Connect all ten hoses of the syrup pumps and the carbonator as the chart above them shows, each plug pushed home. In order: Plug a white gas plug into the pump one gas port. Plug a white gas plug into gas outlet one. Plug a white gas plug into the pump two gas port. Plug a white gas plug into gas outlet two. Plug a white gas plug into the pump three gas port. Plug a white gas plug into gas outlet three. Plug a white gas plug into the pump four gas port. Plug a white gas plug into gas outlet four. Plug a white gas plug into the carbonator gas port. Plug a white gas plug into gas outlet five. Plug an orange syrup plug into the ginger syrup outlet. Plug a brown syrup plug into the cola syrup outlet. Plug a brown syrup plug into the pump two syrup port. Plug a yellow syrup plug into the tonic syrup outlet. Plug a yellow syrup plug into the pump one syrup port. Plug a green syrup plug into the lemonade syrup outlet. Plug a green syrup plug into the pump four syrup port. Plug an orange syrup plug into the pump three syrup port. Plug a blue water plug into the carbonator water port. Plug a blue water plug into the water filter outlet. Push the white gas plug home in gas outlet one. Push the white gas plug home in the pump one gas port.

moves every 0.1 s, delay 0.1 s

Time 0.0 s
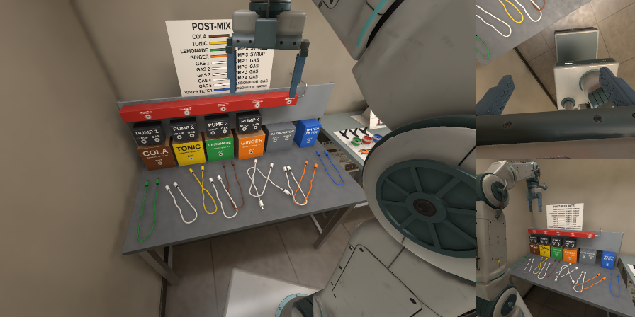C542 R513538341500600499598499480110e540523269 E512543

hold
R500498500
R500492500e500492500
R500483500e500483500
R500475500e500477501
R501471500e499477504
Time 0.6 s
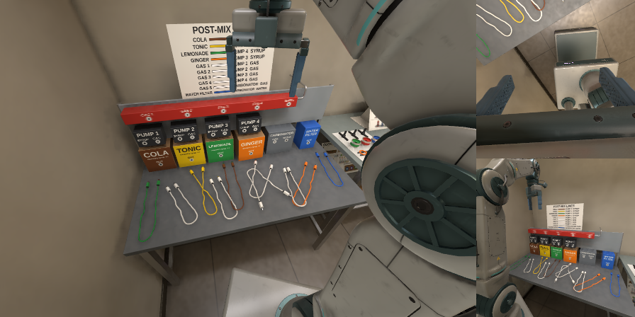C542 R513538341500600499598499480110e540524269 E512543

R501474500e499478502
R500477500e499478500
R500478499e500478499
R500478500e500478500
R500479500e501478500
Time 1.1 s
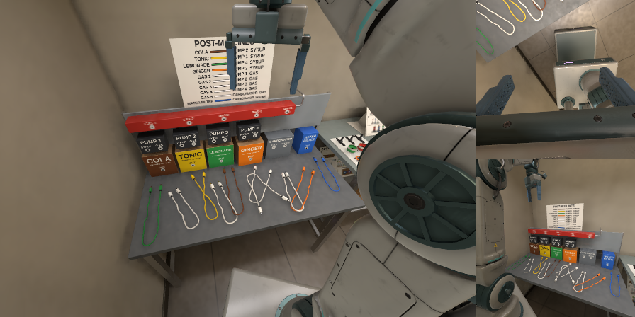C542 R513536340500600499598499480110e540524270 E512543

R500482500e501478498
R500488500e502480495
hold
hold
hold
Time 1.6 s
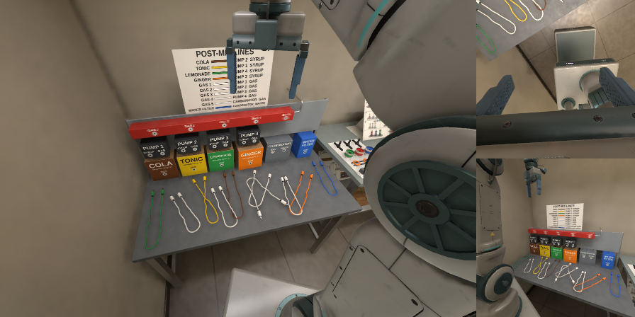C542 R513539341500600499598499480110e540523269 E512543

hold
hold
hold
B502500507
B505500519
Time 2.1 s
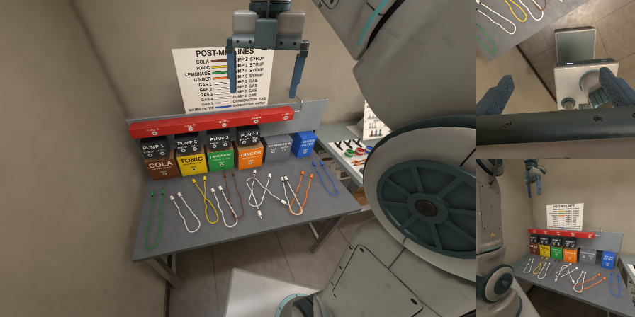C542 R513538341500600499598499480110e540523269 E512543

B510500537
B514501552
R499500500 B517501565
B519501572
B521501577
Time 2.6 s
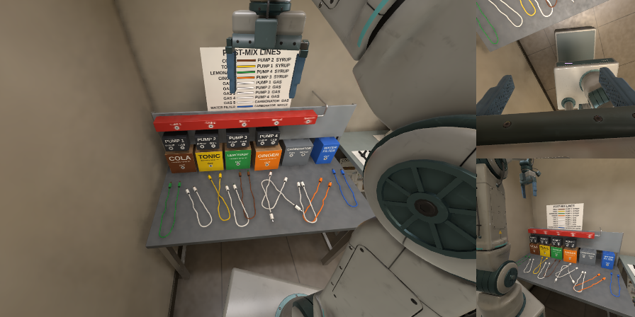C542 R513538340500600499598500480110e541523268 E512543

B522502579
B521502578
R499500500 B519501572
B517501561
B514501550
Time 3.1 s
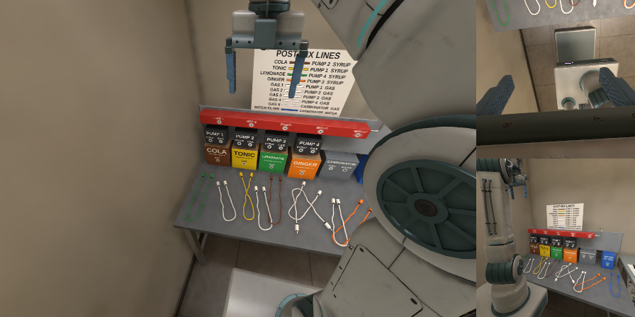C542 R512538340500600499598499480110e541523268 E512543

R501499500 B510501536
B505500520
R501499499 B505500506
R502500500 B511500500
B517500499
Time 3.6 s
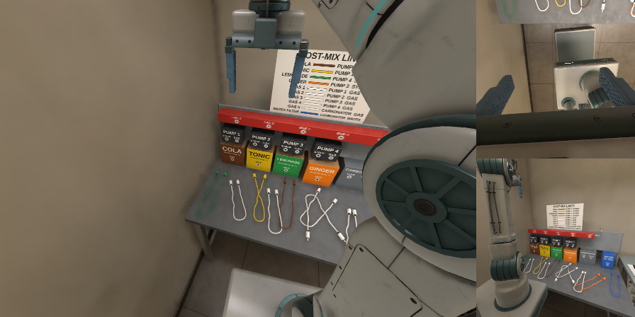C542 R513538341500600499598499480110e540523269 E512543

B514500499
B512500496
B519500488
B533500479
B543499471
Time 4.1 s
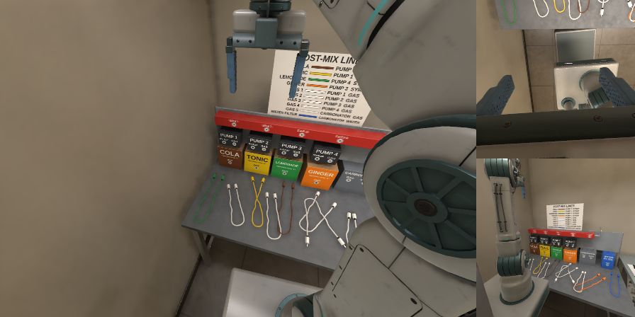C542 R513537341500600500598500480110e540523269 E512543

B544499470
B534499477
B517500490
hold
hold
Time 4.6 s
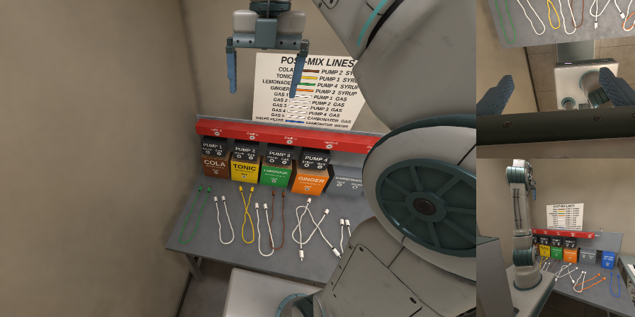C543 R513538341500600499598500480110e540523268 E512543

hold
hold
hold
hold
hold
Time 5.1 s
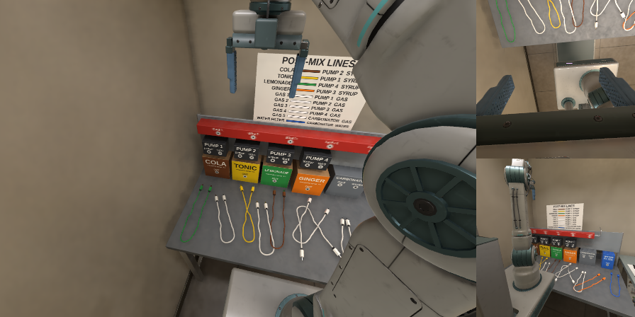C542 R513538341500600499598499480110e540523269 E512543

hold
E498501
E481507
E452519
E419531
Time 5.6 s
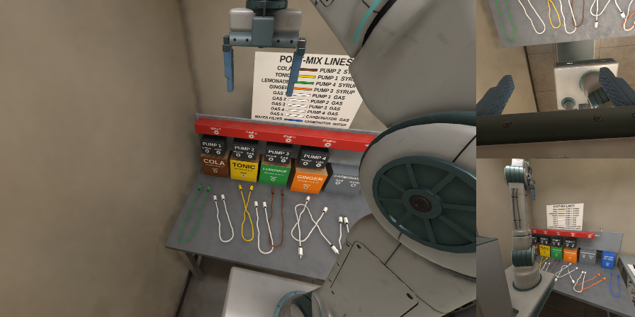C543 R509538341500600499599499483110e539523270 E510543

E396540
E392541
E411535
E444522
hold
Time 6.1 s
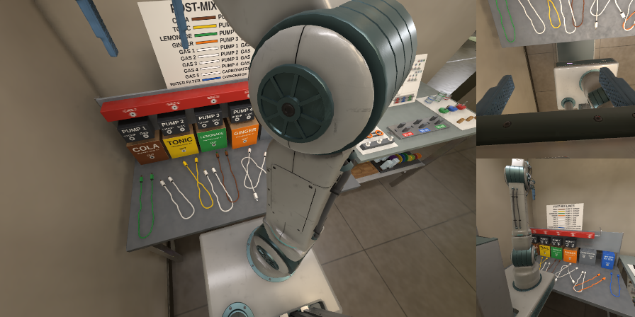C554 R458534335501600499595499530110e516519285 E483554

hold
hold
hold
hold
hold
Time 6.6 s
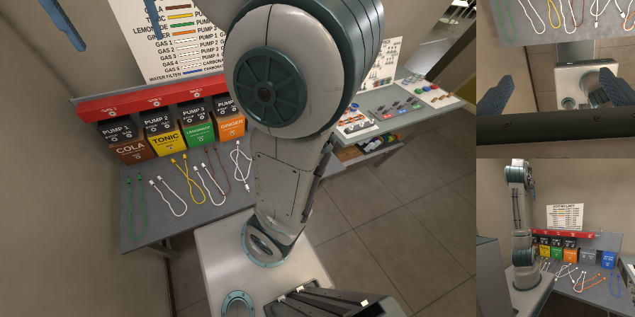C555 R452534332501600499593499536110e513519287 E479555

R498507501501499500460
R494515502501499501460
R489527503502498501460
R486537505503497501460
R483546506505496502500
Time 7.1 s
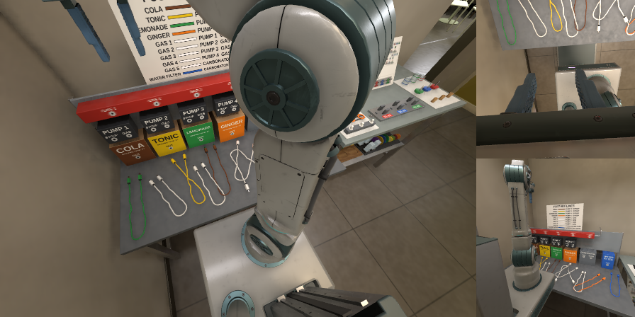C555 R448542333500600501592500538035e514519285 E479555

R481551507505496502500
R479554507505496503500
R478555508505496503500
R479554508505496503500
R480554507505495503500
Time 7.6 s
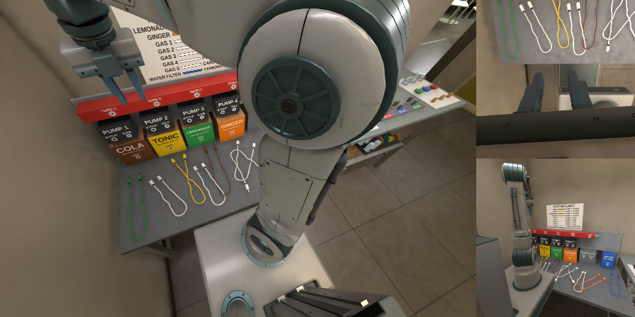C555 R439568336496599509590500544030e516518283 E479555

R479554507505495503500
R479554507505496503500
R478554508505496503500
R478555507505496503500
R479555508505495503500
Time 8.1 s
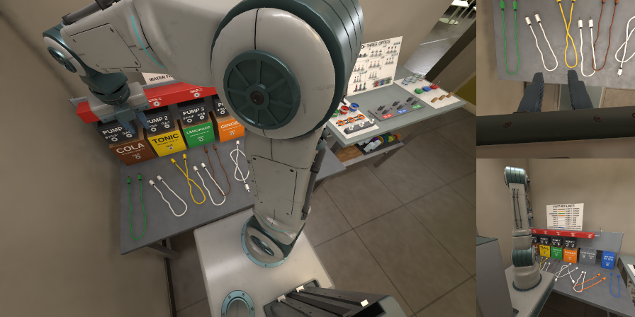C555 R428596340490598517586500551030e511519287 E479555

R479554507504495503500
R479554508504496503500
R478554508505496504500
R479555507505496504500
R479554507505496504500
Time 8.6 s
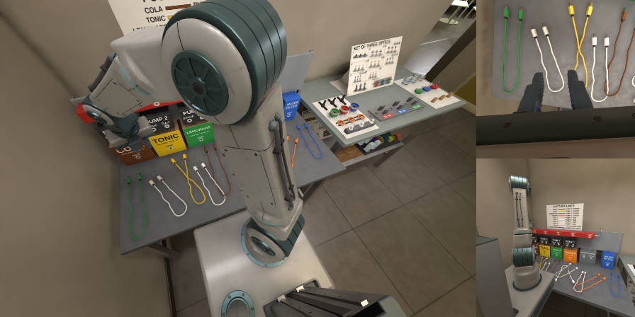C555 R418623343484596523582500558030e499523295 E479555

R479554508504496503500
R478554508504495503500
R478554508504495504500
R479554507505496504500
R479555507505496504500
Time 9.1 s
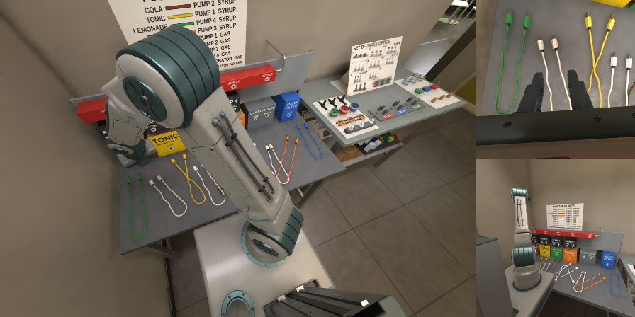C555 R407651346477593528577500564030e480532303 E479555

R478555507504496504500
R478555508504496504500
R479554508504496504500
R479552507505496504500
R480549507504496504500
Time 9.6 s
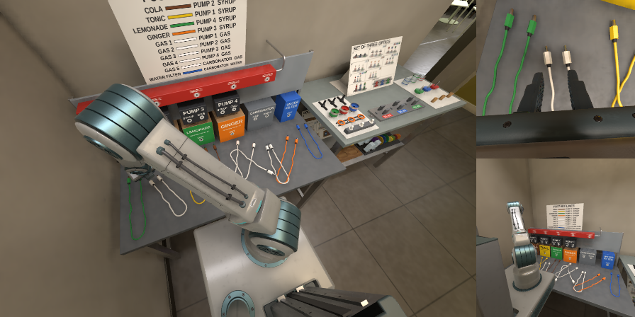C555 R397678349469589532572500569030e457550301 E479555

R482544507504496504500
R485538507503497503500
R488529505503498503500
R491519503502499502500
R495510502501499501500
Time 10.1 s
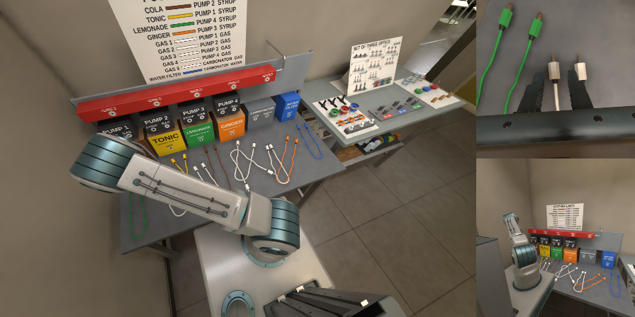C555 R390698352462586535568500573030e441570296 E479555

hold
hold
hold
R497505502
R494512504499500499500
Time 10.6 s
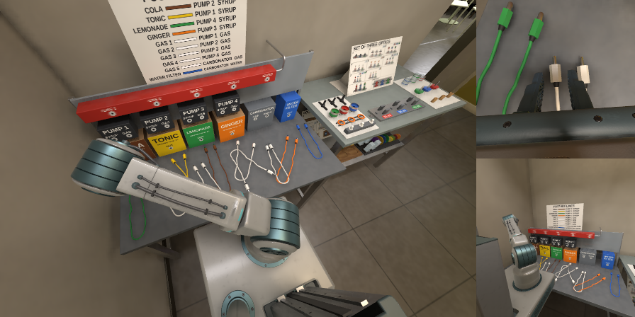C555 R389699352462586535568500573030e439574295 E479555

R493519505
R494521504
R497520502
R498516501
hold
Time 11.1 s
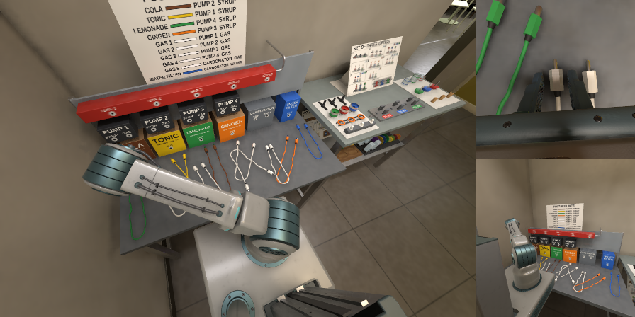C555 R386709354463586534568500573030e437581298 E479555

R501503500
hold
hold
R500500500499500500470
hold
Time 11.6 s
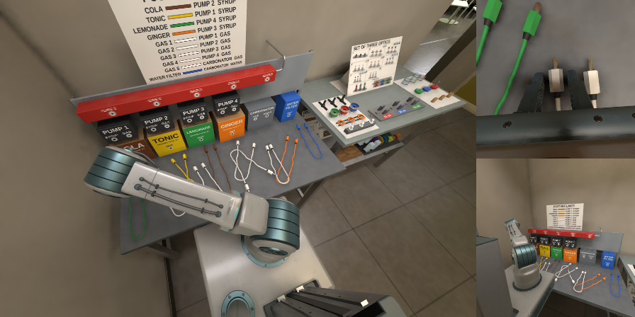C555 R386710354463586534568500574030e436583298 E479555

hold
hold
R500499500
R500493500
R500485500
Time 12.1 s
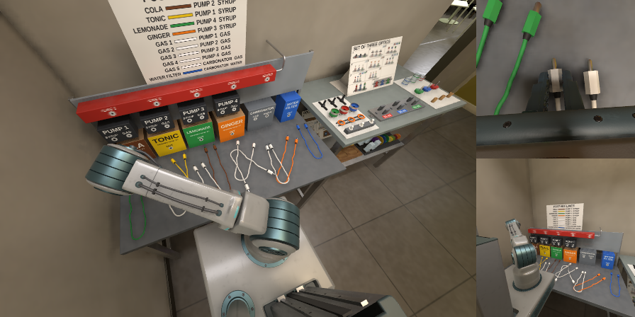C555 R386710354463587534568501574017e436583299 E479555

R500474501500502500500
R499465504500505500500
R497455507500509500500
R496450510500512500500
R495447512500514499500
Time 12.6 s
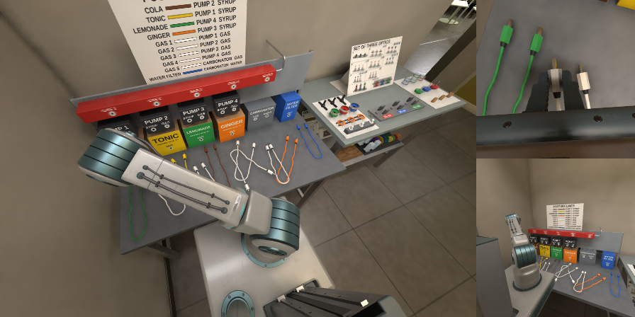C555 R385694356466586537574501567017e441572300 E479555

R493448515500514499500
R491449519500514500500
R490451522500514500500
R489456525500513500500
R487463528500511500500
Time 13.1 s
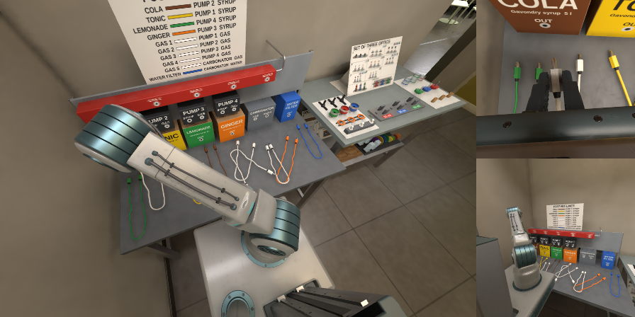C555 R381668365476586544588500547017e449559301 E479555

R488474530500509500500e502506519
R488483530500507500500
R491492525
R493497518
R497499509
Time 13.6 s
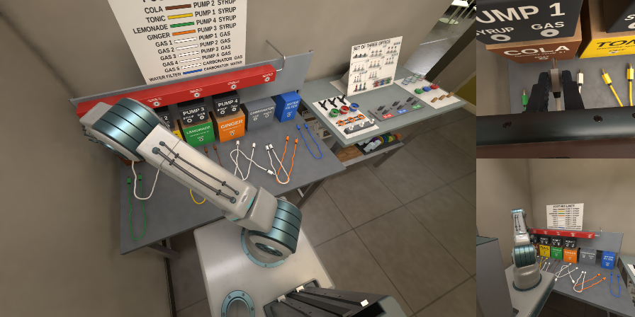C555 R375659378482587546593500536017e450562309 E479555

R499499504
hold
hold
hold
hold
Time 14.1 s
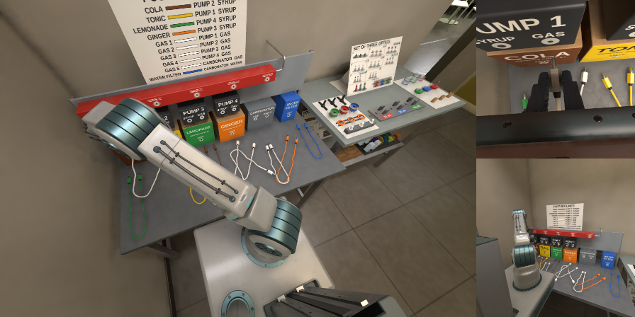C555 R374658380481586547593500537017e450563311 E479555

hold
hold
hold
R500500500
R498500502500501500500
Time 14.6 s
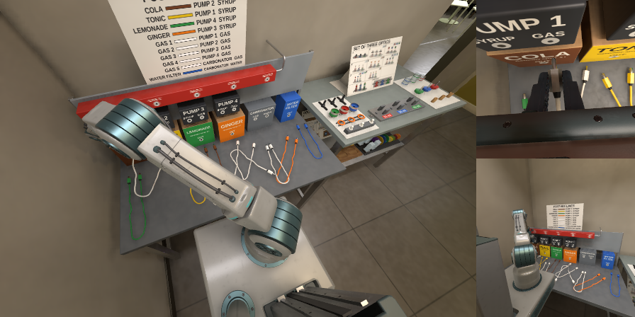C555 R374658380481586547593500537017e450563311 E479555

R497501504
R497501505500502500500
R497501505
R497500505500501500500
R498501505
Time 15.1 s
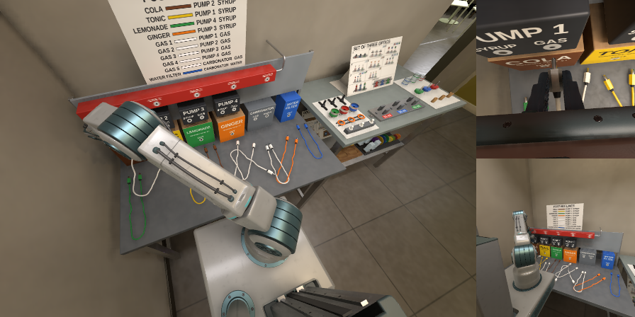C555 R373659382482586547594500535017e449566312 E479555

R498500506
R498500506
R498499506
R498499505
R498500505
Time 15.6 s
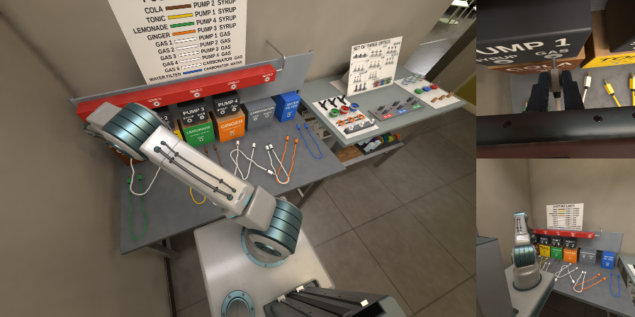C555 R371659384483586547594500534017e448568314 E479555

R498500505
R498500506
R498499506
R498499507
R497499508
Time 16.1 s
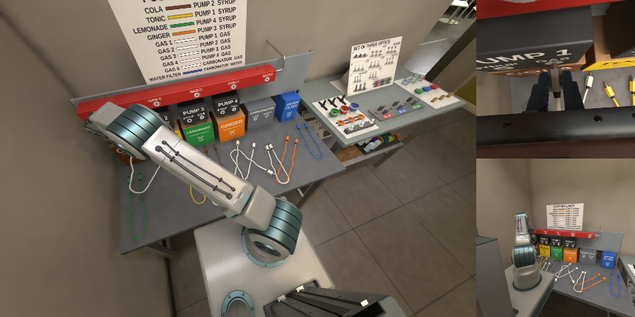C555 R370659387483587547594500534017e448570316 E479555

R497499508
R497499509
R496499510501500501500
R496499510
R496499510
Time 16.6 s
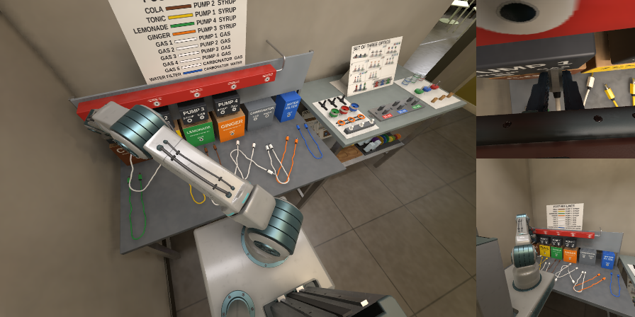C555 R370659389484587546594500534017e447572318 E479555

R499501501500500500500
R499500501501500501500
hold
hold
R500500503
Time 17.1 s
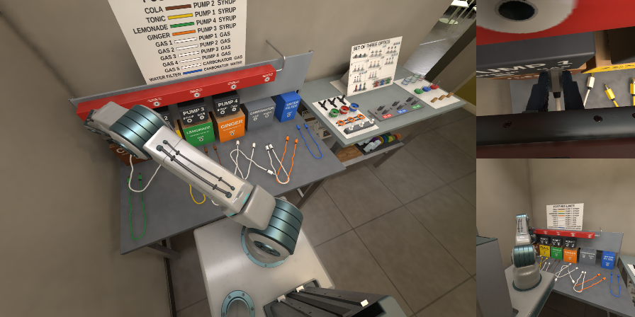C555 R370659388483587546594500534017e447572317 E479555

R499500502
hold
R500499501501500501500
R500499500
hold
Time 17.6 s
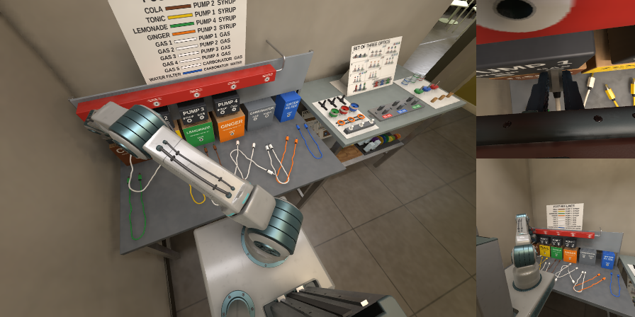C555 R370659388483587547594500534017e448572317 E479555

hold
R500499500501500500515
R500499500501500500514
hold
hold
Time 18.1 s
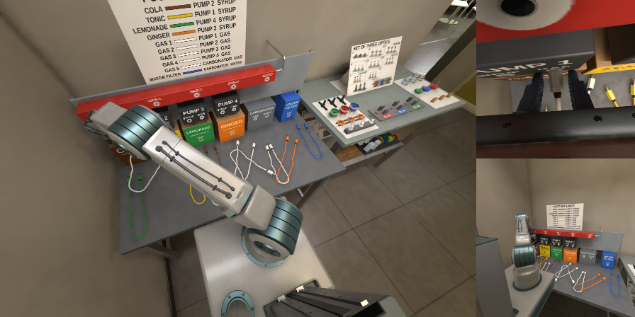C555 R370659388483586547594500534031e447572316 E479555

R501499499
R503494495
R505488490
R509481484
R517479481499501500500
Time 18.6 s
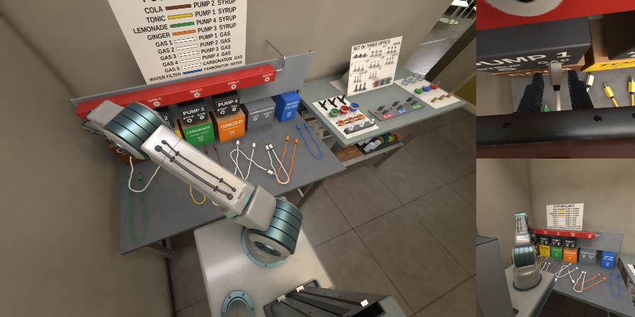C555 R371656386483586547594500534031e448569315 E479555

R531487481499502500500
R543501486499504499500
R545520496499506499500
R539533506499507499500
R533543515499508499500
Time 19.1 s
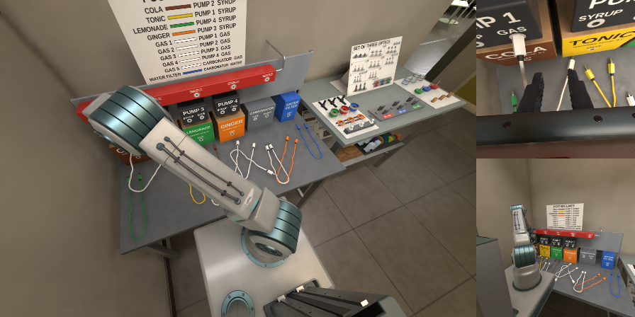C555 R388656380486587547596500528031e454555308 E479555

R527546517499508500500
R521549518499507500500
R515550518499507500500
R507550516499507500500
R501548513499507500500
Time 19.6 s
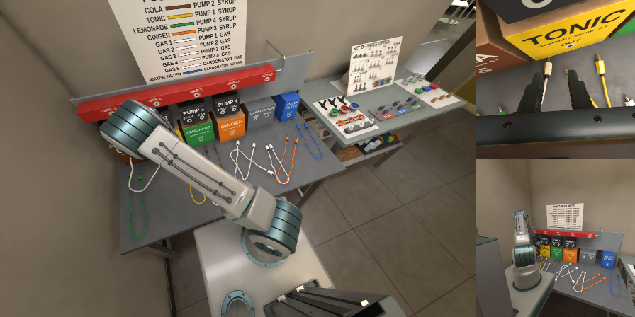C555 R399680388492588547599500516031e449566313 E479555

R493542508500508500500
R488535505501508500500
R484525500503509500500
R486517499503510500500
R490509498502509500500
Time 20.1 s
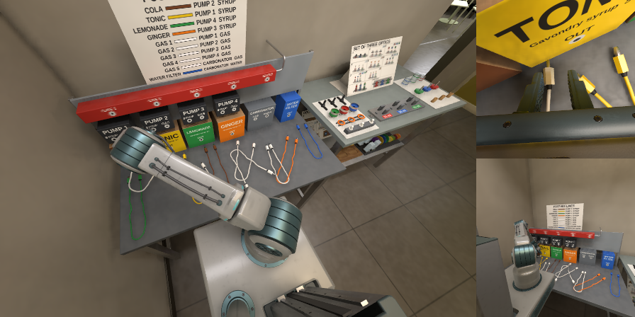C555 R395698391500587549600500501031e441586315 E479555

R495505499501507500500
hold
hold
hold
hold
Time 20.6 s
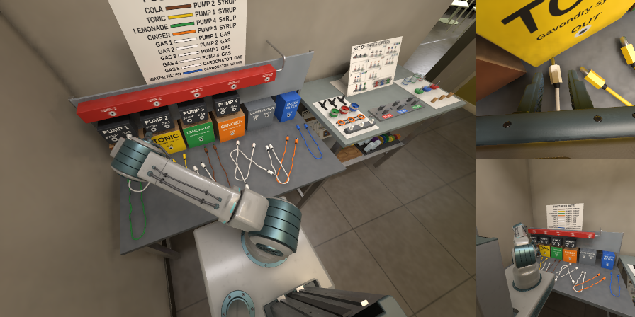C555 R393700391504586551600500493031e438592313 E479555

hold
R501502500499499500500
R501506501499497500500
R501511503499495501500
R500514504499493501500
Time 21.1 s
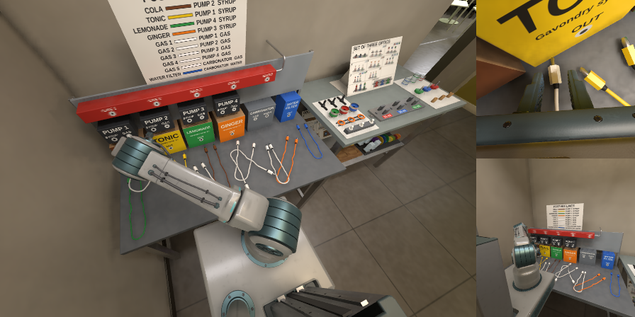C555 R393701391502587550600500496031e438592313 E479555

R499515505499495500500
R499515505
R499514503
R499511502
hold
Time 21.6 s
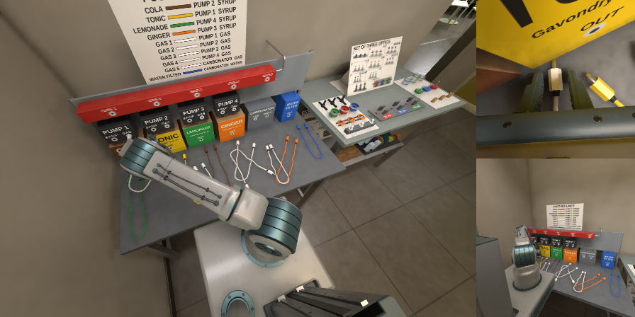C555 R393709393500587549600500501031e439598317 E479555

R500502501
R500500500
R500500500500500500470
hold
hold
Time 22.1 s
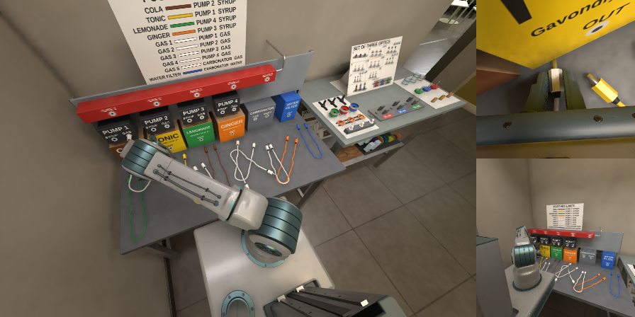C555 R392710393499587549600500501017e438599317 E479555

hold
R501496499
R502490497
R502480494500499500500
R503470491501497500500
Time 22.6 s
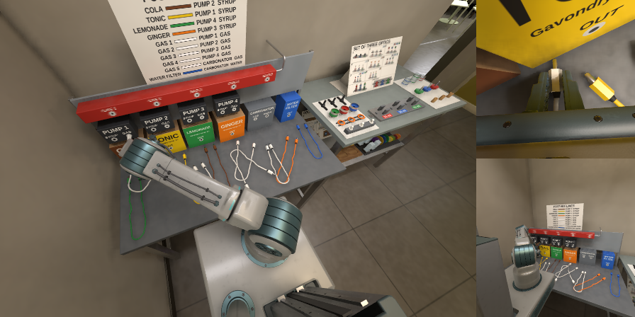C555 R393707393499587549600500501017e439598317 E479555

R504461487502495500500
R506454482503493500500
R504450479503492500500
R503448479504491500500
R500448480504491500500
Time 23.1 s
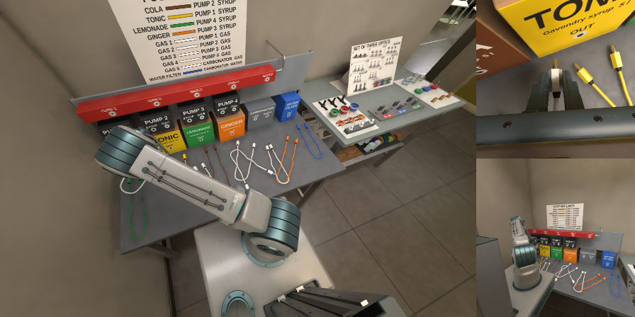C555 R395686385493585552599500512017e441578308 E479555

R497448480504491501500
R493448481503492501500e519461482
R490449482502494500500e520465486
R487449484502495500500e520470488
R484449485502495500500
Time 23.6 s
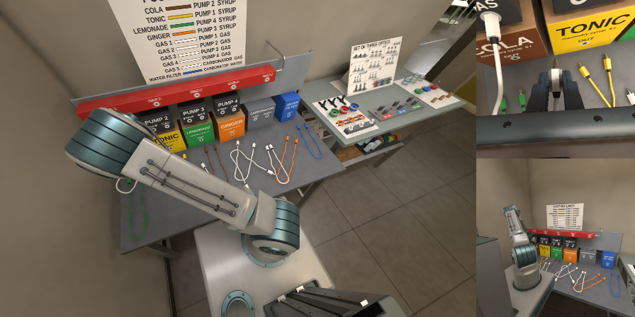C555 R392660375485582555597500526017e449557296 E479555

R482448487502495501500
R480448489502496501500
R479451495502496501500
R478455503502496500500
R479463512501497500500
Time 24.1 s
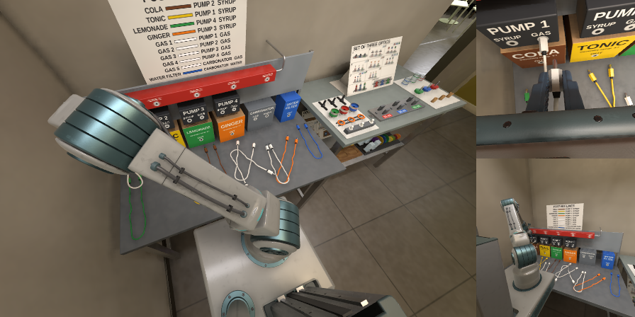C555 R382635370480580557594500533017e458546293 E479555

R480473519501498501500
R484484522
R489493520501499500500
R494498513
R498499506
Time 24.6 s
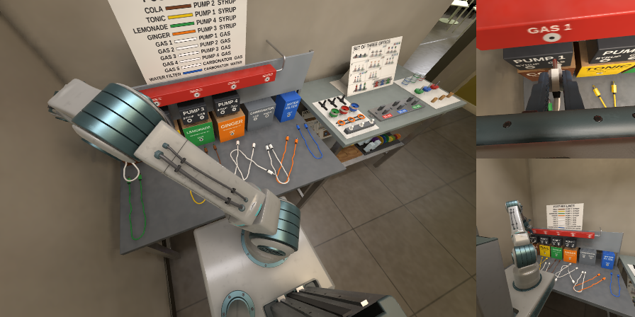C555 R374625379478579557593500536017e457549299 E479555

hold
hold
hold
hold
R500500501
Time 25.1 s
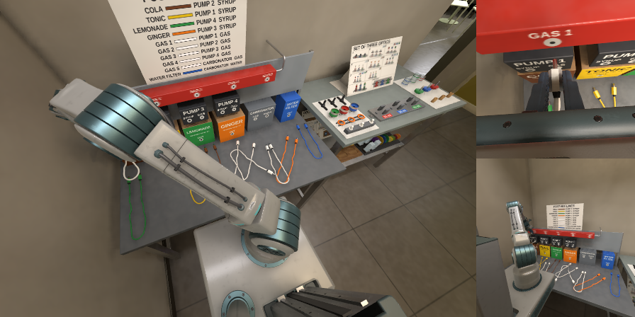C555 R373625380478579557593500536017e457550300 E479555

R499500502
R498500504500499501500
R498499506
R498499506500499500500
R498499505500499500500
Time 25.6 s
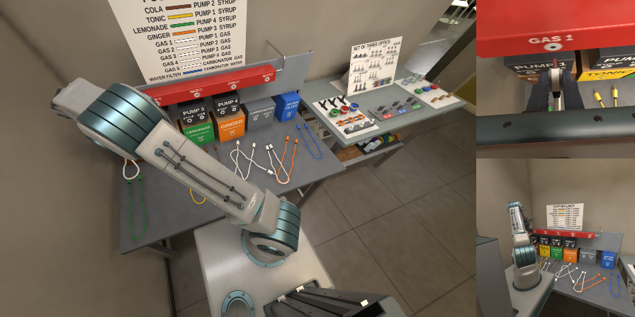C555 R373625382477579557593501537017e457550301 E479555

R498500505
R498500506
R498500506
R498500506
R498499505
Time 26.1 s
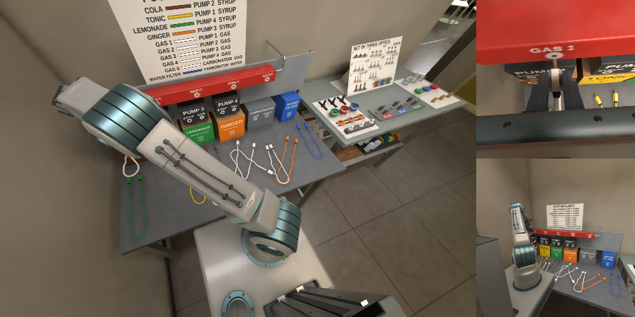C555 R371625384476579557593500538017e456552304 E479555

R498499505
R498500505
R498500506
R498499507
R498499507
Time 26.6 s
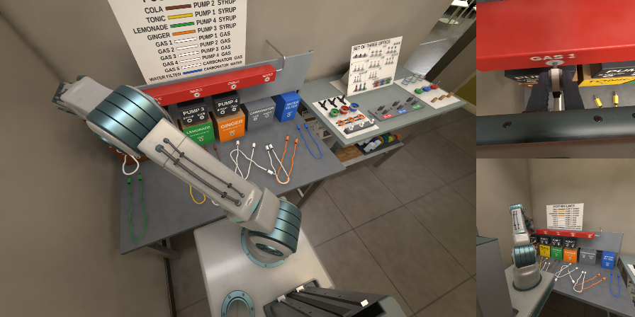C555 R370625387477579557593500538017e455554306 E479555

R498499507
R498499508
R497499510
R497499511
R497499511
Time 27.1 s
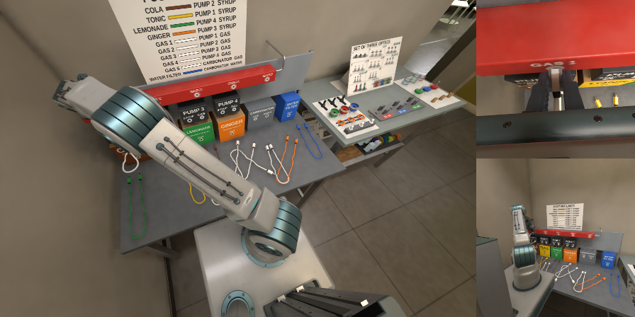C555 R370625389477579556593500538017e454555308 E479555

R500500501500500500500
hold
R500500501501500501500
hold
hold
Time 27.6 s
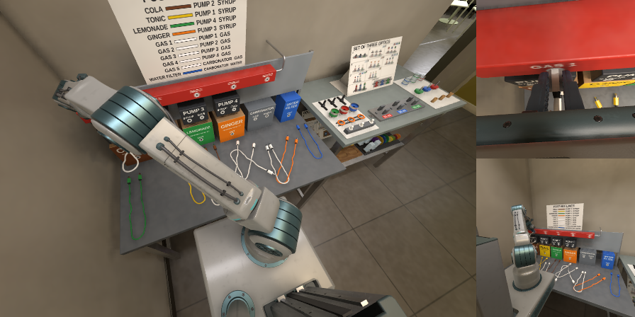C555 R370625389476579556593501538017e454556308 E479555

R500500502
R500499502
R500499501
R501499500
hold
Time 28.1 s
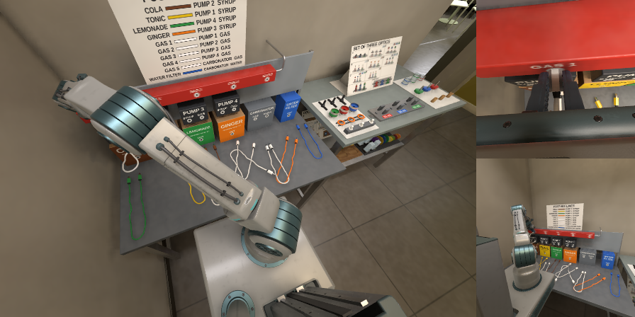C555 R370625388477579556593501538017e454555308 E479555

R501499499
hold
hold
R501499499500500500515
R501499499500500500514
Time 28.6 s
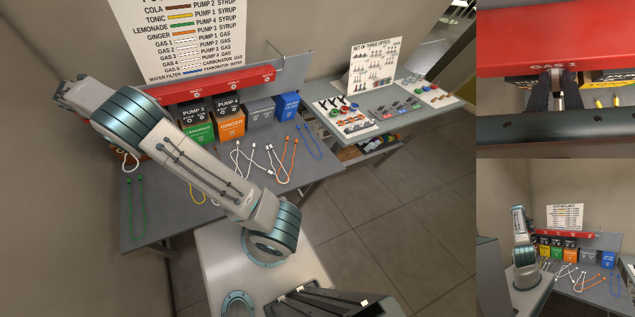C555 R370625388476579557593501538017e455555307 E479555

hold
hold
R501499499
R503493495
R505485489
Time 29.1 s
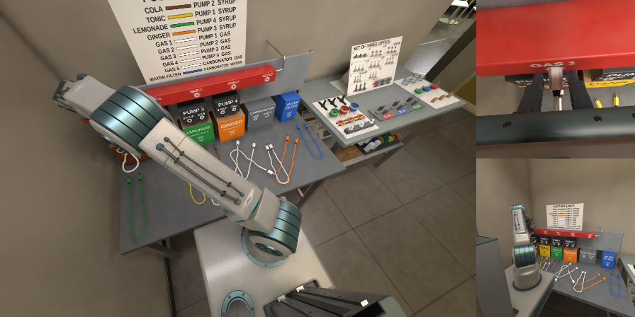C555 R370624388476579557593501538031e455555307 E479555

R509476481
R514471474500499500500
R525472468
R536481468499499499500
R545500474499498499500
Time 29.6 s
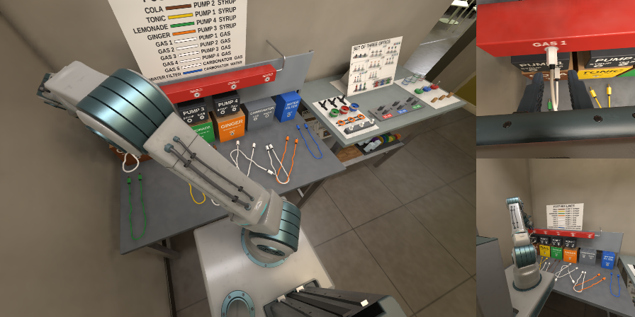C555 R378612376475579556592501539031e463544299 E479555

R548518484498498499500
R547533493498498499500
R544539498499498499500
R541543501499497499500
R539544503499497499500
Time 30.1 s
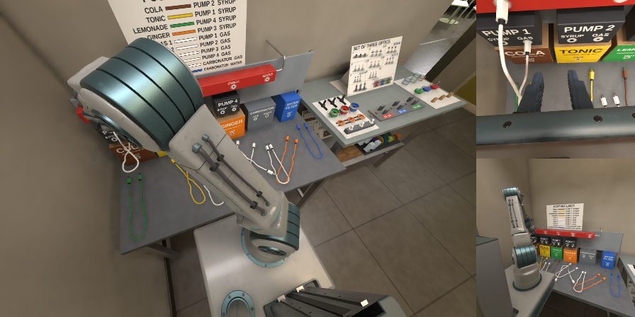C555 R401624371474580554591500542031e476532293 E479555

R538546506498498499500
R536547506499498499500
R535547507499498499500
R535547507499497499500
R535547508
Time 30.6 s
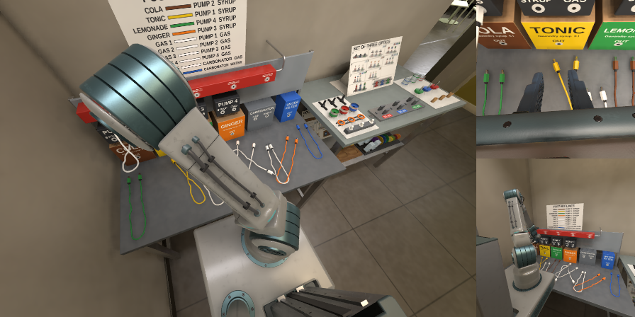C555 R419647374473581551589500546031e473535295 E479555

R535547508499498500500
R534548508499498500500
R535548509499498499500
R534549507499497499500
R532548506499496499500e474537522
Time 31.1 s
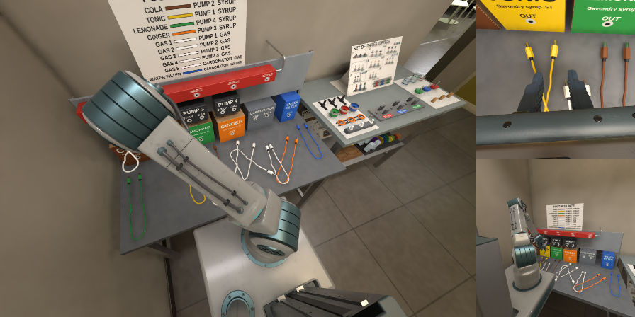C555 R436671378472583549587500550031e461546302 E479555

R530547505499496499500
R527545503498495498500
R524541503498496499500
R520535502499496499500
R515526501
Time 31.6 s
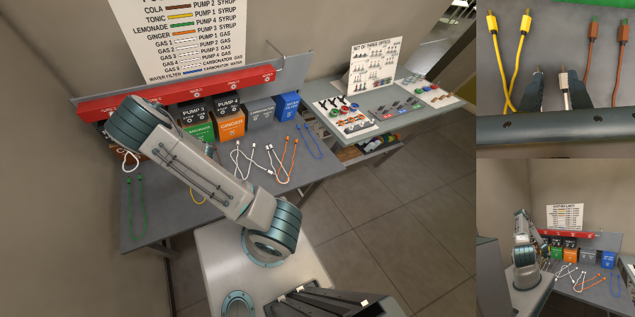C555 R450693380470584544583500556031e451564315 E479555

R509517500499498500500
R504508500499499500500
hold
hold
hold
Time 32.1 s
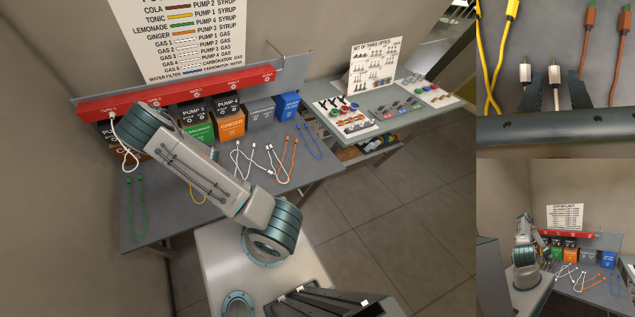C555 R454700380469585543581500558031e449572320 E479555

R498505503499501499500e497506500
R495511505498501499500
R494517505498500499500
R496520504499500499500
R498519502
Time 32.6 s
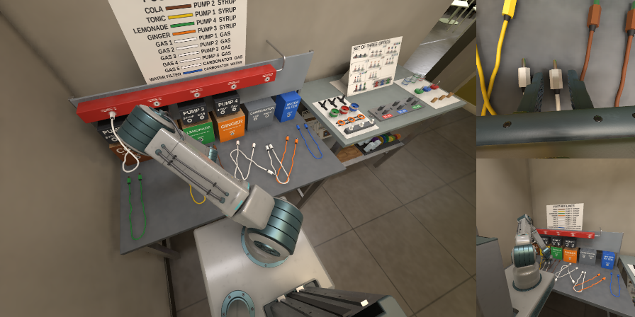C555 R452705382471586541582500558031e448575321 E479555

R499515501
R501509500
hold
R500500500
hold
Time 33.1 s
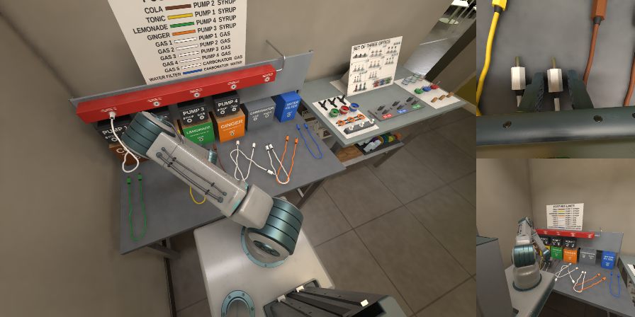C555 R452710382471586542582500557031e446581323 E479555

R500499500499500500470
R500500500
R500500500500500500500
hold
R500500500e505496505
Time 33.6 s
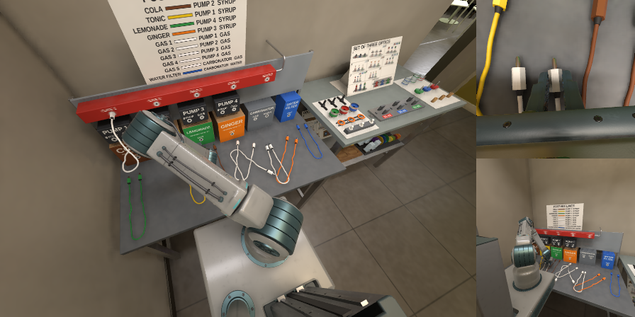C555 R451710382471587541582500557017e447581323 E479555

Re518488519
Re528482529
R500499501e534481533
Re535485532
R500499501e535488530
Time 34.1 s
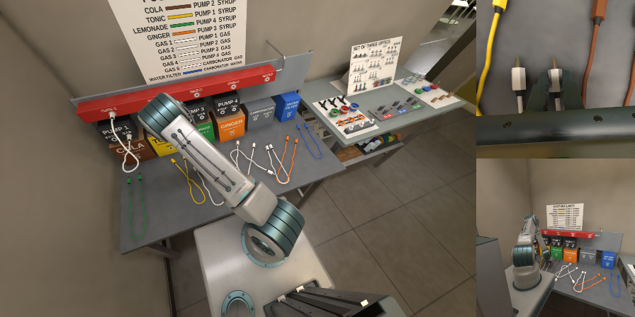C555 R452710382472587541582500557017e456575332 E479555

Re534491528
Re534494526
Re534496525
R501500500e534499524
R501499501e535500524
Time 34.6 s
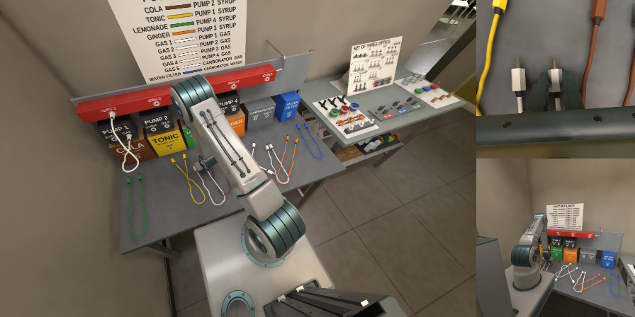C555 R451710382471587541582500557017e472571346 E479555

Re536503523
R500497501e533502519
R500492500e521496508
R500482499e511485496
R501470499e507472486
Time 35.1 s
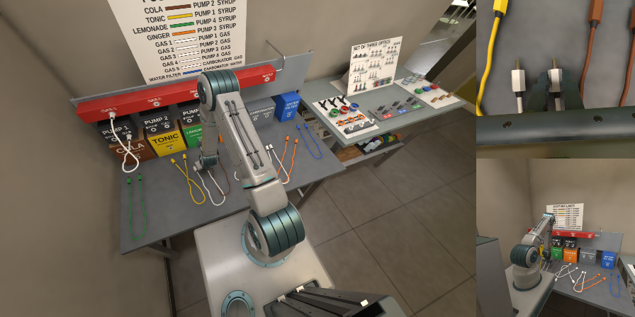C555 R451708382471587541582500557017e487571355 E479555

R503458499e509462479
R506449500e513455473
R508445499e517452468
R511443498e519453464
R512443497e521455460
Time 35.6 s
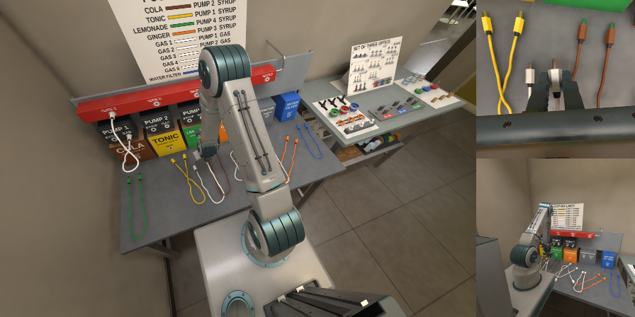C555 R454685382471587541582500557017e493552344 E479555

R513444497e522458457
R513444497e522462454
R514444496500500499500e521464452
R515444495
R515444493500501500500
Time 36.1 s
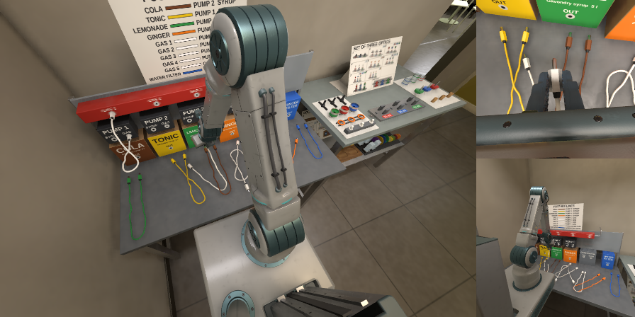C555 R460656380471587541582500557017e504531322 E479555

R514445492
R514444490500501500500
R513445489500501500500
R513445488500502500500
R512445487
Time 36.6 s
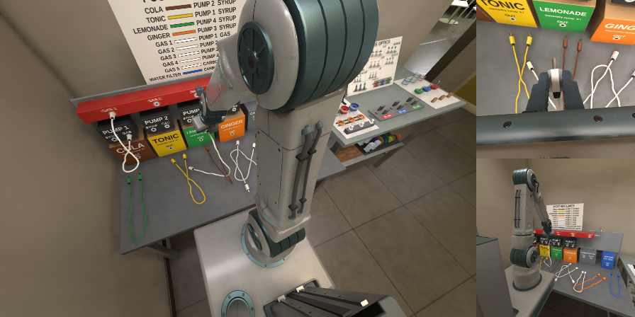C555 R467628376472586542583500556017e515520295 E479555

R511445485500502499500
R510445484500502500500
R508446482500503500500
R505446481500503500500
R501446480500503500500
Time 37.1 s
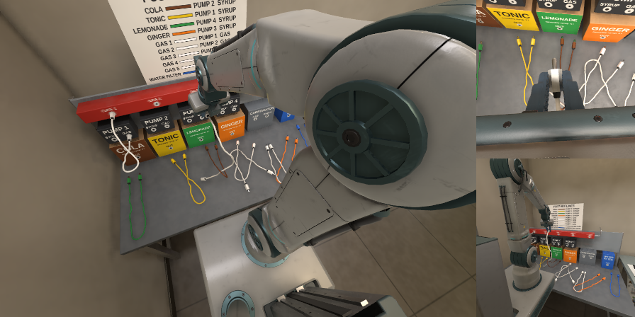C555 R472601368473586543585500552017e527518272 E479555

R495447479500503500500
R485451479500504500500
R472460481500505500500
R458478487500505500500
R450497495501504500500
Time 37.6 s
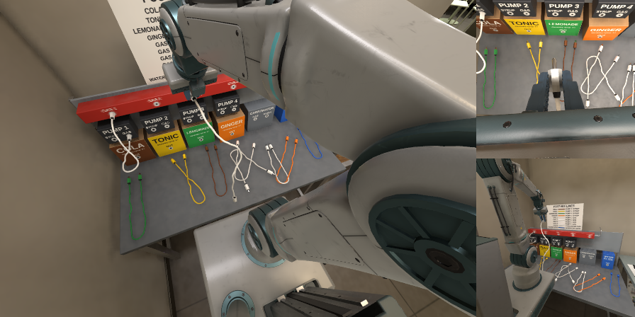C555 R465577358476586546589500546017e532520260 E479555

R449516504501503500500
R454529510500503501500
R460539514500503501500
R466544517500502501500
R471547519
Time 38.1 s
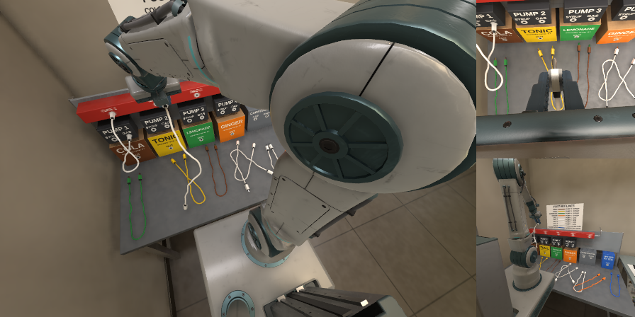C555 R443589361479586548591499541017e521518275 E479555

R474548520500501501500
R477550521
R479550521500501500500
R482551522500501500500
R483551523
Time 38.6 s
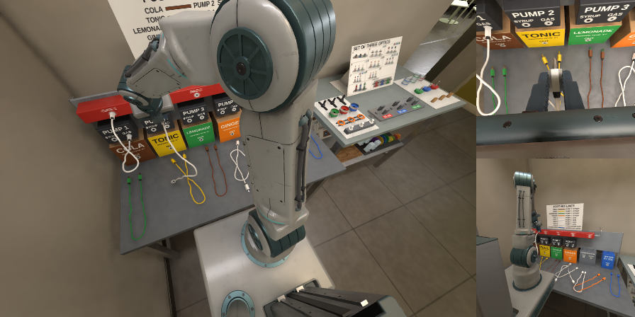C555 R430613371480586548592500539017e509521297 E479555

R484552523
R485551523500501500500
R486551524
R486550524501501501500
R487549524
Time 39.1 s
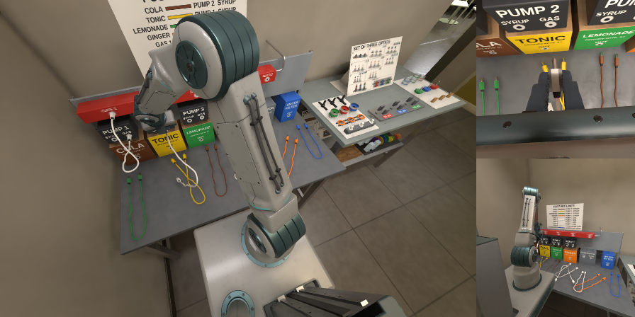C555 R422639382481586548593500537017e493531315 E479555

R488545524
R490539523500501500500
R492530521
R494517519
R496507515
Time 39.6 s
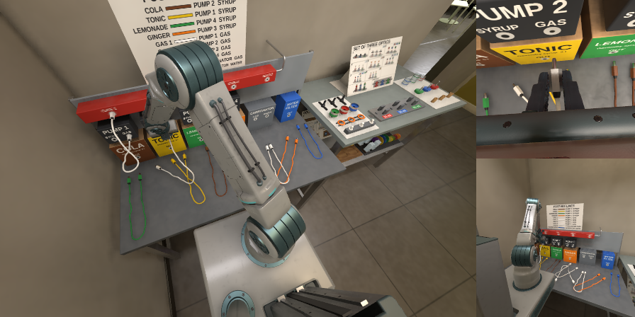C555 R416658393481585549593500536017e479545326 E479555

R498501509
hold
hold
hold
hold
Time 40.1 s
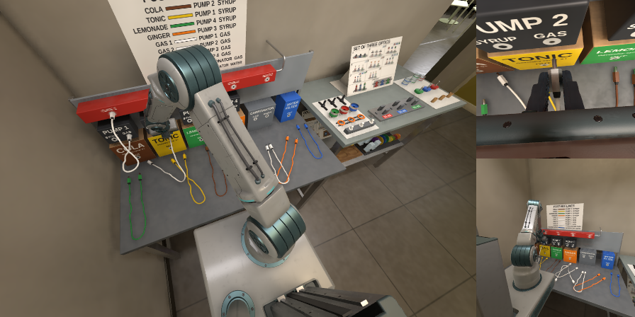C555 R415659396481585549593500536017e478547329 E479555

hold
hold
hold
hold
hold
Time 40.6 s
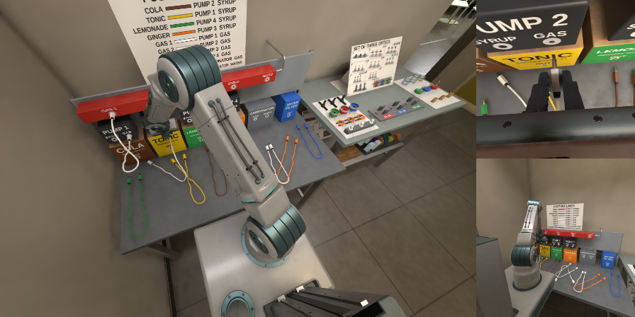C555 R415659396481585549593500536017e478547329 E479555

hold
hold
hold
hold
R499500502
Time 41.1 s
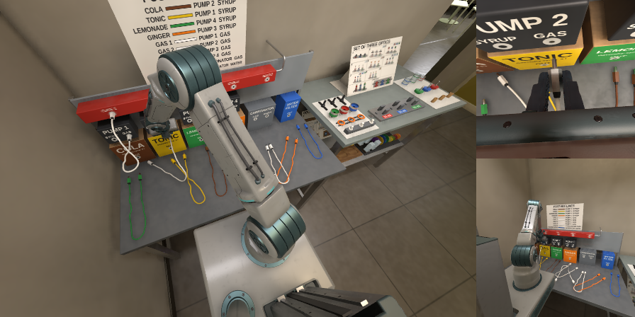C555 R415659396481585549593500536017e478547329 E479555

R498500504
R498500506499500499500
R498499506
R498499506
R498500505
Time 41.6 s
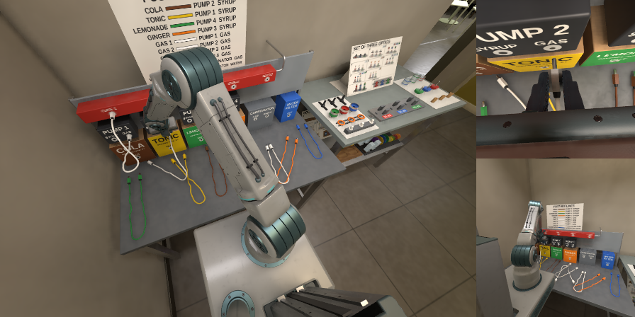C555 R414659398482586548593500536017e478549331 E479555

R497500505
R497500505
R498500506
R498499506
R499499506
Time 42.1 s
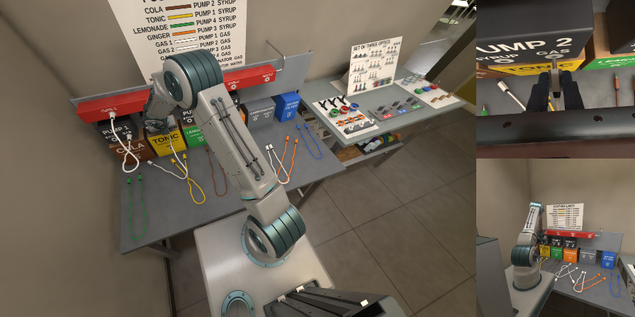C555 R413659401482586548593499536017e478550333 E479555

R499500505
R498500506
R498499507
R498499508
R498499508
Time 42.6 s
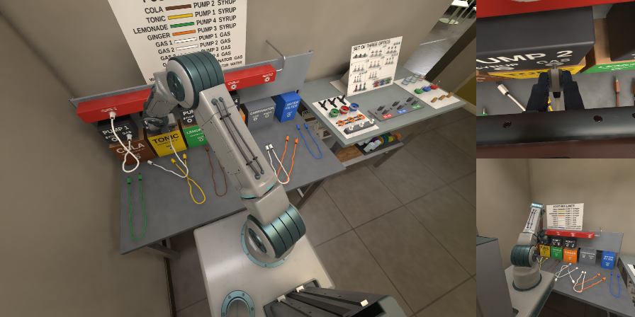C555 R412659403482586548593499536017e479552336 E479555

R498499509
R497499510
R497499511
R497499510
R496499512
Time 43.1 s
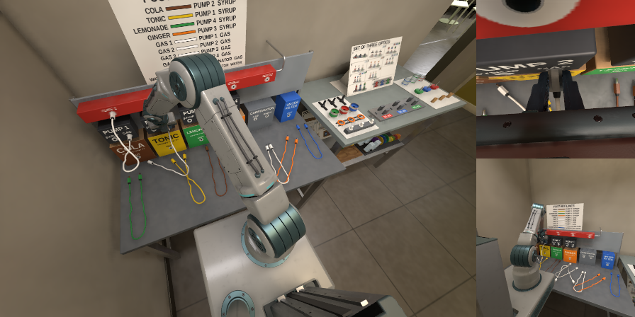C555 R411659405482587547593499536017e479554338 E479555

R500500501501500501500
hold
hold
R500500502
hold
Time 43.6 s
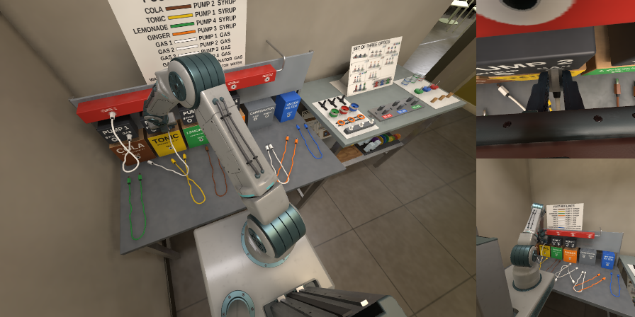C555 R412659405482586547593500536017e479553337 E479555

R500500502
R500499502501500500500
R500499501
R501499500
hold
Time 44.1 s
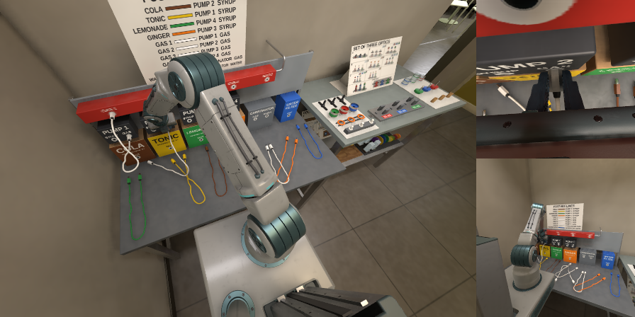C555 R412659405482586547593500536017e479553337 E479555

hold
R500499500500500500519
hold
hold
hold
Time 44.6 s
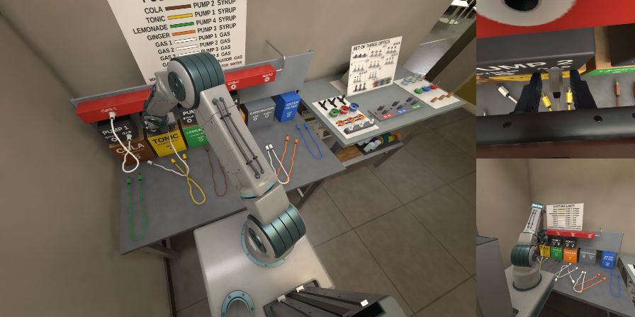C555 R412659405482586548593500536036e479553336 E479555

R501499499
R502495496
R503489491
R504482482500499500500
R503479473500498500500
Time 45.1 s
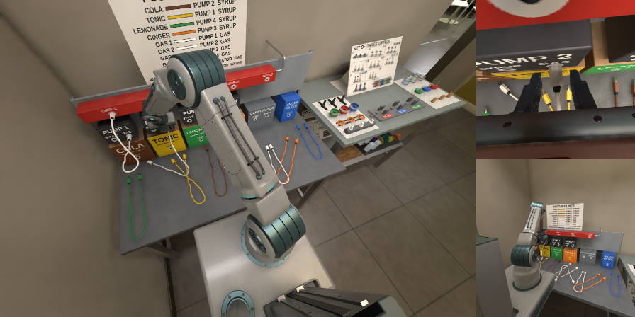C555 R412656402481586548593500537036e480551335 E479555

R492489465498494499500
R479506461496490498500
R471528469495487497500
R470541480496487498500
R473549492496487498500
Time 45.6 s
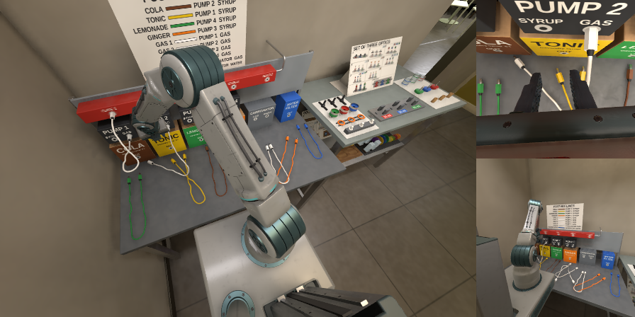C555 R405659386477589541587499550036e479547330 E479555

R476551499497487499500e482540525
R478552504499487500500e482542523
R478552504501488501500e479542516
R475548503503490502500e475540507
R471542502504492504500e472538499
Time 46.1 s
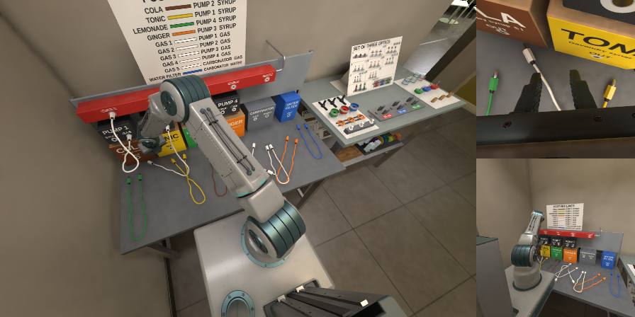C555 R393685386471590533574500567036e469567340 E479555

R469533500504492505500
R469526498504492504500
R475517498503493503500
R482511499502494502500
R491505500
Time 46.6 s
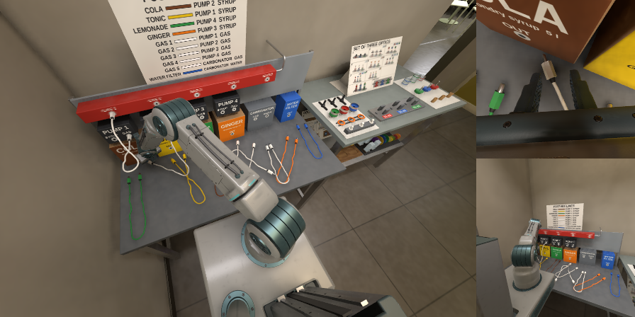C555 R379699385461586533565500576036e458583340 E479555

hold
R499500500
hold
hold
R500503499500498500497
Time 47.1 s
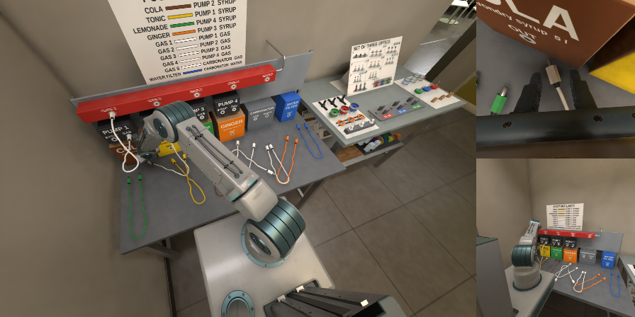C555 R377700385460586533563500578036e457586340 E479555

R498507498499496499500
R496513499499493499500
R495515501499493499500
R497517502499494499500
R497516503
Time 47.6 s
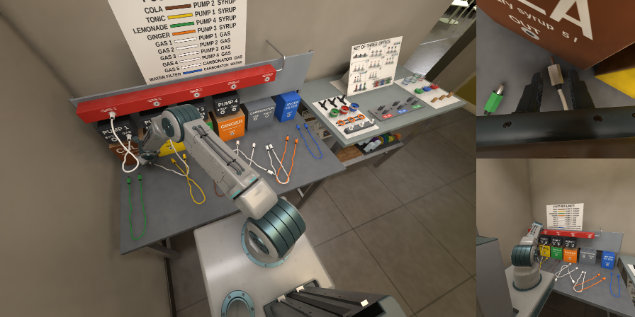C555 R376705385459587528556500583033e460591345 E479555

R498515503
R498512501
R499507501
hold
hold
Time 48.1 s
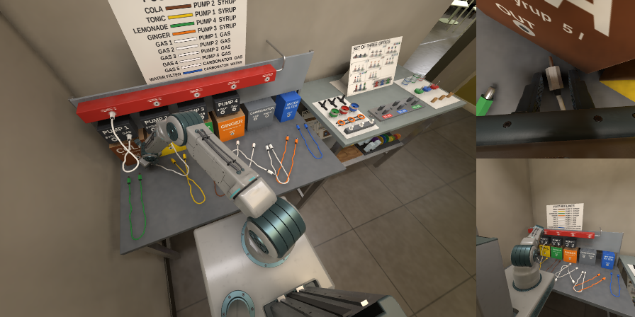C555 R375711386459587527555500584033e460599347 E479555

R500500500500500500468
hold
hold
hold
R501498499
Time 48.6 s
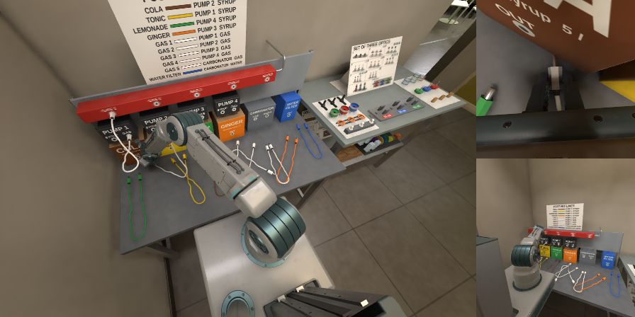C555 R375711386458587527555500584017e460599347 E479555

R501492498
R503484496501500501500
R511475493501501502500
R520470490502502503500
R527471490502504502500
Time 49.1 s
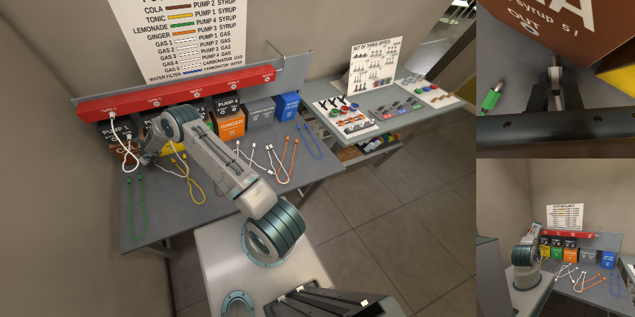C555 R378704384457586528555500583017e459591344 E479555

R528475491502505502500
R528477494502506502500
R531470496502507503500
R538463496502509503500
R539456495502511502500
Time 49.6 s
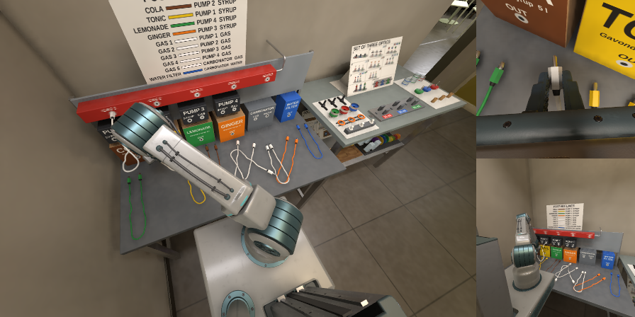C555 R393689381456582536563500577017e449571318 E479555

R535453493501512501500
R529449493500513499500
R526447495498514498500
R522444497498514497500
R521443500498513498500
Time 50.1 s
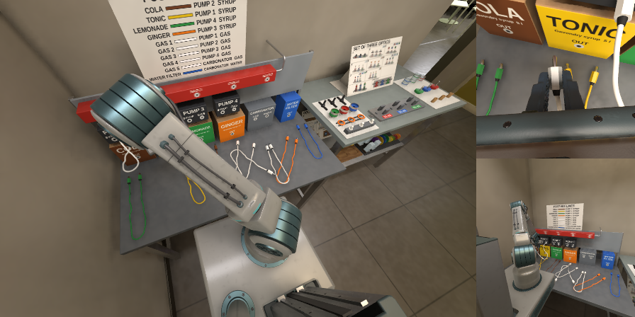C555 R408664379464582545579501562017e459549307 E479555

R519443504498513498500
R518443507498512499500
R514445513499511499500
R510449519499510499500
R504459526499508499500
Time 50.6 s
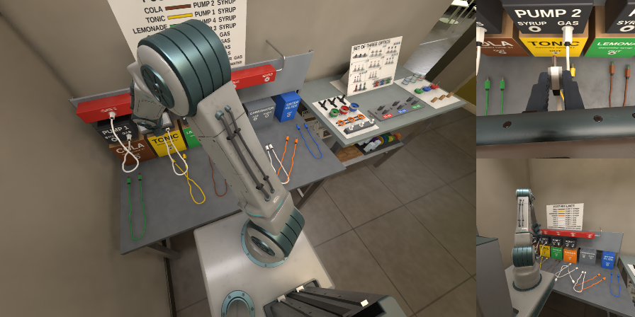C555 R417636382476584549590500544017e483533309 E479555

R499470531499506499500
R496482529499504499500
R494492522
R495498513
hold
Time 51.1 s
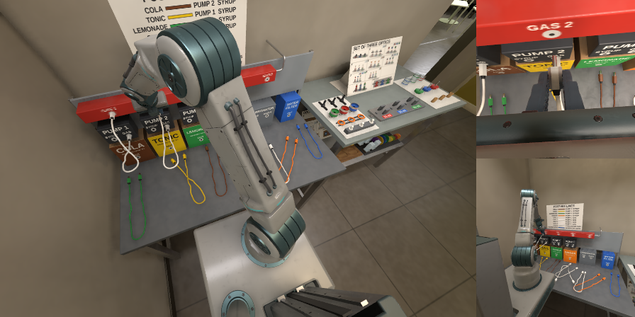C555 R416625395481585549593500536017e487533315 E479555

hold
hold
R500500500
R500500501
R499500502498500500500
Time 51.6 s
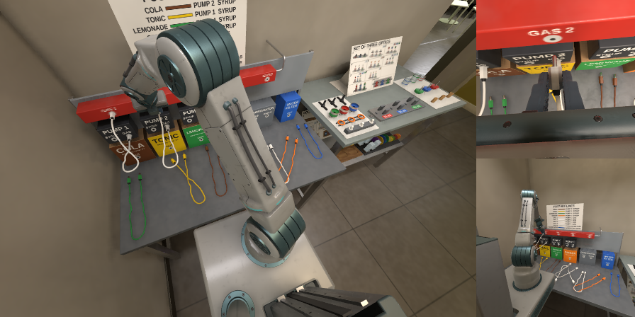C555 R415625395481585550593500537017e487534315 E479555

R499500504497500500500
R499500506497500499500e504504512
R499500506497499499500e503504512
R499499505497499499500
R498500505
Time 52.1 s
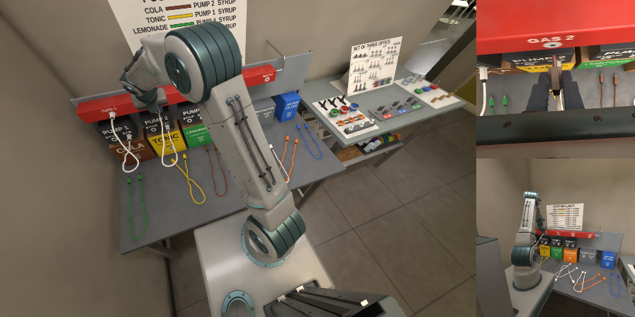C555 R415625398481587546593500537017e487536319 E479555

R498499505499500500500
R498500506
R498500506
R498500506
R498500505
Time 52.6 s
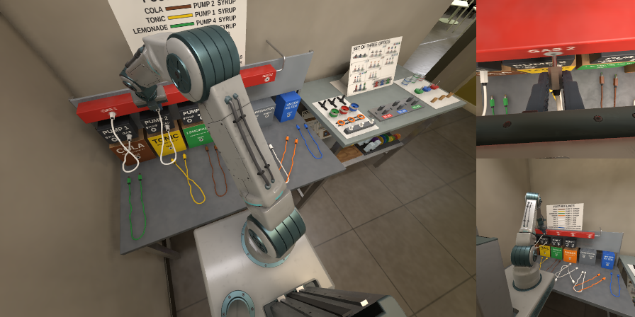C555 R413625400482588544593501537017e487537322 E479555

R498499505
R498499505
R498499506
R498499508
R498499508
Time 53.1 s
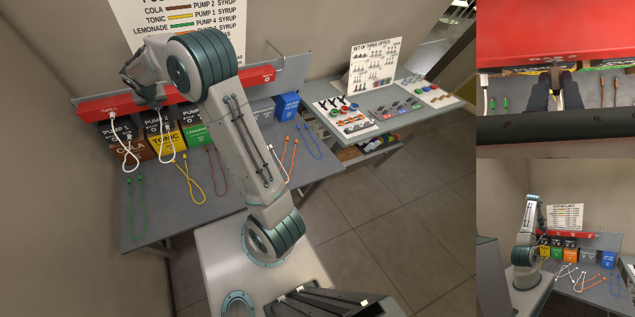C555 R412625403482588544593501537017e486539324 E479555

R498499508
R497499509
R496499511
R496499511
R500500501500500500500
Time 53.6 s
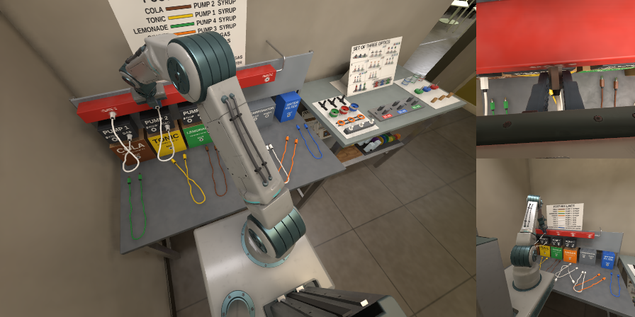C555 R412625405482589543593500537017e485541327 E479555

R500500501501500501500
hold
R500500502501500500500
hold
hold
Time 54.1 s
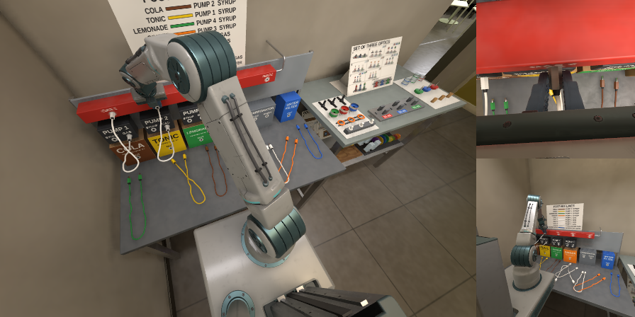C555 R412625404482588543593501537017e485540326 E479555

R501499501501500500500
R501499500
hold
R500499499
hold
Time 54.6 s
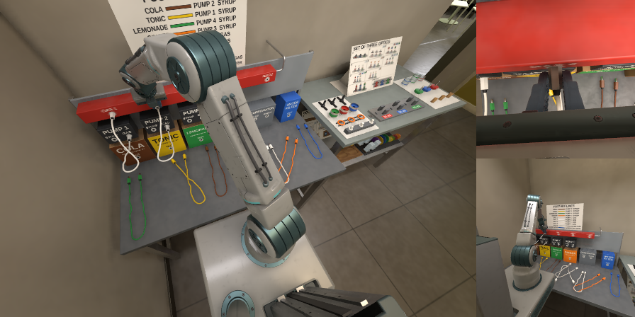C555 R412625404482588544593500537017e485540325 E479555

hold
R501499499501500501515
R501499499501500501514
R500499499500500500500
R501497497
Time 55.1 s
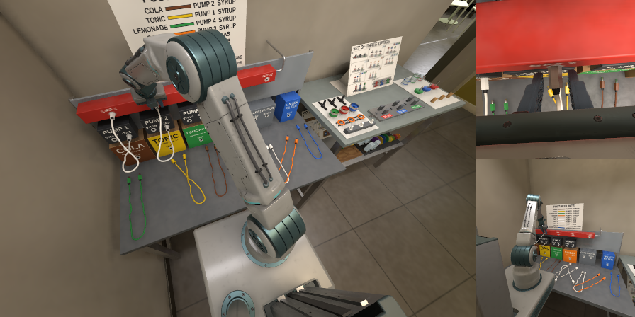C555 R412625404481588545593501537031e485540325 E479555

R503492493
R507481486500502500500
R510473478500505500500
R513466472500510500500
R517465467500515500500
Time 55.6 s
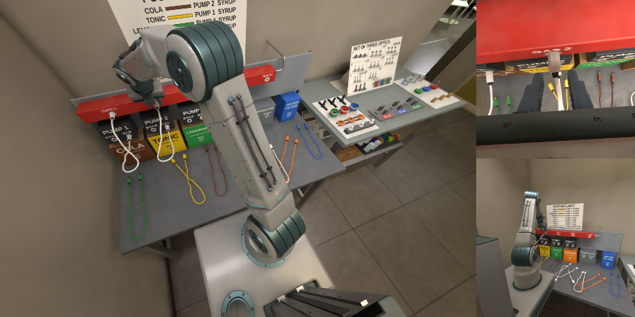C555 R415617397484588545594501533031e488535320 E479555

R520467466500519500500
R522474469499521500500
R523481472499521500500
R524488475499520500500
R524493477499520500500
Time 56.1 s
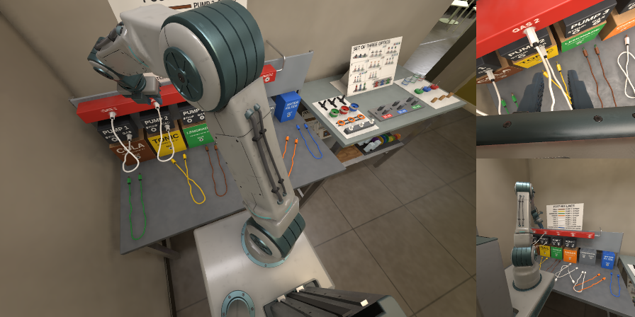C555 R425603382499588548600501501031e494527304 E479555

R524497479499521500500
R524501482499521500500
R524505483499520500500
R525509485499520500500
R525511486499520500500
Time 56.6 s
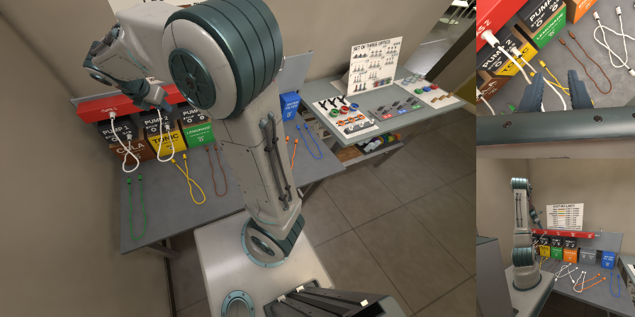C555 R437603372515588545594501466031e497524298 E479555

R526513487498520500500
R526516488498520500500
R526519489499521500500
R525521490499520500500
R526522491499520501500
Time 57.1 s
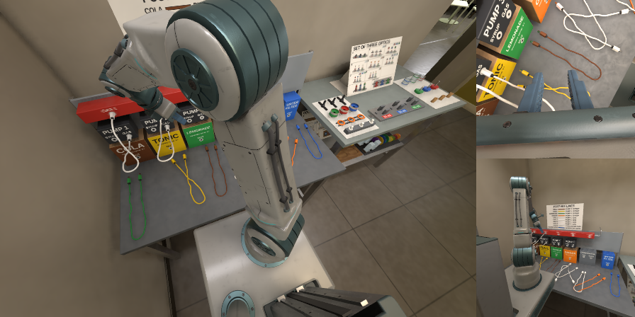C555 R450611366529589535576501435031e498523296 E479555

R527524492499520501500
R527526492499520501500
R526527493499520500500
R526528494499520501500
R527530495500520501500
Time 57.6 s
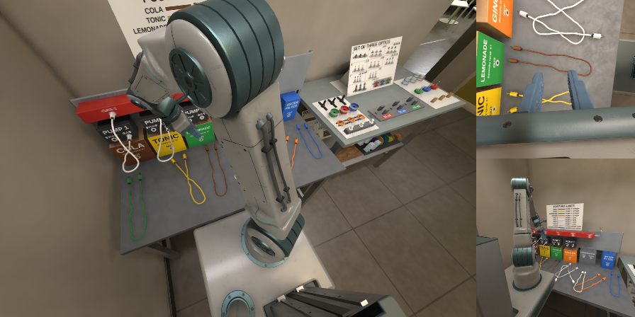C555 R464623362538590523550501413031e498524298 E479555

R527531495500520501500
R526532495499520501500
R527533496499520501500
R527534496499521501500
R527534497500520501500
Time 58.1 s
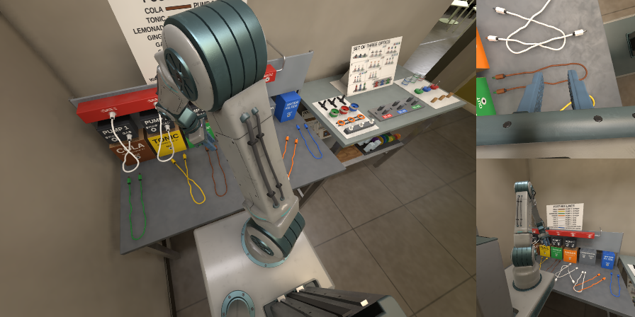C555 R477640360542590508517501401031e494526304 E479555

R526534497500520501500
R527534497500520501500
R527533496500520500500
R525532496500520500500
R523530497500520499500
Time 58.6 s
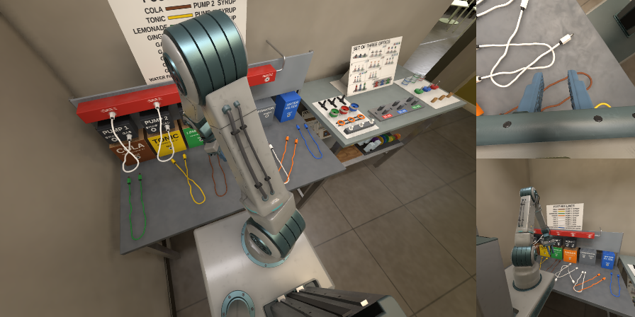C555 R491657358542591493481501402031e490532314 E479555

R521528498499520499500
R520527497499520499500
R518527496499520500500e500516526
R517528495499520499500e501518527
R516529495499520499500
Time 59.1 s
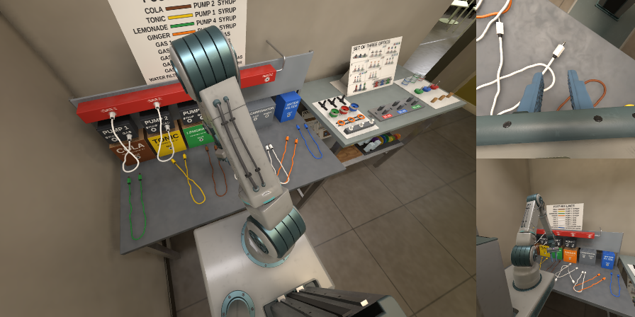C555 R501671357538590477448500415031e487540326 E479555

R514531495499520499500
R512531494499520499500
R512532494498519499500e494527526
R511532493498519499500
R509532493498520499500e496530524
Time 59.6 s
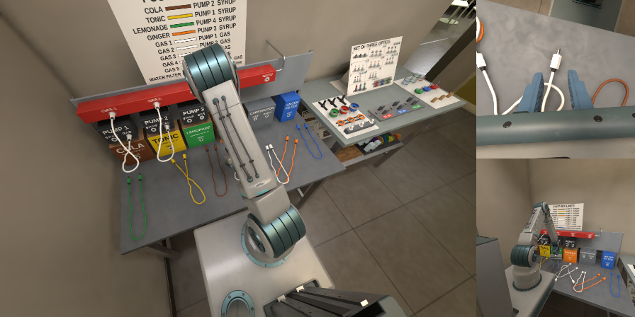C555 R508687354530588463422500437031e486552340 E479555

R508529493498519499500e500528522
R508526494499517500500e504524520
R506520496500513500500e509517517
R504514497500509500500
R501508498500505500500
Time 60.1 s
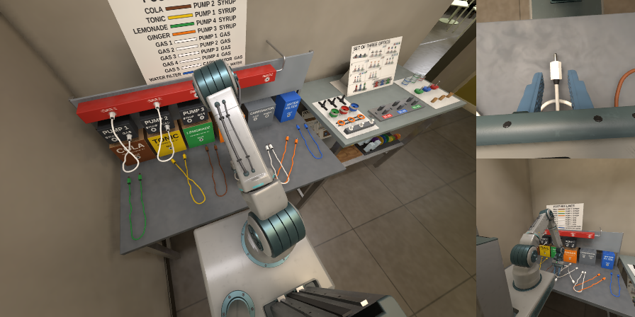C555 R512700351519587454408500462031e486565351 E479555

R500503499
hold
hold
hold
R502504495
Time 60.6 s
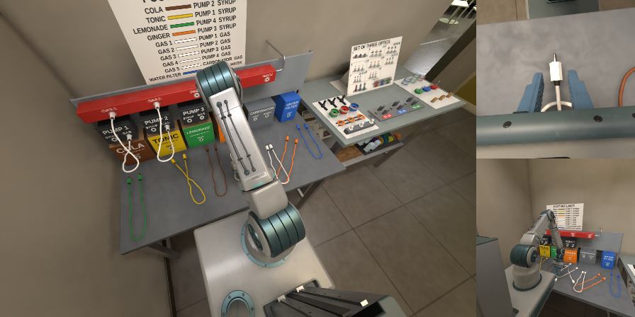C555 R512701350517587454406500465031e488566352 E479555

R503509491499500500500
R503514490
R502517494
R502517497500499500500
R501514499
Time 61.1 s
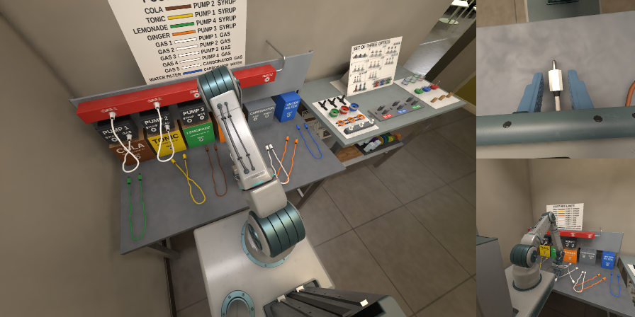C555 R513707347518586453406500465031e488570355 E479555

R500508500
hold
hold
R500500500500500500470
hold
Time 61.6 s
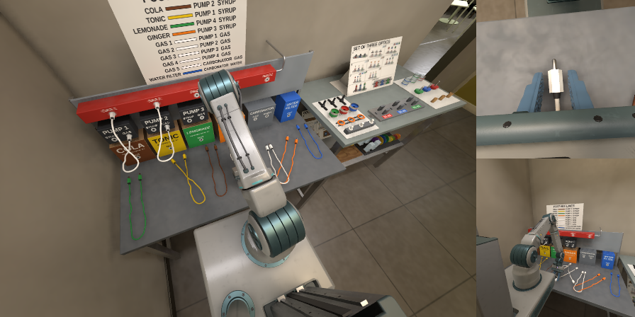C555 R513710347518587453407500464030e487573357 E479555

hold
hold
R500499500
R500493500
R500484500
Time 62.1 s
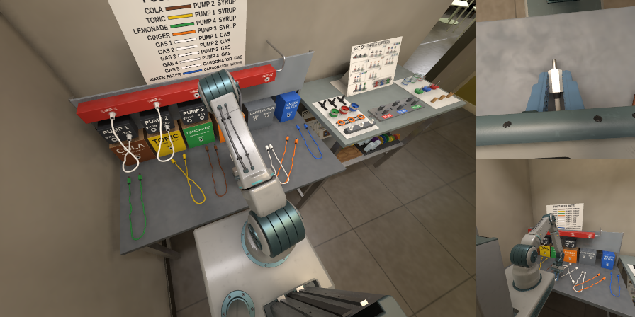C555 R513709347518586453407500464017e487573356 E479555

R500471503500495500500
R501460507500489500500
R501454511500484500500
R501452513499481499500e495464470
R501453515499480499500e497467470
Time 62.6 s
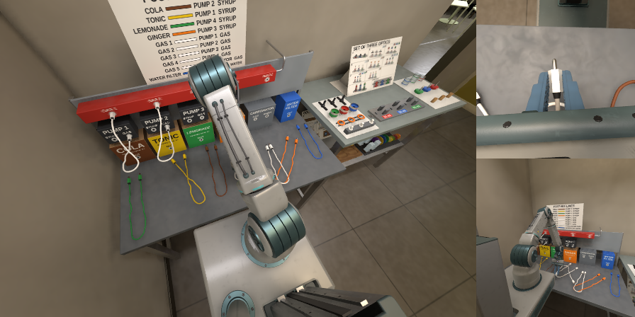C555 R513692350525587457414500450017e485561348 E479555

R500455516499480499500
R500457516500479499500
R500458517500479499500
R500458517500479499500
R500459517500480500500
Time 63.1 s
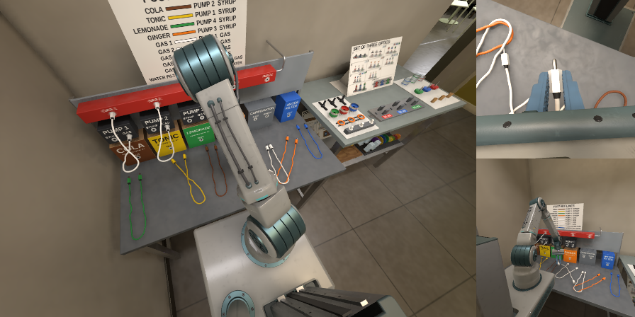C555 R513670358539586468437500423017e485545332 E479555

R500459517500480500500
R500460517500480499500
R499460517500479499500
R499461517500479499500
R499461517500480499500
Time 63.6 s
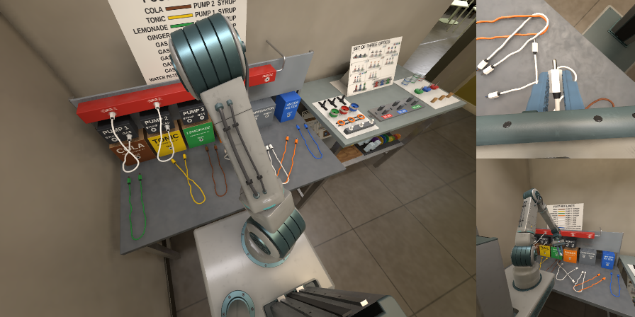C555 R513649367548586484468500405017e490534319 E479555

R498461518500480499500
R497461518500480499500
R497461518500479500500
R497461518500480500500
R496462519500480499500
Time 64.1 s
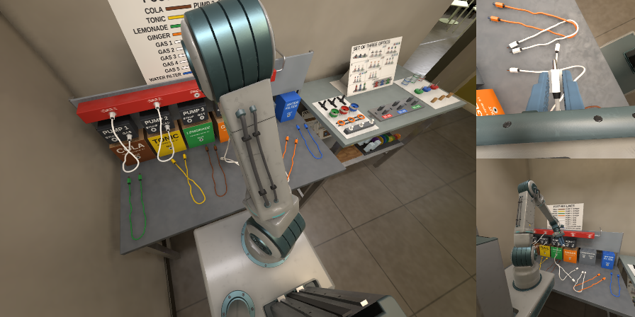C555 R511630376552586502503500400017e498527308 E479555

R494462520501480499500
R493463521501479499500
R492463521500479500500
R490464521500480500500
R486465523500480500500
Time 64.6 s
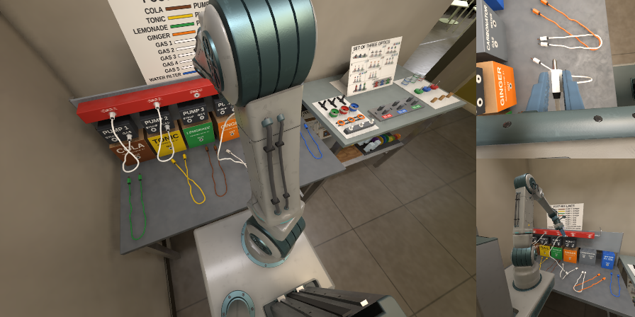C555 R508611386548585520538500408017e506522301 E479555

R483467524501480499500
R477472525501480499500
R472477524501479500500
R466485522500479500500
R463493518500479500500
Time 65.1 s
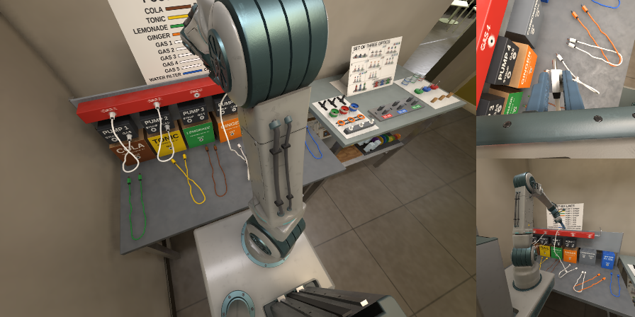C555 R497597398539585536568500427017e508522299 E479555

R463504514501480500500
R465514510501480500500
R470524505501480500500
R473532501501479500500
R478539498500479500500
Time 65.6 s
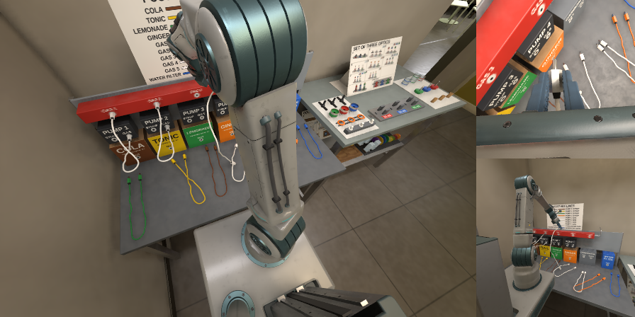C555 R479603404525584548589500455017e504523301 E479555

R480542496500480500500
R483545495500480501500
R485547495501479501500
R487548495501479500500
R487549496500480500500
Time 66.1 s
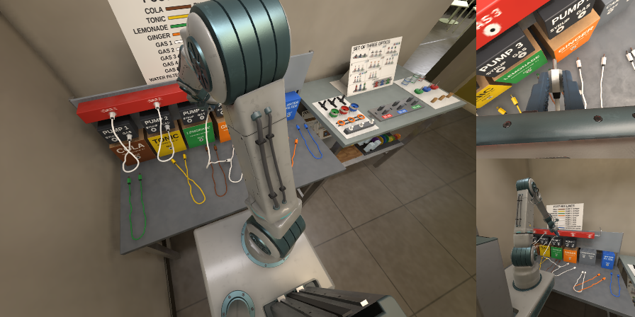C555 R470625401506584554599500489017e501525305 E479555

R487551497500480500500
R487551500500480500500
R486550505500480500500
R485547511500481501500
R485537520501485501500
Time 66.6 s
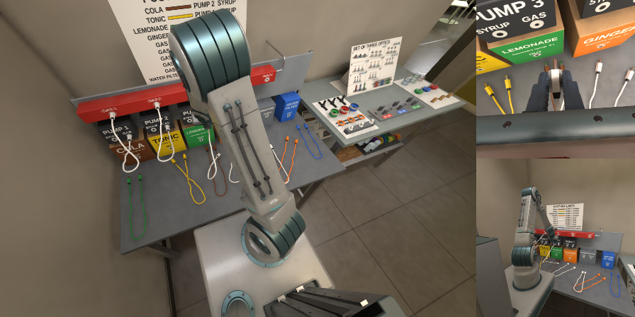C555 R464650402487584553597500524017e491532316 E479555

R485524526501490501500
R488511525501495500500
R493503520
R496499511
hold
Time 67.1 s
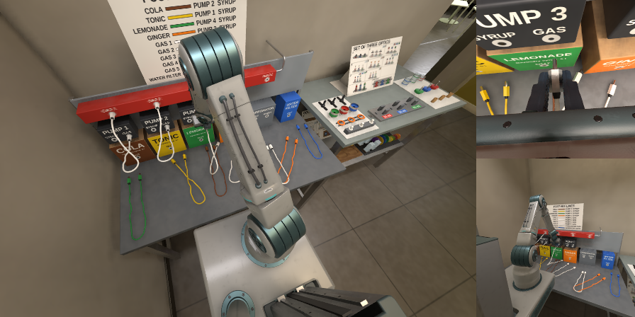C555 R458659412480583552593500536017e489541329 E479555

hold
hold
hold
hold
hold
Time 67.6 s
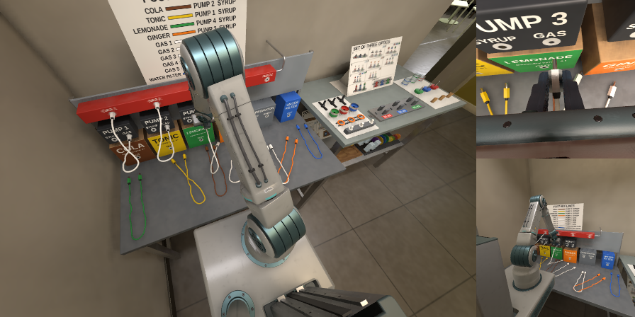C555 R457659413480583552593500536017e489541330 E479555

hold
R499500502
R498500504500499500500
R498500505
R498499506500499500500
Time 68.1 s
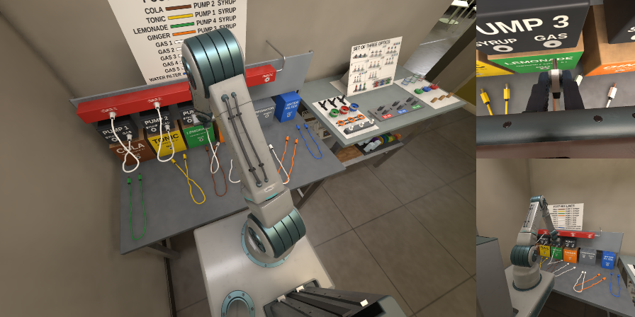C555 R457659414480583551593500537017e490542331 E479555

R497499506500499500500
R497499505
R498500505
R498500505
R499500506
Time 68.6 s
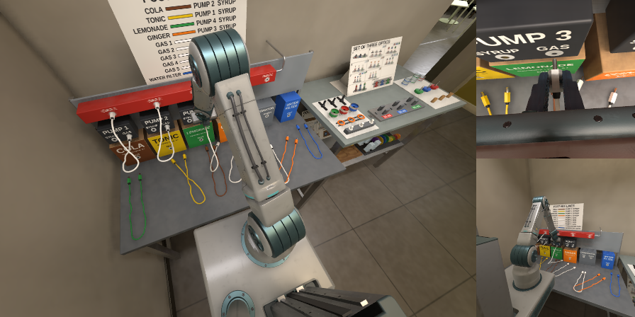C555 R455659416479583551593500538017e492543334 E479555

R498500506
R498499505
R498499505
R498499505
R498499507
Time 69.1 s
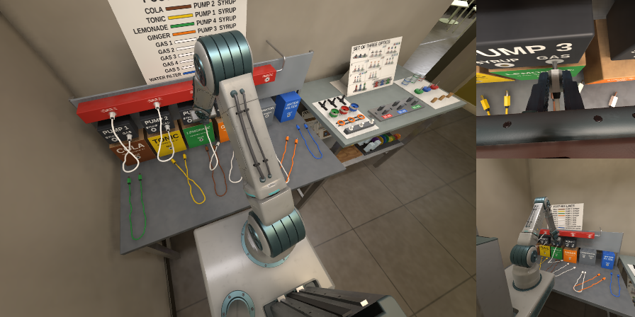C555 R454659419479584551593500538017e494544336 E479555

R498499507
R498499508
R498499508e507503506
R497499509e506504507
R497499511e503504505
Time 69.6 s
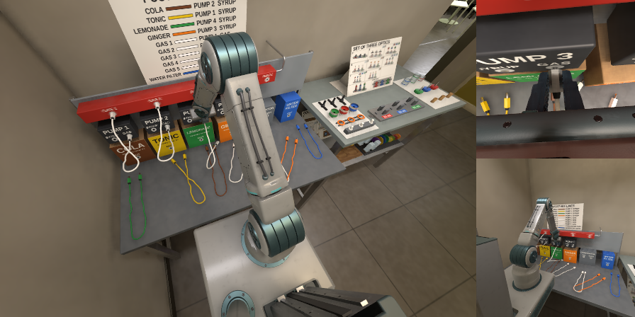C555 R454659421480584550593500538017e496545339 E479555

R497499511e500504504
R497499511e500504504
R500501502500500500500
R500500502501500501500
hold
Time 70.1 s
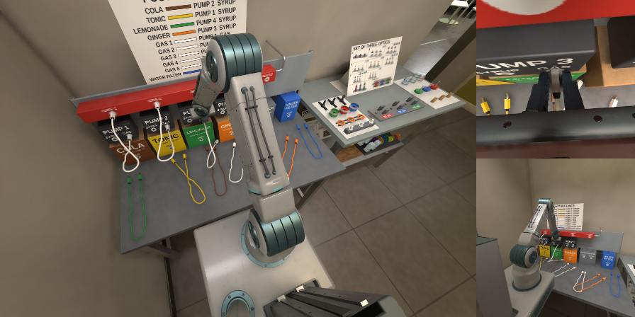C555 R453659421480584550593500538017e499546341 E479555

hold
R500500502
hold
hold
R500499501501500500500
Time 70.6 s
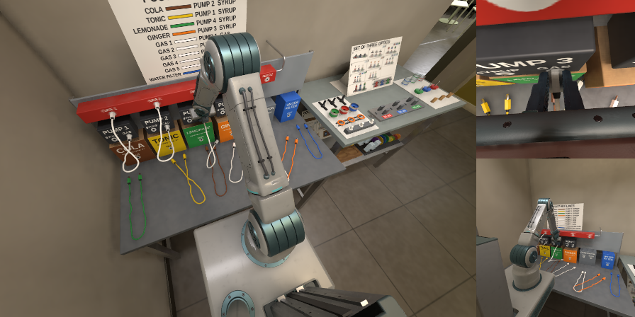C555 R453659421479584550593500538017e498546340 E479555

R501499500
hold
hold
R501499500500500500514
R501499500500500500510
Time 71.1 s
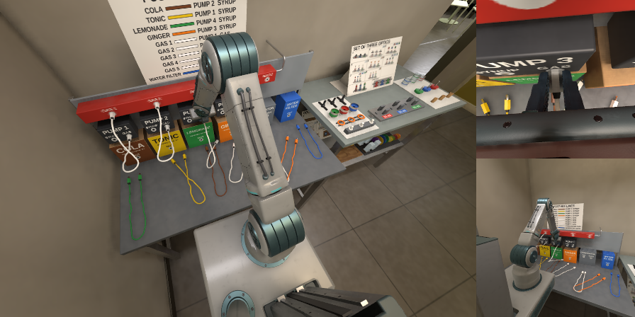C555 R453659421479584551593500538022e497545339 E479555

hold
hold
R500498498
R502493494
R503487488
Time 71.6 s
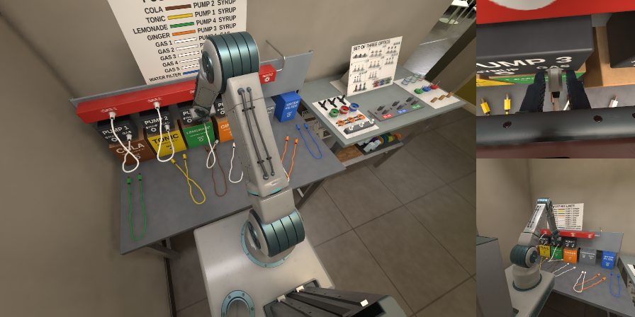C555 R454659421479584551593500538027e497545339 E479555

R503480479499501500500
R500483470498503499500
R490499463496506498500
R480520463494508498500
R477539474493510498500
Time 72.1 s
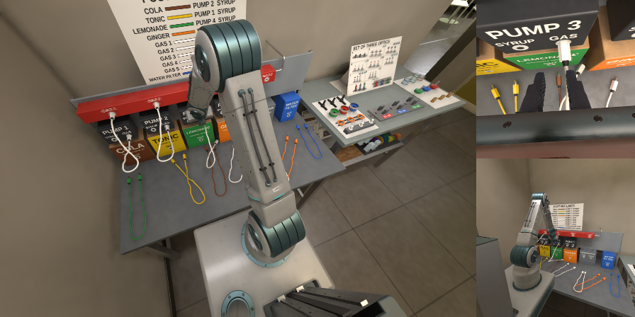C555 R452654408483586549594500533027e496538330 E479555

R483550487494510498500
R487555497495510499500
R490556502496511500500
R496555506499513500500
R504552509501515500500
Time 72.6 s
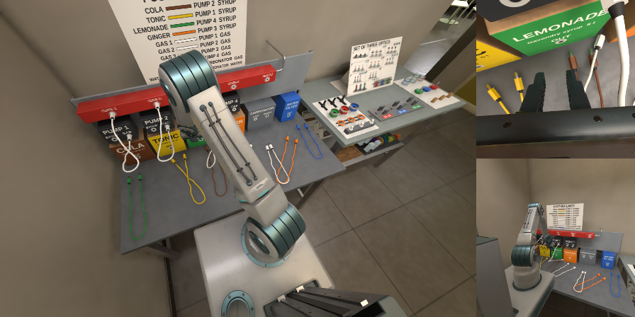C555 R445679403493590543599500515027e476552333 E479555

R511544512504517500500
R519533516505518500500
R524524517505518500500
R527517517504518500500
R528513515502517500500
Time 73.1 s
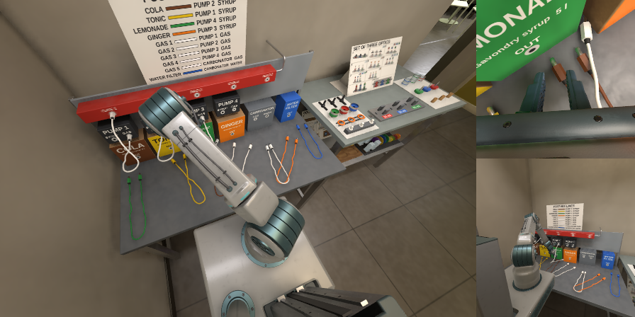C555 R453697410507587549599500485027e458572332 E479555

R526509512501514500500
R521506510500509500500
R516504506500505500500
R508502503
hold
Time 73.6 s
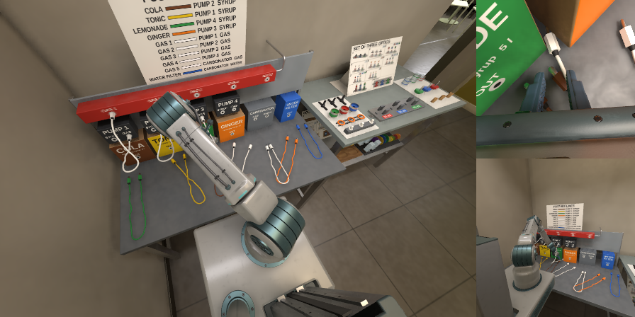C555 R463701415516586548594500467027e458578337 E479555

hold
hold
hold
hold
hold
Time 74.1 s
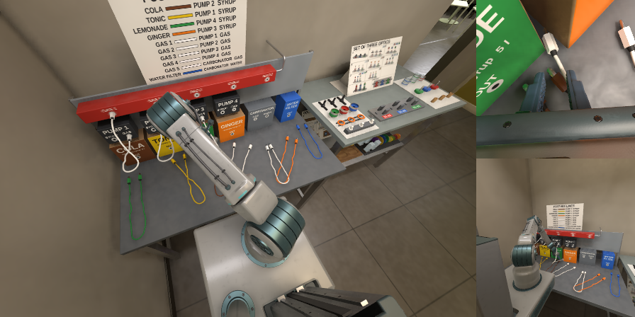C555 R464701415516586548595500467027e458578337 E479555

hold
hold
R500500501499498500500
R501501502499495500500
R502502504500491500500
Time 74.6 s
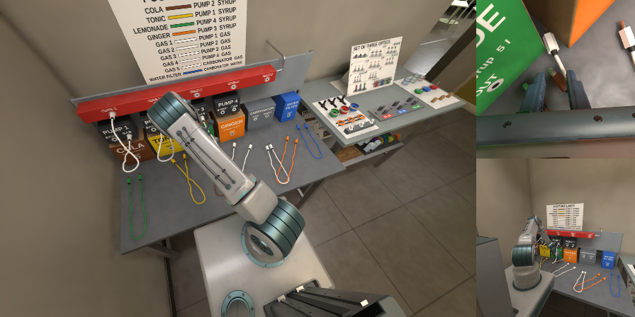C555 R464701416515587547595500469027e459578337 E479555

R503503504500487500500
R504503504500483500500
R506503504500481500500
R506504503500481500500e499505502
R506504502500481500500
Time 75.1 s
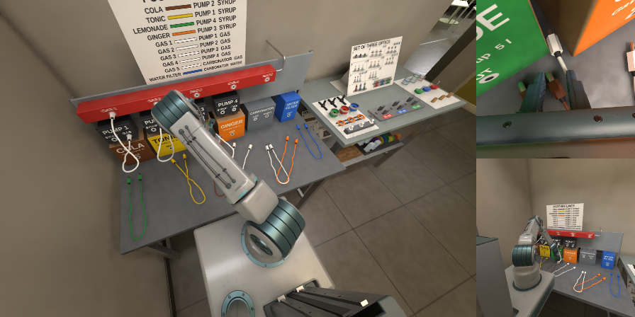C555 R465703418503587550600500495027e460578339 E479555

R504504504500481500500
R504504507500482500500
R502507508500486501500
R502510506500490501500
R500513504
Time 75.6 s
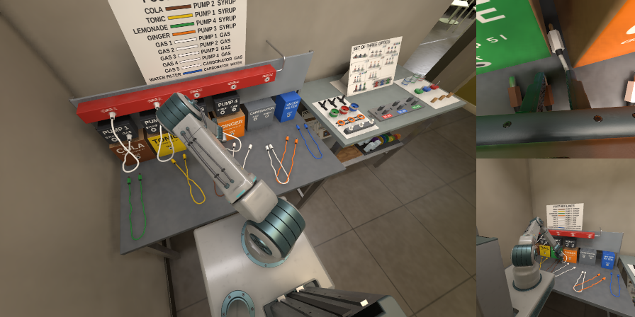C555 R467706420488587548597500523027e461582342 E479555

R499512504500498500500
R499509502
R500508500499500500474
hold
hold
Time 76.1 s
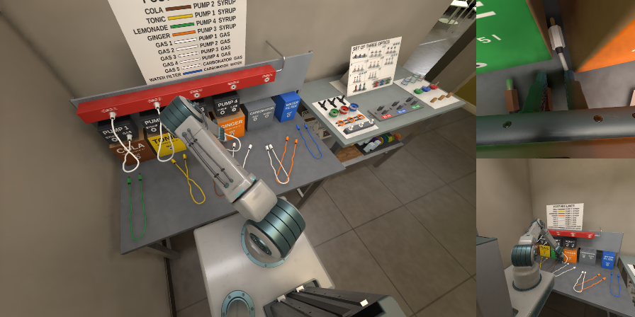C555 R466708422485586549596501527006e461586345 E479555

R500501501500500500505
hold
hold
hold
hold
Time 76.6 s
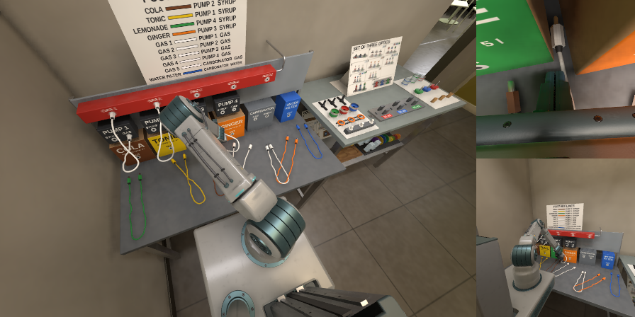C555 R466708422485586549596501527000e461585344 E479555

hold
hold
hold
hold
hold
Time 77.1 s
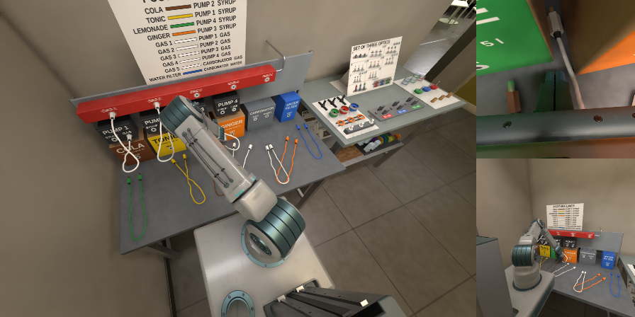C555 R466708422485586549596501527000e461585344 E479555

hold
R501501499499500500530
R502497498499499499500
R502492495499498499523
R509485495500497497500
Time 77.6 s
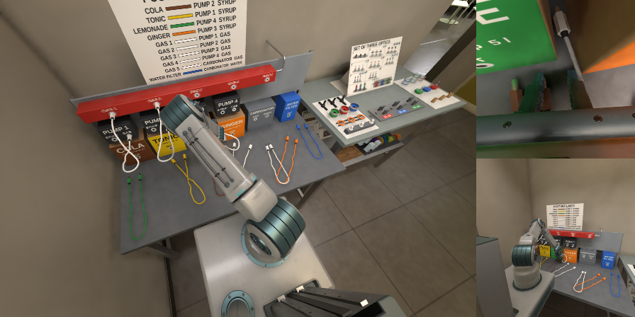C555 R466707421484586548596502528029e462585344 E479555

R510481493500495498500
R515485494500492498500
R520491494500490499500
R522496495500489499500
R520497496500490500500e506499505
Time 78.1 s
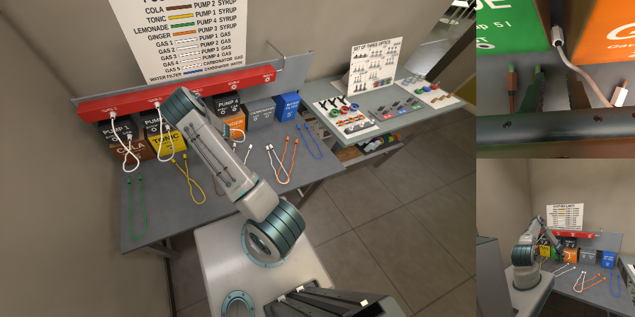C555 R471701418480587545591500541027e464579344 E479555

R515498497500492500500e505501505
R510499498500494500500e503501503
R506500499
hold
R500499499
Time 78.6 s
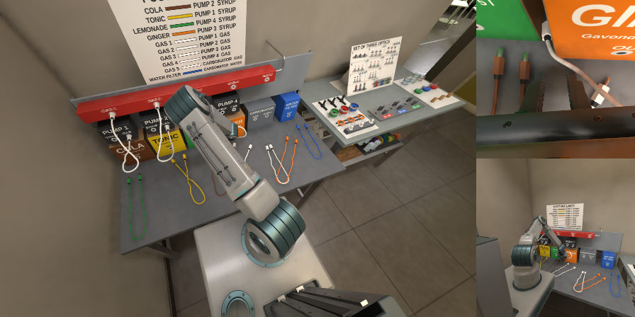C555 R477701417475587543586500551028e466579346 E479555

hold
hold
hold
R503500495500501500500
R506499489500502500500
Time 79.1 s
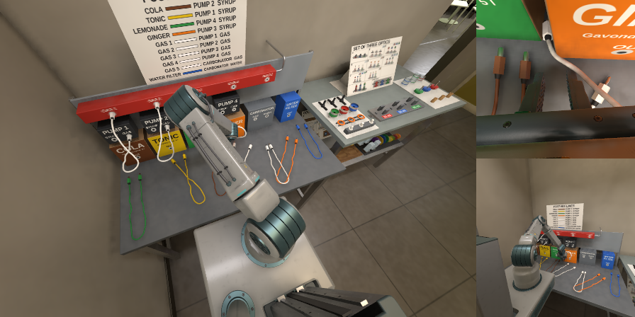C555 R477701417475587543586500550028e466579345 E479555

R509499483500503499500
R512498479500504499500
R513498477500505500500
R512498477500505500500e491497490
R511499477500504500500e490499490
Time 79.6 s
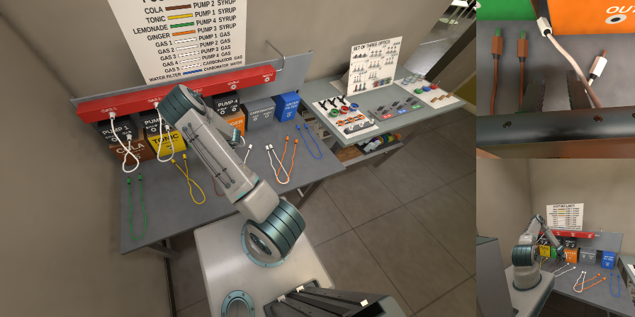C555 R482700407478587544589500545028e464576342 E479555

R511499476500504500500e490499490
R512498477500504500500
R511498477500504500500
R509499481500504500500
R507500485500503500500
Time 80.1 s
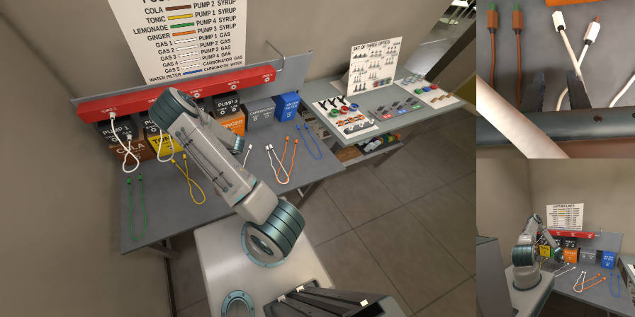C555 R487699396481587546592500538028e460575338 E479555

R504500492
hold
hold
hold
hold
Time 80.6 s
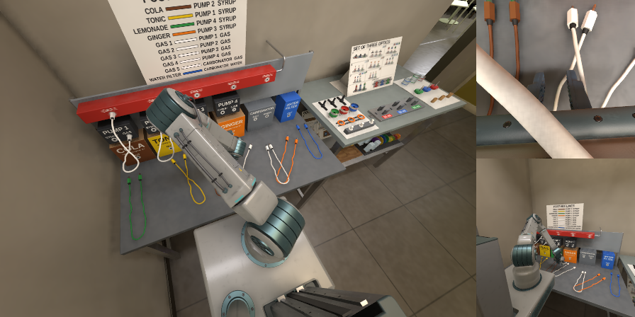C555 R489699393482587546593500537028e459575336 E479555

hold
hold
hold
hold
hold
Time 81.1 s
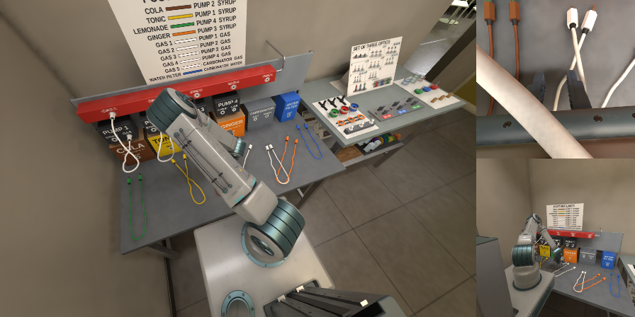C555 R489699393482587546593500536028e459575337 E479555

hold
hold
hold
hold
hold
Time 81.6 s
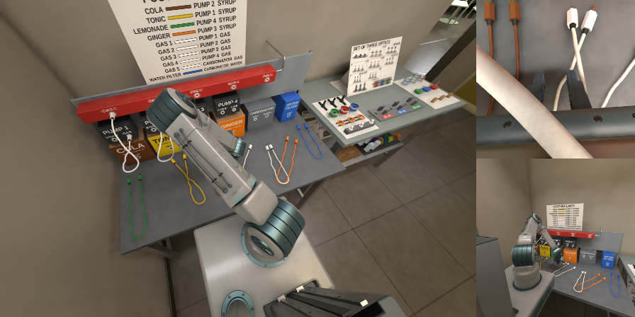C555 R489699393482587546593500537028e459575337 E479555

hold
hold
hold
hold
R494499496
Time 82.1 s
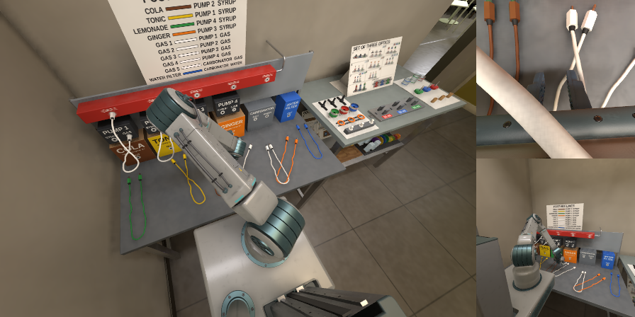C555 R489699393482587546593500537028e459575337 E479555

R486499493
R476499488e486497481
R470499485e483496476
R466498483e483495473
R465498483e485494473
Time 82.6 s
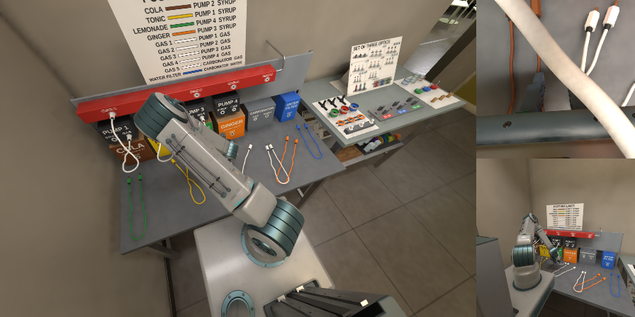C555 R479698388482587546593500537028e455574330 E479555

R466499484e486495474
R467499485e488495475
R473498487e491496480
R480499490500500501500e494498486
R490499495e497498492
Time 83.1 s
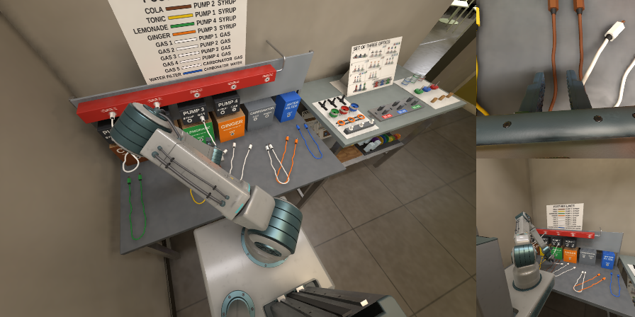C555 R464698380482587547593500536028e448571318 E479555

hold
hold
hold
hold
hold
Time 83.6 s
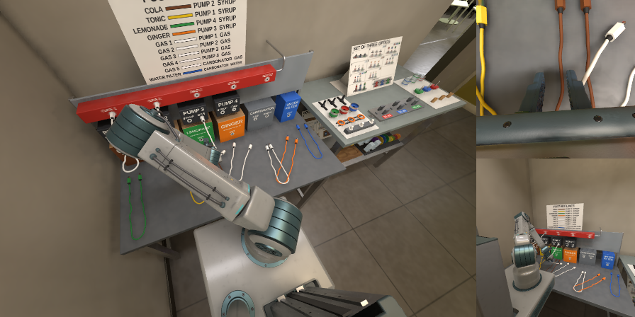C555 R462697380482586547593500536028e448570315 E479555

R497500499499500502500
R494500497498499504500
R489500495496497507500
R485500493495495509500
R481499492493494512500
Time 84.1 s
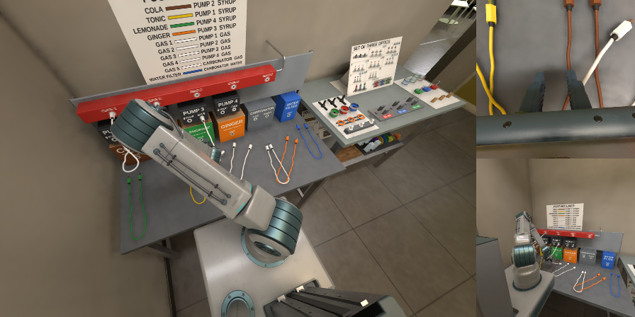C555 R459698378475587543592508538028e450569318 E479555

R478499490492494513500
R477499489491493514500e518496523
R476499489490493514500
R477500489490493514500
R477499489490493514500
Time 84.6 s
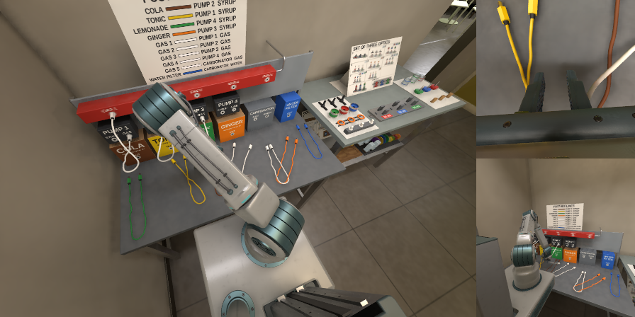C555 R448698373452584526583534545028e458566329 E479555

R477499488490492514500
R477499489490492513500
R481500491491493512500e509511517
R484500492492495510500e506511513
R488499494494496507500e504508509
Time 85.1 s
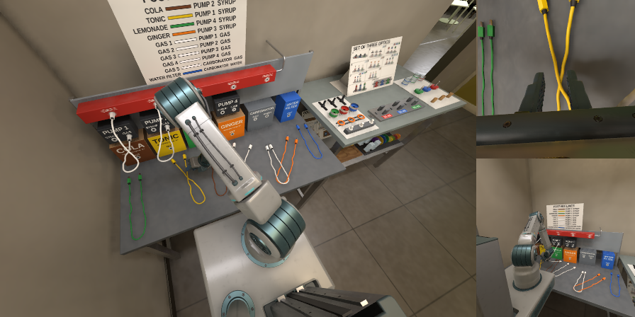C555 R437698367432573506567558546028e465569339 E479555

R492499496496497505500
hold
hold
hold
R502501495501498498500
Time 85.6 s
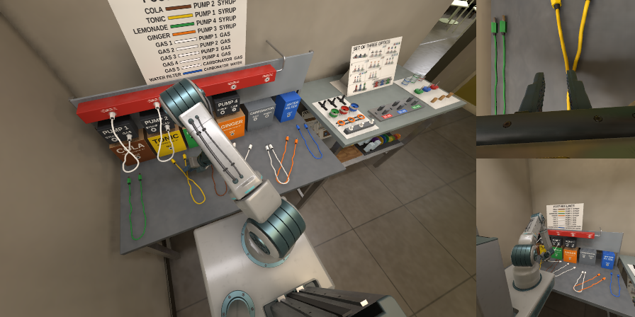C555 R434697366428570500562564545028e467572342 E479555

R505502490502496496500
R508503481504494494500
R511504475507491492500
R513505471508488491500e485493480
R513504471509486491500
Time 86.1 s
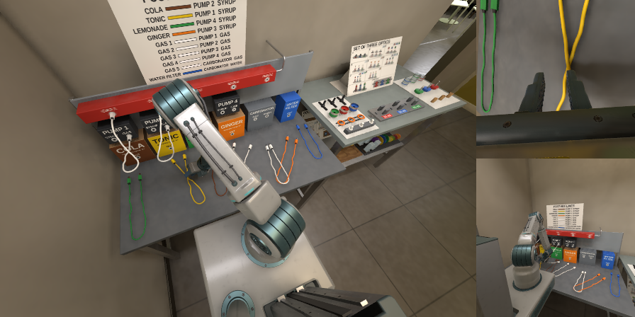C555 R438699358435576497562555556028e464570338 E479555

R510503475508485492500
R508501481508483493500
R506500485507482493500
R505499487507482494500
R505499487507482494500e491495484
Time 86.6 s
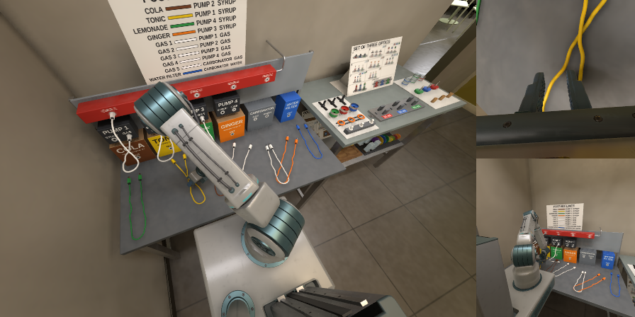C555 R442700347447584491548538579028e459566329 E479555

R506499487507482495500e491496483
R505499487507482495500e492496483
R505499487507482496500e493495485
R505498488508482496500e493495484
R505498487508482497500e493496484
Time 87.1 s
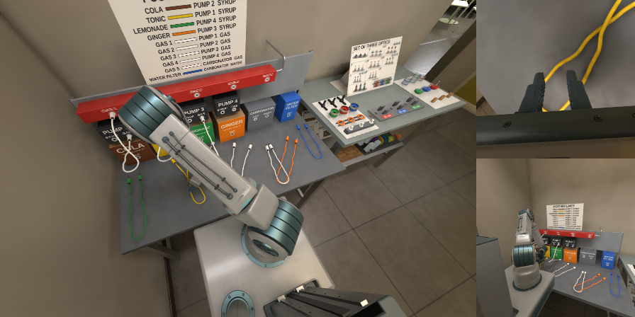C555 R445699341457590487523525594028e455564321 E479555

R505499487508481497500e493496483
R505499487508481498500e493497483
R505499488509482498500
R505499487509482499500
R505499488508484500500
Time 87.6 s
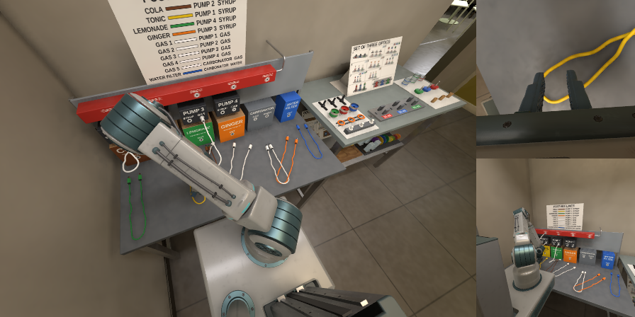C555 R448698335465593488492510599028e452562313 E479555

R504499490507486500500
R503499493505490500500
R502499495503493500500
R501500497501496500500
hold
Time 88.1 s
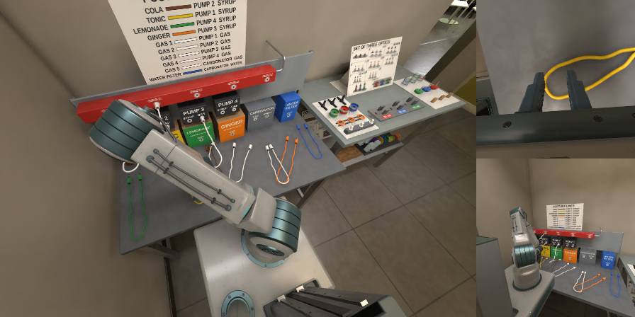C555 R449698331467594490472501596028e450561307 E479555

R500500500
hold
hold
hold
R500499503501503500503
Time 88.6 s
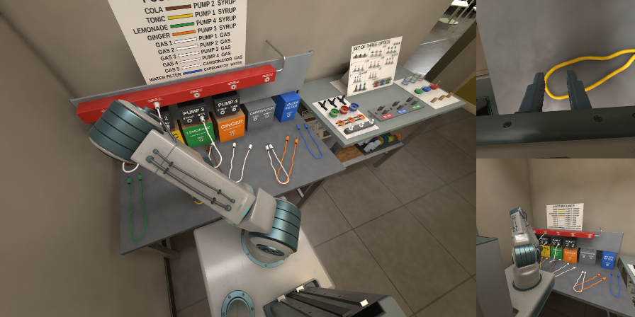C555 R449698331467594490472501596028e450561307 E479555

R500498506501506501500
R500497511502509501500
R499497515502512502500e499500499
R499496519503516502500
R499496521504518502500
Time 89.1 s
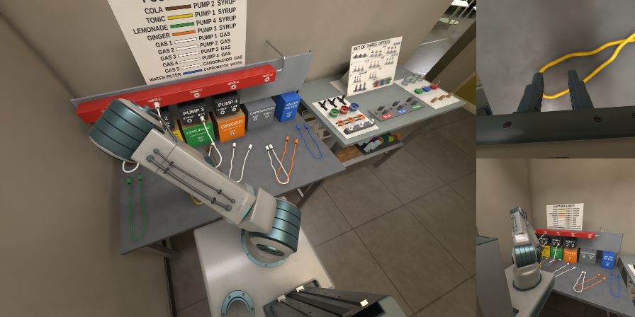C555 R449697335465593497485498599031e450561307 E479555

R499495522504519502500
R499495522504519502500
R499495522504520501500
R499495522504520500500
R499495522504519500500e497499492
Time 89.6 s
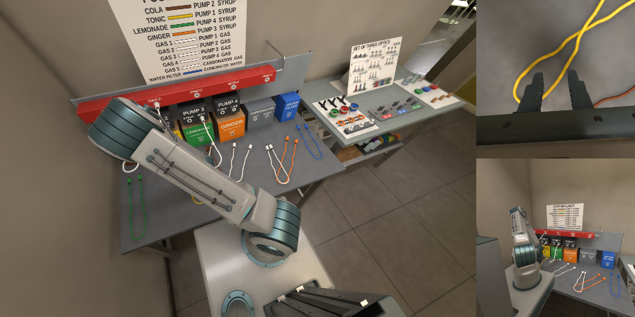C555 R448694347464592516519491598031e451560307 E479555

R499495523504519501500e496500491
R499495523505519500500
R500495523505519500500
R500495522504519499500
R500496523504519499500
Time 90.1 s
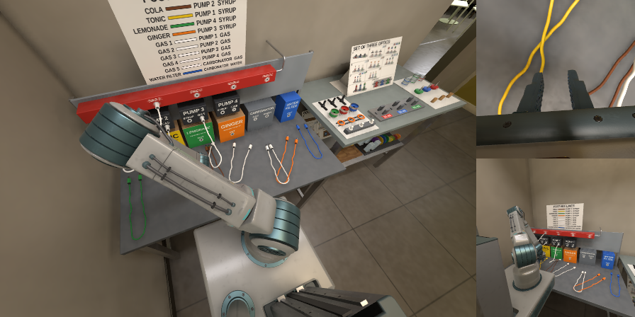C555 R448692358472590534550484585031e449559303 E479555

R501498524504519498500
R502500524505519497500
R504502525505519496500
R505503526505519495500
R507504527504519495500
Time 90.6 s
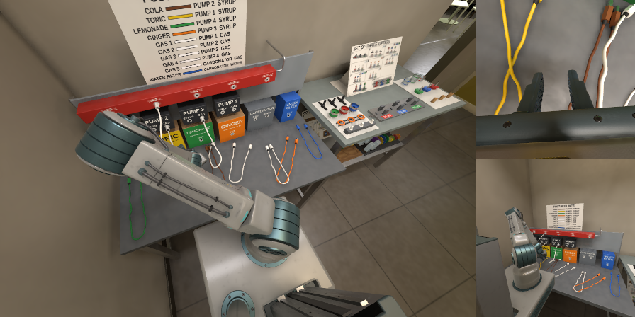C555 R449691370490588547574475563031e447562301 E479555

R507505527504519494500
R508505527503518494500
R507505527503518494500
R508506527503518494500
R507506526502518493500
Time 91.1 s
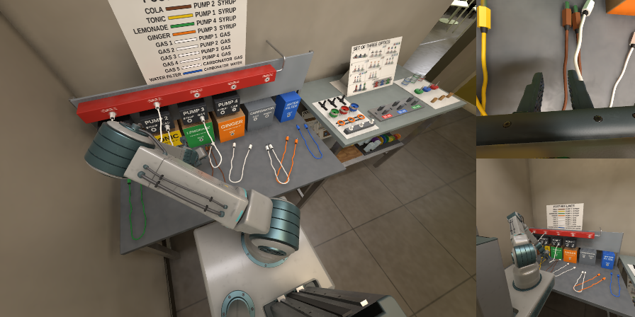C555 R452694384515584551587464534031e443570303 E479555

R507506527502519493500
R508505527501518493500
R508505524501516494500
R506504520501514495500
R504504514500511496500e502515516
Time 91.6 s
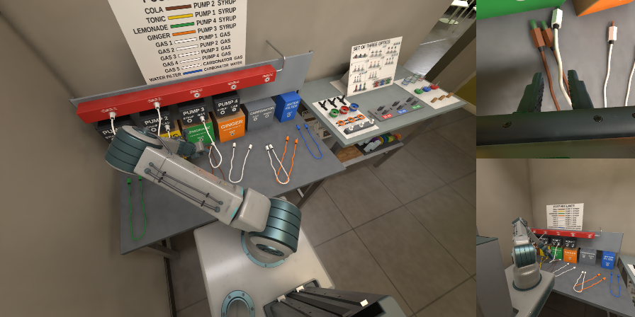C555 R456697397539580545588453507031e441582312 E479555

R503502510500507497500e502510512
Re502504508
R501500502
R499500500500500500500
hold
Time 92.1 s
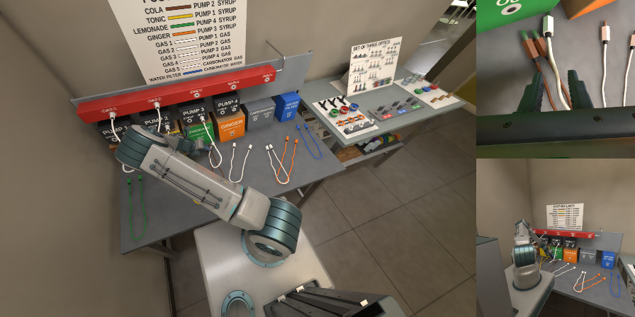C555 R456698400546578542587450499031e441586317 E479555

R500500500
hold
hold
R503504500500500500494
R507508499
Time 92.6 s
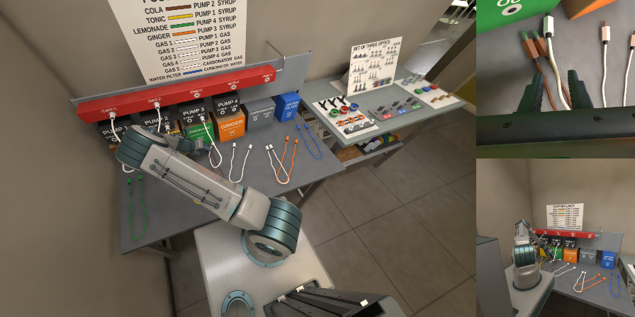C555 R456698400546578542587450499031e441587317 E479555

R510513499
R510513499
R510513499
R508510498
R505506499
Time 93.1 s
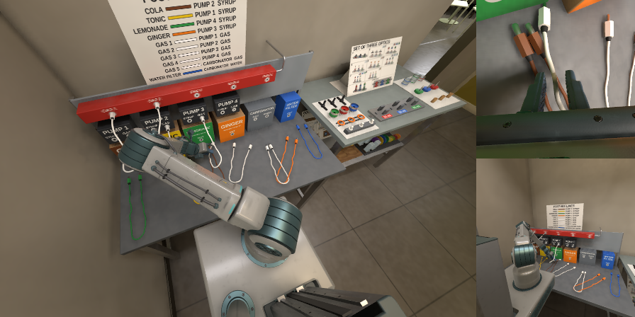C555 R461704400546578542587450499025e441590318 E479555

R501502500
hold
R500500500500500500475
hold
hold
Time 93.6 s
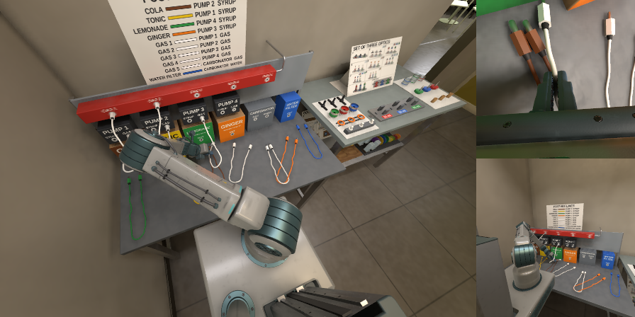C555 R462705400546578542587450499005e441591319 E479555

hold
hold
hold
hold
R500496496500498502500
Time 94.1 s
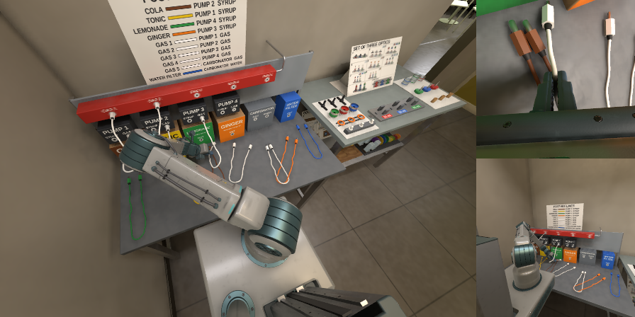C555 R462705400546578542587450499005e441591319 E479555

R499492492500495503500
R498486485500491506500
R497483480500489507500
R497481477499486509500
R496483476498483508500
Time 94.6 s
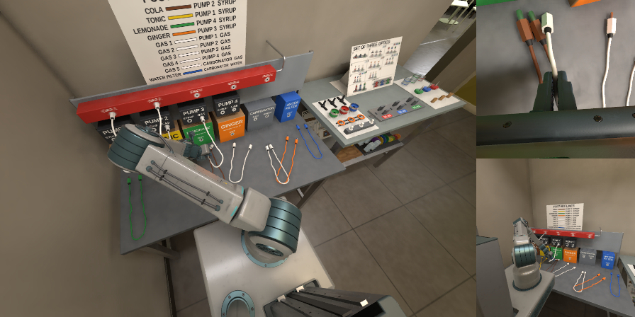C555 R461699393533582547590458510005e441582314 E479555

R495489477498482507500
R495495478498481506500
R495499480498481505500
R495500481498481505500
R495500481498481505500
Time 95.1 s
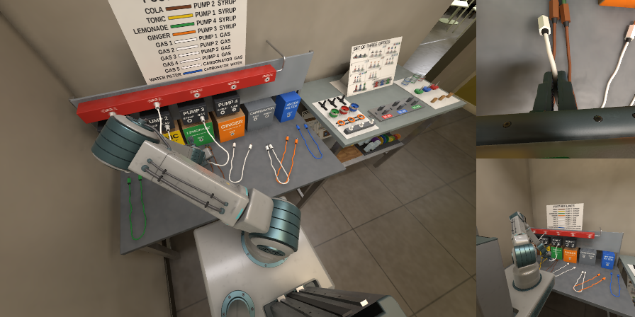C555 R458695382508586550586468540005e444570307 E479555

R496500481498480505500
R496500481497480504500
R496500481497481504500
R495500481496481504500
R496500481496480504500
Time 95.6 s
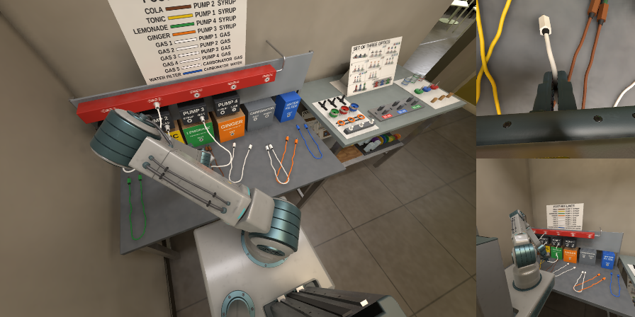C555 R456695372485588545569477568005e446567307 E479555

R496500481496480503500e505497508
R496500481496480503500
R495500480496481503500
R495500481496481503500
R495502482496480502500
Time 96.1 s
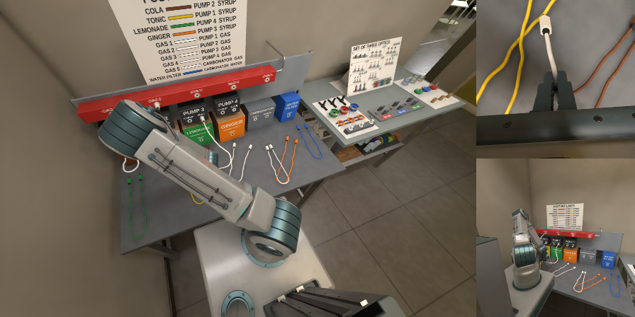C555 R454696363467590530543486589005e449565312 E479555

R494503482496480501500
R493505483497480501500e500505506
R492505483497480501500e498507504
R491507483497480501500e497509504
R490508485498480501500
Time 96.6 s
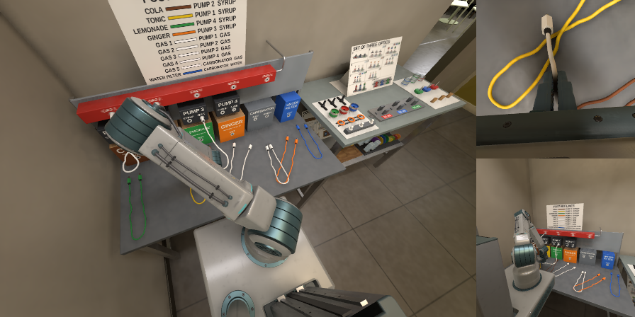C555 R451697354458590511510492599005e450566315 E479555

R489509485498480502500
R490509485498480501500
R490510485498480501500
R490509485498480501500e493512500
R489510485498480501500
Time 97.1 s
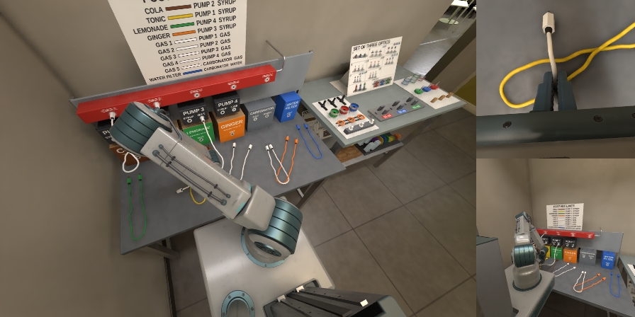C555 R445702346456589493475496597005e449570317 E479555

R489509485498480500500
R489510485498480500500
R490509486498481500500
R491509487499482500500
R493507488499484500500e493510494
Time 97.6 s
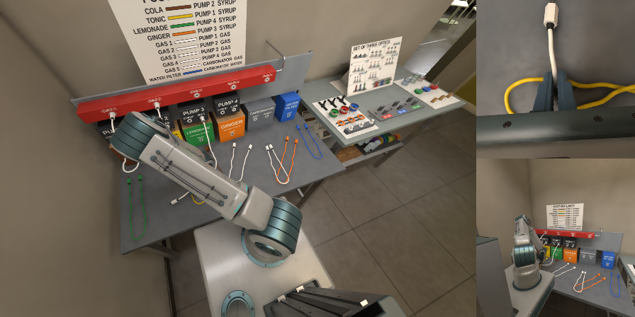C555 R440707339461589475444499583005e445576317 E479555

R494505491499488500500
R496503494499492500525
R498502497
hold
hold
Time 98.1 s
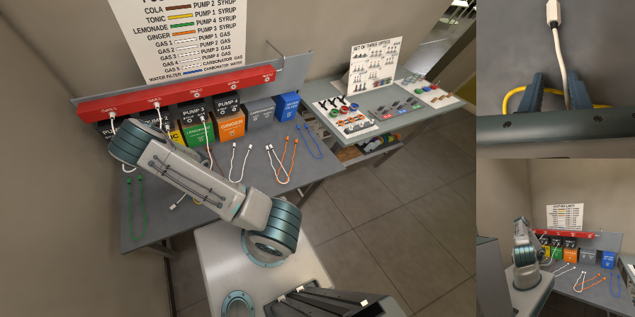C555 R438709335466588468431500573030e443579315 E479555

R500499501
R501494502
R503488502
R504480503
R505476504
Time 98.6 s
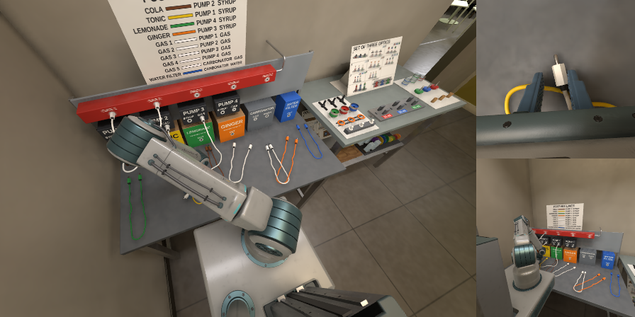C555 R439706336466588468432500573030e444577315 E479555

R504478504
R504484503
R502491501e501495496
hold
hold
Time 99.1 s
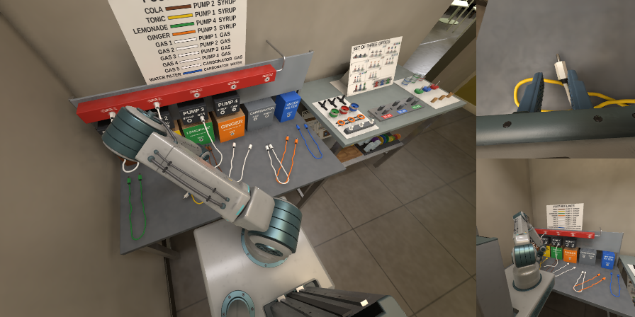C555 R440698337466588468432500573030e447570313 E479555

hold
hold
R498502500500497501500
R496503501499494501500
R493505501499491501500
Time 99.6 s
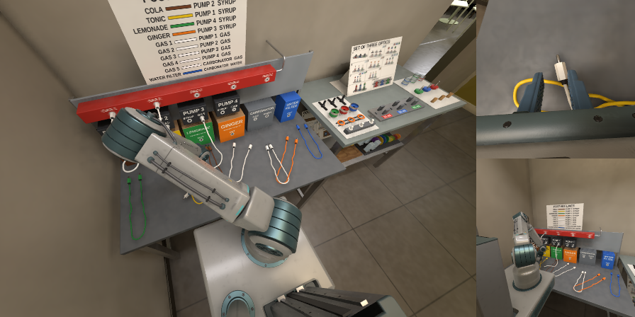C555 R440698337466588467430500571030e446570313 E479555

R492506502499489501500
R493506501499490501500
R495505501499493501500
hold
hold
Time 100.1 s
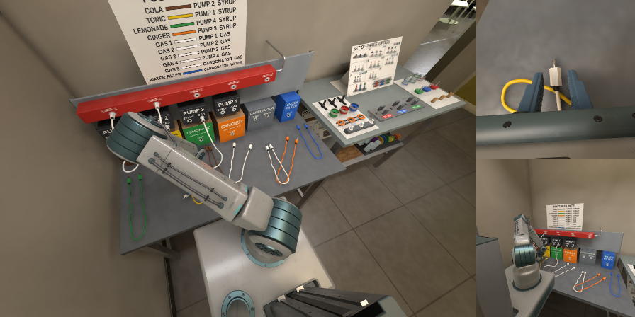C555 R436701338470587460420500560030e445575315 E479555

hold
R499501500500500500493
R499503499
R499505498
R499506498
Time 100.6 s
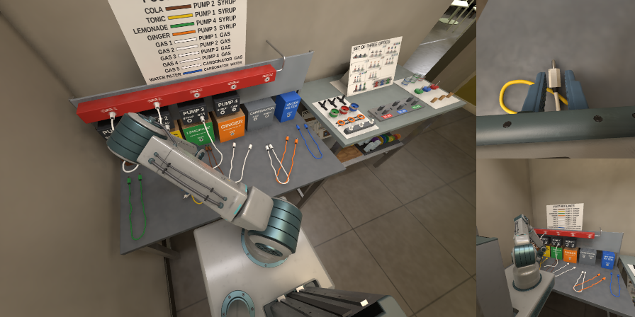C555 R436701337470587460420500560023e445575315 E479555

R499506498
R499506498
R500506499
R500506499
R500506500
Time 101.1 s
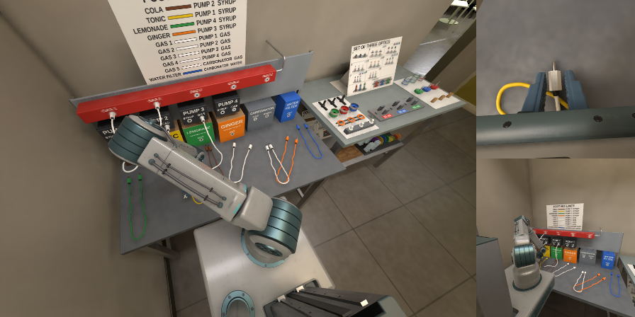C555 R436705337470587460420500560023e444578316 E479555

R500506499
R500506500
R499505500
R497504502
R496503503
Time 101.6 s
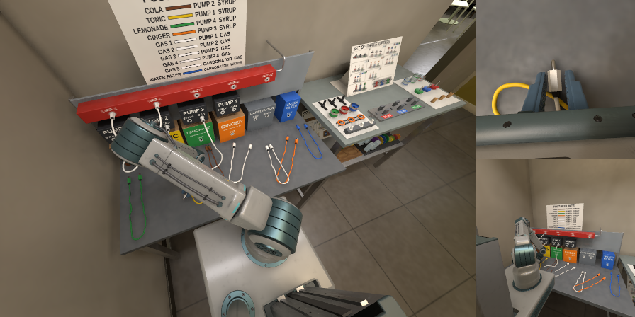C555 R435708337470587460420500560023e443580317 E479555

R497504502
R499505501
R499505501
R499503501
hold
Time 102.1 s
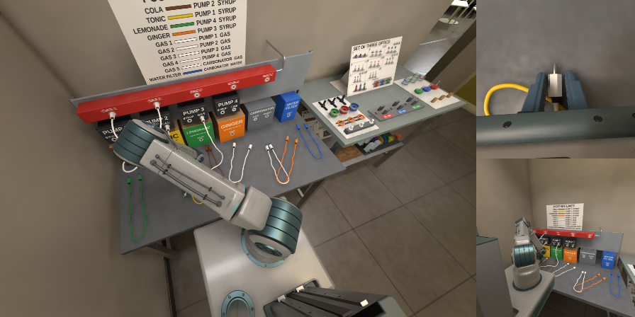C555 R434710337470587460420500560023e443582317 E479555

R501500500500500500477
R501500500
hold
hold
hold
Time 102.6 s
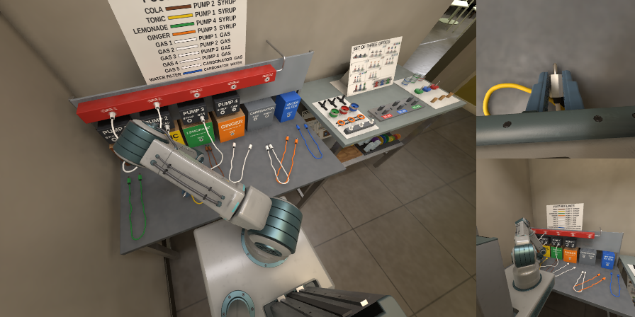C555 R434710337470587460420500560017e443583318 E479555

hold
R500493500
R501485500499502500500e502489496
R506477503498507502500e507483500
R512474507497511503500
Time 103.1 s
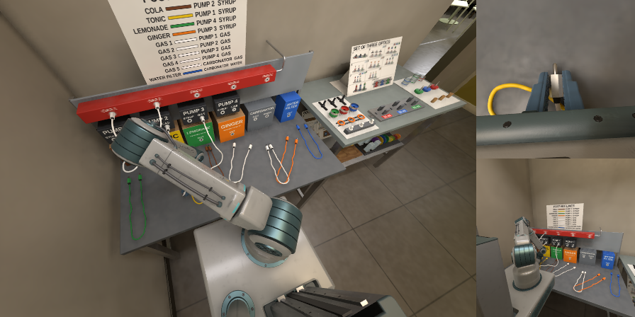C555 R435706338469586460421500561017e443581317 E479555

R517472512496515504500
R520471515495518504500
R521471516495519504500
R521471516496519505500
R521472517497519505500e520479510
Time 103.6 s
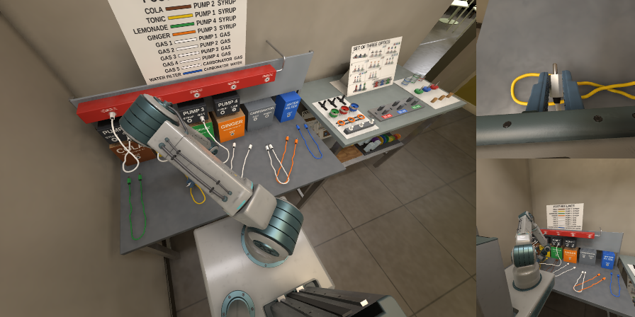C555 R443692344453581466442500581016e452569322 E479555

R520473518498519504500
R518474518498520503500
R516474518499520502500
R515474519499520501500
R512474519500520500500
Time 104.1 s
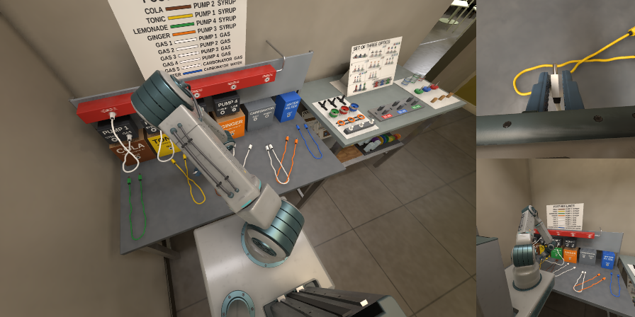C555 R452679353439577483473500596016e462558326 E479555

R511475519500520499500e513477486
R509475519500520498500
R508476520500519497500
R507476520500519497500
R506476519499520497500
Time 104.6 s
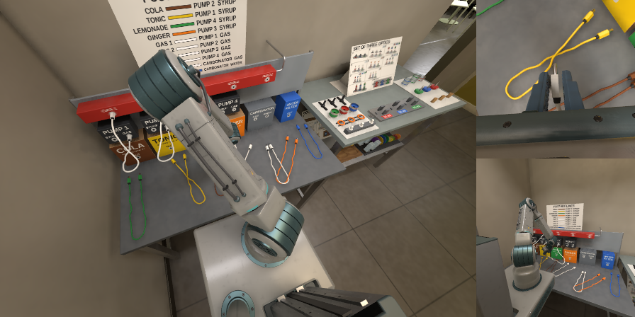C555 R457666363439579504507500600016e470546319 E479555

R504476519499520497500
R504477519499520497500e510482477
R504477520499520497500
R504476520499520497500
R505475520499520498500
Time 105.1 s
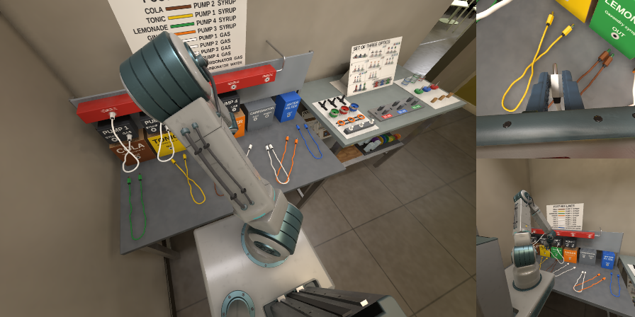C555 R459654373448582523541501591016e477537309 E479555

R505475521500520499500
R505475522500520499500
R503475524500520500500e508492486
R503474526500520500500e504494488
R502473529500520500500e499498490
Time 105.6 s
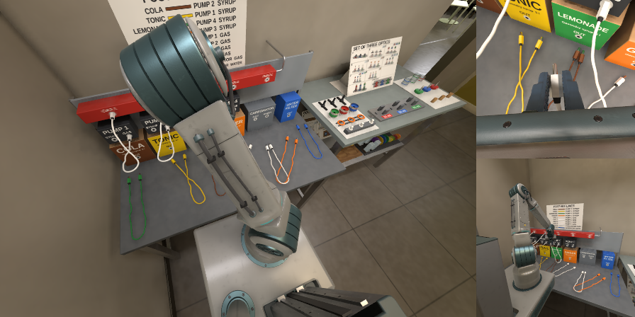C555 R461642384460583538570501572016e483530300 E479555

R501472533499520499500
R498473537498520499500
R496475540499519499500
R494481540499516499500
R493486536499513500500
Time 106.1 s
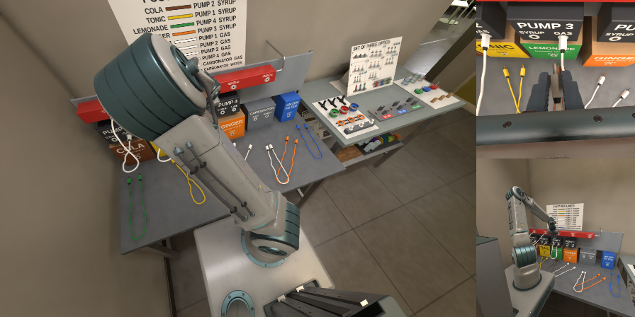C555 R460628402476584548589500545016e476533297 E479555

R493493529499508500500
R494497520
R497499511
hold
hold
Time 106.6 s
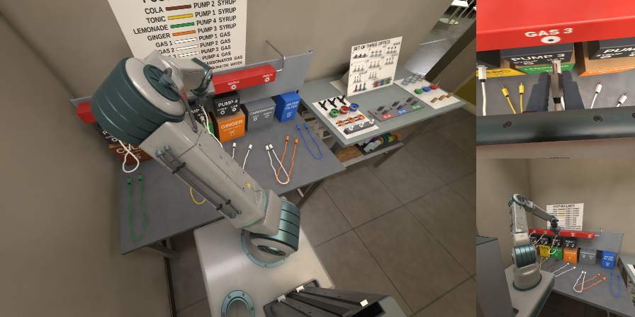C555 R457626413480585549593500536016e466542303 E479555

hold
hold
hold
R499500502
R498499504
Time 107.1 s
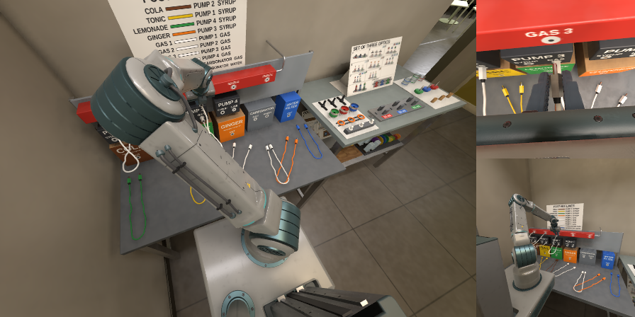C555 R457626413480585549593500537016e466542303 E479555

R497499505
R497498505
R498498505
R498498506
R498499506
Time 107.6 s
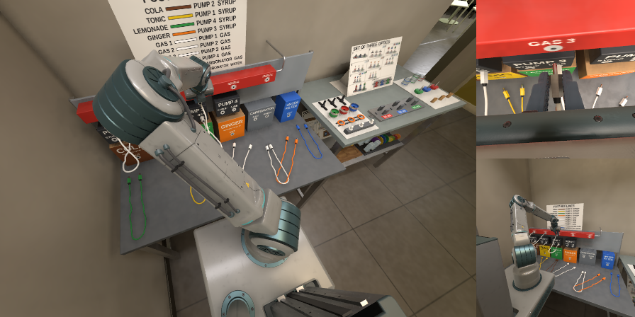C555 R456625415480585549593500537016e465543304 E479555

R497499505
R497499505
R498499505
R499500506
R499500506
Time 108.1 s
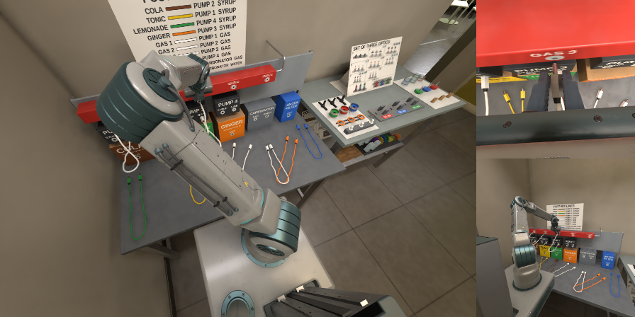C555 R455625418480585549593500537016e464545306 E479555

R498499506
R498499505
R498500505
R498500506
R497499507
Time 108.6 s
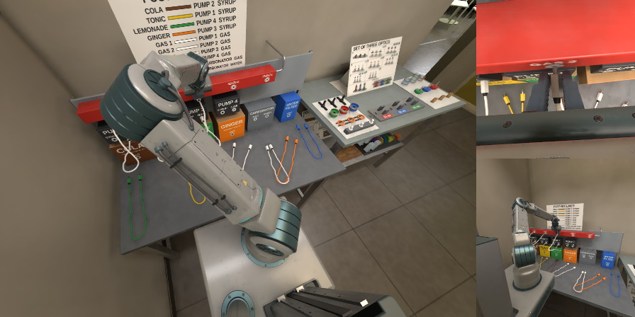C555 R454625421481585549593500537016e463547309 E479555

R497499507
R497499507
R497499508501500500500
R496499509
R499501502500500500500
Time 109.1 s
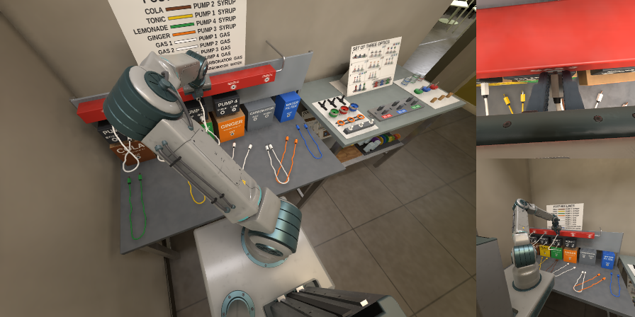C555 R453625423481586548593500536016e462548311 E479555

R499500502501500500500
hold
hold
R499500502
hold
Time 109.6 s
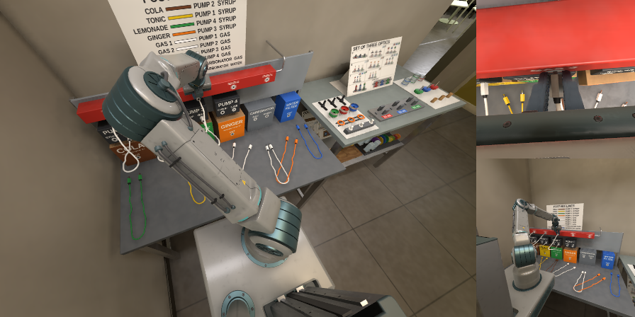C555 R453625422481586548593500536016e462548310 E479555

hold
R499499501502500501500
hold
R500499500
hold
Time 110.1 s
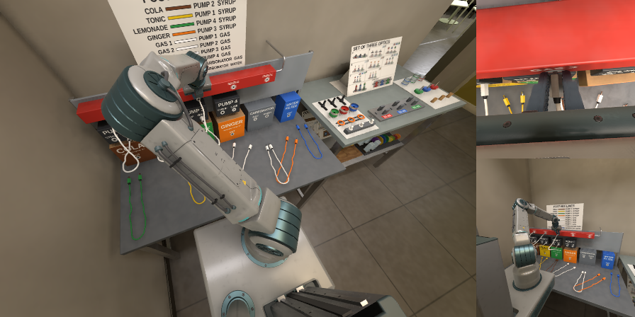C555 R453625422481585549593500536016e462548309 E479555

hold
R500499500500500500515
R500499500500500500507
hold
hold
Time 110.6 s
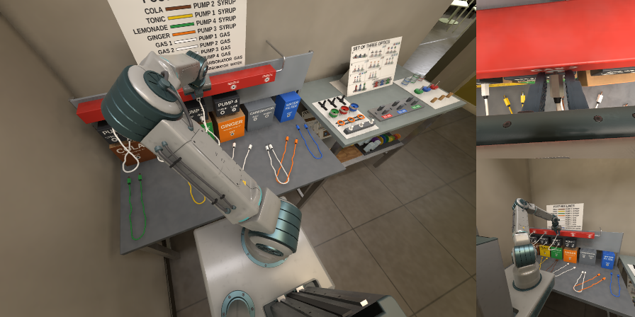C555 R453624422481585549593500536023e462548309 E479555

hold
R501500498
R502500496
R502500494
R502500495
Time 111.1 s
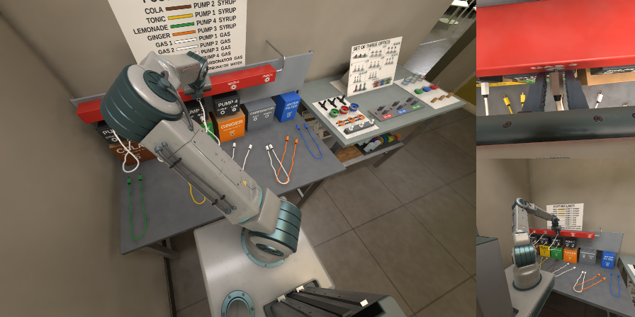C555 R454625421481585549593500536023e463547309 E479555

R501500497
hold
hold
R500500500500500500477
hold
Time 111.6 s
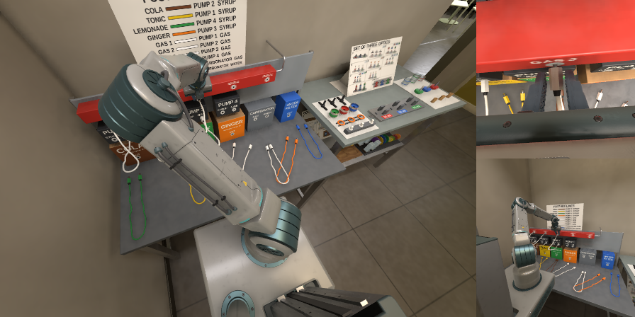C555 R454625420481585549593500536021e463546308 E479555

hold
hold
hold
hold
hold
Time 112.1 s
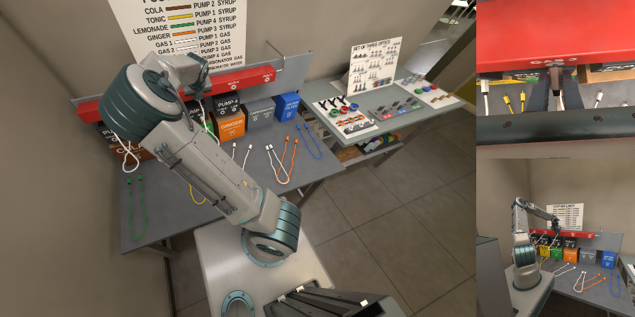C555 R454625420481585549593500536017e463546308 E479555

hold
R499500502
R499500503
R499500504
R498500505
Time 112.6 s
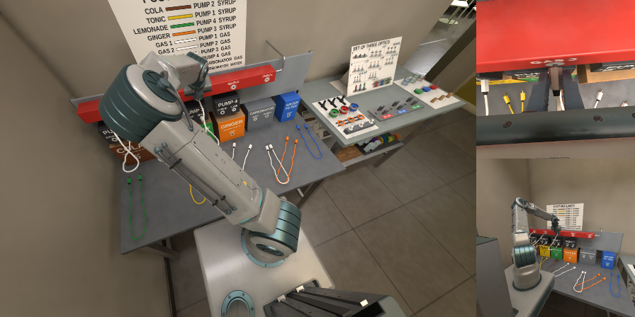C555 R454625420481585549593500536017e463547308 E479555

R498500506
R497500507
R497500508
R497500508
R497500507
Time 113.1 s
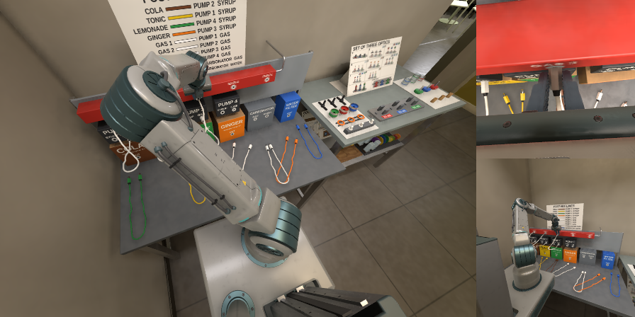C555 R453625421481585548593500536017e462547309 E479555

R497500508
R496500509
R499501502500500500500
R499501502501500500500
hold
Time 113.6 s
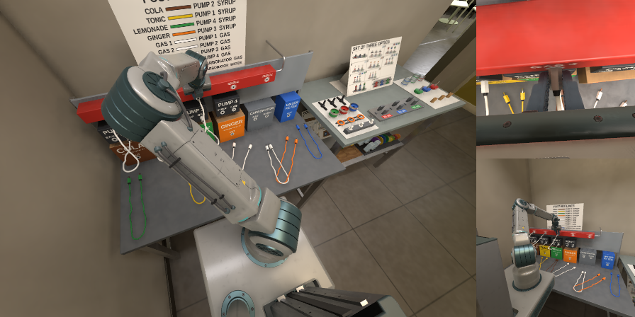C555 R453624421481586547593500536016e462548310 E479555

hold
hold
hold
R499500502501500501500
R499500501502500501500
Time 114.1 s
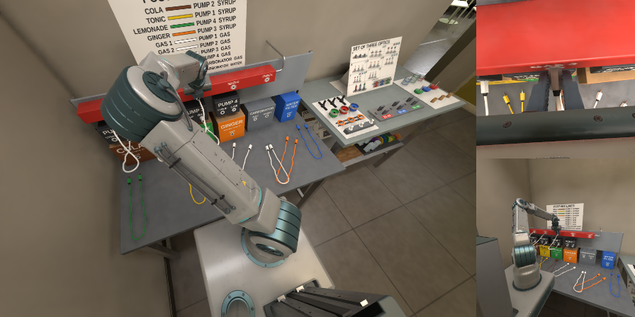C555 R453625421481586548593500537016e462548309 E479555

R500500500
hold
hold
R500500500500500500515
R500500500500500500514
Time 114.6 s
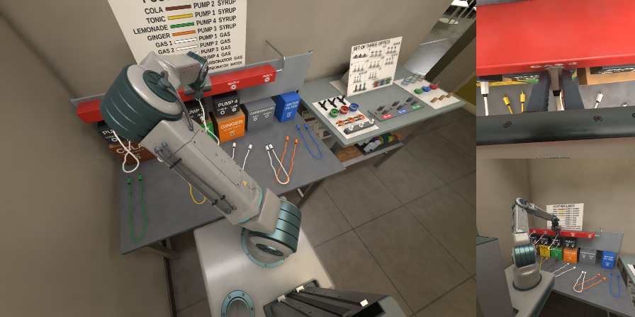C555 R453625421481585549593500537016e463547308 E479555

hold
hold
R500499499
R501495496
R504488491
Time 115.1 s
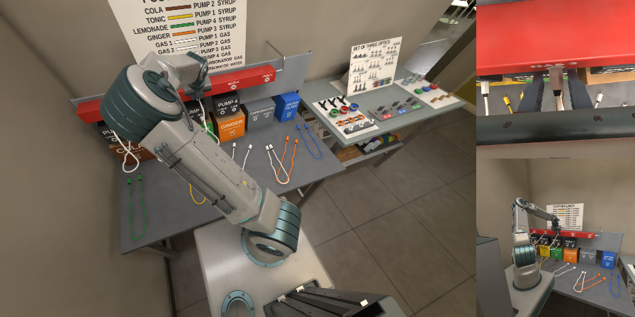C555 R453624421481585549593500537030e463547308 E479555

R507480484
R512474479
R524476476
R536484476500501500500
R545501484499502500500
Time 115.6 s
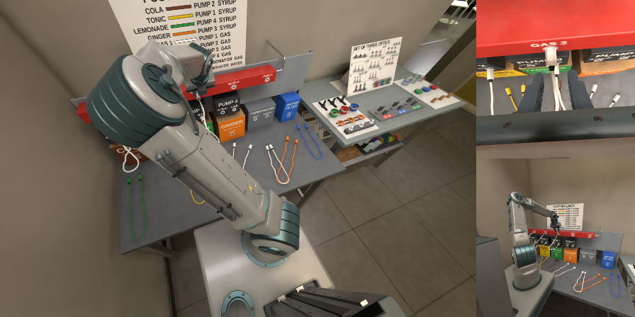C555 R461614412481585550593500537030e468539300 E479555

R547517493499502500500
R546531502499503499500
R541538505499504499500
R534543507499505500500
R528547508500506500500
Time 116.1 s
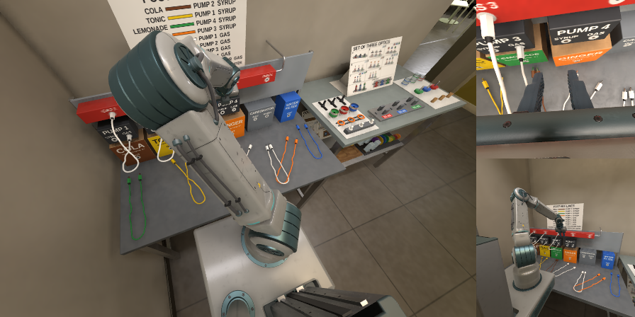C555 R482626410484585549595500532030e476534303 E479555

R522550509500507500500
R517552509499508499500
R512553509499508499500
R509554508500508500500
R508554507500508500500
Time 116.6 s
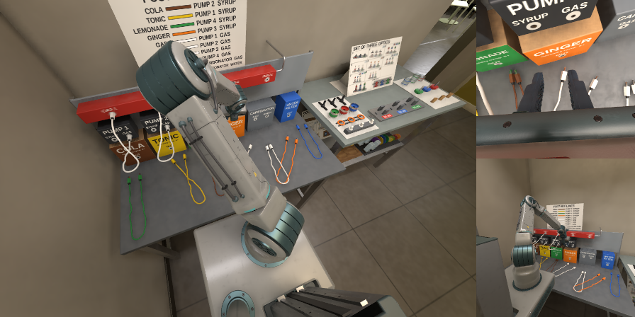C555 R492652414490586550598500520030e474544320 E479555

R506555505500508500500e480539528
R503555505500508500500e475545524
R502555503500508500500e475549521
R502552502501508500500e477549517
R502549500501508500500e478548512
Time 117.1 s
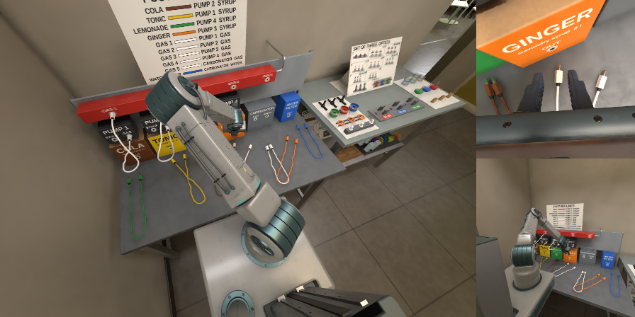C555 R494679417497586551600500506030e465564334 E479555

R500544499502508500500
R500538499502507500500
R500528499501505500500
R499519499500504500500
R499510500
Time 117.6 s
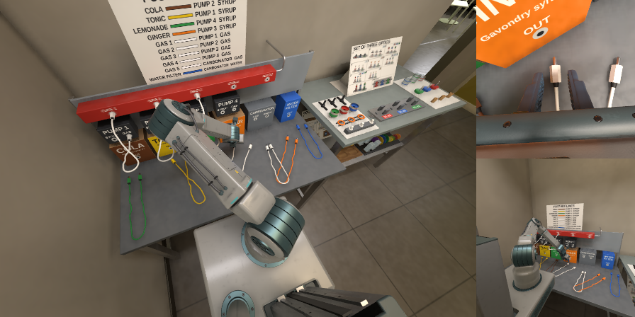C555 R495698417503585553600500494030e456584338 E479555

hold
hold
hold
hold
R500505504499500501500e502503504
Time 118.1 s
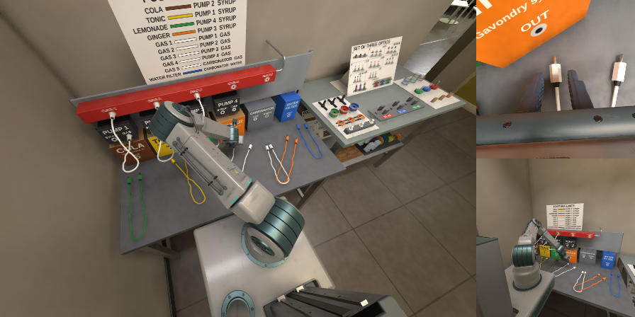C555 R494700417504585553600500493030e456586338 E479555

R500510508498499501500e506507510
R501517509
R500519507498499500500
R500518503
R500514502
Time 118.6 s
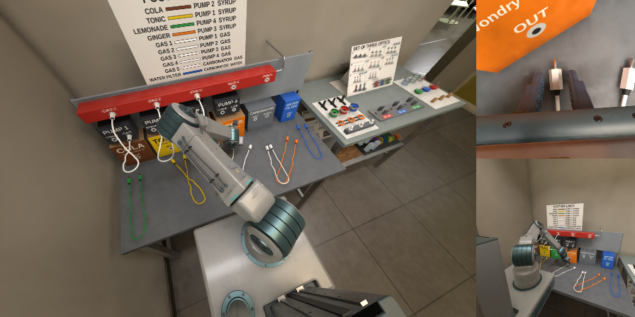C555 R495707420503586550600500494030e458590342 E479555

R500509499
hold
hold
hold
R500500500500500500470
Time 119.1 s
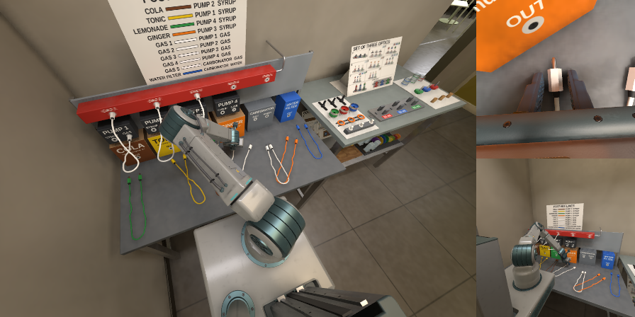C555 R495710420503587550600500494030e458593344 E479555

hold
hold
hold
R500496500
R501491498
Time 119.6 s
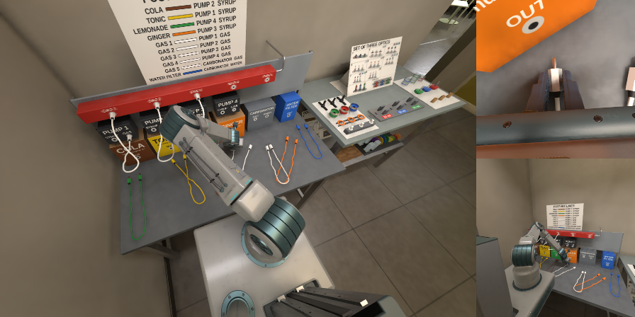C555 R495710420503587550600500494017e458593344 E479555

R502482495500499500500e499485494
R504473493500497500500e500479492
R506463492500493500500e504470491
R510456491500490500500e509463492
R512452492500488500500e514459492
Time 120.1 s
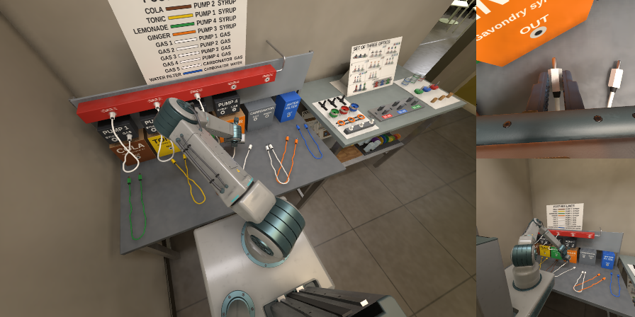C555 R496697417500586550600500500017e458584341 E479555

R511450494500487500500e517457491
R510449497500486500500e521458491
R510448502500486500500e523459492
R508451508500487500500e523466494
R504457516500488500500e521474496
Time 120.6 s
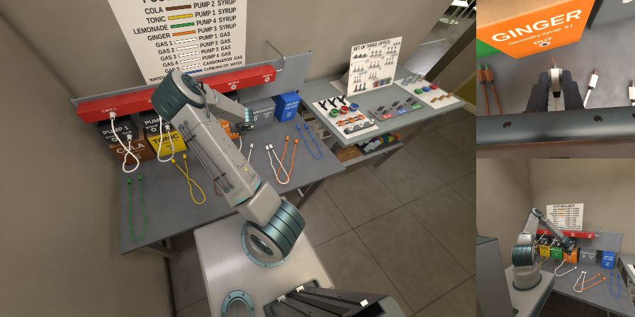C555 R501672416488586549597500523017e467564336 E479555

R499466522500490500500e516486500
R496476526500493500500
R493486525500495500500
R493494520
R495498513
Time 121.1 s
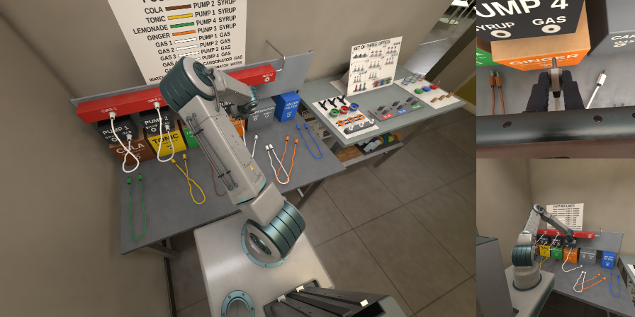C555 R500659426481587547593500536017e474557337 E479555

hold
hold
hold
R500500500
hold
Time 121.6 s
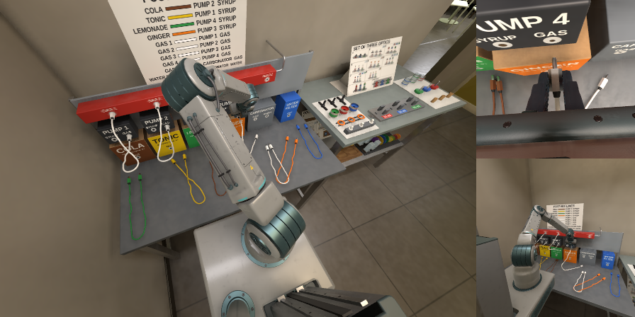C555 R499659429481586547593500537017e474559338 E479555

hold
hold
hold
hold
R499500501
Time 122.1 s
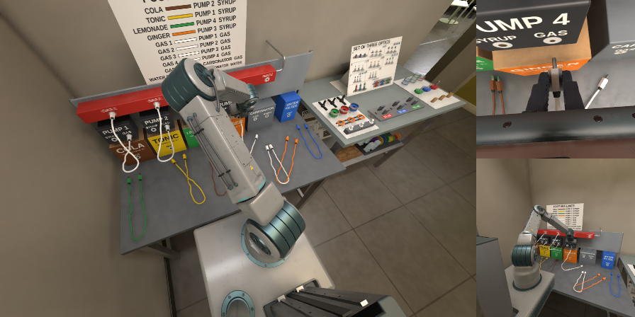C555 R499659429481586547593500537017e474559338 E479555

R499500503
R498500505
R498500506
R497499506
R498499506
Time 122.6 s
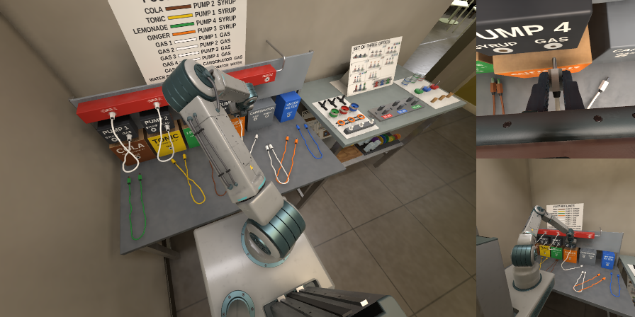C555 R498659431481586547593500537017e474559339 E479555

R498500506
R498500506
R498500505
R498500505
R498500505
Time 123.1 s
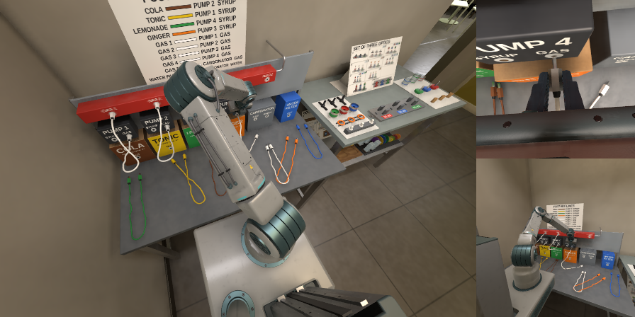C555 R497659434481586547593500537017e474561340 E479555

R498500506
R498499505
R498500506
R497500507
R497500507
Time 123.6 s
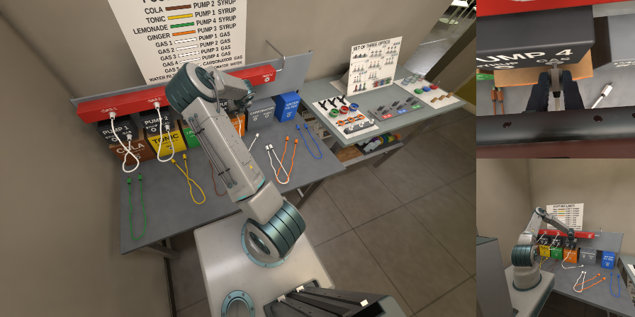C555 R496659436481587546593500537017e474562341 E479555

R497500508
R497500509
R496500510
R497500510501500500500
R496500511
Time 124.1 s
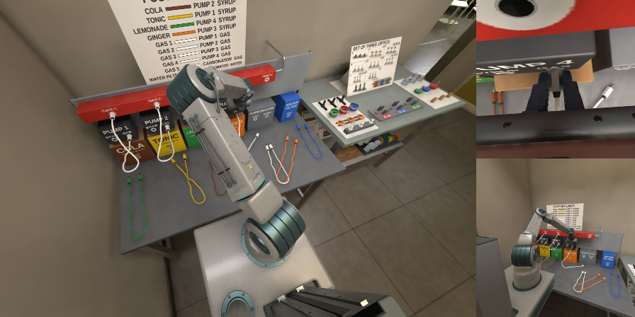C555 R495659438482587546593500537017e473564343 E479555

R500501501500500500500
R499500501501500500500
hold
hold
R499500502
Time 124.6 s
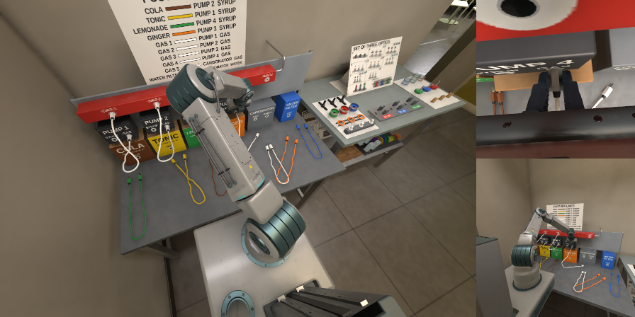C555 R495659438482587546593500537017e474563342 E479555

hold
hold
R500500501501500500500
R500500500
hold
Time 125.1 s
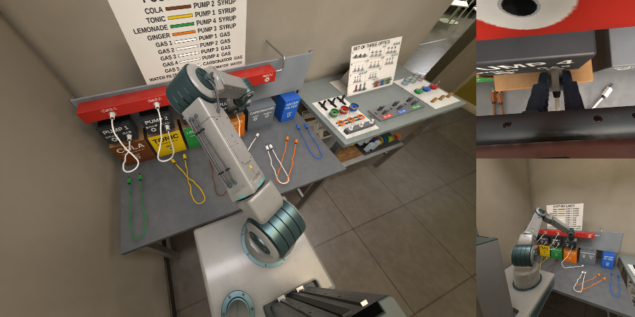C555 R495659438482587546593500537017e474563342 E479555

hold
hold
hold
R500500499500500500515
R500500499500500500514
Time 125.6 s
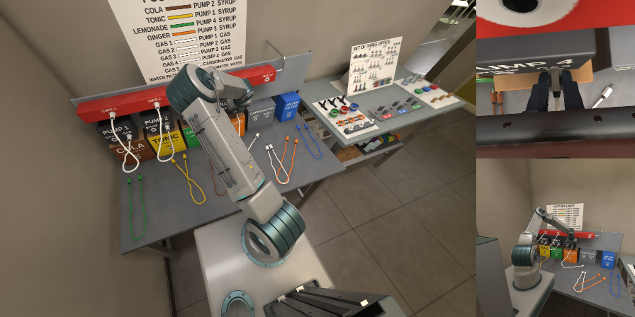C555 R495659437482587546593500537017e474563342 E479555

hold
hold
R501498499
R502494496
R505488490
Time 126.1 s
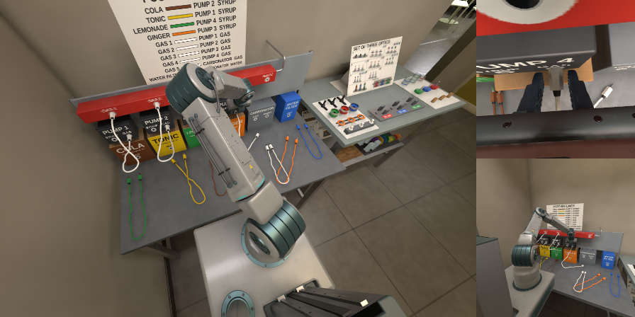C555 R496658437482587546593500537031e474563341 E479555

R511481483500501500500
R520478479500504500500
R535485480500508500500
R547497484499512500500
R552514493499514500500e510506513
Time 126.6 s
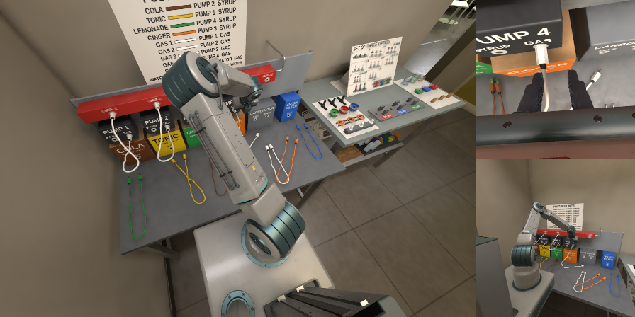C555 R506651429485587548595500530031e476554336 E479555

R550526502500516500500e508518523
R543537508500516500500e507528529
R538542512500516500500e507532530
R533546514500516500500e507537530
R529547516500516500500e506540529
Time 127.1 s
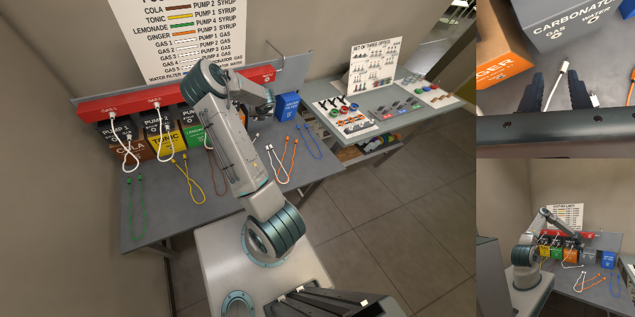C555 R528666431498587550600500503031e481563347 E479555

R522550515500516500500e505542526
R516550513500515500500e503541521
R506548508500514500500e498539515
R497543503501514500500
R488534498501514500500
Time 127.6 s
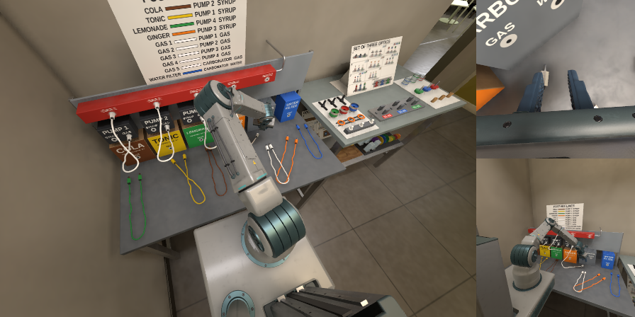C555 R537691437511587548597500477031e483583359 E479555

R484524495501513500500
R487513495500510500500
R491508496500507500500
hold
hold
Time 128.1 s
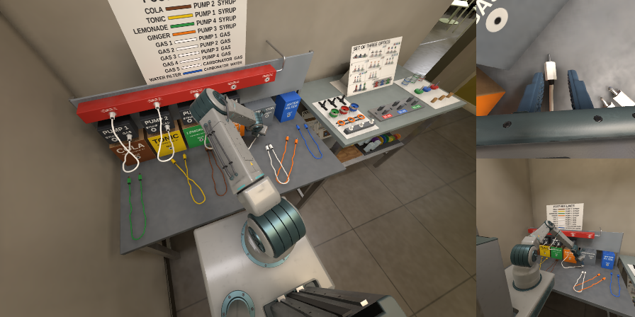C555 R531700435520587546592501460031e479589358 E479555

hold
hold
hold
R500505505500499500500
R501510509500498499500
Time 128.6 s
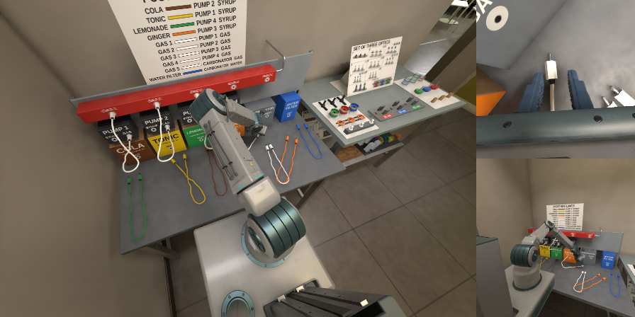C555 R531700435520587546592501460031e478590358 E479555

R501517511499498499500e504519507
R500519509499498500500
R500519506
R500515504
R499508502
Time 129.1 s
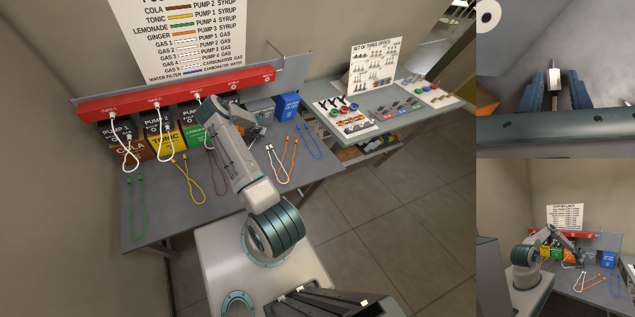C555 R531708440519587546593500463031e481597361 E479555

R499503500
hold
hold
hold
R500500500500500500470
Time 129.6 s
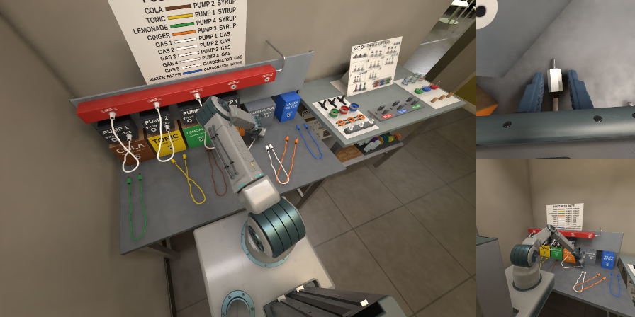C555 R531710440519587546593500463031e481599362 E479555

hold
hold
hold
R500496499
R501490497
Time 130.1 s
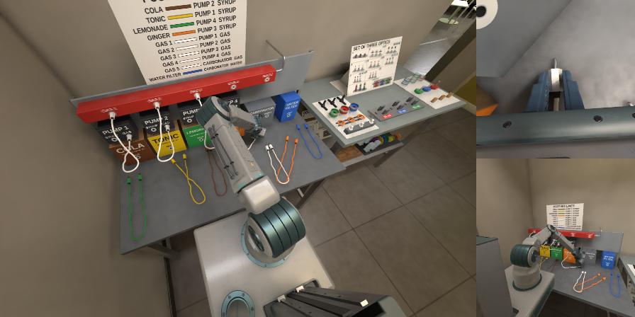C555 R531710440519587546593500463017e481599362 E479555

R501479494501498500500
R501470491501496500500e491478490
R498459488501492499500e488471486
R496453484501489499500e489465483
R492448482501487499500e491459480
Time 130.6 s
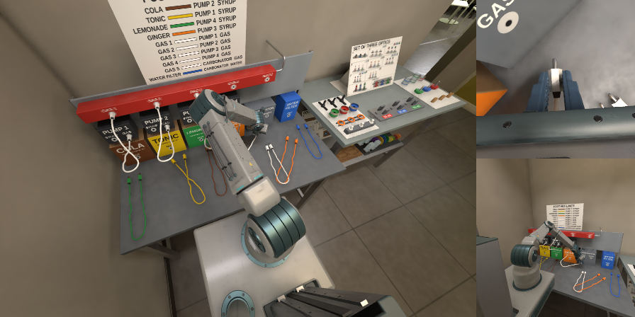C555 R531696436516586548595500470017e478590358 E479555

R490448482501487500500e493458477
R487448482501486500500e495457475
R485449482501486500500e497457473
R482449482501486500500e499457471
R480450483502486500500e501458468
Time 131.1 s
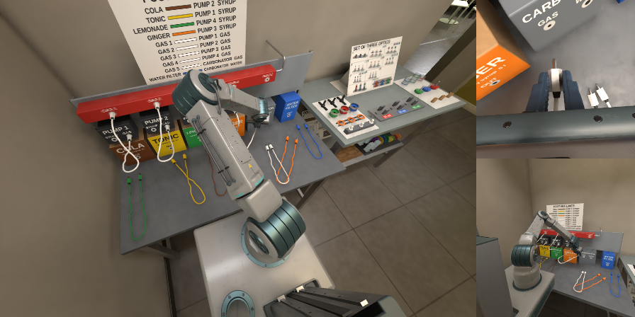C555 R525670427504585553600500493017e474569346 E479555

R478450484502486500500e503459466
R478449485502486500500e506460465
R477449488501486500500e508463465
R475450492501486500500e509467466
R474452498501487500500e508474471
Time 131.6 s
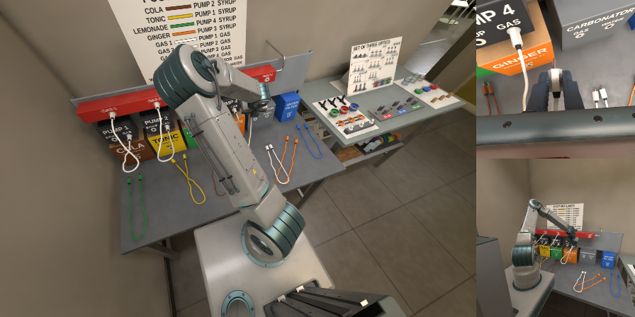C555 R514644419491583555598500518017e476548329 E479555

R473455505502488501500e505482478
R474464514501490501500
R477474521501492501500
R482484523501495500500
R488492520501497500500
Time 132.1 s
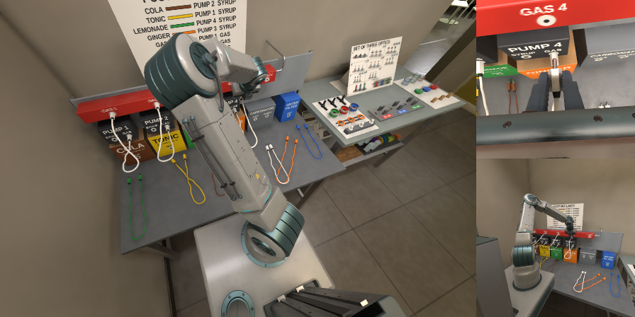C555 R501626425480582554594500535017e478541320 E479555

R493498513
R498500507
R500500502
hold
hold
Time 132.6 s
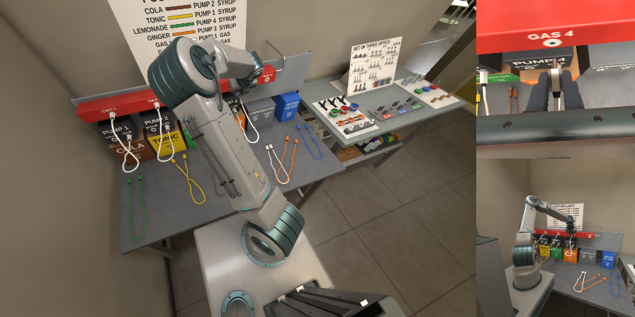C555 R499625429479582554593500536017e477543323 E479555

hold
hold
R500500502
R499499504
R498499506499499500500
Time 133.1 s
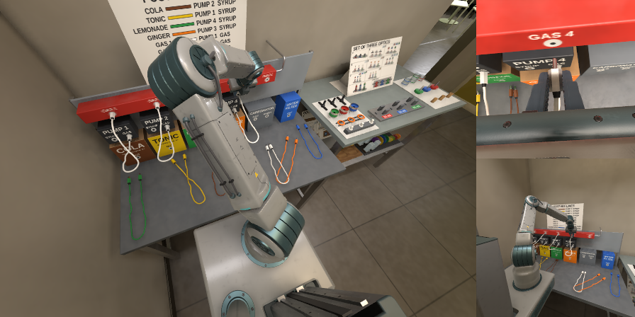C555 R498625430479582554593500536017e477544324 E479555

R497499505
R498500505
R498500505
R499500506
R498500506
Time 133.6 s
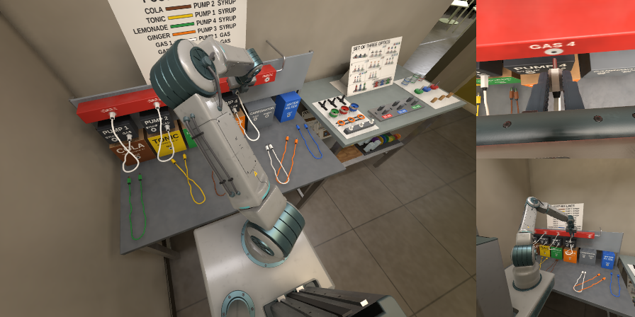C555 R497625432479582553593500537017e477545326 E479555

R498500506
R498500505
R498499505
R498499505
R498499506
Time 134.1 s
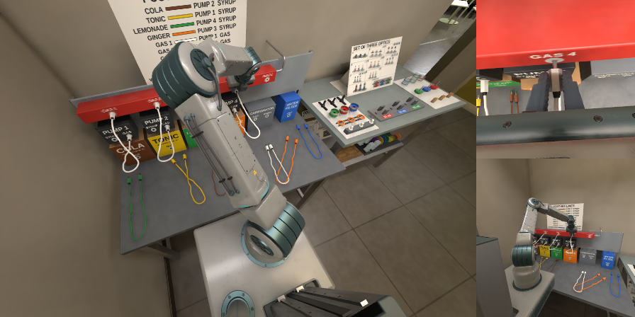C555 R496625435479582553593500537017e477547327 E479555

R498499507
R498499507
R498499507
R498499508
R497499510
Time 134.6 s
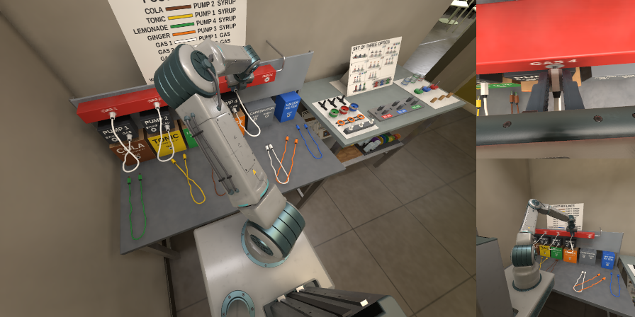C555 R495625437479583552593500537017e476548330 E479555

R497499511
R497499510
R500500501501500500500
hold
hold
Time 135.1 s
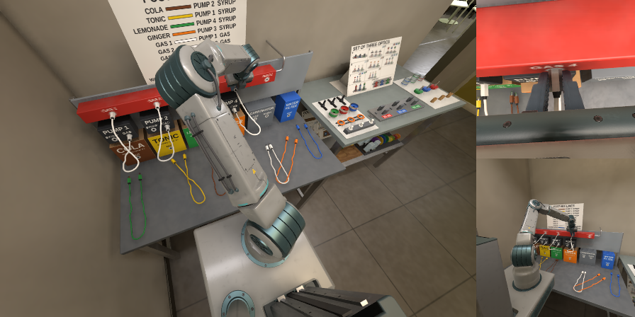C555 R495625438479583552593500538017e476549330 E479555

hold
hold
hold
R501499501501500501500
R501499500
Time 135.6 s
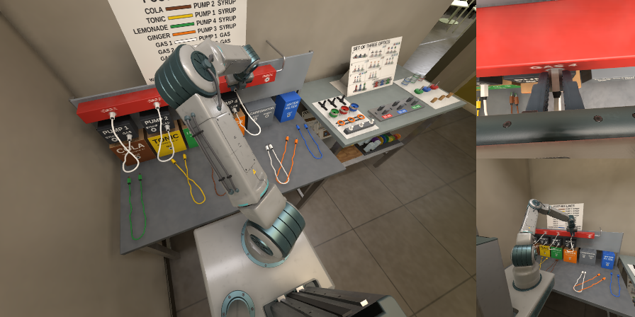C555 R495625438479583552593500537017e476549330 E479555

hold
hold
R501499500501501500514
hold
R500500499500500500500
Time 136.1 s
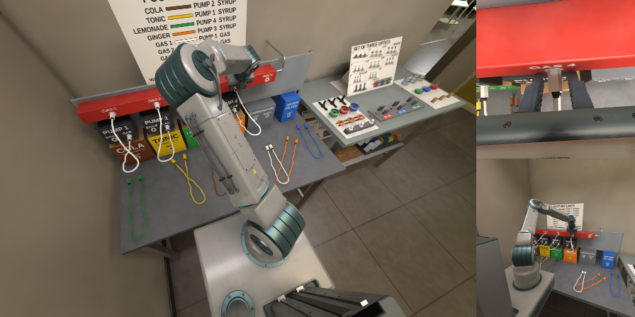C555 R495624438479582553593500537031e477548329 E479555

hold
R501497497
R503492493
R506483486
R509474479
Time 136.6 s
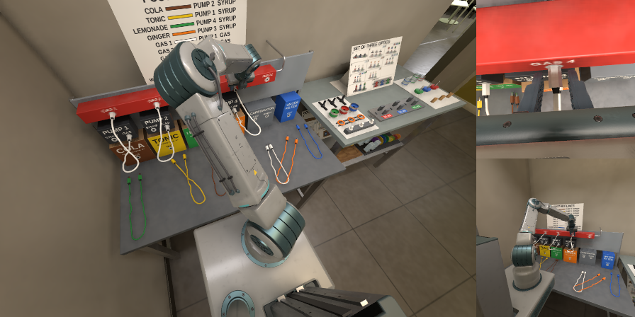C555 R496623436478582553593500537031e477547328 E479555

R517471472
R528474466
R539488468499500499500
R545506474
R547524482
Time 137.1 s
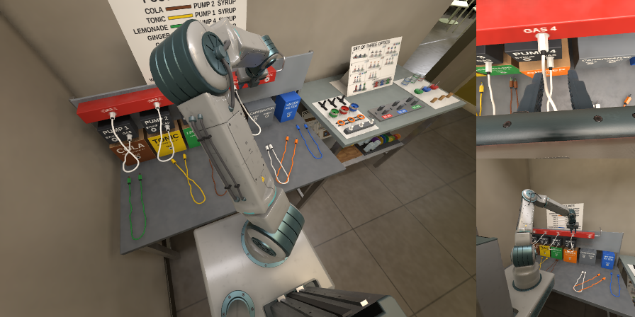C555 R509612422479582553593500537031e484536317 E479555

R545535488499501500500
R542540492
R538544495e511515533
R535547497e510520537
R533550498499501499500
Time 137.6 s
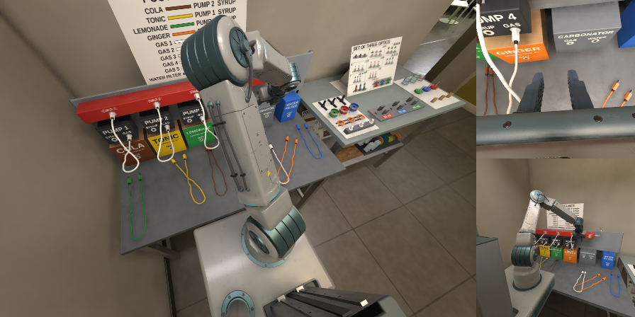C555 R530631417479583552593500536031e492537326 E479555

R529551498
R526552498
R523554498e511533537
R521555498499501499500e510537536
R517556498e509539534
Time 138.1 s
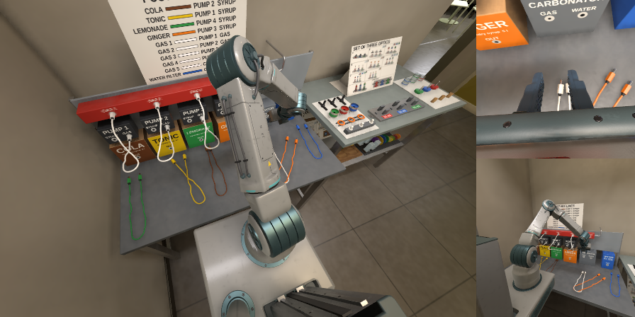C555 R544657416480583552593500536031e498551345 E479555

R514556498499501500500e510539532
R512556498499501500500e509541529
R510555498499501499500e508541525
R507551498499501499500e507539521
R506544498e506535517
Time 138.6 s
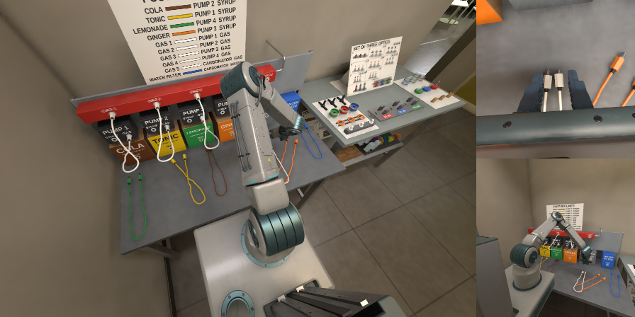C555 R550685415482585550594500534031e503571361 E479555

R505536499499501499500
R503526499
R501516499
hold
hold
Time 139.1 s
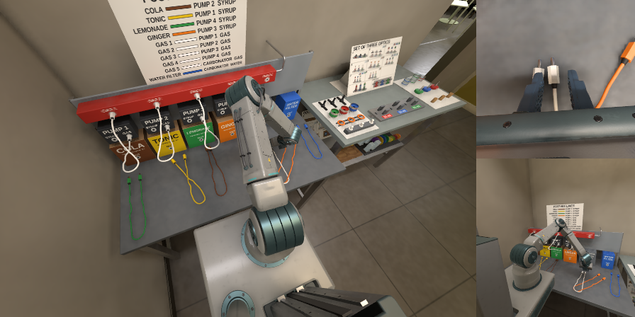C555 R552700414483585549594499533031e505584367 E479555

hold
R500500500
hold
R501502498499500500500
R501503496
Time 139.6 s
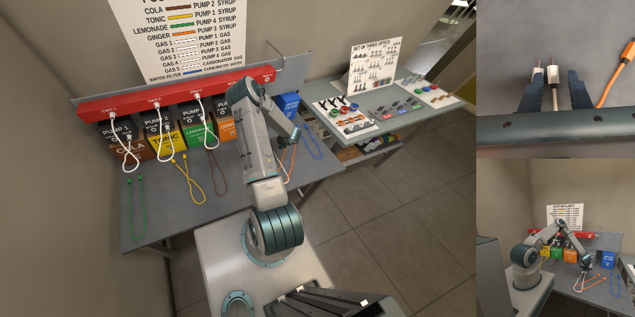C555 R552700414483585549594499533031e505585367 E479555

R502503495
R502503495
R502504495499500500500
R501505496
R501505496
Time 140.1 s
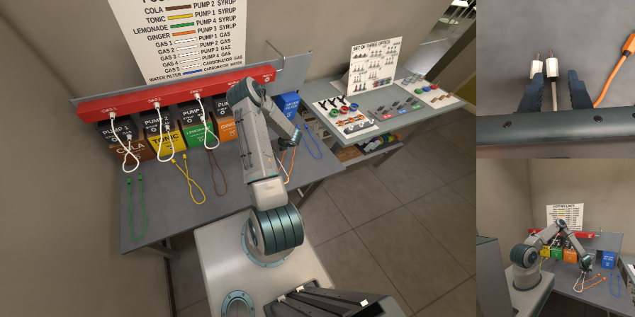C555 R553702412483586548594500533031e506585368 E479555

R502504496
R502504496
R502505497499500500500
R501505496
R502505496
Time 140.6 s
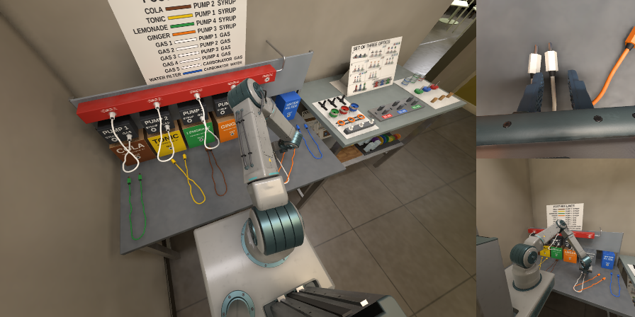C555 R554704410483587547594500533031e507587368 E479555

R502504496e498505501
R501505497
R500506499
R500506499
R500506500
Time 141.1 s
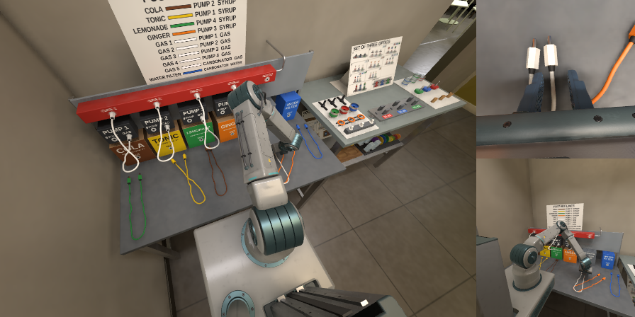C555 R554707409483587547594500533031e507589369 E479555

R500506500
R499505501
R497503501
R495501502
R494500502
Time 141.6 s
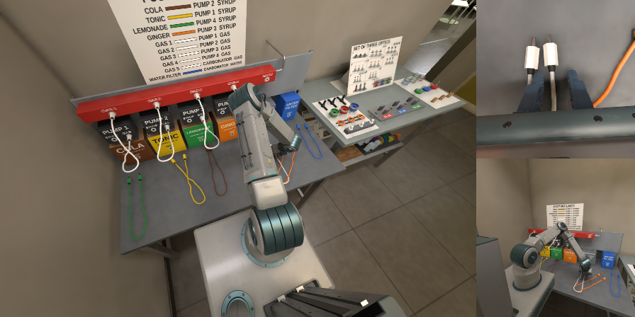C555 R553709409483587547594500533031e507591369 E479555

R495500503
R496500504
R498500506
R499500506
R499500506
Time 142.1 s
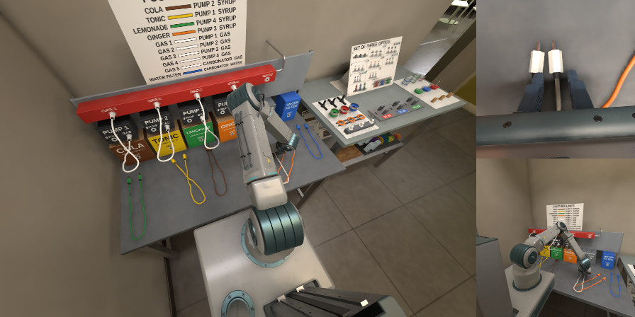C555 R552709411483587547594500533031e506591369 E479555

R499500506
R499500507
R500501507
R500502507
R499503507
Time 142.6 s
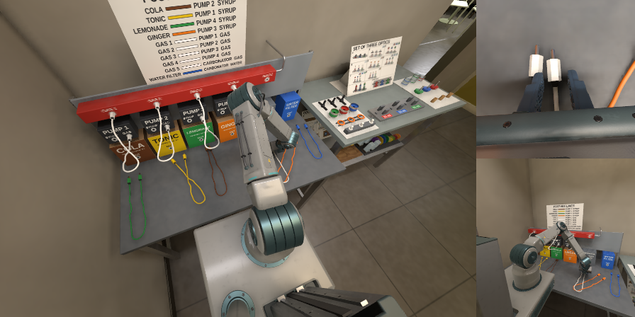C555 R551708414483587547594500533031e506591369 E479555

R498504508
R498505508e497507501
R499506507
hold
R500501501500500500500
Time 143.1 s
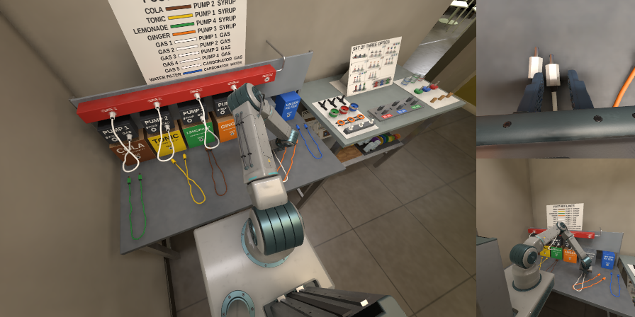C555 R551708417482586547594501534031e507592370 E479555

hold
hold
hold
hold
hold
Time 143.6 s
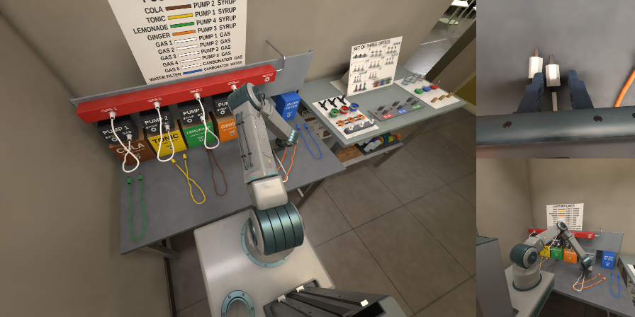C555 R551708416482586547594501534031e507591369 E479555

R500501500500500499496
R502502502
R504502504
R504503505
R502505505
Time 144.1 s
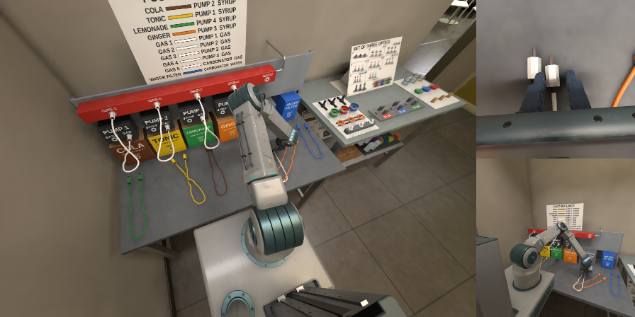C555 R552708417483586547594501534027e507591369 E479555

R500506504500500499500
R500504502
hold
hold
R500500500500501500474
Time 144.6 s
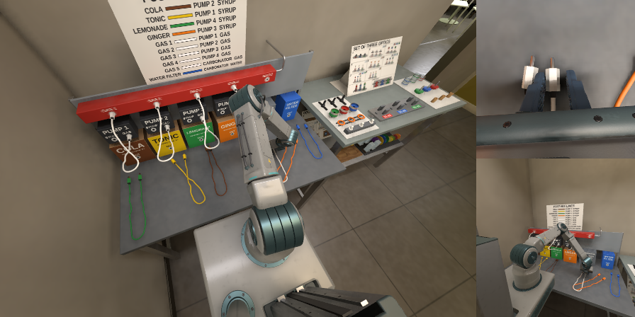C555 R552710418483587547594500534027e507593370 E479555

hold
R500500501500500500500
hold
hold
hold
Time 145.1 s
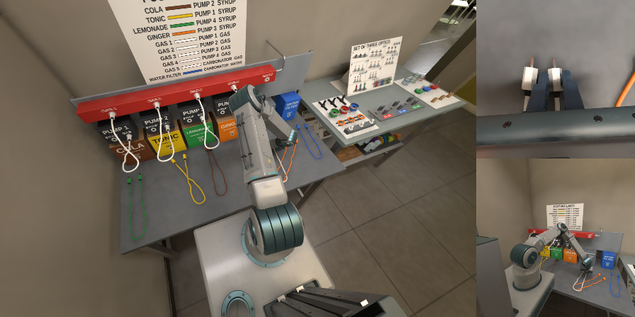C555 R552710419483587547594500534016e507593370 E479555

R500491499
R500481499
R501468500e496475493
R501460499e495469490
R501450499e495462486
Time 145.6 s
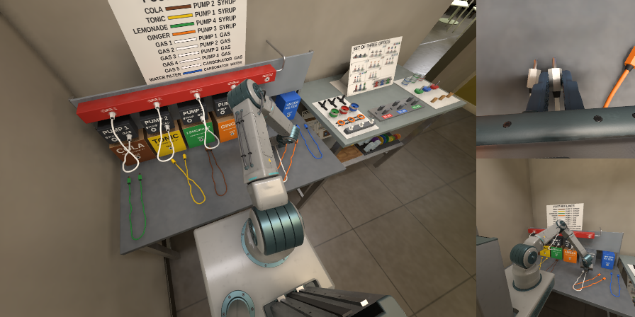C555 R552702418484587547594500533016e507588368 E479555

R501444498e495457482
R502440498e496456479
R502440498e496458477
R503441497e497460476
R503441497e497462475
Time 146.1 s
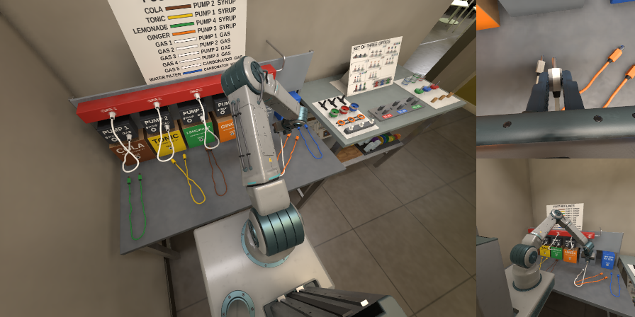C555 R553673418484587547594500533016e504567359 E479555

R504441496e498464474
R504441495e498467473
R505441494e499469472
R505441494e499471472
R505441493e500474472
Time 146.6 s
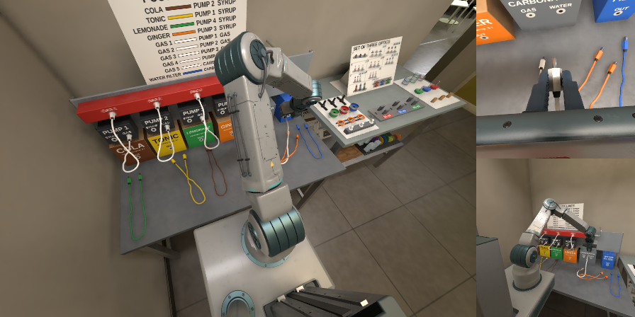C555 R555643415483587547594500533016e503549345 E479555

R505441492500499500500e501476472
R505442491e501478472
R506442490e502479473
R506443488e503480473
R506443486e503482473
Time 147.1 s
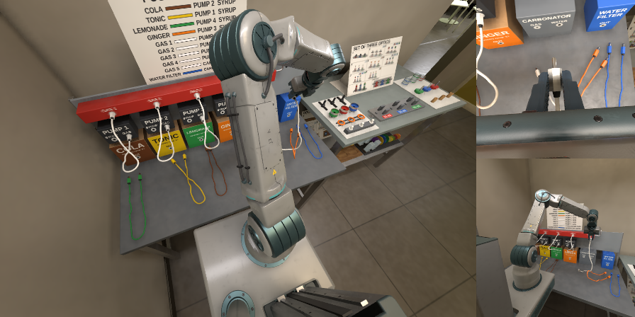C555 R558613411483586547594500534016e503537331 E479555

R506444483e504483472
R505445480e504484471
R504447475e504483468
R503450470e503484465
R500459461501499501500e501484460
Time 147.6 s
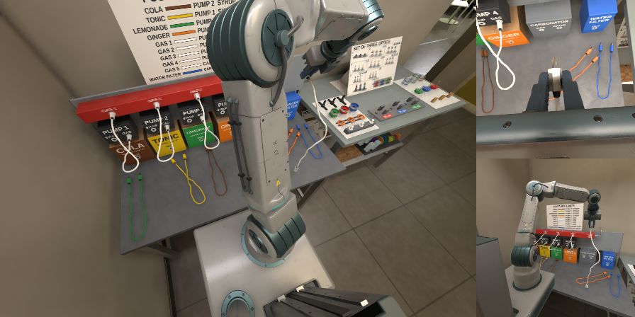C555 R560586401483586547594500534016e505528316 E479555

R498470455e494488460
R494493452
R490516456
R487538474
R488550495499499500500e494502500
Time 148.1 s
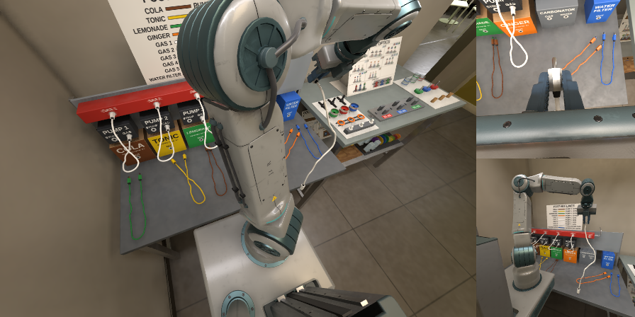C555 R558580379482585549594500534016e500523300 E479555

R491555514e511498504
R493553524e520497510
R493550529501500500500e519501520
R492548533
R493548534
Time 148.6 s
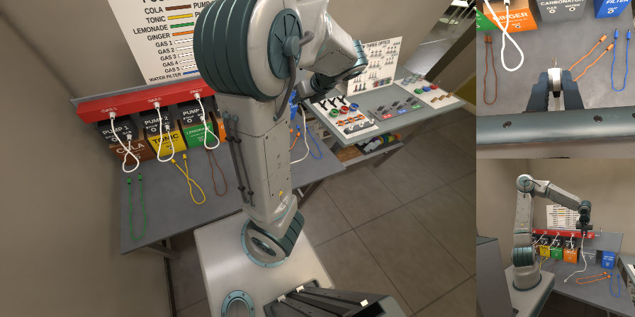C555 R554606388481585548593501536016e504523303 E479555

R492548535
R491549534
R490550534
R490550533
R489550532
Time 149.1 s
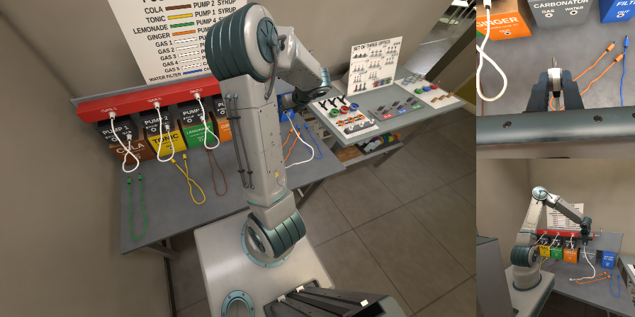C555 R549630405481586548593500536016e503533326 E479555

R488550531
R487551530e492537539
R486551530e491539536
R485551529e493539533
R485551529e494539530
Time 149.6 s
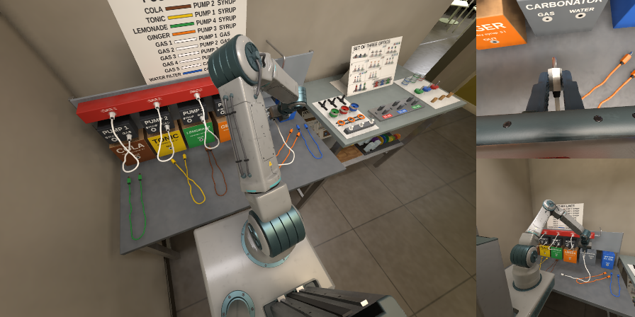C555 R543655420481586548593500536016e499550345 E479555

R485551528501500500500e495540528
R484550527e495541525
R484546526
R486540525
R487533523
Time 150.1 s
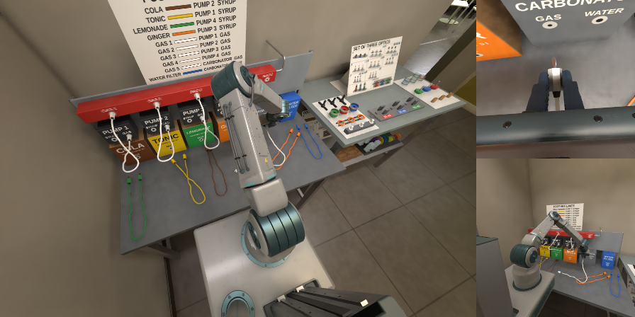C555 R535679433481585548593500536016e497570359 E479555

R490521520
R492510516
R496502510
hold
hold
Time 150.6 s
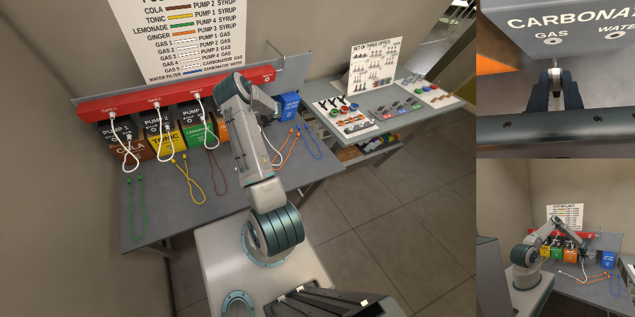C555 R530687441481585549593500536016e497579363 E479555

hold
hold
hold
R500500503502500501500
R499501505504499501500
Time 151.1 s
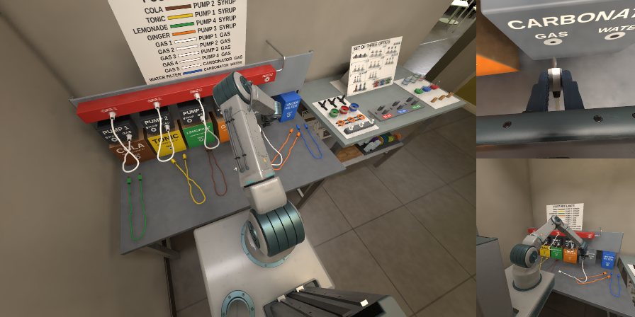C555 R530687441481585549593500536016e497579363 E479555

R498502506505499502500
R497501506505499502500
R498501506
R498500506502500500500
R498500506
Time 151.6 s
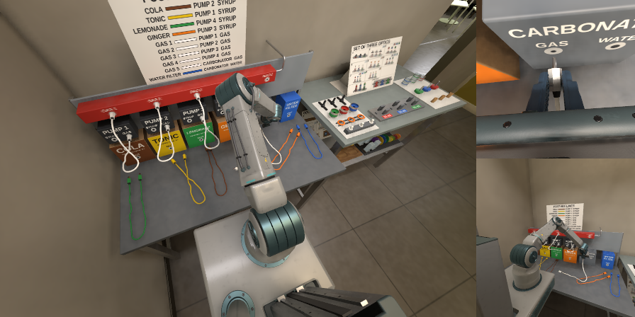C555 R529687444478581554593500537016e498581364 E479555

R497500506
R498500505
R498499505e498504501
R498499506
R497499508
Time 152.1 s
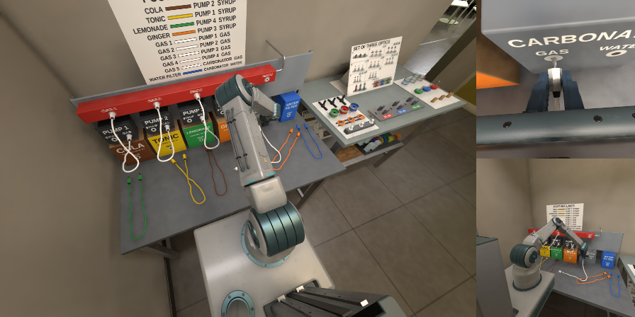C555 R529688447479581554593500537016e498582364 E479555

R496499510
R495499512
R500501501501500500500
R500500501
hold
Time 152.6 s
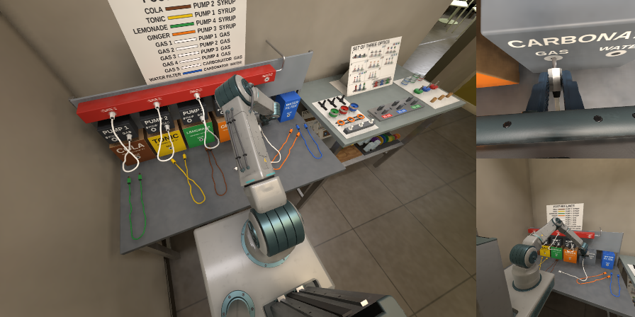C555 R529688447479582554593499537016e498582364 E479555

hold
hold
hold
R499498500501500501500
R500498499
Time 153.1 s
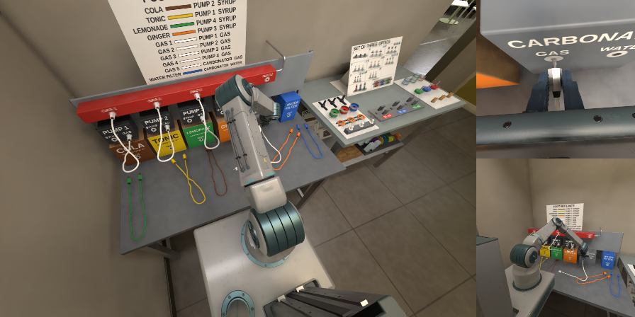C555 R529688447479582554593499537016e498582364 E479555

hold
hold
hold
hold
hold
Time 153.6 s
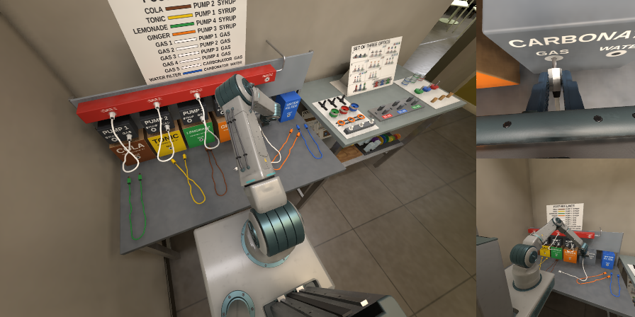C555 R529687446478581555593500537016e498582364 E479555

R502500495
R503501490500501500500
R504501486
R504501487
R503500492
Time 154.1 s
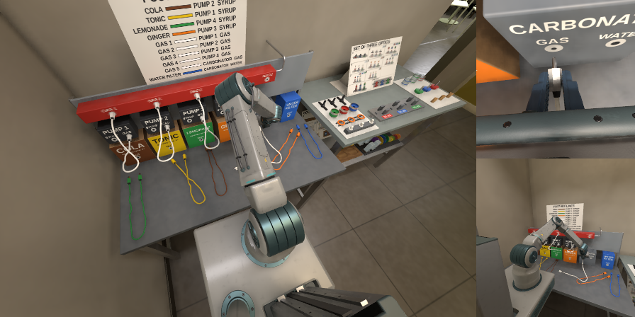C555 R530687443479581555593500537016e498580364 E479555

hold
hold
hold
R500500501499500500500
R499500503498500499500
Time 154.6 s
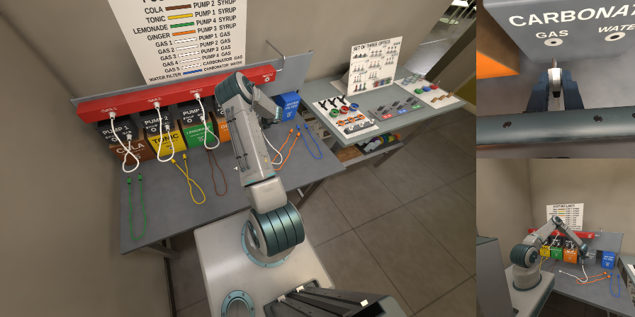C555 R530687441479581555593500537016e498579363 E479555

R498500504496500499500
R498500505496500499500
R499500505496500498500
R499500505496500498500
R497500505
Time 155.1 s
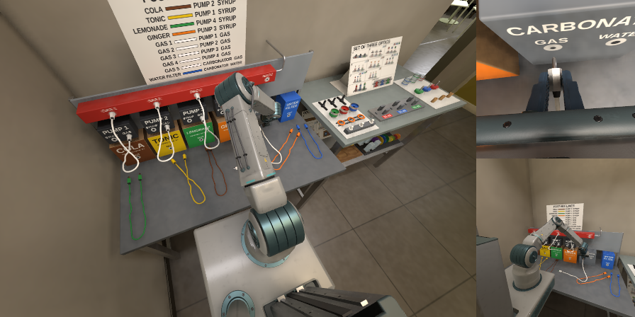C555 R530688443481585550593500537016e498580364 E479555

R498500505
R498500505
R498500506
R498500506
R498500506
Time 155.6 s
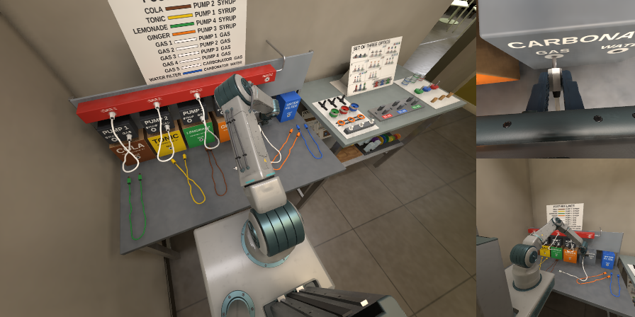C555 R529688446481585548593500537016e498581364 E479555

R498499505
R498499505
R497499507
R497500508
R497499507
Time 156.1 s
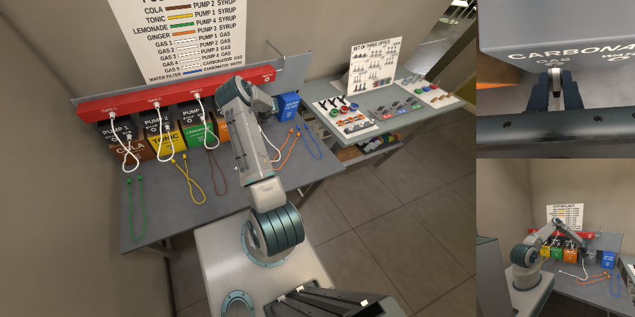C555 R528688449481586548593500537016e498583365 E479555

R497500508
R496500510
R496500511
R496499510
R500501501500500500500
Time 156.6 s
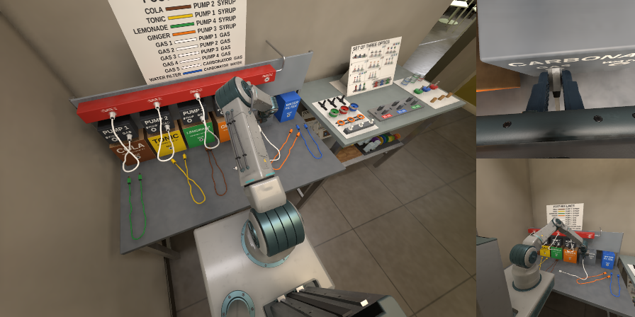C555 R527688451481586547593500537016e498584366 E479555

R500500501501500500500
hold
hold
hold
hold
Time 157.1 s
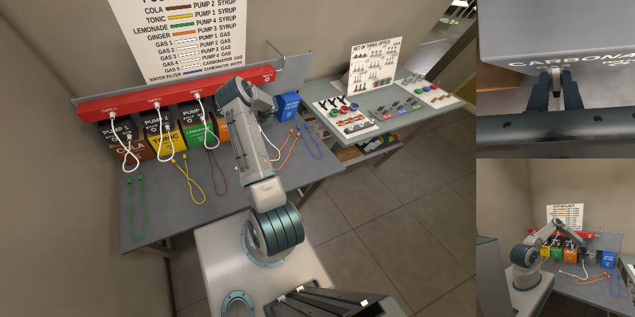C555 R527688450481586547593500537016e498584365 E479555

R500500501501501501500
R500500500
hold
hold
hold
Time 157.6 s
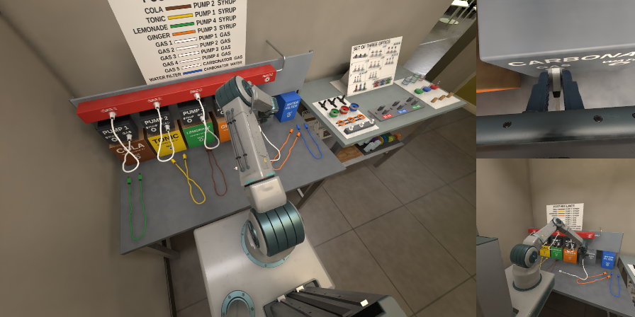C555 R527688450481586548593500536016e498583365 E479555

hold
R501499499
hold
hold
R501499499500500500515
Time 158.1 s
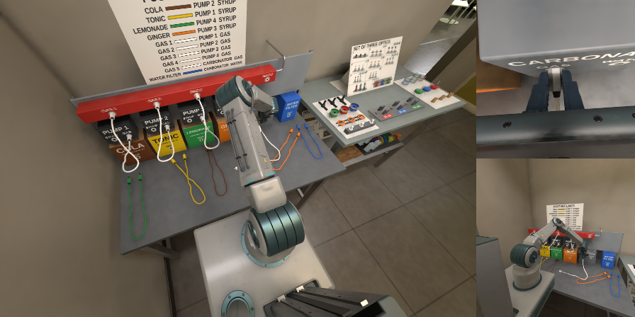C555 R527688450481586548593501536016e498583365 E479555

R501499499500500500514
hold
hold
R500500499
R502494495
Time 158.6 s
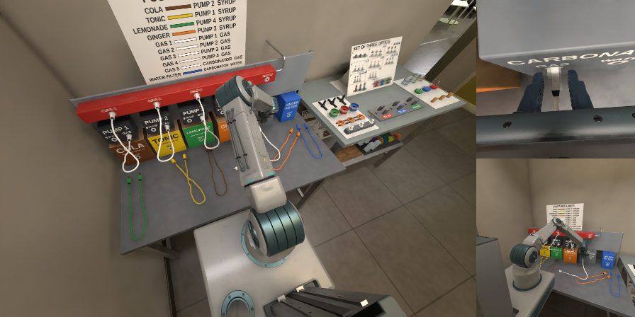C555 R527688449481586548593501536030e498583365 E479555

R504487490
R507478481501497500500
R509473472501494500500
R511475462502488500500
R512482455502483501500e512474490
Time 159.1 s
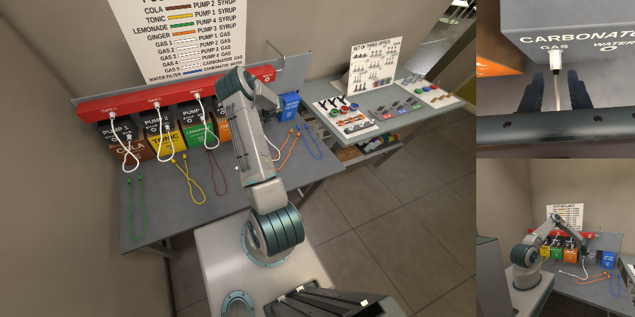C555 R531678441478585548591500541030e499574361 E479555

R511492453503480502500
R510500455503479502500
R506506456503479502500
R504510456502479503500
R500513456502479503500e515505506
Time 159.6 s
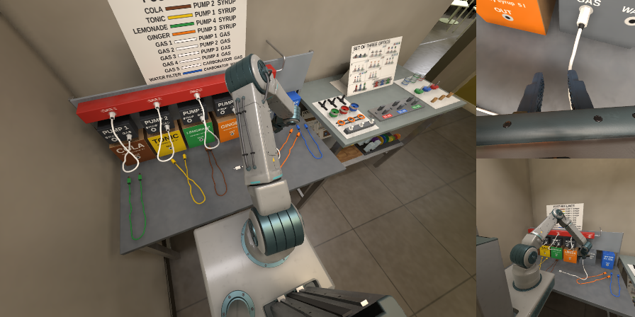C555 R535676418460582542572499569030e507565359 E479555

R497516455502480502500e512509507
R489520454501480501500e506511507
R482524453500479501500e501513507
R472526455499480500500
R465527459499481499500
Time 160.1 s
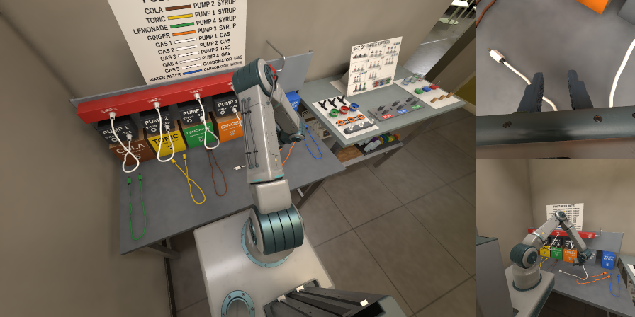C555 R530686395445579527543500590030e511569362 E479555

R458525466499482498500
R455524473499482497500e469512499
R456520482499484496500e464509495
R461516488499486494500e464506492
R471510494499486494500e470503491
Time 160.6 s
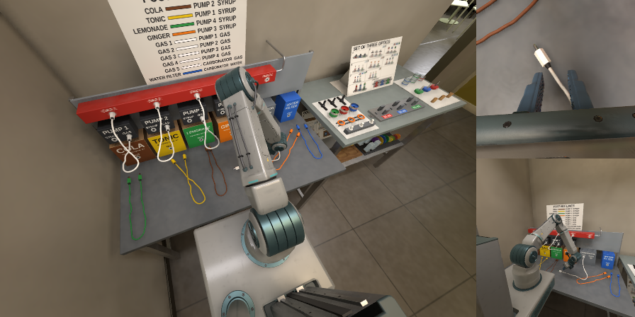C555 R510698381444582509515500599030e499575362 E479555

R481506497499484494500
R490503499500482495500
R495502499500481497500
R498501499500482498500
R499501500500484499500
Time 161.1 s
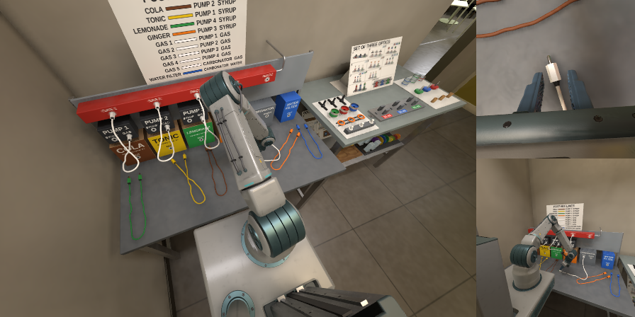C555 R503700379451587492485500599030e488576359 E479555

R499500500501488500500
R499500500500492500500
R499500500500496500500
hold
hold
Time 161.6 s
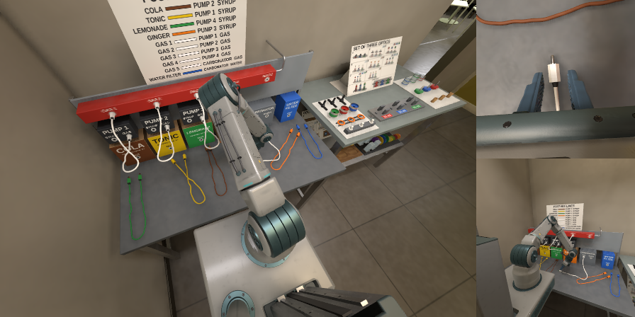C555 R502700379453587485469500595030e487578358 E479555

hold
R497505498500499500500
R494511496500498501500
R493517495
R495519497500499500500
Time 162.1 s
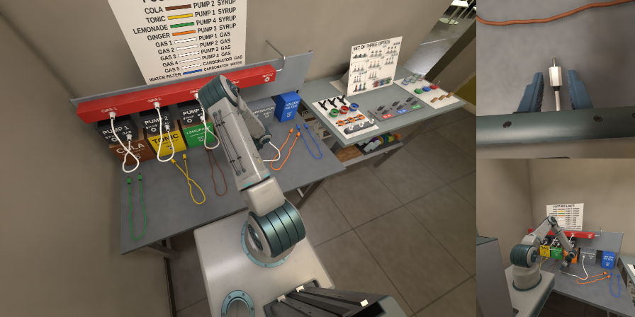C555 R501703378453587484468500595030e487579359 E479555

R497517499500499500500e496516504
R499514500
R500509500
hold
hold
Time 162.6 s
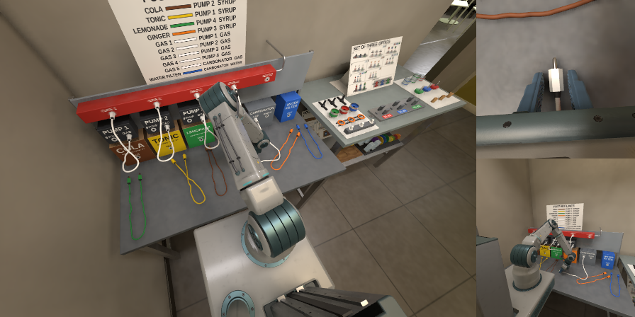C555 R500710377453586483467500594030e486586361 E479555

R499499500500500500470
hold
R500500500
hold
R500499500
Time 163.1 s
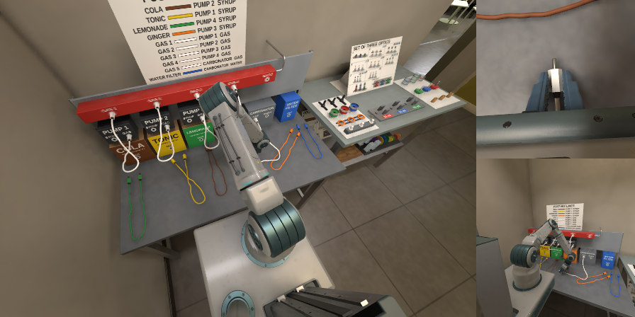C555 R500710378453586483467500594017e486586361 E479555

R500493500
R501486499500501500500
R503480494500506500500
R507478487499511500500
R515476480499516501500
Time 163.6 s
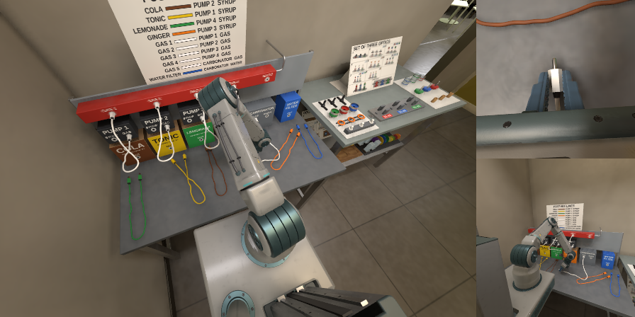C555 R500704376452587486472500596017e486581359 E479555

R524475476499518502500
R532474480500519503500e523478499
R537474489500519503500
R541473502500519503500
R544472512499519503500
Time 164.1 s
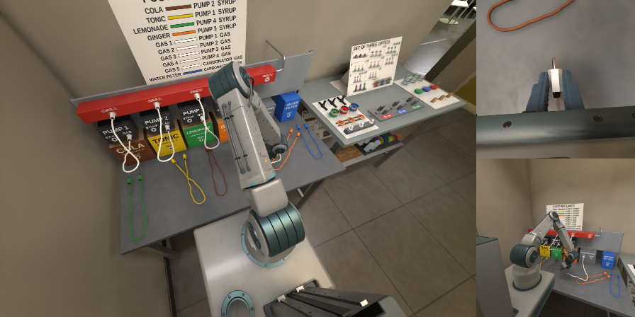C555 R514691368447585502503500600017e495570358 E479555

R544470521500519503500
R541469526500519502500e525485496
R537467531500518501500e516484493
R531465534500518500500e510482489
R525462537500518499500e503480486
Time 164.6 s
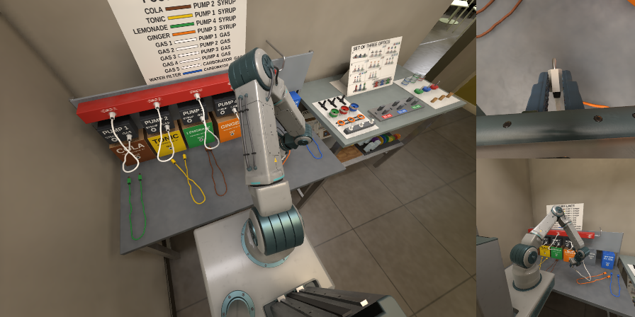C555 R534676380447583519535501594017e509561356 E479555

R519460539500518499500
R513459540499518499500
R510460541499518498500
R508459541499518498500
R506460541499519498500e486490487
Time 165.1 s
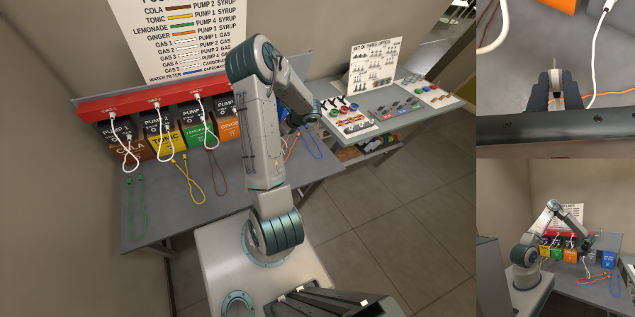C555 R542656400458584533562500578017e508551349 E479555

R505460542499519499500e485494490
R504461543499519499500
R503461544499518499500
R502463544499517500500
R500467544499516500500
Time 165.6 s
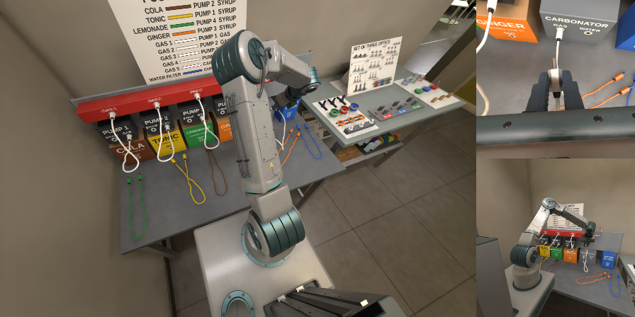C555 R544636422472586543584500555017e502548344 E479555

R498473543500514500500
R495479540500511499500
R493486535500508500500
R493493528
R494498520
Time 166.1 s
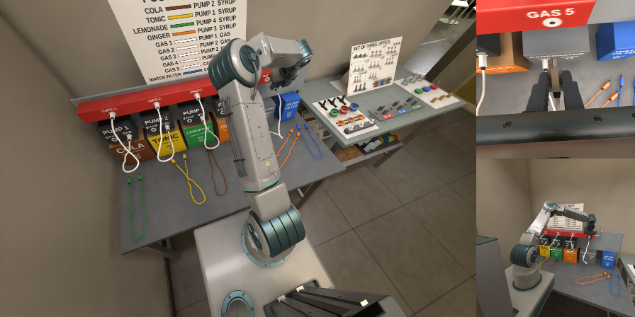C555 R542625442481587546593501537017e499553348 E479555

R497499510
hold
R500499500
hold
hold
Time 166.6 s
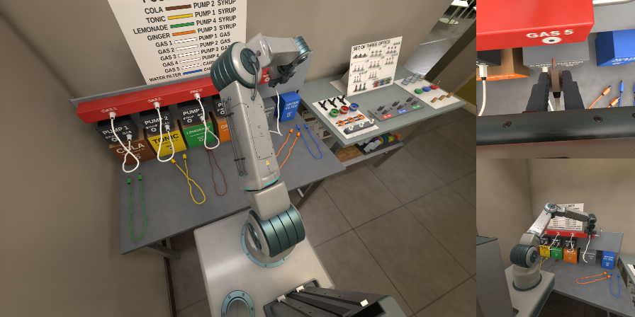C555 R541625446481586547593501537017e499556350 E479555

hold
hold
R499500502500501499500
R498500504
R497500505
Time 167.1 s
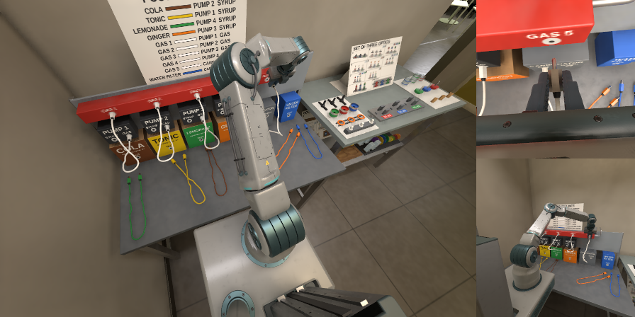C555 R540625446482586547593500536017e499556350 E479555

R497500505500501500500
R498500505
R497500506
R498500506
R498500505
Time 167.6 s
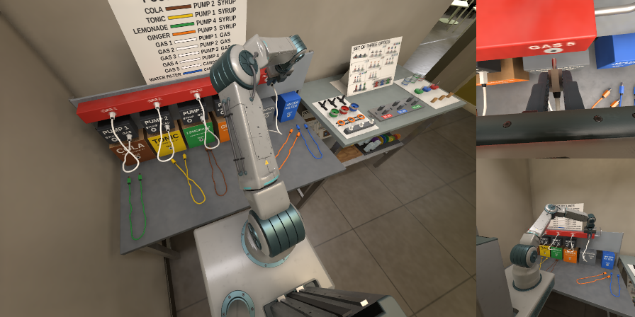C555 R539625449482586547593500535017e499557351 E479555

R499500505
R498499505
R498499506
R498500505
R498500505
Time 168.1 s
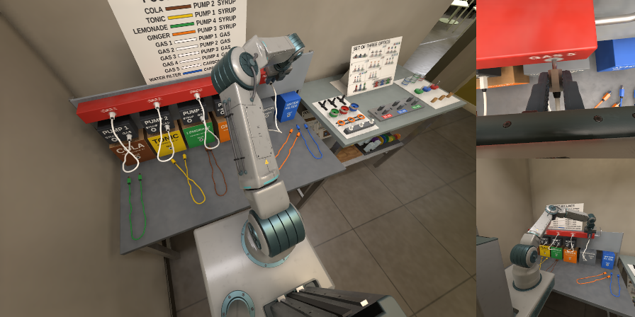C555 R538625451482587547594500535017e499559352 E479555

R498499506501500500500
R498499507
R498499507
R498499508
R497499509
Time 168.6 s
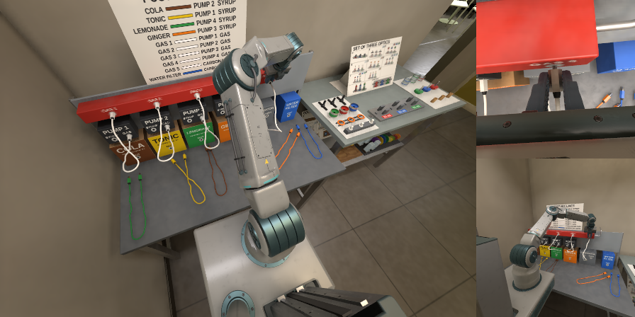C555 R537625454482587546593500536017e500560354 E479555

R497499510
R497499510
R497499511
R500501502500500500500
R500500502502501500500
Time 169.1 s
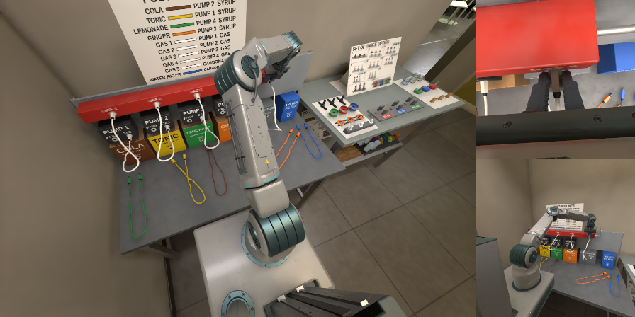C555 R537625455482587545593500536017e500562356 E479555

R500500502502501500500
hold
hold
hold
R500499501501500500500
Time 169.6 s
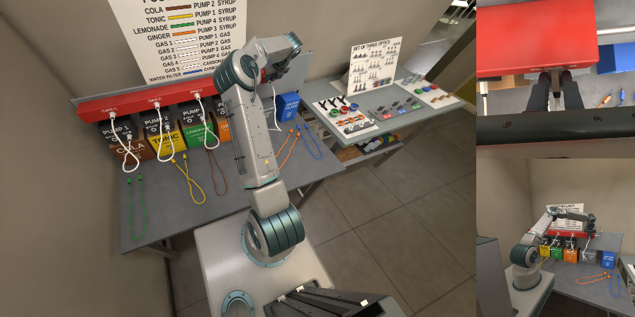C555 R537625455483587546594500535017e500561354 E479555

R500499500
hold
hold
R500499500501500500515
R500499500501500500514
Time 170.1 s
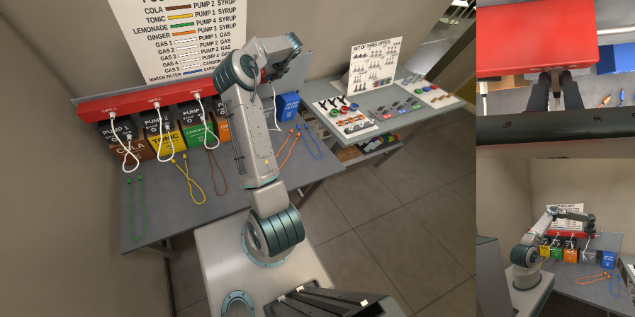C555 R537625454483587547593500536017e500561354 E479555

hold
hold
R501499499
R502495495
R504488490
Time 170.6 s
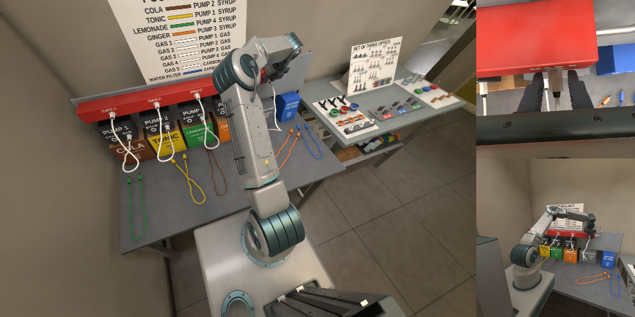C555 R537624454483586548593499536031e500560354 E479555

R507479483
R511473477
R522474471500503500500
R533482469499506500500
R542501476499509501500
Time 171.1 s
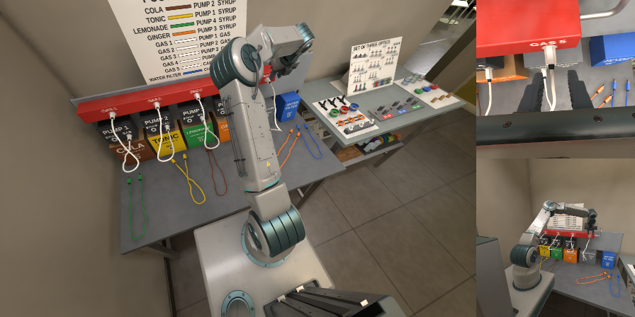C555 R544614444484586548594499533031e500552347 E479555

R545520486499511501500
R544536495499513500500
R540542500500513500500
R537545504500513500500
R535547506500513500500
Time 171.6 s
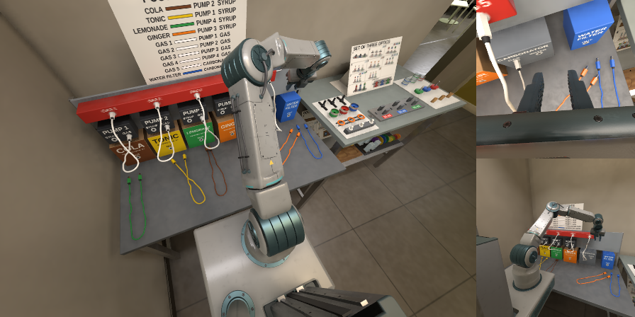C555 R565627439493586550599500514031e506554351 E479555

R532548508500513500500
R529549508500512500500
R527550508500512499500e510535521
R525552509500513500500e509537520
R521553509500513500500e509537518
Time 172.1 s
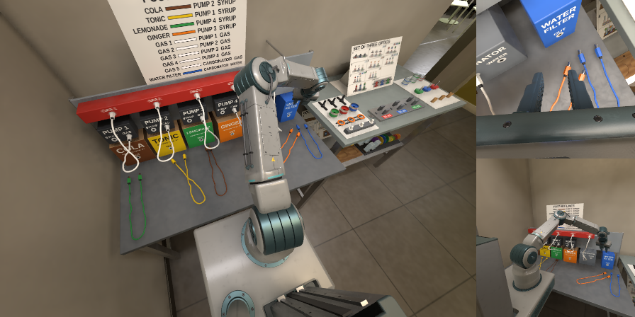C555 R580651443504587550600500492031e512569362 E479555

R518553509500513500500e509537516
R514555508500512500500e506539514
R509555508500512500500
R504553508500512500500
R499550506501512500500
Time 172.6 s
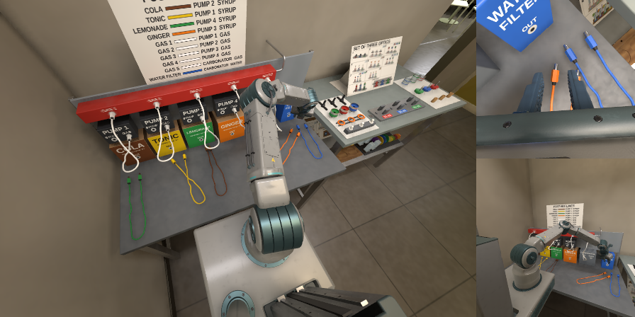C555 R588679447514587547596500471031e517588370 E479555

R496545503501511500500
R495539501501510499500
R495529500501508499500
R495519498501506499500
R497509498501503500500
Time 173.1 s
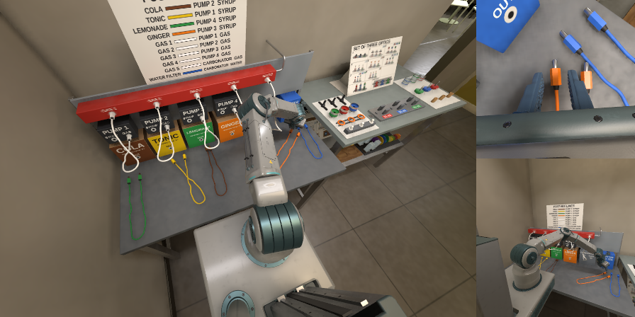C555 R586698448523586545589500455031e515603372 E479555

hold
hold
hold
hold
hold
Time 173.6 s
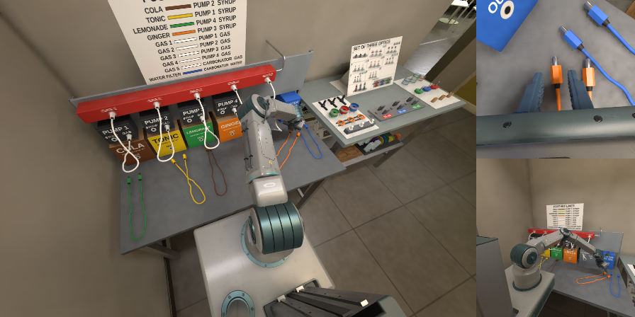C555 R586700448524586546588501453031e514604372 E479555

R501506503
R503512506499499500500
R504518506
R503520505499499500500
R501518503
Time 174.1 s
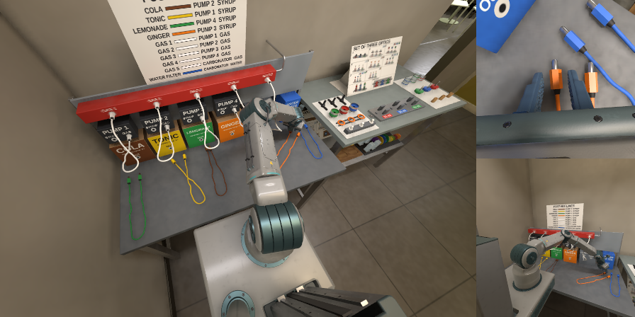C555 R586705450523586545589500454031e516608373 E479555

R500515501e502514501
R500508500
hold
hold
R500500500500500500470
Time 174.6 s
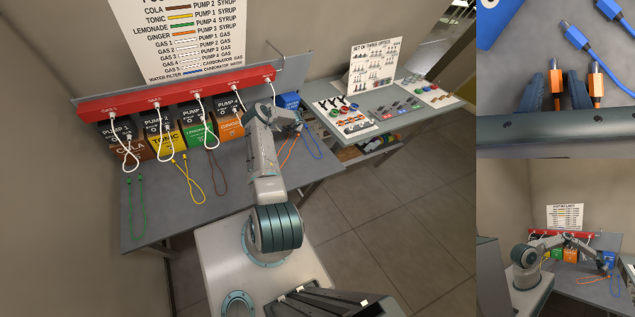C555 R587710450523586545589500454031e518613373 E479555

hold
hold
hold
R500499500
R500493498
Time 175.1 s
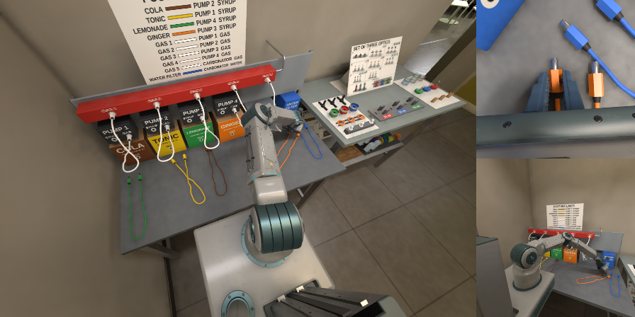C555 R587710450523586545589500454017e518614373 E479555

R502486494
R507480483501500499500
R512479471502501499500
R516479459504504498500e489473497
R516481452504507497500e483478496
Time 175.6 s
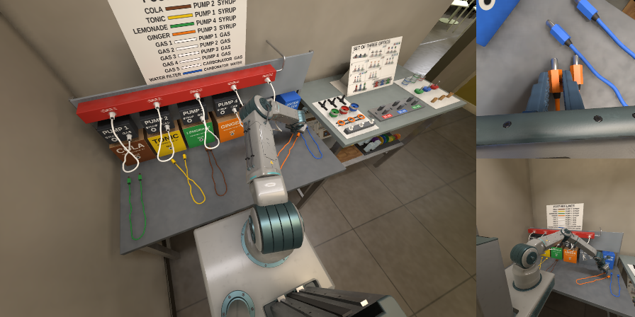C555 R590702442524585547589500453017e516605373 E479555

R514484447504509497500e478483495
R509484446505509497500e476489495
R502487444505509497500e469496494
R493488445505509496500e463500492
R481491449504509496500e456504489
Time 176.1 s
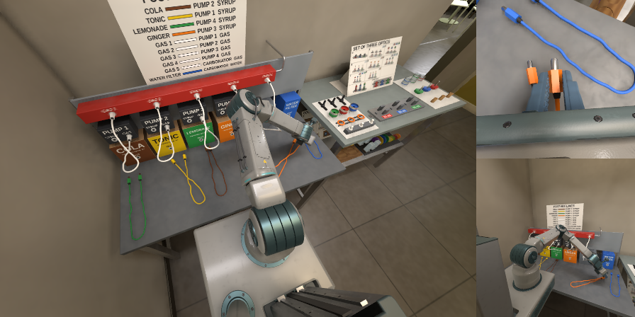C555 R595694415536579549581501441017e505598370 E479555

R470494455503508496500e448505484
R459497464503506497500e444505479
R451500471502504498500e443505474
R447501478502501498500
R445502483502499498500
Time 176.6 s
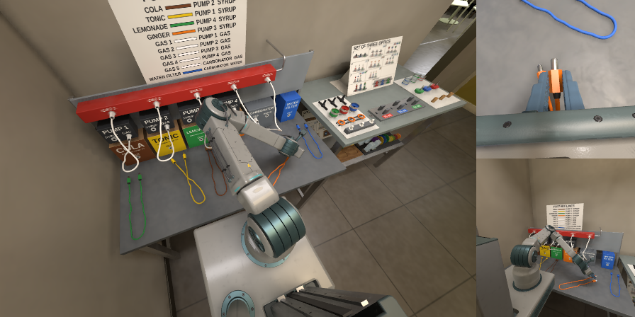C555 R577691396545574550574500433017e480599361 E479555

R443502489502498498500e449504462
R442502494502496498500e450504458
R441502500503493498500e452507455
R442501505503490498500e458508455
R445500511503486497500e466510459
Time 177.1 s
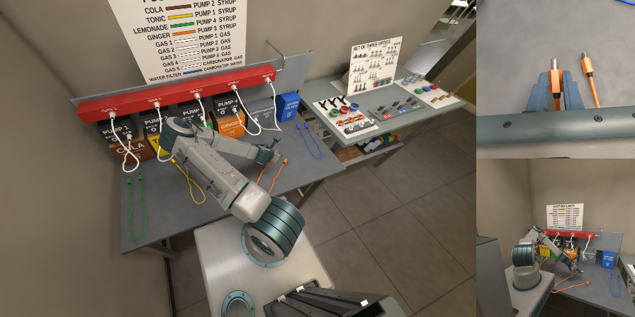C555 R548692392544570557579500439017e454602342 E479555

R450499516504483497500e475515466
R458498521503481498500e484516477
R465498522502480499500
R470500521501480500500
R473501520499480501500
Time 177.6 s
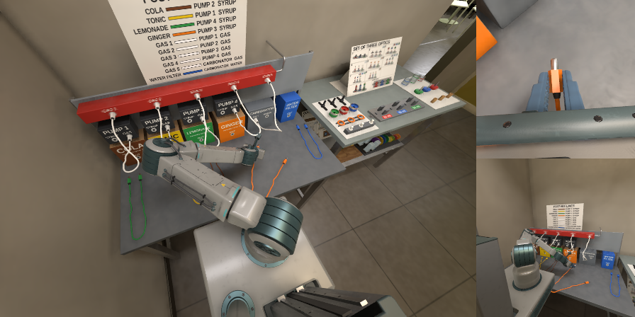C555 R526692401527566571594499465017e442608326 E479555

R475502518497480502500
R476504517495480502500e508499513
R476506515493481501500e508499512
R475507514492482500500
R476508513491483500500
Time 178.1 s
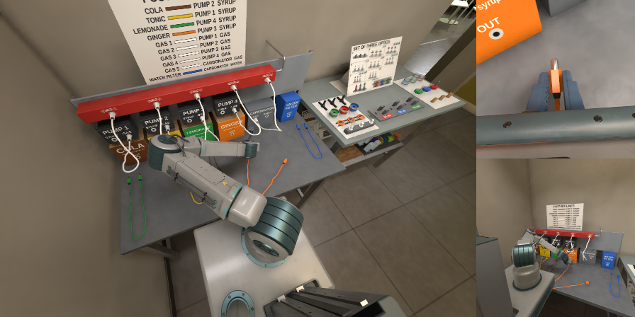C555 R513694409502572570600500498017e445609331 E479555

R477509512490483500500
R477509511489483499500e510496512
R476510512489483498500
R477509513490485497500
R480506515492488498500
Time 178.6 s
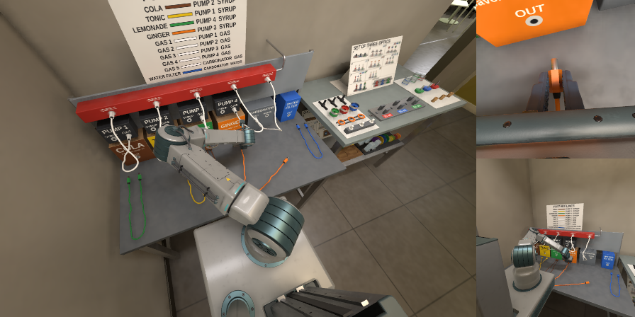C555 R501698415485583554596500527017e449606337 E479555

R486504515495492498500
R491502515
R495501510
R498500504
hold
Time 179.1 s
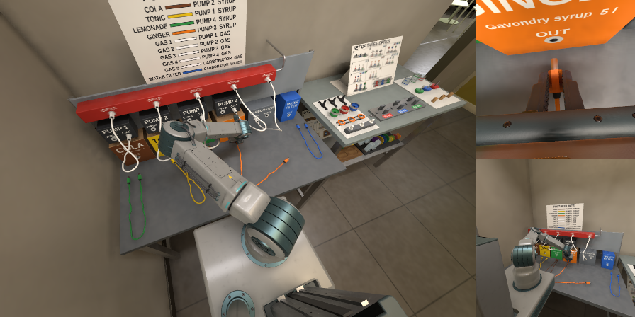C555 R495699421482587547593500536017e452604340 E479555

hold
R500500501e499504500
R499499503
R499498505500500501500
R499498506
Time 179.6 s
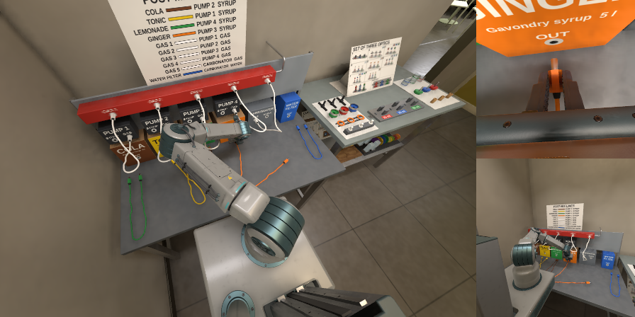C555 R495701422482587547593500536017e452607340 E479555

R499497506
R498498506
R498499506
R498499506
R498499505
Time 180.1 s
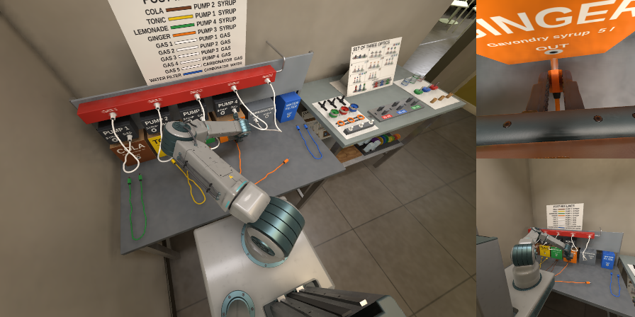C555 R494700425481586547593500536017e453606341 E479555

R498500505
R498500505
R498500506
R498499506
R498499506501500500500e501503501
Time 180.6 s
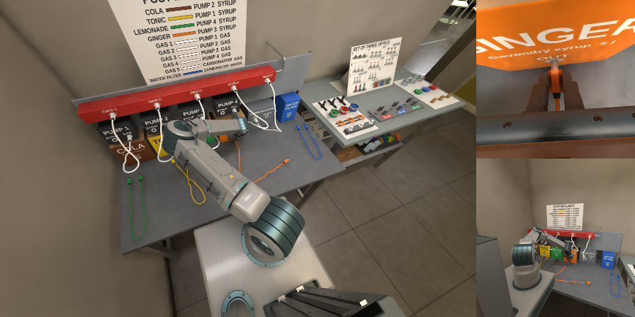C555 R493700428482587546593500536017e454606342 E479555

R498499507e500504500
R498499507e500503500
R498499507e502500502
R497499508e502500502
R497499510e502501502
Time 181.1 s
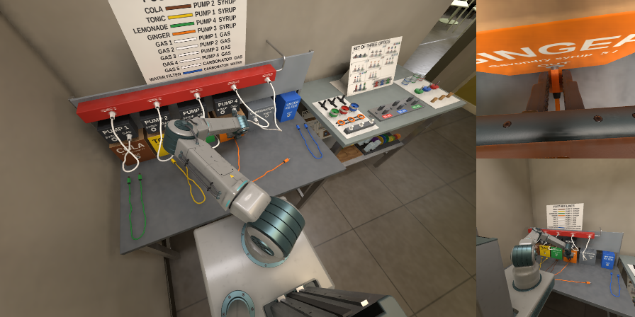C555 R492699430482587546593500537017e455606343 E479555

R496499511e502504503
R496499511
R500500501501500500500
hold
hold
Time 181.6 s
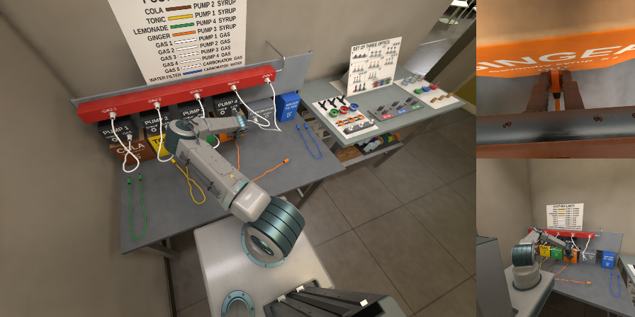C555 R492700430481587546593500537017e455607343 E479555

hold
hold
hold
R501499499501501501500
hold
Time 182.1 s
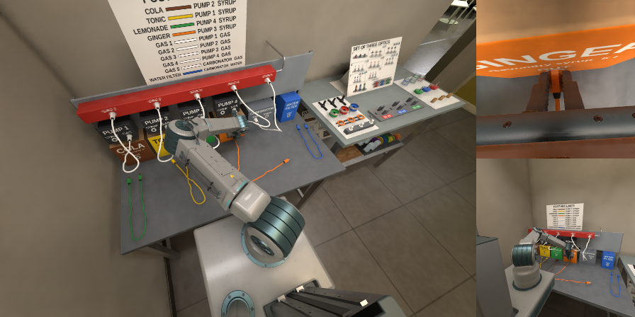C555 R492700431481587547593500537017e455606343 E479555

R501499498
hold
hold
R500499500500500500500
hold
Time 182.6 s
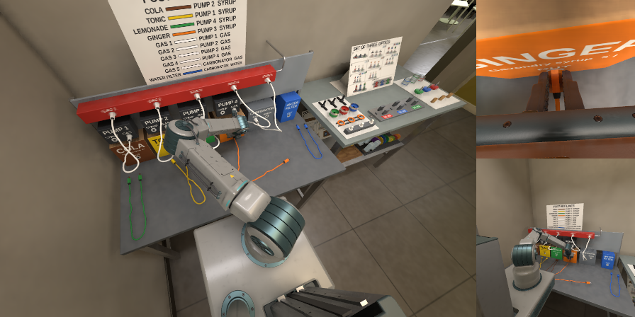C555 R492700430481586547593501536017e455606343 E479555

hold
hold
R500500499500500500518
hold
hold
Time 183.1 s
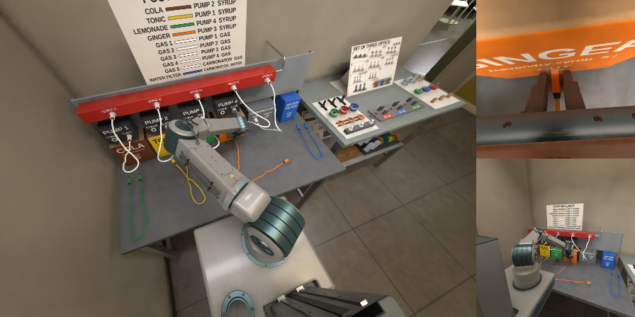C555 R492700431481586547593500537033e455606343 E479555

hold
R501498498
R503492494
R506485487501500500500
R508480480503500501500e492486489
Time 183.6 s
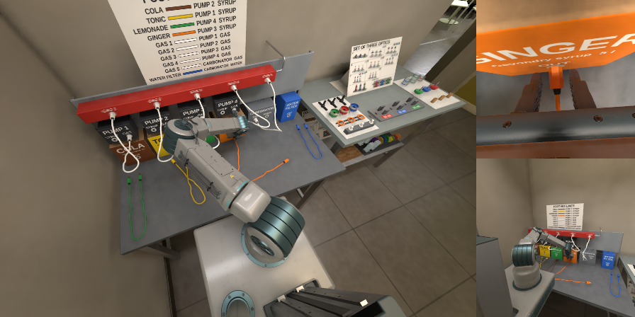C555 R493698429481586547593500536035e455605343 E479555

R510479474506501503500e489490486
R511483471511501505500
R512487470516500506500
R512491469518500506500e491513490
R512491467518500506500e491519491
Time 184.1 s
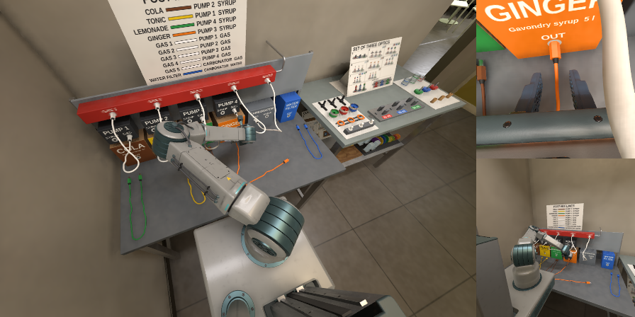C555 R498689416476575562593501536035e450602337 E479555

R511491463518500507500e493520494
R508490459515500506500e493515493
R499492453507501502500e487505481
R486498452498501499500e479491468
R471507455491501497500e475478456
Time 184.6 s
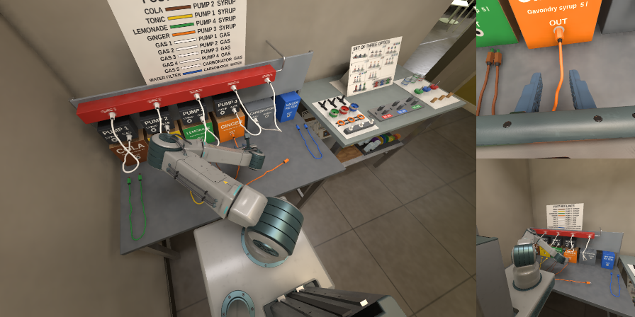C555 R501684395471558577594500535035e445608331 E479555

R462515461487502496500e477472449
R458520465485503495500e480468446
R458523467484504495500e487468451
R461523469483505495500e494465460
R465521471484506495500e500465470
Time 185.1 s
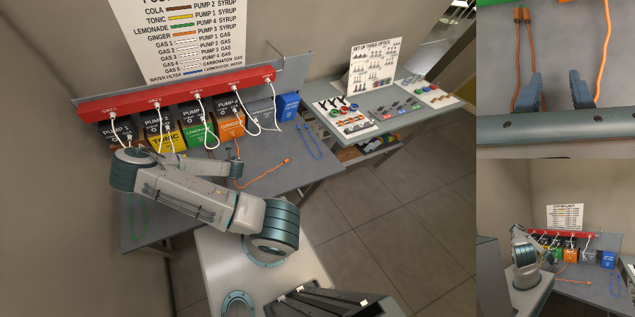C555 R483693377480575563595500530035e435595307 E479555

R470518474486505496500e503470481
R475515478489504497500
R482512484
R488508490497501499500
R495504495
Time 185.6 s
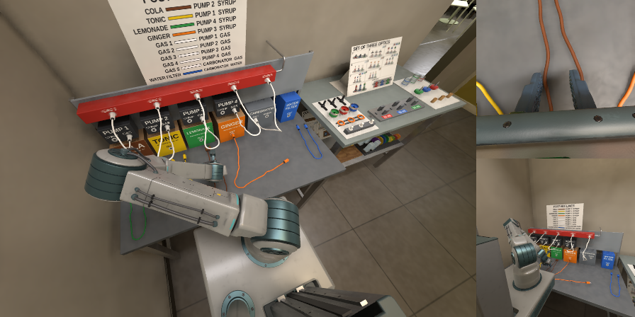C555 R470701365489586549597499524035e435583297 E479555

hold
hold
hold
R496505502500501501500
R493510504
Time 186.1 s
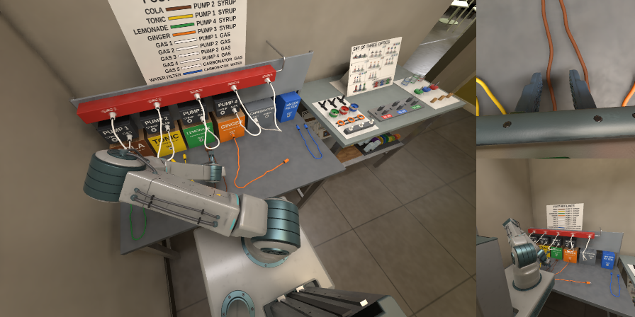C555 R469701365489587549597499523035e435583296 E479555

R491515505
R492517505e495519501
R496517503
R498515501
hold
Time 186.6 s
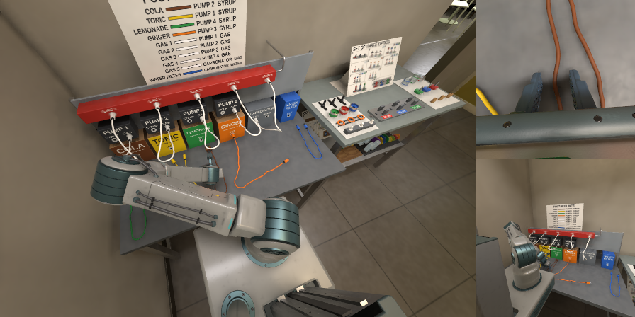C555 R466709367489587549597500523035e434590297 E479555

R500503500
hold
R501501500500500500466
hold
hold
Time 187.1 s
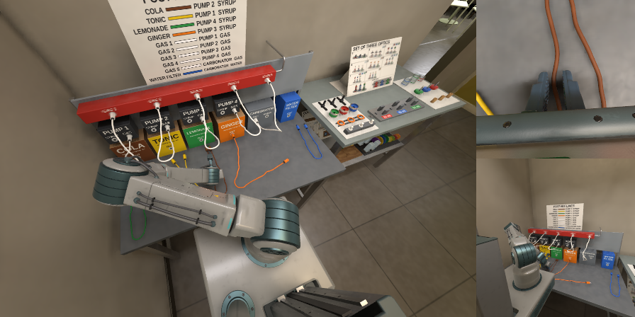C555 R466710367489587549597500522005e433592297 E479555

hold
hold
R498501500
hold
hold
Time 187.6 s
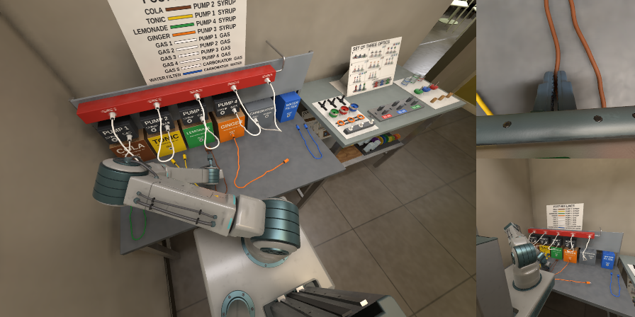C555 R466710367489587549597499522005e433592297 E479555

R497499494498500501500
R495497488495500501500
R496494479492502499500
R496492472490504498500
R496492465488505498500e516460505
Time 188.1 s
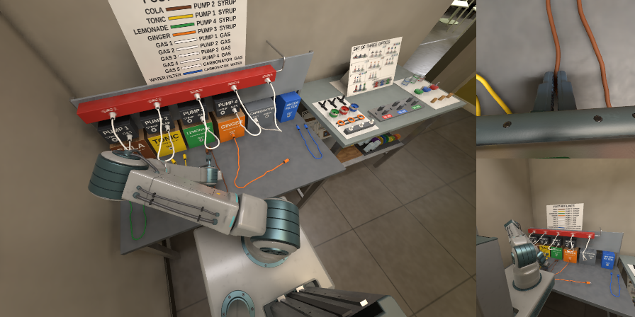C555 R465709361490590542598501521005e435586298 E479555

R496493461486505498500e520459510
R495496460484505498500e523462517
R495498460484506498500e524467522
R495501463486506498500e522475525
R496503467488505498500e519483525
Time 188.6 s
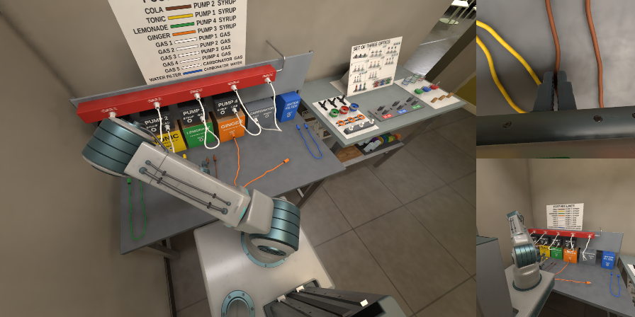C555 R462706341497598520599501511005e444568303 E479555

R497504475490503499500e514491521
R498503483493502500540e510495516
R499501491496501500540
R500500497499500500538
R500500500500500500500
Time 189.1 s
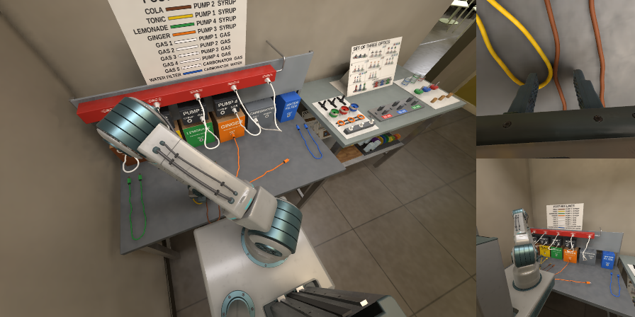C555 R461708332499600509600501506045e450563311 E479555

hold
hold
hold
R500495499
R500490497
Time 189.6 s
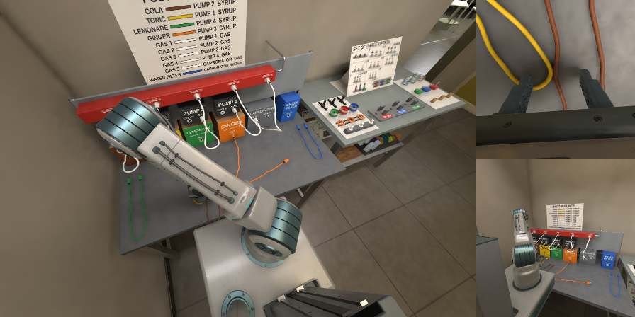C555 R461708332499600509600501506060e450563311 E479555

R501482496
R501478494
R501475494
R501476494
R501480496
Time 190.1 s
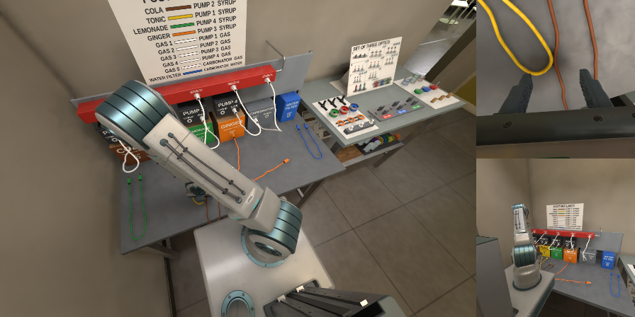C555 R462698329499600509600501506060e457554310 E479555

R500486497
R500492498
R500497499
hold
hold
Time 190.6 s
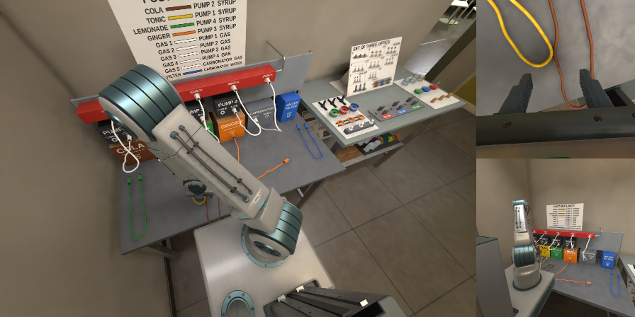C555 R462693328499600509600501506060e463547309 E479555

hold
hold
hold
R499500501
hold
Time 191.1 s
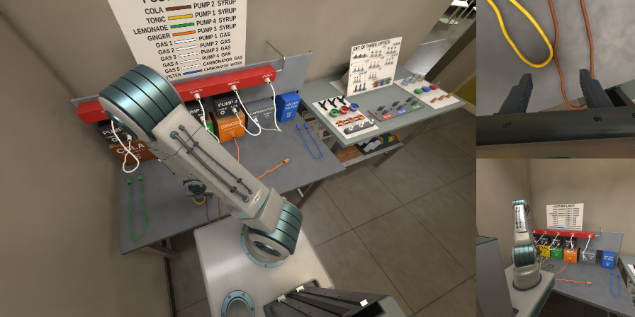C555 R462693328499600509600501506060e463547309 E479555

R500500500
hold
hold
R500500508502499500470
R500500518504499500500
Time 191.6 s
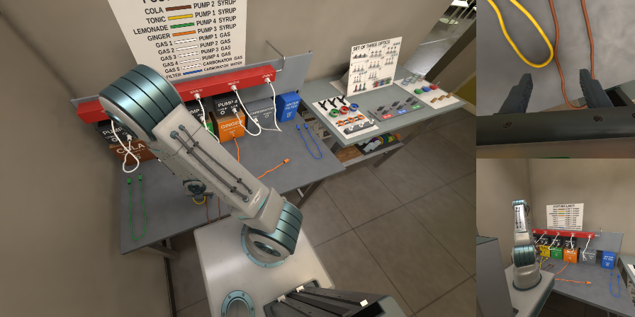C555 R461693328499600509600501506055e463547309 E479555

R498500531508498500500
R498500543512498501500
R497502553515497501500e467525475
R497505559517497501500e461536475
R496509559518496501500
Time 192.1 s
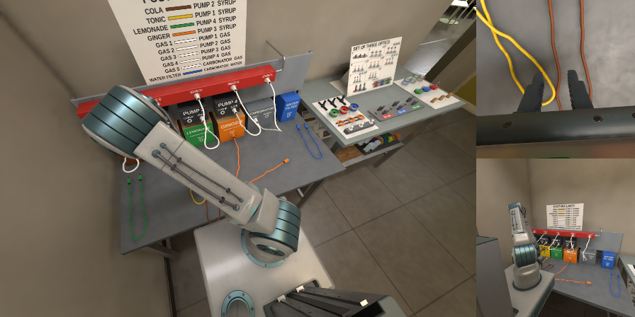C555 R460694348497597526599500510030e455553304 E479555

R496513556517496502500
R496513550513497502500
R496512543510498501500
R497509533507499501500
R498507521505499501500e491521503
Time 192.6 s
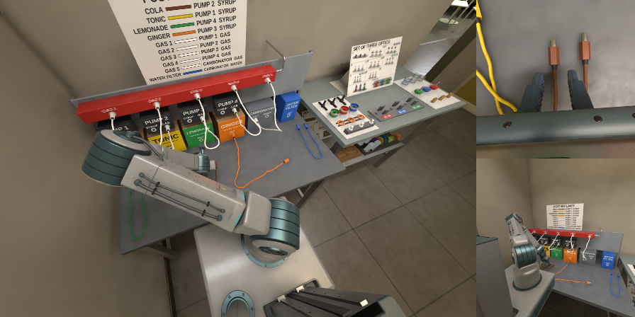C555 R458699373493588547599500515030e440573300 E479555

R499503511e495512501
R500501504e497506498
hold
hold
hold
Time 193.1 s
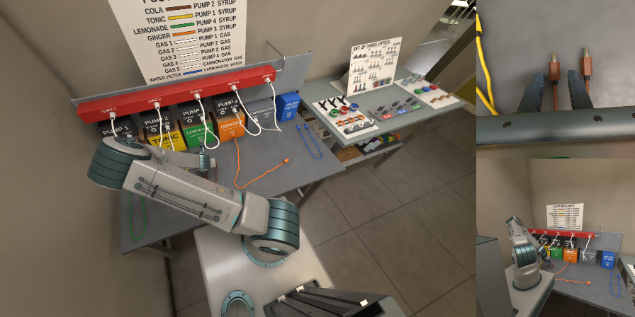C555 R458701377492587549599500516030e438579301 E479555

R499505505500501500500
R497510509500502500500
R497516510500502500500
R498519507500502500500
R499518504
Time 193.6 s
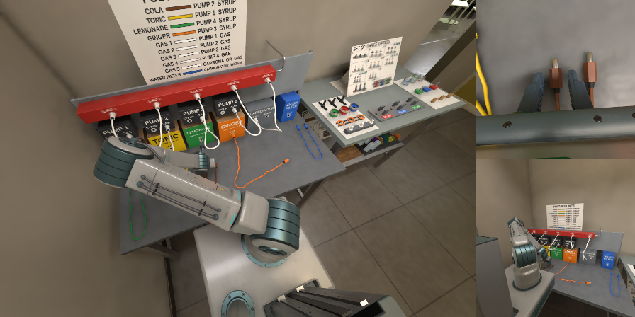C555 R457705380493587549599500514030e438582304 E479555

R499515502
R500509500
hold
hold
R500500500500500500470
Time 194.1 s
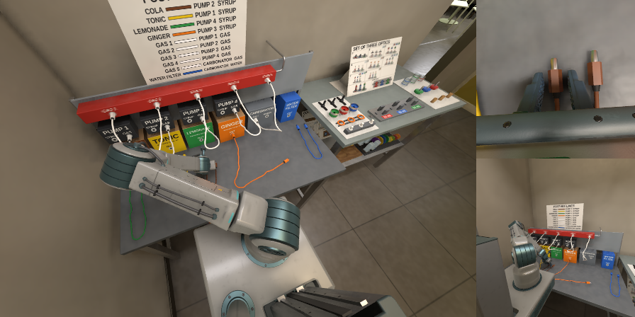C555 R457710381493587550599500513030e436588305 E479555

hold
hold
hold
R500499500
R500492500
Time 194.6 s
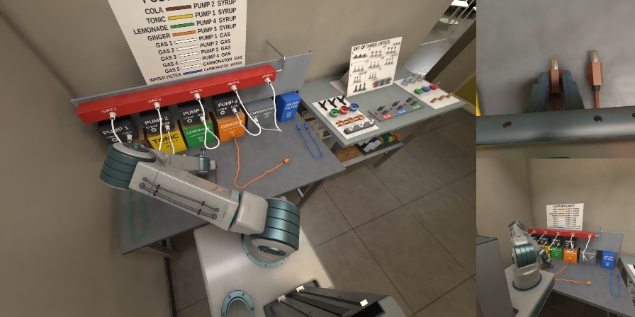C555 R457710381493587550599500513017e436588305 E479555

R499484500501500500500
R493476497506500501500e495491473
R486473491511501503500e487503450
R473473485516501504500e483516428
R463475482518501504500e486526417
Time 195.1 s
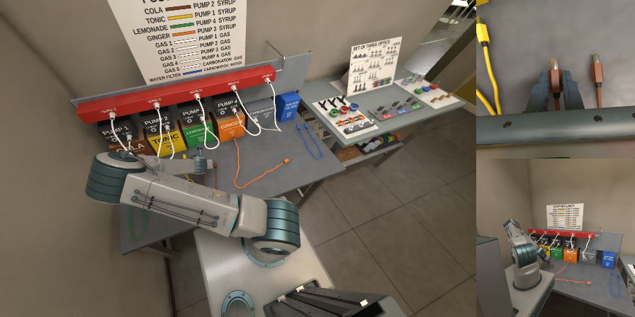C555 R453701378491581558599502512017e435585296 E479555

R454481480516500504500e492528419
R448485479513500504500
R445491479509500503500
R443494479505500502500
R443496480502500502500
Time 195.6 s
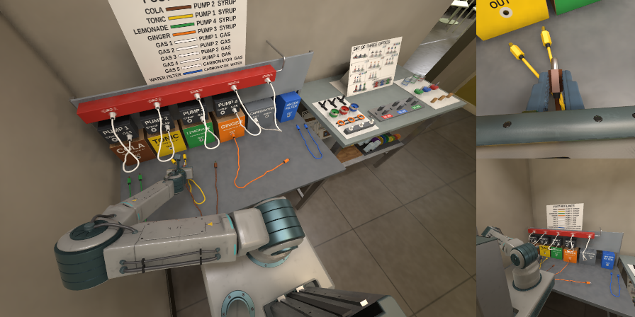C555 R428692368487566574599505513017e432595261 E479555

R443497481501499502500
R443498481501498502500
R442499481500497502500
R441500485498495503500
R441502491496492503500
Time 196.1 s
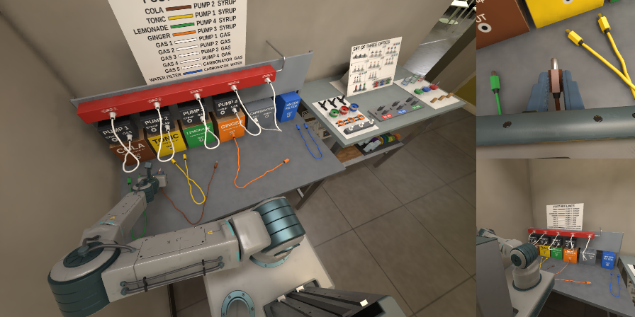C555 R399691358483564575598508516017e434597252 E479555

R446507504491489502500
R454512516487488500500
R461514527484488499500
R466513530483488498500
R472510531484490498500
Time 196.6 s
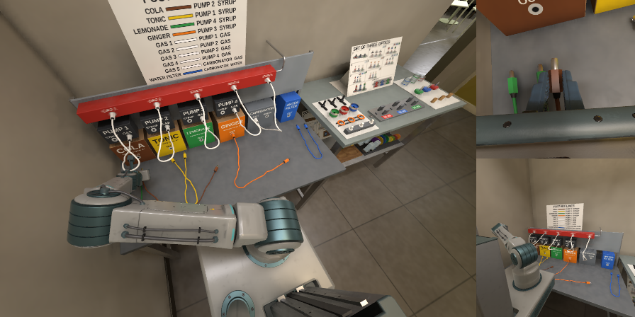C555 R375698363471577557594512531017e431591276 E479555

R477507531487492498500
R484504527492496499500
R490501521e511509536
R496500511499500501500e506505519
Re503501508
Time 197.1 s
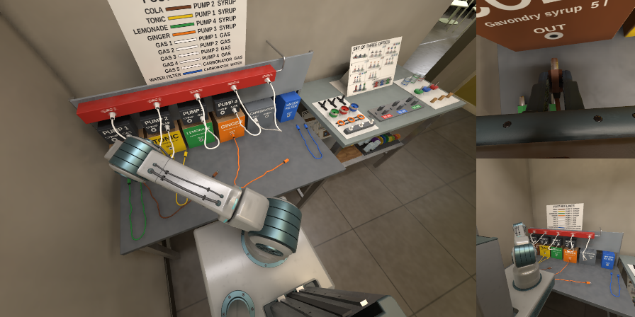C555 R366701375469585542592515537017e438591312 E479555

hold
hold
hold
hold
R500500500
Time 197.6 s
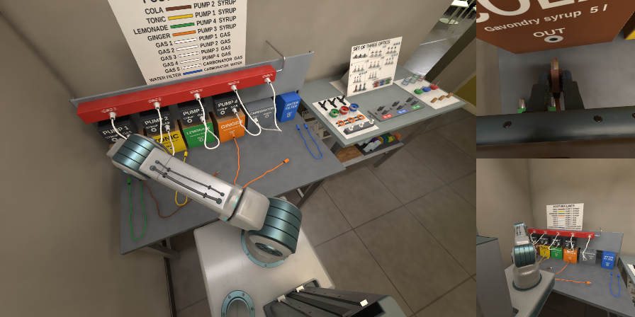C555 R366701376469585542592516536017e439592314 E479555

hold
R499500502499500500500
R499500505
R499500507
R498499506
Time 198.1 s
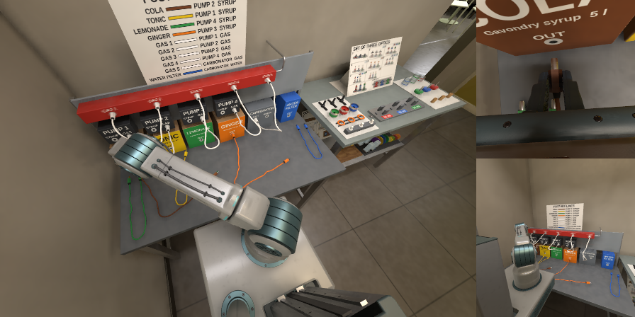C555 R366701377469586541592516536017e439592315 E479555

R498499505
R499499506499500499500
R498500506
R498500506
R498500505
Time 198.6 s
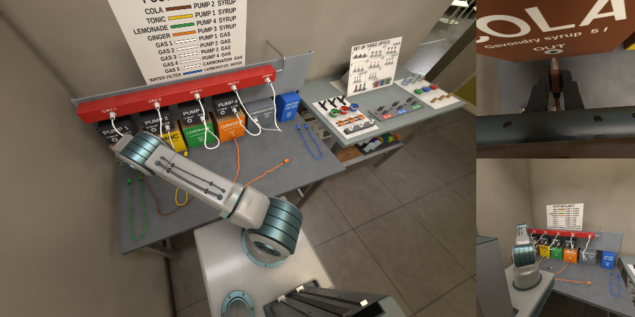C555 R364701380470586540592515536017e440594319 E479555

R498500506
R498500506
R498500506
R498499505
R498500506
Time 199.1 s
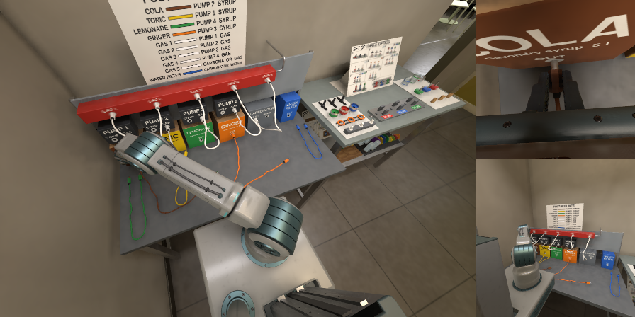C555 R363701383470586540592515536017e441596321 E479555

R498500507
R497500507
R497499507
R497500509
R496500510
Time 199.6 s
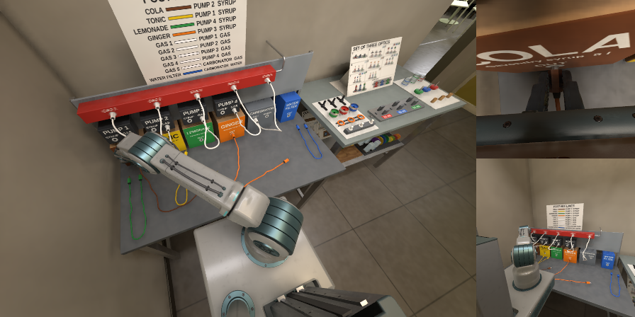C555 R363701385470587540592515536017e441599323 E479555

R496500511
R496500511
R496500512
R499501501500500501500 B500500500
R499500501501500501500
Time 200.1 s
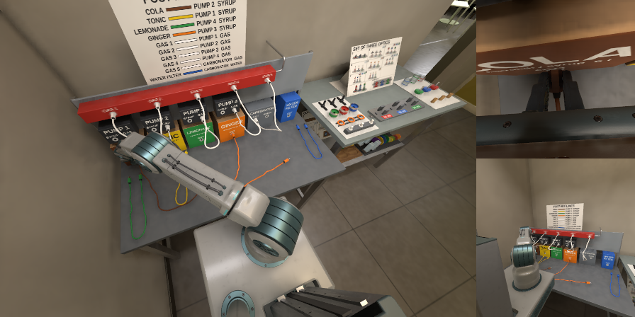C555 R362701386471587539592515536017e441601325 E479555

hold
hold
hold
R500500502
R500500502501500501500
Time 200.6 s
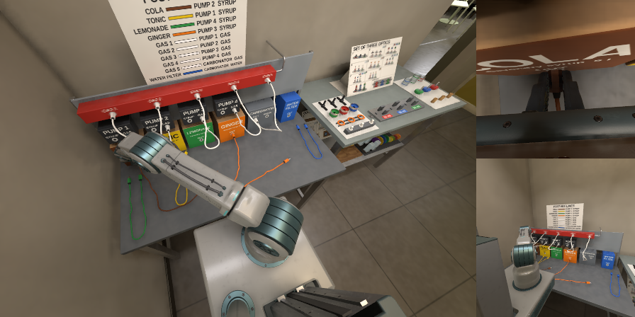C555 R362701385470587540592515536017e441599323 E479555

R500500501
R501500500
hold
hold
hold
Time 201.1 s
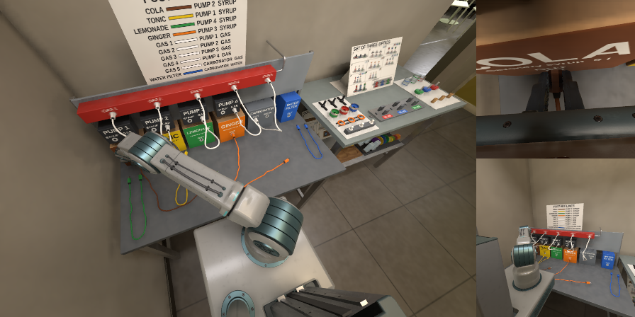C555 R363701385469586541592515536017e441599323 E479555

hold
R501499499
hold
hold
R501499499500500500514
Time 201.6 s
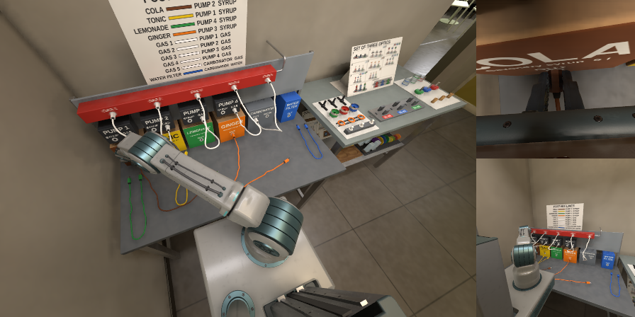C555 R363701385469586541592515536017e441599323 E479555

hold
R501499499
hold
R501498498
R502492494
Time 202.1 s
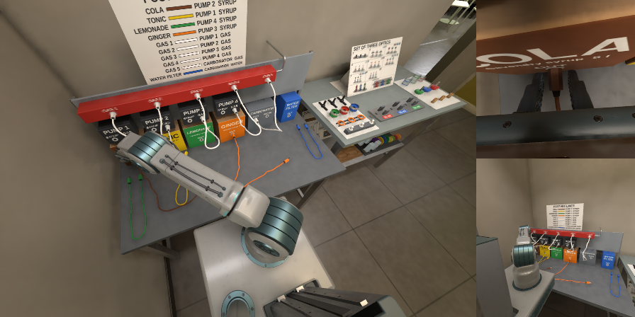C555 R363701385469586541592515536031e441598322 E479555

R505486488501500500500
R509481479504501501500
R514482472507503502500
R519487468512505503500
R524493468515508503500
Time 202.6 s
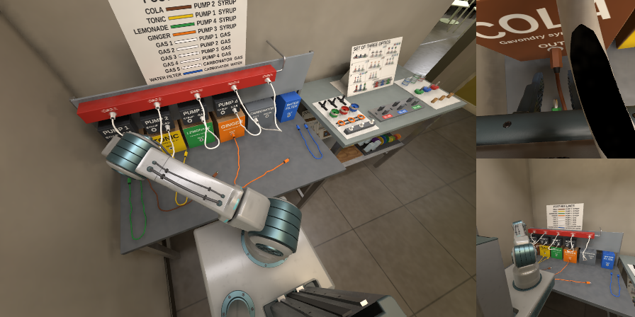C555 R367694376469582547592515535031e439587312 E479555

R527495468517509504500
R529494468518510504500
R533495468518511503500
R537495467516512502500
R544496468514514501500
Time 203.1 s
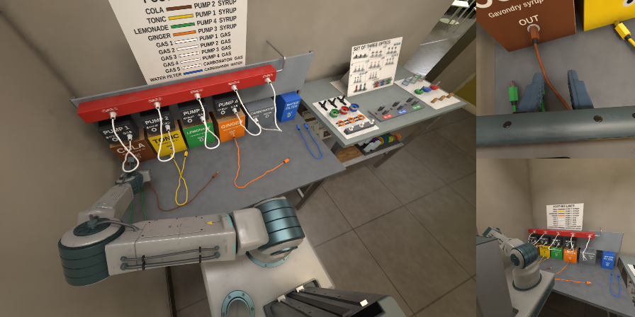C555 R382690361473563573596513524031e432596262 E479555

R550497470510515500500
R555498474504515499500
R558499479498515498500
R560501485492515497500
R560502489487514498500
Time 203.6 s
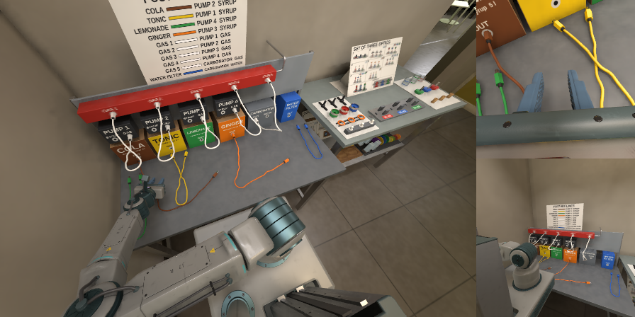C555 R408688348492557582599511502031e440605234 E479555

R559503495485513499500
R558504499484513500500
R557506502484513500500
R556508507485514501500
R556511514489514500500
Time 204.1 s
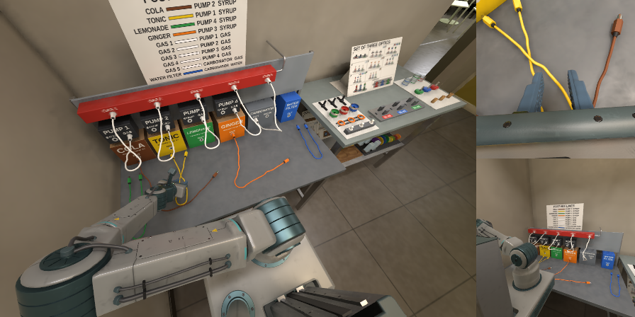C555 R437689347510575565597508477031e440581248 E479555

R553514520491515499500
R547516525492514499500
R540516528492513500500
R533514529492511501500
R525512525493510501500
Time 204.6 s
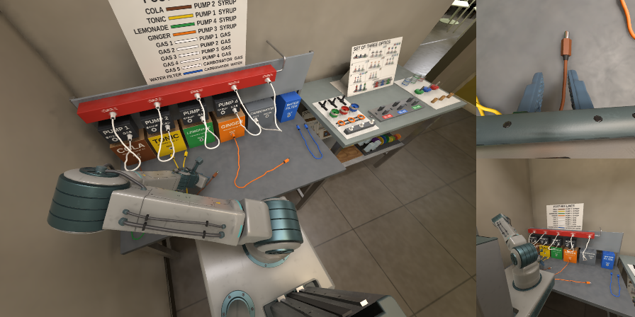C555 R461697358524584549589502454031e437573279 E479555

R518509519496507501500
R512506512498504500500
R506502506
hold
hold
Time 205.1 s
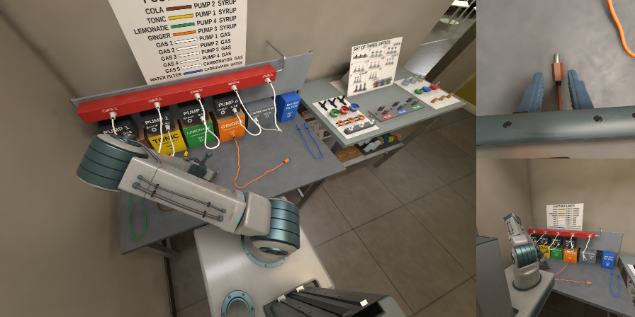C555 R468700365527587542584500446031e440573298 E479555

hold
hold
hold
hold
R499500500
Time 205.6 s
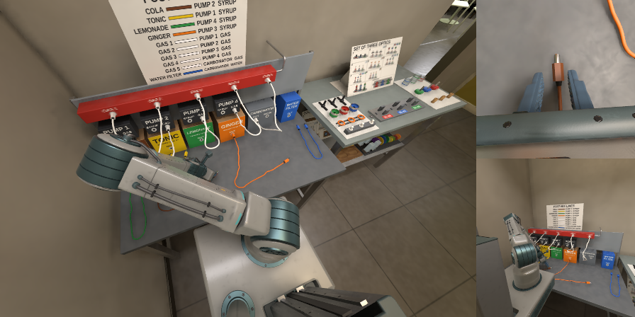C555 R468700365527587542584500446031e440573298 E479555

hold
hold
hold
R504505503500501500500
R507511506
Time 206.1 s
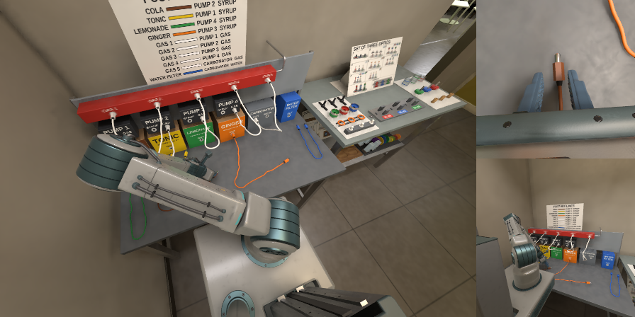C555 R467700365527587542584500446031e440573298 E479555

R508517507
R506519506
R504519503
R502515501
R500509500
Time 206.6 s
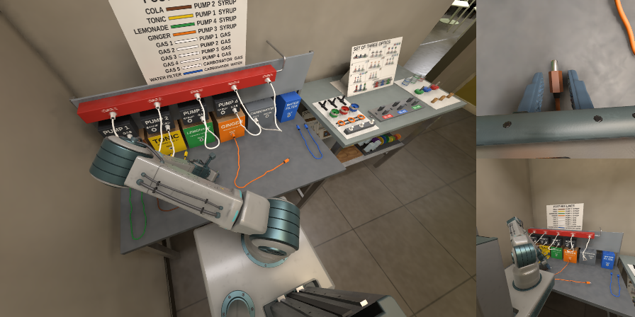C555 R470709368528587542584500445031e438580303 E479555

hold
hold
R500500500500500500470
hold
hold
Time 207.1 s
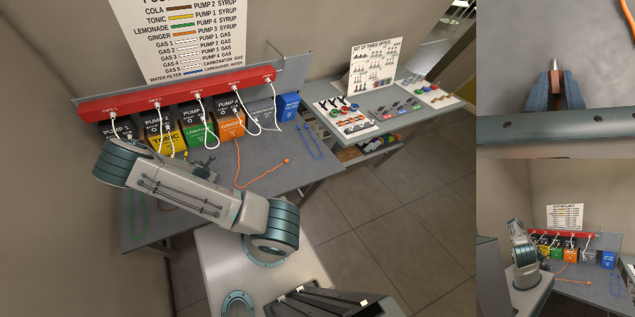C555 R470710368528587542584500445017e437582303 E479555

hold
R500498500
R500492500
R501484499
R501473492501496500500
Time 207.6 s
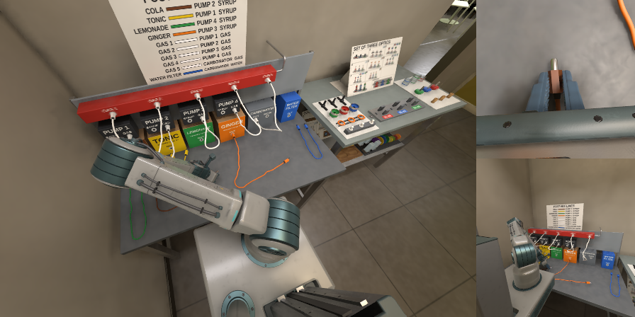C555 R470708368527587542584500445017e438581303 E479555

R500465483501492499500
R498458473502488499500
R496455468502486499500
R494453466502485499500
R491453467502485499500
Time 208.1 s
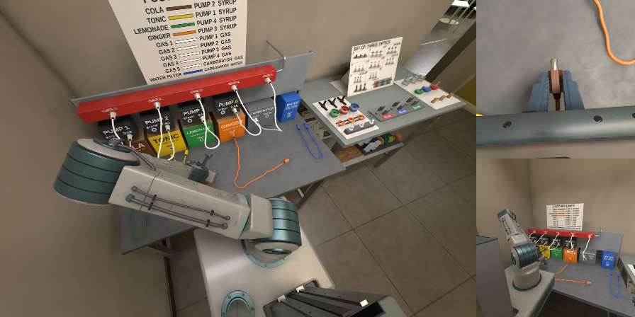C555 R469689357520585548592501461017e442565288 E479555

R487453469501486499500
R482452471500486499500
R476452475499487499500
R470454478499487500500e547463470
R463458481499486500500e545467481
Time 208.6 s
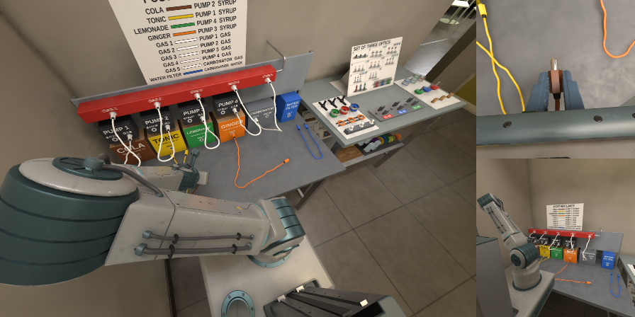C555 R460665342509585552599500484017e460544264 E479555

R459462483499485500500e540473489
R455470483500483500500
R455479481500481500500
R458490481501480500500
R462499483502480501500
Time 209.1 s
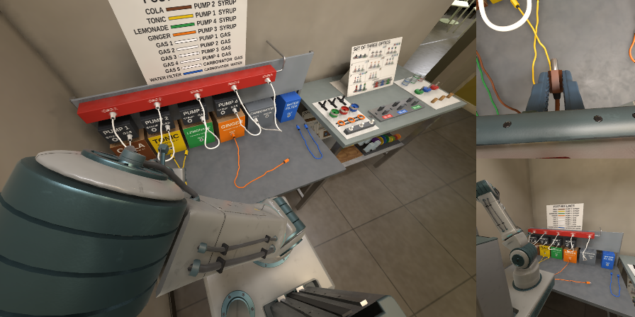C555 R439650333494586551599500513017e477533258 E479555

R463506489503480501500
R462510496503480501500
R461513513502483501500
R463515530501488502500
R468513545500494501500
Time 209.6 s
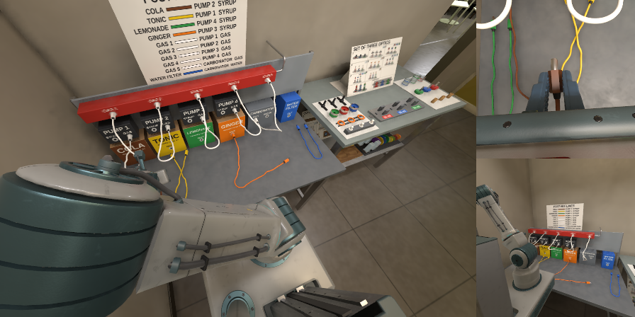C555 R420654332477583550590499543017e471536258 E479555

R475509552499499500500
R480505556499503500500
R484503558498505500500
R485503558498506500500
R486502557498507499500
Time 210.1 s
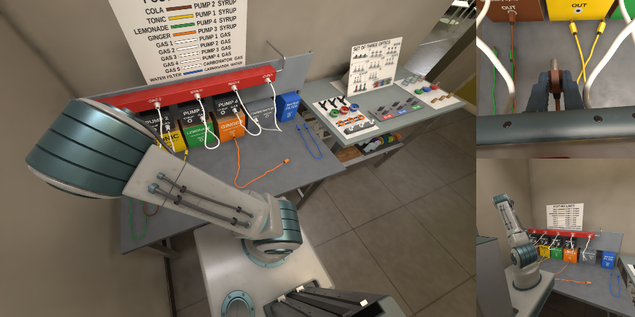C555 R409659358478584549591500542017e460542282 E479555

R487501555498506499500
R489500552498505500500
R491500547498503500500e504514545
R492500540
R492500530499499500500
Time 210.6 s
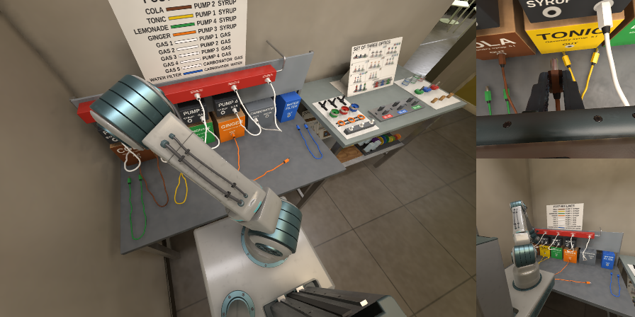C555 R402660383483586547594500534017e459550306 E479555

R494499520
R497499510
R499499503500499500500
hold
hold
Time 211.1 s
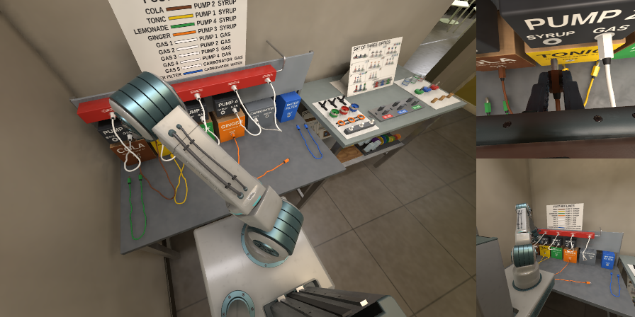C555 R400660391482587546593500536017e460553315 E479555

R500500500
R499500502
R498500505
R498500506
R498500506500500501500
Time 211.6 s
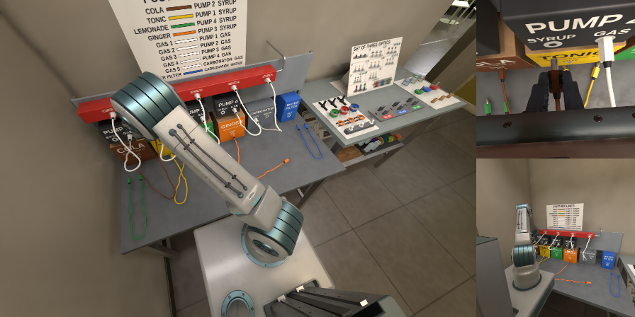C555 R400660392483587546593500536017e460554316 E479555

R498500505
R498500506
R498499506
R498499506
R499499505
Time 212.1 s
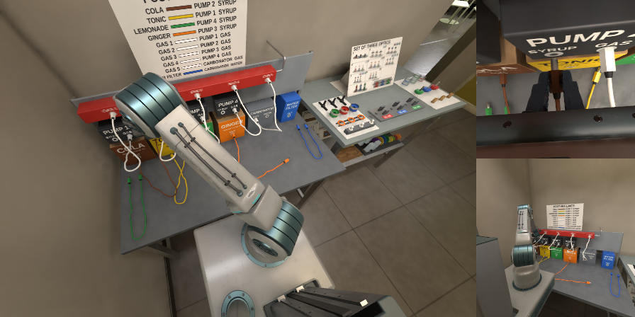C555 R398660395482587546593500536017e460555318 E479555

R498500505
R498500505
R498500506
R498499506501500500500
R498499507
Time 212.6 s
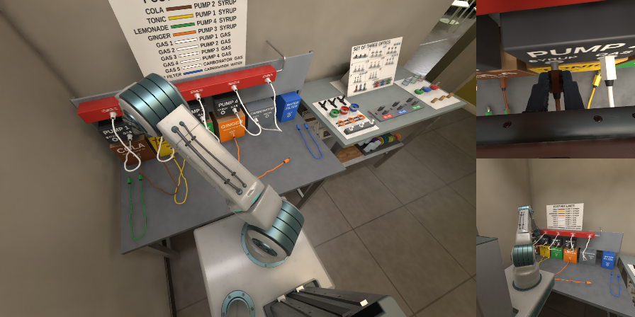C555 R397660397482587546593500536017e460557320 E479555

R498499508
R498499507
R497499509
R496499510
R496499511
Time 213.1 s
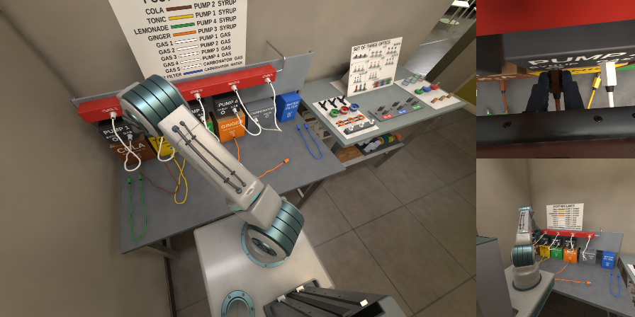C555 R397660399483587546593500535017e459558322 E479555

R497499510
R496499513
R499501501500500500500
R499500501501500501500
hold
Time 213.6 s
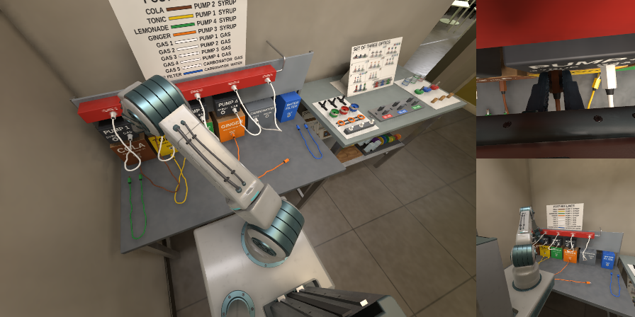C555 R397660399483587546594500535017e460559323 E479555

hold
R500500503
R500500502
hold
R500499501501500501500
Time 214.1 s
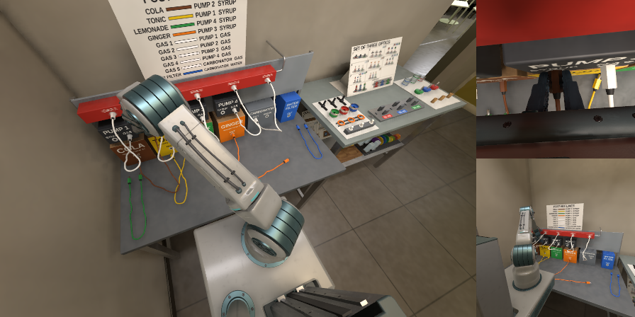C555 R396660399482587546593500536017e460558322 E479555

R501499500
hold
hold
R501499500501500500515
R501499500500500500514
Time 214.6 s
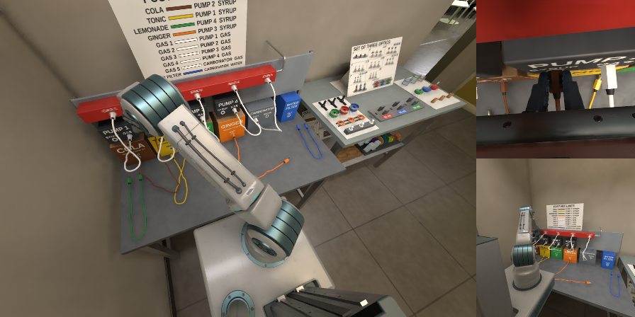C555 R397660399482587547593501536017e460558322 E479555

hold
hold
R500499499
R502494495
R504486489
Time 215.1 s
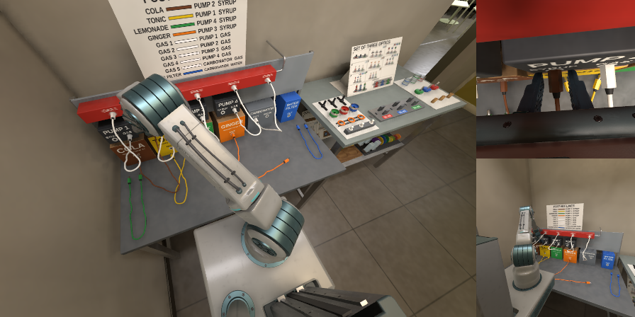C555 R397660399482587546593501536031e460558322 E479555

R507476481
R510468474
R512462468500499499500
R513458464
R515457462500499500500
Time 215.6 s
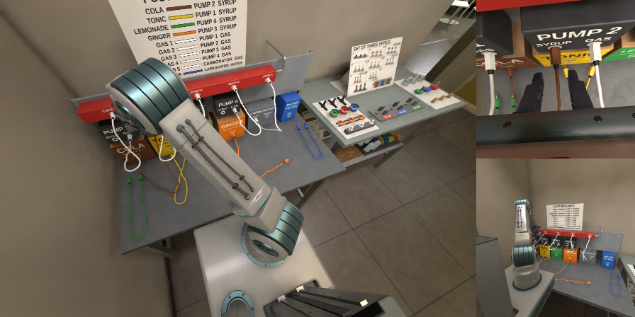C555 R401645387481586547593500537031e466546313 E479555

R516458460500499500500
R516460459
R516462457500499499500
R517465455501499500500
R518469453501499500500
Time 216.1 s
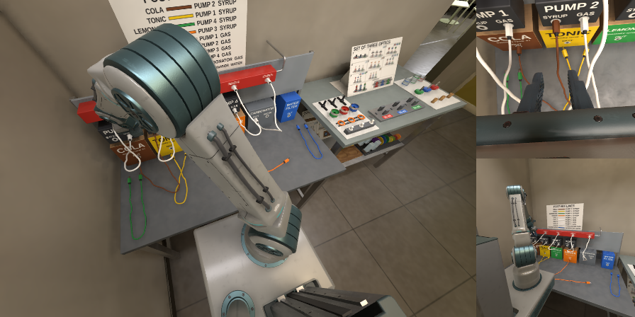C555 R409625367480586547592500538031e481530297 E479555

R520476450501499500500
R520486449
R521502449501499500500
R520517452
R517534460502500500500
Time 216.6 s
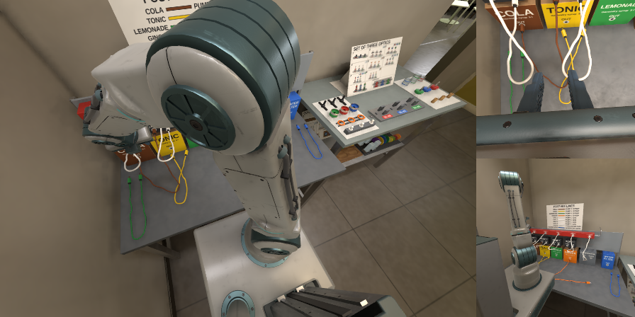C555 R419618342478585548592500540031e499521284 E479555

R515545468502500500500
R513553476
R512555483501499501500
R510557489
R510556493500498501500e450522475
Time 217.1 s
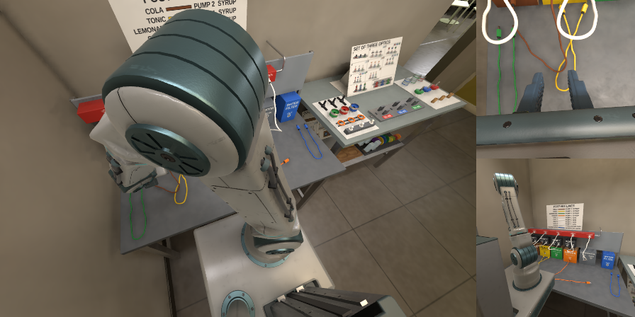C555 R426641329477583551591500541031e493523279 E479555

R509548499500498500500e453523478
R509538504501498500500e464520498
R507533509501498500500e473516522
R503531515502498501500e476516537
R500531520504499502500e478518551
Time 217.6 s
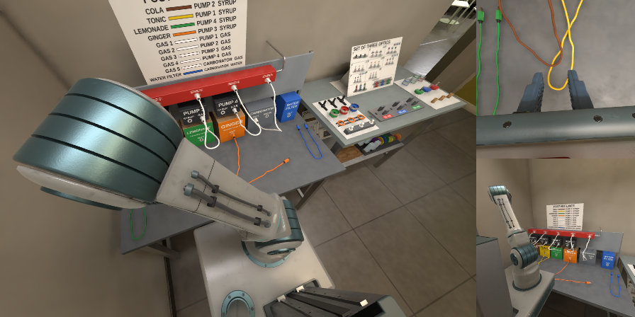C555 R431663330476582551590499544031e473533275 E479555

R498530524505500503500e481522563
R495531532506501504500e483528569
R490531540507501505500e483536568
R486532546507500504500e488540566
R483529549505500502500e497538564
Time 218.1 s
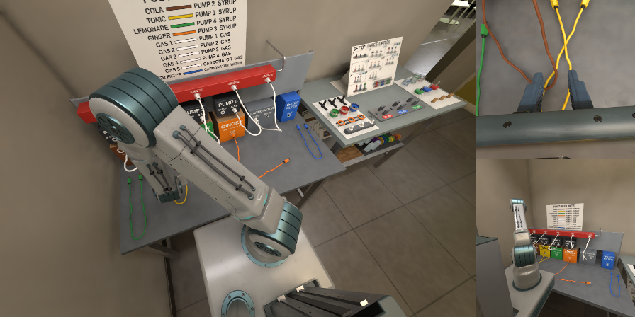C555 R428679345472575559590500543031e462546305 E479555

R482525551501498500500e510533561
R480521552497496498500e519527557
R479520552493494497500e524524552
R478518552491493496500e518522539
R478517550491492495500
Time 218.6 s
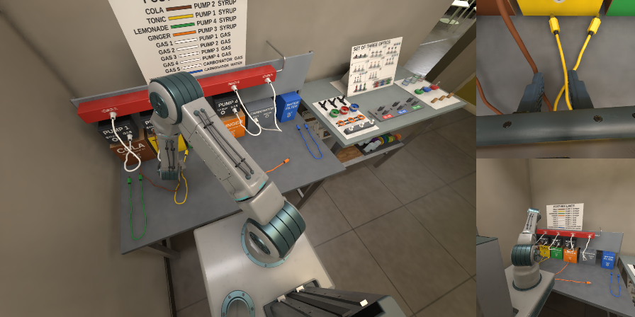C555 R418692370470578555588500548031e466562334 E479555

R478515547492492495500
R479513542494493496500
R482511538496495498500e478520492
R485508529498496499500e479518490
R489505521
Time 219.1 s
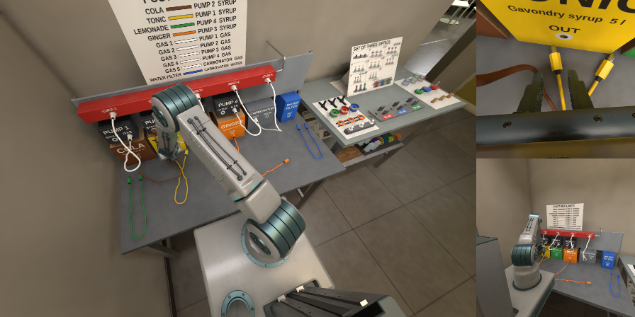C555 R408699392471586543582499557031e462572338 E479555

R494503513500499500500
hold
hold
R500500500
hold
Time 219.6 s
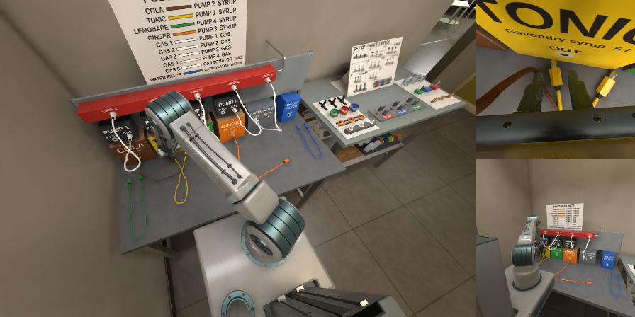C555 R405700396470586542581499559031e458576336 E479555

R502501500
R508501498
R515501496
R521500494
R521499496
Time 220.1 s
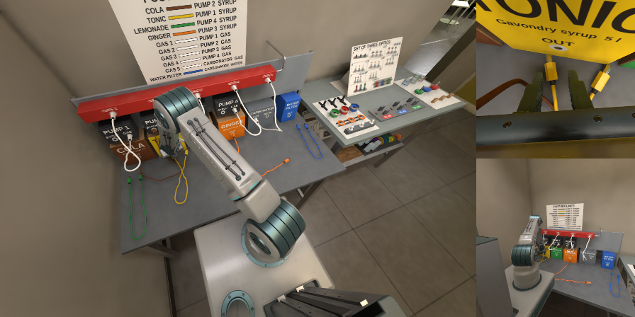C555 R409700395470586542581499559031e462575340 E479555

R512499504
R499500510
R487501508
R481501500
R481500497
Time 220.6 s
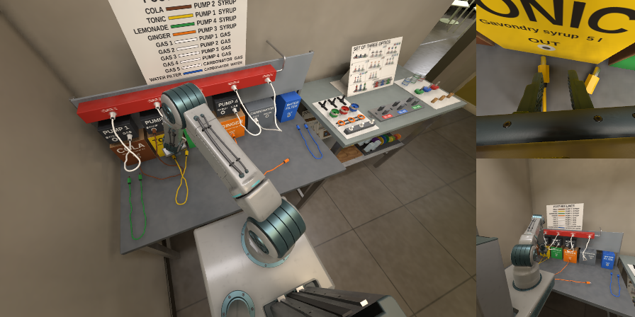C555 R410700397470586542581500559031e466575343 E479555

R484499497
R491499499
R498500500
hold
R501500501
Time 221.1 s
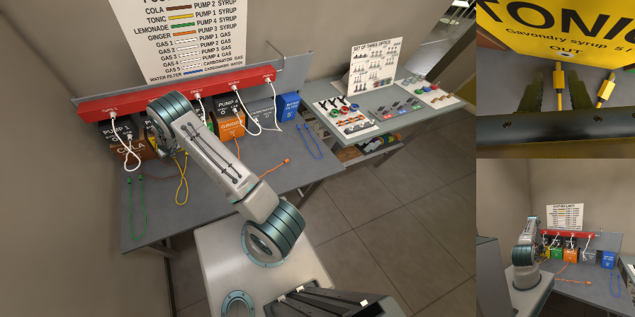C555 R405700396470586542581499559031e459576337 E479555

hold
hold
R501505499499501500500
R501511498499502500500
R501518499499502499500e491514498
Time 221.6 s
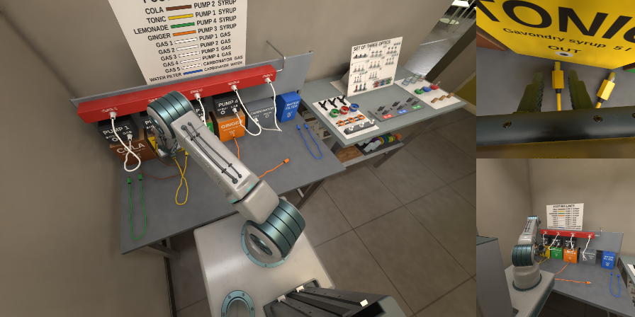C555 R405701396470586542581500558031e458577337 E479555

R500521501499502499500e490518499
R499520502e493518502
R500517503e498515506
R500510503
hold
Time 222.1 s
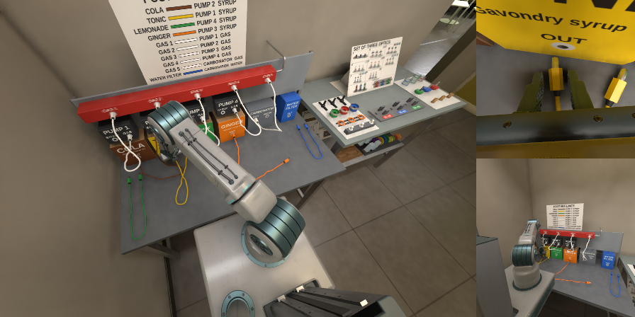C555 R405711397472587541583499556031e455585338 E479555

hold
R501500500500500500470
hold
hold
hold
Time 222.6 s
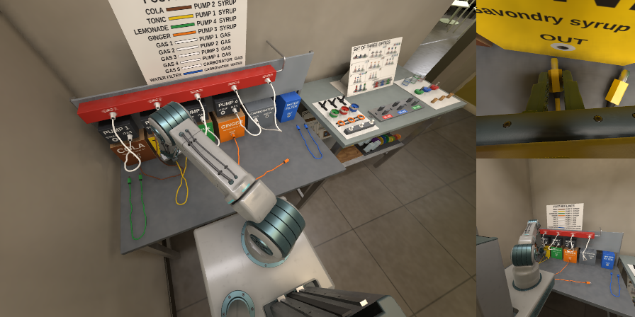C555 R405711397472587542583499556017e455586338 E479555

hold
R501495499
R502489496
R506485490502502502500
R510484483506505504500e530481520
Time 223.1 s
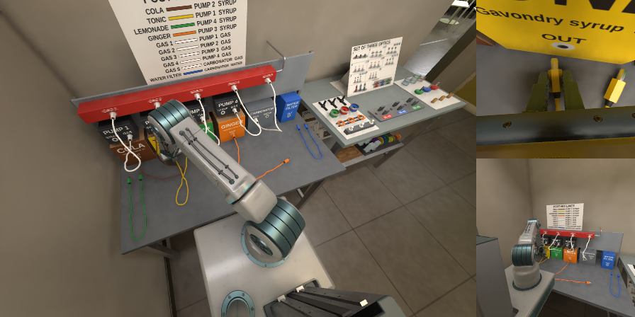C555 R406708396472586542583499556017e456584338 E479555

R515486477511508506500e531486522
R515489471514509508500e519494514
R513487467512510507500
R510482467507512504500
R503483484500510500500
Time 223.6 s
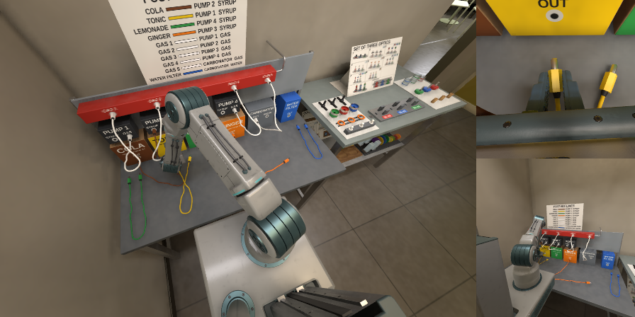C555 R412701383471574560590500544017e467578345 E479555

R495493508492506496500
R490503528487503495500
R489508531486501495500
R490507524491499497500
R491503519496499499500
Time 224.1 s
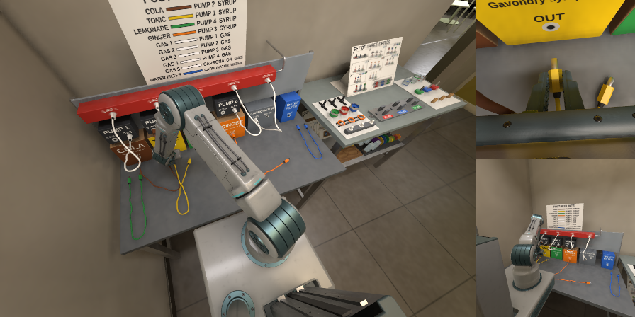C555 R410700389481584551593499536017e465575342 E479555

R495500513
hold
hold
hold
R500500501
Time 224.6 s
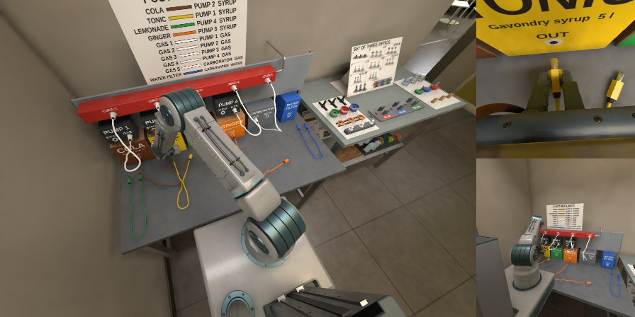C555 R408701393481585549593500537017e464577343 E479555

R500500503
R499499505499501500500
R499499506
R498499506
R499500506
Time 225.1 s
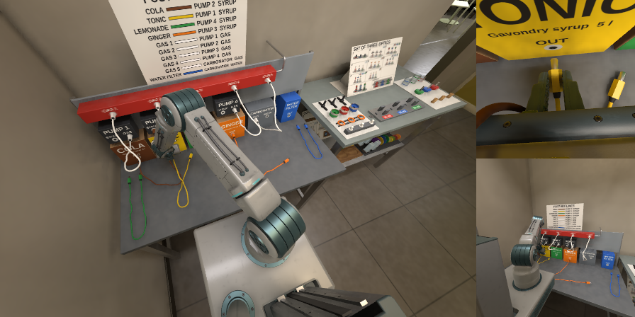C555 R407701395481585549593500536017e464578344 E479555

R498499506500501500500
R498500506
R498500505
R498500505
R498499505
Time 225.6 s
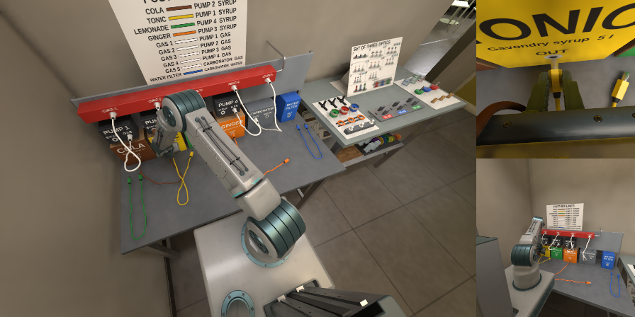C555 R406701398482585549594500535017e465580344 E479555

R499500506
R499500506
R499499507
R498499508
R498499509
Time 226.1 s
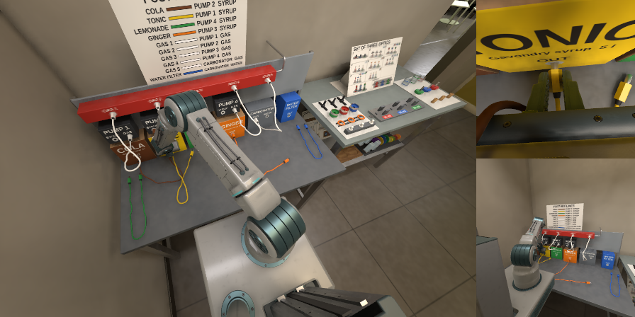C555 R405701400482585549594500535017e465581346 E479555

R498499509
R498499510
R497499511
R497499511
R497499511
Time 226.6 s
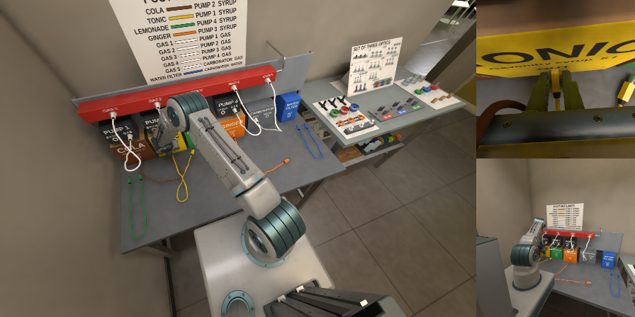C555 R404701402482586548593500535017e466583347 E479555

R500501501500500500500
R500500501
hold
hold
hold
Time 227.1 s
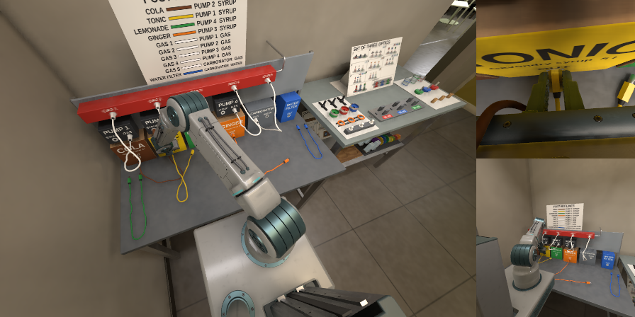C555 R404701402482586548593500536017e466582347 E479555

R500500502
hold
R500499501501501501500
R501499500
hold
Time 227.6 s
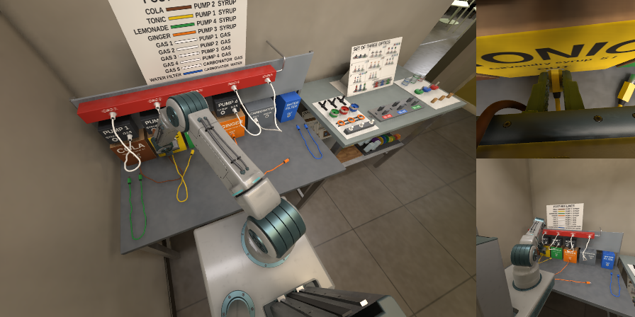C555 R404701402481586548593500536017e466582347 E479555

hold
R501499500501500500515
R501499500501500500514
R501499499500500500500
R501497497
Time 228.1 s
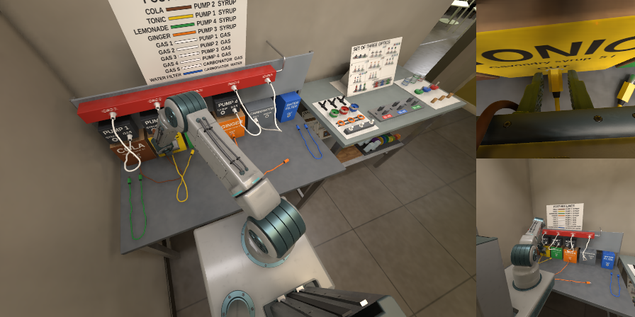C555 R404700402481585549593500536031e465582346 E479555

R503492493
R506484486501501500500
R509479481503502501500
R512482479508503503500
R515490482513505504500
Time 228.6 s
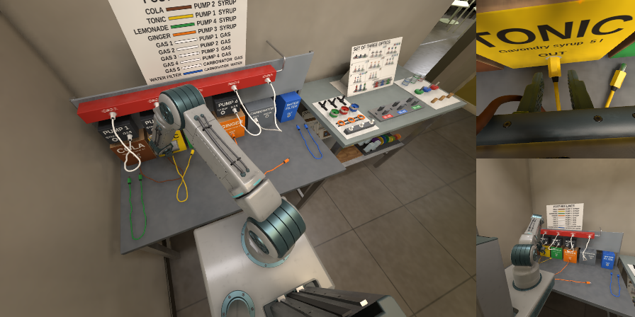C555 R407694396481583552594500534031e465575342 E479555

R516497484516506505500
R517500486517507505500
R523502486517508505500
R530504486515509504500
R536508494507509502500
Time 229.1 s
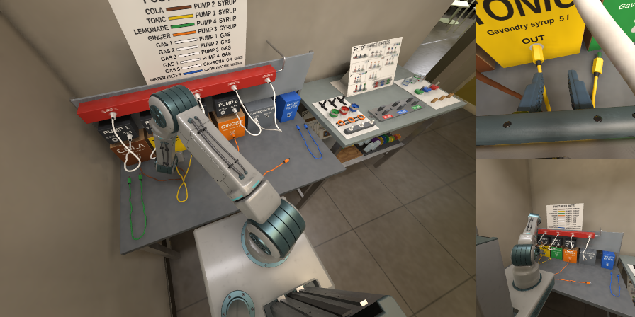C555 R417693388482564575597500524031e462572337 E479555

R537512507498509500500
R530513516490510498500
R519511518486511498500
R508507518485511499500
R502507517485512499500
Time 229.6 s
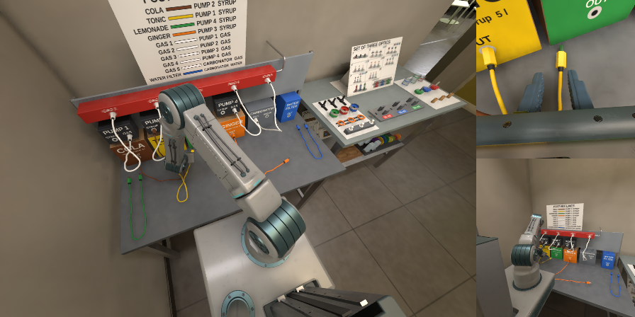C555 R431698393495571570600500507031e465574342 E479555

R499506518486512500500
R497506517488511501500
R498505516492508501500
R499504514495506501500
R500502510498504501500
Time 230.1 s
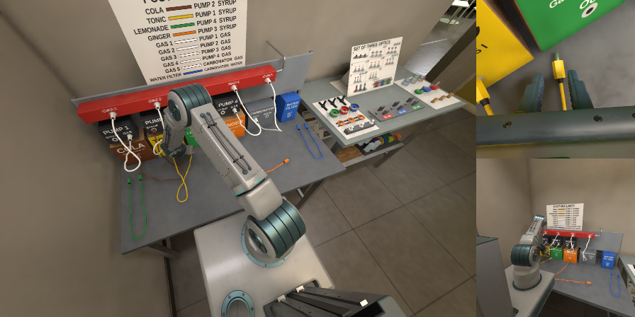C555 R430701401506583555599500489031e469576346 E479555

R500501505
hold
hold
R502502501500498499500
R503505501501496499500
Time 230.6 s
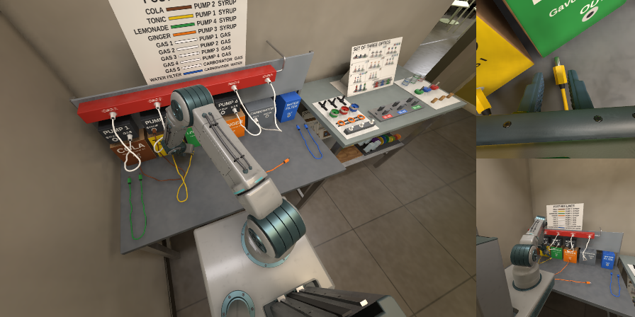C555 R430701403507584554599500486031e470578348 E479555

R505508503501493500500
R505511504501492500500
R505514505501494500500
R501516504501496500500
R499515504500498500500
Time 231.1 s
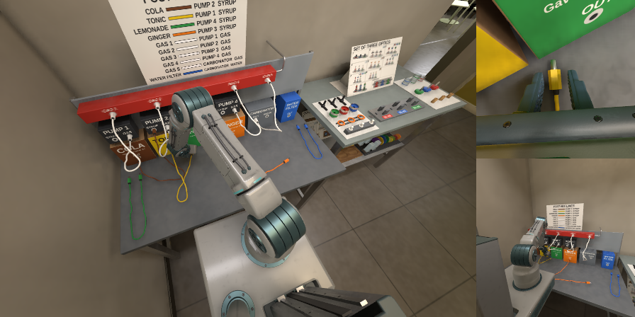C555 R432707405502583556600500497031e469580349 E479555

R499512503
R500508502
hold
R499500500
hold
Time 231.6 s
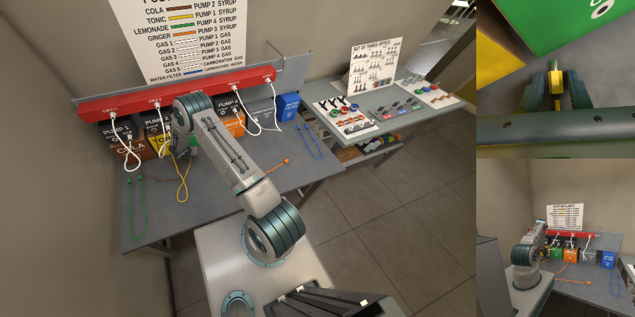C555 R432711406501583555600500498031e469585350 E479555

R500500500500500500470
hold
hold
hold
R500496499
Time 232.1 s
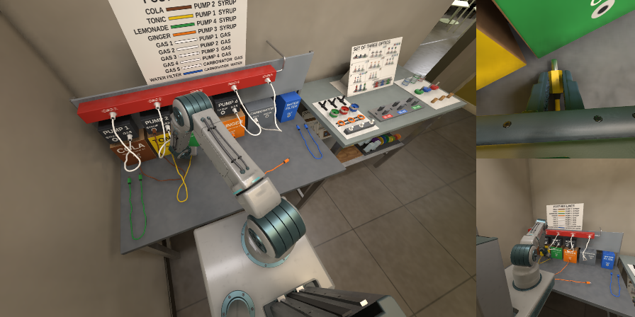C555 R432711406501583555600500498017e468585350 E479555

R501489497
R504483489502500500500
R509481477506499501500
R514482464509497501500
R516483456512496501500
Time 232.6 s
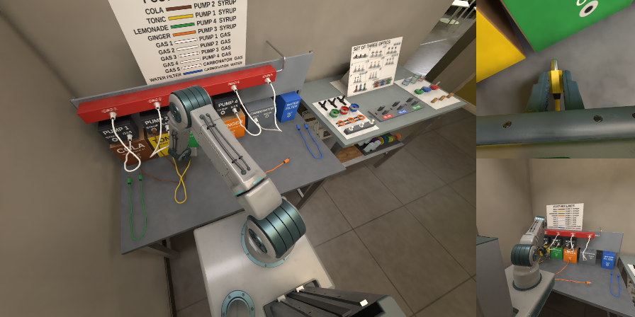C555 R434704400500580560600501499017e469579347 E479555

R516484451513495501500e498485490
R515485449513495502500e505495501
R513485448513494502500e510503510
R512485448512494502500e510512515
R509484447511495502500e506519515
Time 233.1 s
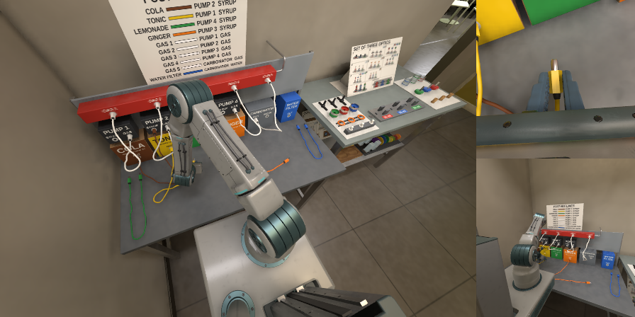C555 R442696375491566575600503509017e470572345 E479555

R505484446510495502500e502525515
R500484446509495502500e499531514
R494483446506495502500e492528506
R488482448503496501500e482515492
R480481449500496501500e476502482
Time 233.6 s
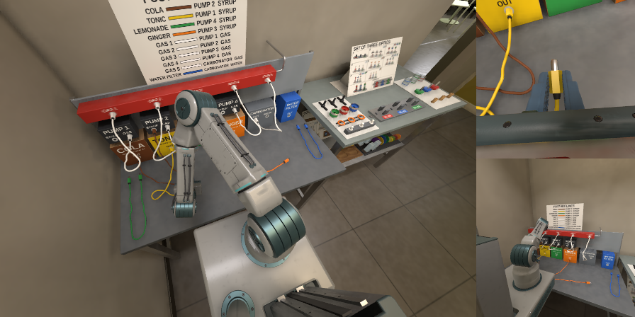C555 R442687348481555582598506519017e470584351 E479555

R472482452497496500500e477494478
R466481456495496500500e483489480
R461481461492496499500e490486483
R458481465491496499500
R455481469490495499500
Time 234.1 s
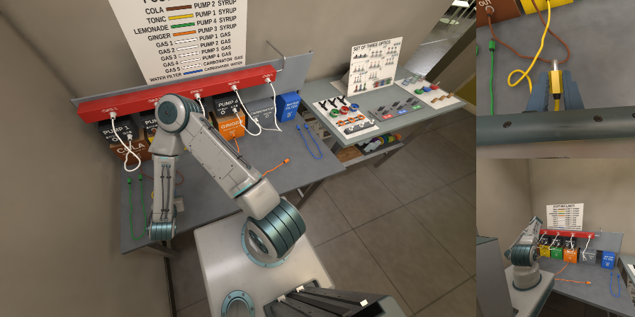C555 R427678326476561576597507525017e461581342 E479555

R452481472490494499500
R450480476490493499500e500490494
R449480479490492499500e500493496
R448479483492490499500e499492494
R447477486495487500500e498488489
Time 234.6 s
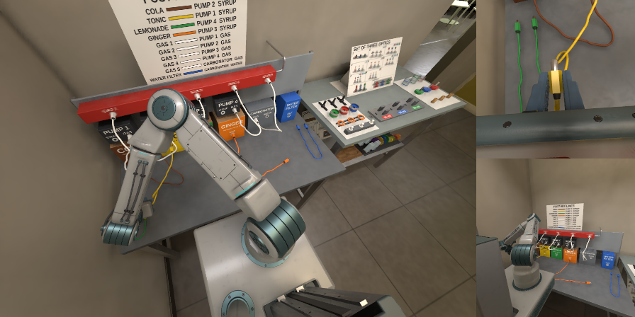C555 R402668313470573562594510534017e460575337 E479555

R446476492498485502500
R446476502499483503500
R451479517500485503500
R458483532500488503500
R467490544499493503500e514505518
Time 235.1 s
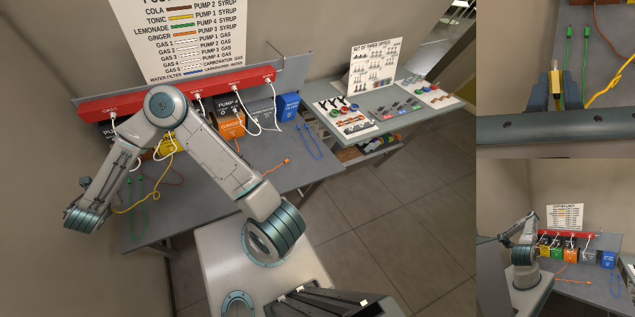C555 R376657313455574550582513555017e460570334 E479555

R475495552497498501500e514510521
R482500556495503500500e512513520
R486502556494506499500e509514517
R488505556494507498500e506516514
R490506557493508498500e504518513
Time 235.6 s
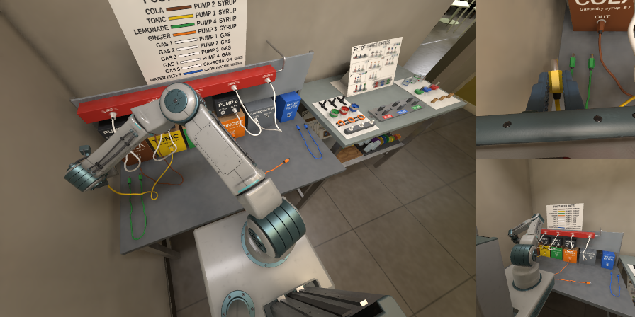C555 R364656339455577546583517553017e466575343 E479555

R491506555493508498500e501520511
R492506552493508498500e499521509
R493505547494508499500e496520506
R494505543495507500500e496519505
R495503534496505500500
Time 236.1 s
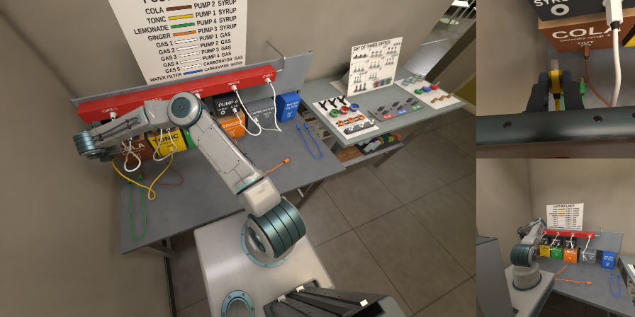C555 R360659365464584542590519539017e466585348 E479555

R495501525
R495500515
hold
hold
hold
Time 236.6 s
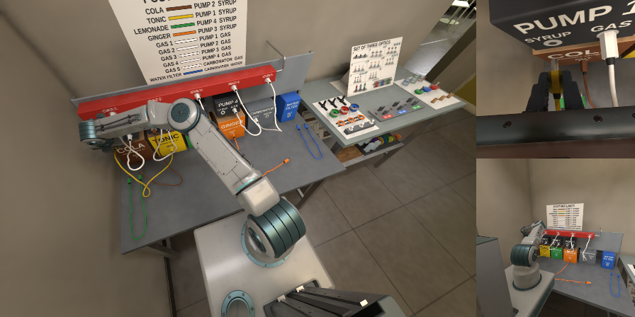C555 R357660374466585541591520536017e464590348 E479555

hold
hold
R501499501
hold
hold
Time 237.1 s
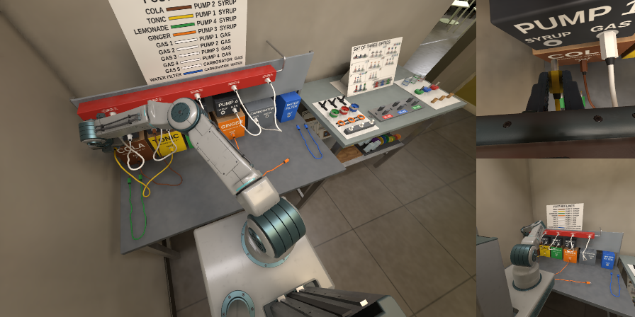C555 R358660374466585541591520536017e464590348 E479555

hold
hold
hold
hold
hold
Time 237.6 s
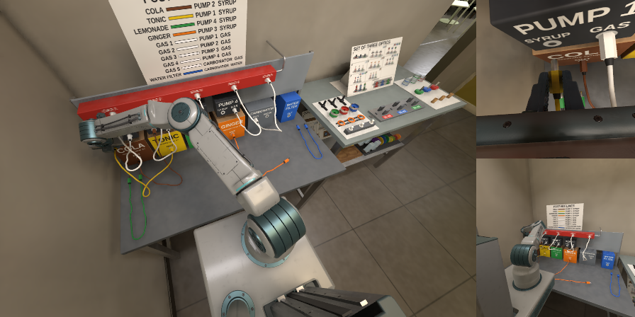C555 R358660374466585541591520536017e464590348 E479555

R500500500
R499500502
R498499505500501501500
R498499506
R498499506
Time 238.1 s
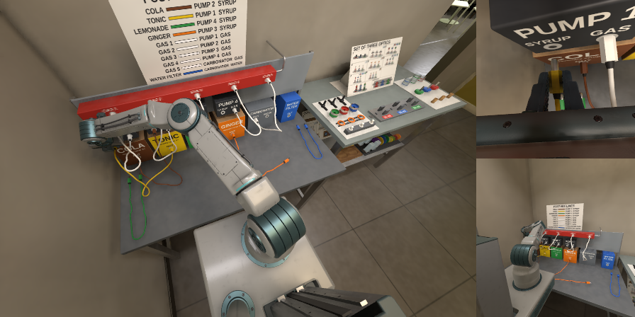C555 R357660375465584541591521535017e464590348 E479555

R498499506
R498499506
R498500505
R499500505
R498500505
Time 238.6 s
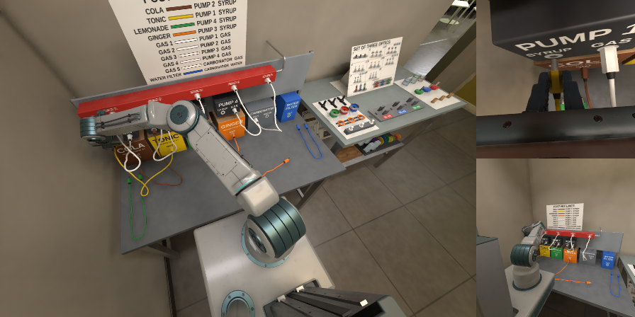C555 R356660378465584541591521535017e463591348 E479555

R498500505
R498500505
R498500506
R499499507
R498499508
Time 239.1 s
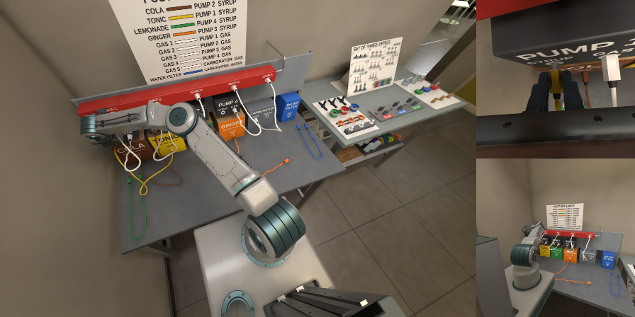C555 R355660380465585541591521535017e462593348 E479555

R498499508
R498499508
R497500510
R497500511
R497500511
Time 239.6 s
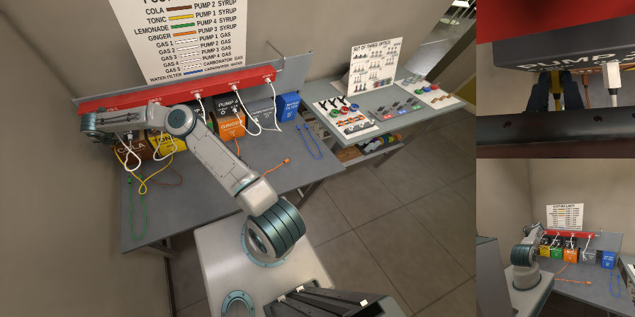C555 R354660383466585540591520535017e461594347 E479555

R497500512
R499501501500500500500
R500500501501501501500
hold
hold
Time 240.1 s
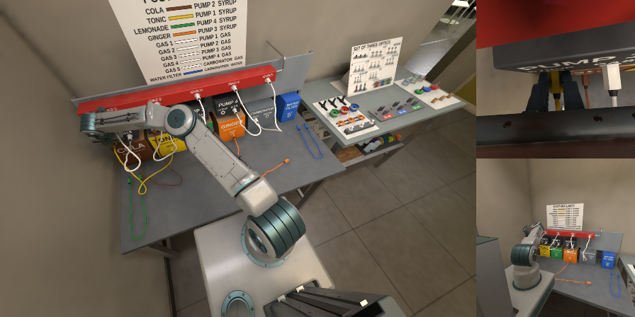C555 R354660382465585540591521535017e461594346 E479555

R500500502
R500500502500500500500
R500500502501500501500
hold
R501499500
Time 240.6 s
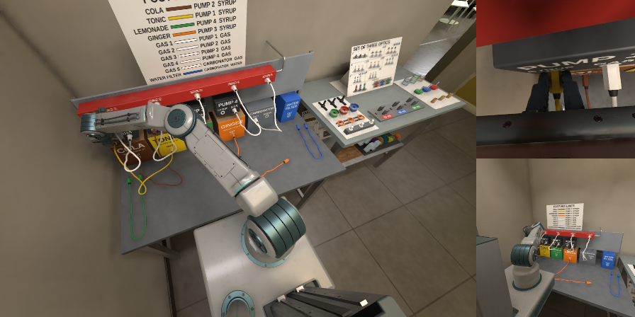C555 R354660382465584541591521535017e461594347 E479555

hold
hold
R501499500500501500515
R501499500500501500514
hold
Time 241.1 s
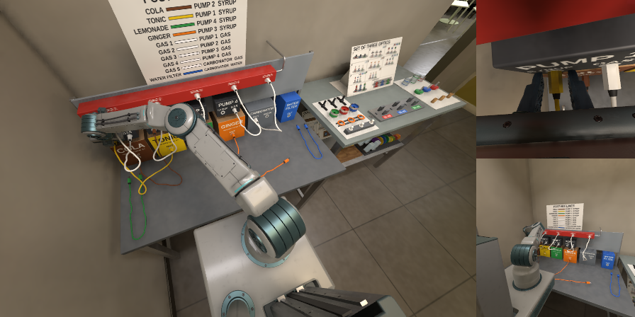C555 R354660382465584541591521535032e461594347 E479555

hold
hold
R501495496
R503489491
R506479483
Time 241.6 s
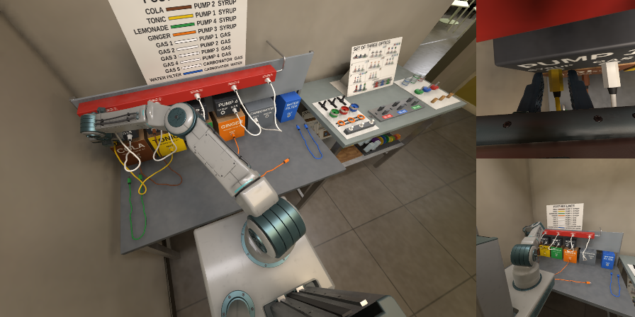C555 R354659381465584541591521535031e461593347 E479555

R509471476
R512462470e514468499
R514457465e515466497
R515455462e514465494
R514456461500500499500e512465490
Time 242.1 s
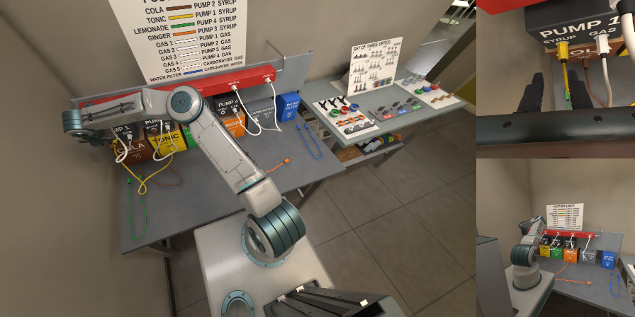C555 R360642368464584541591522535031e467579346 E479555

R514458460e511466488
R514459459e510468486
R515460456501501499500e509469484
R517457449e507468480
R521451435e503465473
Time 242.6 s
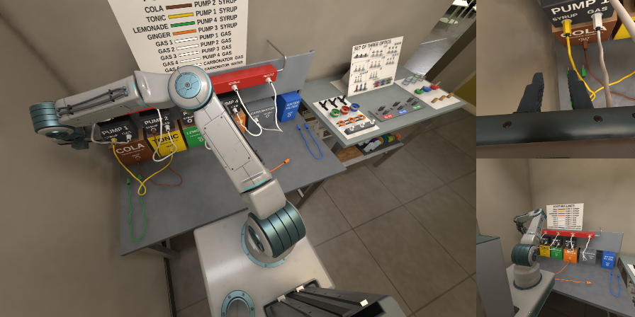C555 R367626350464585538590522536031e476564340 E479555

R508493490501500501500e499501500 B500500500
R509495492e493509502
hold
hold
hold
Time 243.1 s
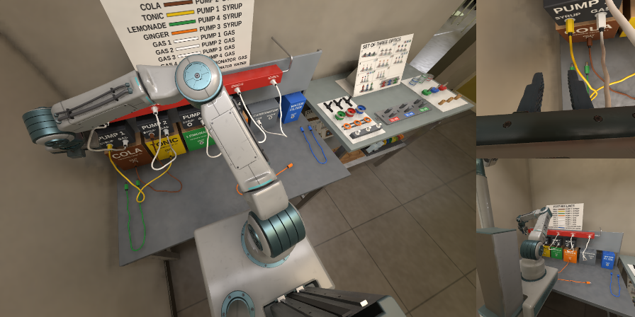C558 R373629334460586532588526539031e488560323 E479555

R506485488
R505485495
R503487496
R503488496
R504489497
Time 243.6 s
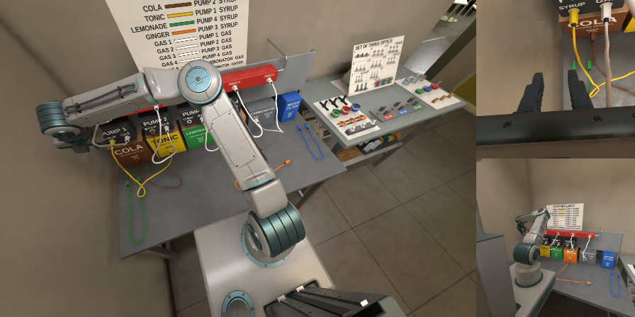C556 R369627345458586530586528542031e483563340 E479555

R504490497
R503490497
R503490498
R505491496
R504491495
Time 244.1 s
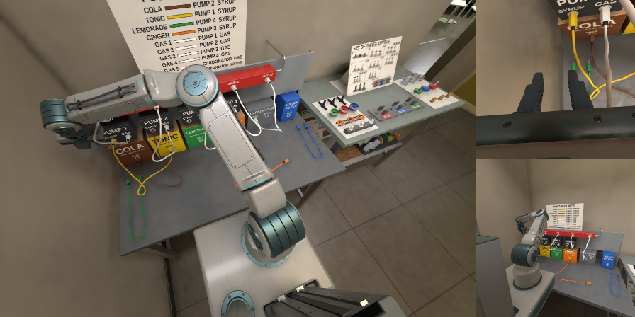C555 R366627351459586531587527540031e478566345 E479555

R504493495
R502497498506505497500
R500504501506505496500
R498510506506505495500
R496516510506505495500
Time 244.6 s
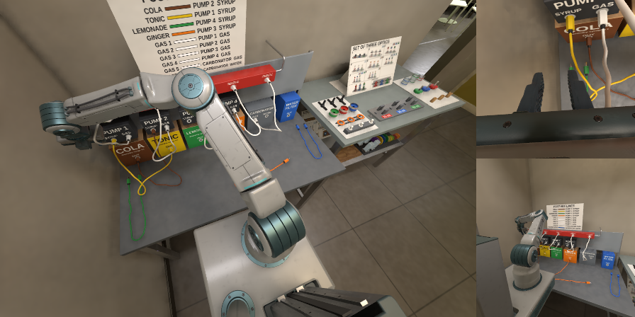C555 R365630353462586534589524539031e475567345 E479555

R495520514505504495500
R494523514504503496500e482517497
R493524514504503496500e483519498
R493524513503502496500
R492524510503502496500
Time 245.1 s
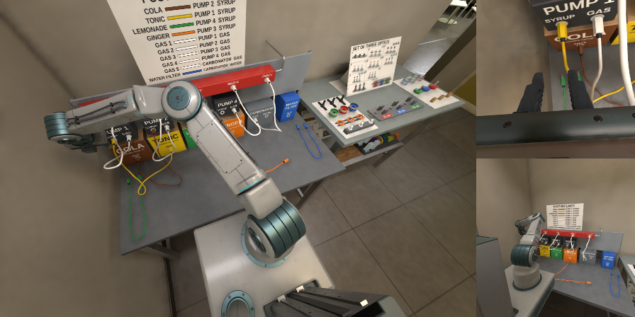C555 R361640359470585542592515536031e467574343 E479555

R493525509503502495500
R492525506503501495500
R492525504503501495500
R492525503503501496500
R491525503503502496500
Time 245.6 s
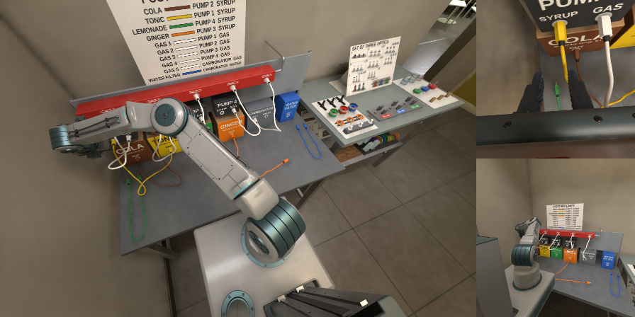C555 R357653363478586547594505534031e458583339 E479555

R492526503503502495500e482525488
R493524503503501495500e483525489
R494520503502501497500
R496514503502501498500
hold
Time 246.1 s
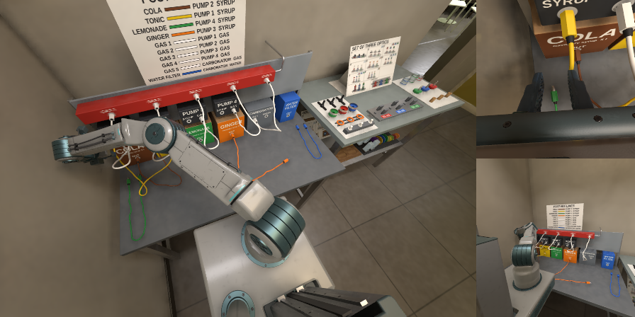C555 R354665364485585551595497532031e449594334 E479555

R499503500
hold
hold
hold
hold
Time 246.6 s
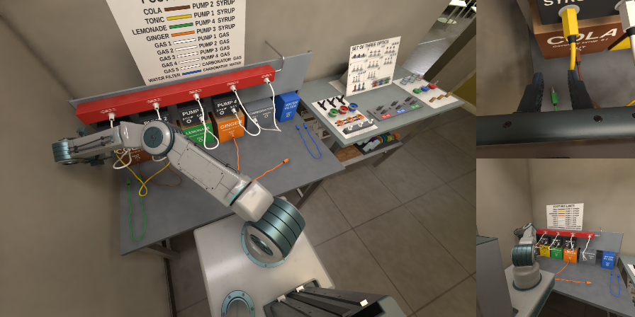C555 R353666364486584552595496532031e448596333 E479555

hold
hold
R500508498499499500500
R501515495
R502524493498499500500
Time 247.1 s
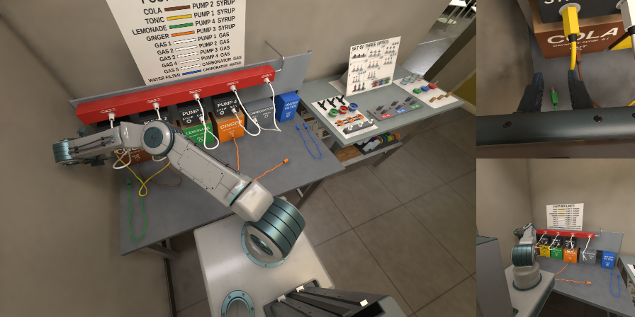C555 R353667364486584552595496532031e448596333 E479555

R503528491498498500500
R504530491
R504529490499498500500
R503530490498498500500e499515503
R503530490e498516502
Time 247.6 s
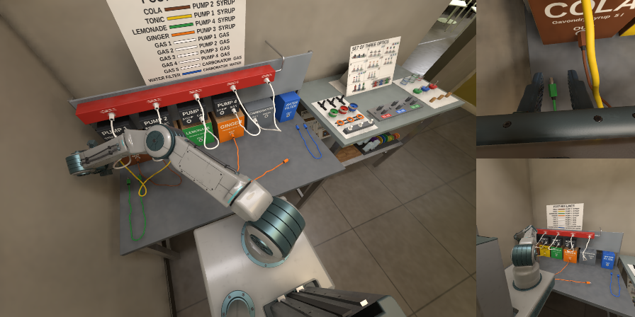C555 R355681359485585550594496535031e448600333 E479555

R503529491498499500500e499517502
R502529491
R500529492499499501500
R498527493499499502500
R497522495
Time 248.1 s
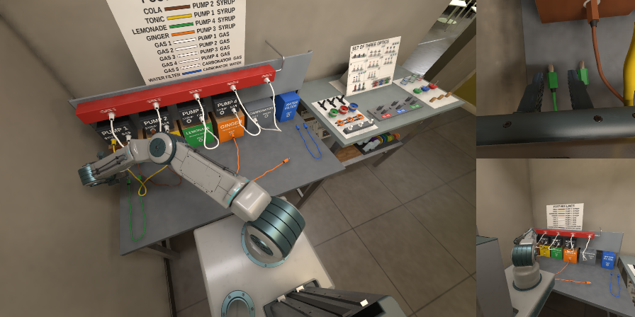C555 R356696355483587547593498537031e447608333 E479555

R497517497500500502500
R498509499
hold
R500499500
hold
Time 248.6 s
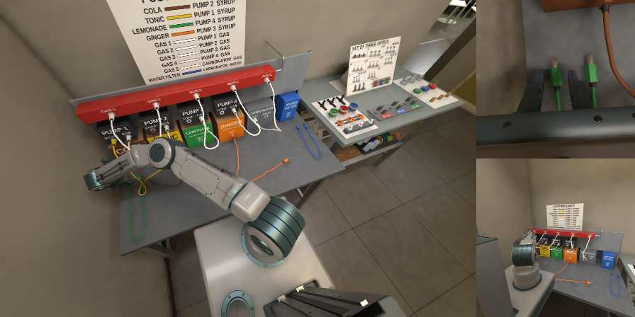C555 R355702354482586547593500537031e446612332 E479555

hold
hold
hold
hold
hold
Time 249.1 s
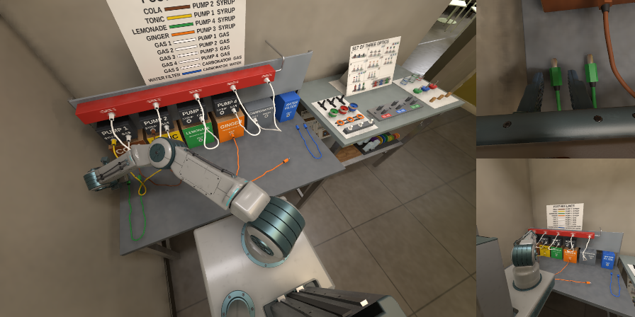C555 R355702354481586547593500537031e446612332 E479555

hold
R499506502500499500500
R498512504499498500500
R498517504499498500500
R498518503500498500500
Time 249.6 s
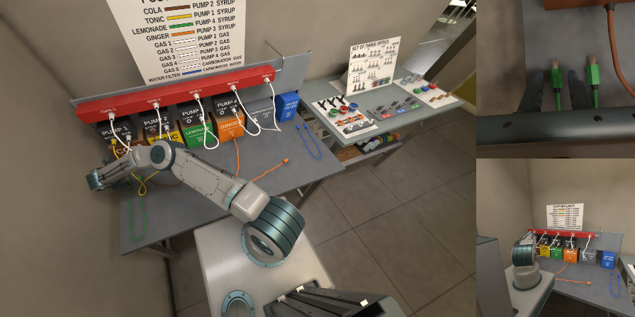C555 R354705355481587546592500538031e445614332 E479555

R499517501
R500514501
R501508501
hold
hold
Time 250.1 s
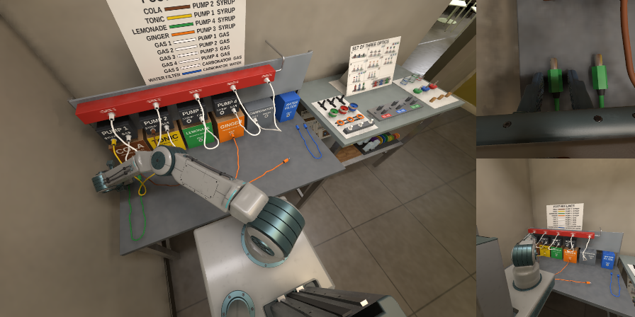C555 R354711355480587546592500540031e445620330 E479555

R500500500500500500470
R500500500
hold
hold
R501499499
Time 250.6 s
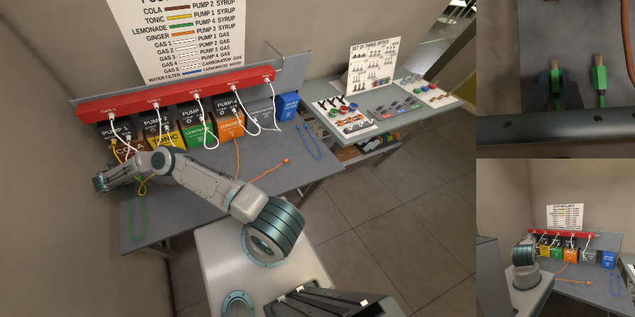C555 R354711355480587546592500540017e444620330 E479555

R503494496500501500500
R505487491e504489507
R509480483500502500500
R513479475500502500500
R516483464500502500500
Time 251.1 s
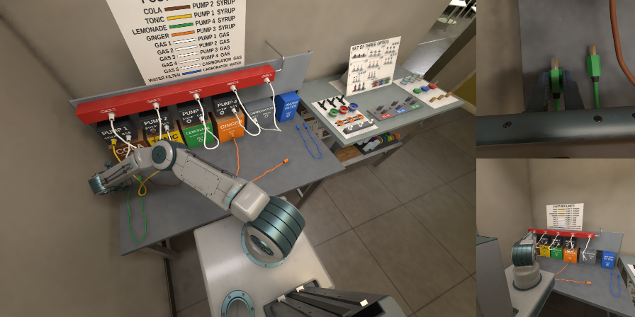C555 R357706350481586546593500538017e446616332 E479555

R519491455499502500500
R521496450499502499500e498484496
R521497449500502499500e497486493
R523497450500503499500e496489492
R525496451500503500500
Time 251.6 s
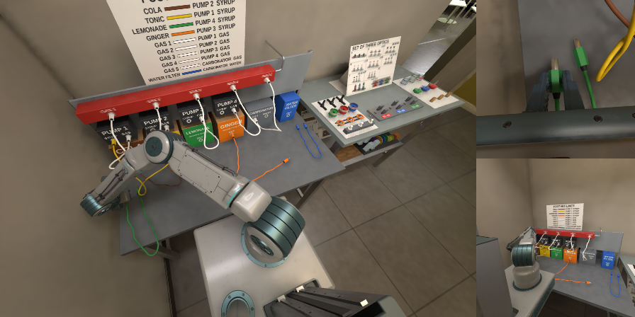C555 R367702328482587547594500535017e446604332 E479555

R531495454499505500500
R538494459498507499500
R548493470497510499500e506485505
R555492482497513499500e513485514
R560491495496515499500e519484521
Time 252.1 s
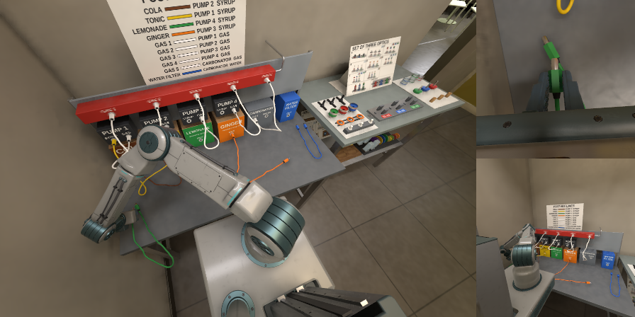C555 R386699309488588547597501524017e446597330 E479555

R561491503496516498500e523483524
R562491508496516499500e527483526
R562491509496516499500e529484526
R561491510495516499500e532484526
R560492512495516499500e535485527
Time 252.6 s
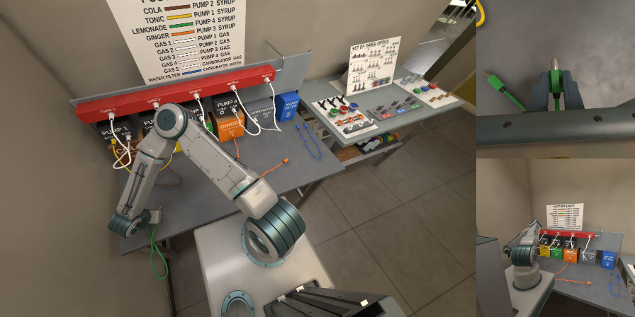C555 R416694310500591542600501497017e457588341 E479555

R560494516496515500500e539485527
R559494519496515500500e543485526
R557495522496514500500e547485525
R556495525496514500500e552485524
R554496528496513501500e558490524
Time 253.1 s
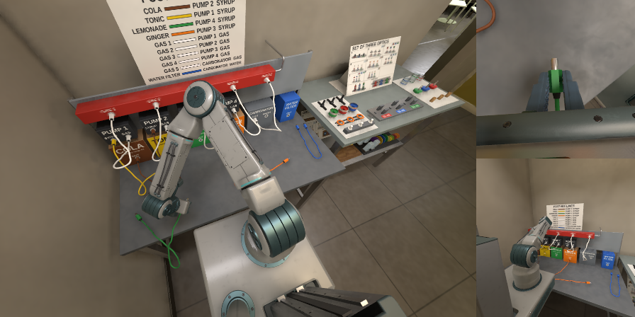C555 R445690319510593534596500472017e477580354 E479555

R553497530496512501500e564491522
R552498532497511501500e566489517
R551498533497511501500e567486510
R550498534497511501500e567484503
R549498536498510501500e565484497
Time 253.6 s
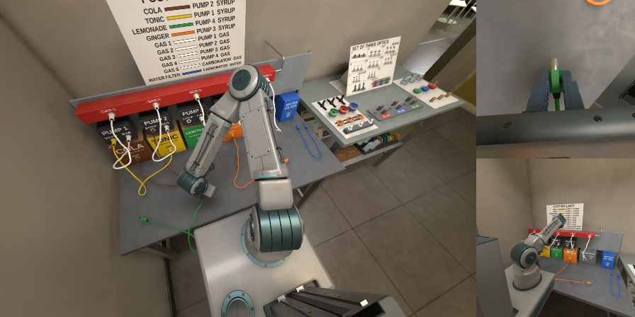C555 R471689335514596526588500453017e509575364 E479555

R548498536498509501500e563484492
R548498536499507501500e560484488
R550499534500505500500e555484484
R552499531500504500500e551485480
R554499527
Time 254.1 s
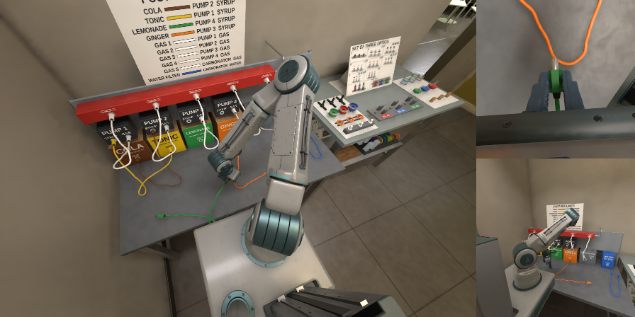C555 R495688353516596522582500442017e540566360 E479555

R556499524501502499500
R558499520502500498500
R559499517502499498500
R560499512502498499500
R560500510502498499500
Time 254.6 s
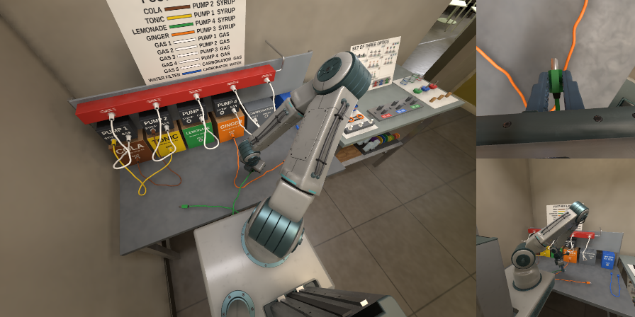C555 R524688364517596523581500441017e561559347 E479555

R560500509502498498500
R558500511502498498500
R553499512502498498500
R546499513502499498500
R534499511
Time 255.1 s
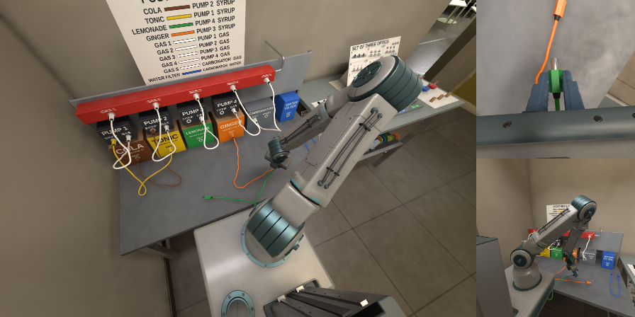C555 R552688370518595527583500444017e576555333 E479555

R523500508501499499500
R512500503
R504500501
hold
hold
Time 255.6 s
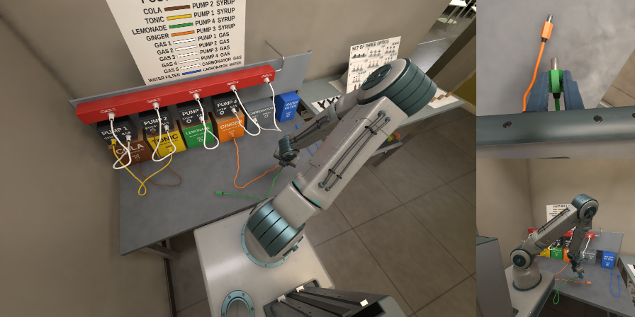C555 R560688372519594528584500445017e579554329 E479555

hold
R492500503500498500500
R484501507501496499500
R471502512504492498500
R463503515507489496500
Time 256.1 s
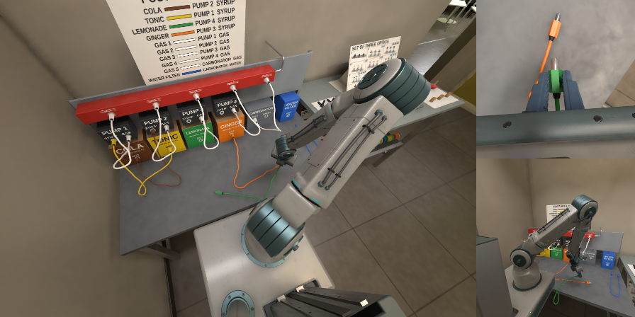C555 R556688374519594530586500448017e578555331 E479555

R458502517511488495500
R457502517513488494500
R458500517515488494500
R459499516517488494500
R460496515518489495500
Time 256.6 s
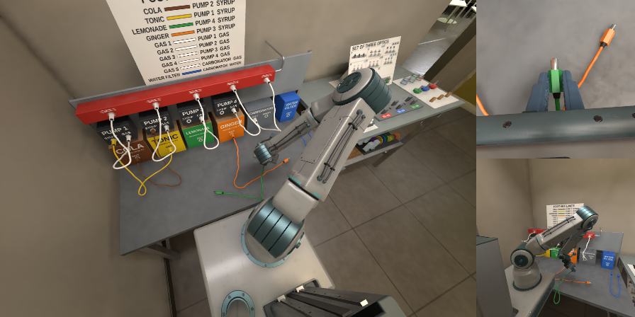C555 R535689382518583552594500467017e575566343 E479555

R460495514518490495500
R457492513517490496500
R452491510517489496500
R446490505516488497500
R441491498513487498500
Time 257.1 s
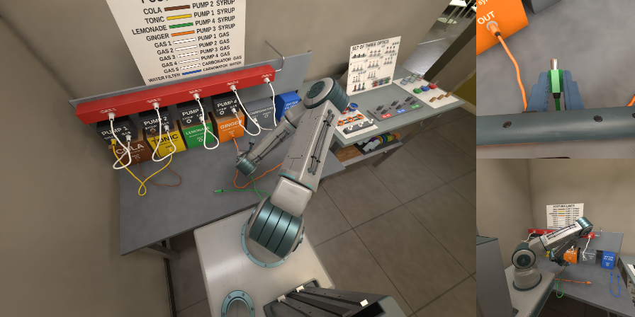C555 R513686388511562577599500486017e564581358 E479555

R438495492509487500500
R438499487505487500500
R439505487501487500500
R440509491496486500500
R442514501491486499500
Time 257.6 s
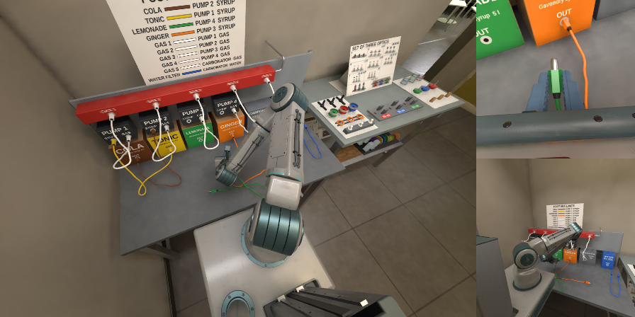C555 R483685383493554584600500508017e542592369 E479555

R447516511487487498500
R455518521483488497500
R463518528482489496500
R469518533481491496500
R472517536482492495500
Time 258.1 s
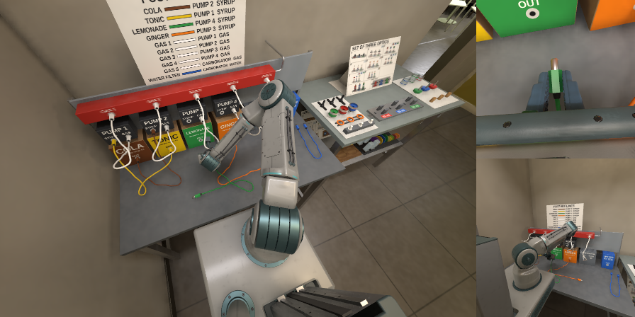C555 R459694391481573566596499529017e532589370 E479555

R477514536484494496500
R481510533488495497500
R487505527493497498500
R491502520
R496500511
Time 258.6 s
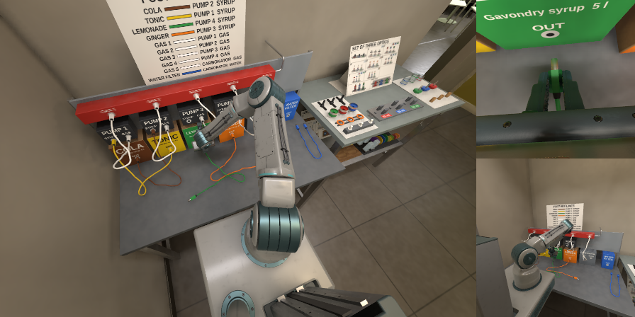C555 R449700407481586547593500537017e523586369 E479555

R499500504
hold
hold
hold
hold
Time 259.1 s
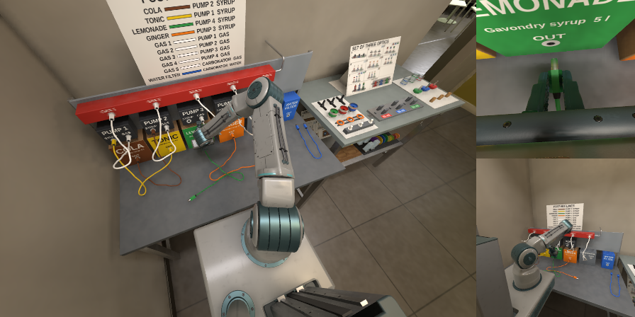C555 R449700409481586547593500537017e521587370 E479555

hold
R499500501
R497501503
R496501505499500500500
R496501505
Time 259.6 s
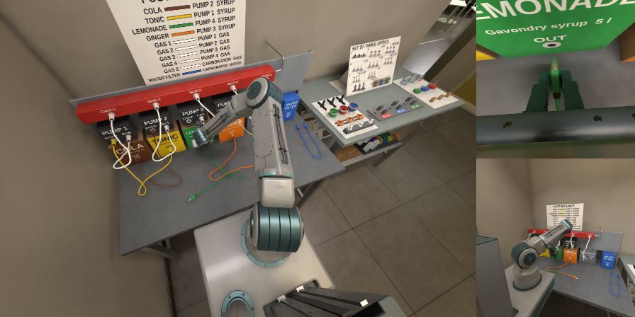C555 R448700410481586547593500537017e521587370 E479555

R497500505
R498500505
R498500506
R498500506
R498500506
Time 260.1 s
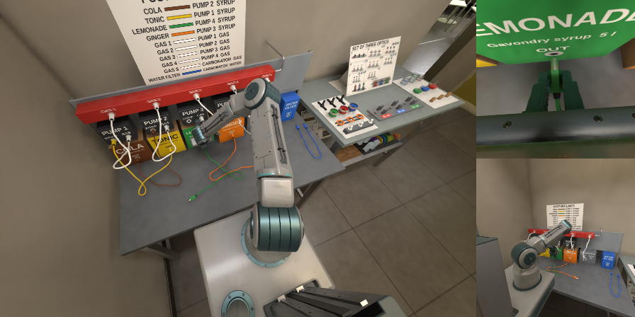C555 R446701412481587546593500537017e519588370 E479555

R498500506
R498500505
R498500505
R498499506
R498499507
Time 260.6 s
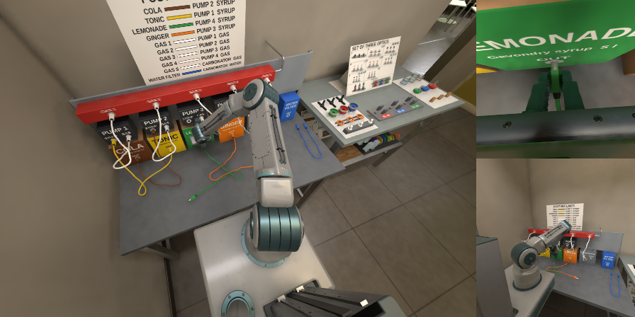C555 R445701415481587546593500537017e518588370 E479555

R497499507
R497499507
R497499508
R496500510
R496500510
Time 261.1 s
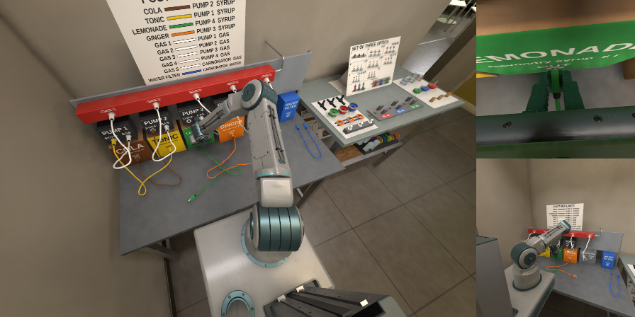C555 R445701417482587545593500537017e517589370 E479555

R496500510
R496500512
R500501501501500500500
R500500501
hold
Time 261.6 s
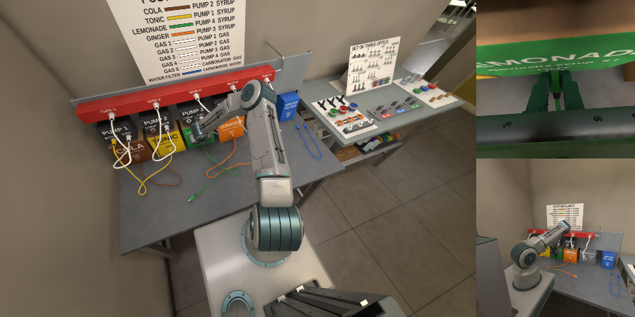C555 R445701417482587545593500537017e516589370 E479555

hold
hold
hold
R500500501501501501500
R500500500
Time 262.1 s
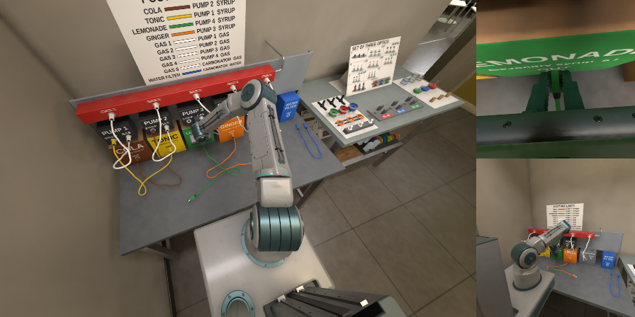C555 R445701417482587546593500537017e516588370 E479555

hold
hold
R500500500500500500514
hold
hold
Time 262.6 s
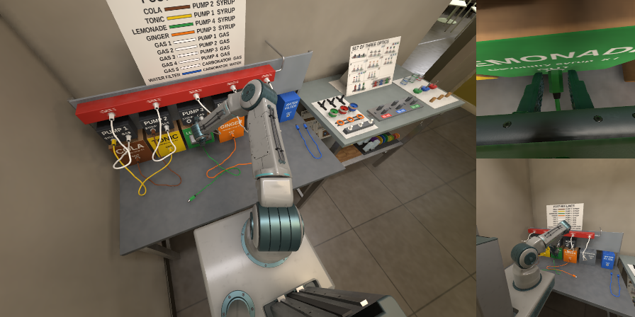C555 R445701417482587546593500537031e517589370 E479555

hold
R501499499
R502494495
R504488489
R506482479502499501500
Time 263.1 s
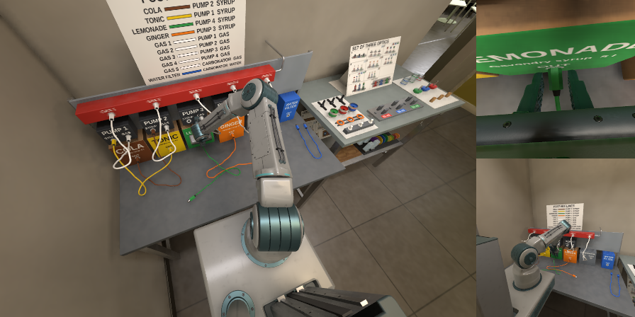C555 R445699416482587546593500537031e517588370 E479555

R509481468503497501500
R510486456506494502500
R510492448509491503500
R509498443510488505500
R507499443510486506500
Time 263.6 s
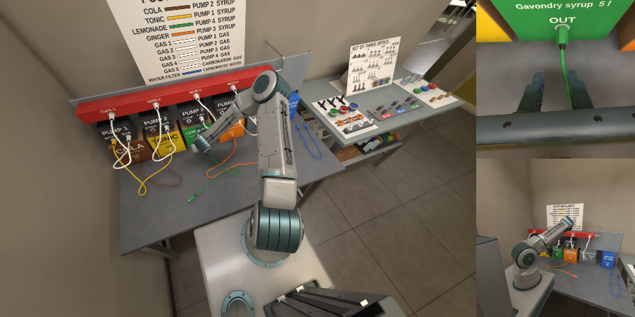C555 R450692396474581552589499545031e525580368 E479555

R505500443509485506500
R502501445508484505500e525527506
R501502456505485504500e543548505
R500503469503487503500e564579499
R501502478502489502500e575603486
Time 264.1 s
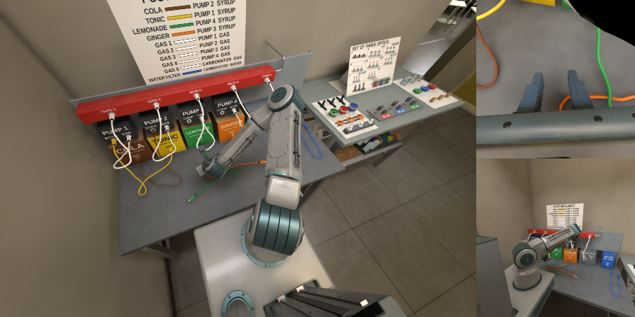C555 R452692371453571552575500567031e540593370 E479555

R500501479502489501500e569610472
R497500477502485502500e551585467
R495501473502482502500e531545476
R493503473501480501500e515506491
R493504474500479499500e505485501
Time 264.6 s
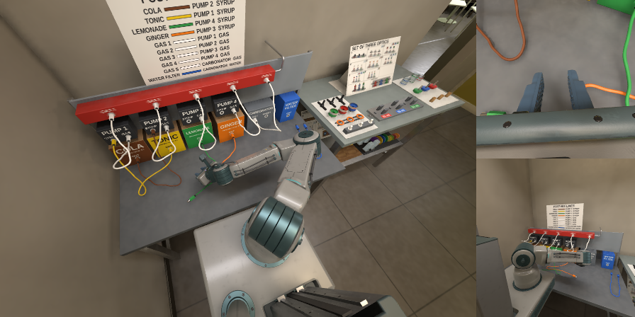C555 R450692358439568541556500583031e568634360 E479555

R493504478499479499500e502483502
R494505478499479498500e501487502
R494507479499480497500e498488504
R494507480499480496500e493487506
R494508481499480496500
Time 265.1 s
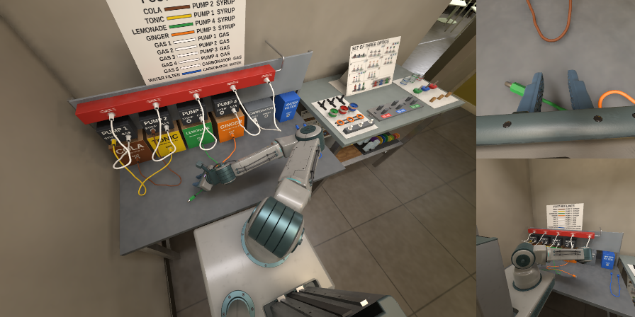C555 R447695347431570517523499597031e570628361 E479555

R495508482499480496500
R496508484499480495500
R496507485499480494500
R497506488500480493500
R497505490501480493500
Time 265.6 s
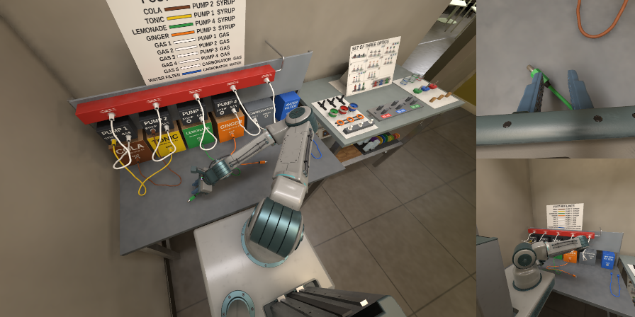C555 R445699338435576492488500599031e558612367 E479555

R498504492502480493500
R499503493502480493500
R499502495502481493500
R499501496502481494500
R499500497503480495500
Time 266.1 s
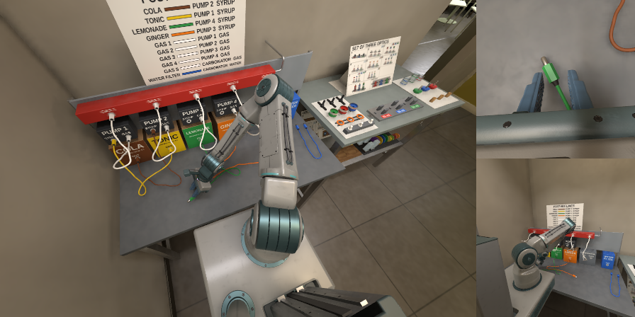C555 R445701335450583475456500590031e528584369 E479555

R499500498503480496500e436465476
R499500498502482497500
R501500499501485498500
R501500500501489499500
R501500499500493499500
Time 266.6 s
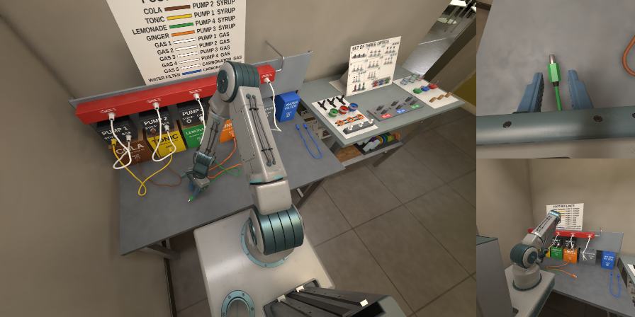C555 R445700334463586465431500572031e500568358 E479555

R500501500500496499500
R500500500
R500500500500500500500
hold
hold
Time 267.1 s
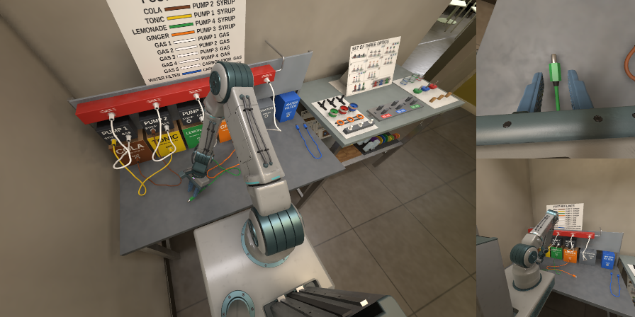C555 R445701334466587464427500569031e496567356 E479555

R498504497
R495509493
R494515492
R495519493
R497519496
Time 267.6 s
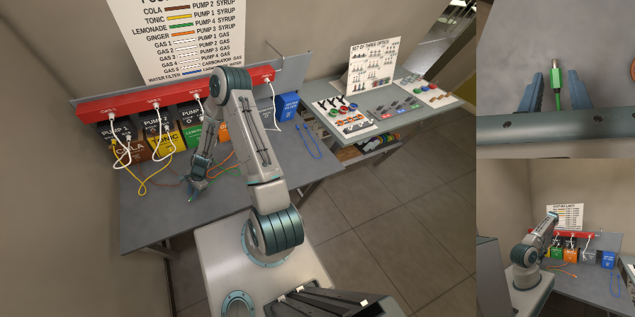C555 R443705332466587464427500569031e495570358 E479555

R499516499
R500510500
hold
R500501500
R500500500500500501470
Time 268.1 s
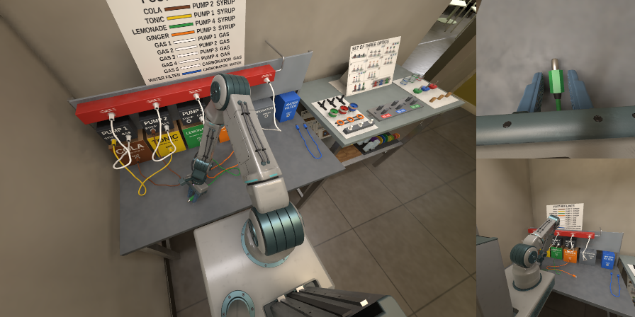C555 R443711331466587464427500569031e495577361 E479555

hold
R500500500500500500500
hold
hold
R500495500
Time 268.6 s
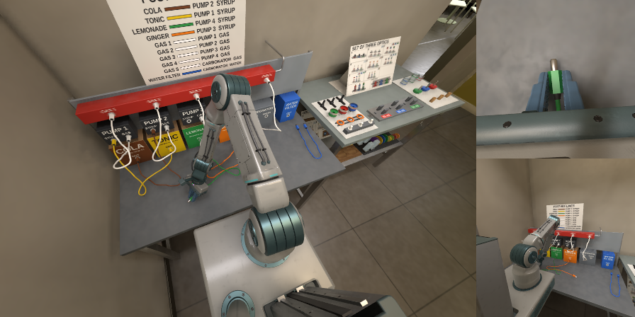C555 R443711331465586464427500569017e495577362 E479555

R500487500
R502478499501503499500
R505473498503507497500
R509474498505512495500
R511478498506515493500
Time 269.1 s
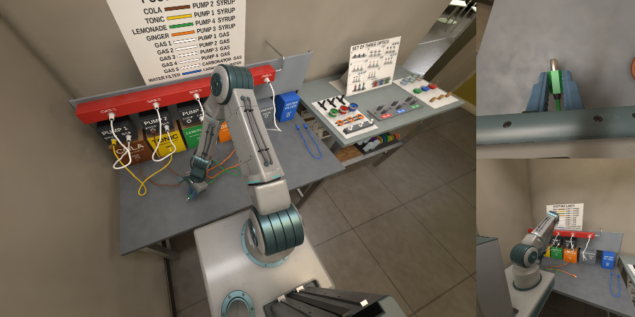C555 R444702331465588468432500573017e496569358 E479555

R513483499506516491500
R514486499505516491500
R516489500505517491500
R517490501504518491500e502483488
R518490502503518491500e498482485
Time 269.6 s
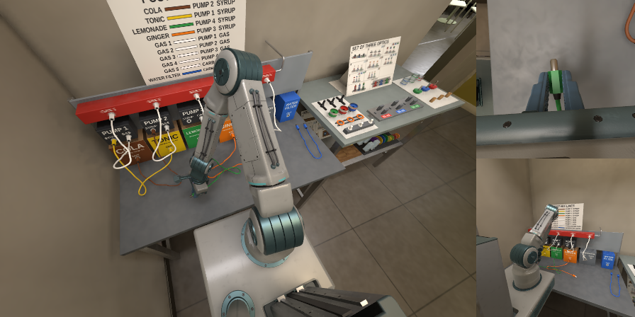C555 R451694331473595487455500590017e500558352 E479555

R517490502503517492500e495481482
R519490503503518492500
R520490505502518493500
R521489506501519493500
R522489508500519493500
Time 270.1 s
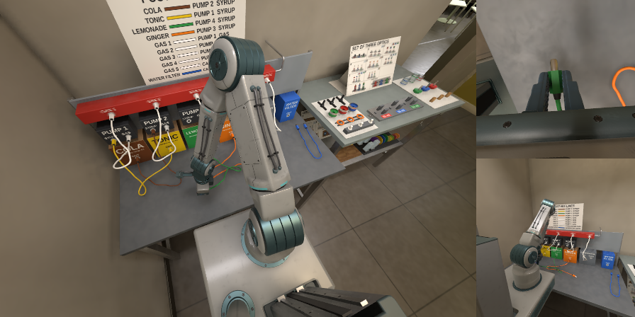C555 R460689333483599498485500599017e500549344 E479555

R524488509499519494500
R524488510500519495500e501483480
R525487511500519496500e515487490
R526487512499519496500e526490497
R527487514499520497500e533491500
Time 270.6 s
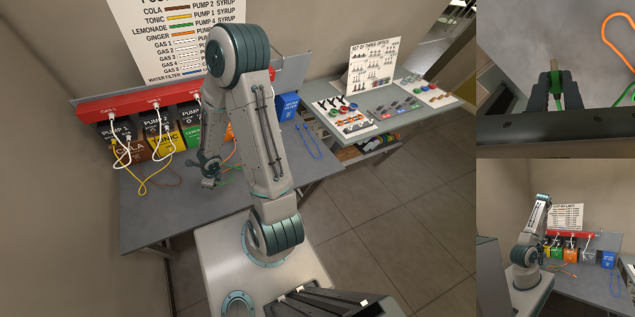C555 R472682338492600502519500598017e500540334 E479555

R527486515499520498500
R527485516499520499500
R528485516500520500500
R529485517500520500500
R528484518501520501500
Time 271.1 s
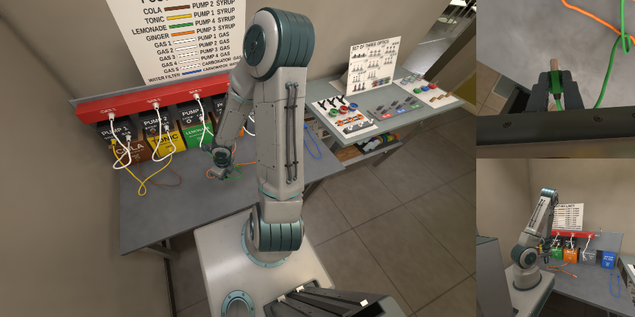C555 R485675346495600503551500586017e517535332 E479555

R528483520501520502500
R527482521503519503500
R524482523505518504500
R520482525508516506500
R512483530511513508500
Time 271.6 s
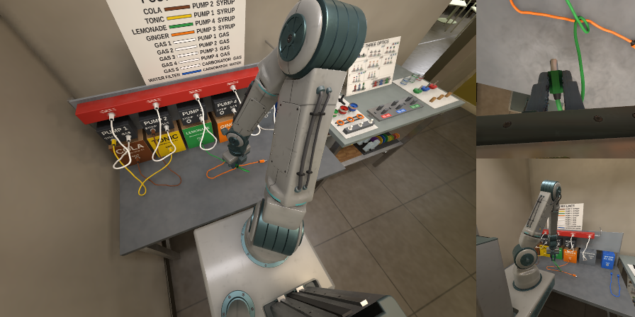C555 R498667356492599510576500564017e531530324 E479555

R502485536513510509500
R490489544514508509500
R484492552513508508500
R482494557511509507500
R483495559509511505500
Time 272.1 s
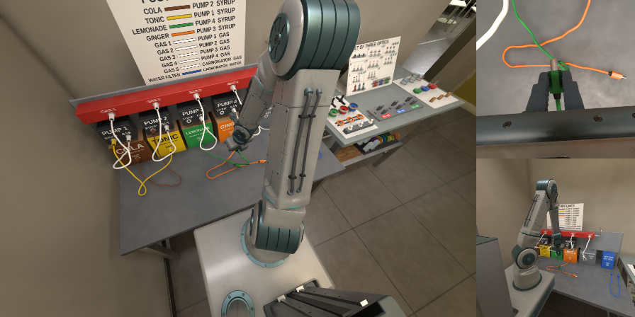C555 R496661378481593532586500550017e526528321 E479555

R484496559507511503500
R484496558506511502500
R486497555504509502500
R487498552504507501500
R489498546503503501500
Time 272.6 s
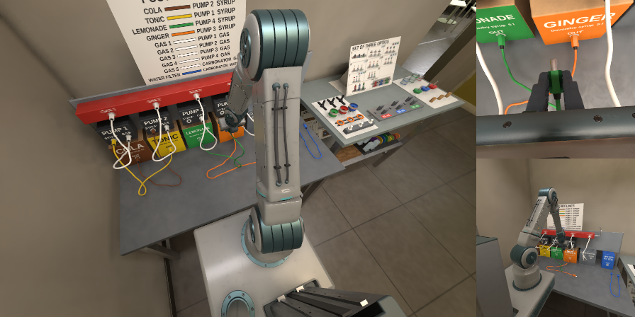C555 R488660406483588544594501535017e515534331 E479555

R488499539502498500500
R493499529501497500500
R495499520501497500500
R496499510
R497499504
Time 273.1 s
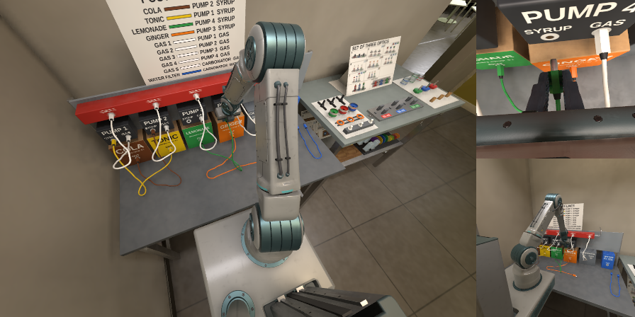C555 R483659422482587547593500536017e518541340 E479555

hold
hold
hold
hold
hold
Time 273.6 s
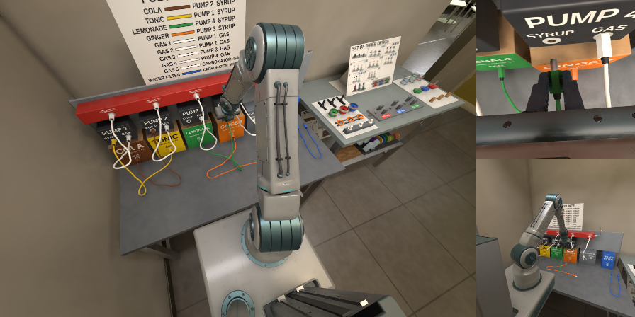C555 R483659422482587547593500537017e518542341 E479555

hold
hold
hold
hold
hold
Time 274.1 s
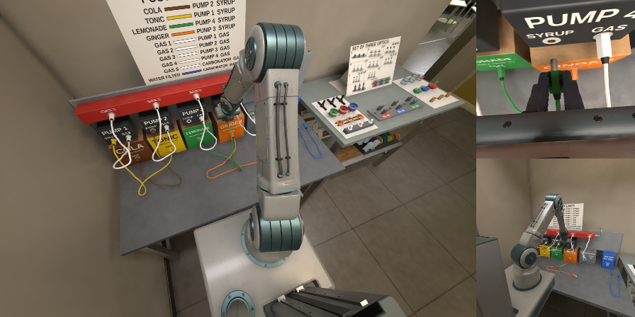C555 R483659422482587547593500537017e518542341 E479555

hold
hold
R500500502
R498501504499501500500
R498501505
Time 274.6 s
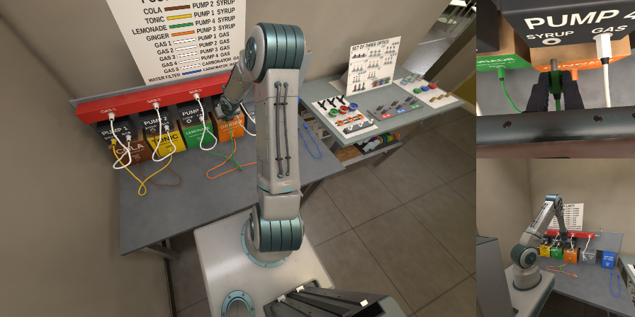C555 R483659423482587547593500536017e518542341 E479555

R497502505499501500500
R497501505
R497501505500501500500
R497500505
R498500505
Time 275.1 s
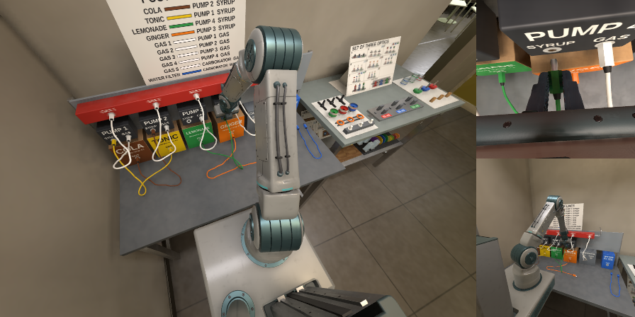C555 R481660425483587546594500535017e518544343 E479555

R498500506
R499500506
R498500505
R498499505
R498499506e505504504
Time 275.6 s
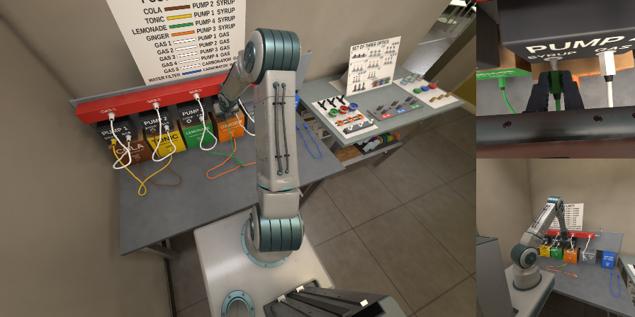C555 R480660428483587546594500535017e518545345 E479555

R498500506
R498500506500500500500
R498500507
R498500507
R498500508
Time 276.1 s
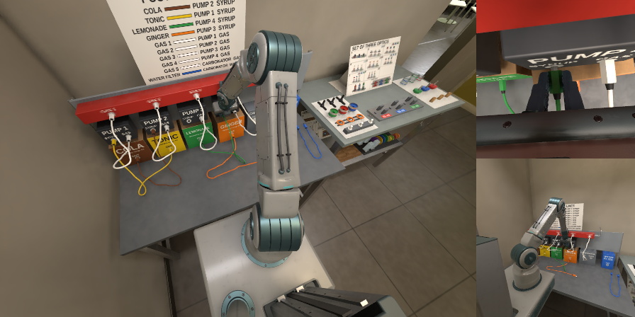C555 R479660431483587545594500535016e519547347 E479555

R497500509
R496500511
R497500510
R500501501500500500500
R500500501
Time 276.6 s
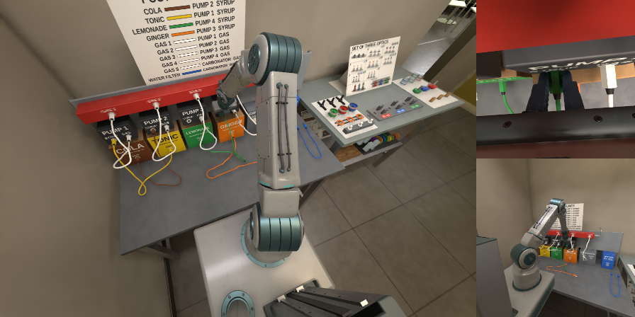C555 R479660432483588544594500535017e520549349 E479555

hold
hold
hold
hold
R500500500501501500500
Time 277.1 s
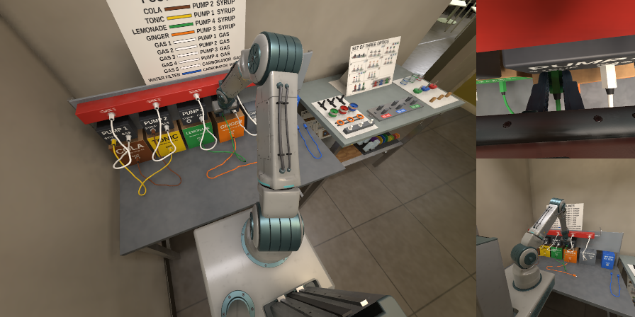C555 R479660432483588545594500535016e520548348 E479555

R501500499
hold
R501500499500500500500
hold
hold
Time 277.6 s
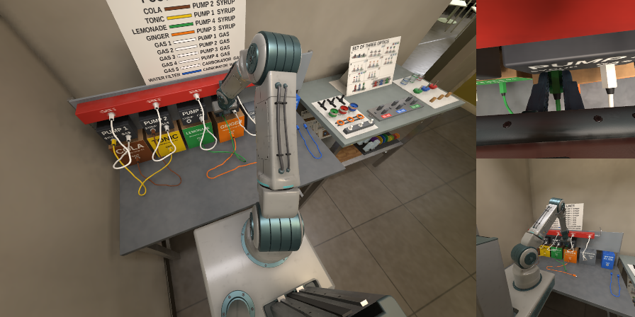C555 R479660431483587546594500534016e519548347 E479555

R501500499500500500515
R501500499500500500514
hold
hold
R501497497
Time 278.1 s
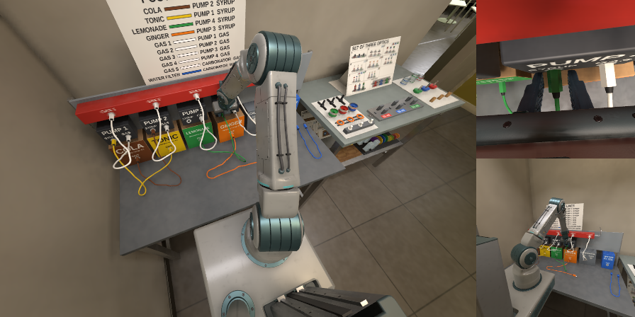C555 R479660431483587546594500534030e519548347 E479555

R503493492
R505487485
R507483477
R508482469499502499500
R509486459498506499500
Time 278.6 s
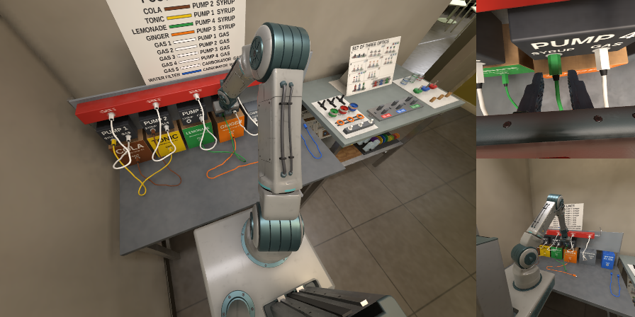C555 R481654424483587546594500534030e520543342 E479555

R509490453498510499500
R510493449498513500500
R513497450497515500500
R517502452497517500500
R519507458497519500500
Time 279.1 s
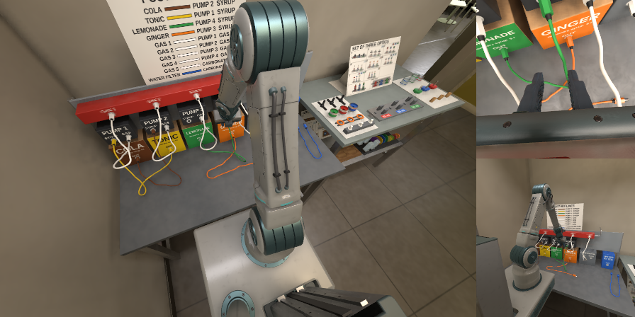C555 R487650401493589545599501515030e512530323 E479555

R520510463497520500500
R521512468496520500500
R521513470496520500500
R521514470497520500500
R521514469497520500500
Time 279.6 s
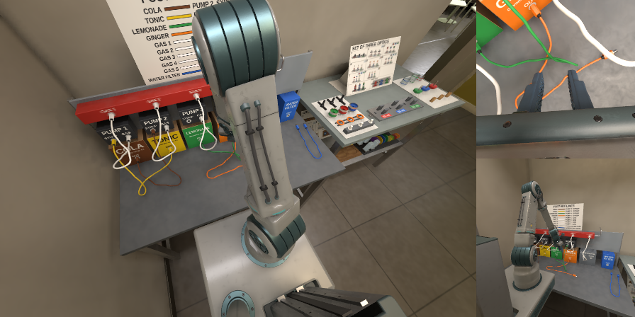C555 R498655383507591541598501480030e500527312 E479555

R522515472497520500500
R524517476498520500500
R525520480499520500500
R525523484500520500500
R527526489501519499500
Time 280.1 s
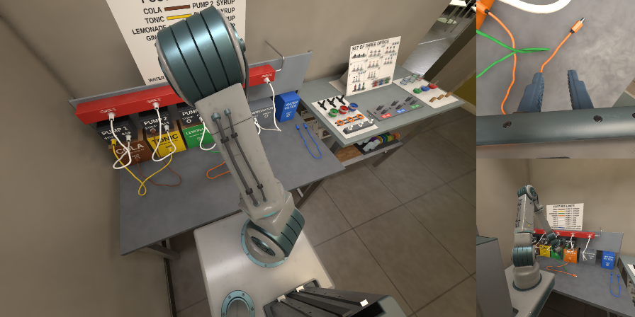C555 R510663371520592533585500448030e490530311 E479555

R528529494501519499500
R528531496501520498500
R529531497502520498500
R529531497502519498500
R528531498501519498500
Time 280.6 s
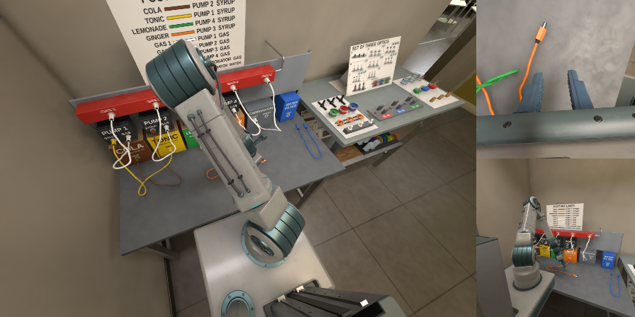C555 R524678368533591527563500422030e476544324 E479555

R526531504501519498500
R521530513502519497500
R513527522502517496500
R505523528502514496500
R501519532501511496500
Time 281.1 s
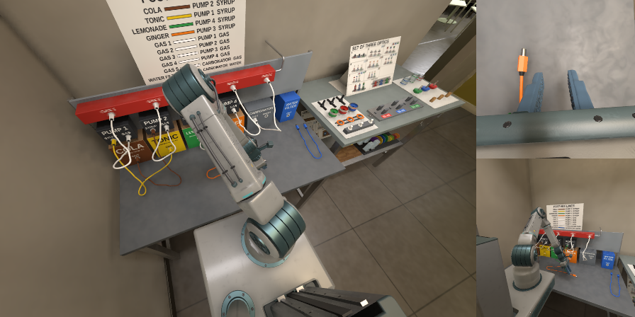C555 R534693374545588517535500406030e473562340 E479555

R498517533501509496500e498525516
R497514529501507496500
R498510522501506497500
R499506513
R499502506
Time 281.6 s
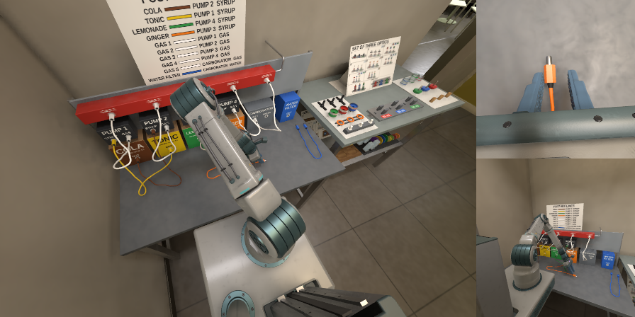C555 R534700387552585511522500402030e471575347 E479555

R500500502500500500500
hold
R500500500
hold
hold
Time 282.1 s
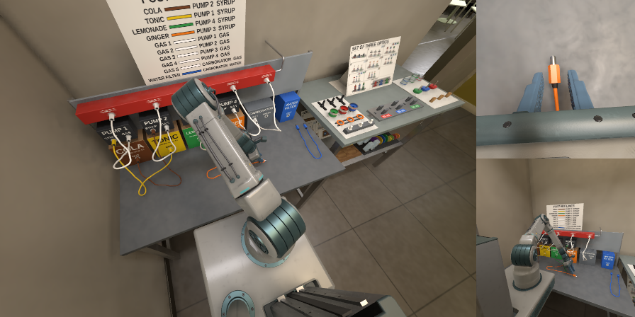C555 R533701388552585511521500402030e472576348 E479555

hold
R500500499
hold
hold
hold
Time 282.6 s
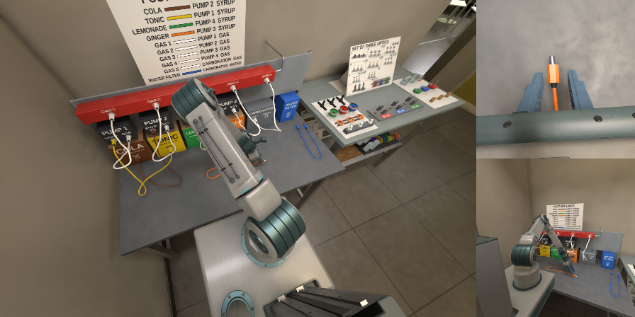C555 R533701388552585511521500402030e471576348 E479555

R504505503500500501500
R507510505500500502500
R509515505500501503500
R506517504
R503517502
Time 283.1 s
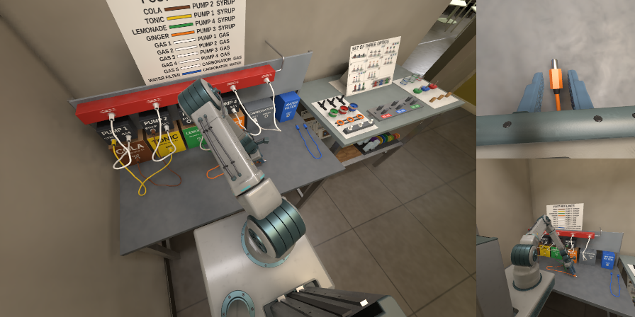C555 R536705390550586511521500402030e474578351 E479555

R501515500
R500508500
R500503500
hold
R500500500500500500470
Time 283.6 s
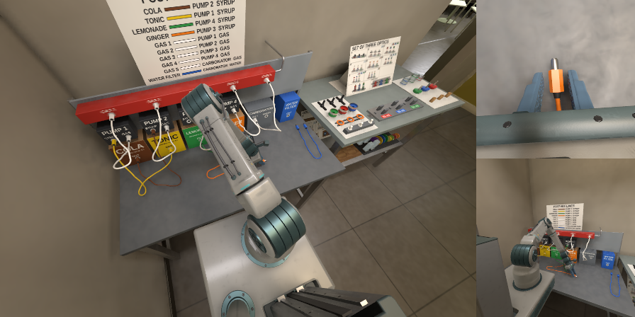C555 R536710390550586511521500402030e475583354 E479555

hold
hold
hold
R500499500
R500493500
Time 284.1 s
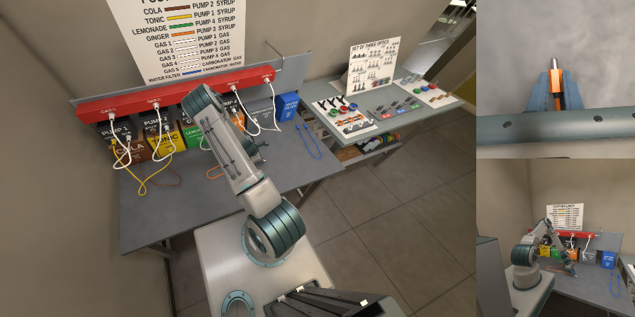C555 R536710390550586511521500402017e475583354 E479555

R501486499500499500500
R504481494500494500500
R507481488500489499500
R509483483500484500500
R509485480500482500500
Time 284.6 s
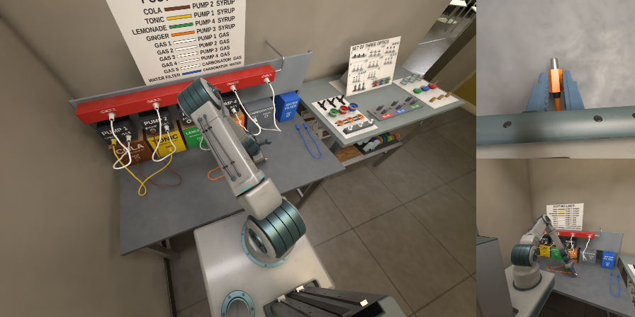C555 R538703387549586516531500405017e474577351 E479555

R508487478499481502500
R503488477498481503500
R500487476497481505500e505484493
R496487475496482506500
R491486475494484508500
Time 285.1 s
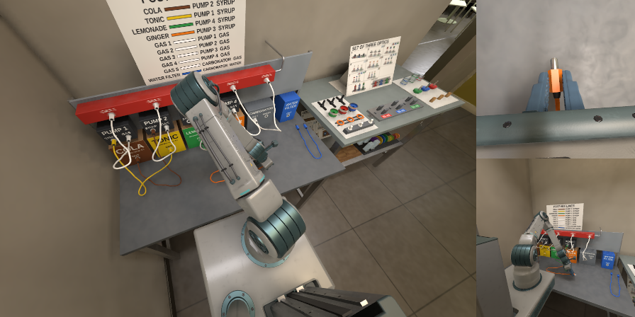C555 R540696376537589528560500420017e473570346 E479555

R486486476492485509500
R483485477490486510500
R479485477488487511500
R475484477487488510500
R473484478487489510500
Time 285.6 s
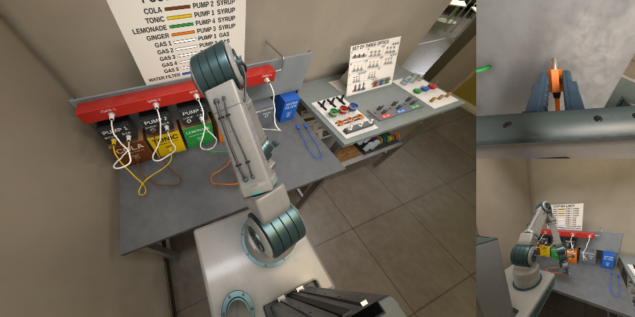C555 R532689364515597519578500437017e490552342 E479555

R475485482489490507500
R479487488492492505500
R481490490493493504500
R478489489493492504500
R468485486492489505500
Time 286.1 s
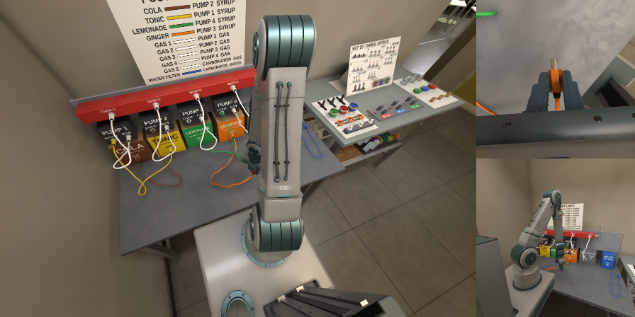C555 R520682355503600504587499450017e521537336 E479555

R457482482492485505500
R450481482494482503500
R449482483497481501500e492495494
R450484487501481500500e480494493
R454486490504482499500e474493490
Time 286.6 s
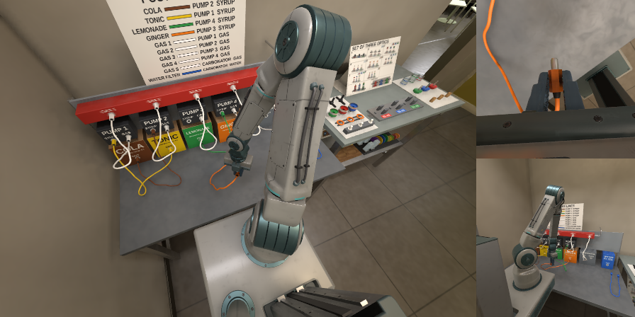C555 R498673347499600496597500476017e531534331 E479555

R457487493507482499500e469492486
R460488494509482499500e469491484
R463489496510483500500e470491482
R465490498511484501500
R466490501512484502500
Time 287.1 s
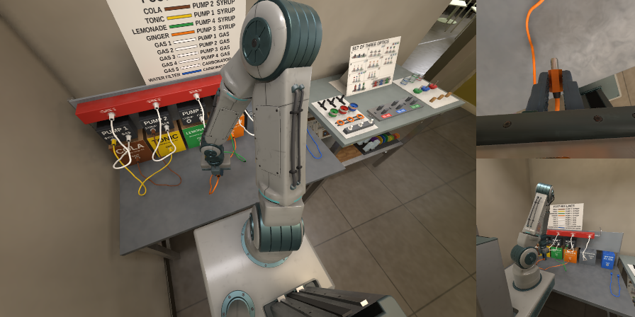C555 R478667344500600510600499507017e516530324 E479555

R467490503512485503500
R469490506513486503500
R471490510514487504500
R472490516515487504500
R475490526515490505500
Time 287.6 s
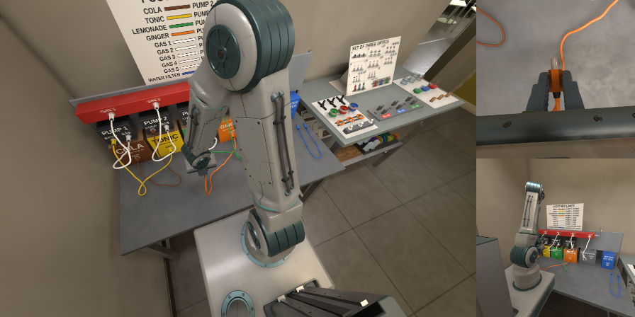C555 R462663347490595531595500532017e504527315 E479555

R480491541512494505500
R484493553509498504500
R487495559506500503500
R487497558504501502500
R486498557502502501500
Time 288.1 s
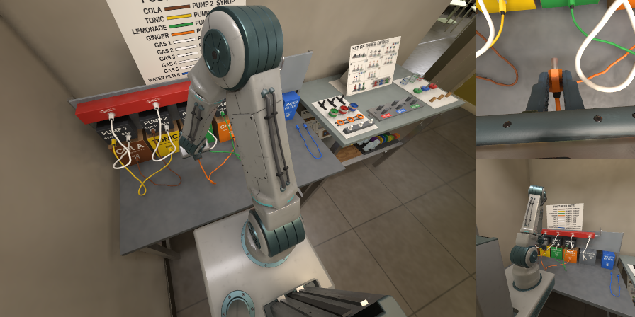C555 R453660370481588545592500538017e502531320 E479555

R484498555
R483498552501501500500
R484498549
R486498543
R488499536
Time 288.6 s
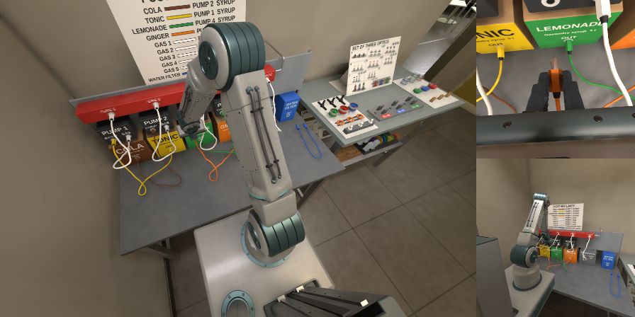C555 R445659396482587546593500536017e498538331 E479555

R490499527
R493499518
hold
R499499503
hold
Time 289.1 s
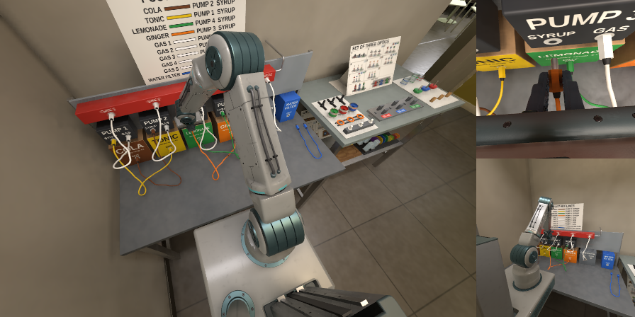C555 R441659406482587547593500537017e499544339 E479555

hold
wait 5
R500500501
R499500504
R498500506501500501500
R498500506
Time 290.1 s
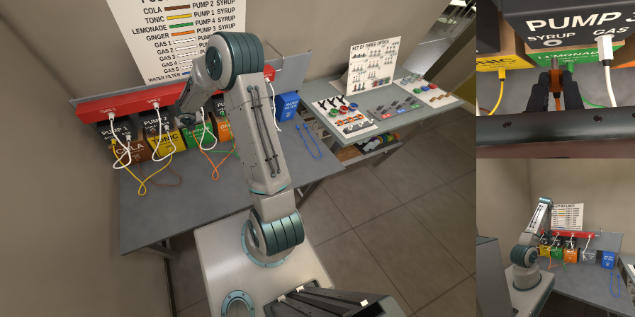C555 R441659407482587547593500537017e499545339 E479555

R497500505501499500500
R497500505
R498500506
R499500506
R498499506
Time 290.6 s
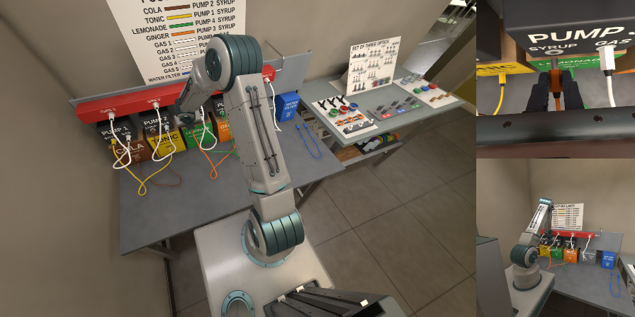C555 R439659409481586547593500537017e498546341 E479555

R498500505
R498500505
R498500505
R498499506
R498499507
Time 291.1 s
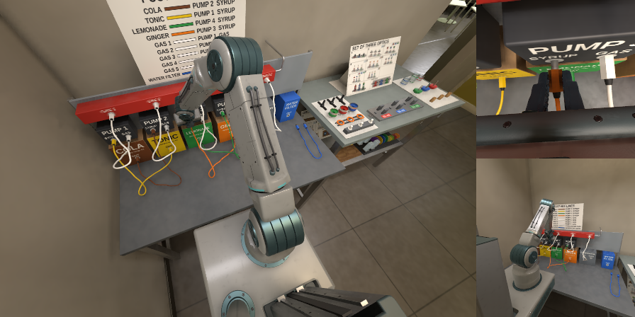C555 R438659412481586547593500537017e499548343 E479555

R497499507
R497499507
R497499508
R497499509
R496499510501500501500
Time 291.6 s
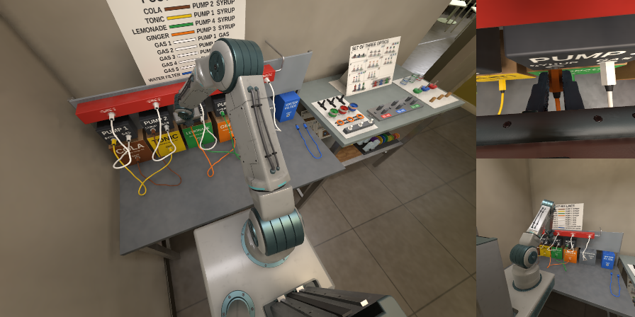C555 R437659414482587547593499537017e499550345 E479555

R496499510
R496499512
R499501501500500500500
R499500501501500501500
hold
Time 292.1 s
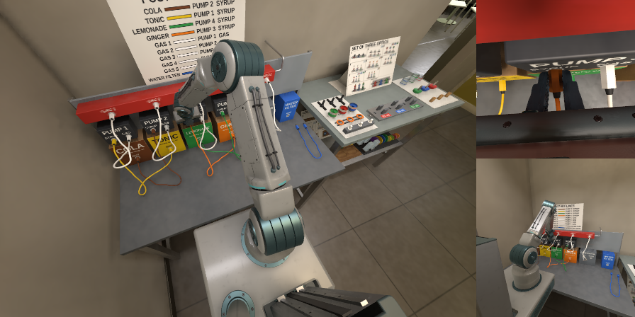C555 R437659415482587546593500537017e500550346 E479555

hold
hold
hold
R500499501501500501500
R500499500
hold
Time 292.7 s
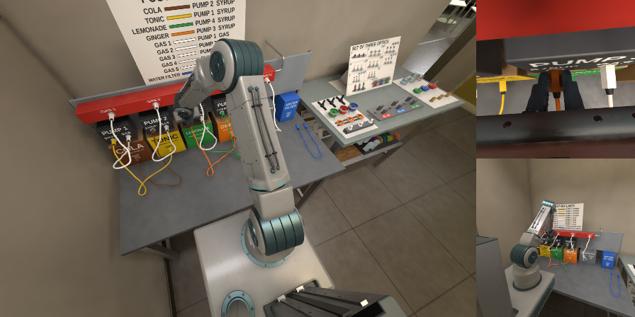C555 R437659414481587546593500537017e500550345 E479555

hold
R500499500501500500514
hold
hold
R501501500
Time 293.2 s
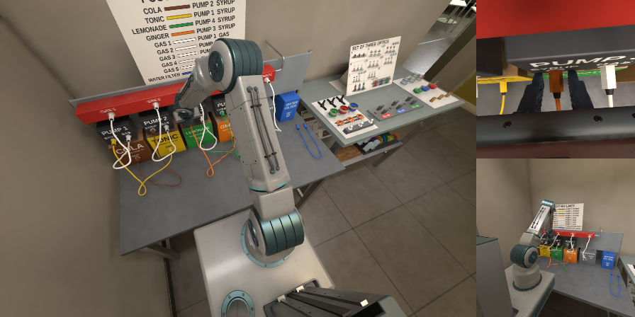C555 R437659414481586547593500538031e499549344 E479555

R501500499
R502495494
R504489488
R505482480500501499500
R506477474499501499500
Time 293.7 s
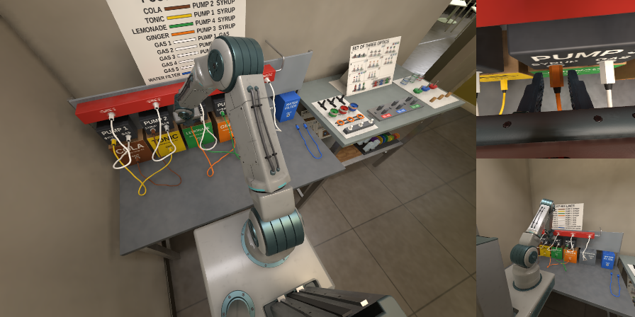C555 R438657412481586547593500537031e499547342 E479555

R504470468
R504465464
R504462460498500499500
R506462459
R512462459496501498500
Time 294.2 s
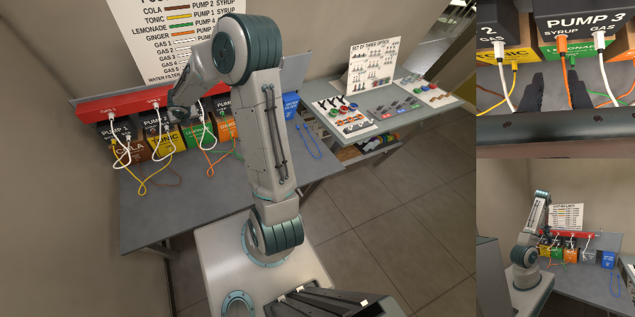C555 R440642396482587547593500536031e505534328 E479555

R518463458495502498500e525476459
R525464458494502498500e526478455
R531467461494502498500e523480449
R540471468494503498500
R547476476495503498500
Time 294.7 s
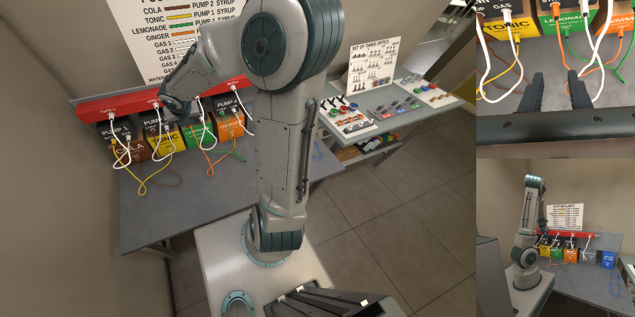C555 R451623376486590541594500534031e516522305 E479555

R553484490496503498500
R557491502497502499500
R559498512497502499500
R559500517498502500500
R558501518499503499500
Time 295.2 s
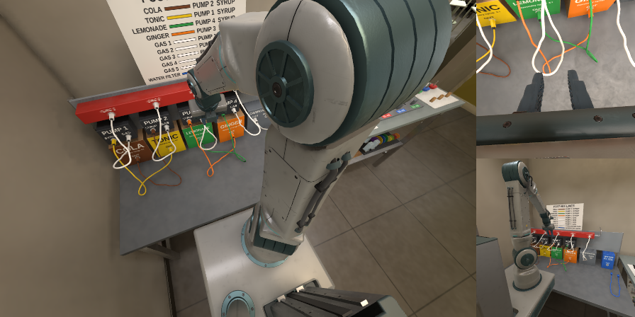C555 R477616372489593536595500530031e519518283 E479555

R558502518
R558503518500502499500
R558505519500502500500
R557507520500502500500
R557509520500502500500
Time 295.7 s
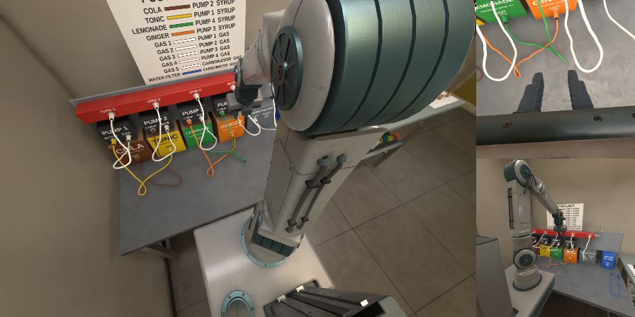C555 R506617382491593535596500526031e522518285 E479555

R556511521
R555513522501502499500
R554515523502502500500
R553517523502502500500e529508527
R553519523502501500500
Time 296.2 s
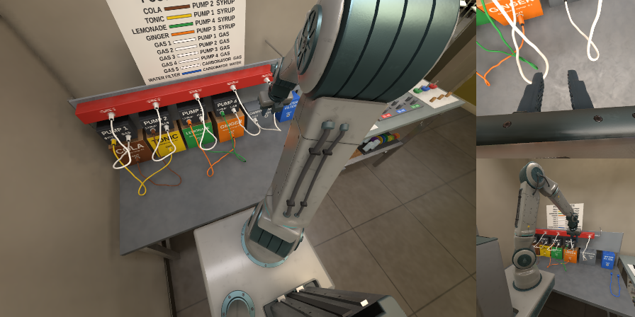C555 R533623393491593536597500523031e531520298 E479555

R552520524503501500500
R549522524503501500500
R549523524503501500500
R549524525503501500500
R550525525503501501500
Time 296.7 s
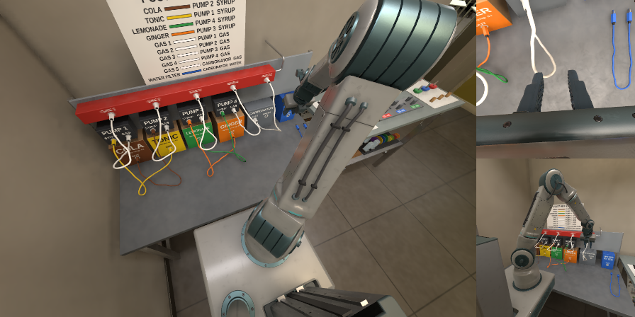C555 R559634405491591540598500522031e548527312 E479555

R548525525503501501500
R547526526503501500500
R544529527503501500500
R541532528503501500500
R536536530503501500500
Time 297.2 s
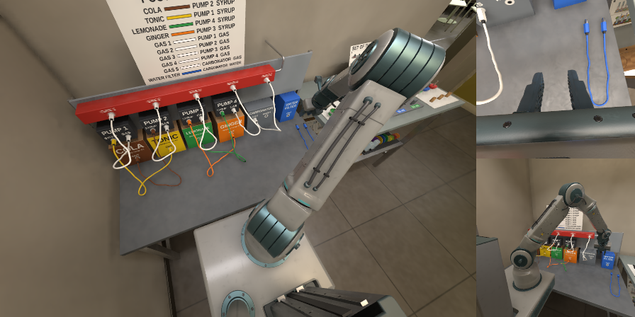C555 R582648418491589544598500521031e567542325 E479555

R531539532503501500500
R524543533503500500500
R519545533
R515547533502500500500
R512547534502501500500
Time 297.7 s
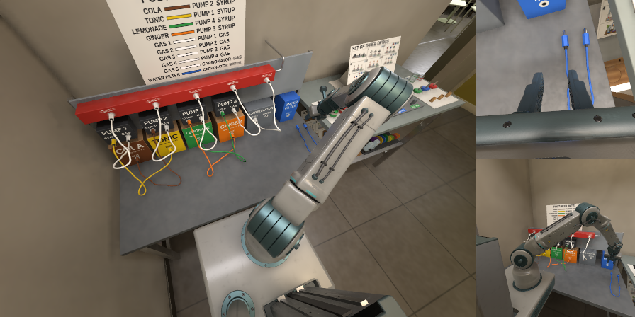C555 R597668434490588547598500520031e579564338 E479555

R509546533503501500500
R505543532504500500500
R502539529506500501500
R499535526507500501500
R498527520506500501500
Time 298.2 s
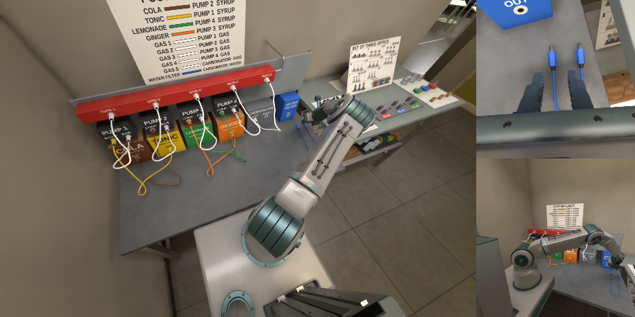C555 R601691449489585552598500520031e583591350 E479555

R496518514505500501500
R497508508
R498502503502500500500
hold
hold
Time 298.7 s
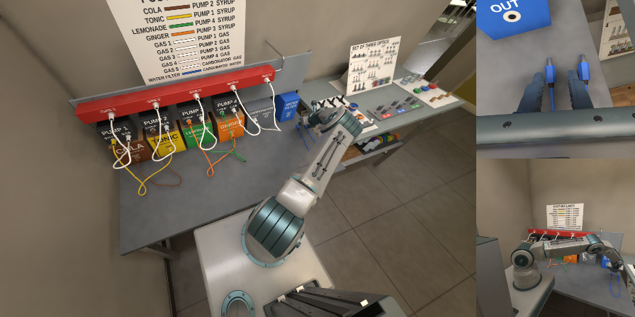C555 R600699455488581557598500520031e584603352 E479555

hold
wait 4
R498503503498500500500
R496508505496499499500
R493514508494499499500
R492517508492500499500
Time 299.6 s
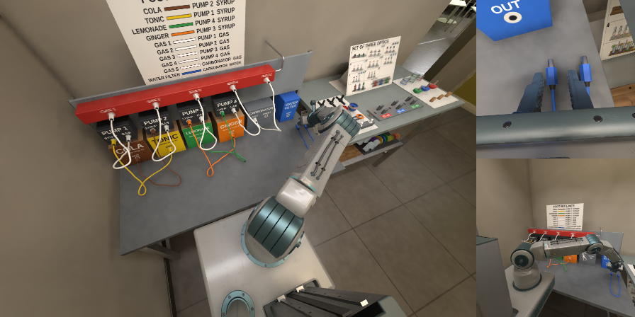C555 R600701456488582556598500521031e582604353 E479555

R493519506494500499500
R496518504497500499500
R500516501
R500512500
R500507500
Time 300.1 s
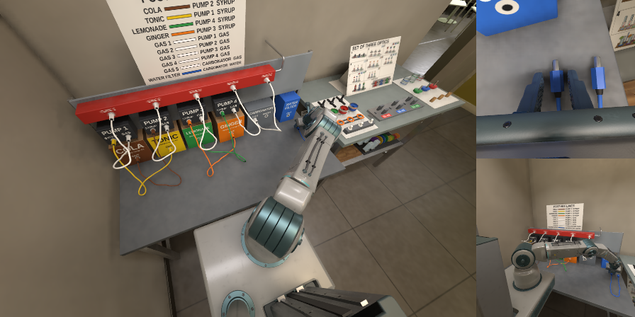C555 R597709459489587549598500521031e575615359 E479555

R500502500
hold
R500500500500500500470
hold
hold
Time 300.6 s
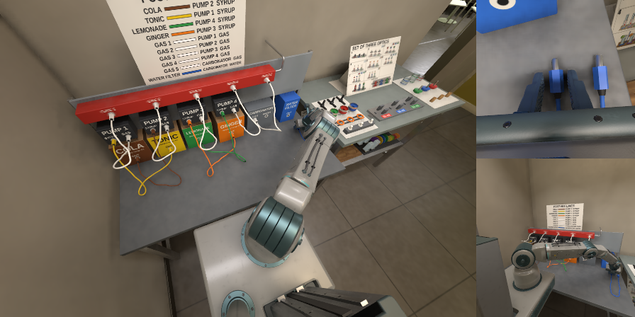C555 R597711459489587549598500521017e575617359 E479555

hold
R500499499
R501493498
R501485495
R500474488502499500500
R496469480503499500500
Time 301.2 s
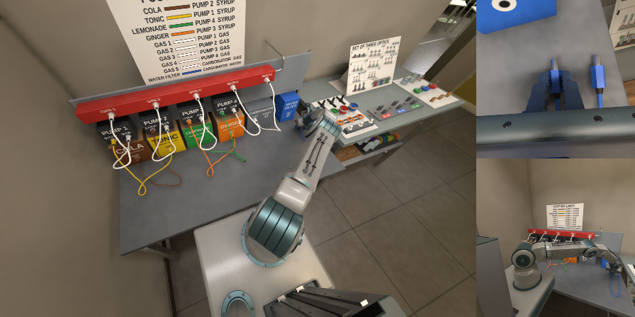C555 R597709458489587549598500521017e576613358 E479555

R491466470505498501500
R484467462506497502500
R478472456507497502500
R474476454507496502500
R470481454506495502500
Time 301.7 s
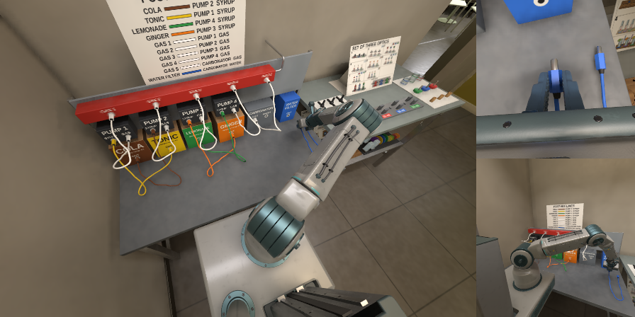C555 R592693443487582556597499524017e588587344 E479555

R468483455506495502500
R464486458506497502500
R461489464505498502500
R456495482500500501500
R453501503496500500500
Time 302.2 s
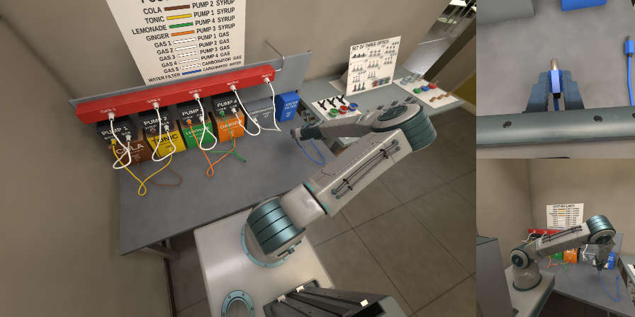C555 R576684421481575564596499529017e599576324 E479555

R456506525491498498500
R463507538488495497500
R470504544489494496500
R474503544491495497500
R480502540495497497500
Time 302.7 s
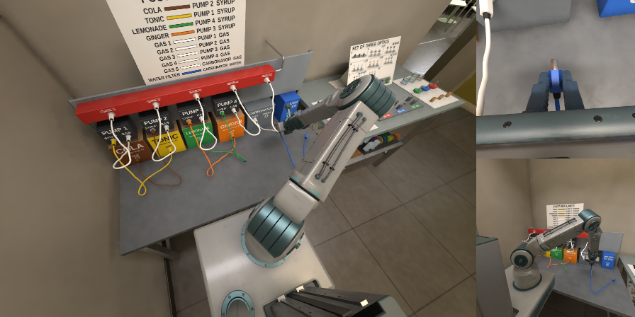C555 R556687432480583552594501534017e576569345 E479555

R485501536497499498500
R489500527499500499500
R492499519
R497500510
R499500504
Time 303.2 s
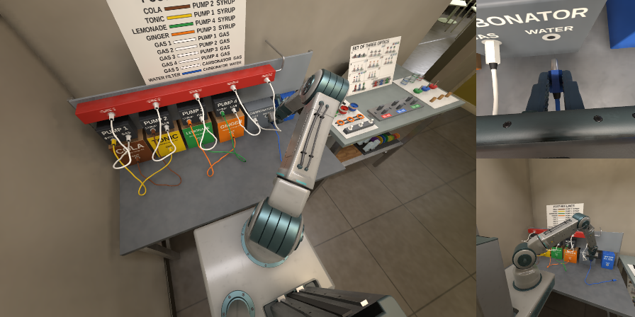C555 R548687448482587547593500537017e560574357 E479555

hold
hold
hold
hold
hold
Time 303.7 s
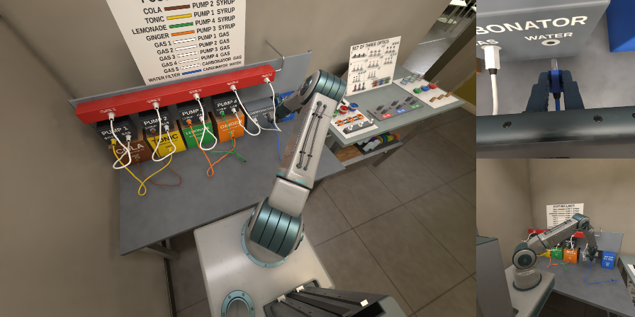C555 R548687449482586547593500537017e559574358 E479555

R500500499
hold
hold
R500500500
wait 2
R499500501
R498501503
R497501504
R497501505
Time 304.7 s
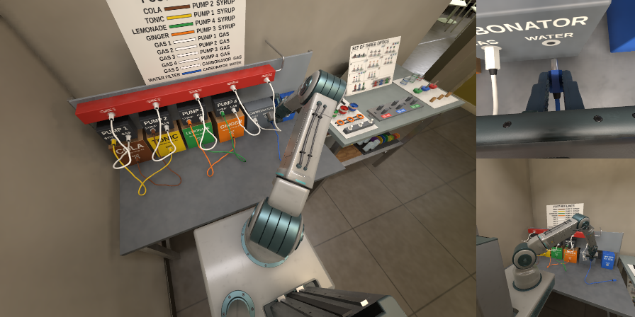C555 R548687449482586547593500537017e559575358 E479555

R497500505
R497500505
R497500505501500501500
R497500506
R498500506
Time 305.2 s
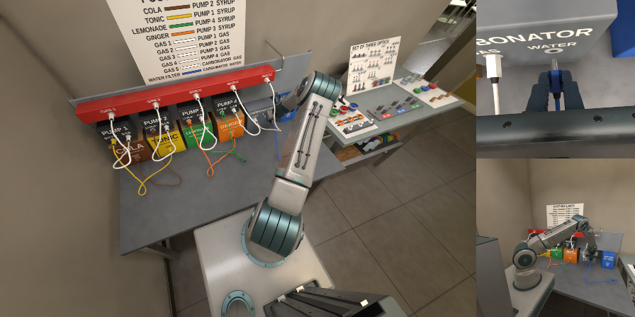C555 R546688452481586547593500537017e557576359 E479555

R498500506
R498500505
R498499505
R498499505
R497499506
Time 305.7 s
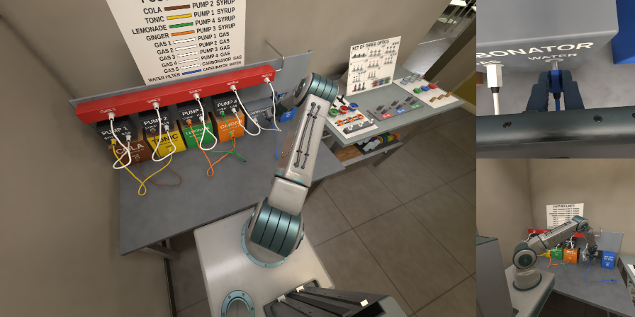C555 R545688454481586547593500537017e556578361 E479555

R497499506
R497499507
R497499507
R497499508
R497499510
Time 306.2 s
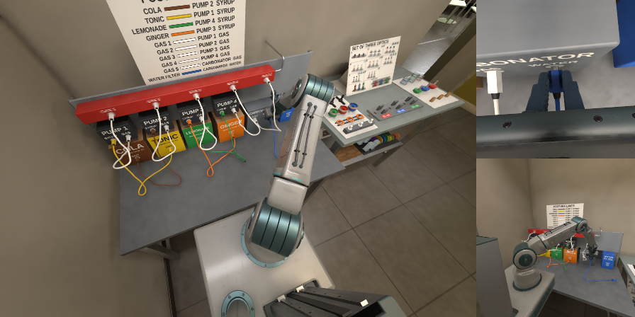C555 R544688457481586547593501537017e554579362 E479555

R496499511
R496499510
R495499511
R500501501500500500500
R500500501501500500500
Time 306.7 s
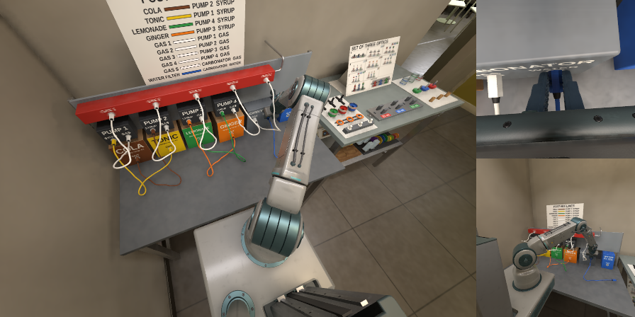C555 R544688458481587546593501537017e552580364 E479555

hold
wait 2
R499500502
R499500501501500500500
hold
R500499499
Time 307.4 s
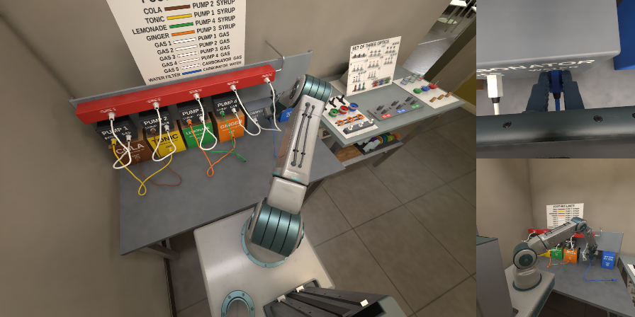C555 R544688457481587546593500537017e553580363 E479555

R500499499501500500500
hold
hold
R500499499500500500515
R500499499500500500514
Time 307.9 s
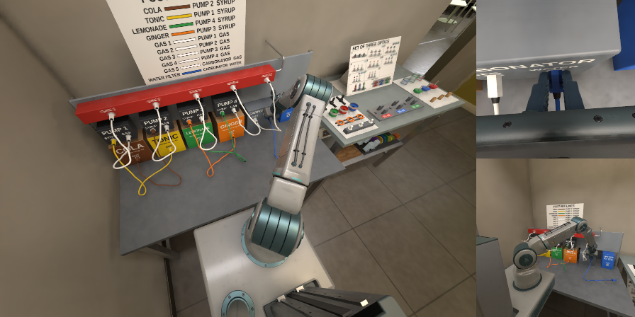C555 R544688457481586547593500537017e554579362 E479555

hold
hold
R501500499
R503495495
R507490490
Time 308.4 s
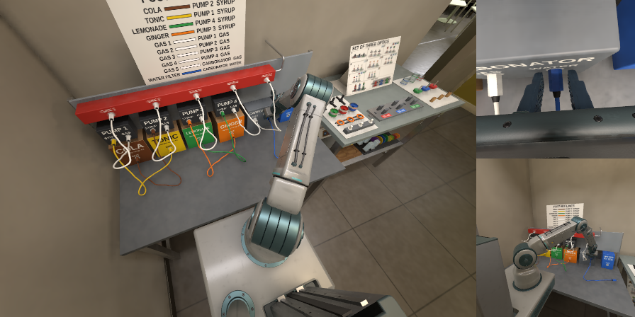C555 R544688457481586547593500537031e554579362 E479555

R512484484
R519482481499501500500
R530484484499503500500
R540488489500506500500
R546493491500508500500
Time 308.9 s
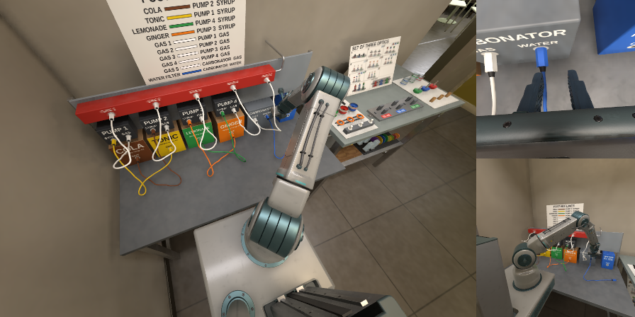C555 R554680450483586547594500534031e559571356 E479555

R548495493500510500500
R545500493500514500500
R540505493500517501500
R535509493500519501500
R532509494500520500500
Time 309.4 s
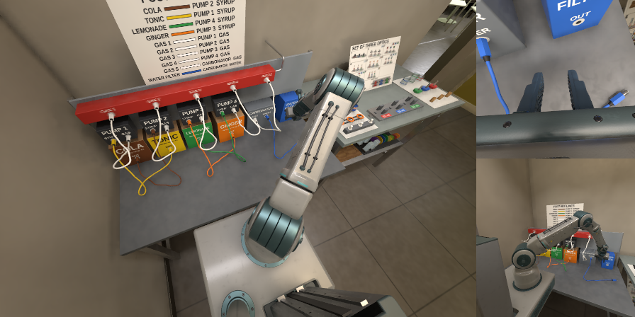C555 R576680446493586550599501512031e566570352 E479555

R530510494500520500500
R529510494500520500500
R530511493500520500500
R529511493499520500500
R527513493499520500500
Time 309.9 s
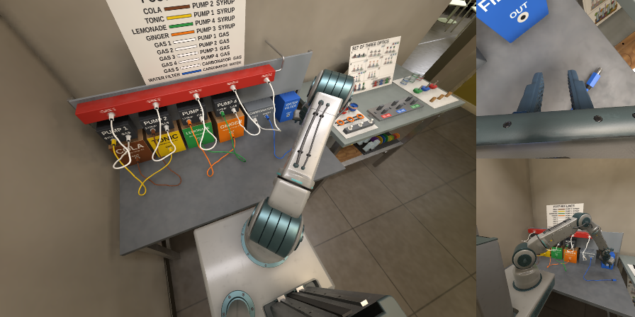C555 R592685443511586549597501477031e562572355 E479555

R523514494500520500500
R519516494500520500500
R516518493500520500500
R513519493500520500500
R511519493500520500500
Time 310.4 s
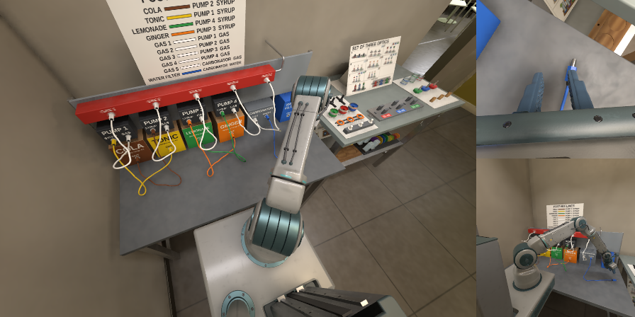C555 R602693440526587542584501445031e553578362 E479555

R509517494500518500500
R508515495499515500500
R506511496500511499500
R504507497500507499500
hold
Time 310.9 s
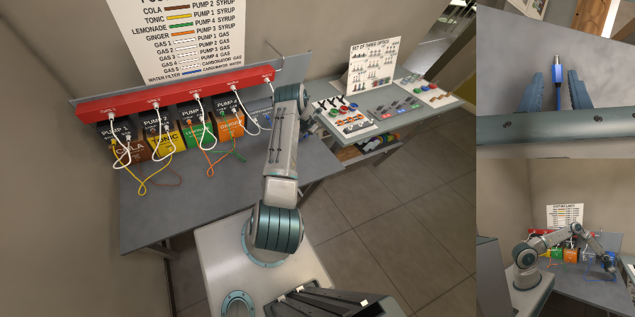C555 R606700437537587534567501425031e542589369 E479555

R501501499500501500500
hold
hold
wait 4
R501500500
hold
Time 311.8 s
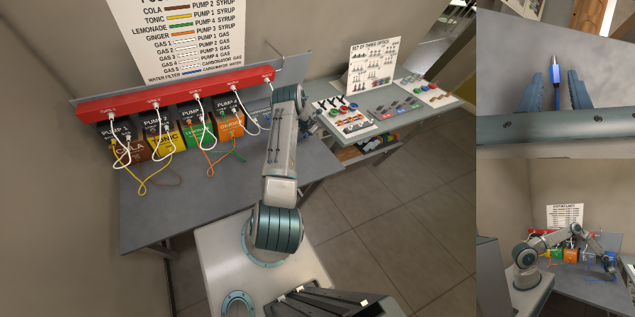C555 R607701437538587533565501424031e541590369 E479555

hold
hold
R502505502
R504511505499500500500
R505517505
R503519505
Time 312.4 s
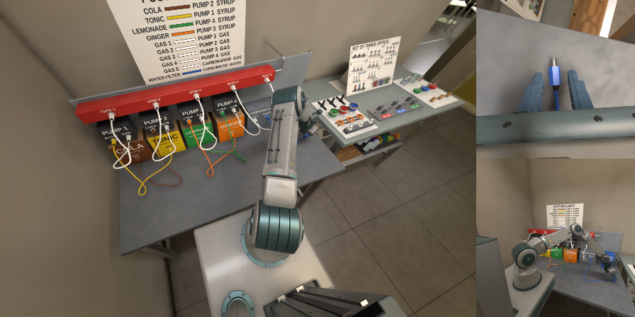C555 R608703438538587533565500424031e541593370 E479555

R502517502
R500514501
R500508500
hold
hold
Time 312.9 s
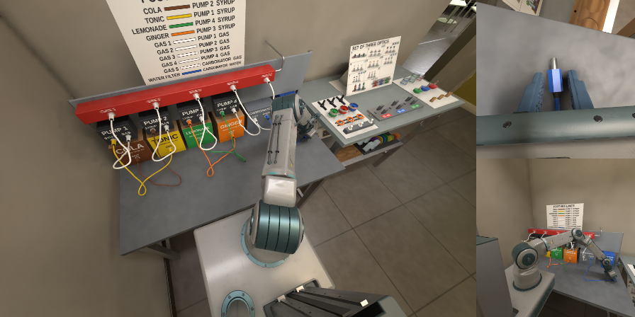C555 R609710439538587532565500424031e543601371 E479555

hold
R500500500500500500470
hold
hold
hold
R499496500
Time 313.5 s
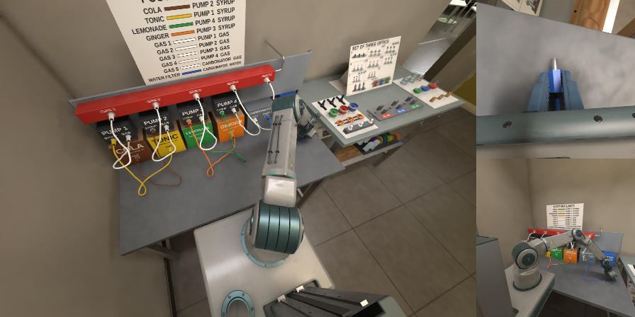C555 R609711439538587532565500424016e543601371 E479555

R499488500
R499478501499497499500
R497471502497492497500
R494470505495487495500
R490476508493484493500
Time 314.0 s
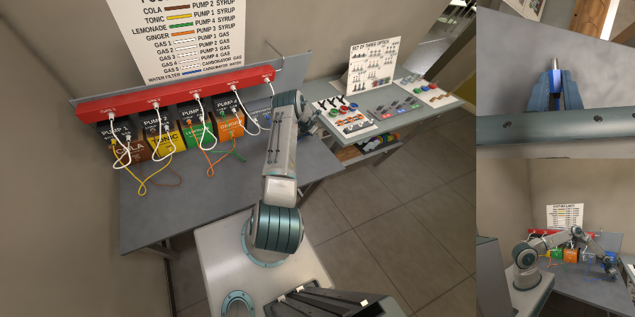C555 R608703439538587533569498427016e542595370 E479555

R490484508493483492500
R492490508494482492500
R495494505496482493500
R496497504497482493500
R497497503497482493500
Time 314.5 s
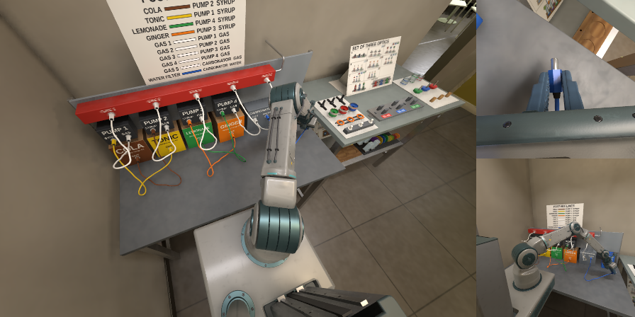C555 R604695443538585535586481452016e540589369 E479555

R498498503497481493500
R497498503498481494500
R496498503499481494500
R495498505499481493500
R494499507499481493500
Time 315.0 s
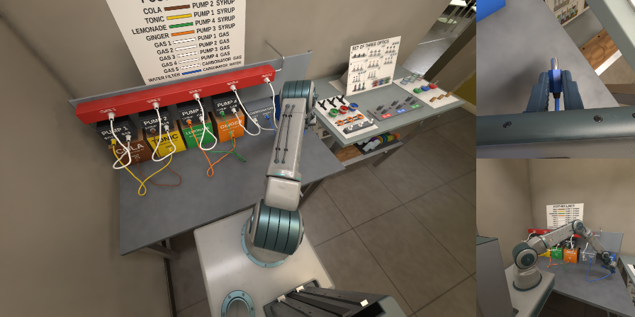C555 R602694445535583544594470483016e547584366 E479555

R491501509500481493500
R489502512501481493500
R485505516501481492500
R482509522501482491500
R478512527502483491500
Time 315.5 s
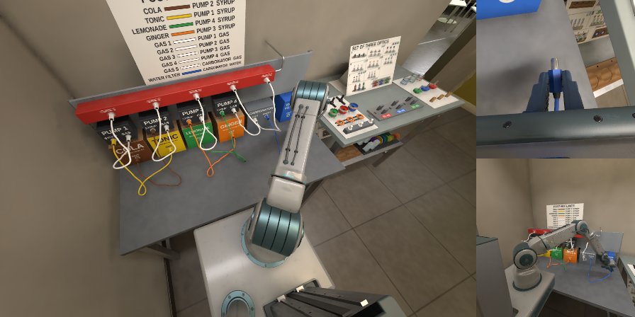C555 R598695450529579555590458513016e554584364 E479555

R477513529503485491500
R482509527503489493500
R488505522502494496500
R494500515
hold
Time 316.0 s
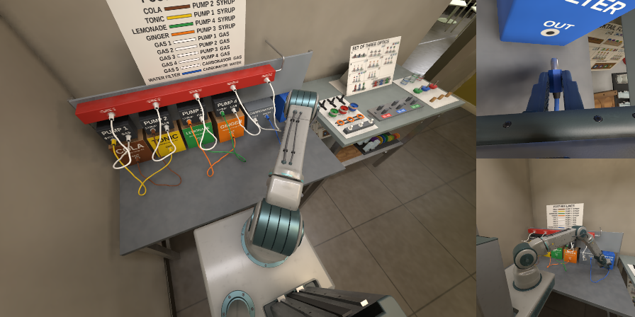C555 R588700463525573563579446531016e552594367 E479555

R499500501
R501500499
hold
hold
R498500502500500499500
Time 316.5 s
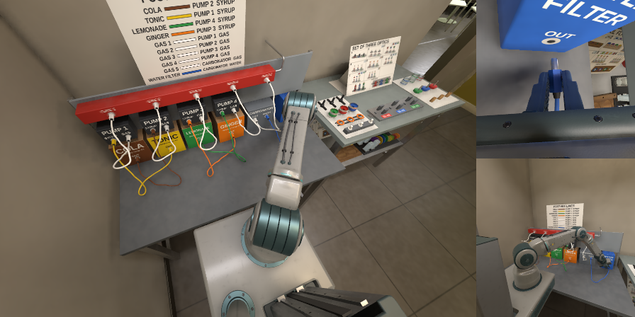C555 R588700464525573564578446531016e551595368 E479555

R497500504
R496501506499500499500
R497500506
R498501506
R498501505
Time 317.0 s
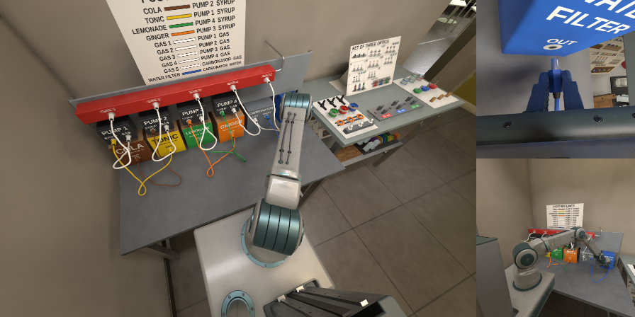C555 R586700466526573563578445531016e548597369 E479555

R498501505500499500500
R498499506
R498499506
R497500505
R497500505
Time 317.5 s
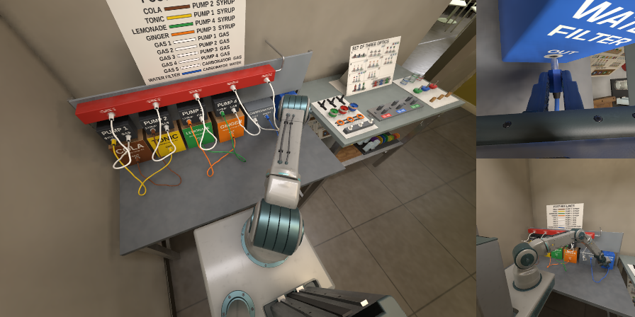C555 R585701469525573563577445532016e548599369 E479555

R498500506
R498500506
R497500506
R497500507
R497500507
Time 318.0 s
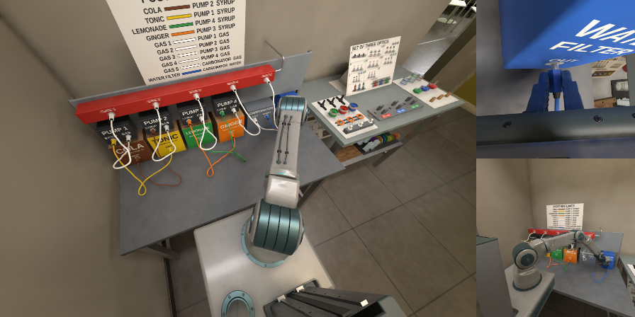C555 R584701472526573563578445532016e546602370 E479555

R497500508
R497500510
R496500511
R497500510
R500501501501500500500
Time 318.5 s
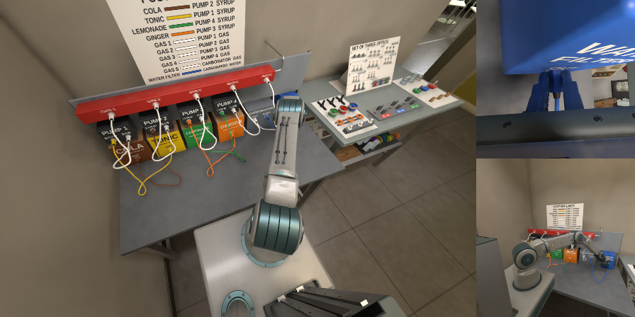C555 R584701474526574562577446532016e545604371 E479555

hold
R500500501
hold
hold
R500500501
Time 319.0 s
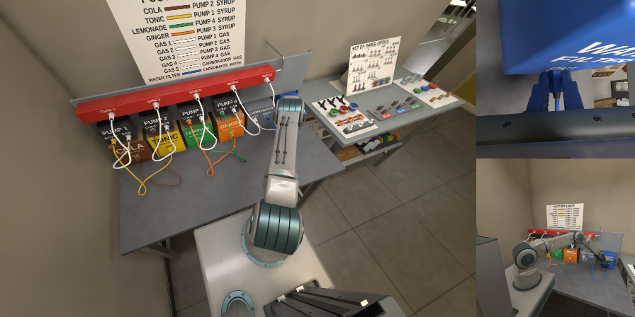C555 R584701473526573563577445532016e545603371 E479555

hold
R500500500
R501500499
hold
hold
R501500499500500500534
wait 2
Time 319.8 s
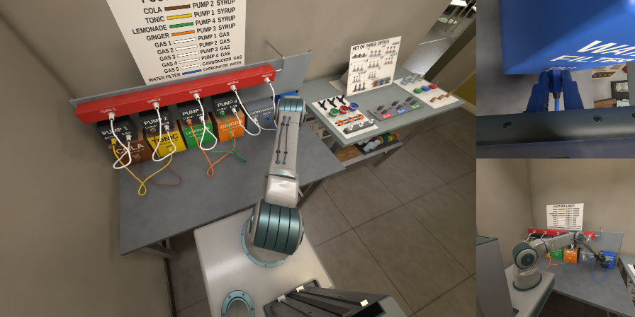C555 R584701473526573563577445532024e546603370 E479555

hold
R500498499
R502493494
R504485488
R507476480
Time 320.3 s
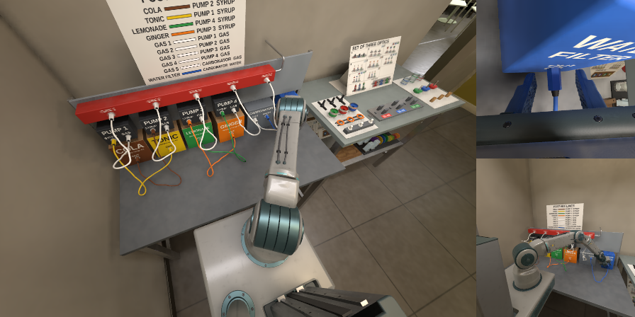C555 R585700472526573563577445532050e546601370 E479555

R509471472499500502500
R510469461497499503500
R511472452497498504500
R507476447497496504500
R503481444497496505500
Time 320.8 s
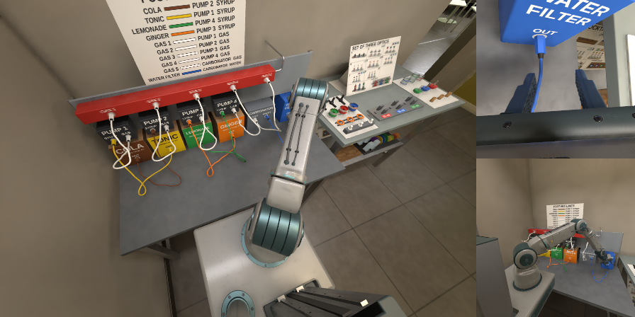C555 R589686456523575562579449534050e554579362 E479555

R498484443496496505500
R493487442496497504500
R487489443496498504500
R482492444495499504500
R477493445494500504500
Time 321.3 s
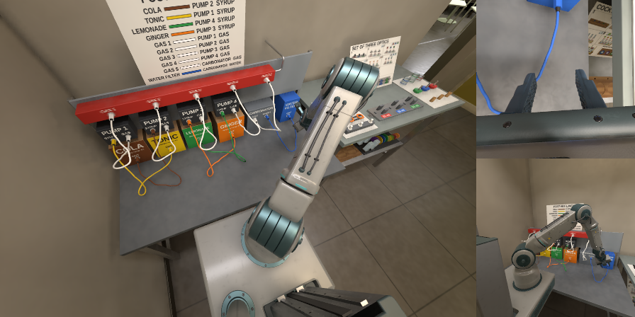C555 R588678428514580558580456540050e566559344 E479555

R471494448494501503500
R466495450494502503500
R462496453493503502500
R460496455493504502500
R457495458492504502500
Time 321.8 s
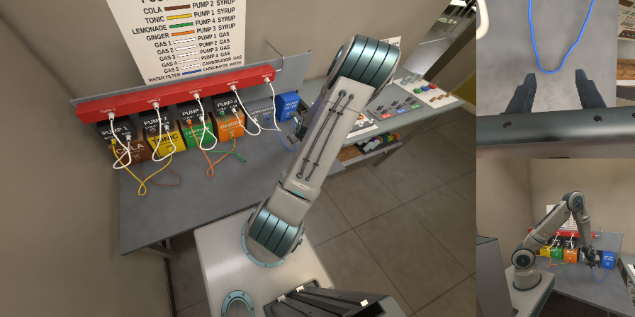C555 R573675402511586550583464542050e558544335 E479555

R455495460492505502500
R453495462491504502500
R450495464491504501500
R450494467490504501500
R451493471491504501500
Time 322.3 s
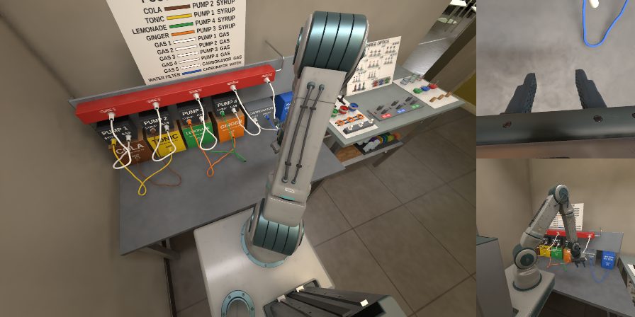C555 R551672382512592537587472540050e536535331 E479555

R453493474491504501500
R453493475492503502500
R451492476492503502500
R449491476492503502500
R446491476493502502500
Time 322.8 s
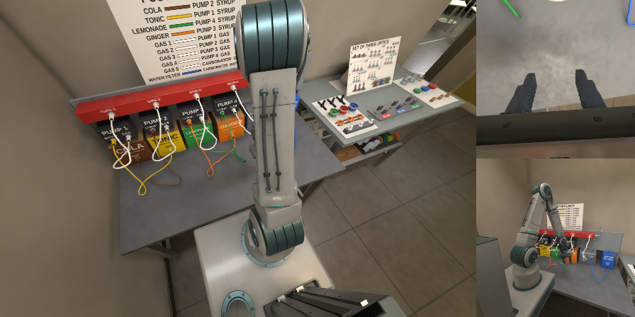C555 R528668368512597523590479538050e510530322 E479555

R444491476494501502500
R445490476495501503500
R445490476497501504500
R445490476498500504500
R445490477499500504500
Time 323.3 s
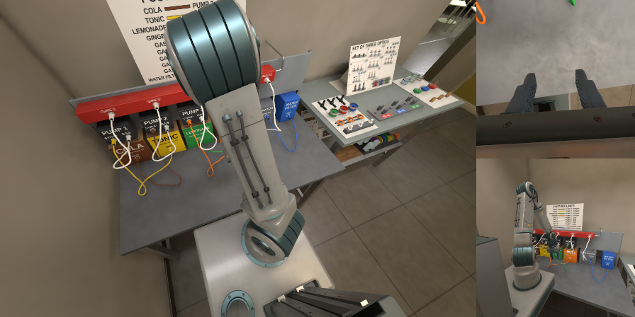C555 R501663356509599514592486537050e493527305 E479555

R444489477499500504500
R445490477500500505500
R445490476501500505500
R445490477501500505500e491500473
R445489477500500504500
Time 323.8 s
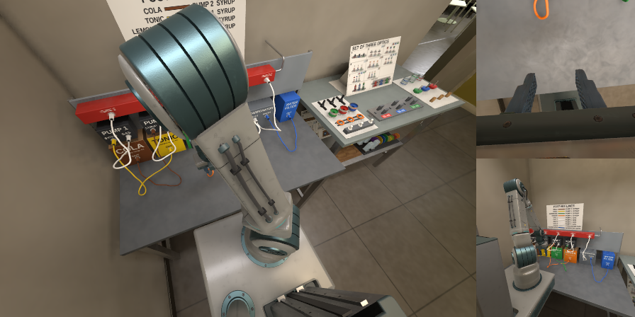C555 R473658344502599514593493537050e488526291 E479555

R447490477500500503500
R449490478500500503500
R454491480499499503500
R459492483499500503500
R469495487499500502500
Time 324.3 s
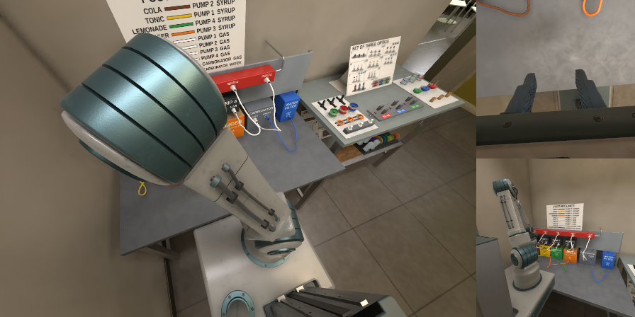C555 R447653333497599514593497537050e483527279 E479555

R477496490
R487498494
hold
hold
hold
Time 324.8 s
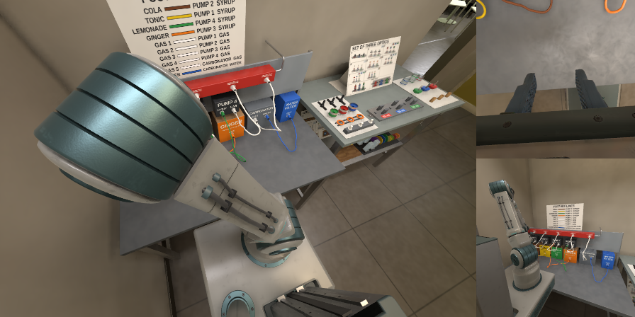C555 R437651328496599514593499537050e481528276 E479555

hold
R500499500
R500499500500500500480
R497496500
R493490499501500501500
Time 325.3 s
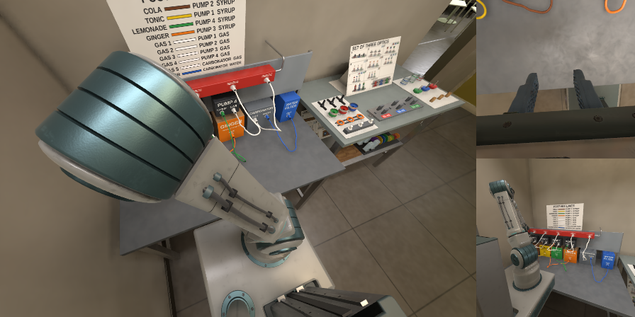C555 R437651328495599514593499537031e481528276 E479555

R486481499503500502500
R480472499504500502500
R473465503505500502500e505499485
R467462509506500502500
R463463516506500502500
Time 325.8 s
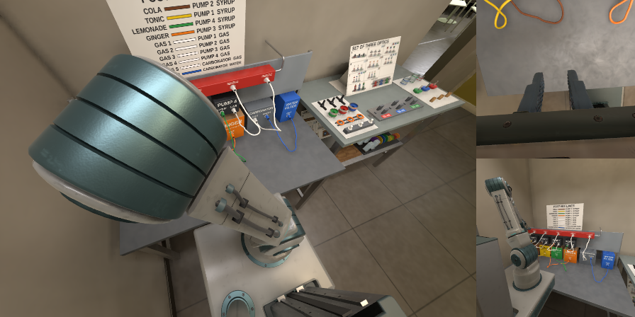C555 R427638329492598519593500537030e484527272 E479555

R461465523506500502500
R461469530507500503500
R460472532507500503500
R461475534508500503500
R461476536508500503500
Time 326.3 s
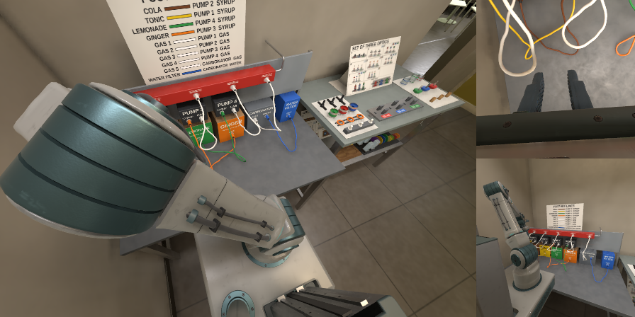C555 R407622341488595530593500537030e477531271 E479555

R461478537508500504500
R460479538507500504500
R460484539507500503500
R460489540507500503500
R463498540505500502500e469530524
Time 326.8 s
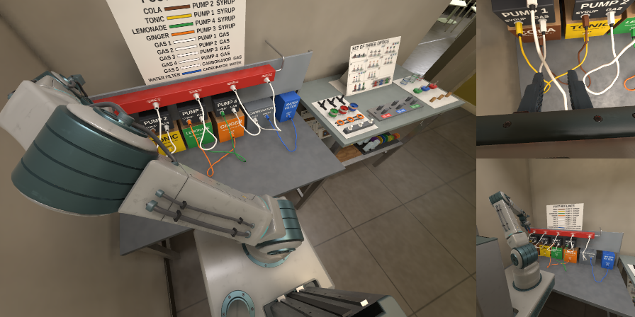C555 R387612360484589542593500536030e463540277 E479555

R468505539503500502500e471532528
R475513536502500502500
R481516532
R487512526
R491506520501499501500
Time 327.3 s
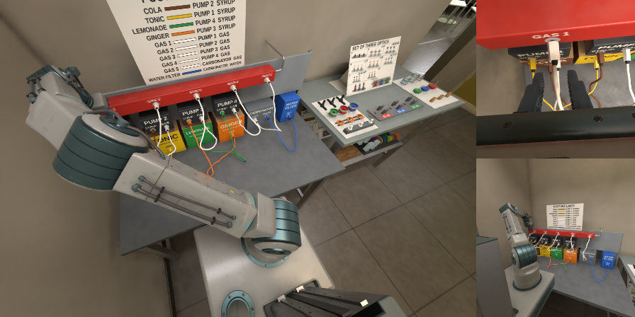C555 R373617378482587545593500536030e450555291 E479555

R495501512
R499499505
R500500501
hold
hold
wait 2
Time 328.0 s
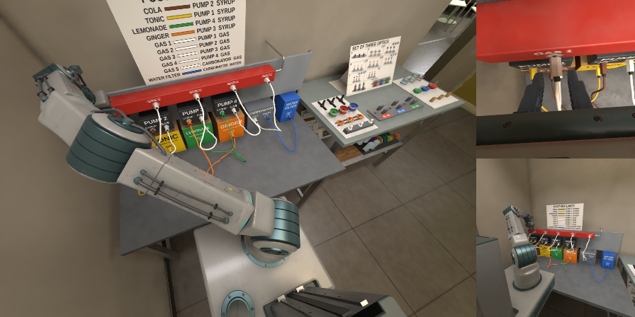C555 R371618382481587546593501537030e448559296 E479555

R500499500
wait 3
R499504503
R498509506
R498514509501501499500
R497515509
R497514507
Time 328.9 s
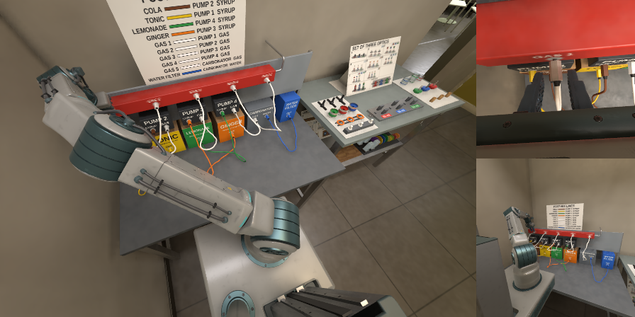C555 R371621384482587546593500537030e446562298 E479555

R498511506
R499506504
hold
hold
hold
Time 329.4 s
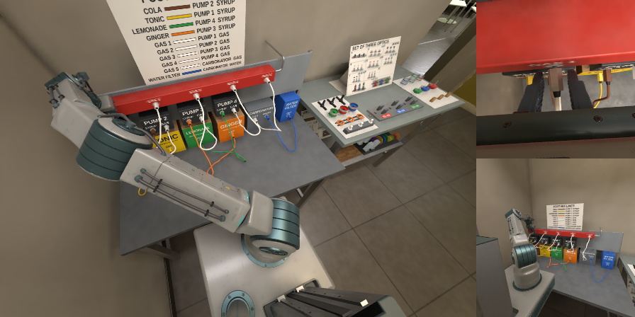C555 R370625387482586547593499536030e445565300 E479555

R501499500500500500470
hold
hold
hold
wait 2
R500500501
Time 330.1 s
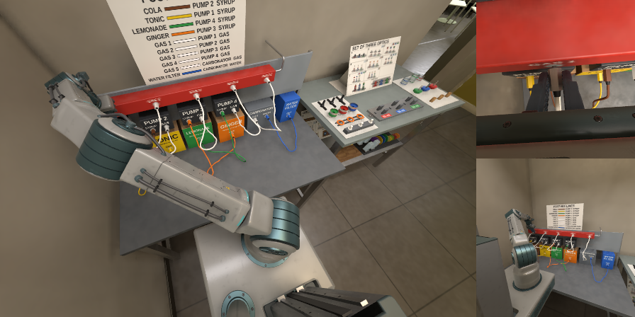C555 R370625387482587547593499536016e445565300 E479555

R500500502
R499500503
R499500505
R498500506
R498500507
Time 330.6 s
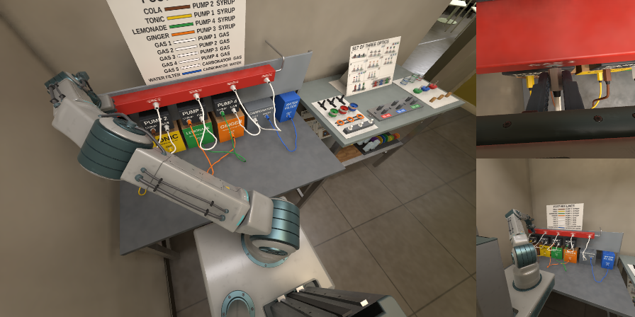C555 R370625387483587546593499536016e444566301 E479555

R498500508
R498500508
R498500508
R497500509
R497500510
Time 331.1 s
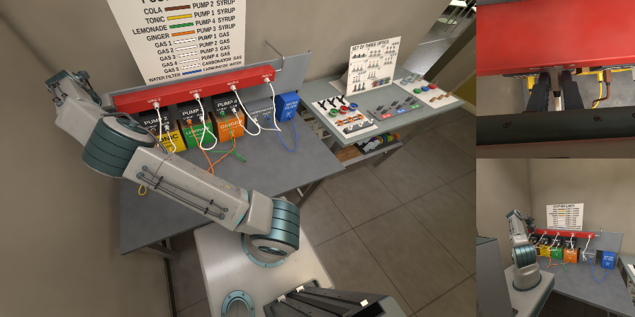C555 R369625388483587546593499536016e444567303 E479555

R497500512
R496500513
R499501502500500500500 B500500500
R499501502501500501500
hold
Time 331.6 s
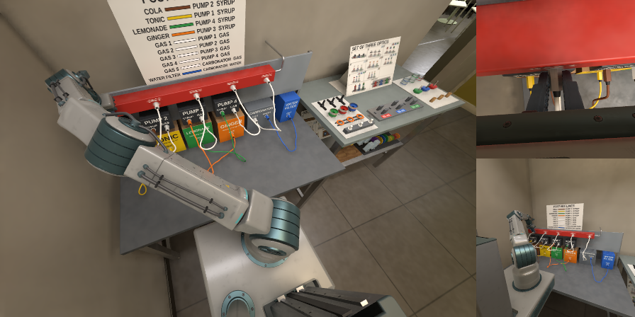C555 R369625388484588545593499536016e444567304 E479555

R500501503
hold
hold
R501500503502500501500
R501500502
hold
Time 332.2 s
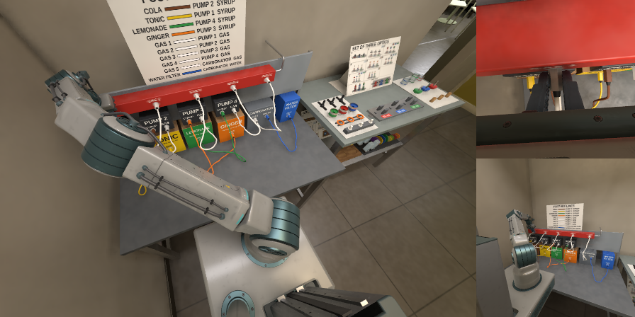C555 R369625388482587546593500536016e445566302 E479555

R501500501
hold
hold
hold
R501500500
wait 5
R502500498
R502500497
hold
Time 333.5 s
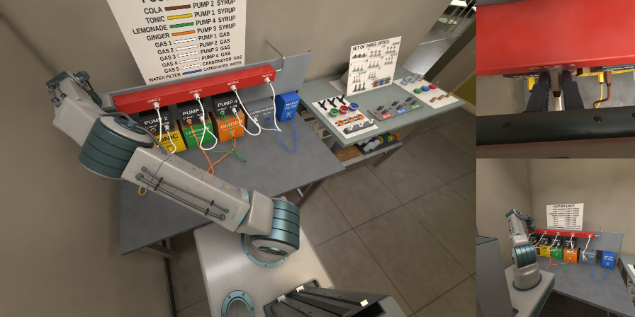C555 R370625388482586547593500536016e445565301 E479555

hold
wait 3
R504500493
R506500488
R508500483
R508499481
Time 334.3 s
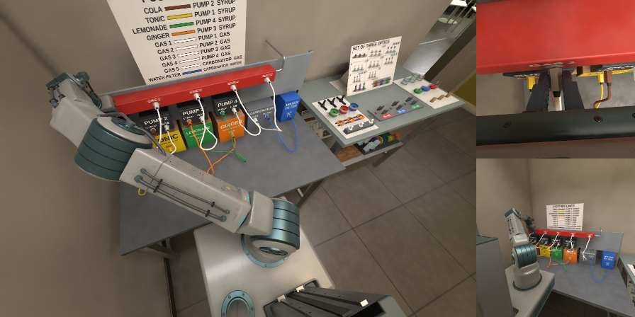C555 R370625386481586548593500537016e446563298 E479555

R506499485
R504500489
R503500493
hold
hold
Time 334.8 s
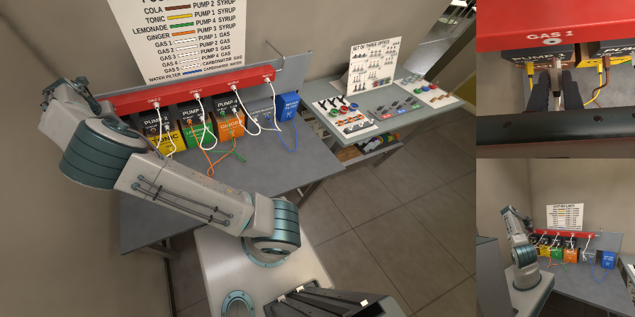C555 R373625379482586547593500536016e447559293 E479555

hold
hold
hold
R499500502499500500500
R498499504
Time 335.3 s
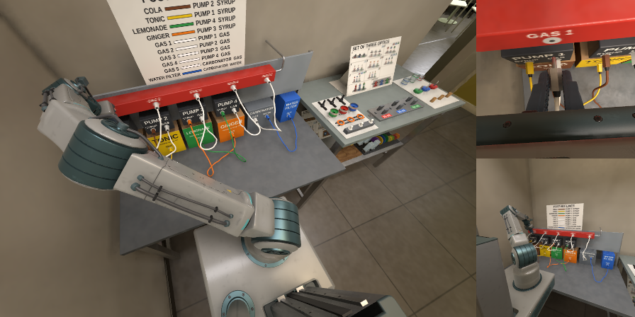C555 R373625379482586547593500536016e447559293 E479555

R498499506
R498499506499500500500
R499499506
R499499506
R498499505
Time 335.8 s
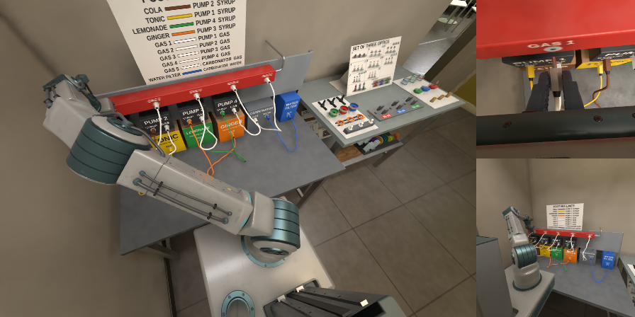C555 R372625382482587545593500536016e446561296 E479555

R498500505
R498500506
R498500506
R498499505
R498499505
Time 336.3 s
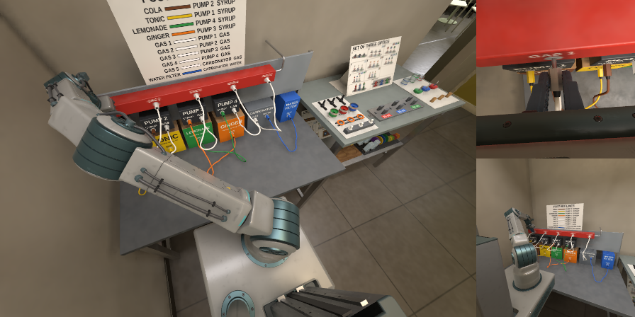C555 R370625385482587545593500536016e446563299 E479555

R498499506
R497498507
R497499507
R497498507
R497498508
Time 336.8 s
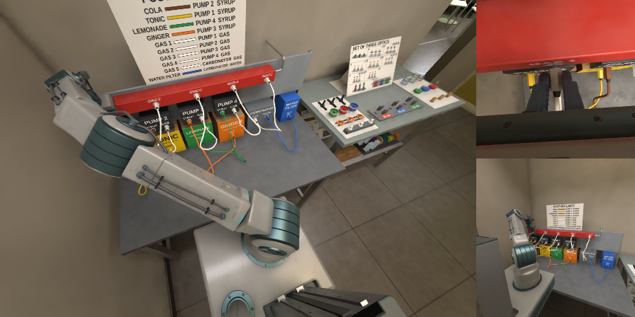C555 R370625387483588545593500536016e445565302 E479555

R496498510
R495498511
R496498510
R500500501501500500500
R500499501501500501500
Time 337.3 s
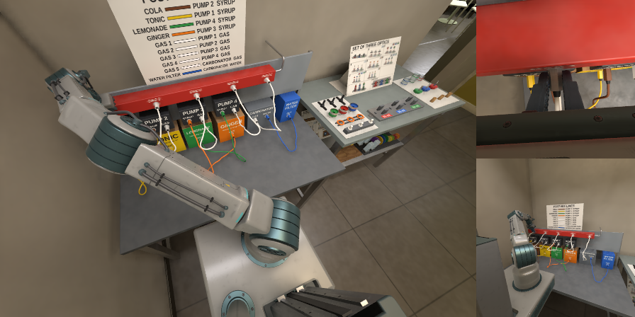C555 R369625389484588544593500536016e444568305 E479555

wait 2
R500499502
hold
R500499502501500500500
R501499501502500501500
R500499499
hold
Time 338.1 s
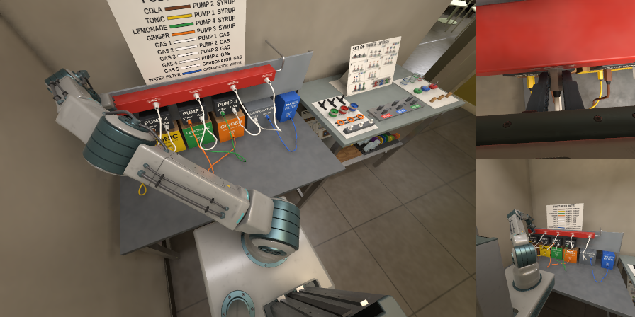C555 R369625388483588545593500536016e445566303 E479555

hold
hold
R501498499500500500515
R501498499500500500514
hold
hold
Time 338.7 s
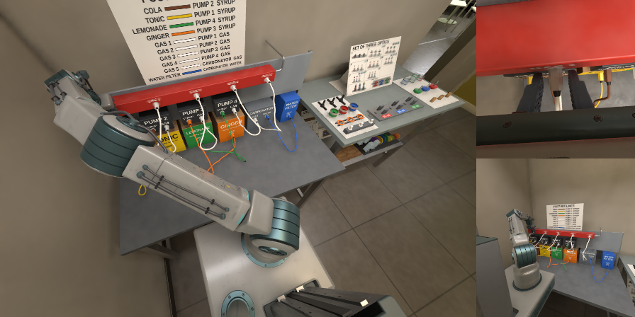C555 R369625387482587546593500536030e445565302 E479555

R501499499
R502494495500500501500
R504487490501500503500
R507481484502499504500
R511480483502499507500
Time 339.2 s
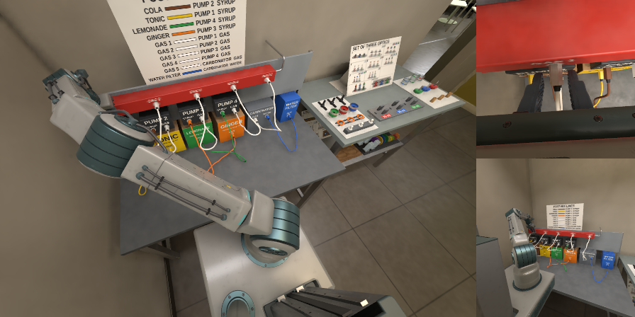C555 R370623385481587546593502536030e446562299 E479555

R517486487503500510500
R523494492503501514500
R527501495504502517500
R527506497504502517500
R522516500504502515500
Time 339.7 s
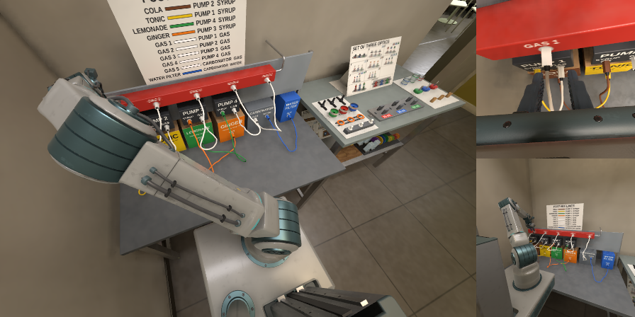C555 R379617380464579551591518536030e458545289 E479555

R515524503503502512500
R507531505502502508500
R501534506502502505500
R498536506502501503500
R498536505502501503500
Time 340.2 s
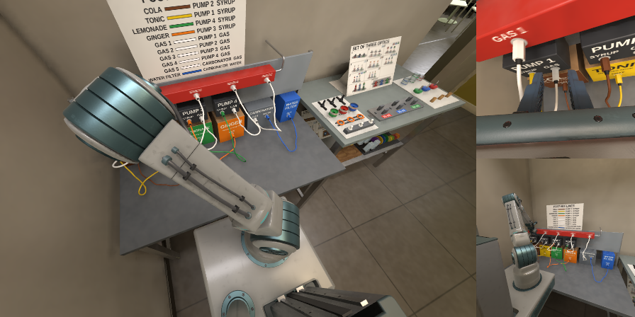C555 R386629381452568556588533534030e464541294 E479555

R499535503502501503500
R497534501501501503500
R490530500501500502500
R484523500501500502500
R480517498
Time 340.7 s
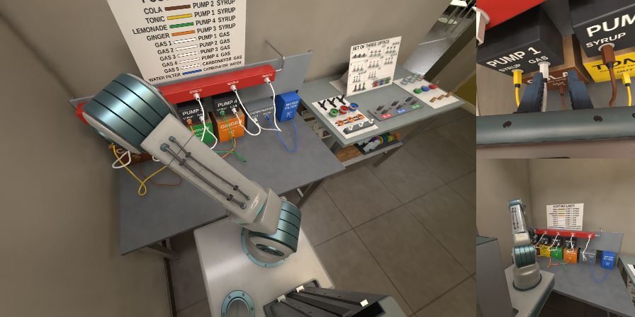C555 R384646383450564558587536534030e459548303 E479555

R481512497
R483508498
R487506499
R493503500
R498501500
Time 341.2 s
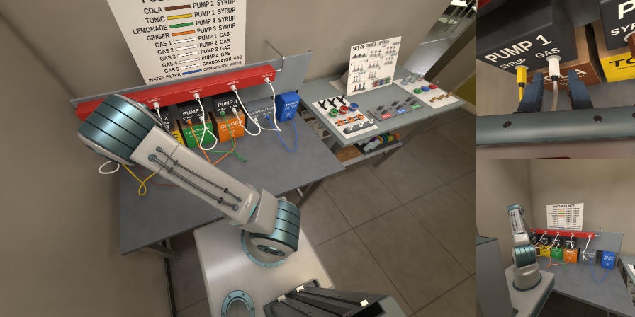C555 R375653382449564558586537534030e452556302 E479555

hold
hold
hold
hold
hold
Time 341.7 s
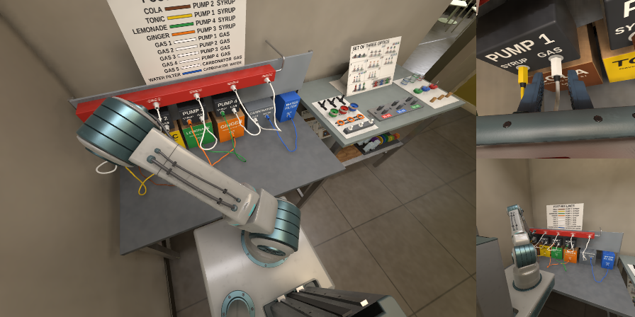C555 R374653382449563558586537534030e451556302 E479555

R498503504
R495507508500501500500
R492511511
R491511512
R493510511
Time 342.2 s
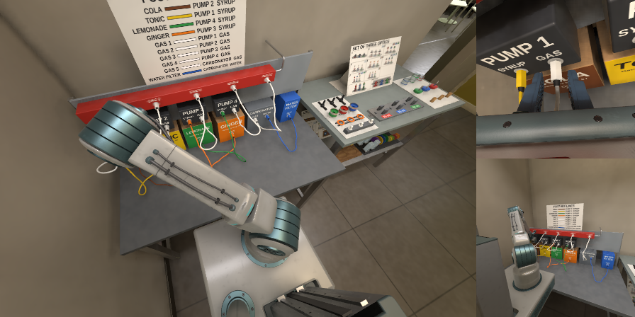C555 R372655384450563559586537534030e449559303 E479555

R494508509
R496505505
hold
hold
hold
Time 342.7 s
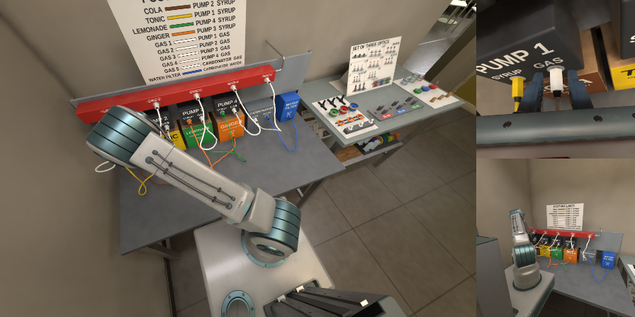C555 R370658387450563559586538534030e448564306 E479555

R500501501500500500470
hold
hold
hold
hold
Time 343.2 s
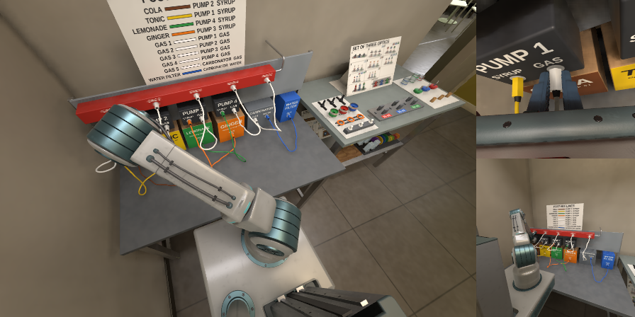C555 R370658387449563559586538534015e448563307 E479555

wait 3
R500501503
R499501504
R499501505
R498501506
R497501507
R497501508
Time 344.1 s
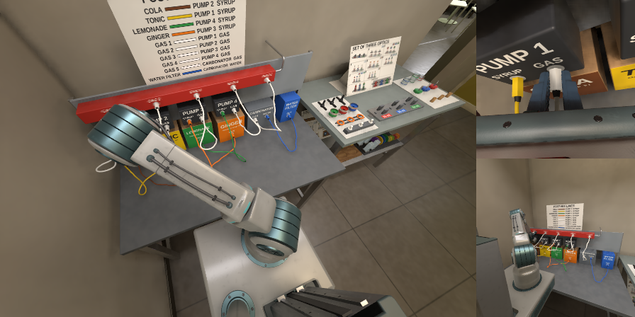C555 R370658388449563558586538534015e448564307 E479555

R497501508
R497501509
R496501510
R496501511
R495501512
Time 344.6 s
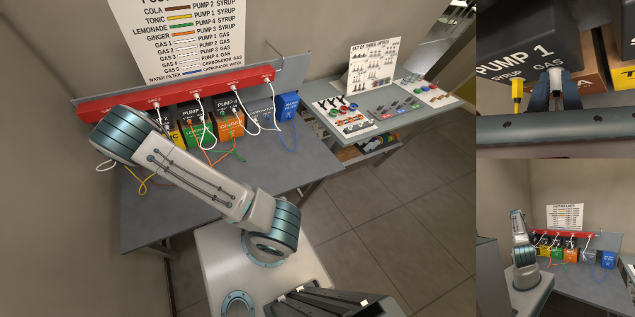C555 R369658389449564558586537534015e447564308 E479555

R499501502
hold
R499501502500500500500
hold
R499501503
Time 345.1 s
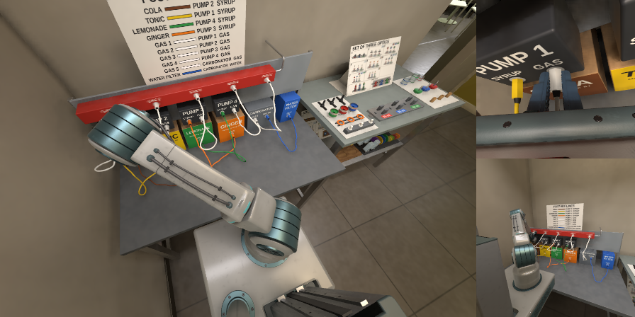C555 R369658388449563558586538534015e448564308 E479555

hold
R499501502500501500500
R499501501
R500501500
hold
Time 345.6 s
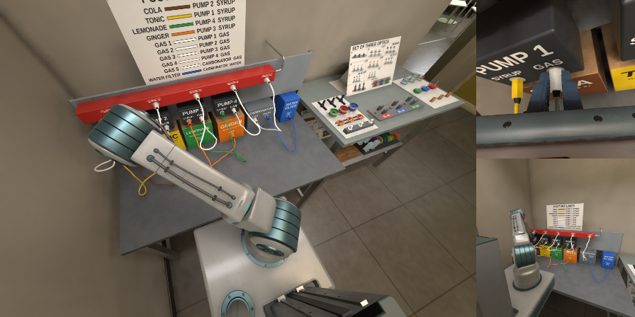C555 R369658388449563559586538534015e448564307 E479555

hold
R500501500500500499516
hold
hold
hold
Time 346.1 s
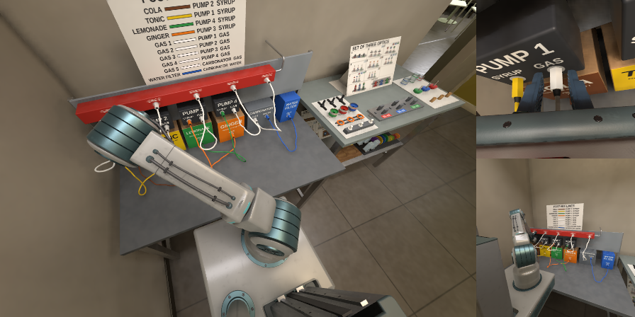C555 R369658387449563559586537534031e448564306 E479555

R501500501
R503496497
R507492493
R512486489
R517483489
R523482493499501500500
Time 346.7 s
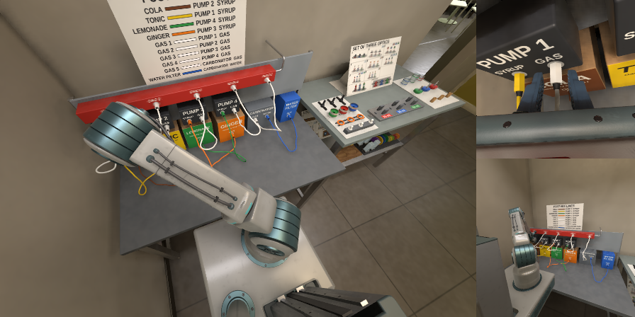C555 R372656385449563559586537534031e450560304 E479555

R526482497
R526477499499500498500
R522470497499499497500
R514462494498499496500
R507458492497499496500
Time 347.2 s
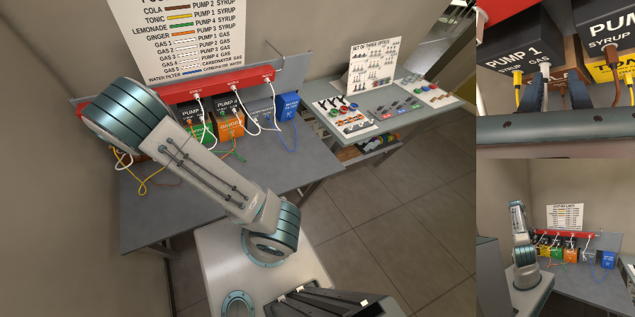C555 R384644382451565558587536534031e460547302 E479555

R503455491496498495500
R504455491496498495500
R508456487496498493500
R512459481496498492500
R520467470495498490500
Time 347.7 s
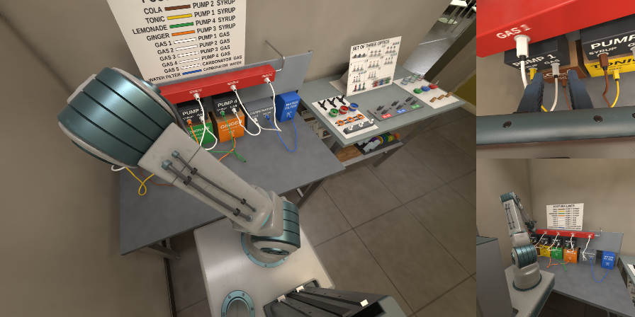C555 R387623378455572552589530535031e466538290 E479555

R528477463493498489540
R534485457492498487540
R535490456492498487538
R537496455492498487500
R538502456492498487500
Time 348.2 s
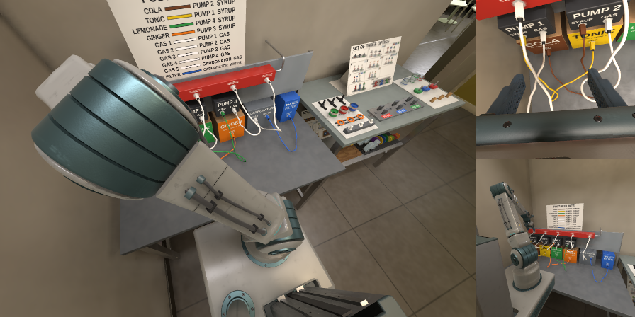C555 R401610360468585542592517536080e478530277 E479555

R539509459491499488500
R538515461491499490500
R538521464491499491500
R537524467492499492500e520493498
R534525470493500493500
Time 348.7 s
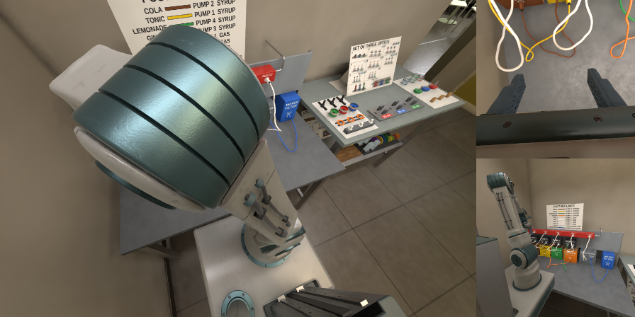C555 R420615340483594529593505536080e493523273 E479555

R529522473493500494500
R523516480495500495500
R516511487496500496500
R508506493
hold
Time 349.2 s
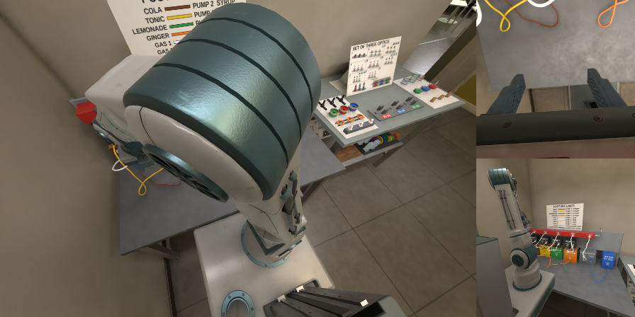C555 R433624328492598520593500536080e500521273 E479555

hold
hold
hold
hold
hold
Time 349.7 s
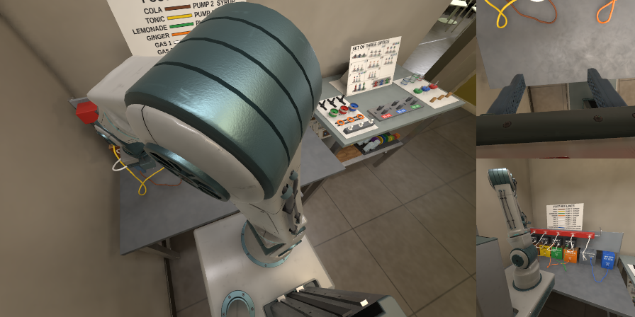C555 R434625328493598519593499536080e500521274 E479555

hold
hold
hold
hold
hold
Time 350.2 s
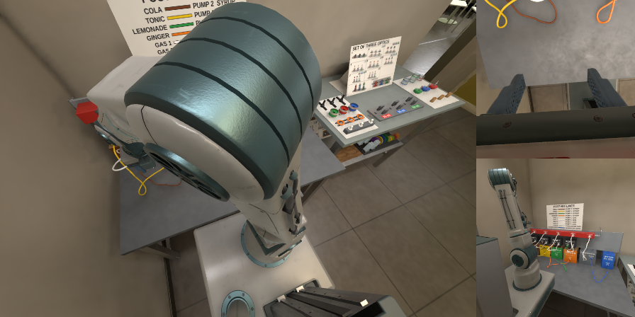C555 R434625328493598519593499536080e500521273 E479555

done
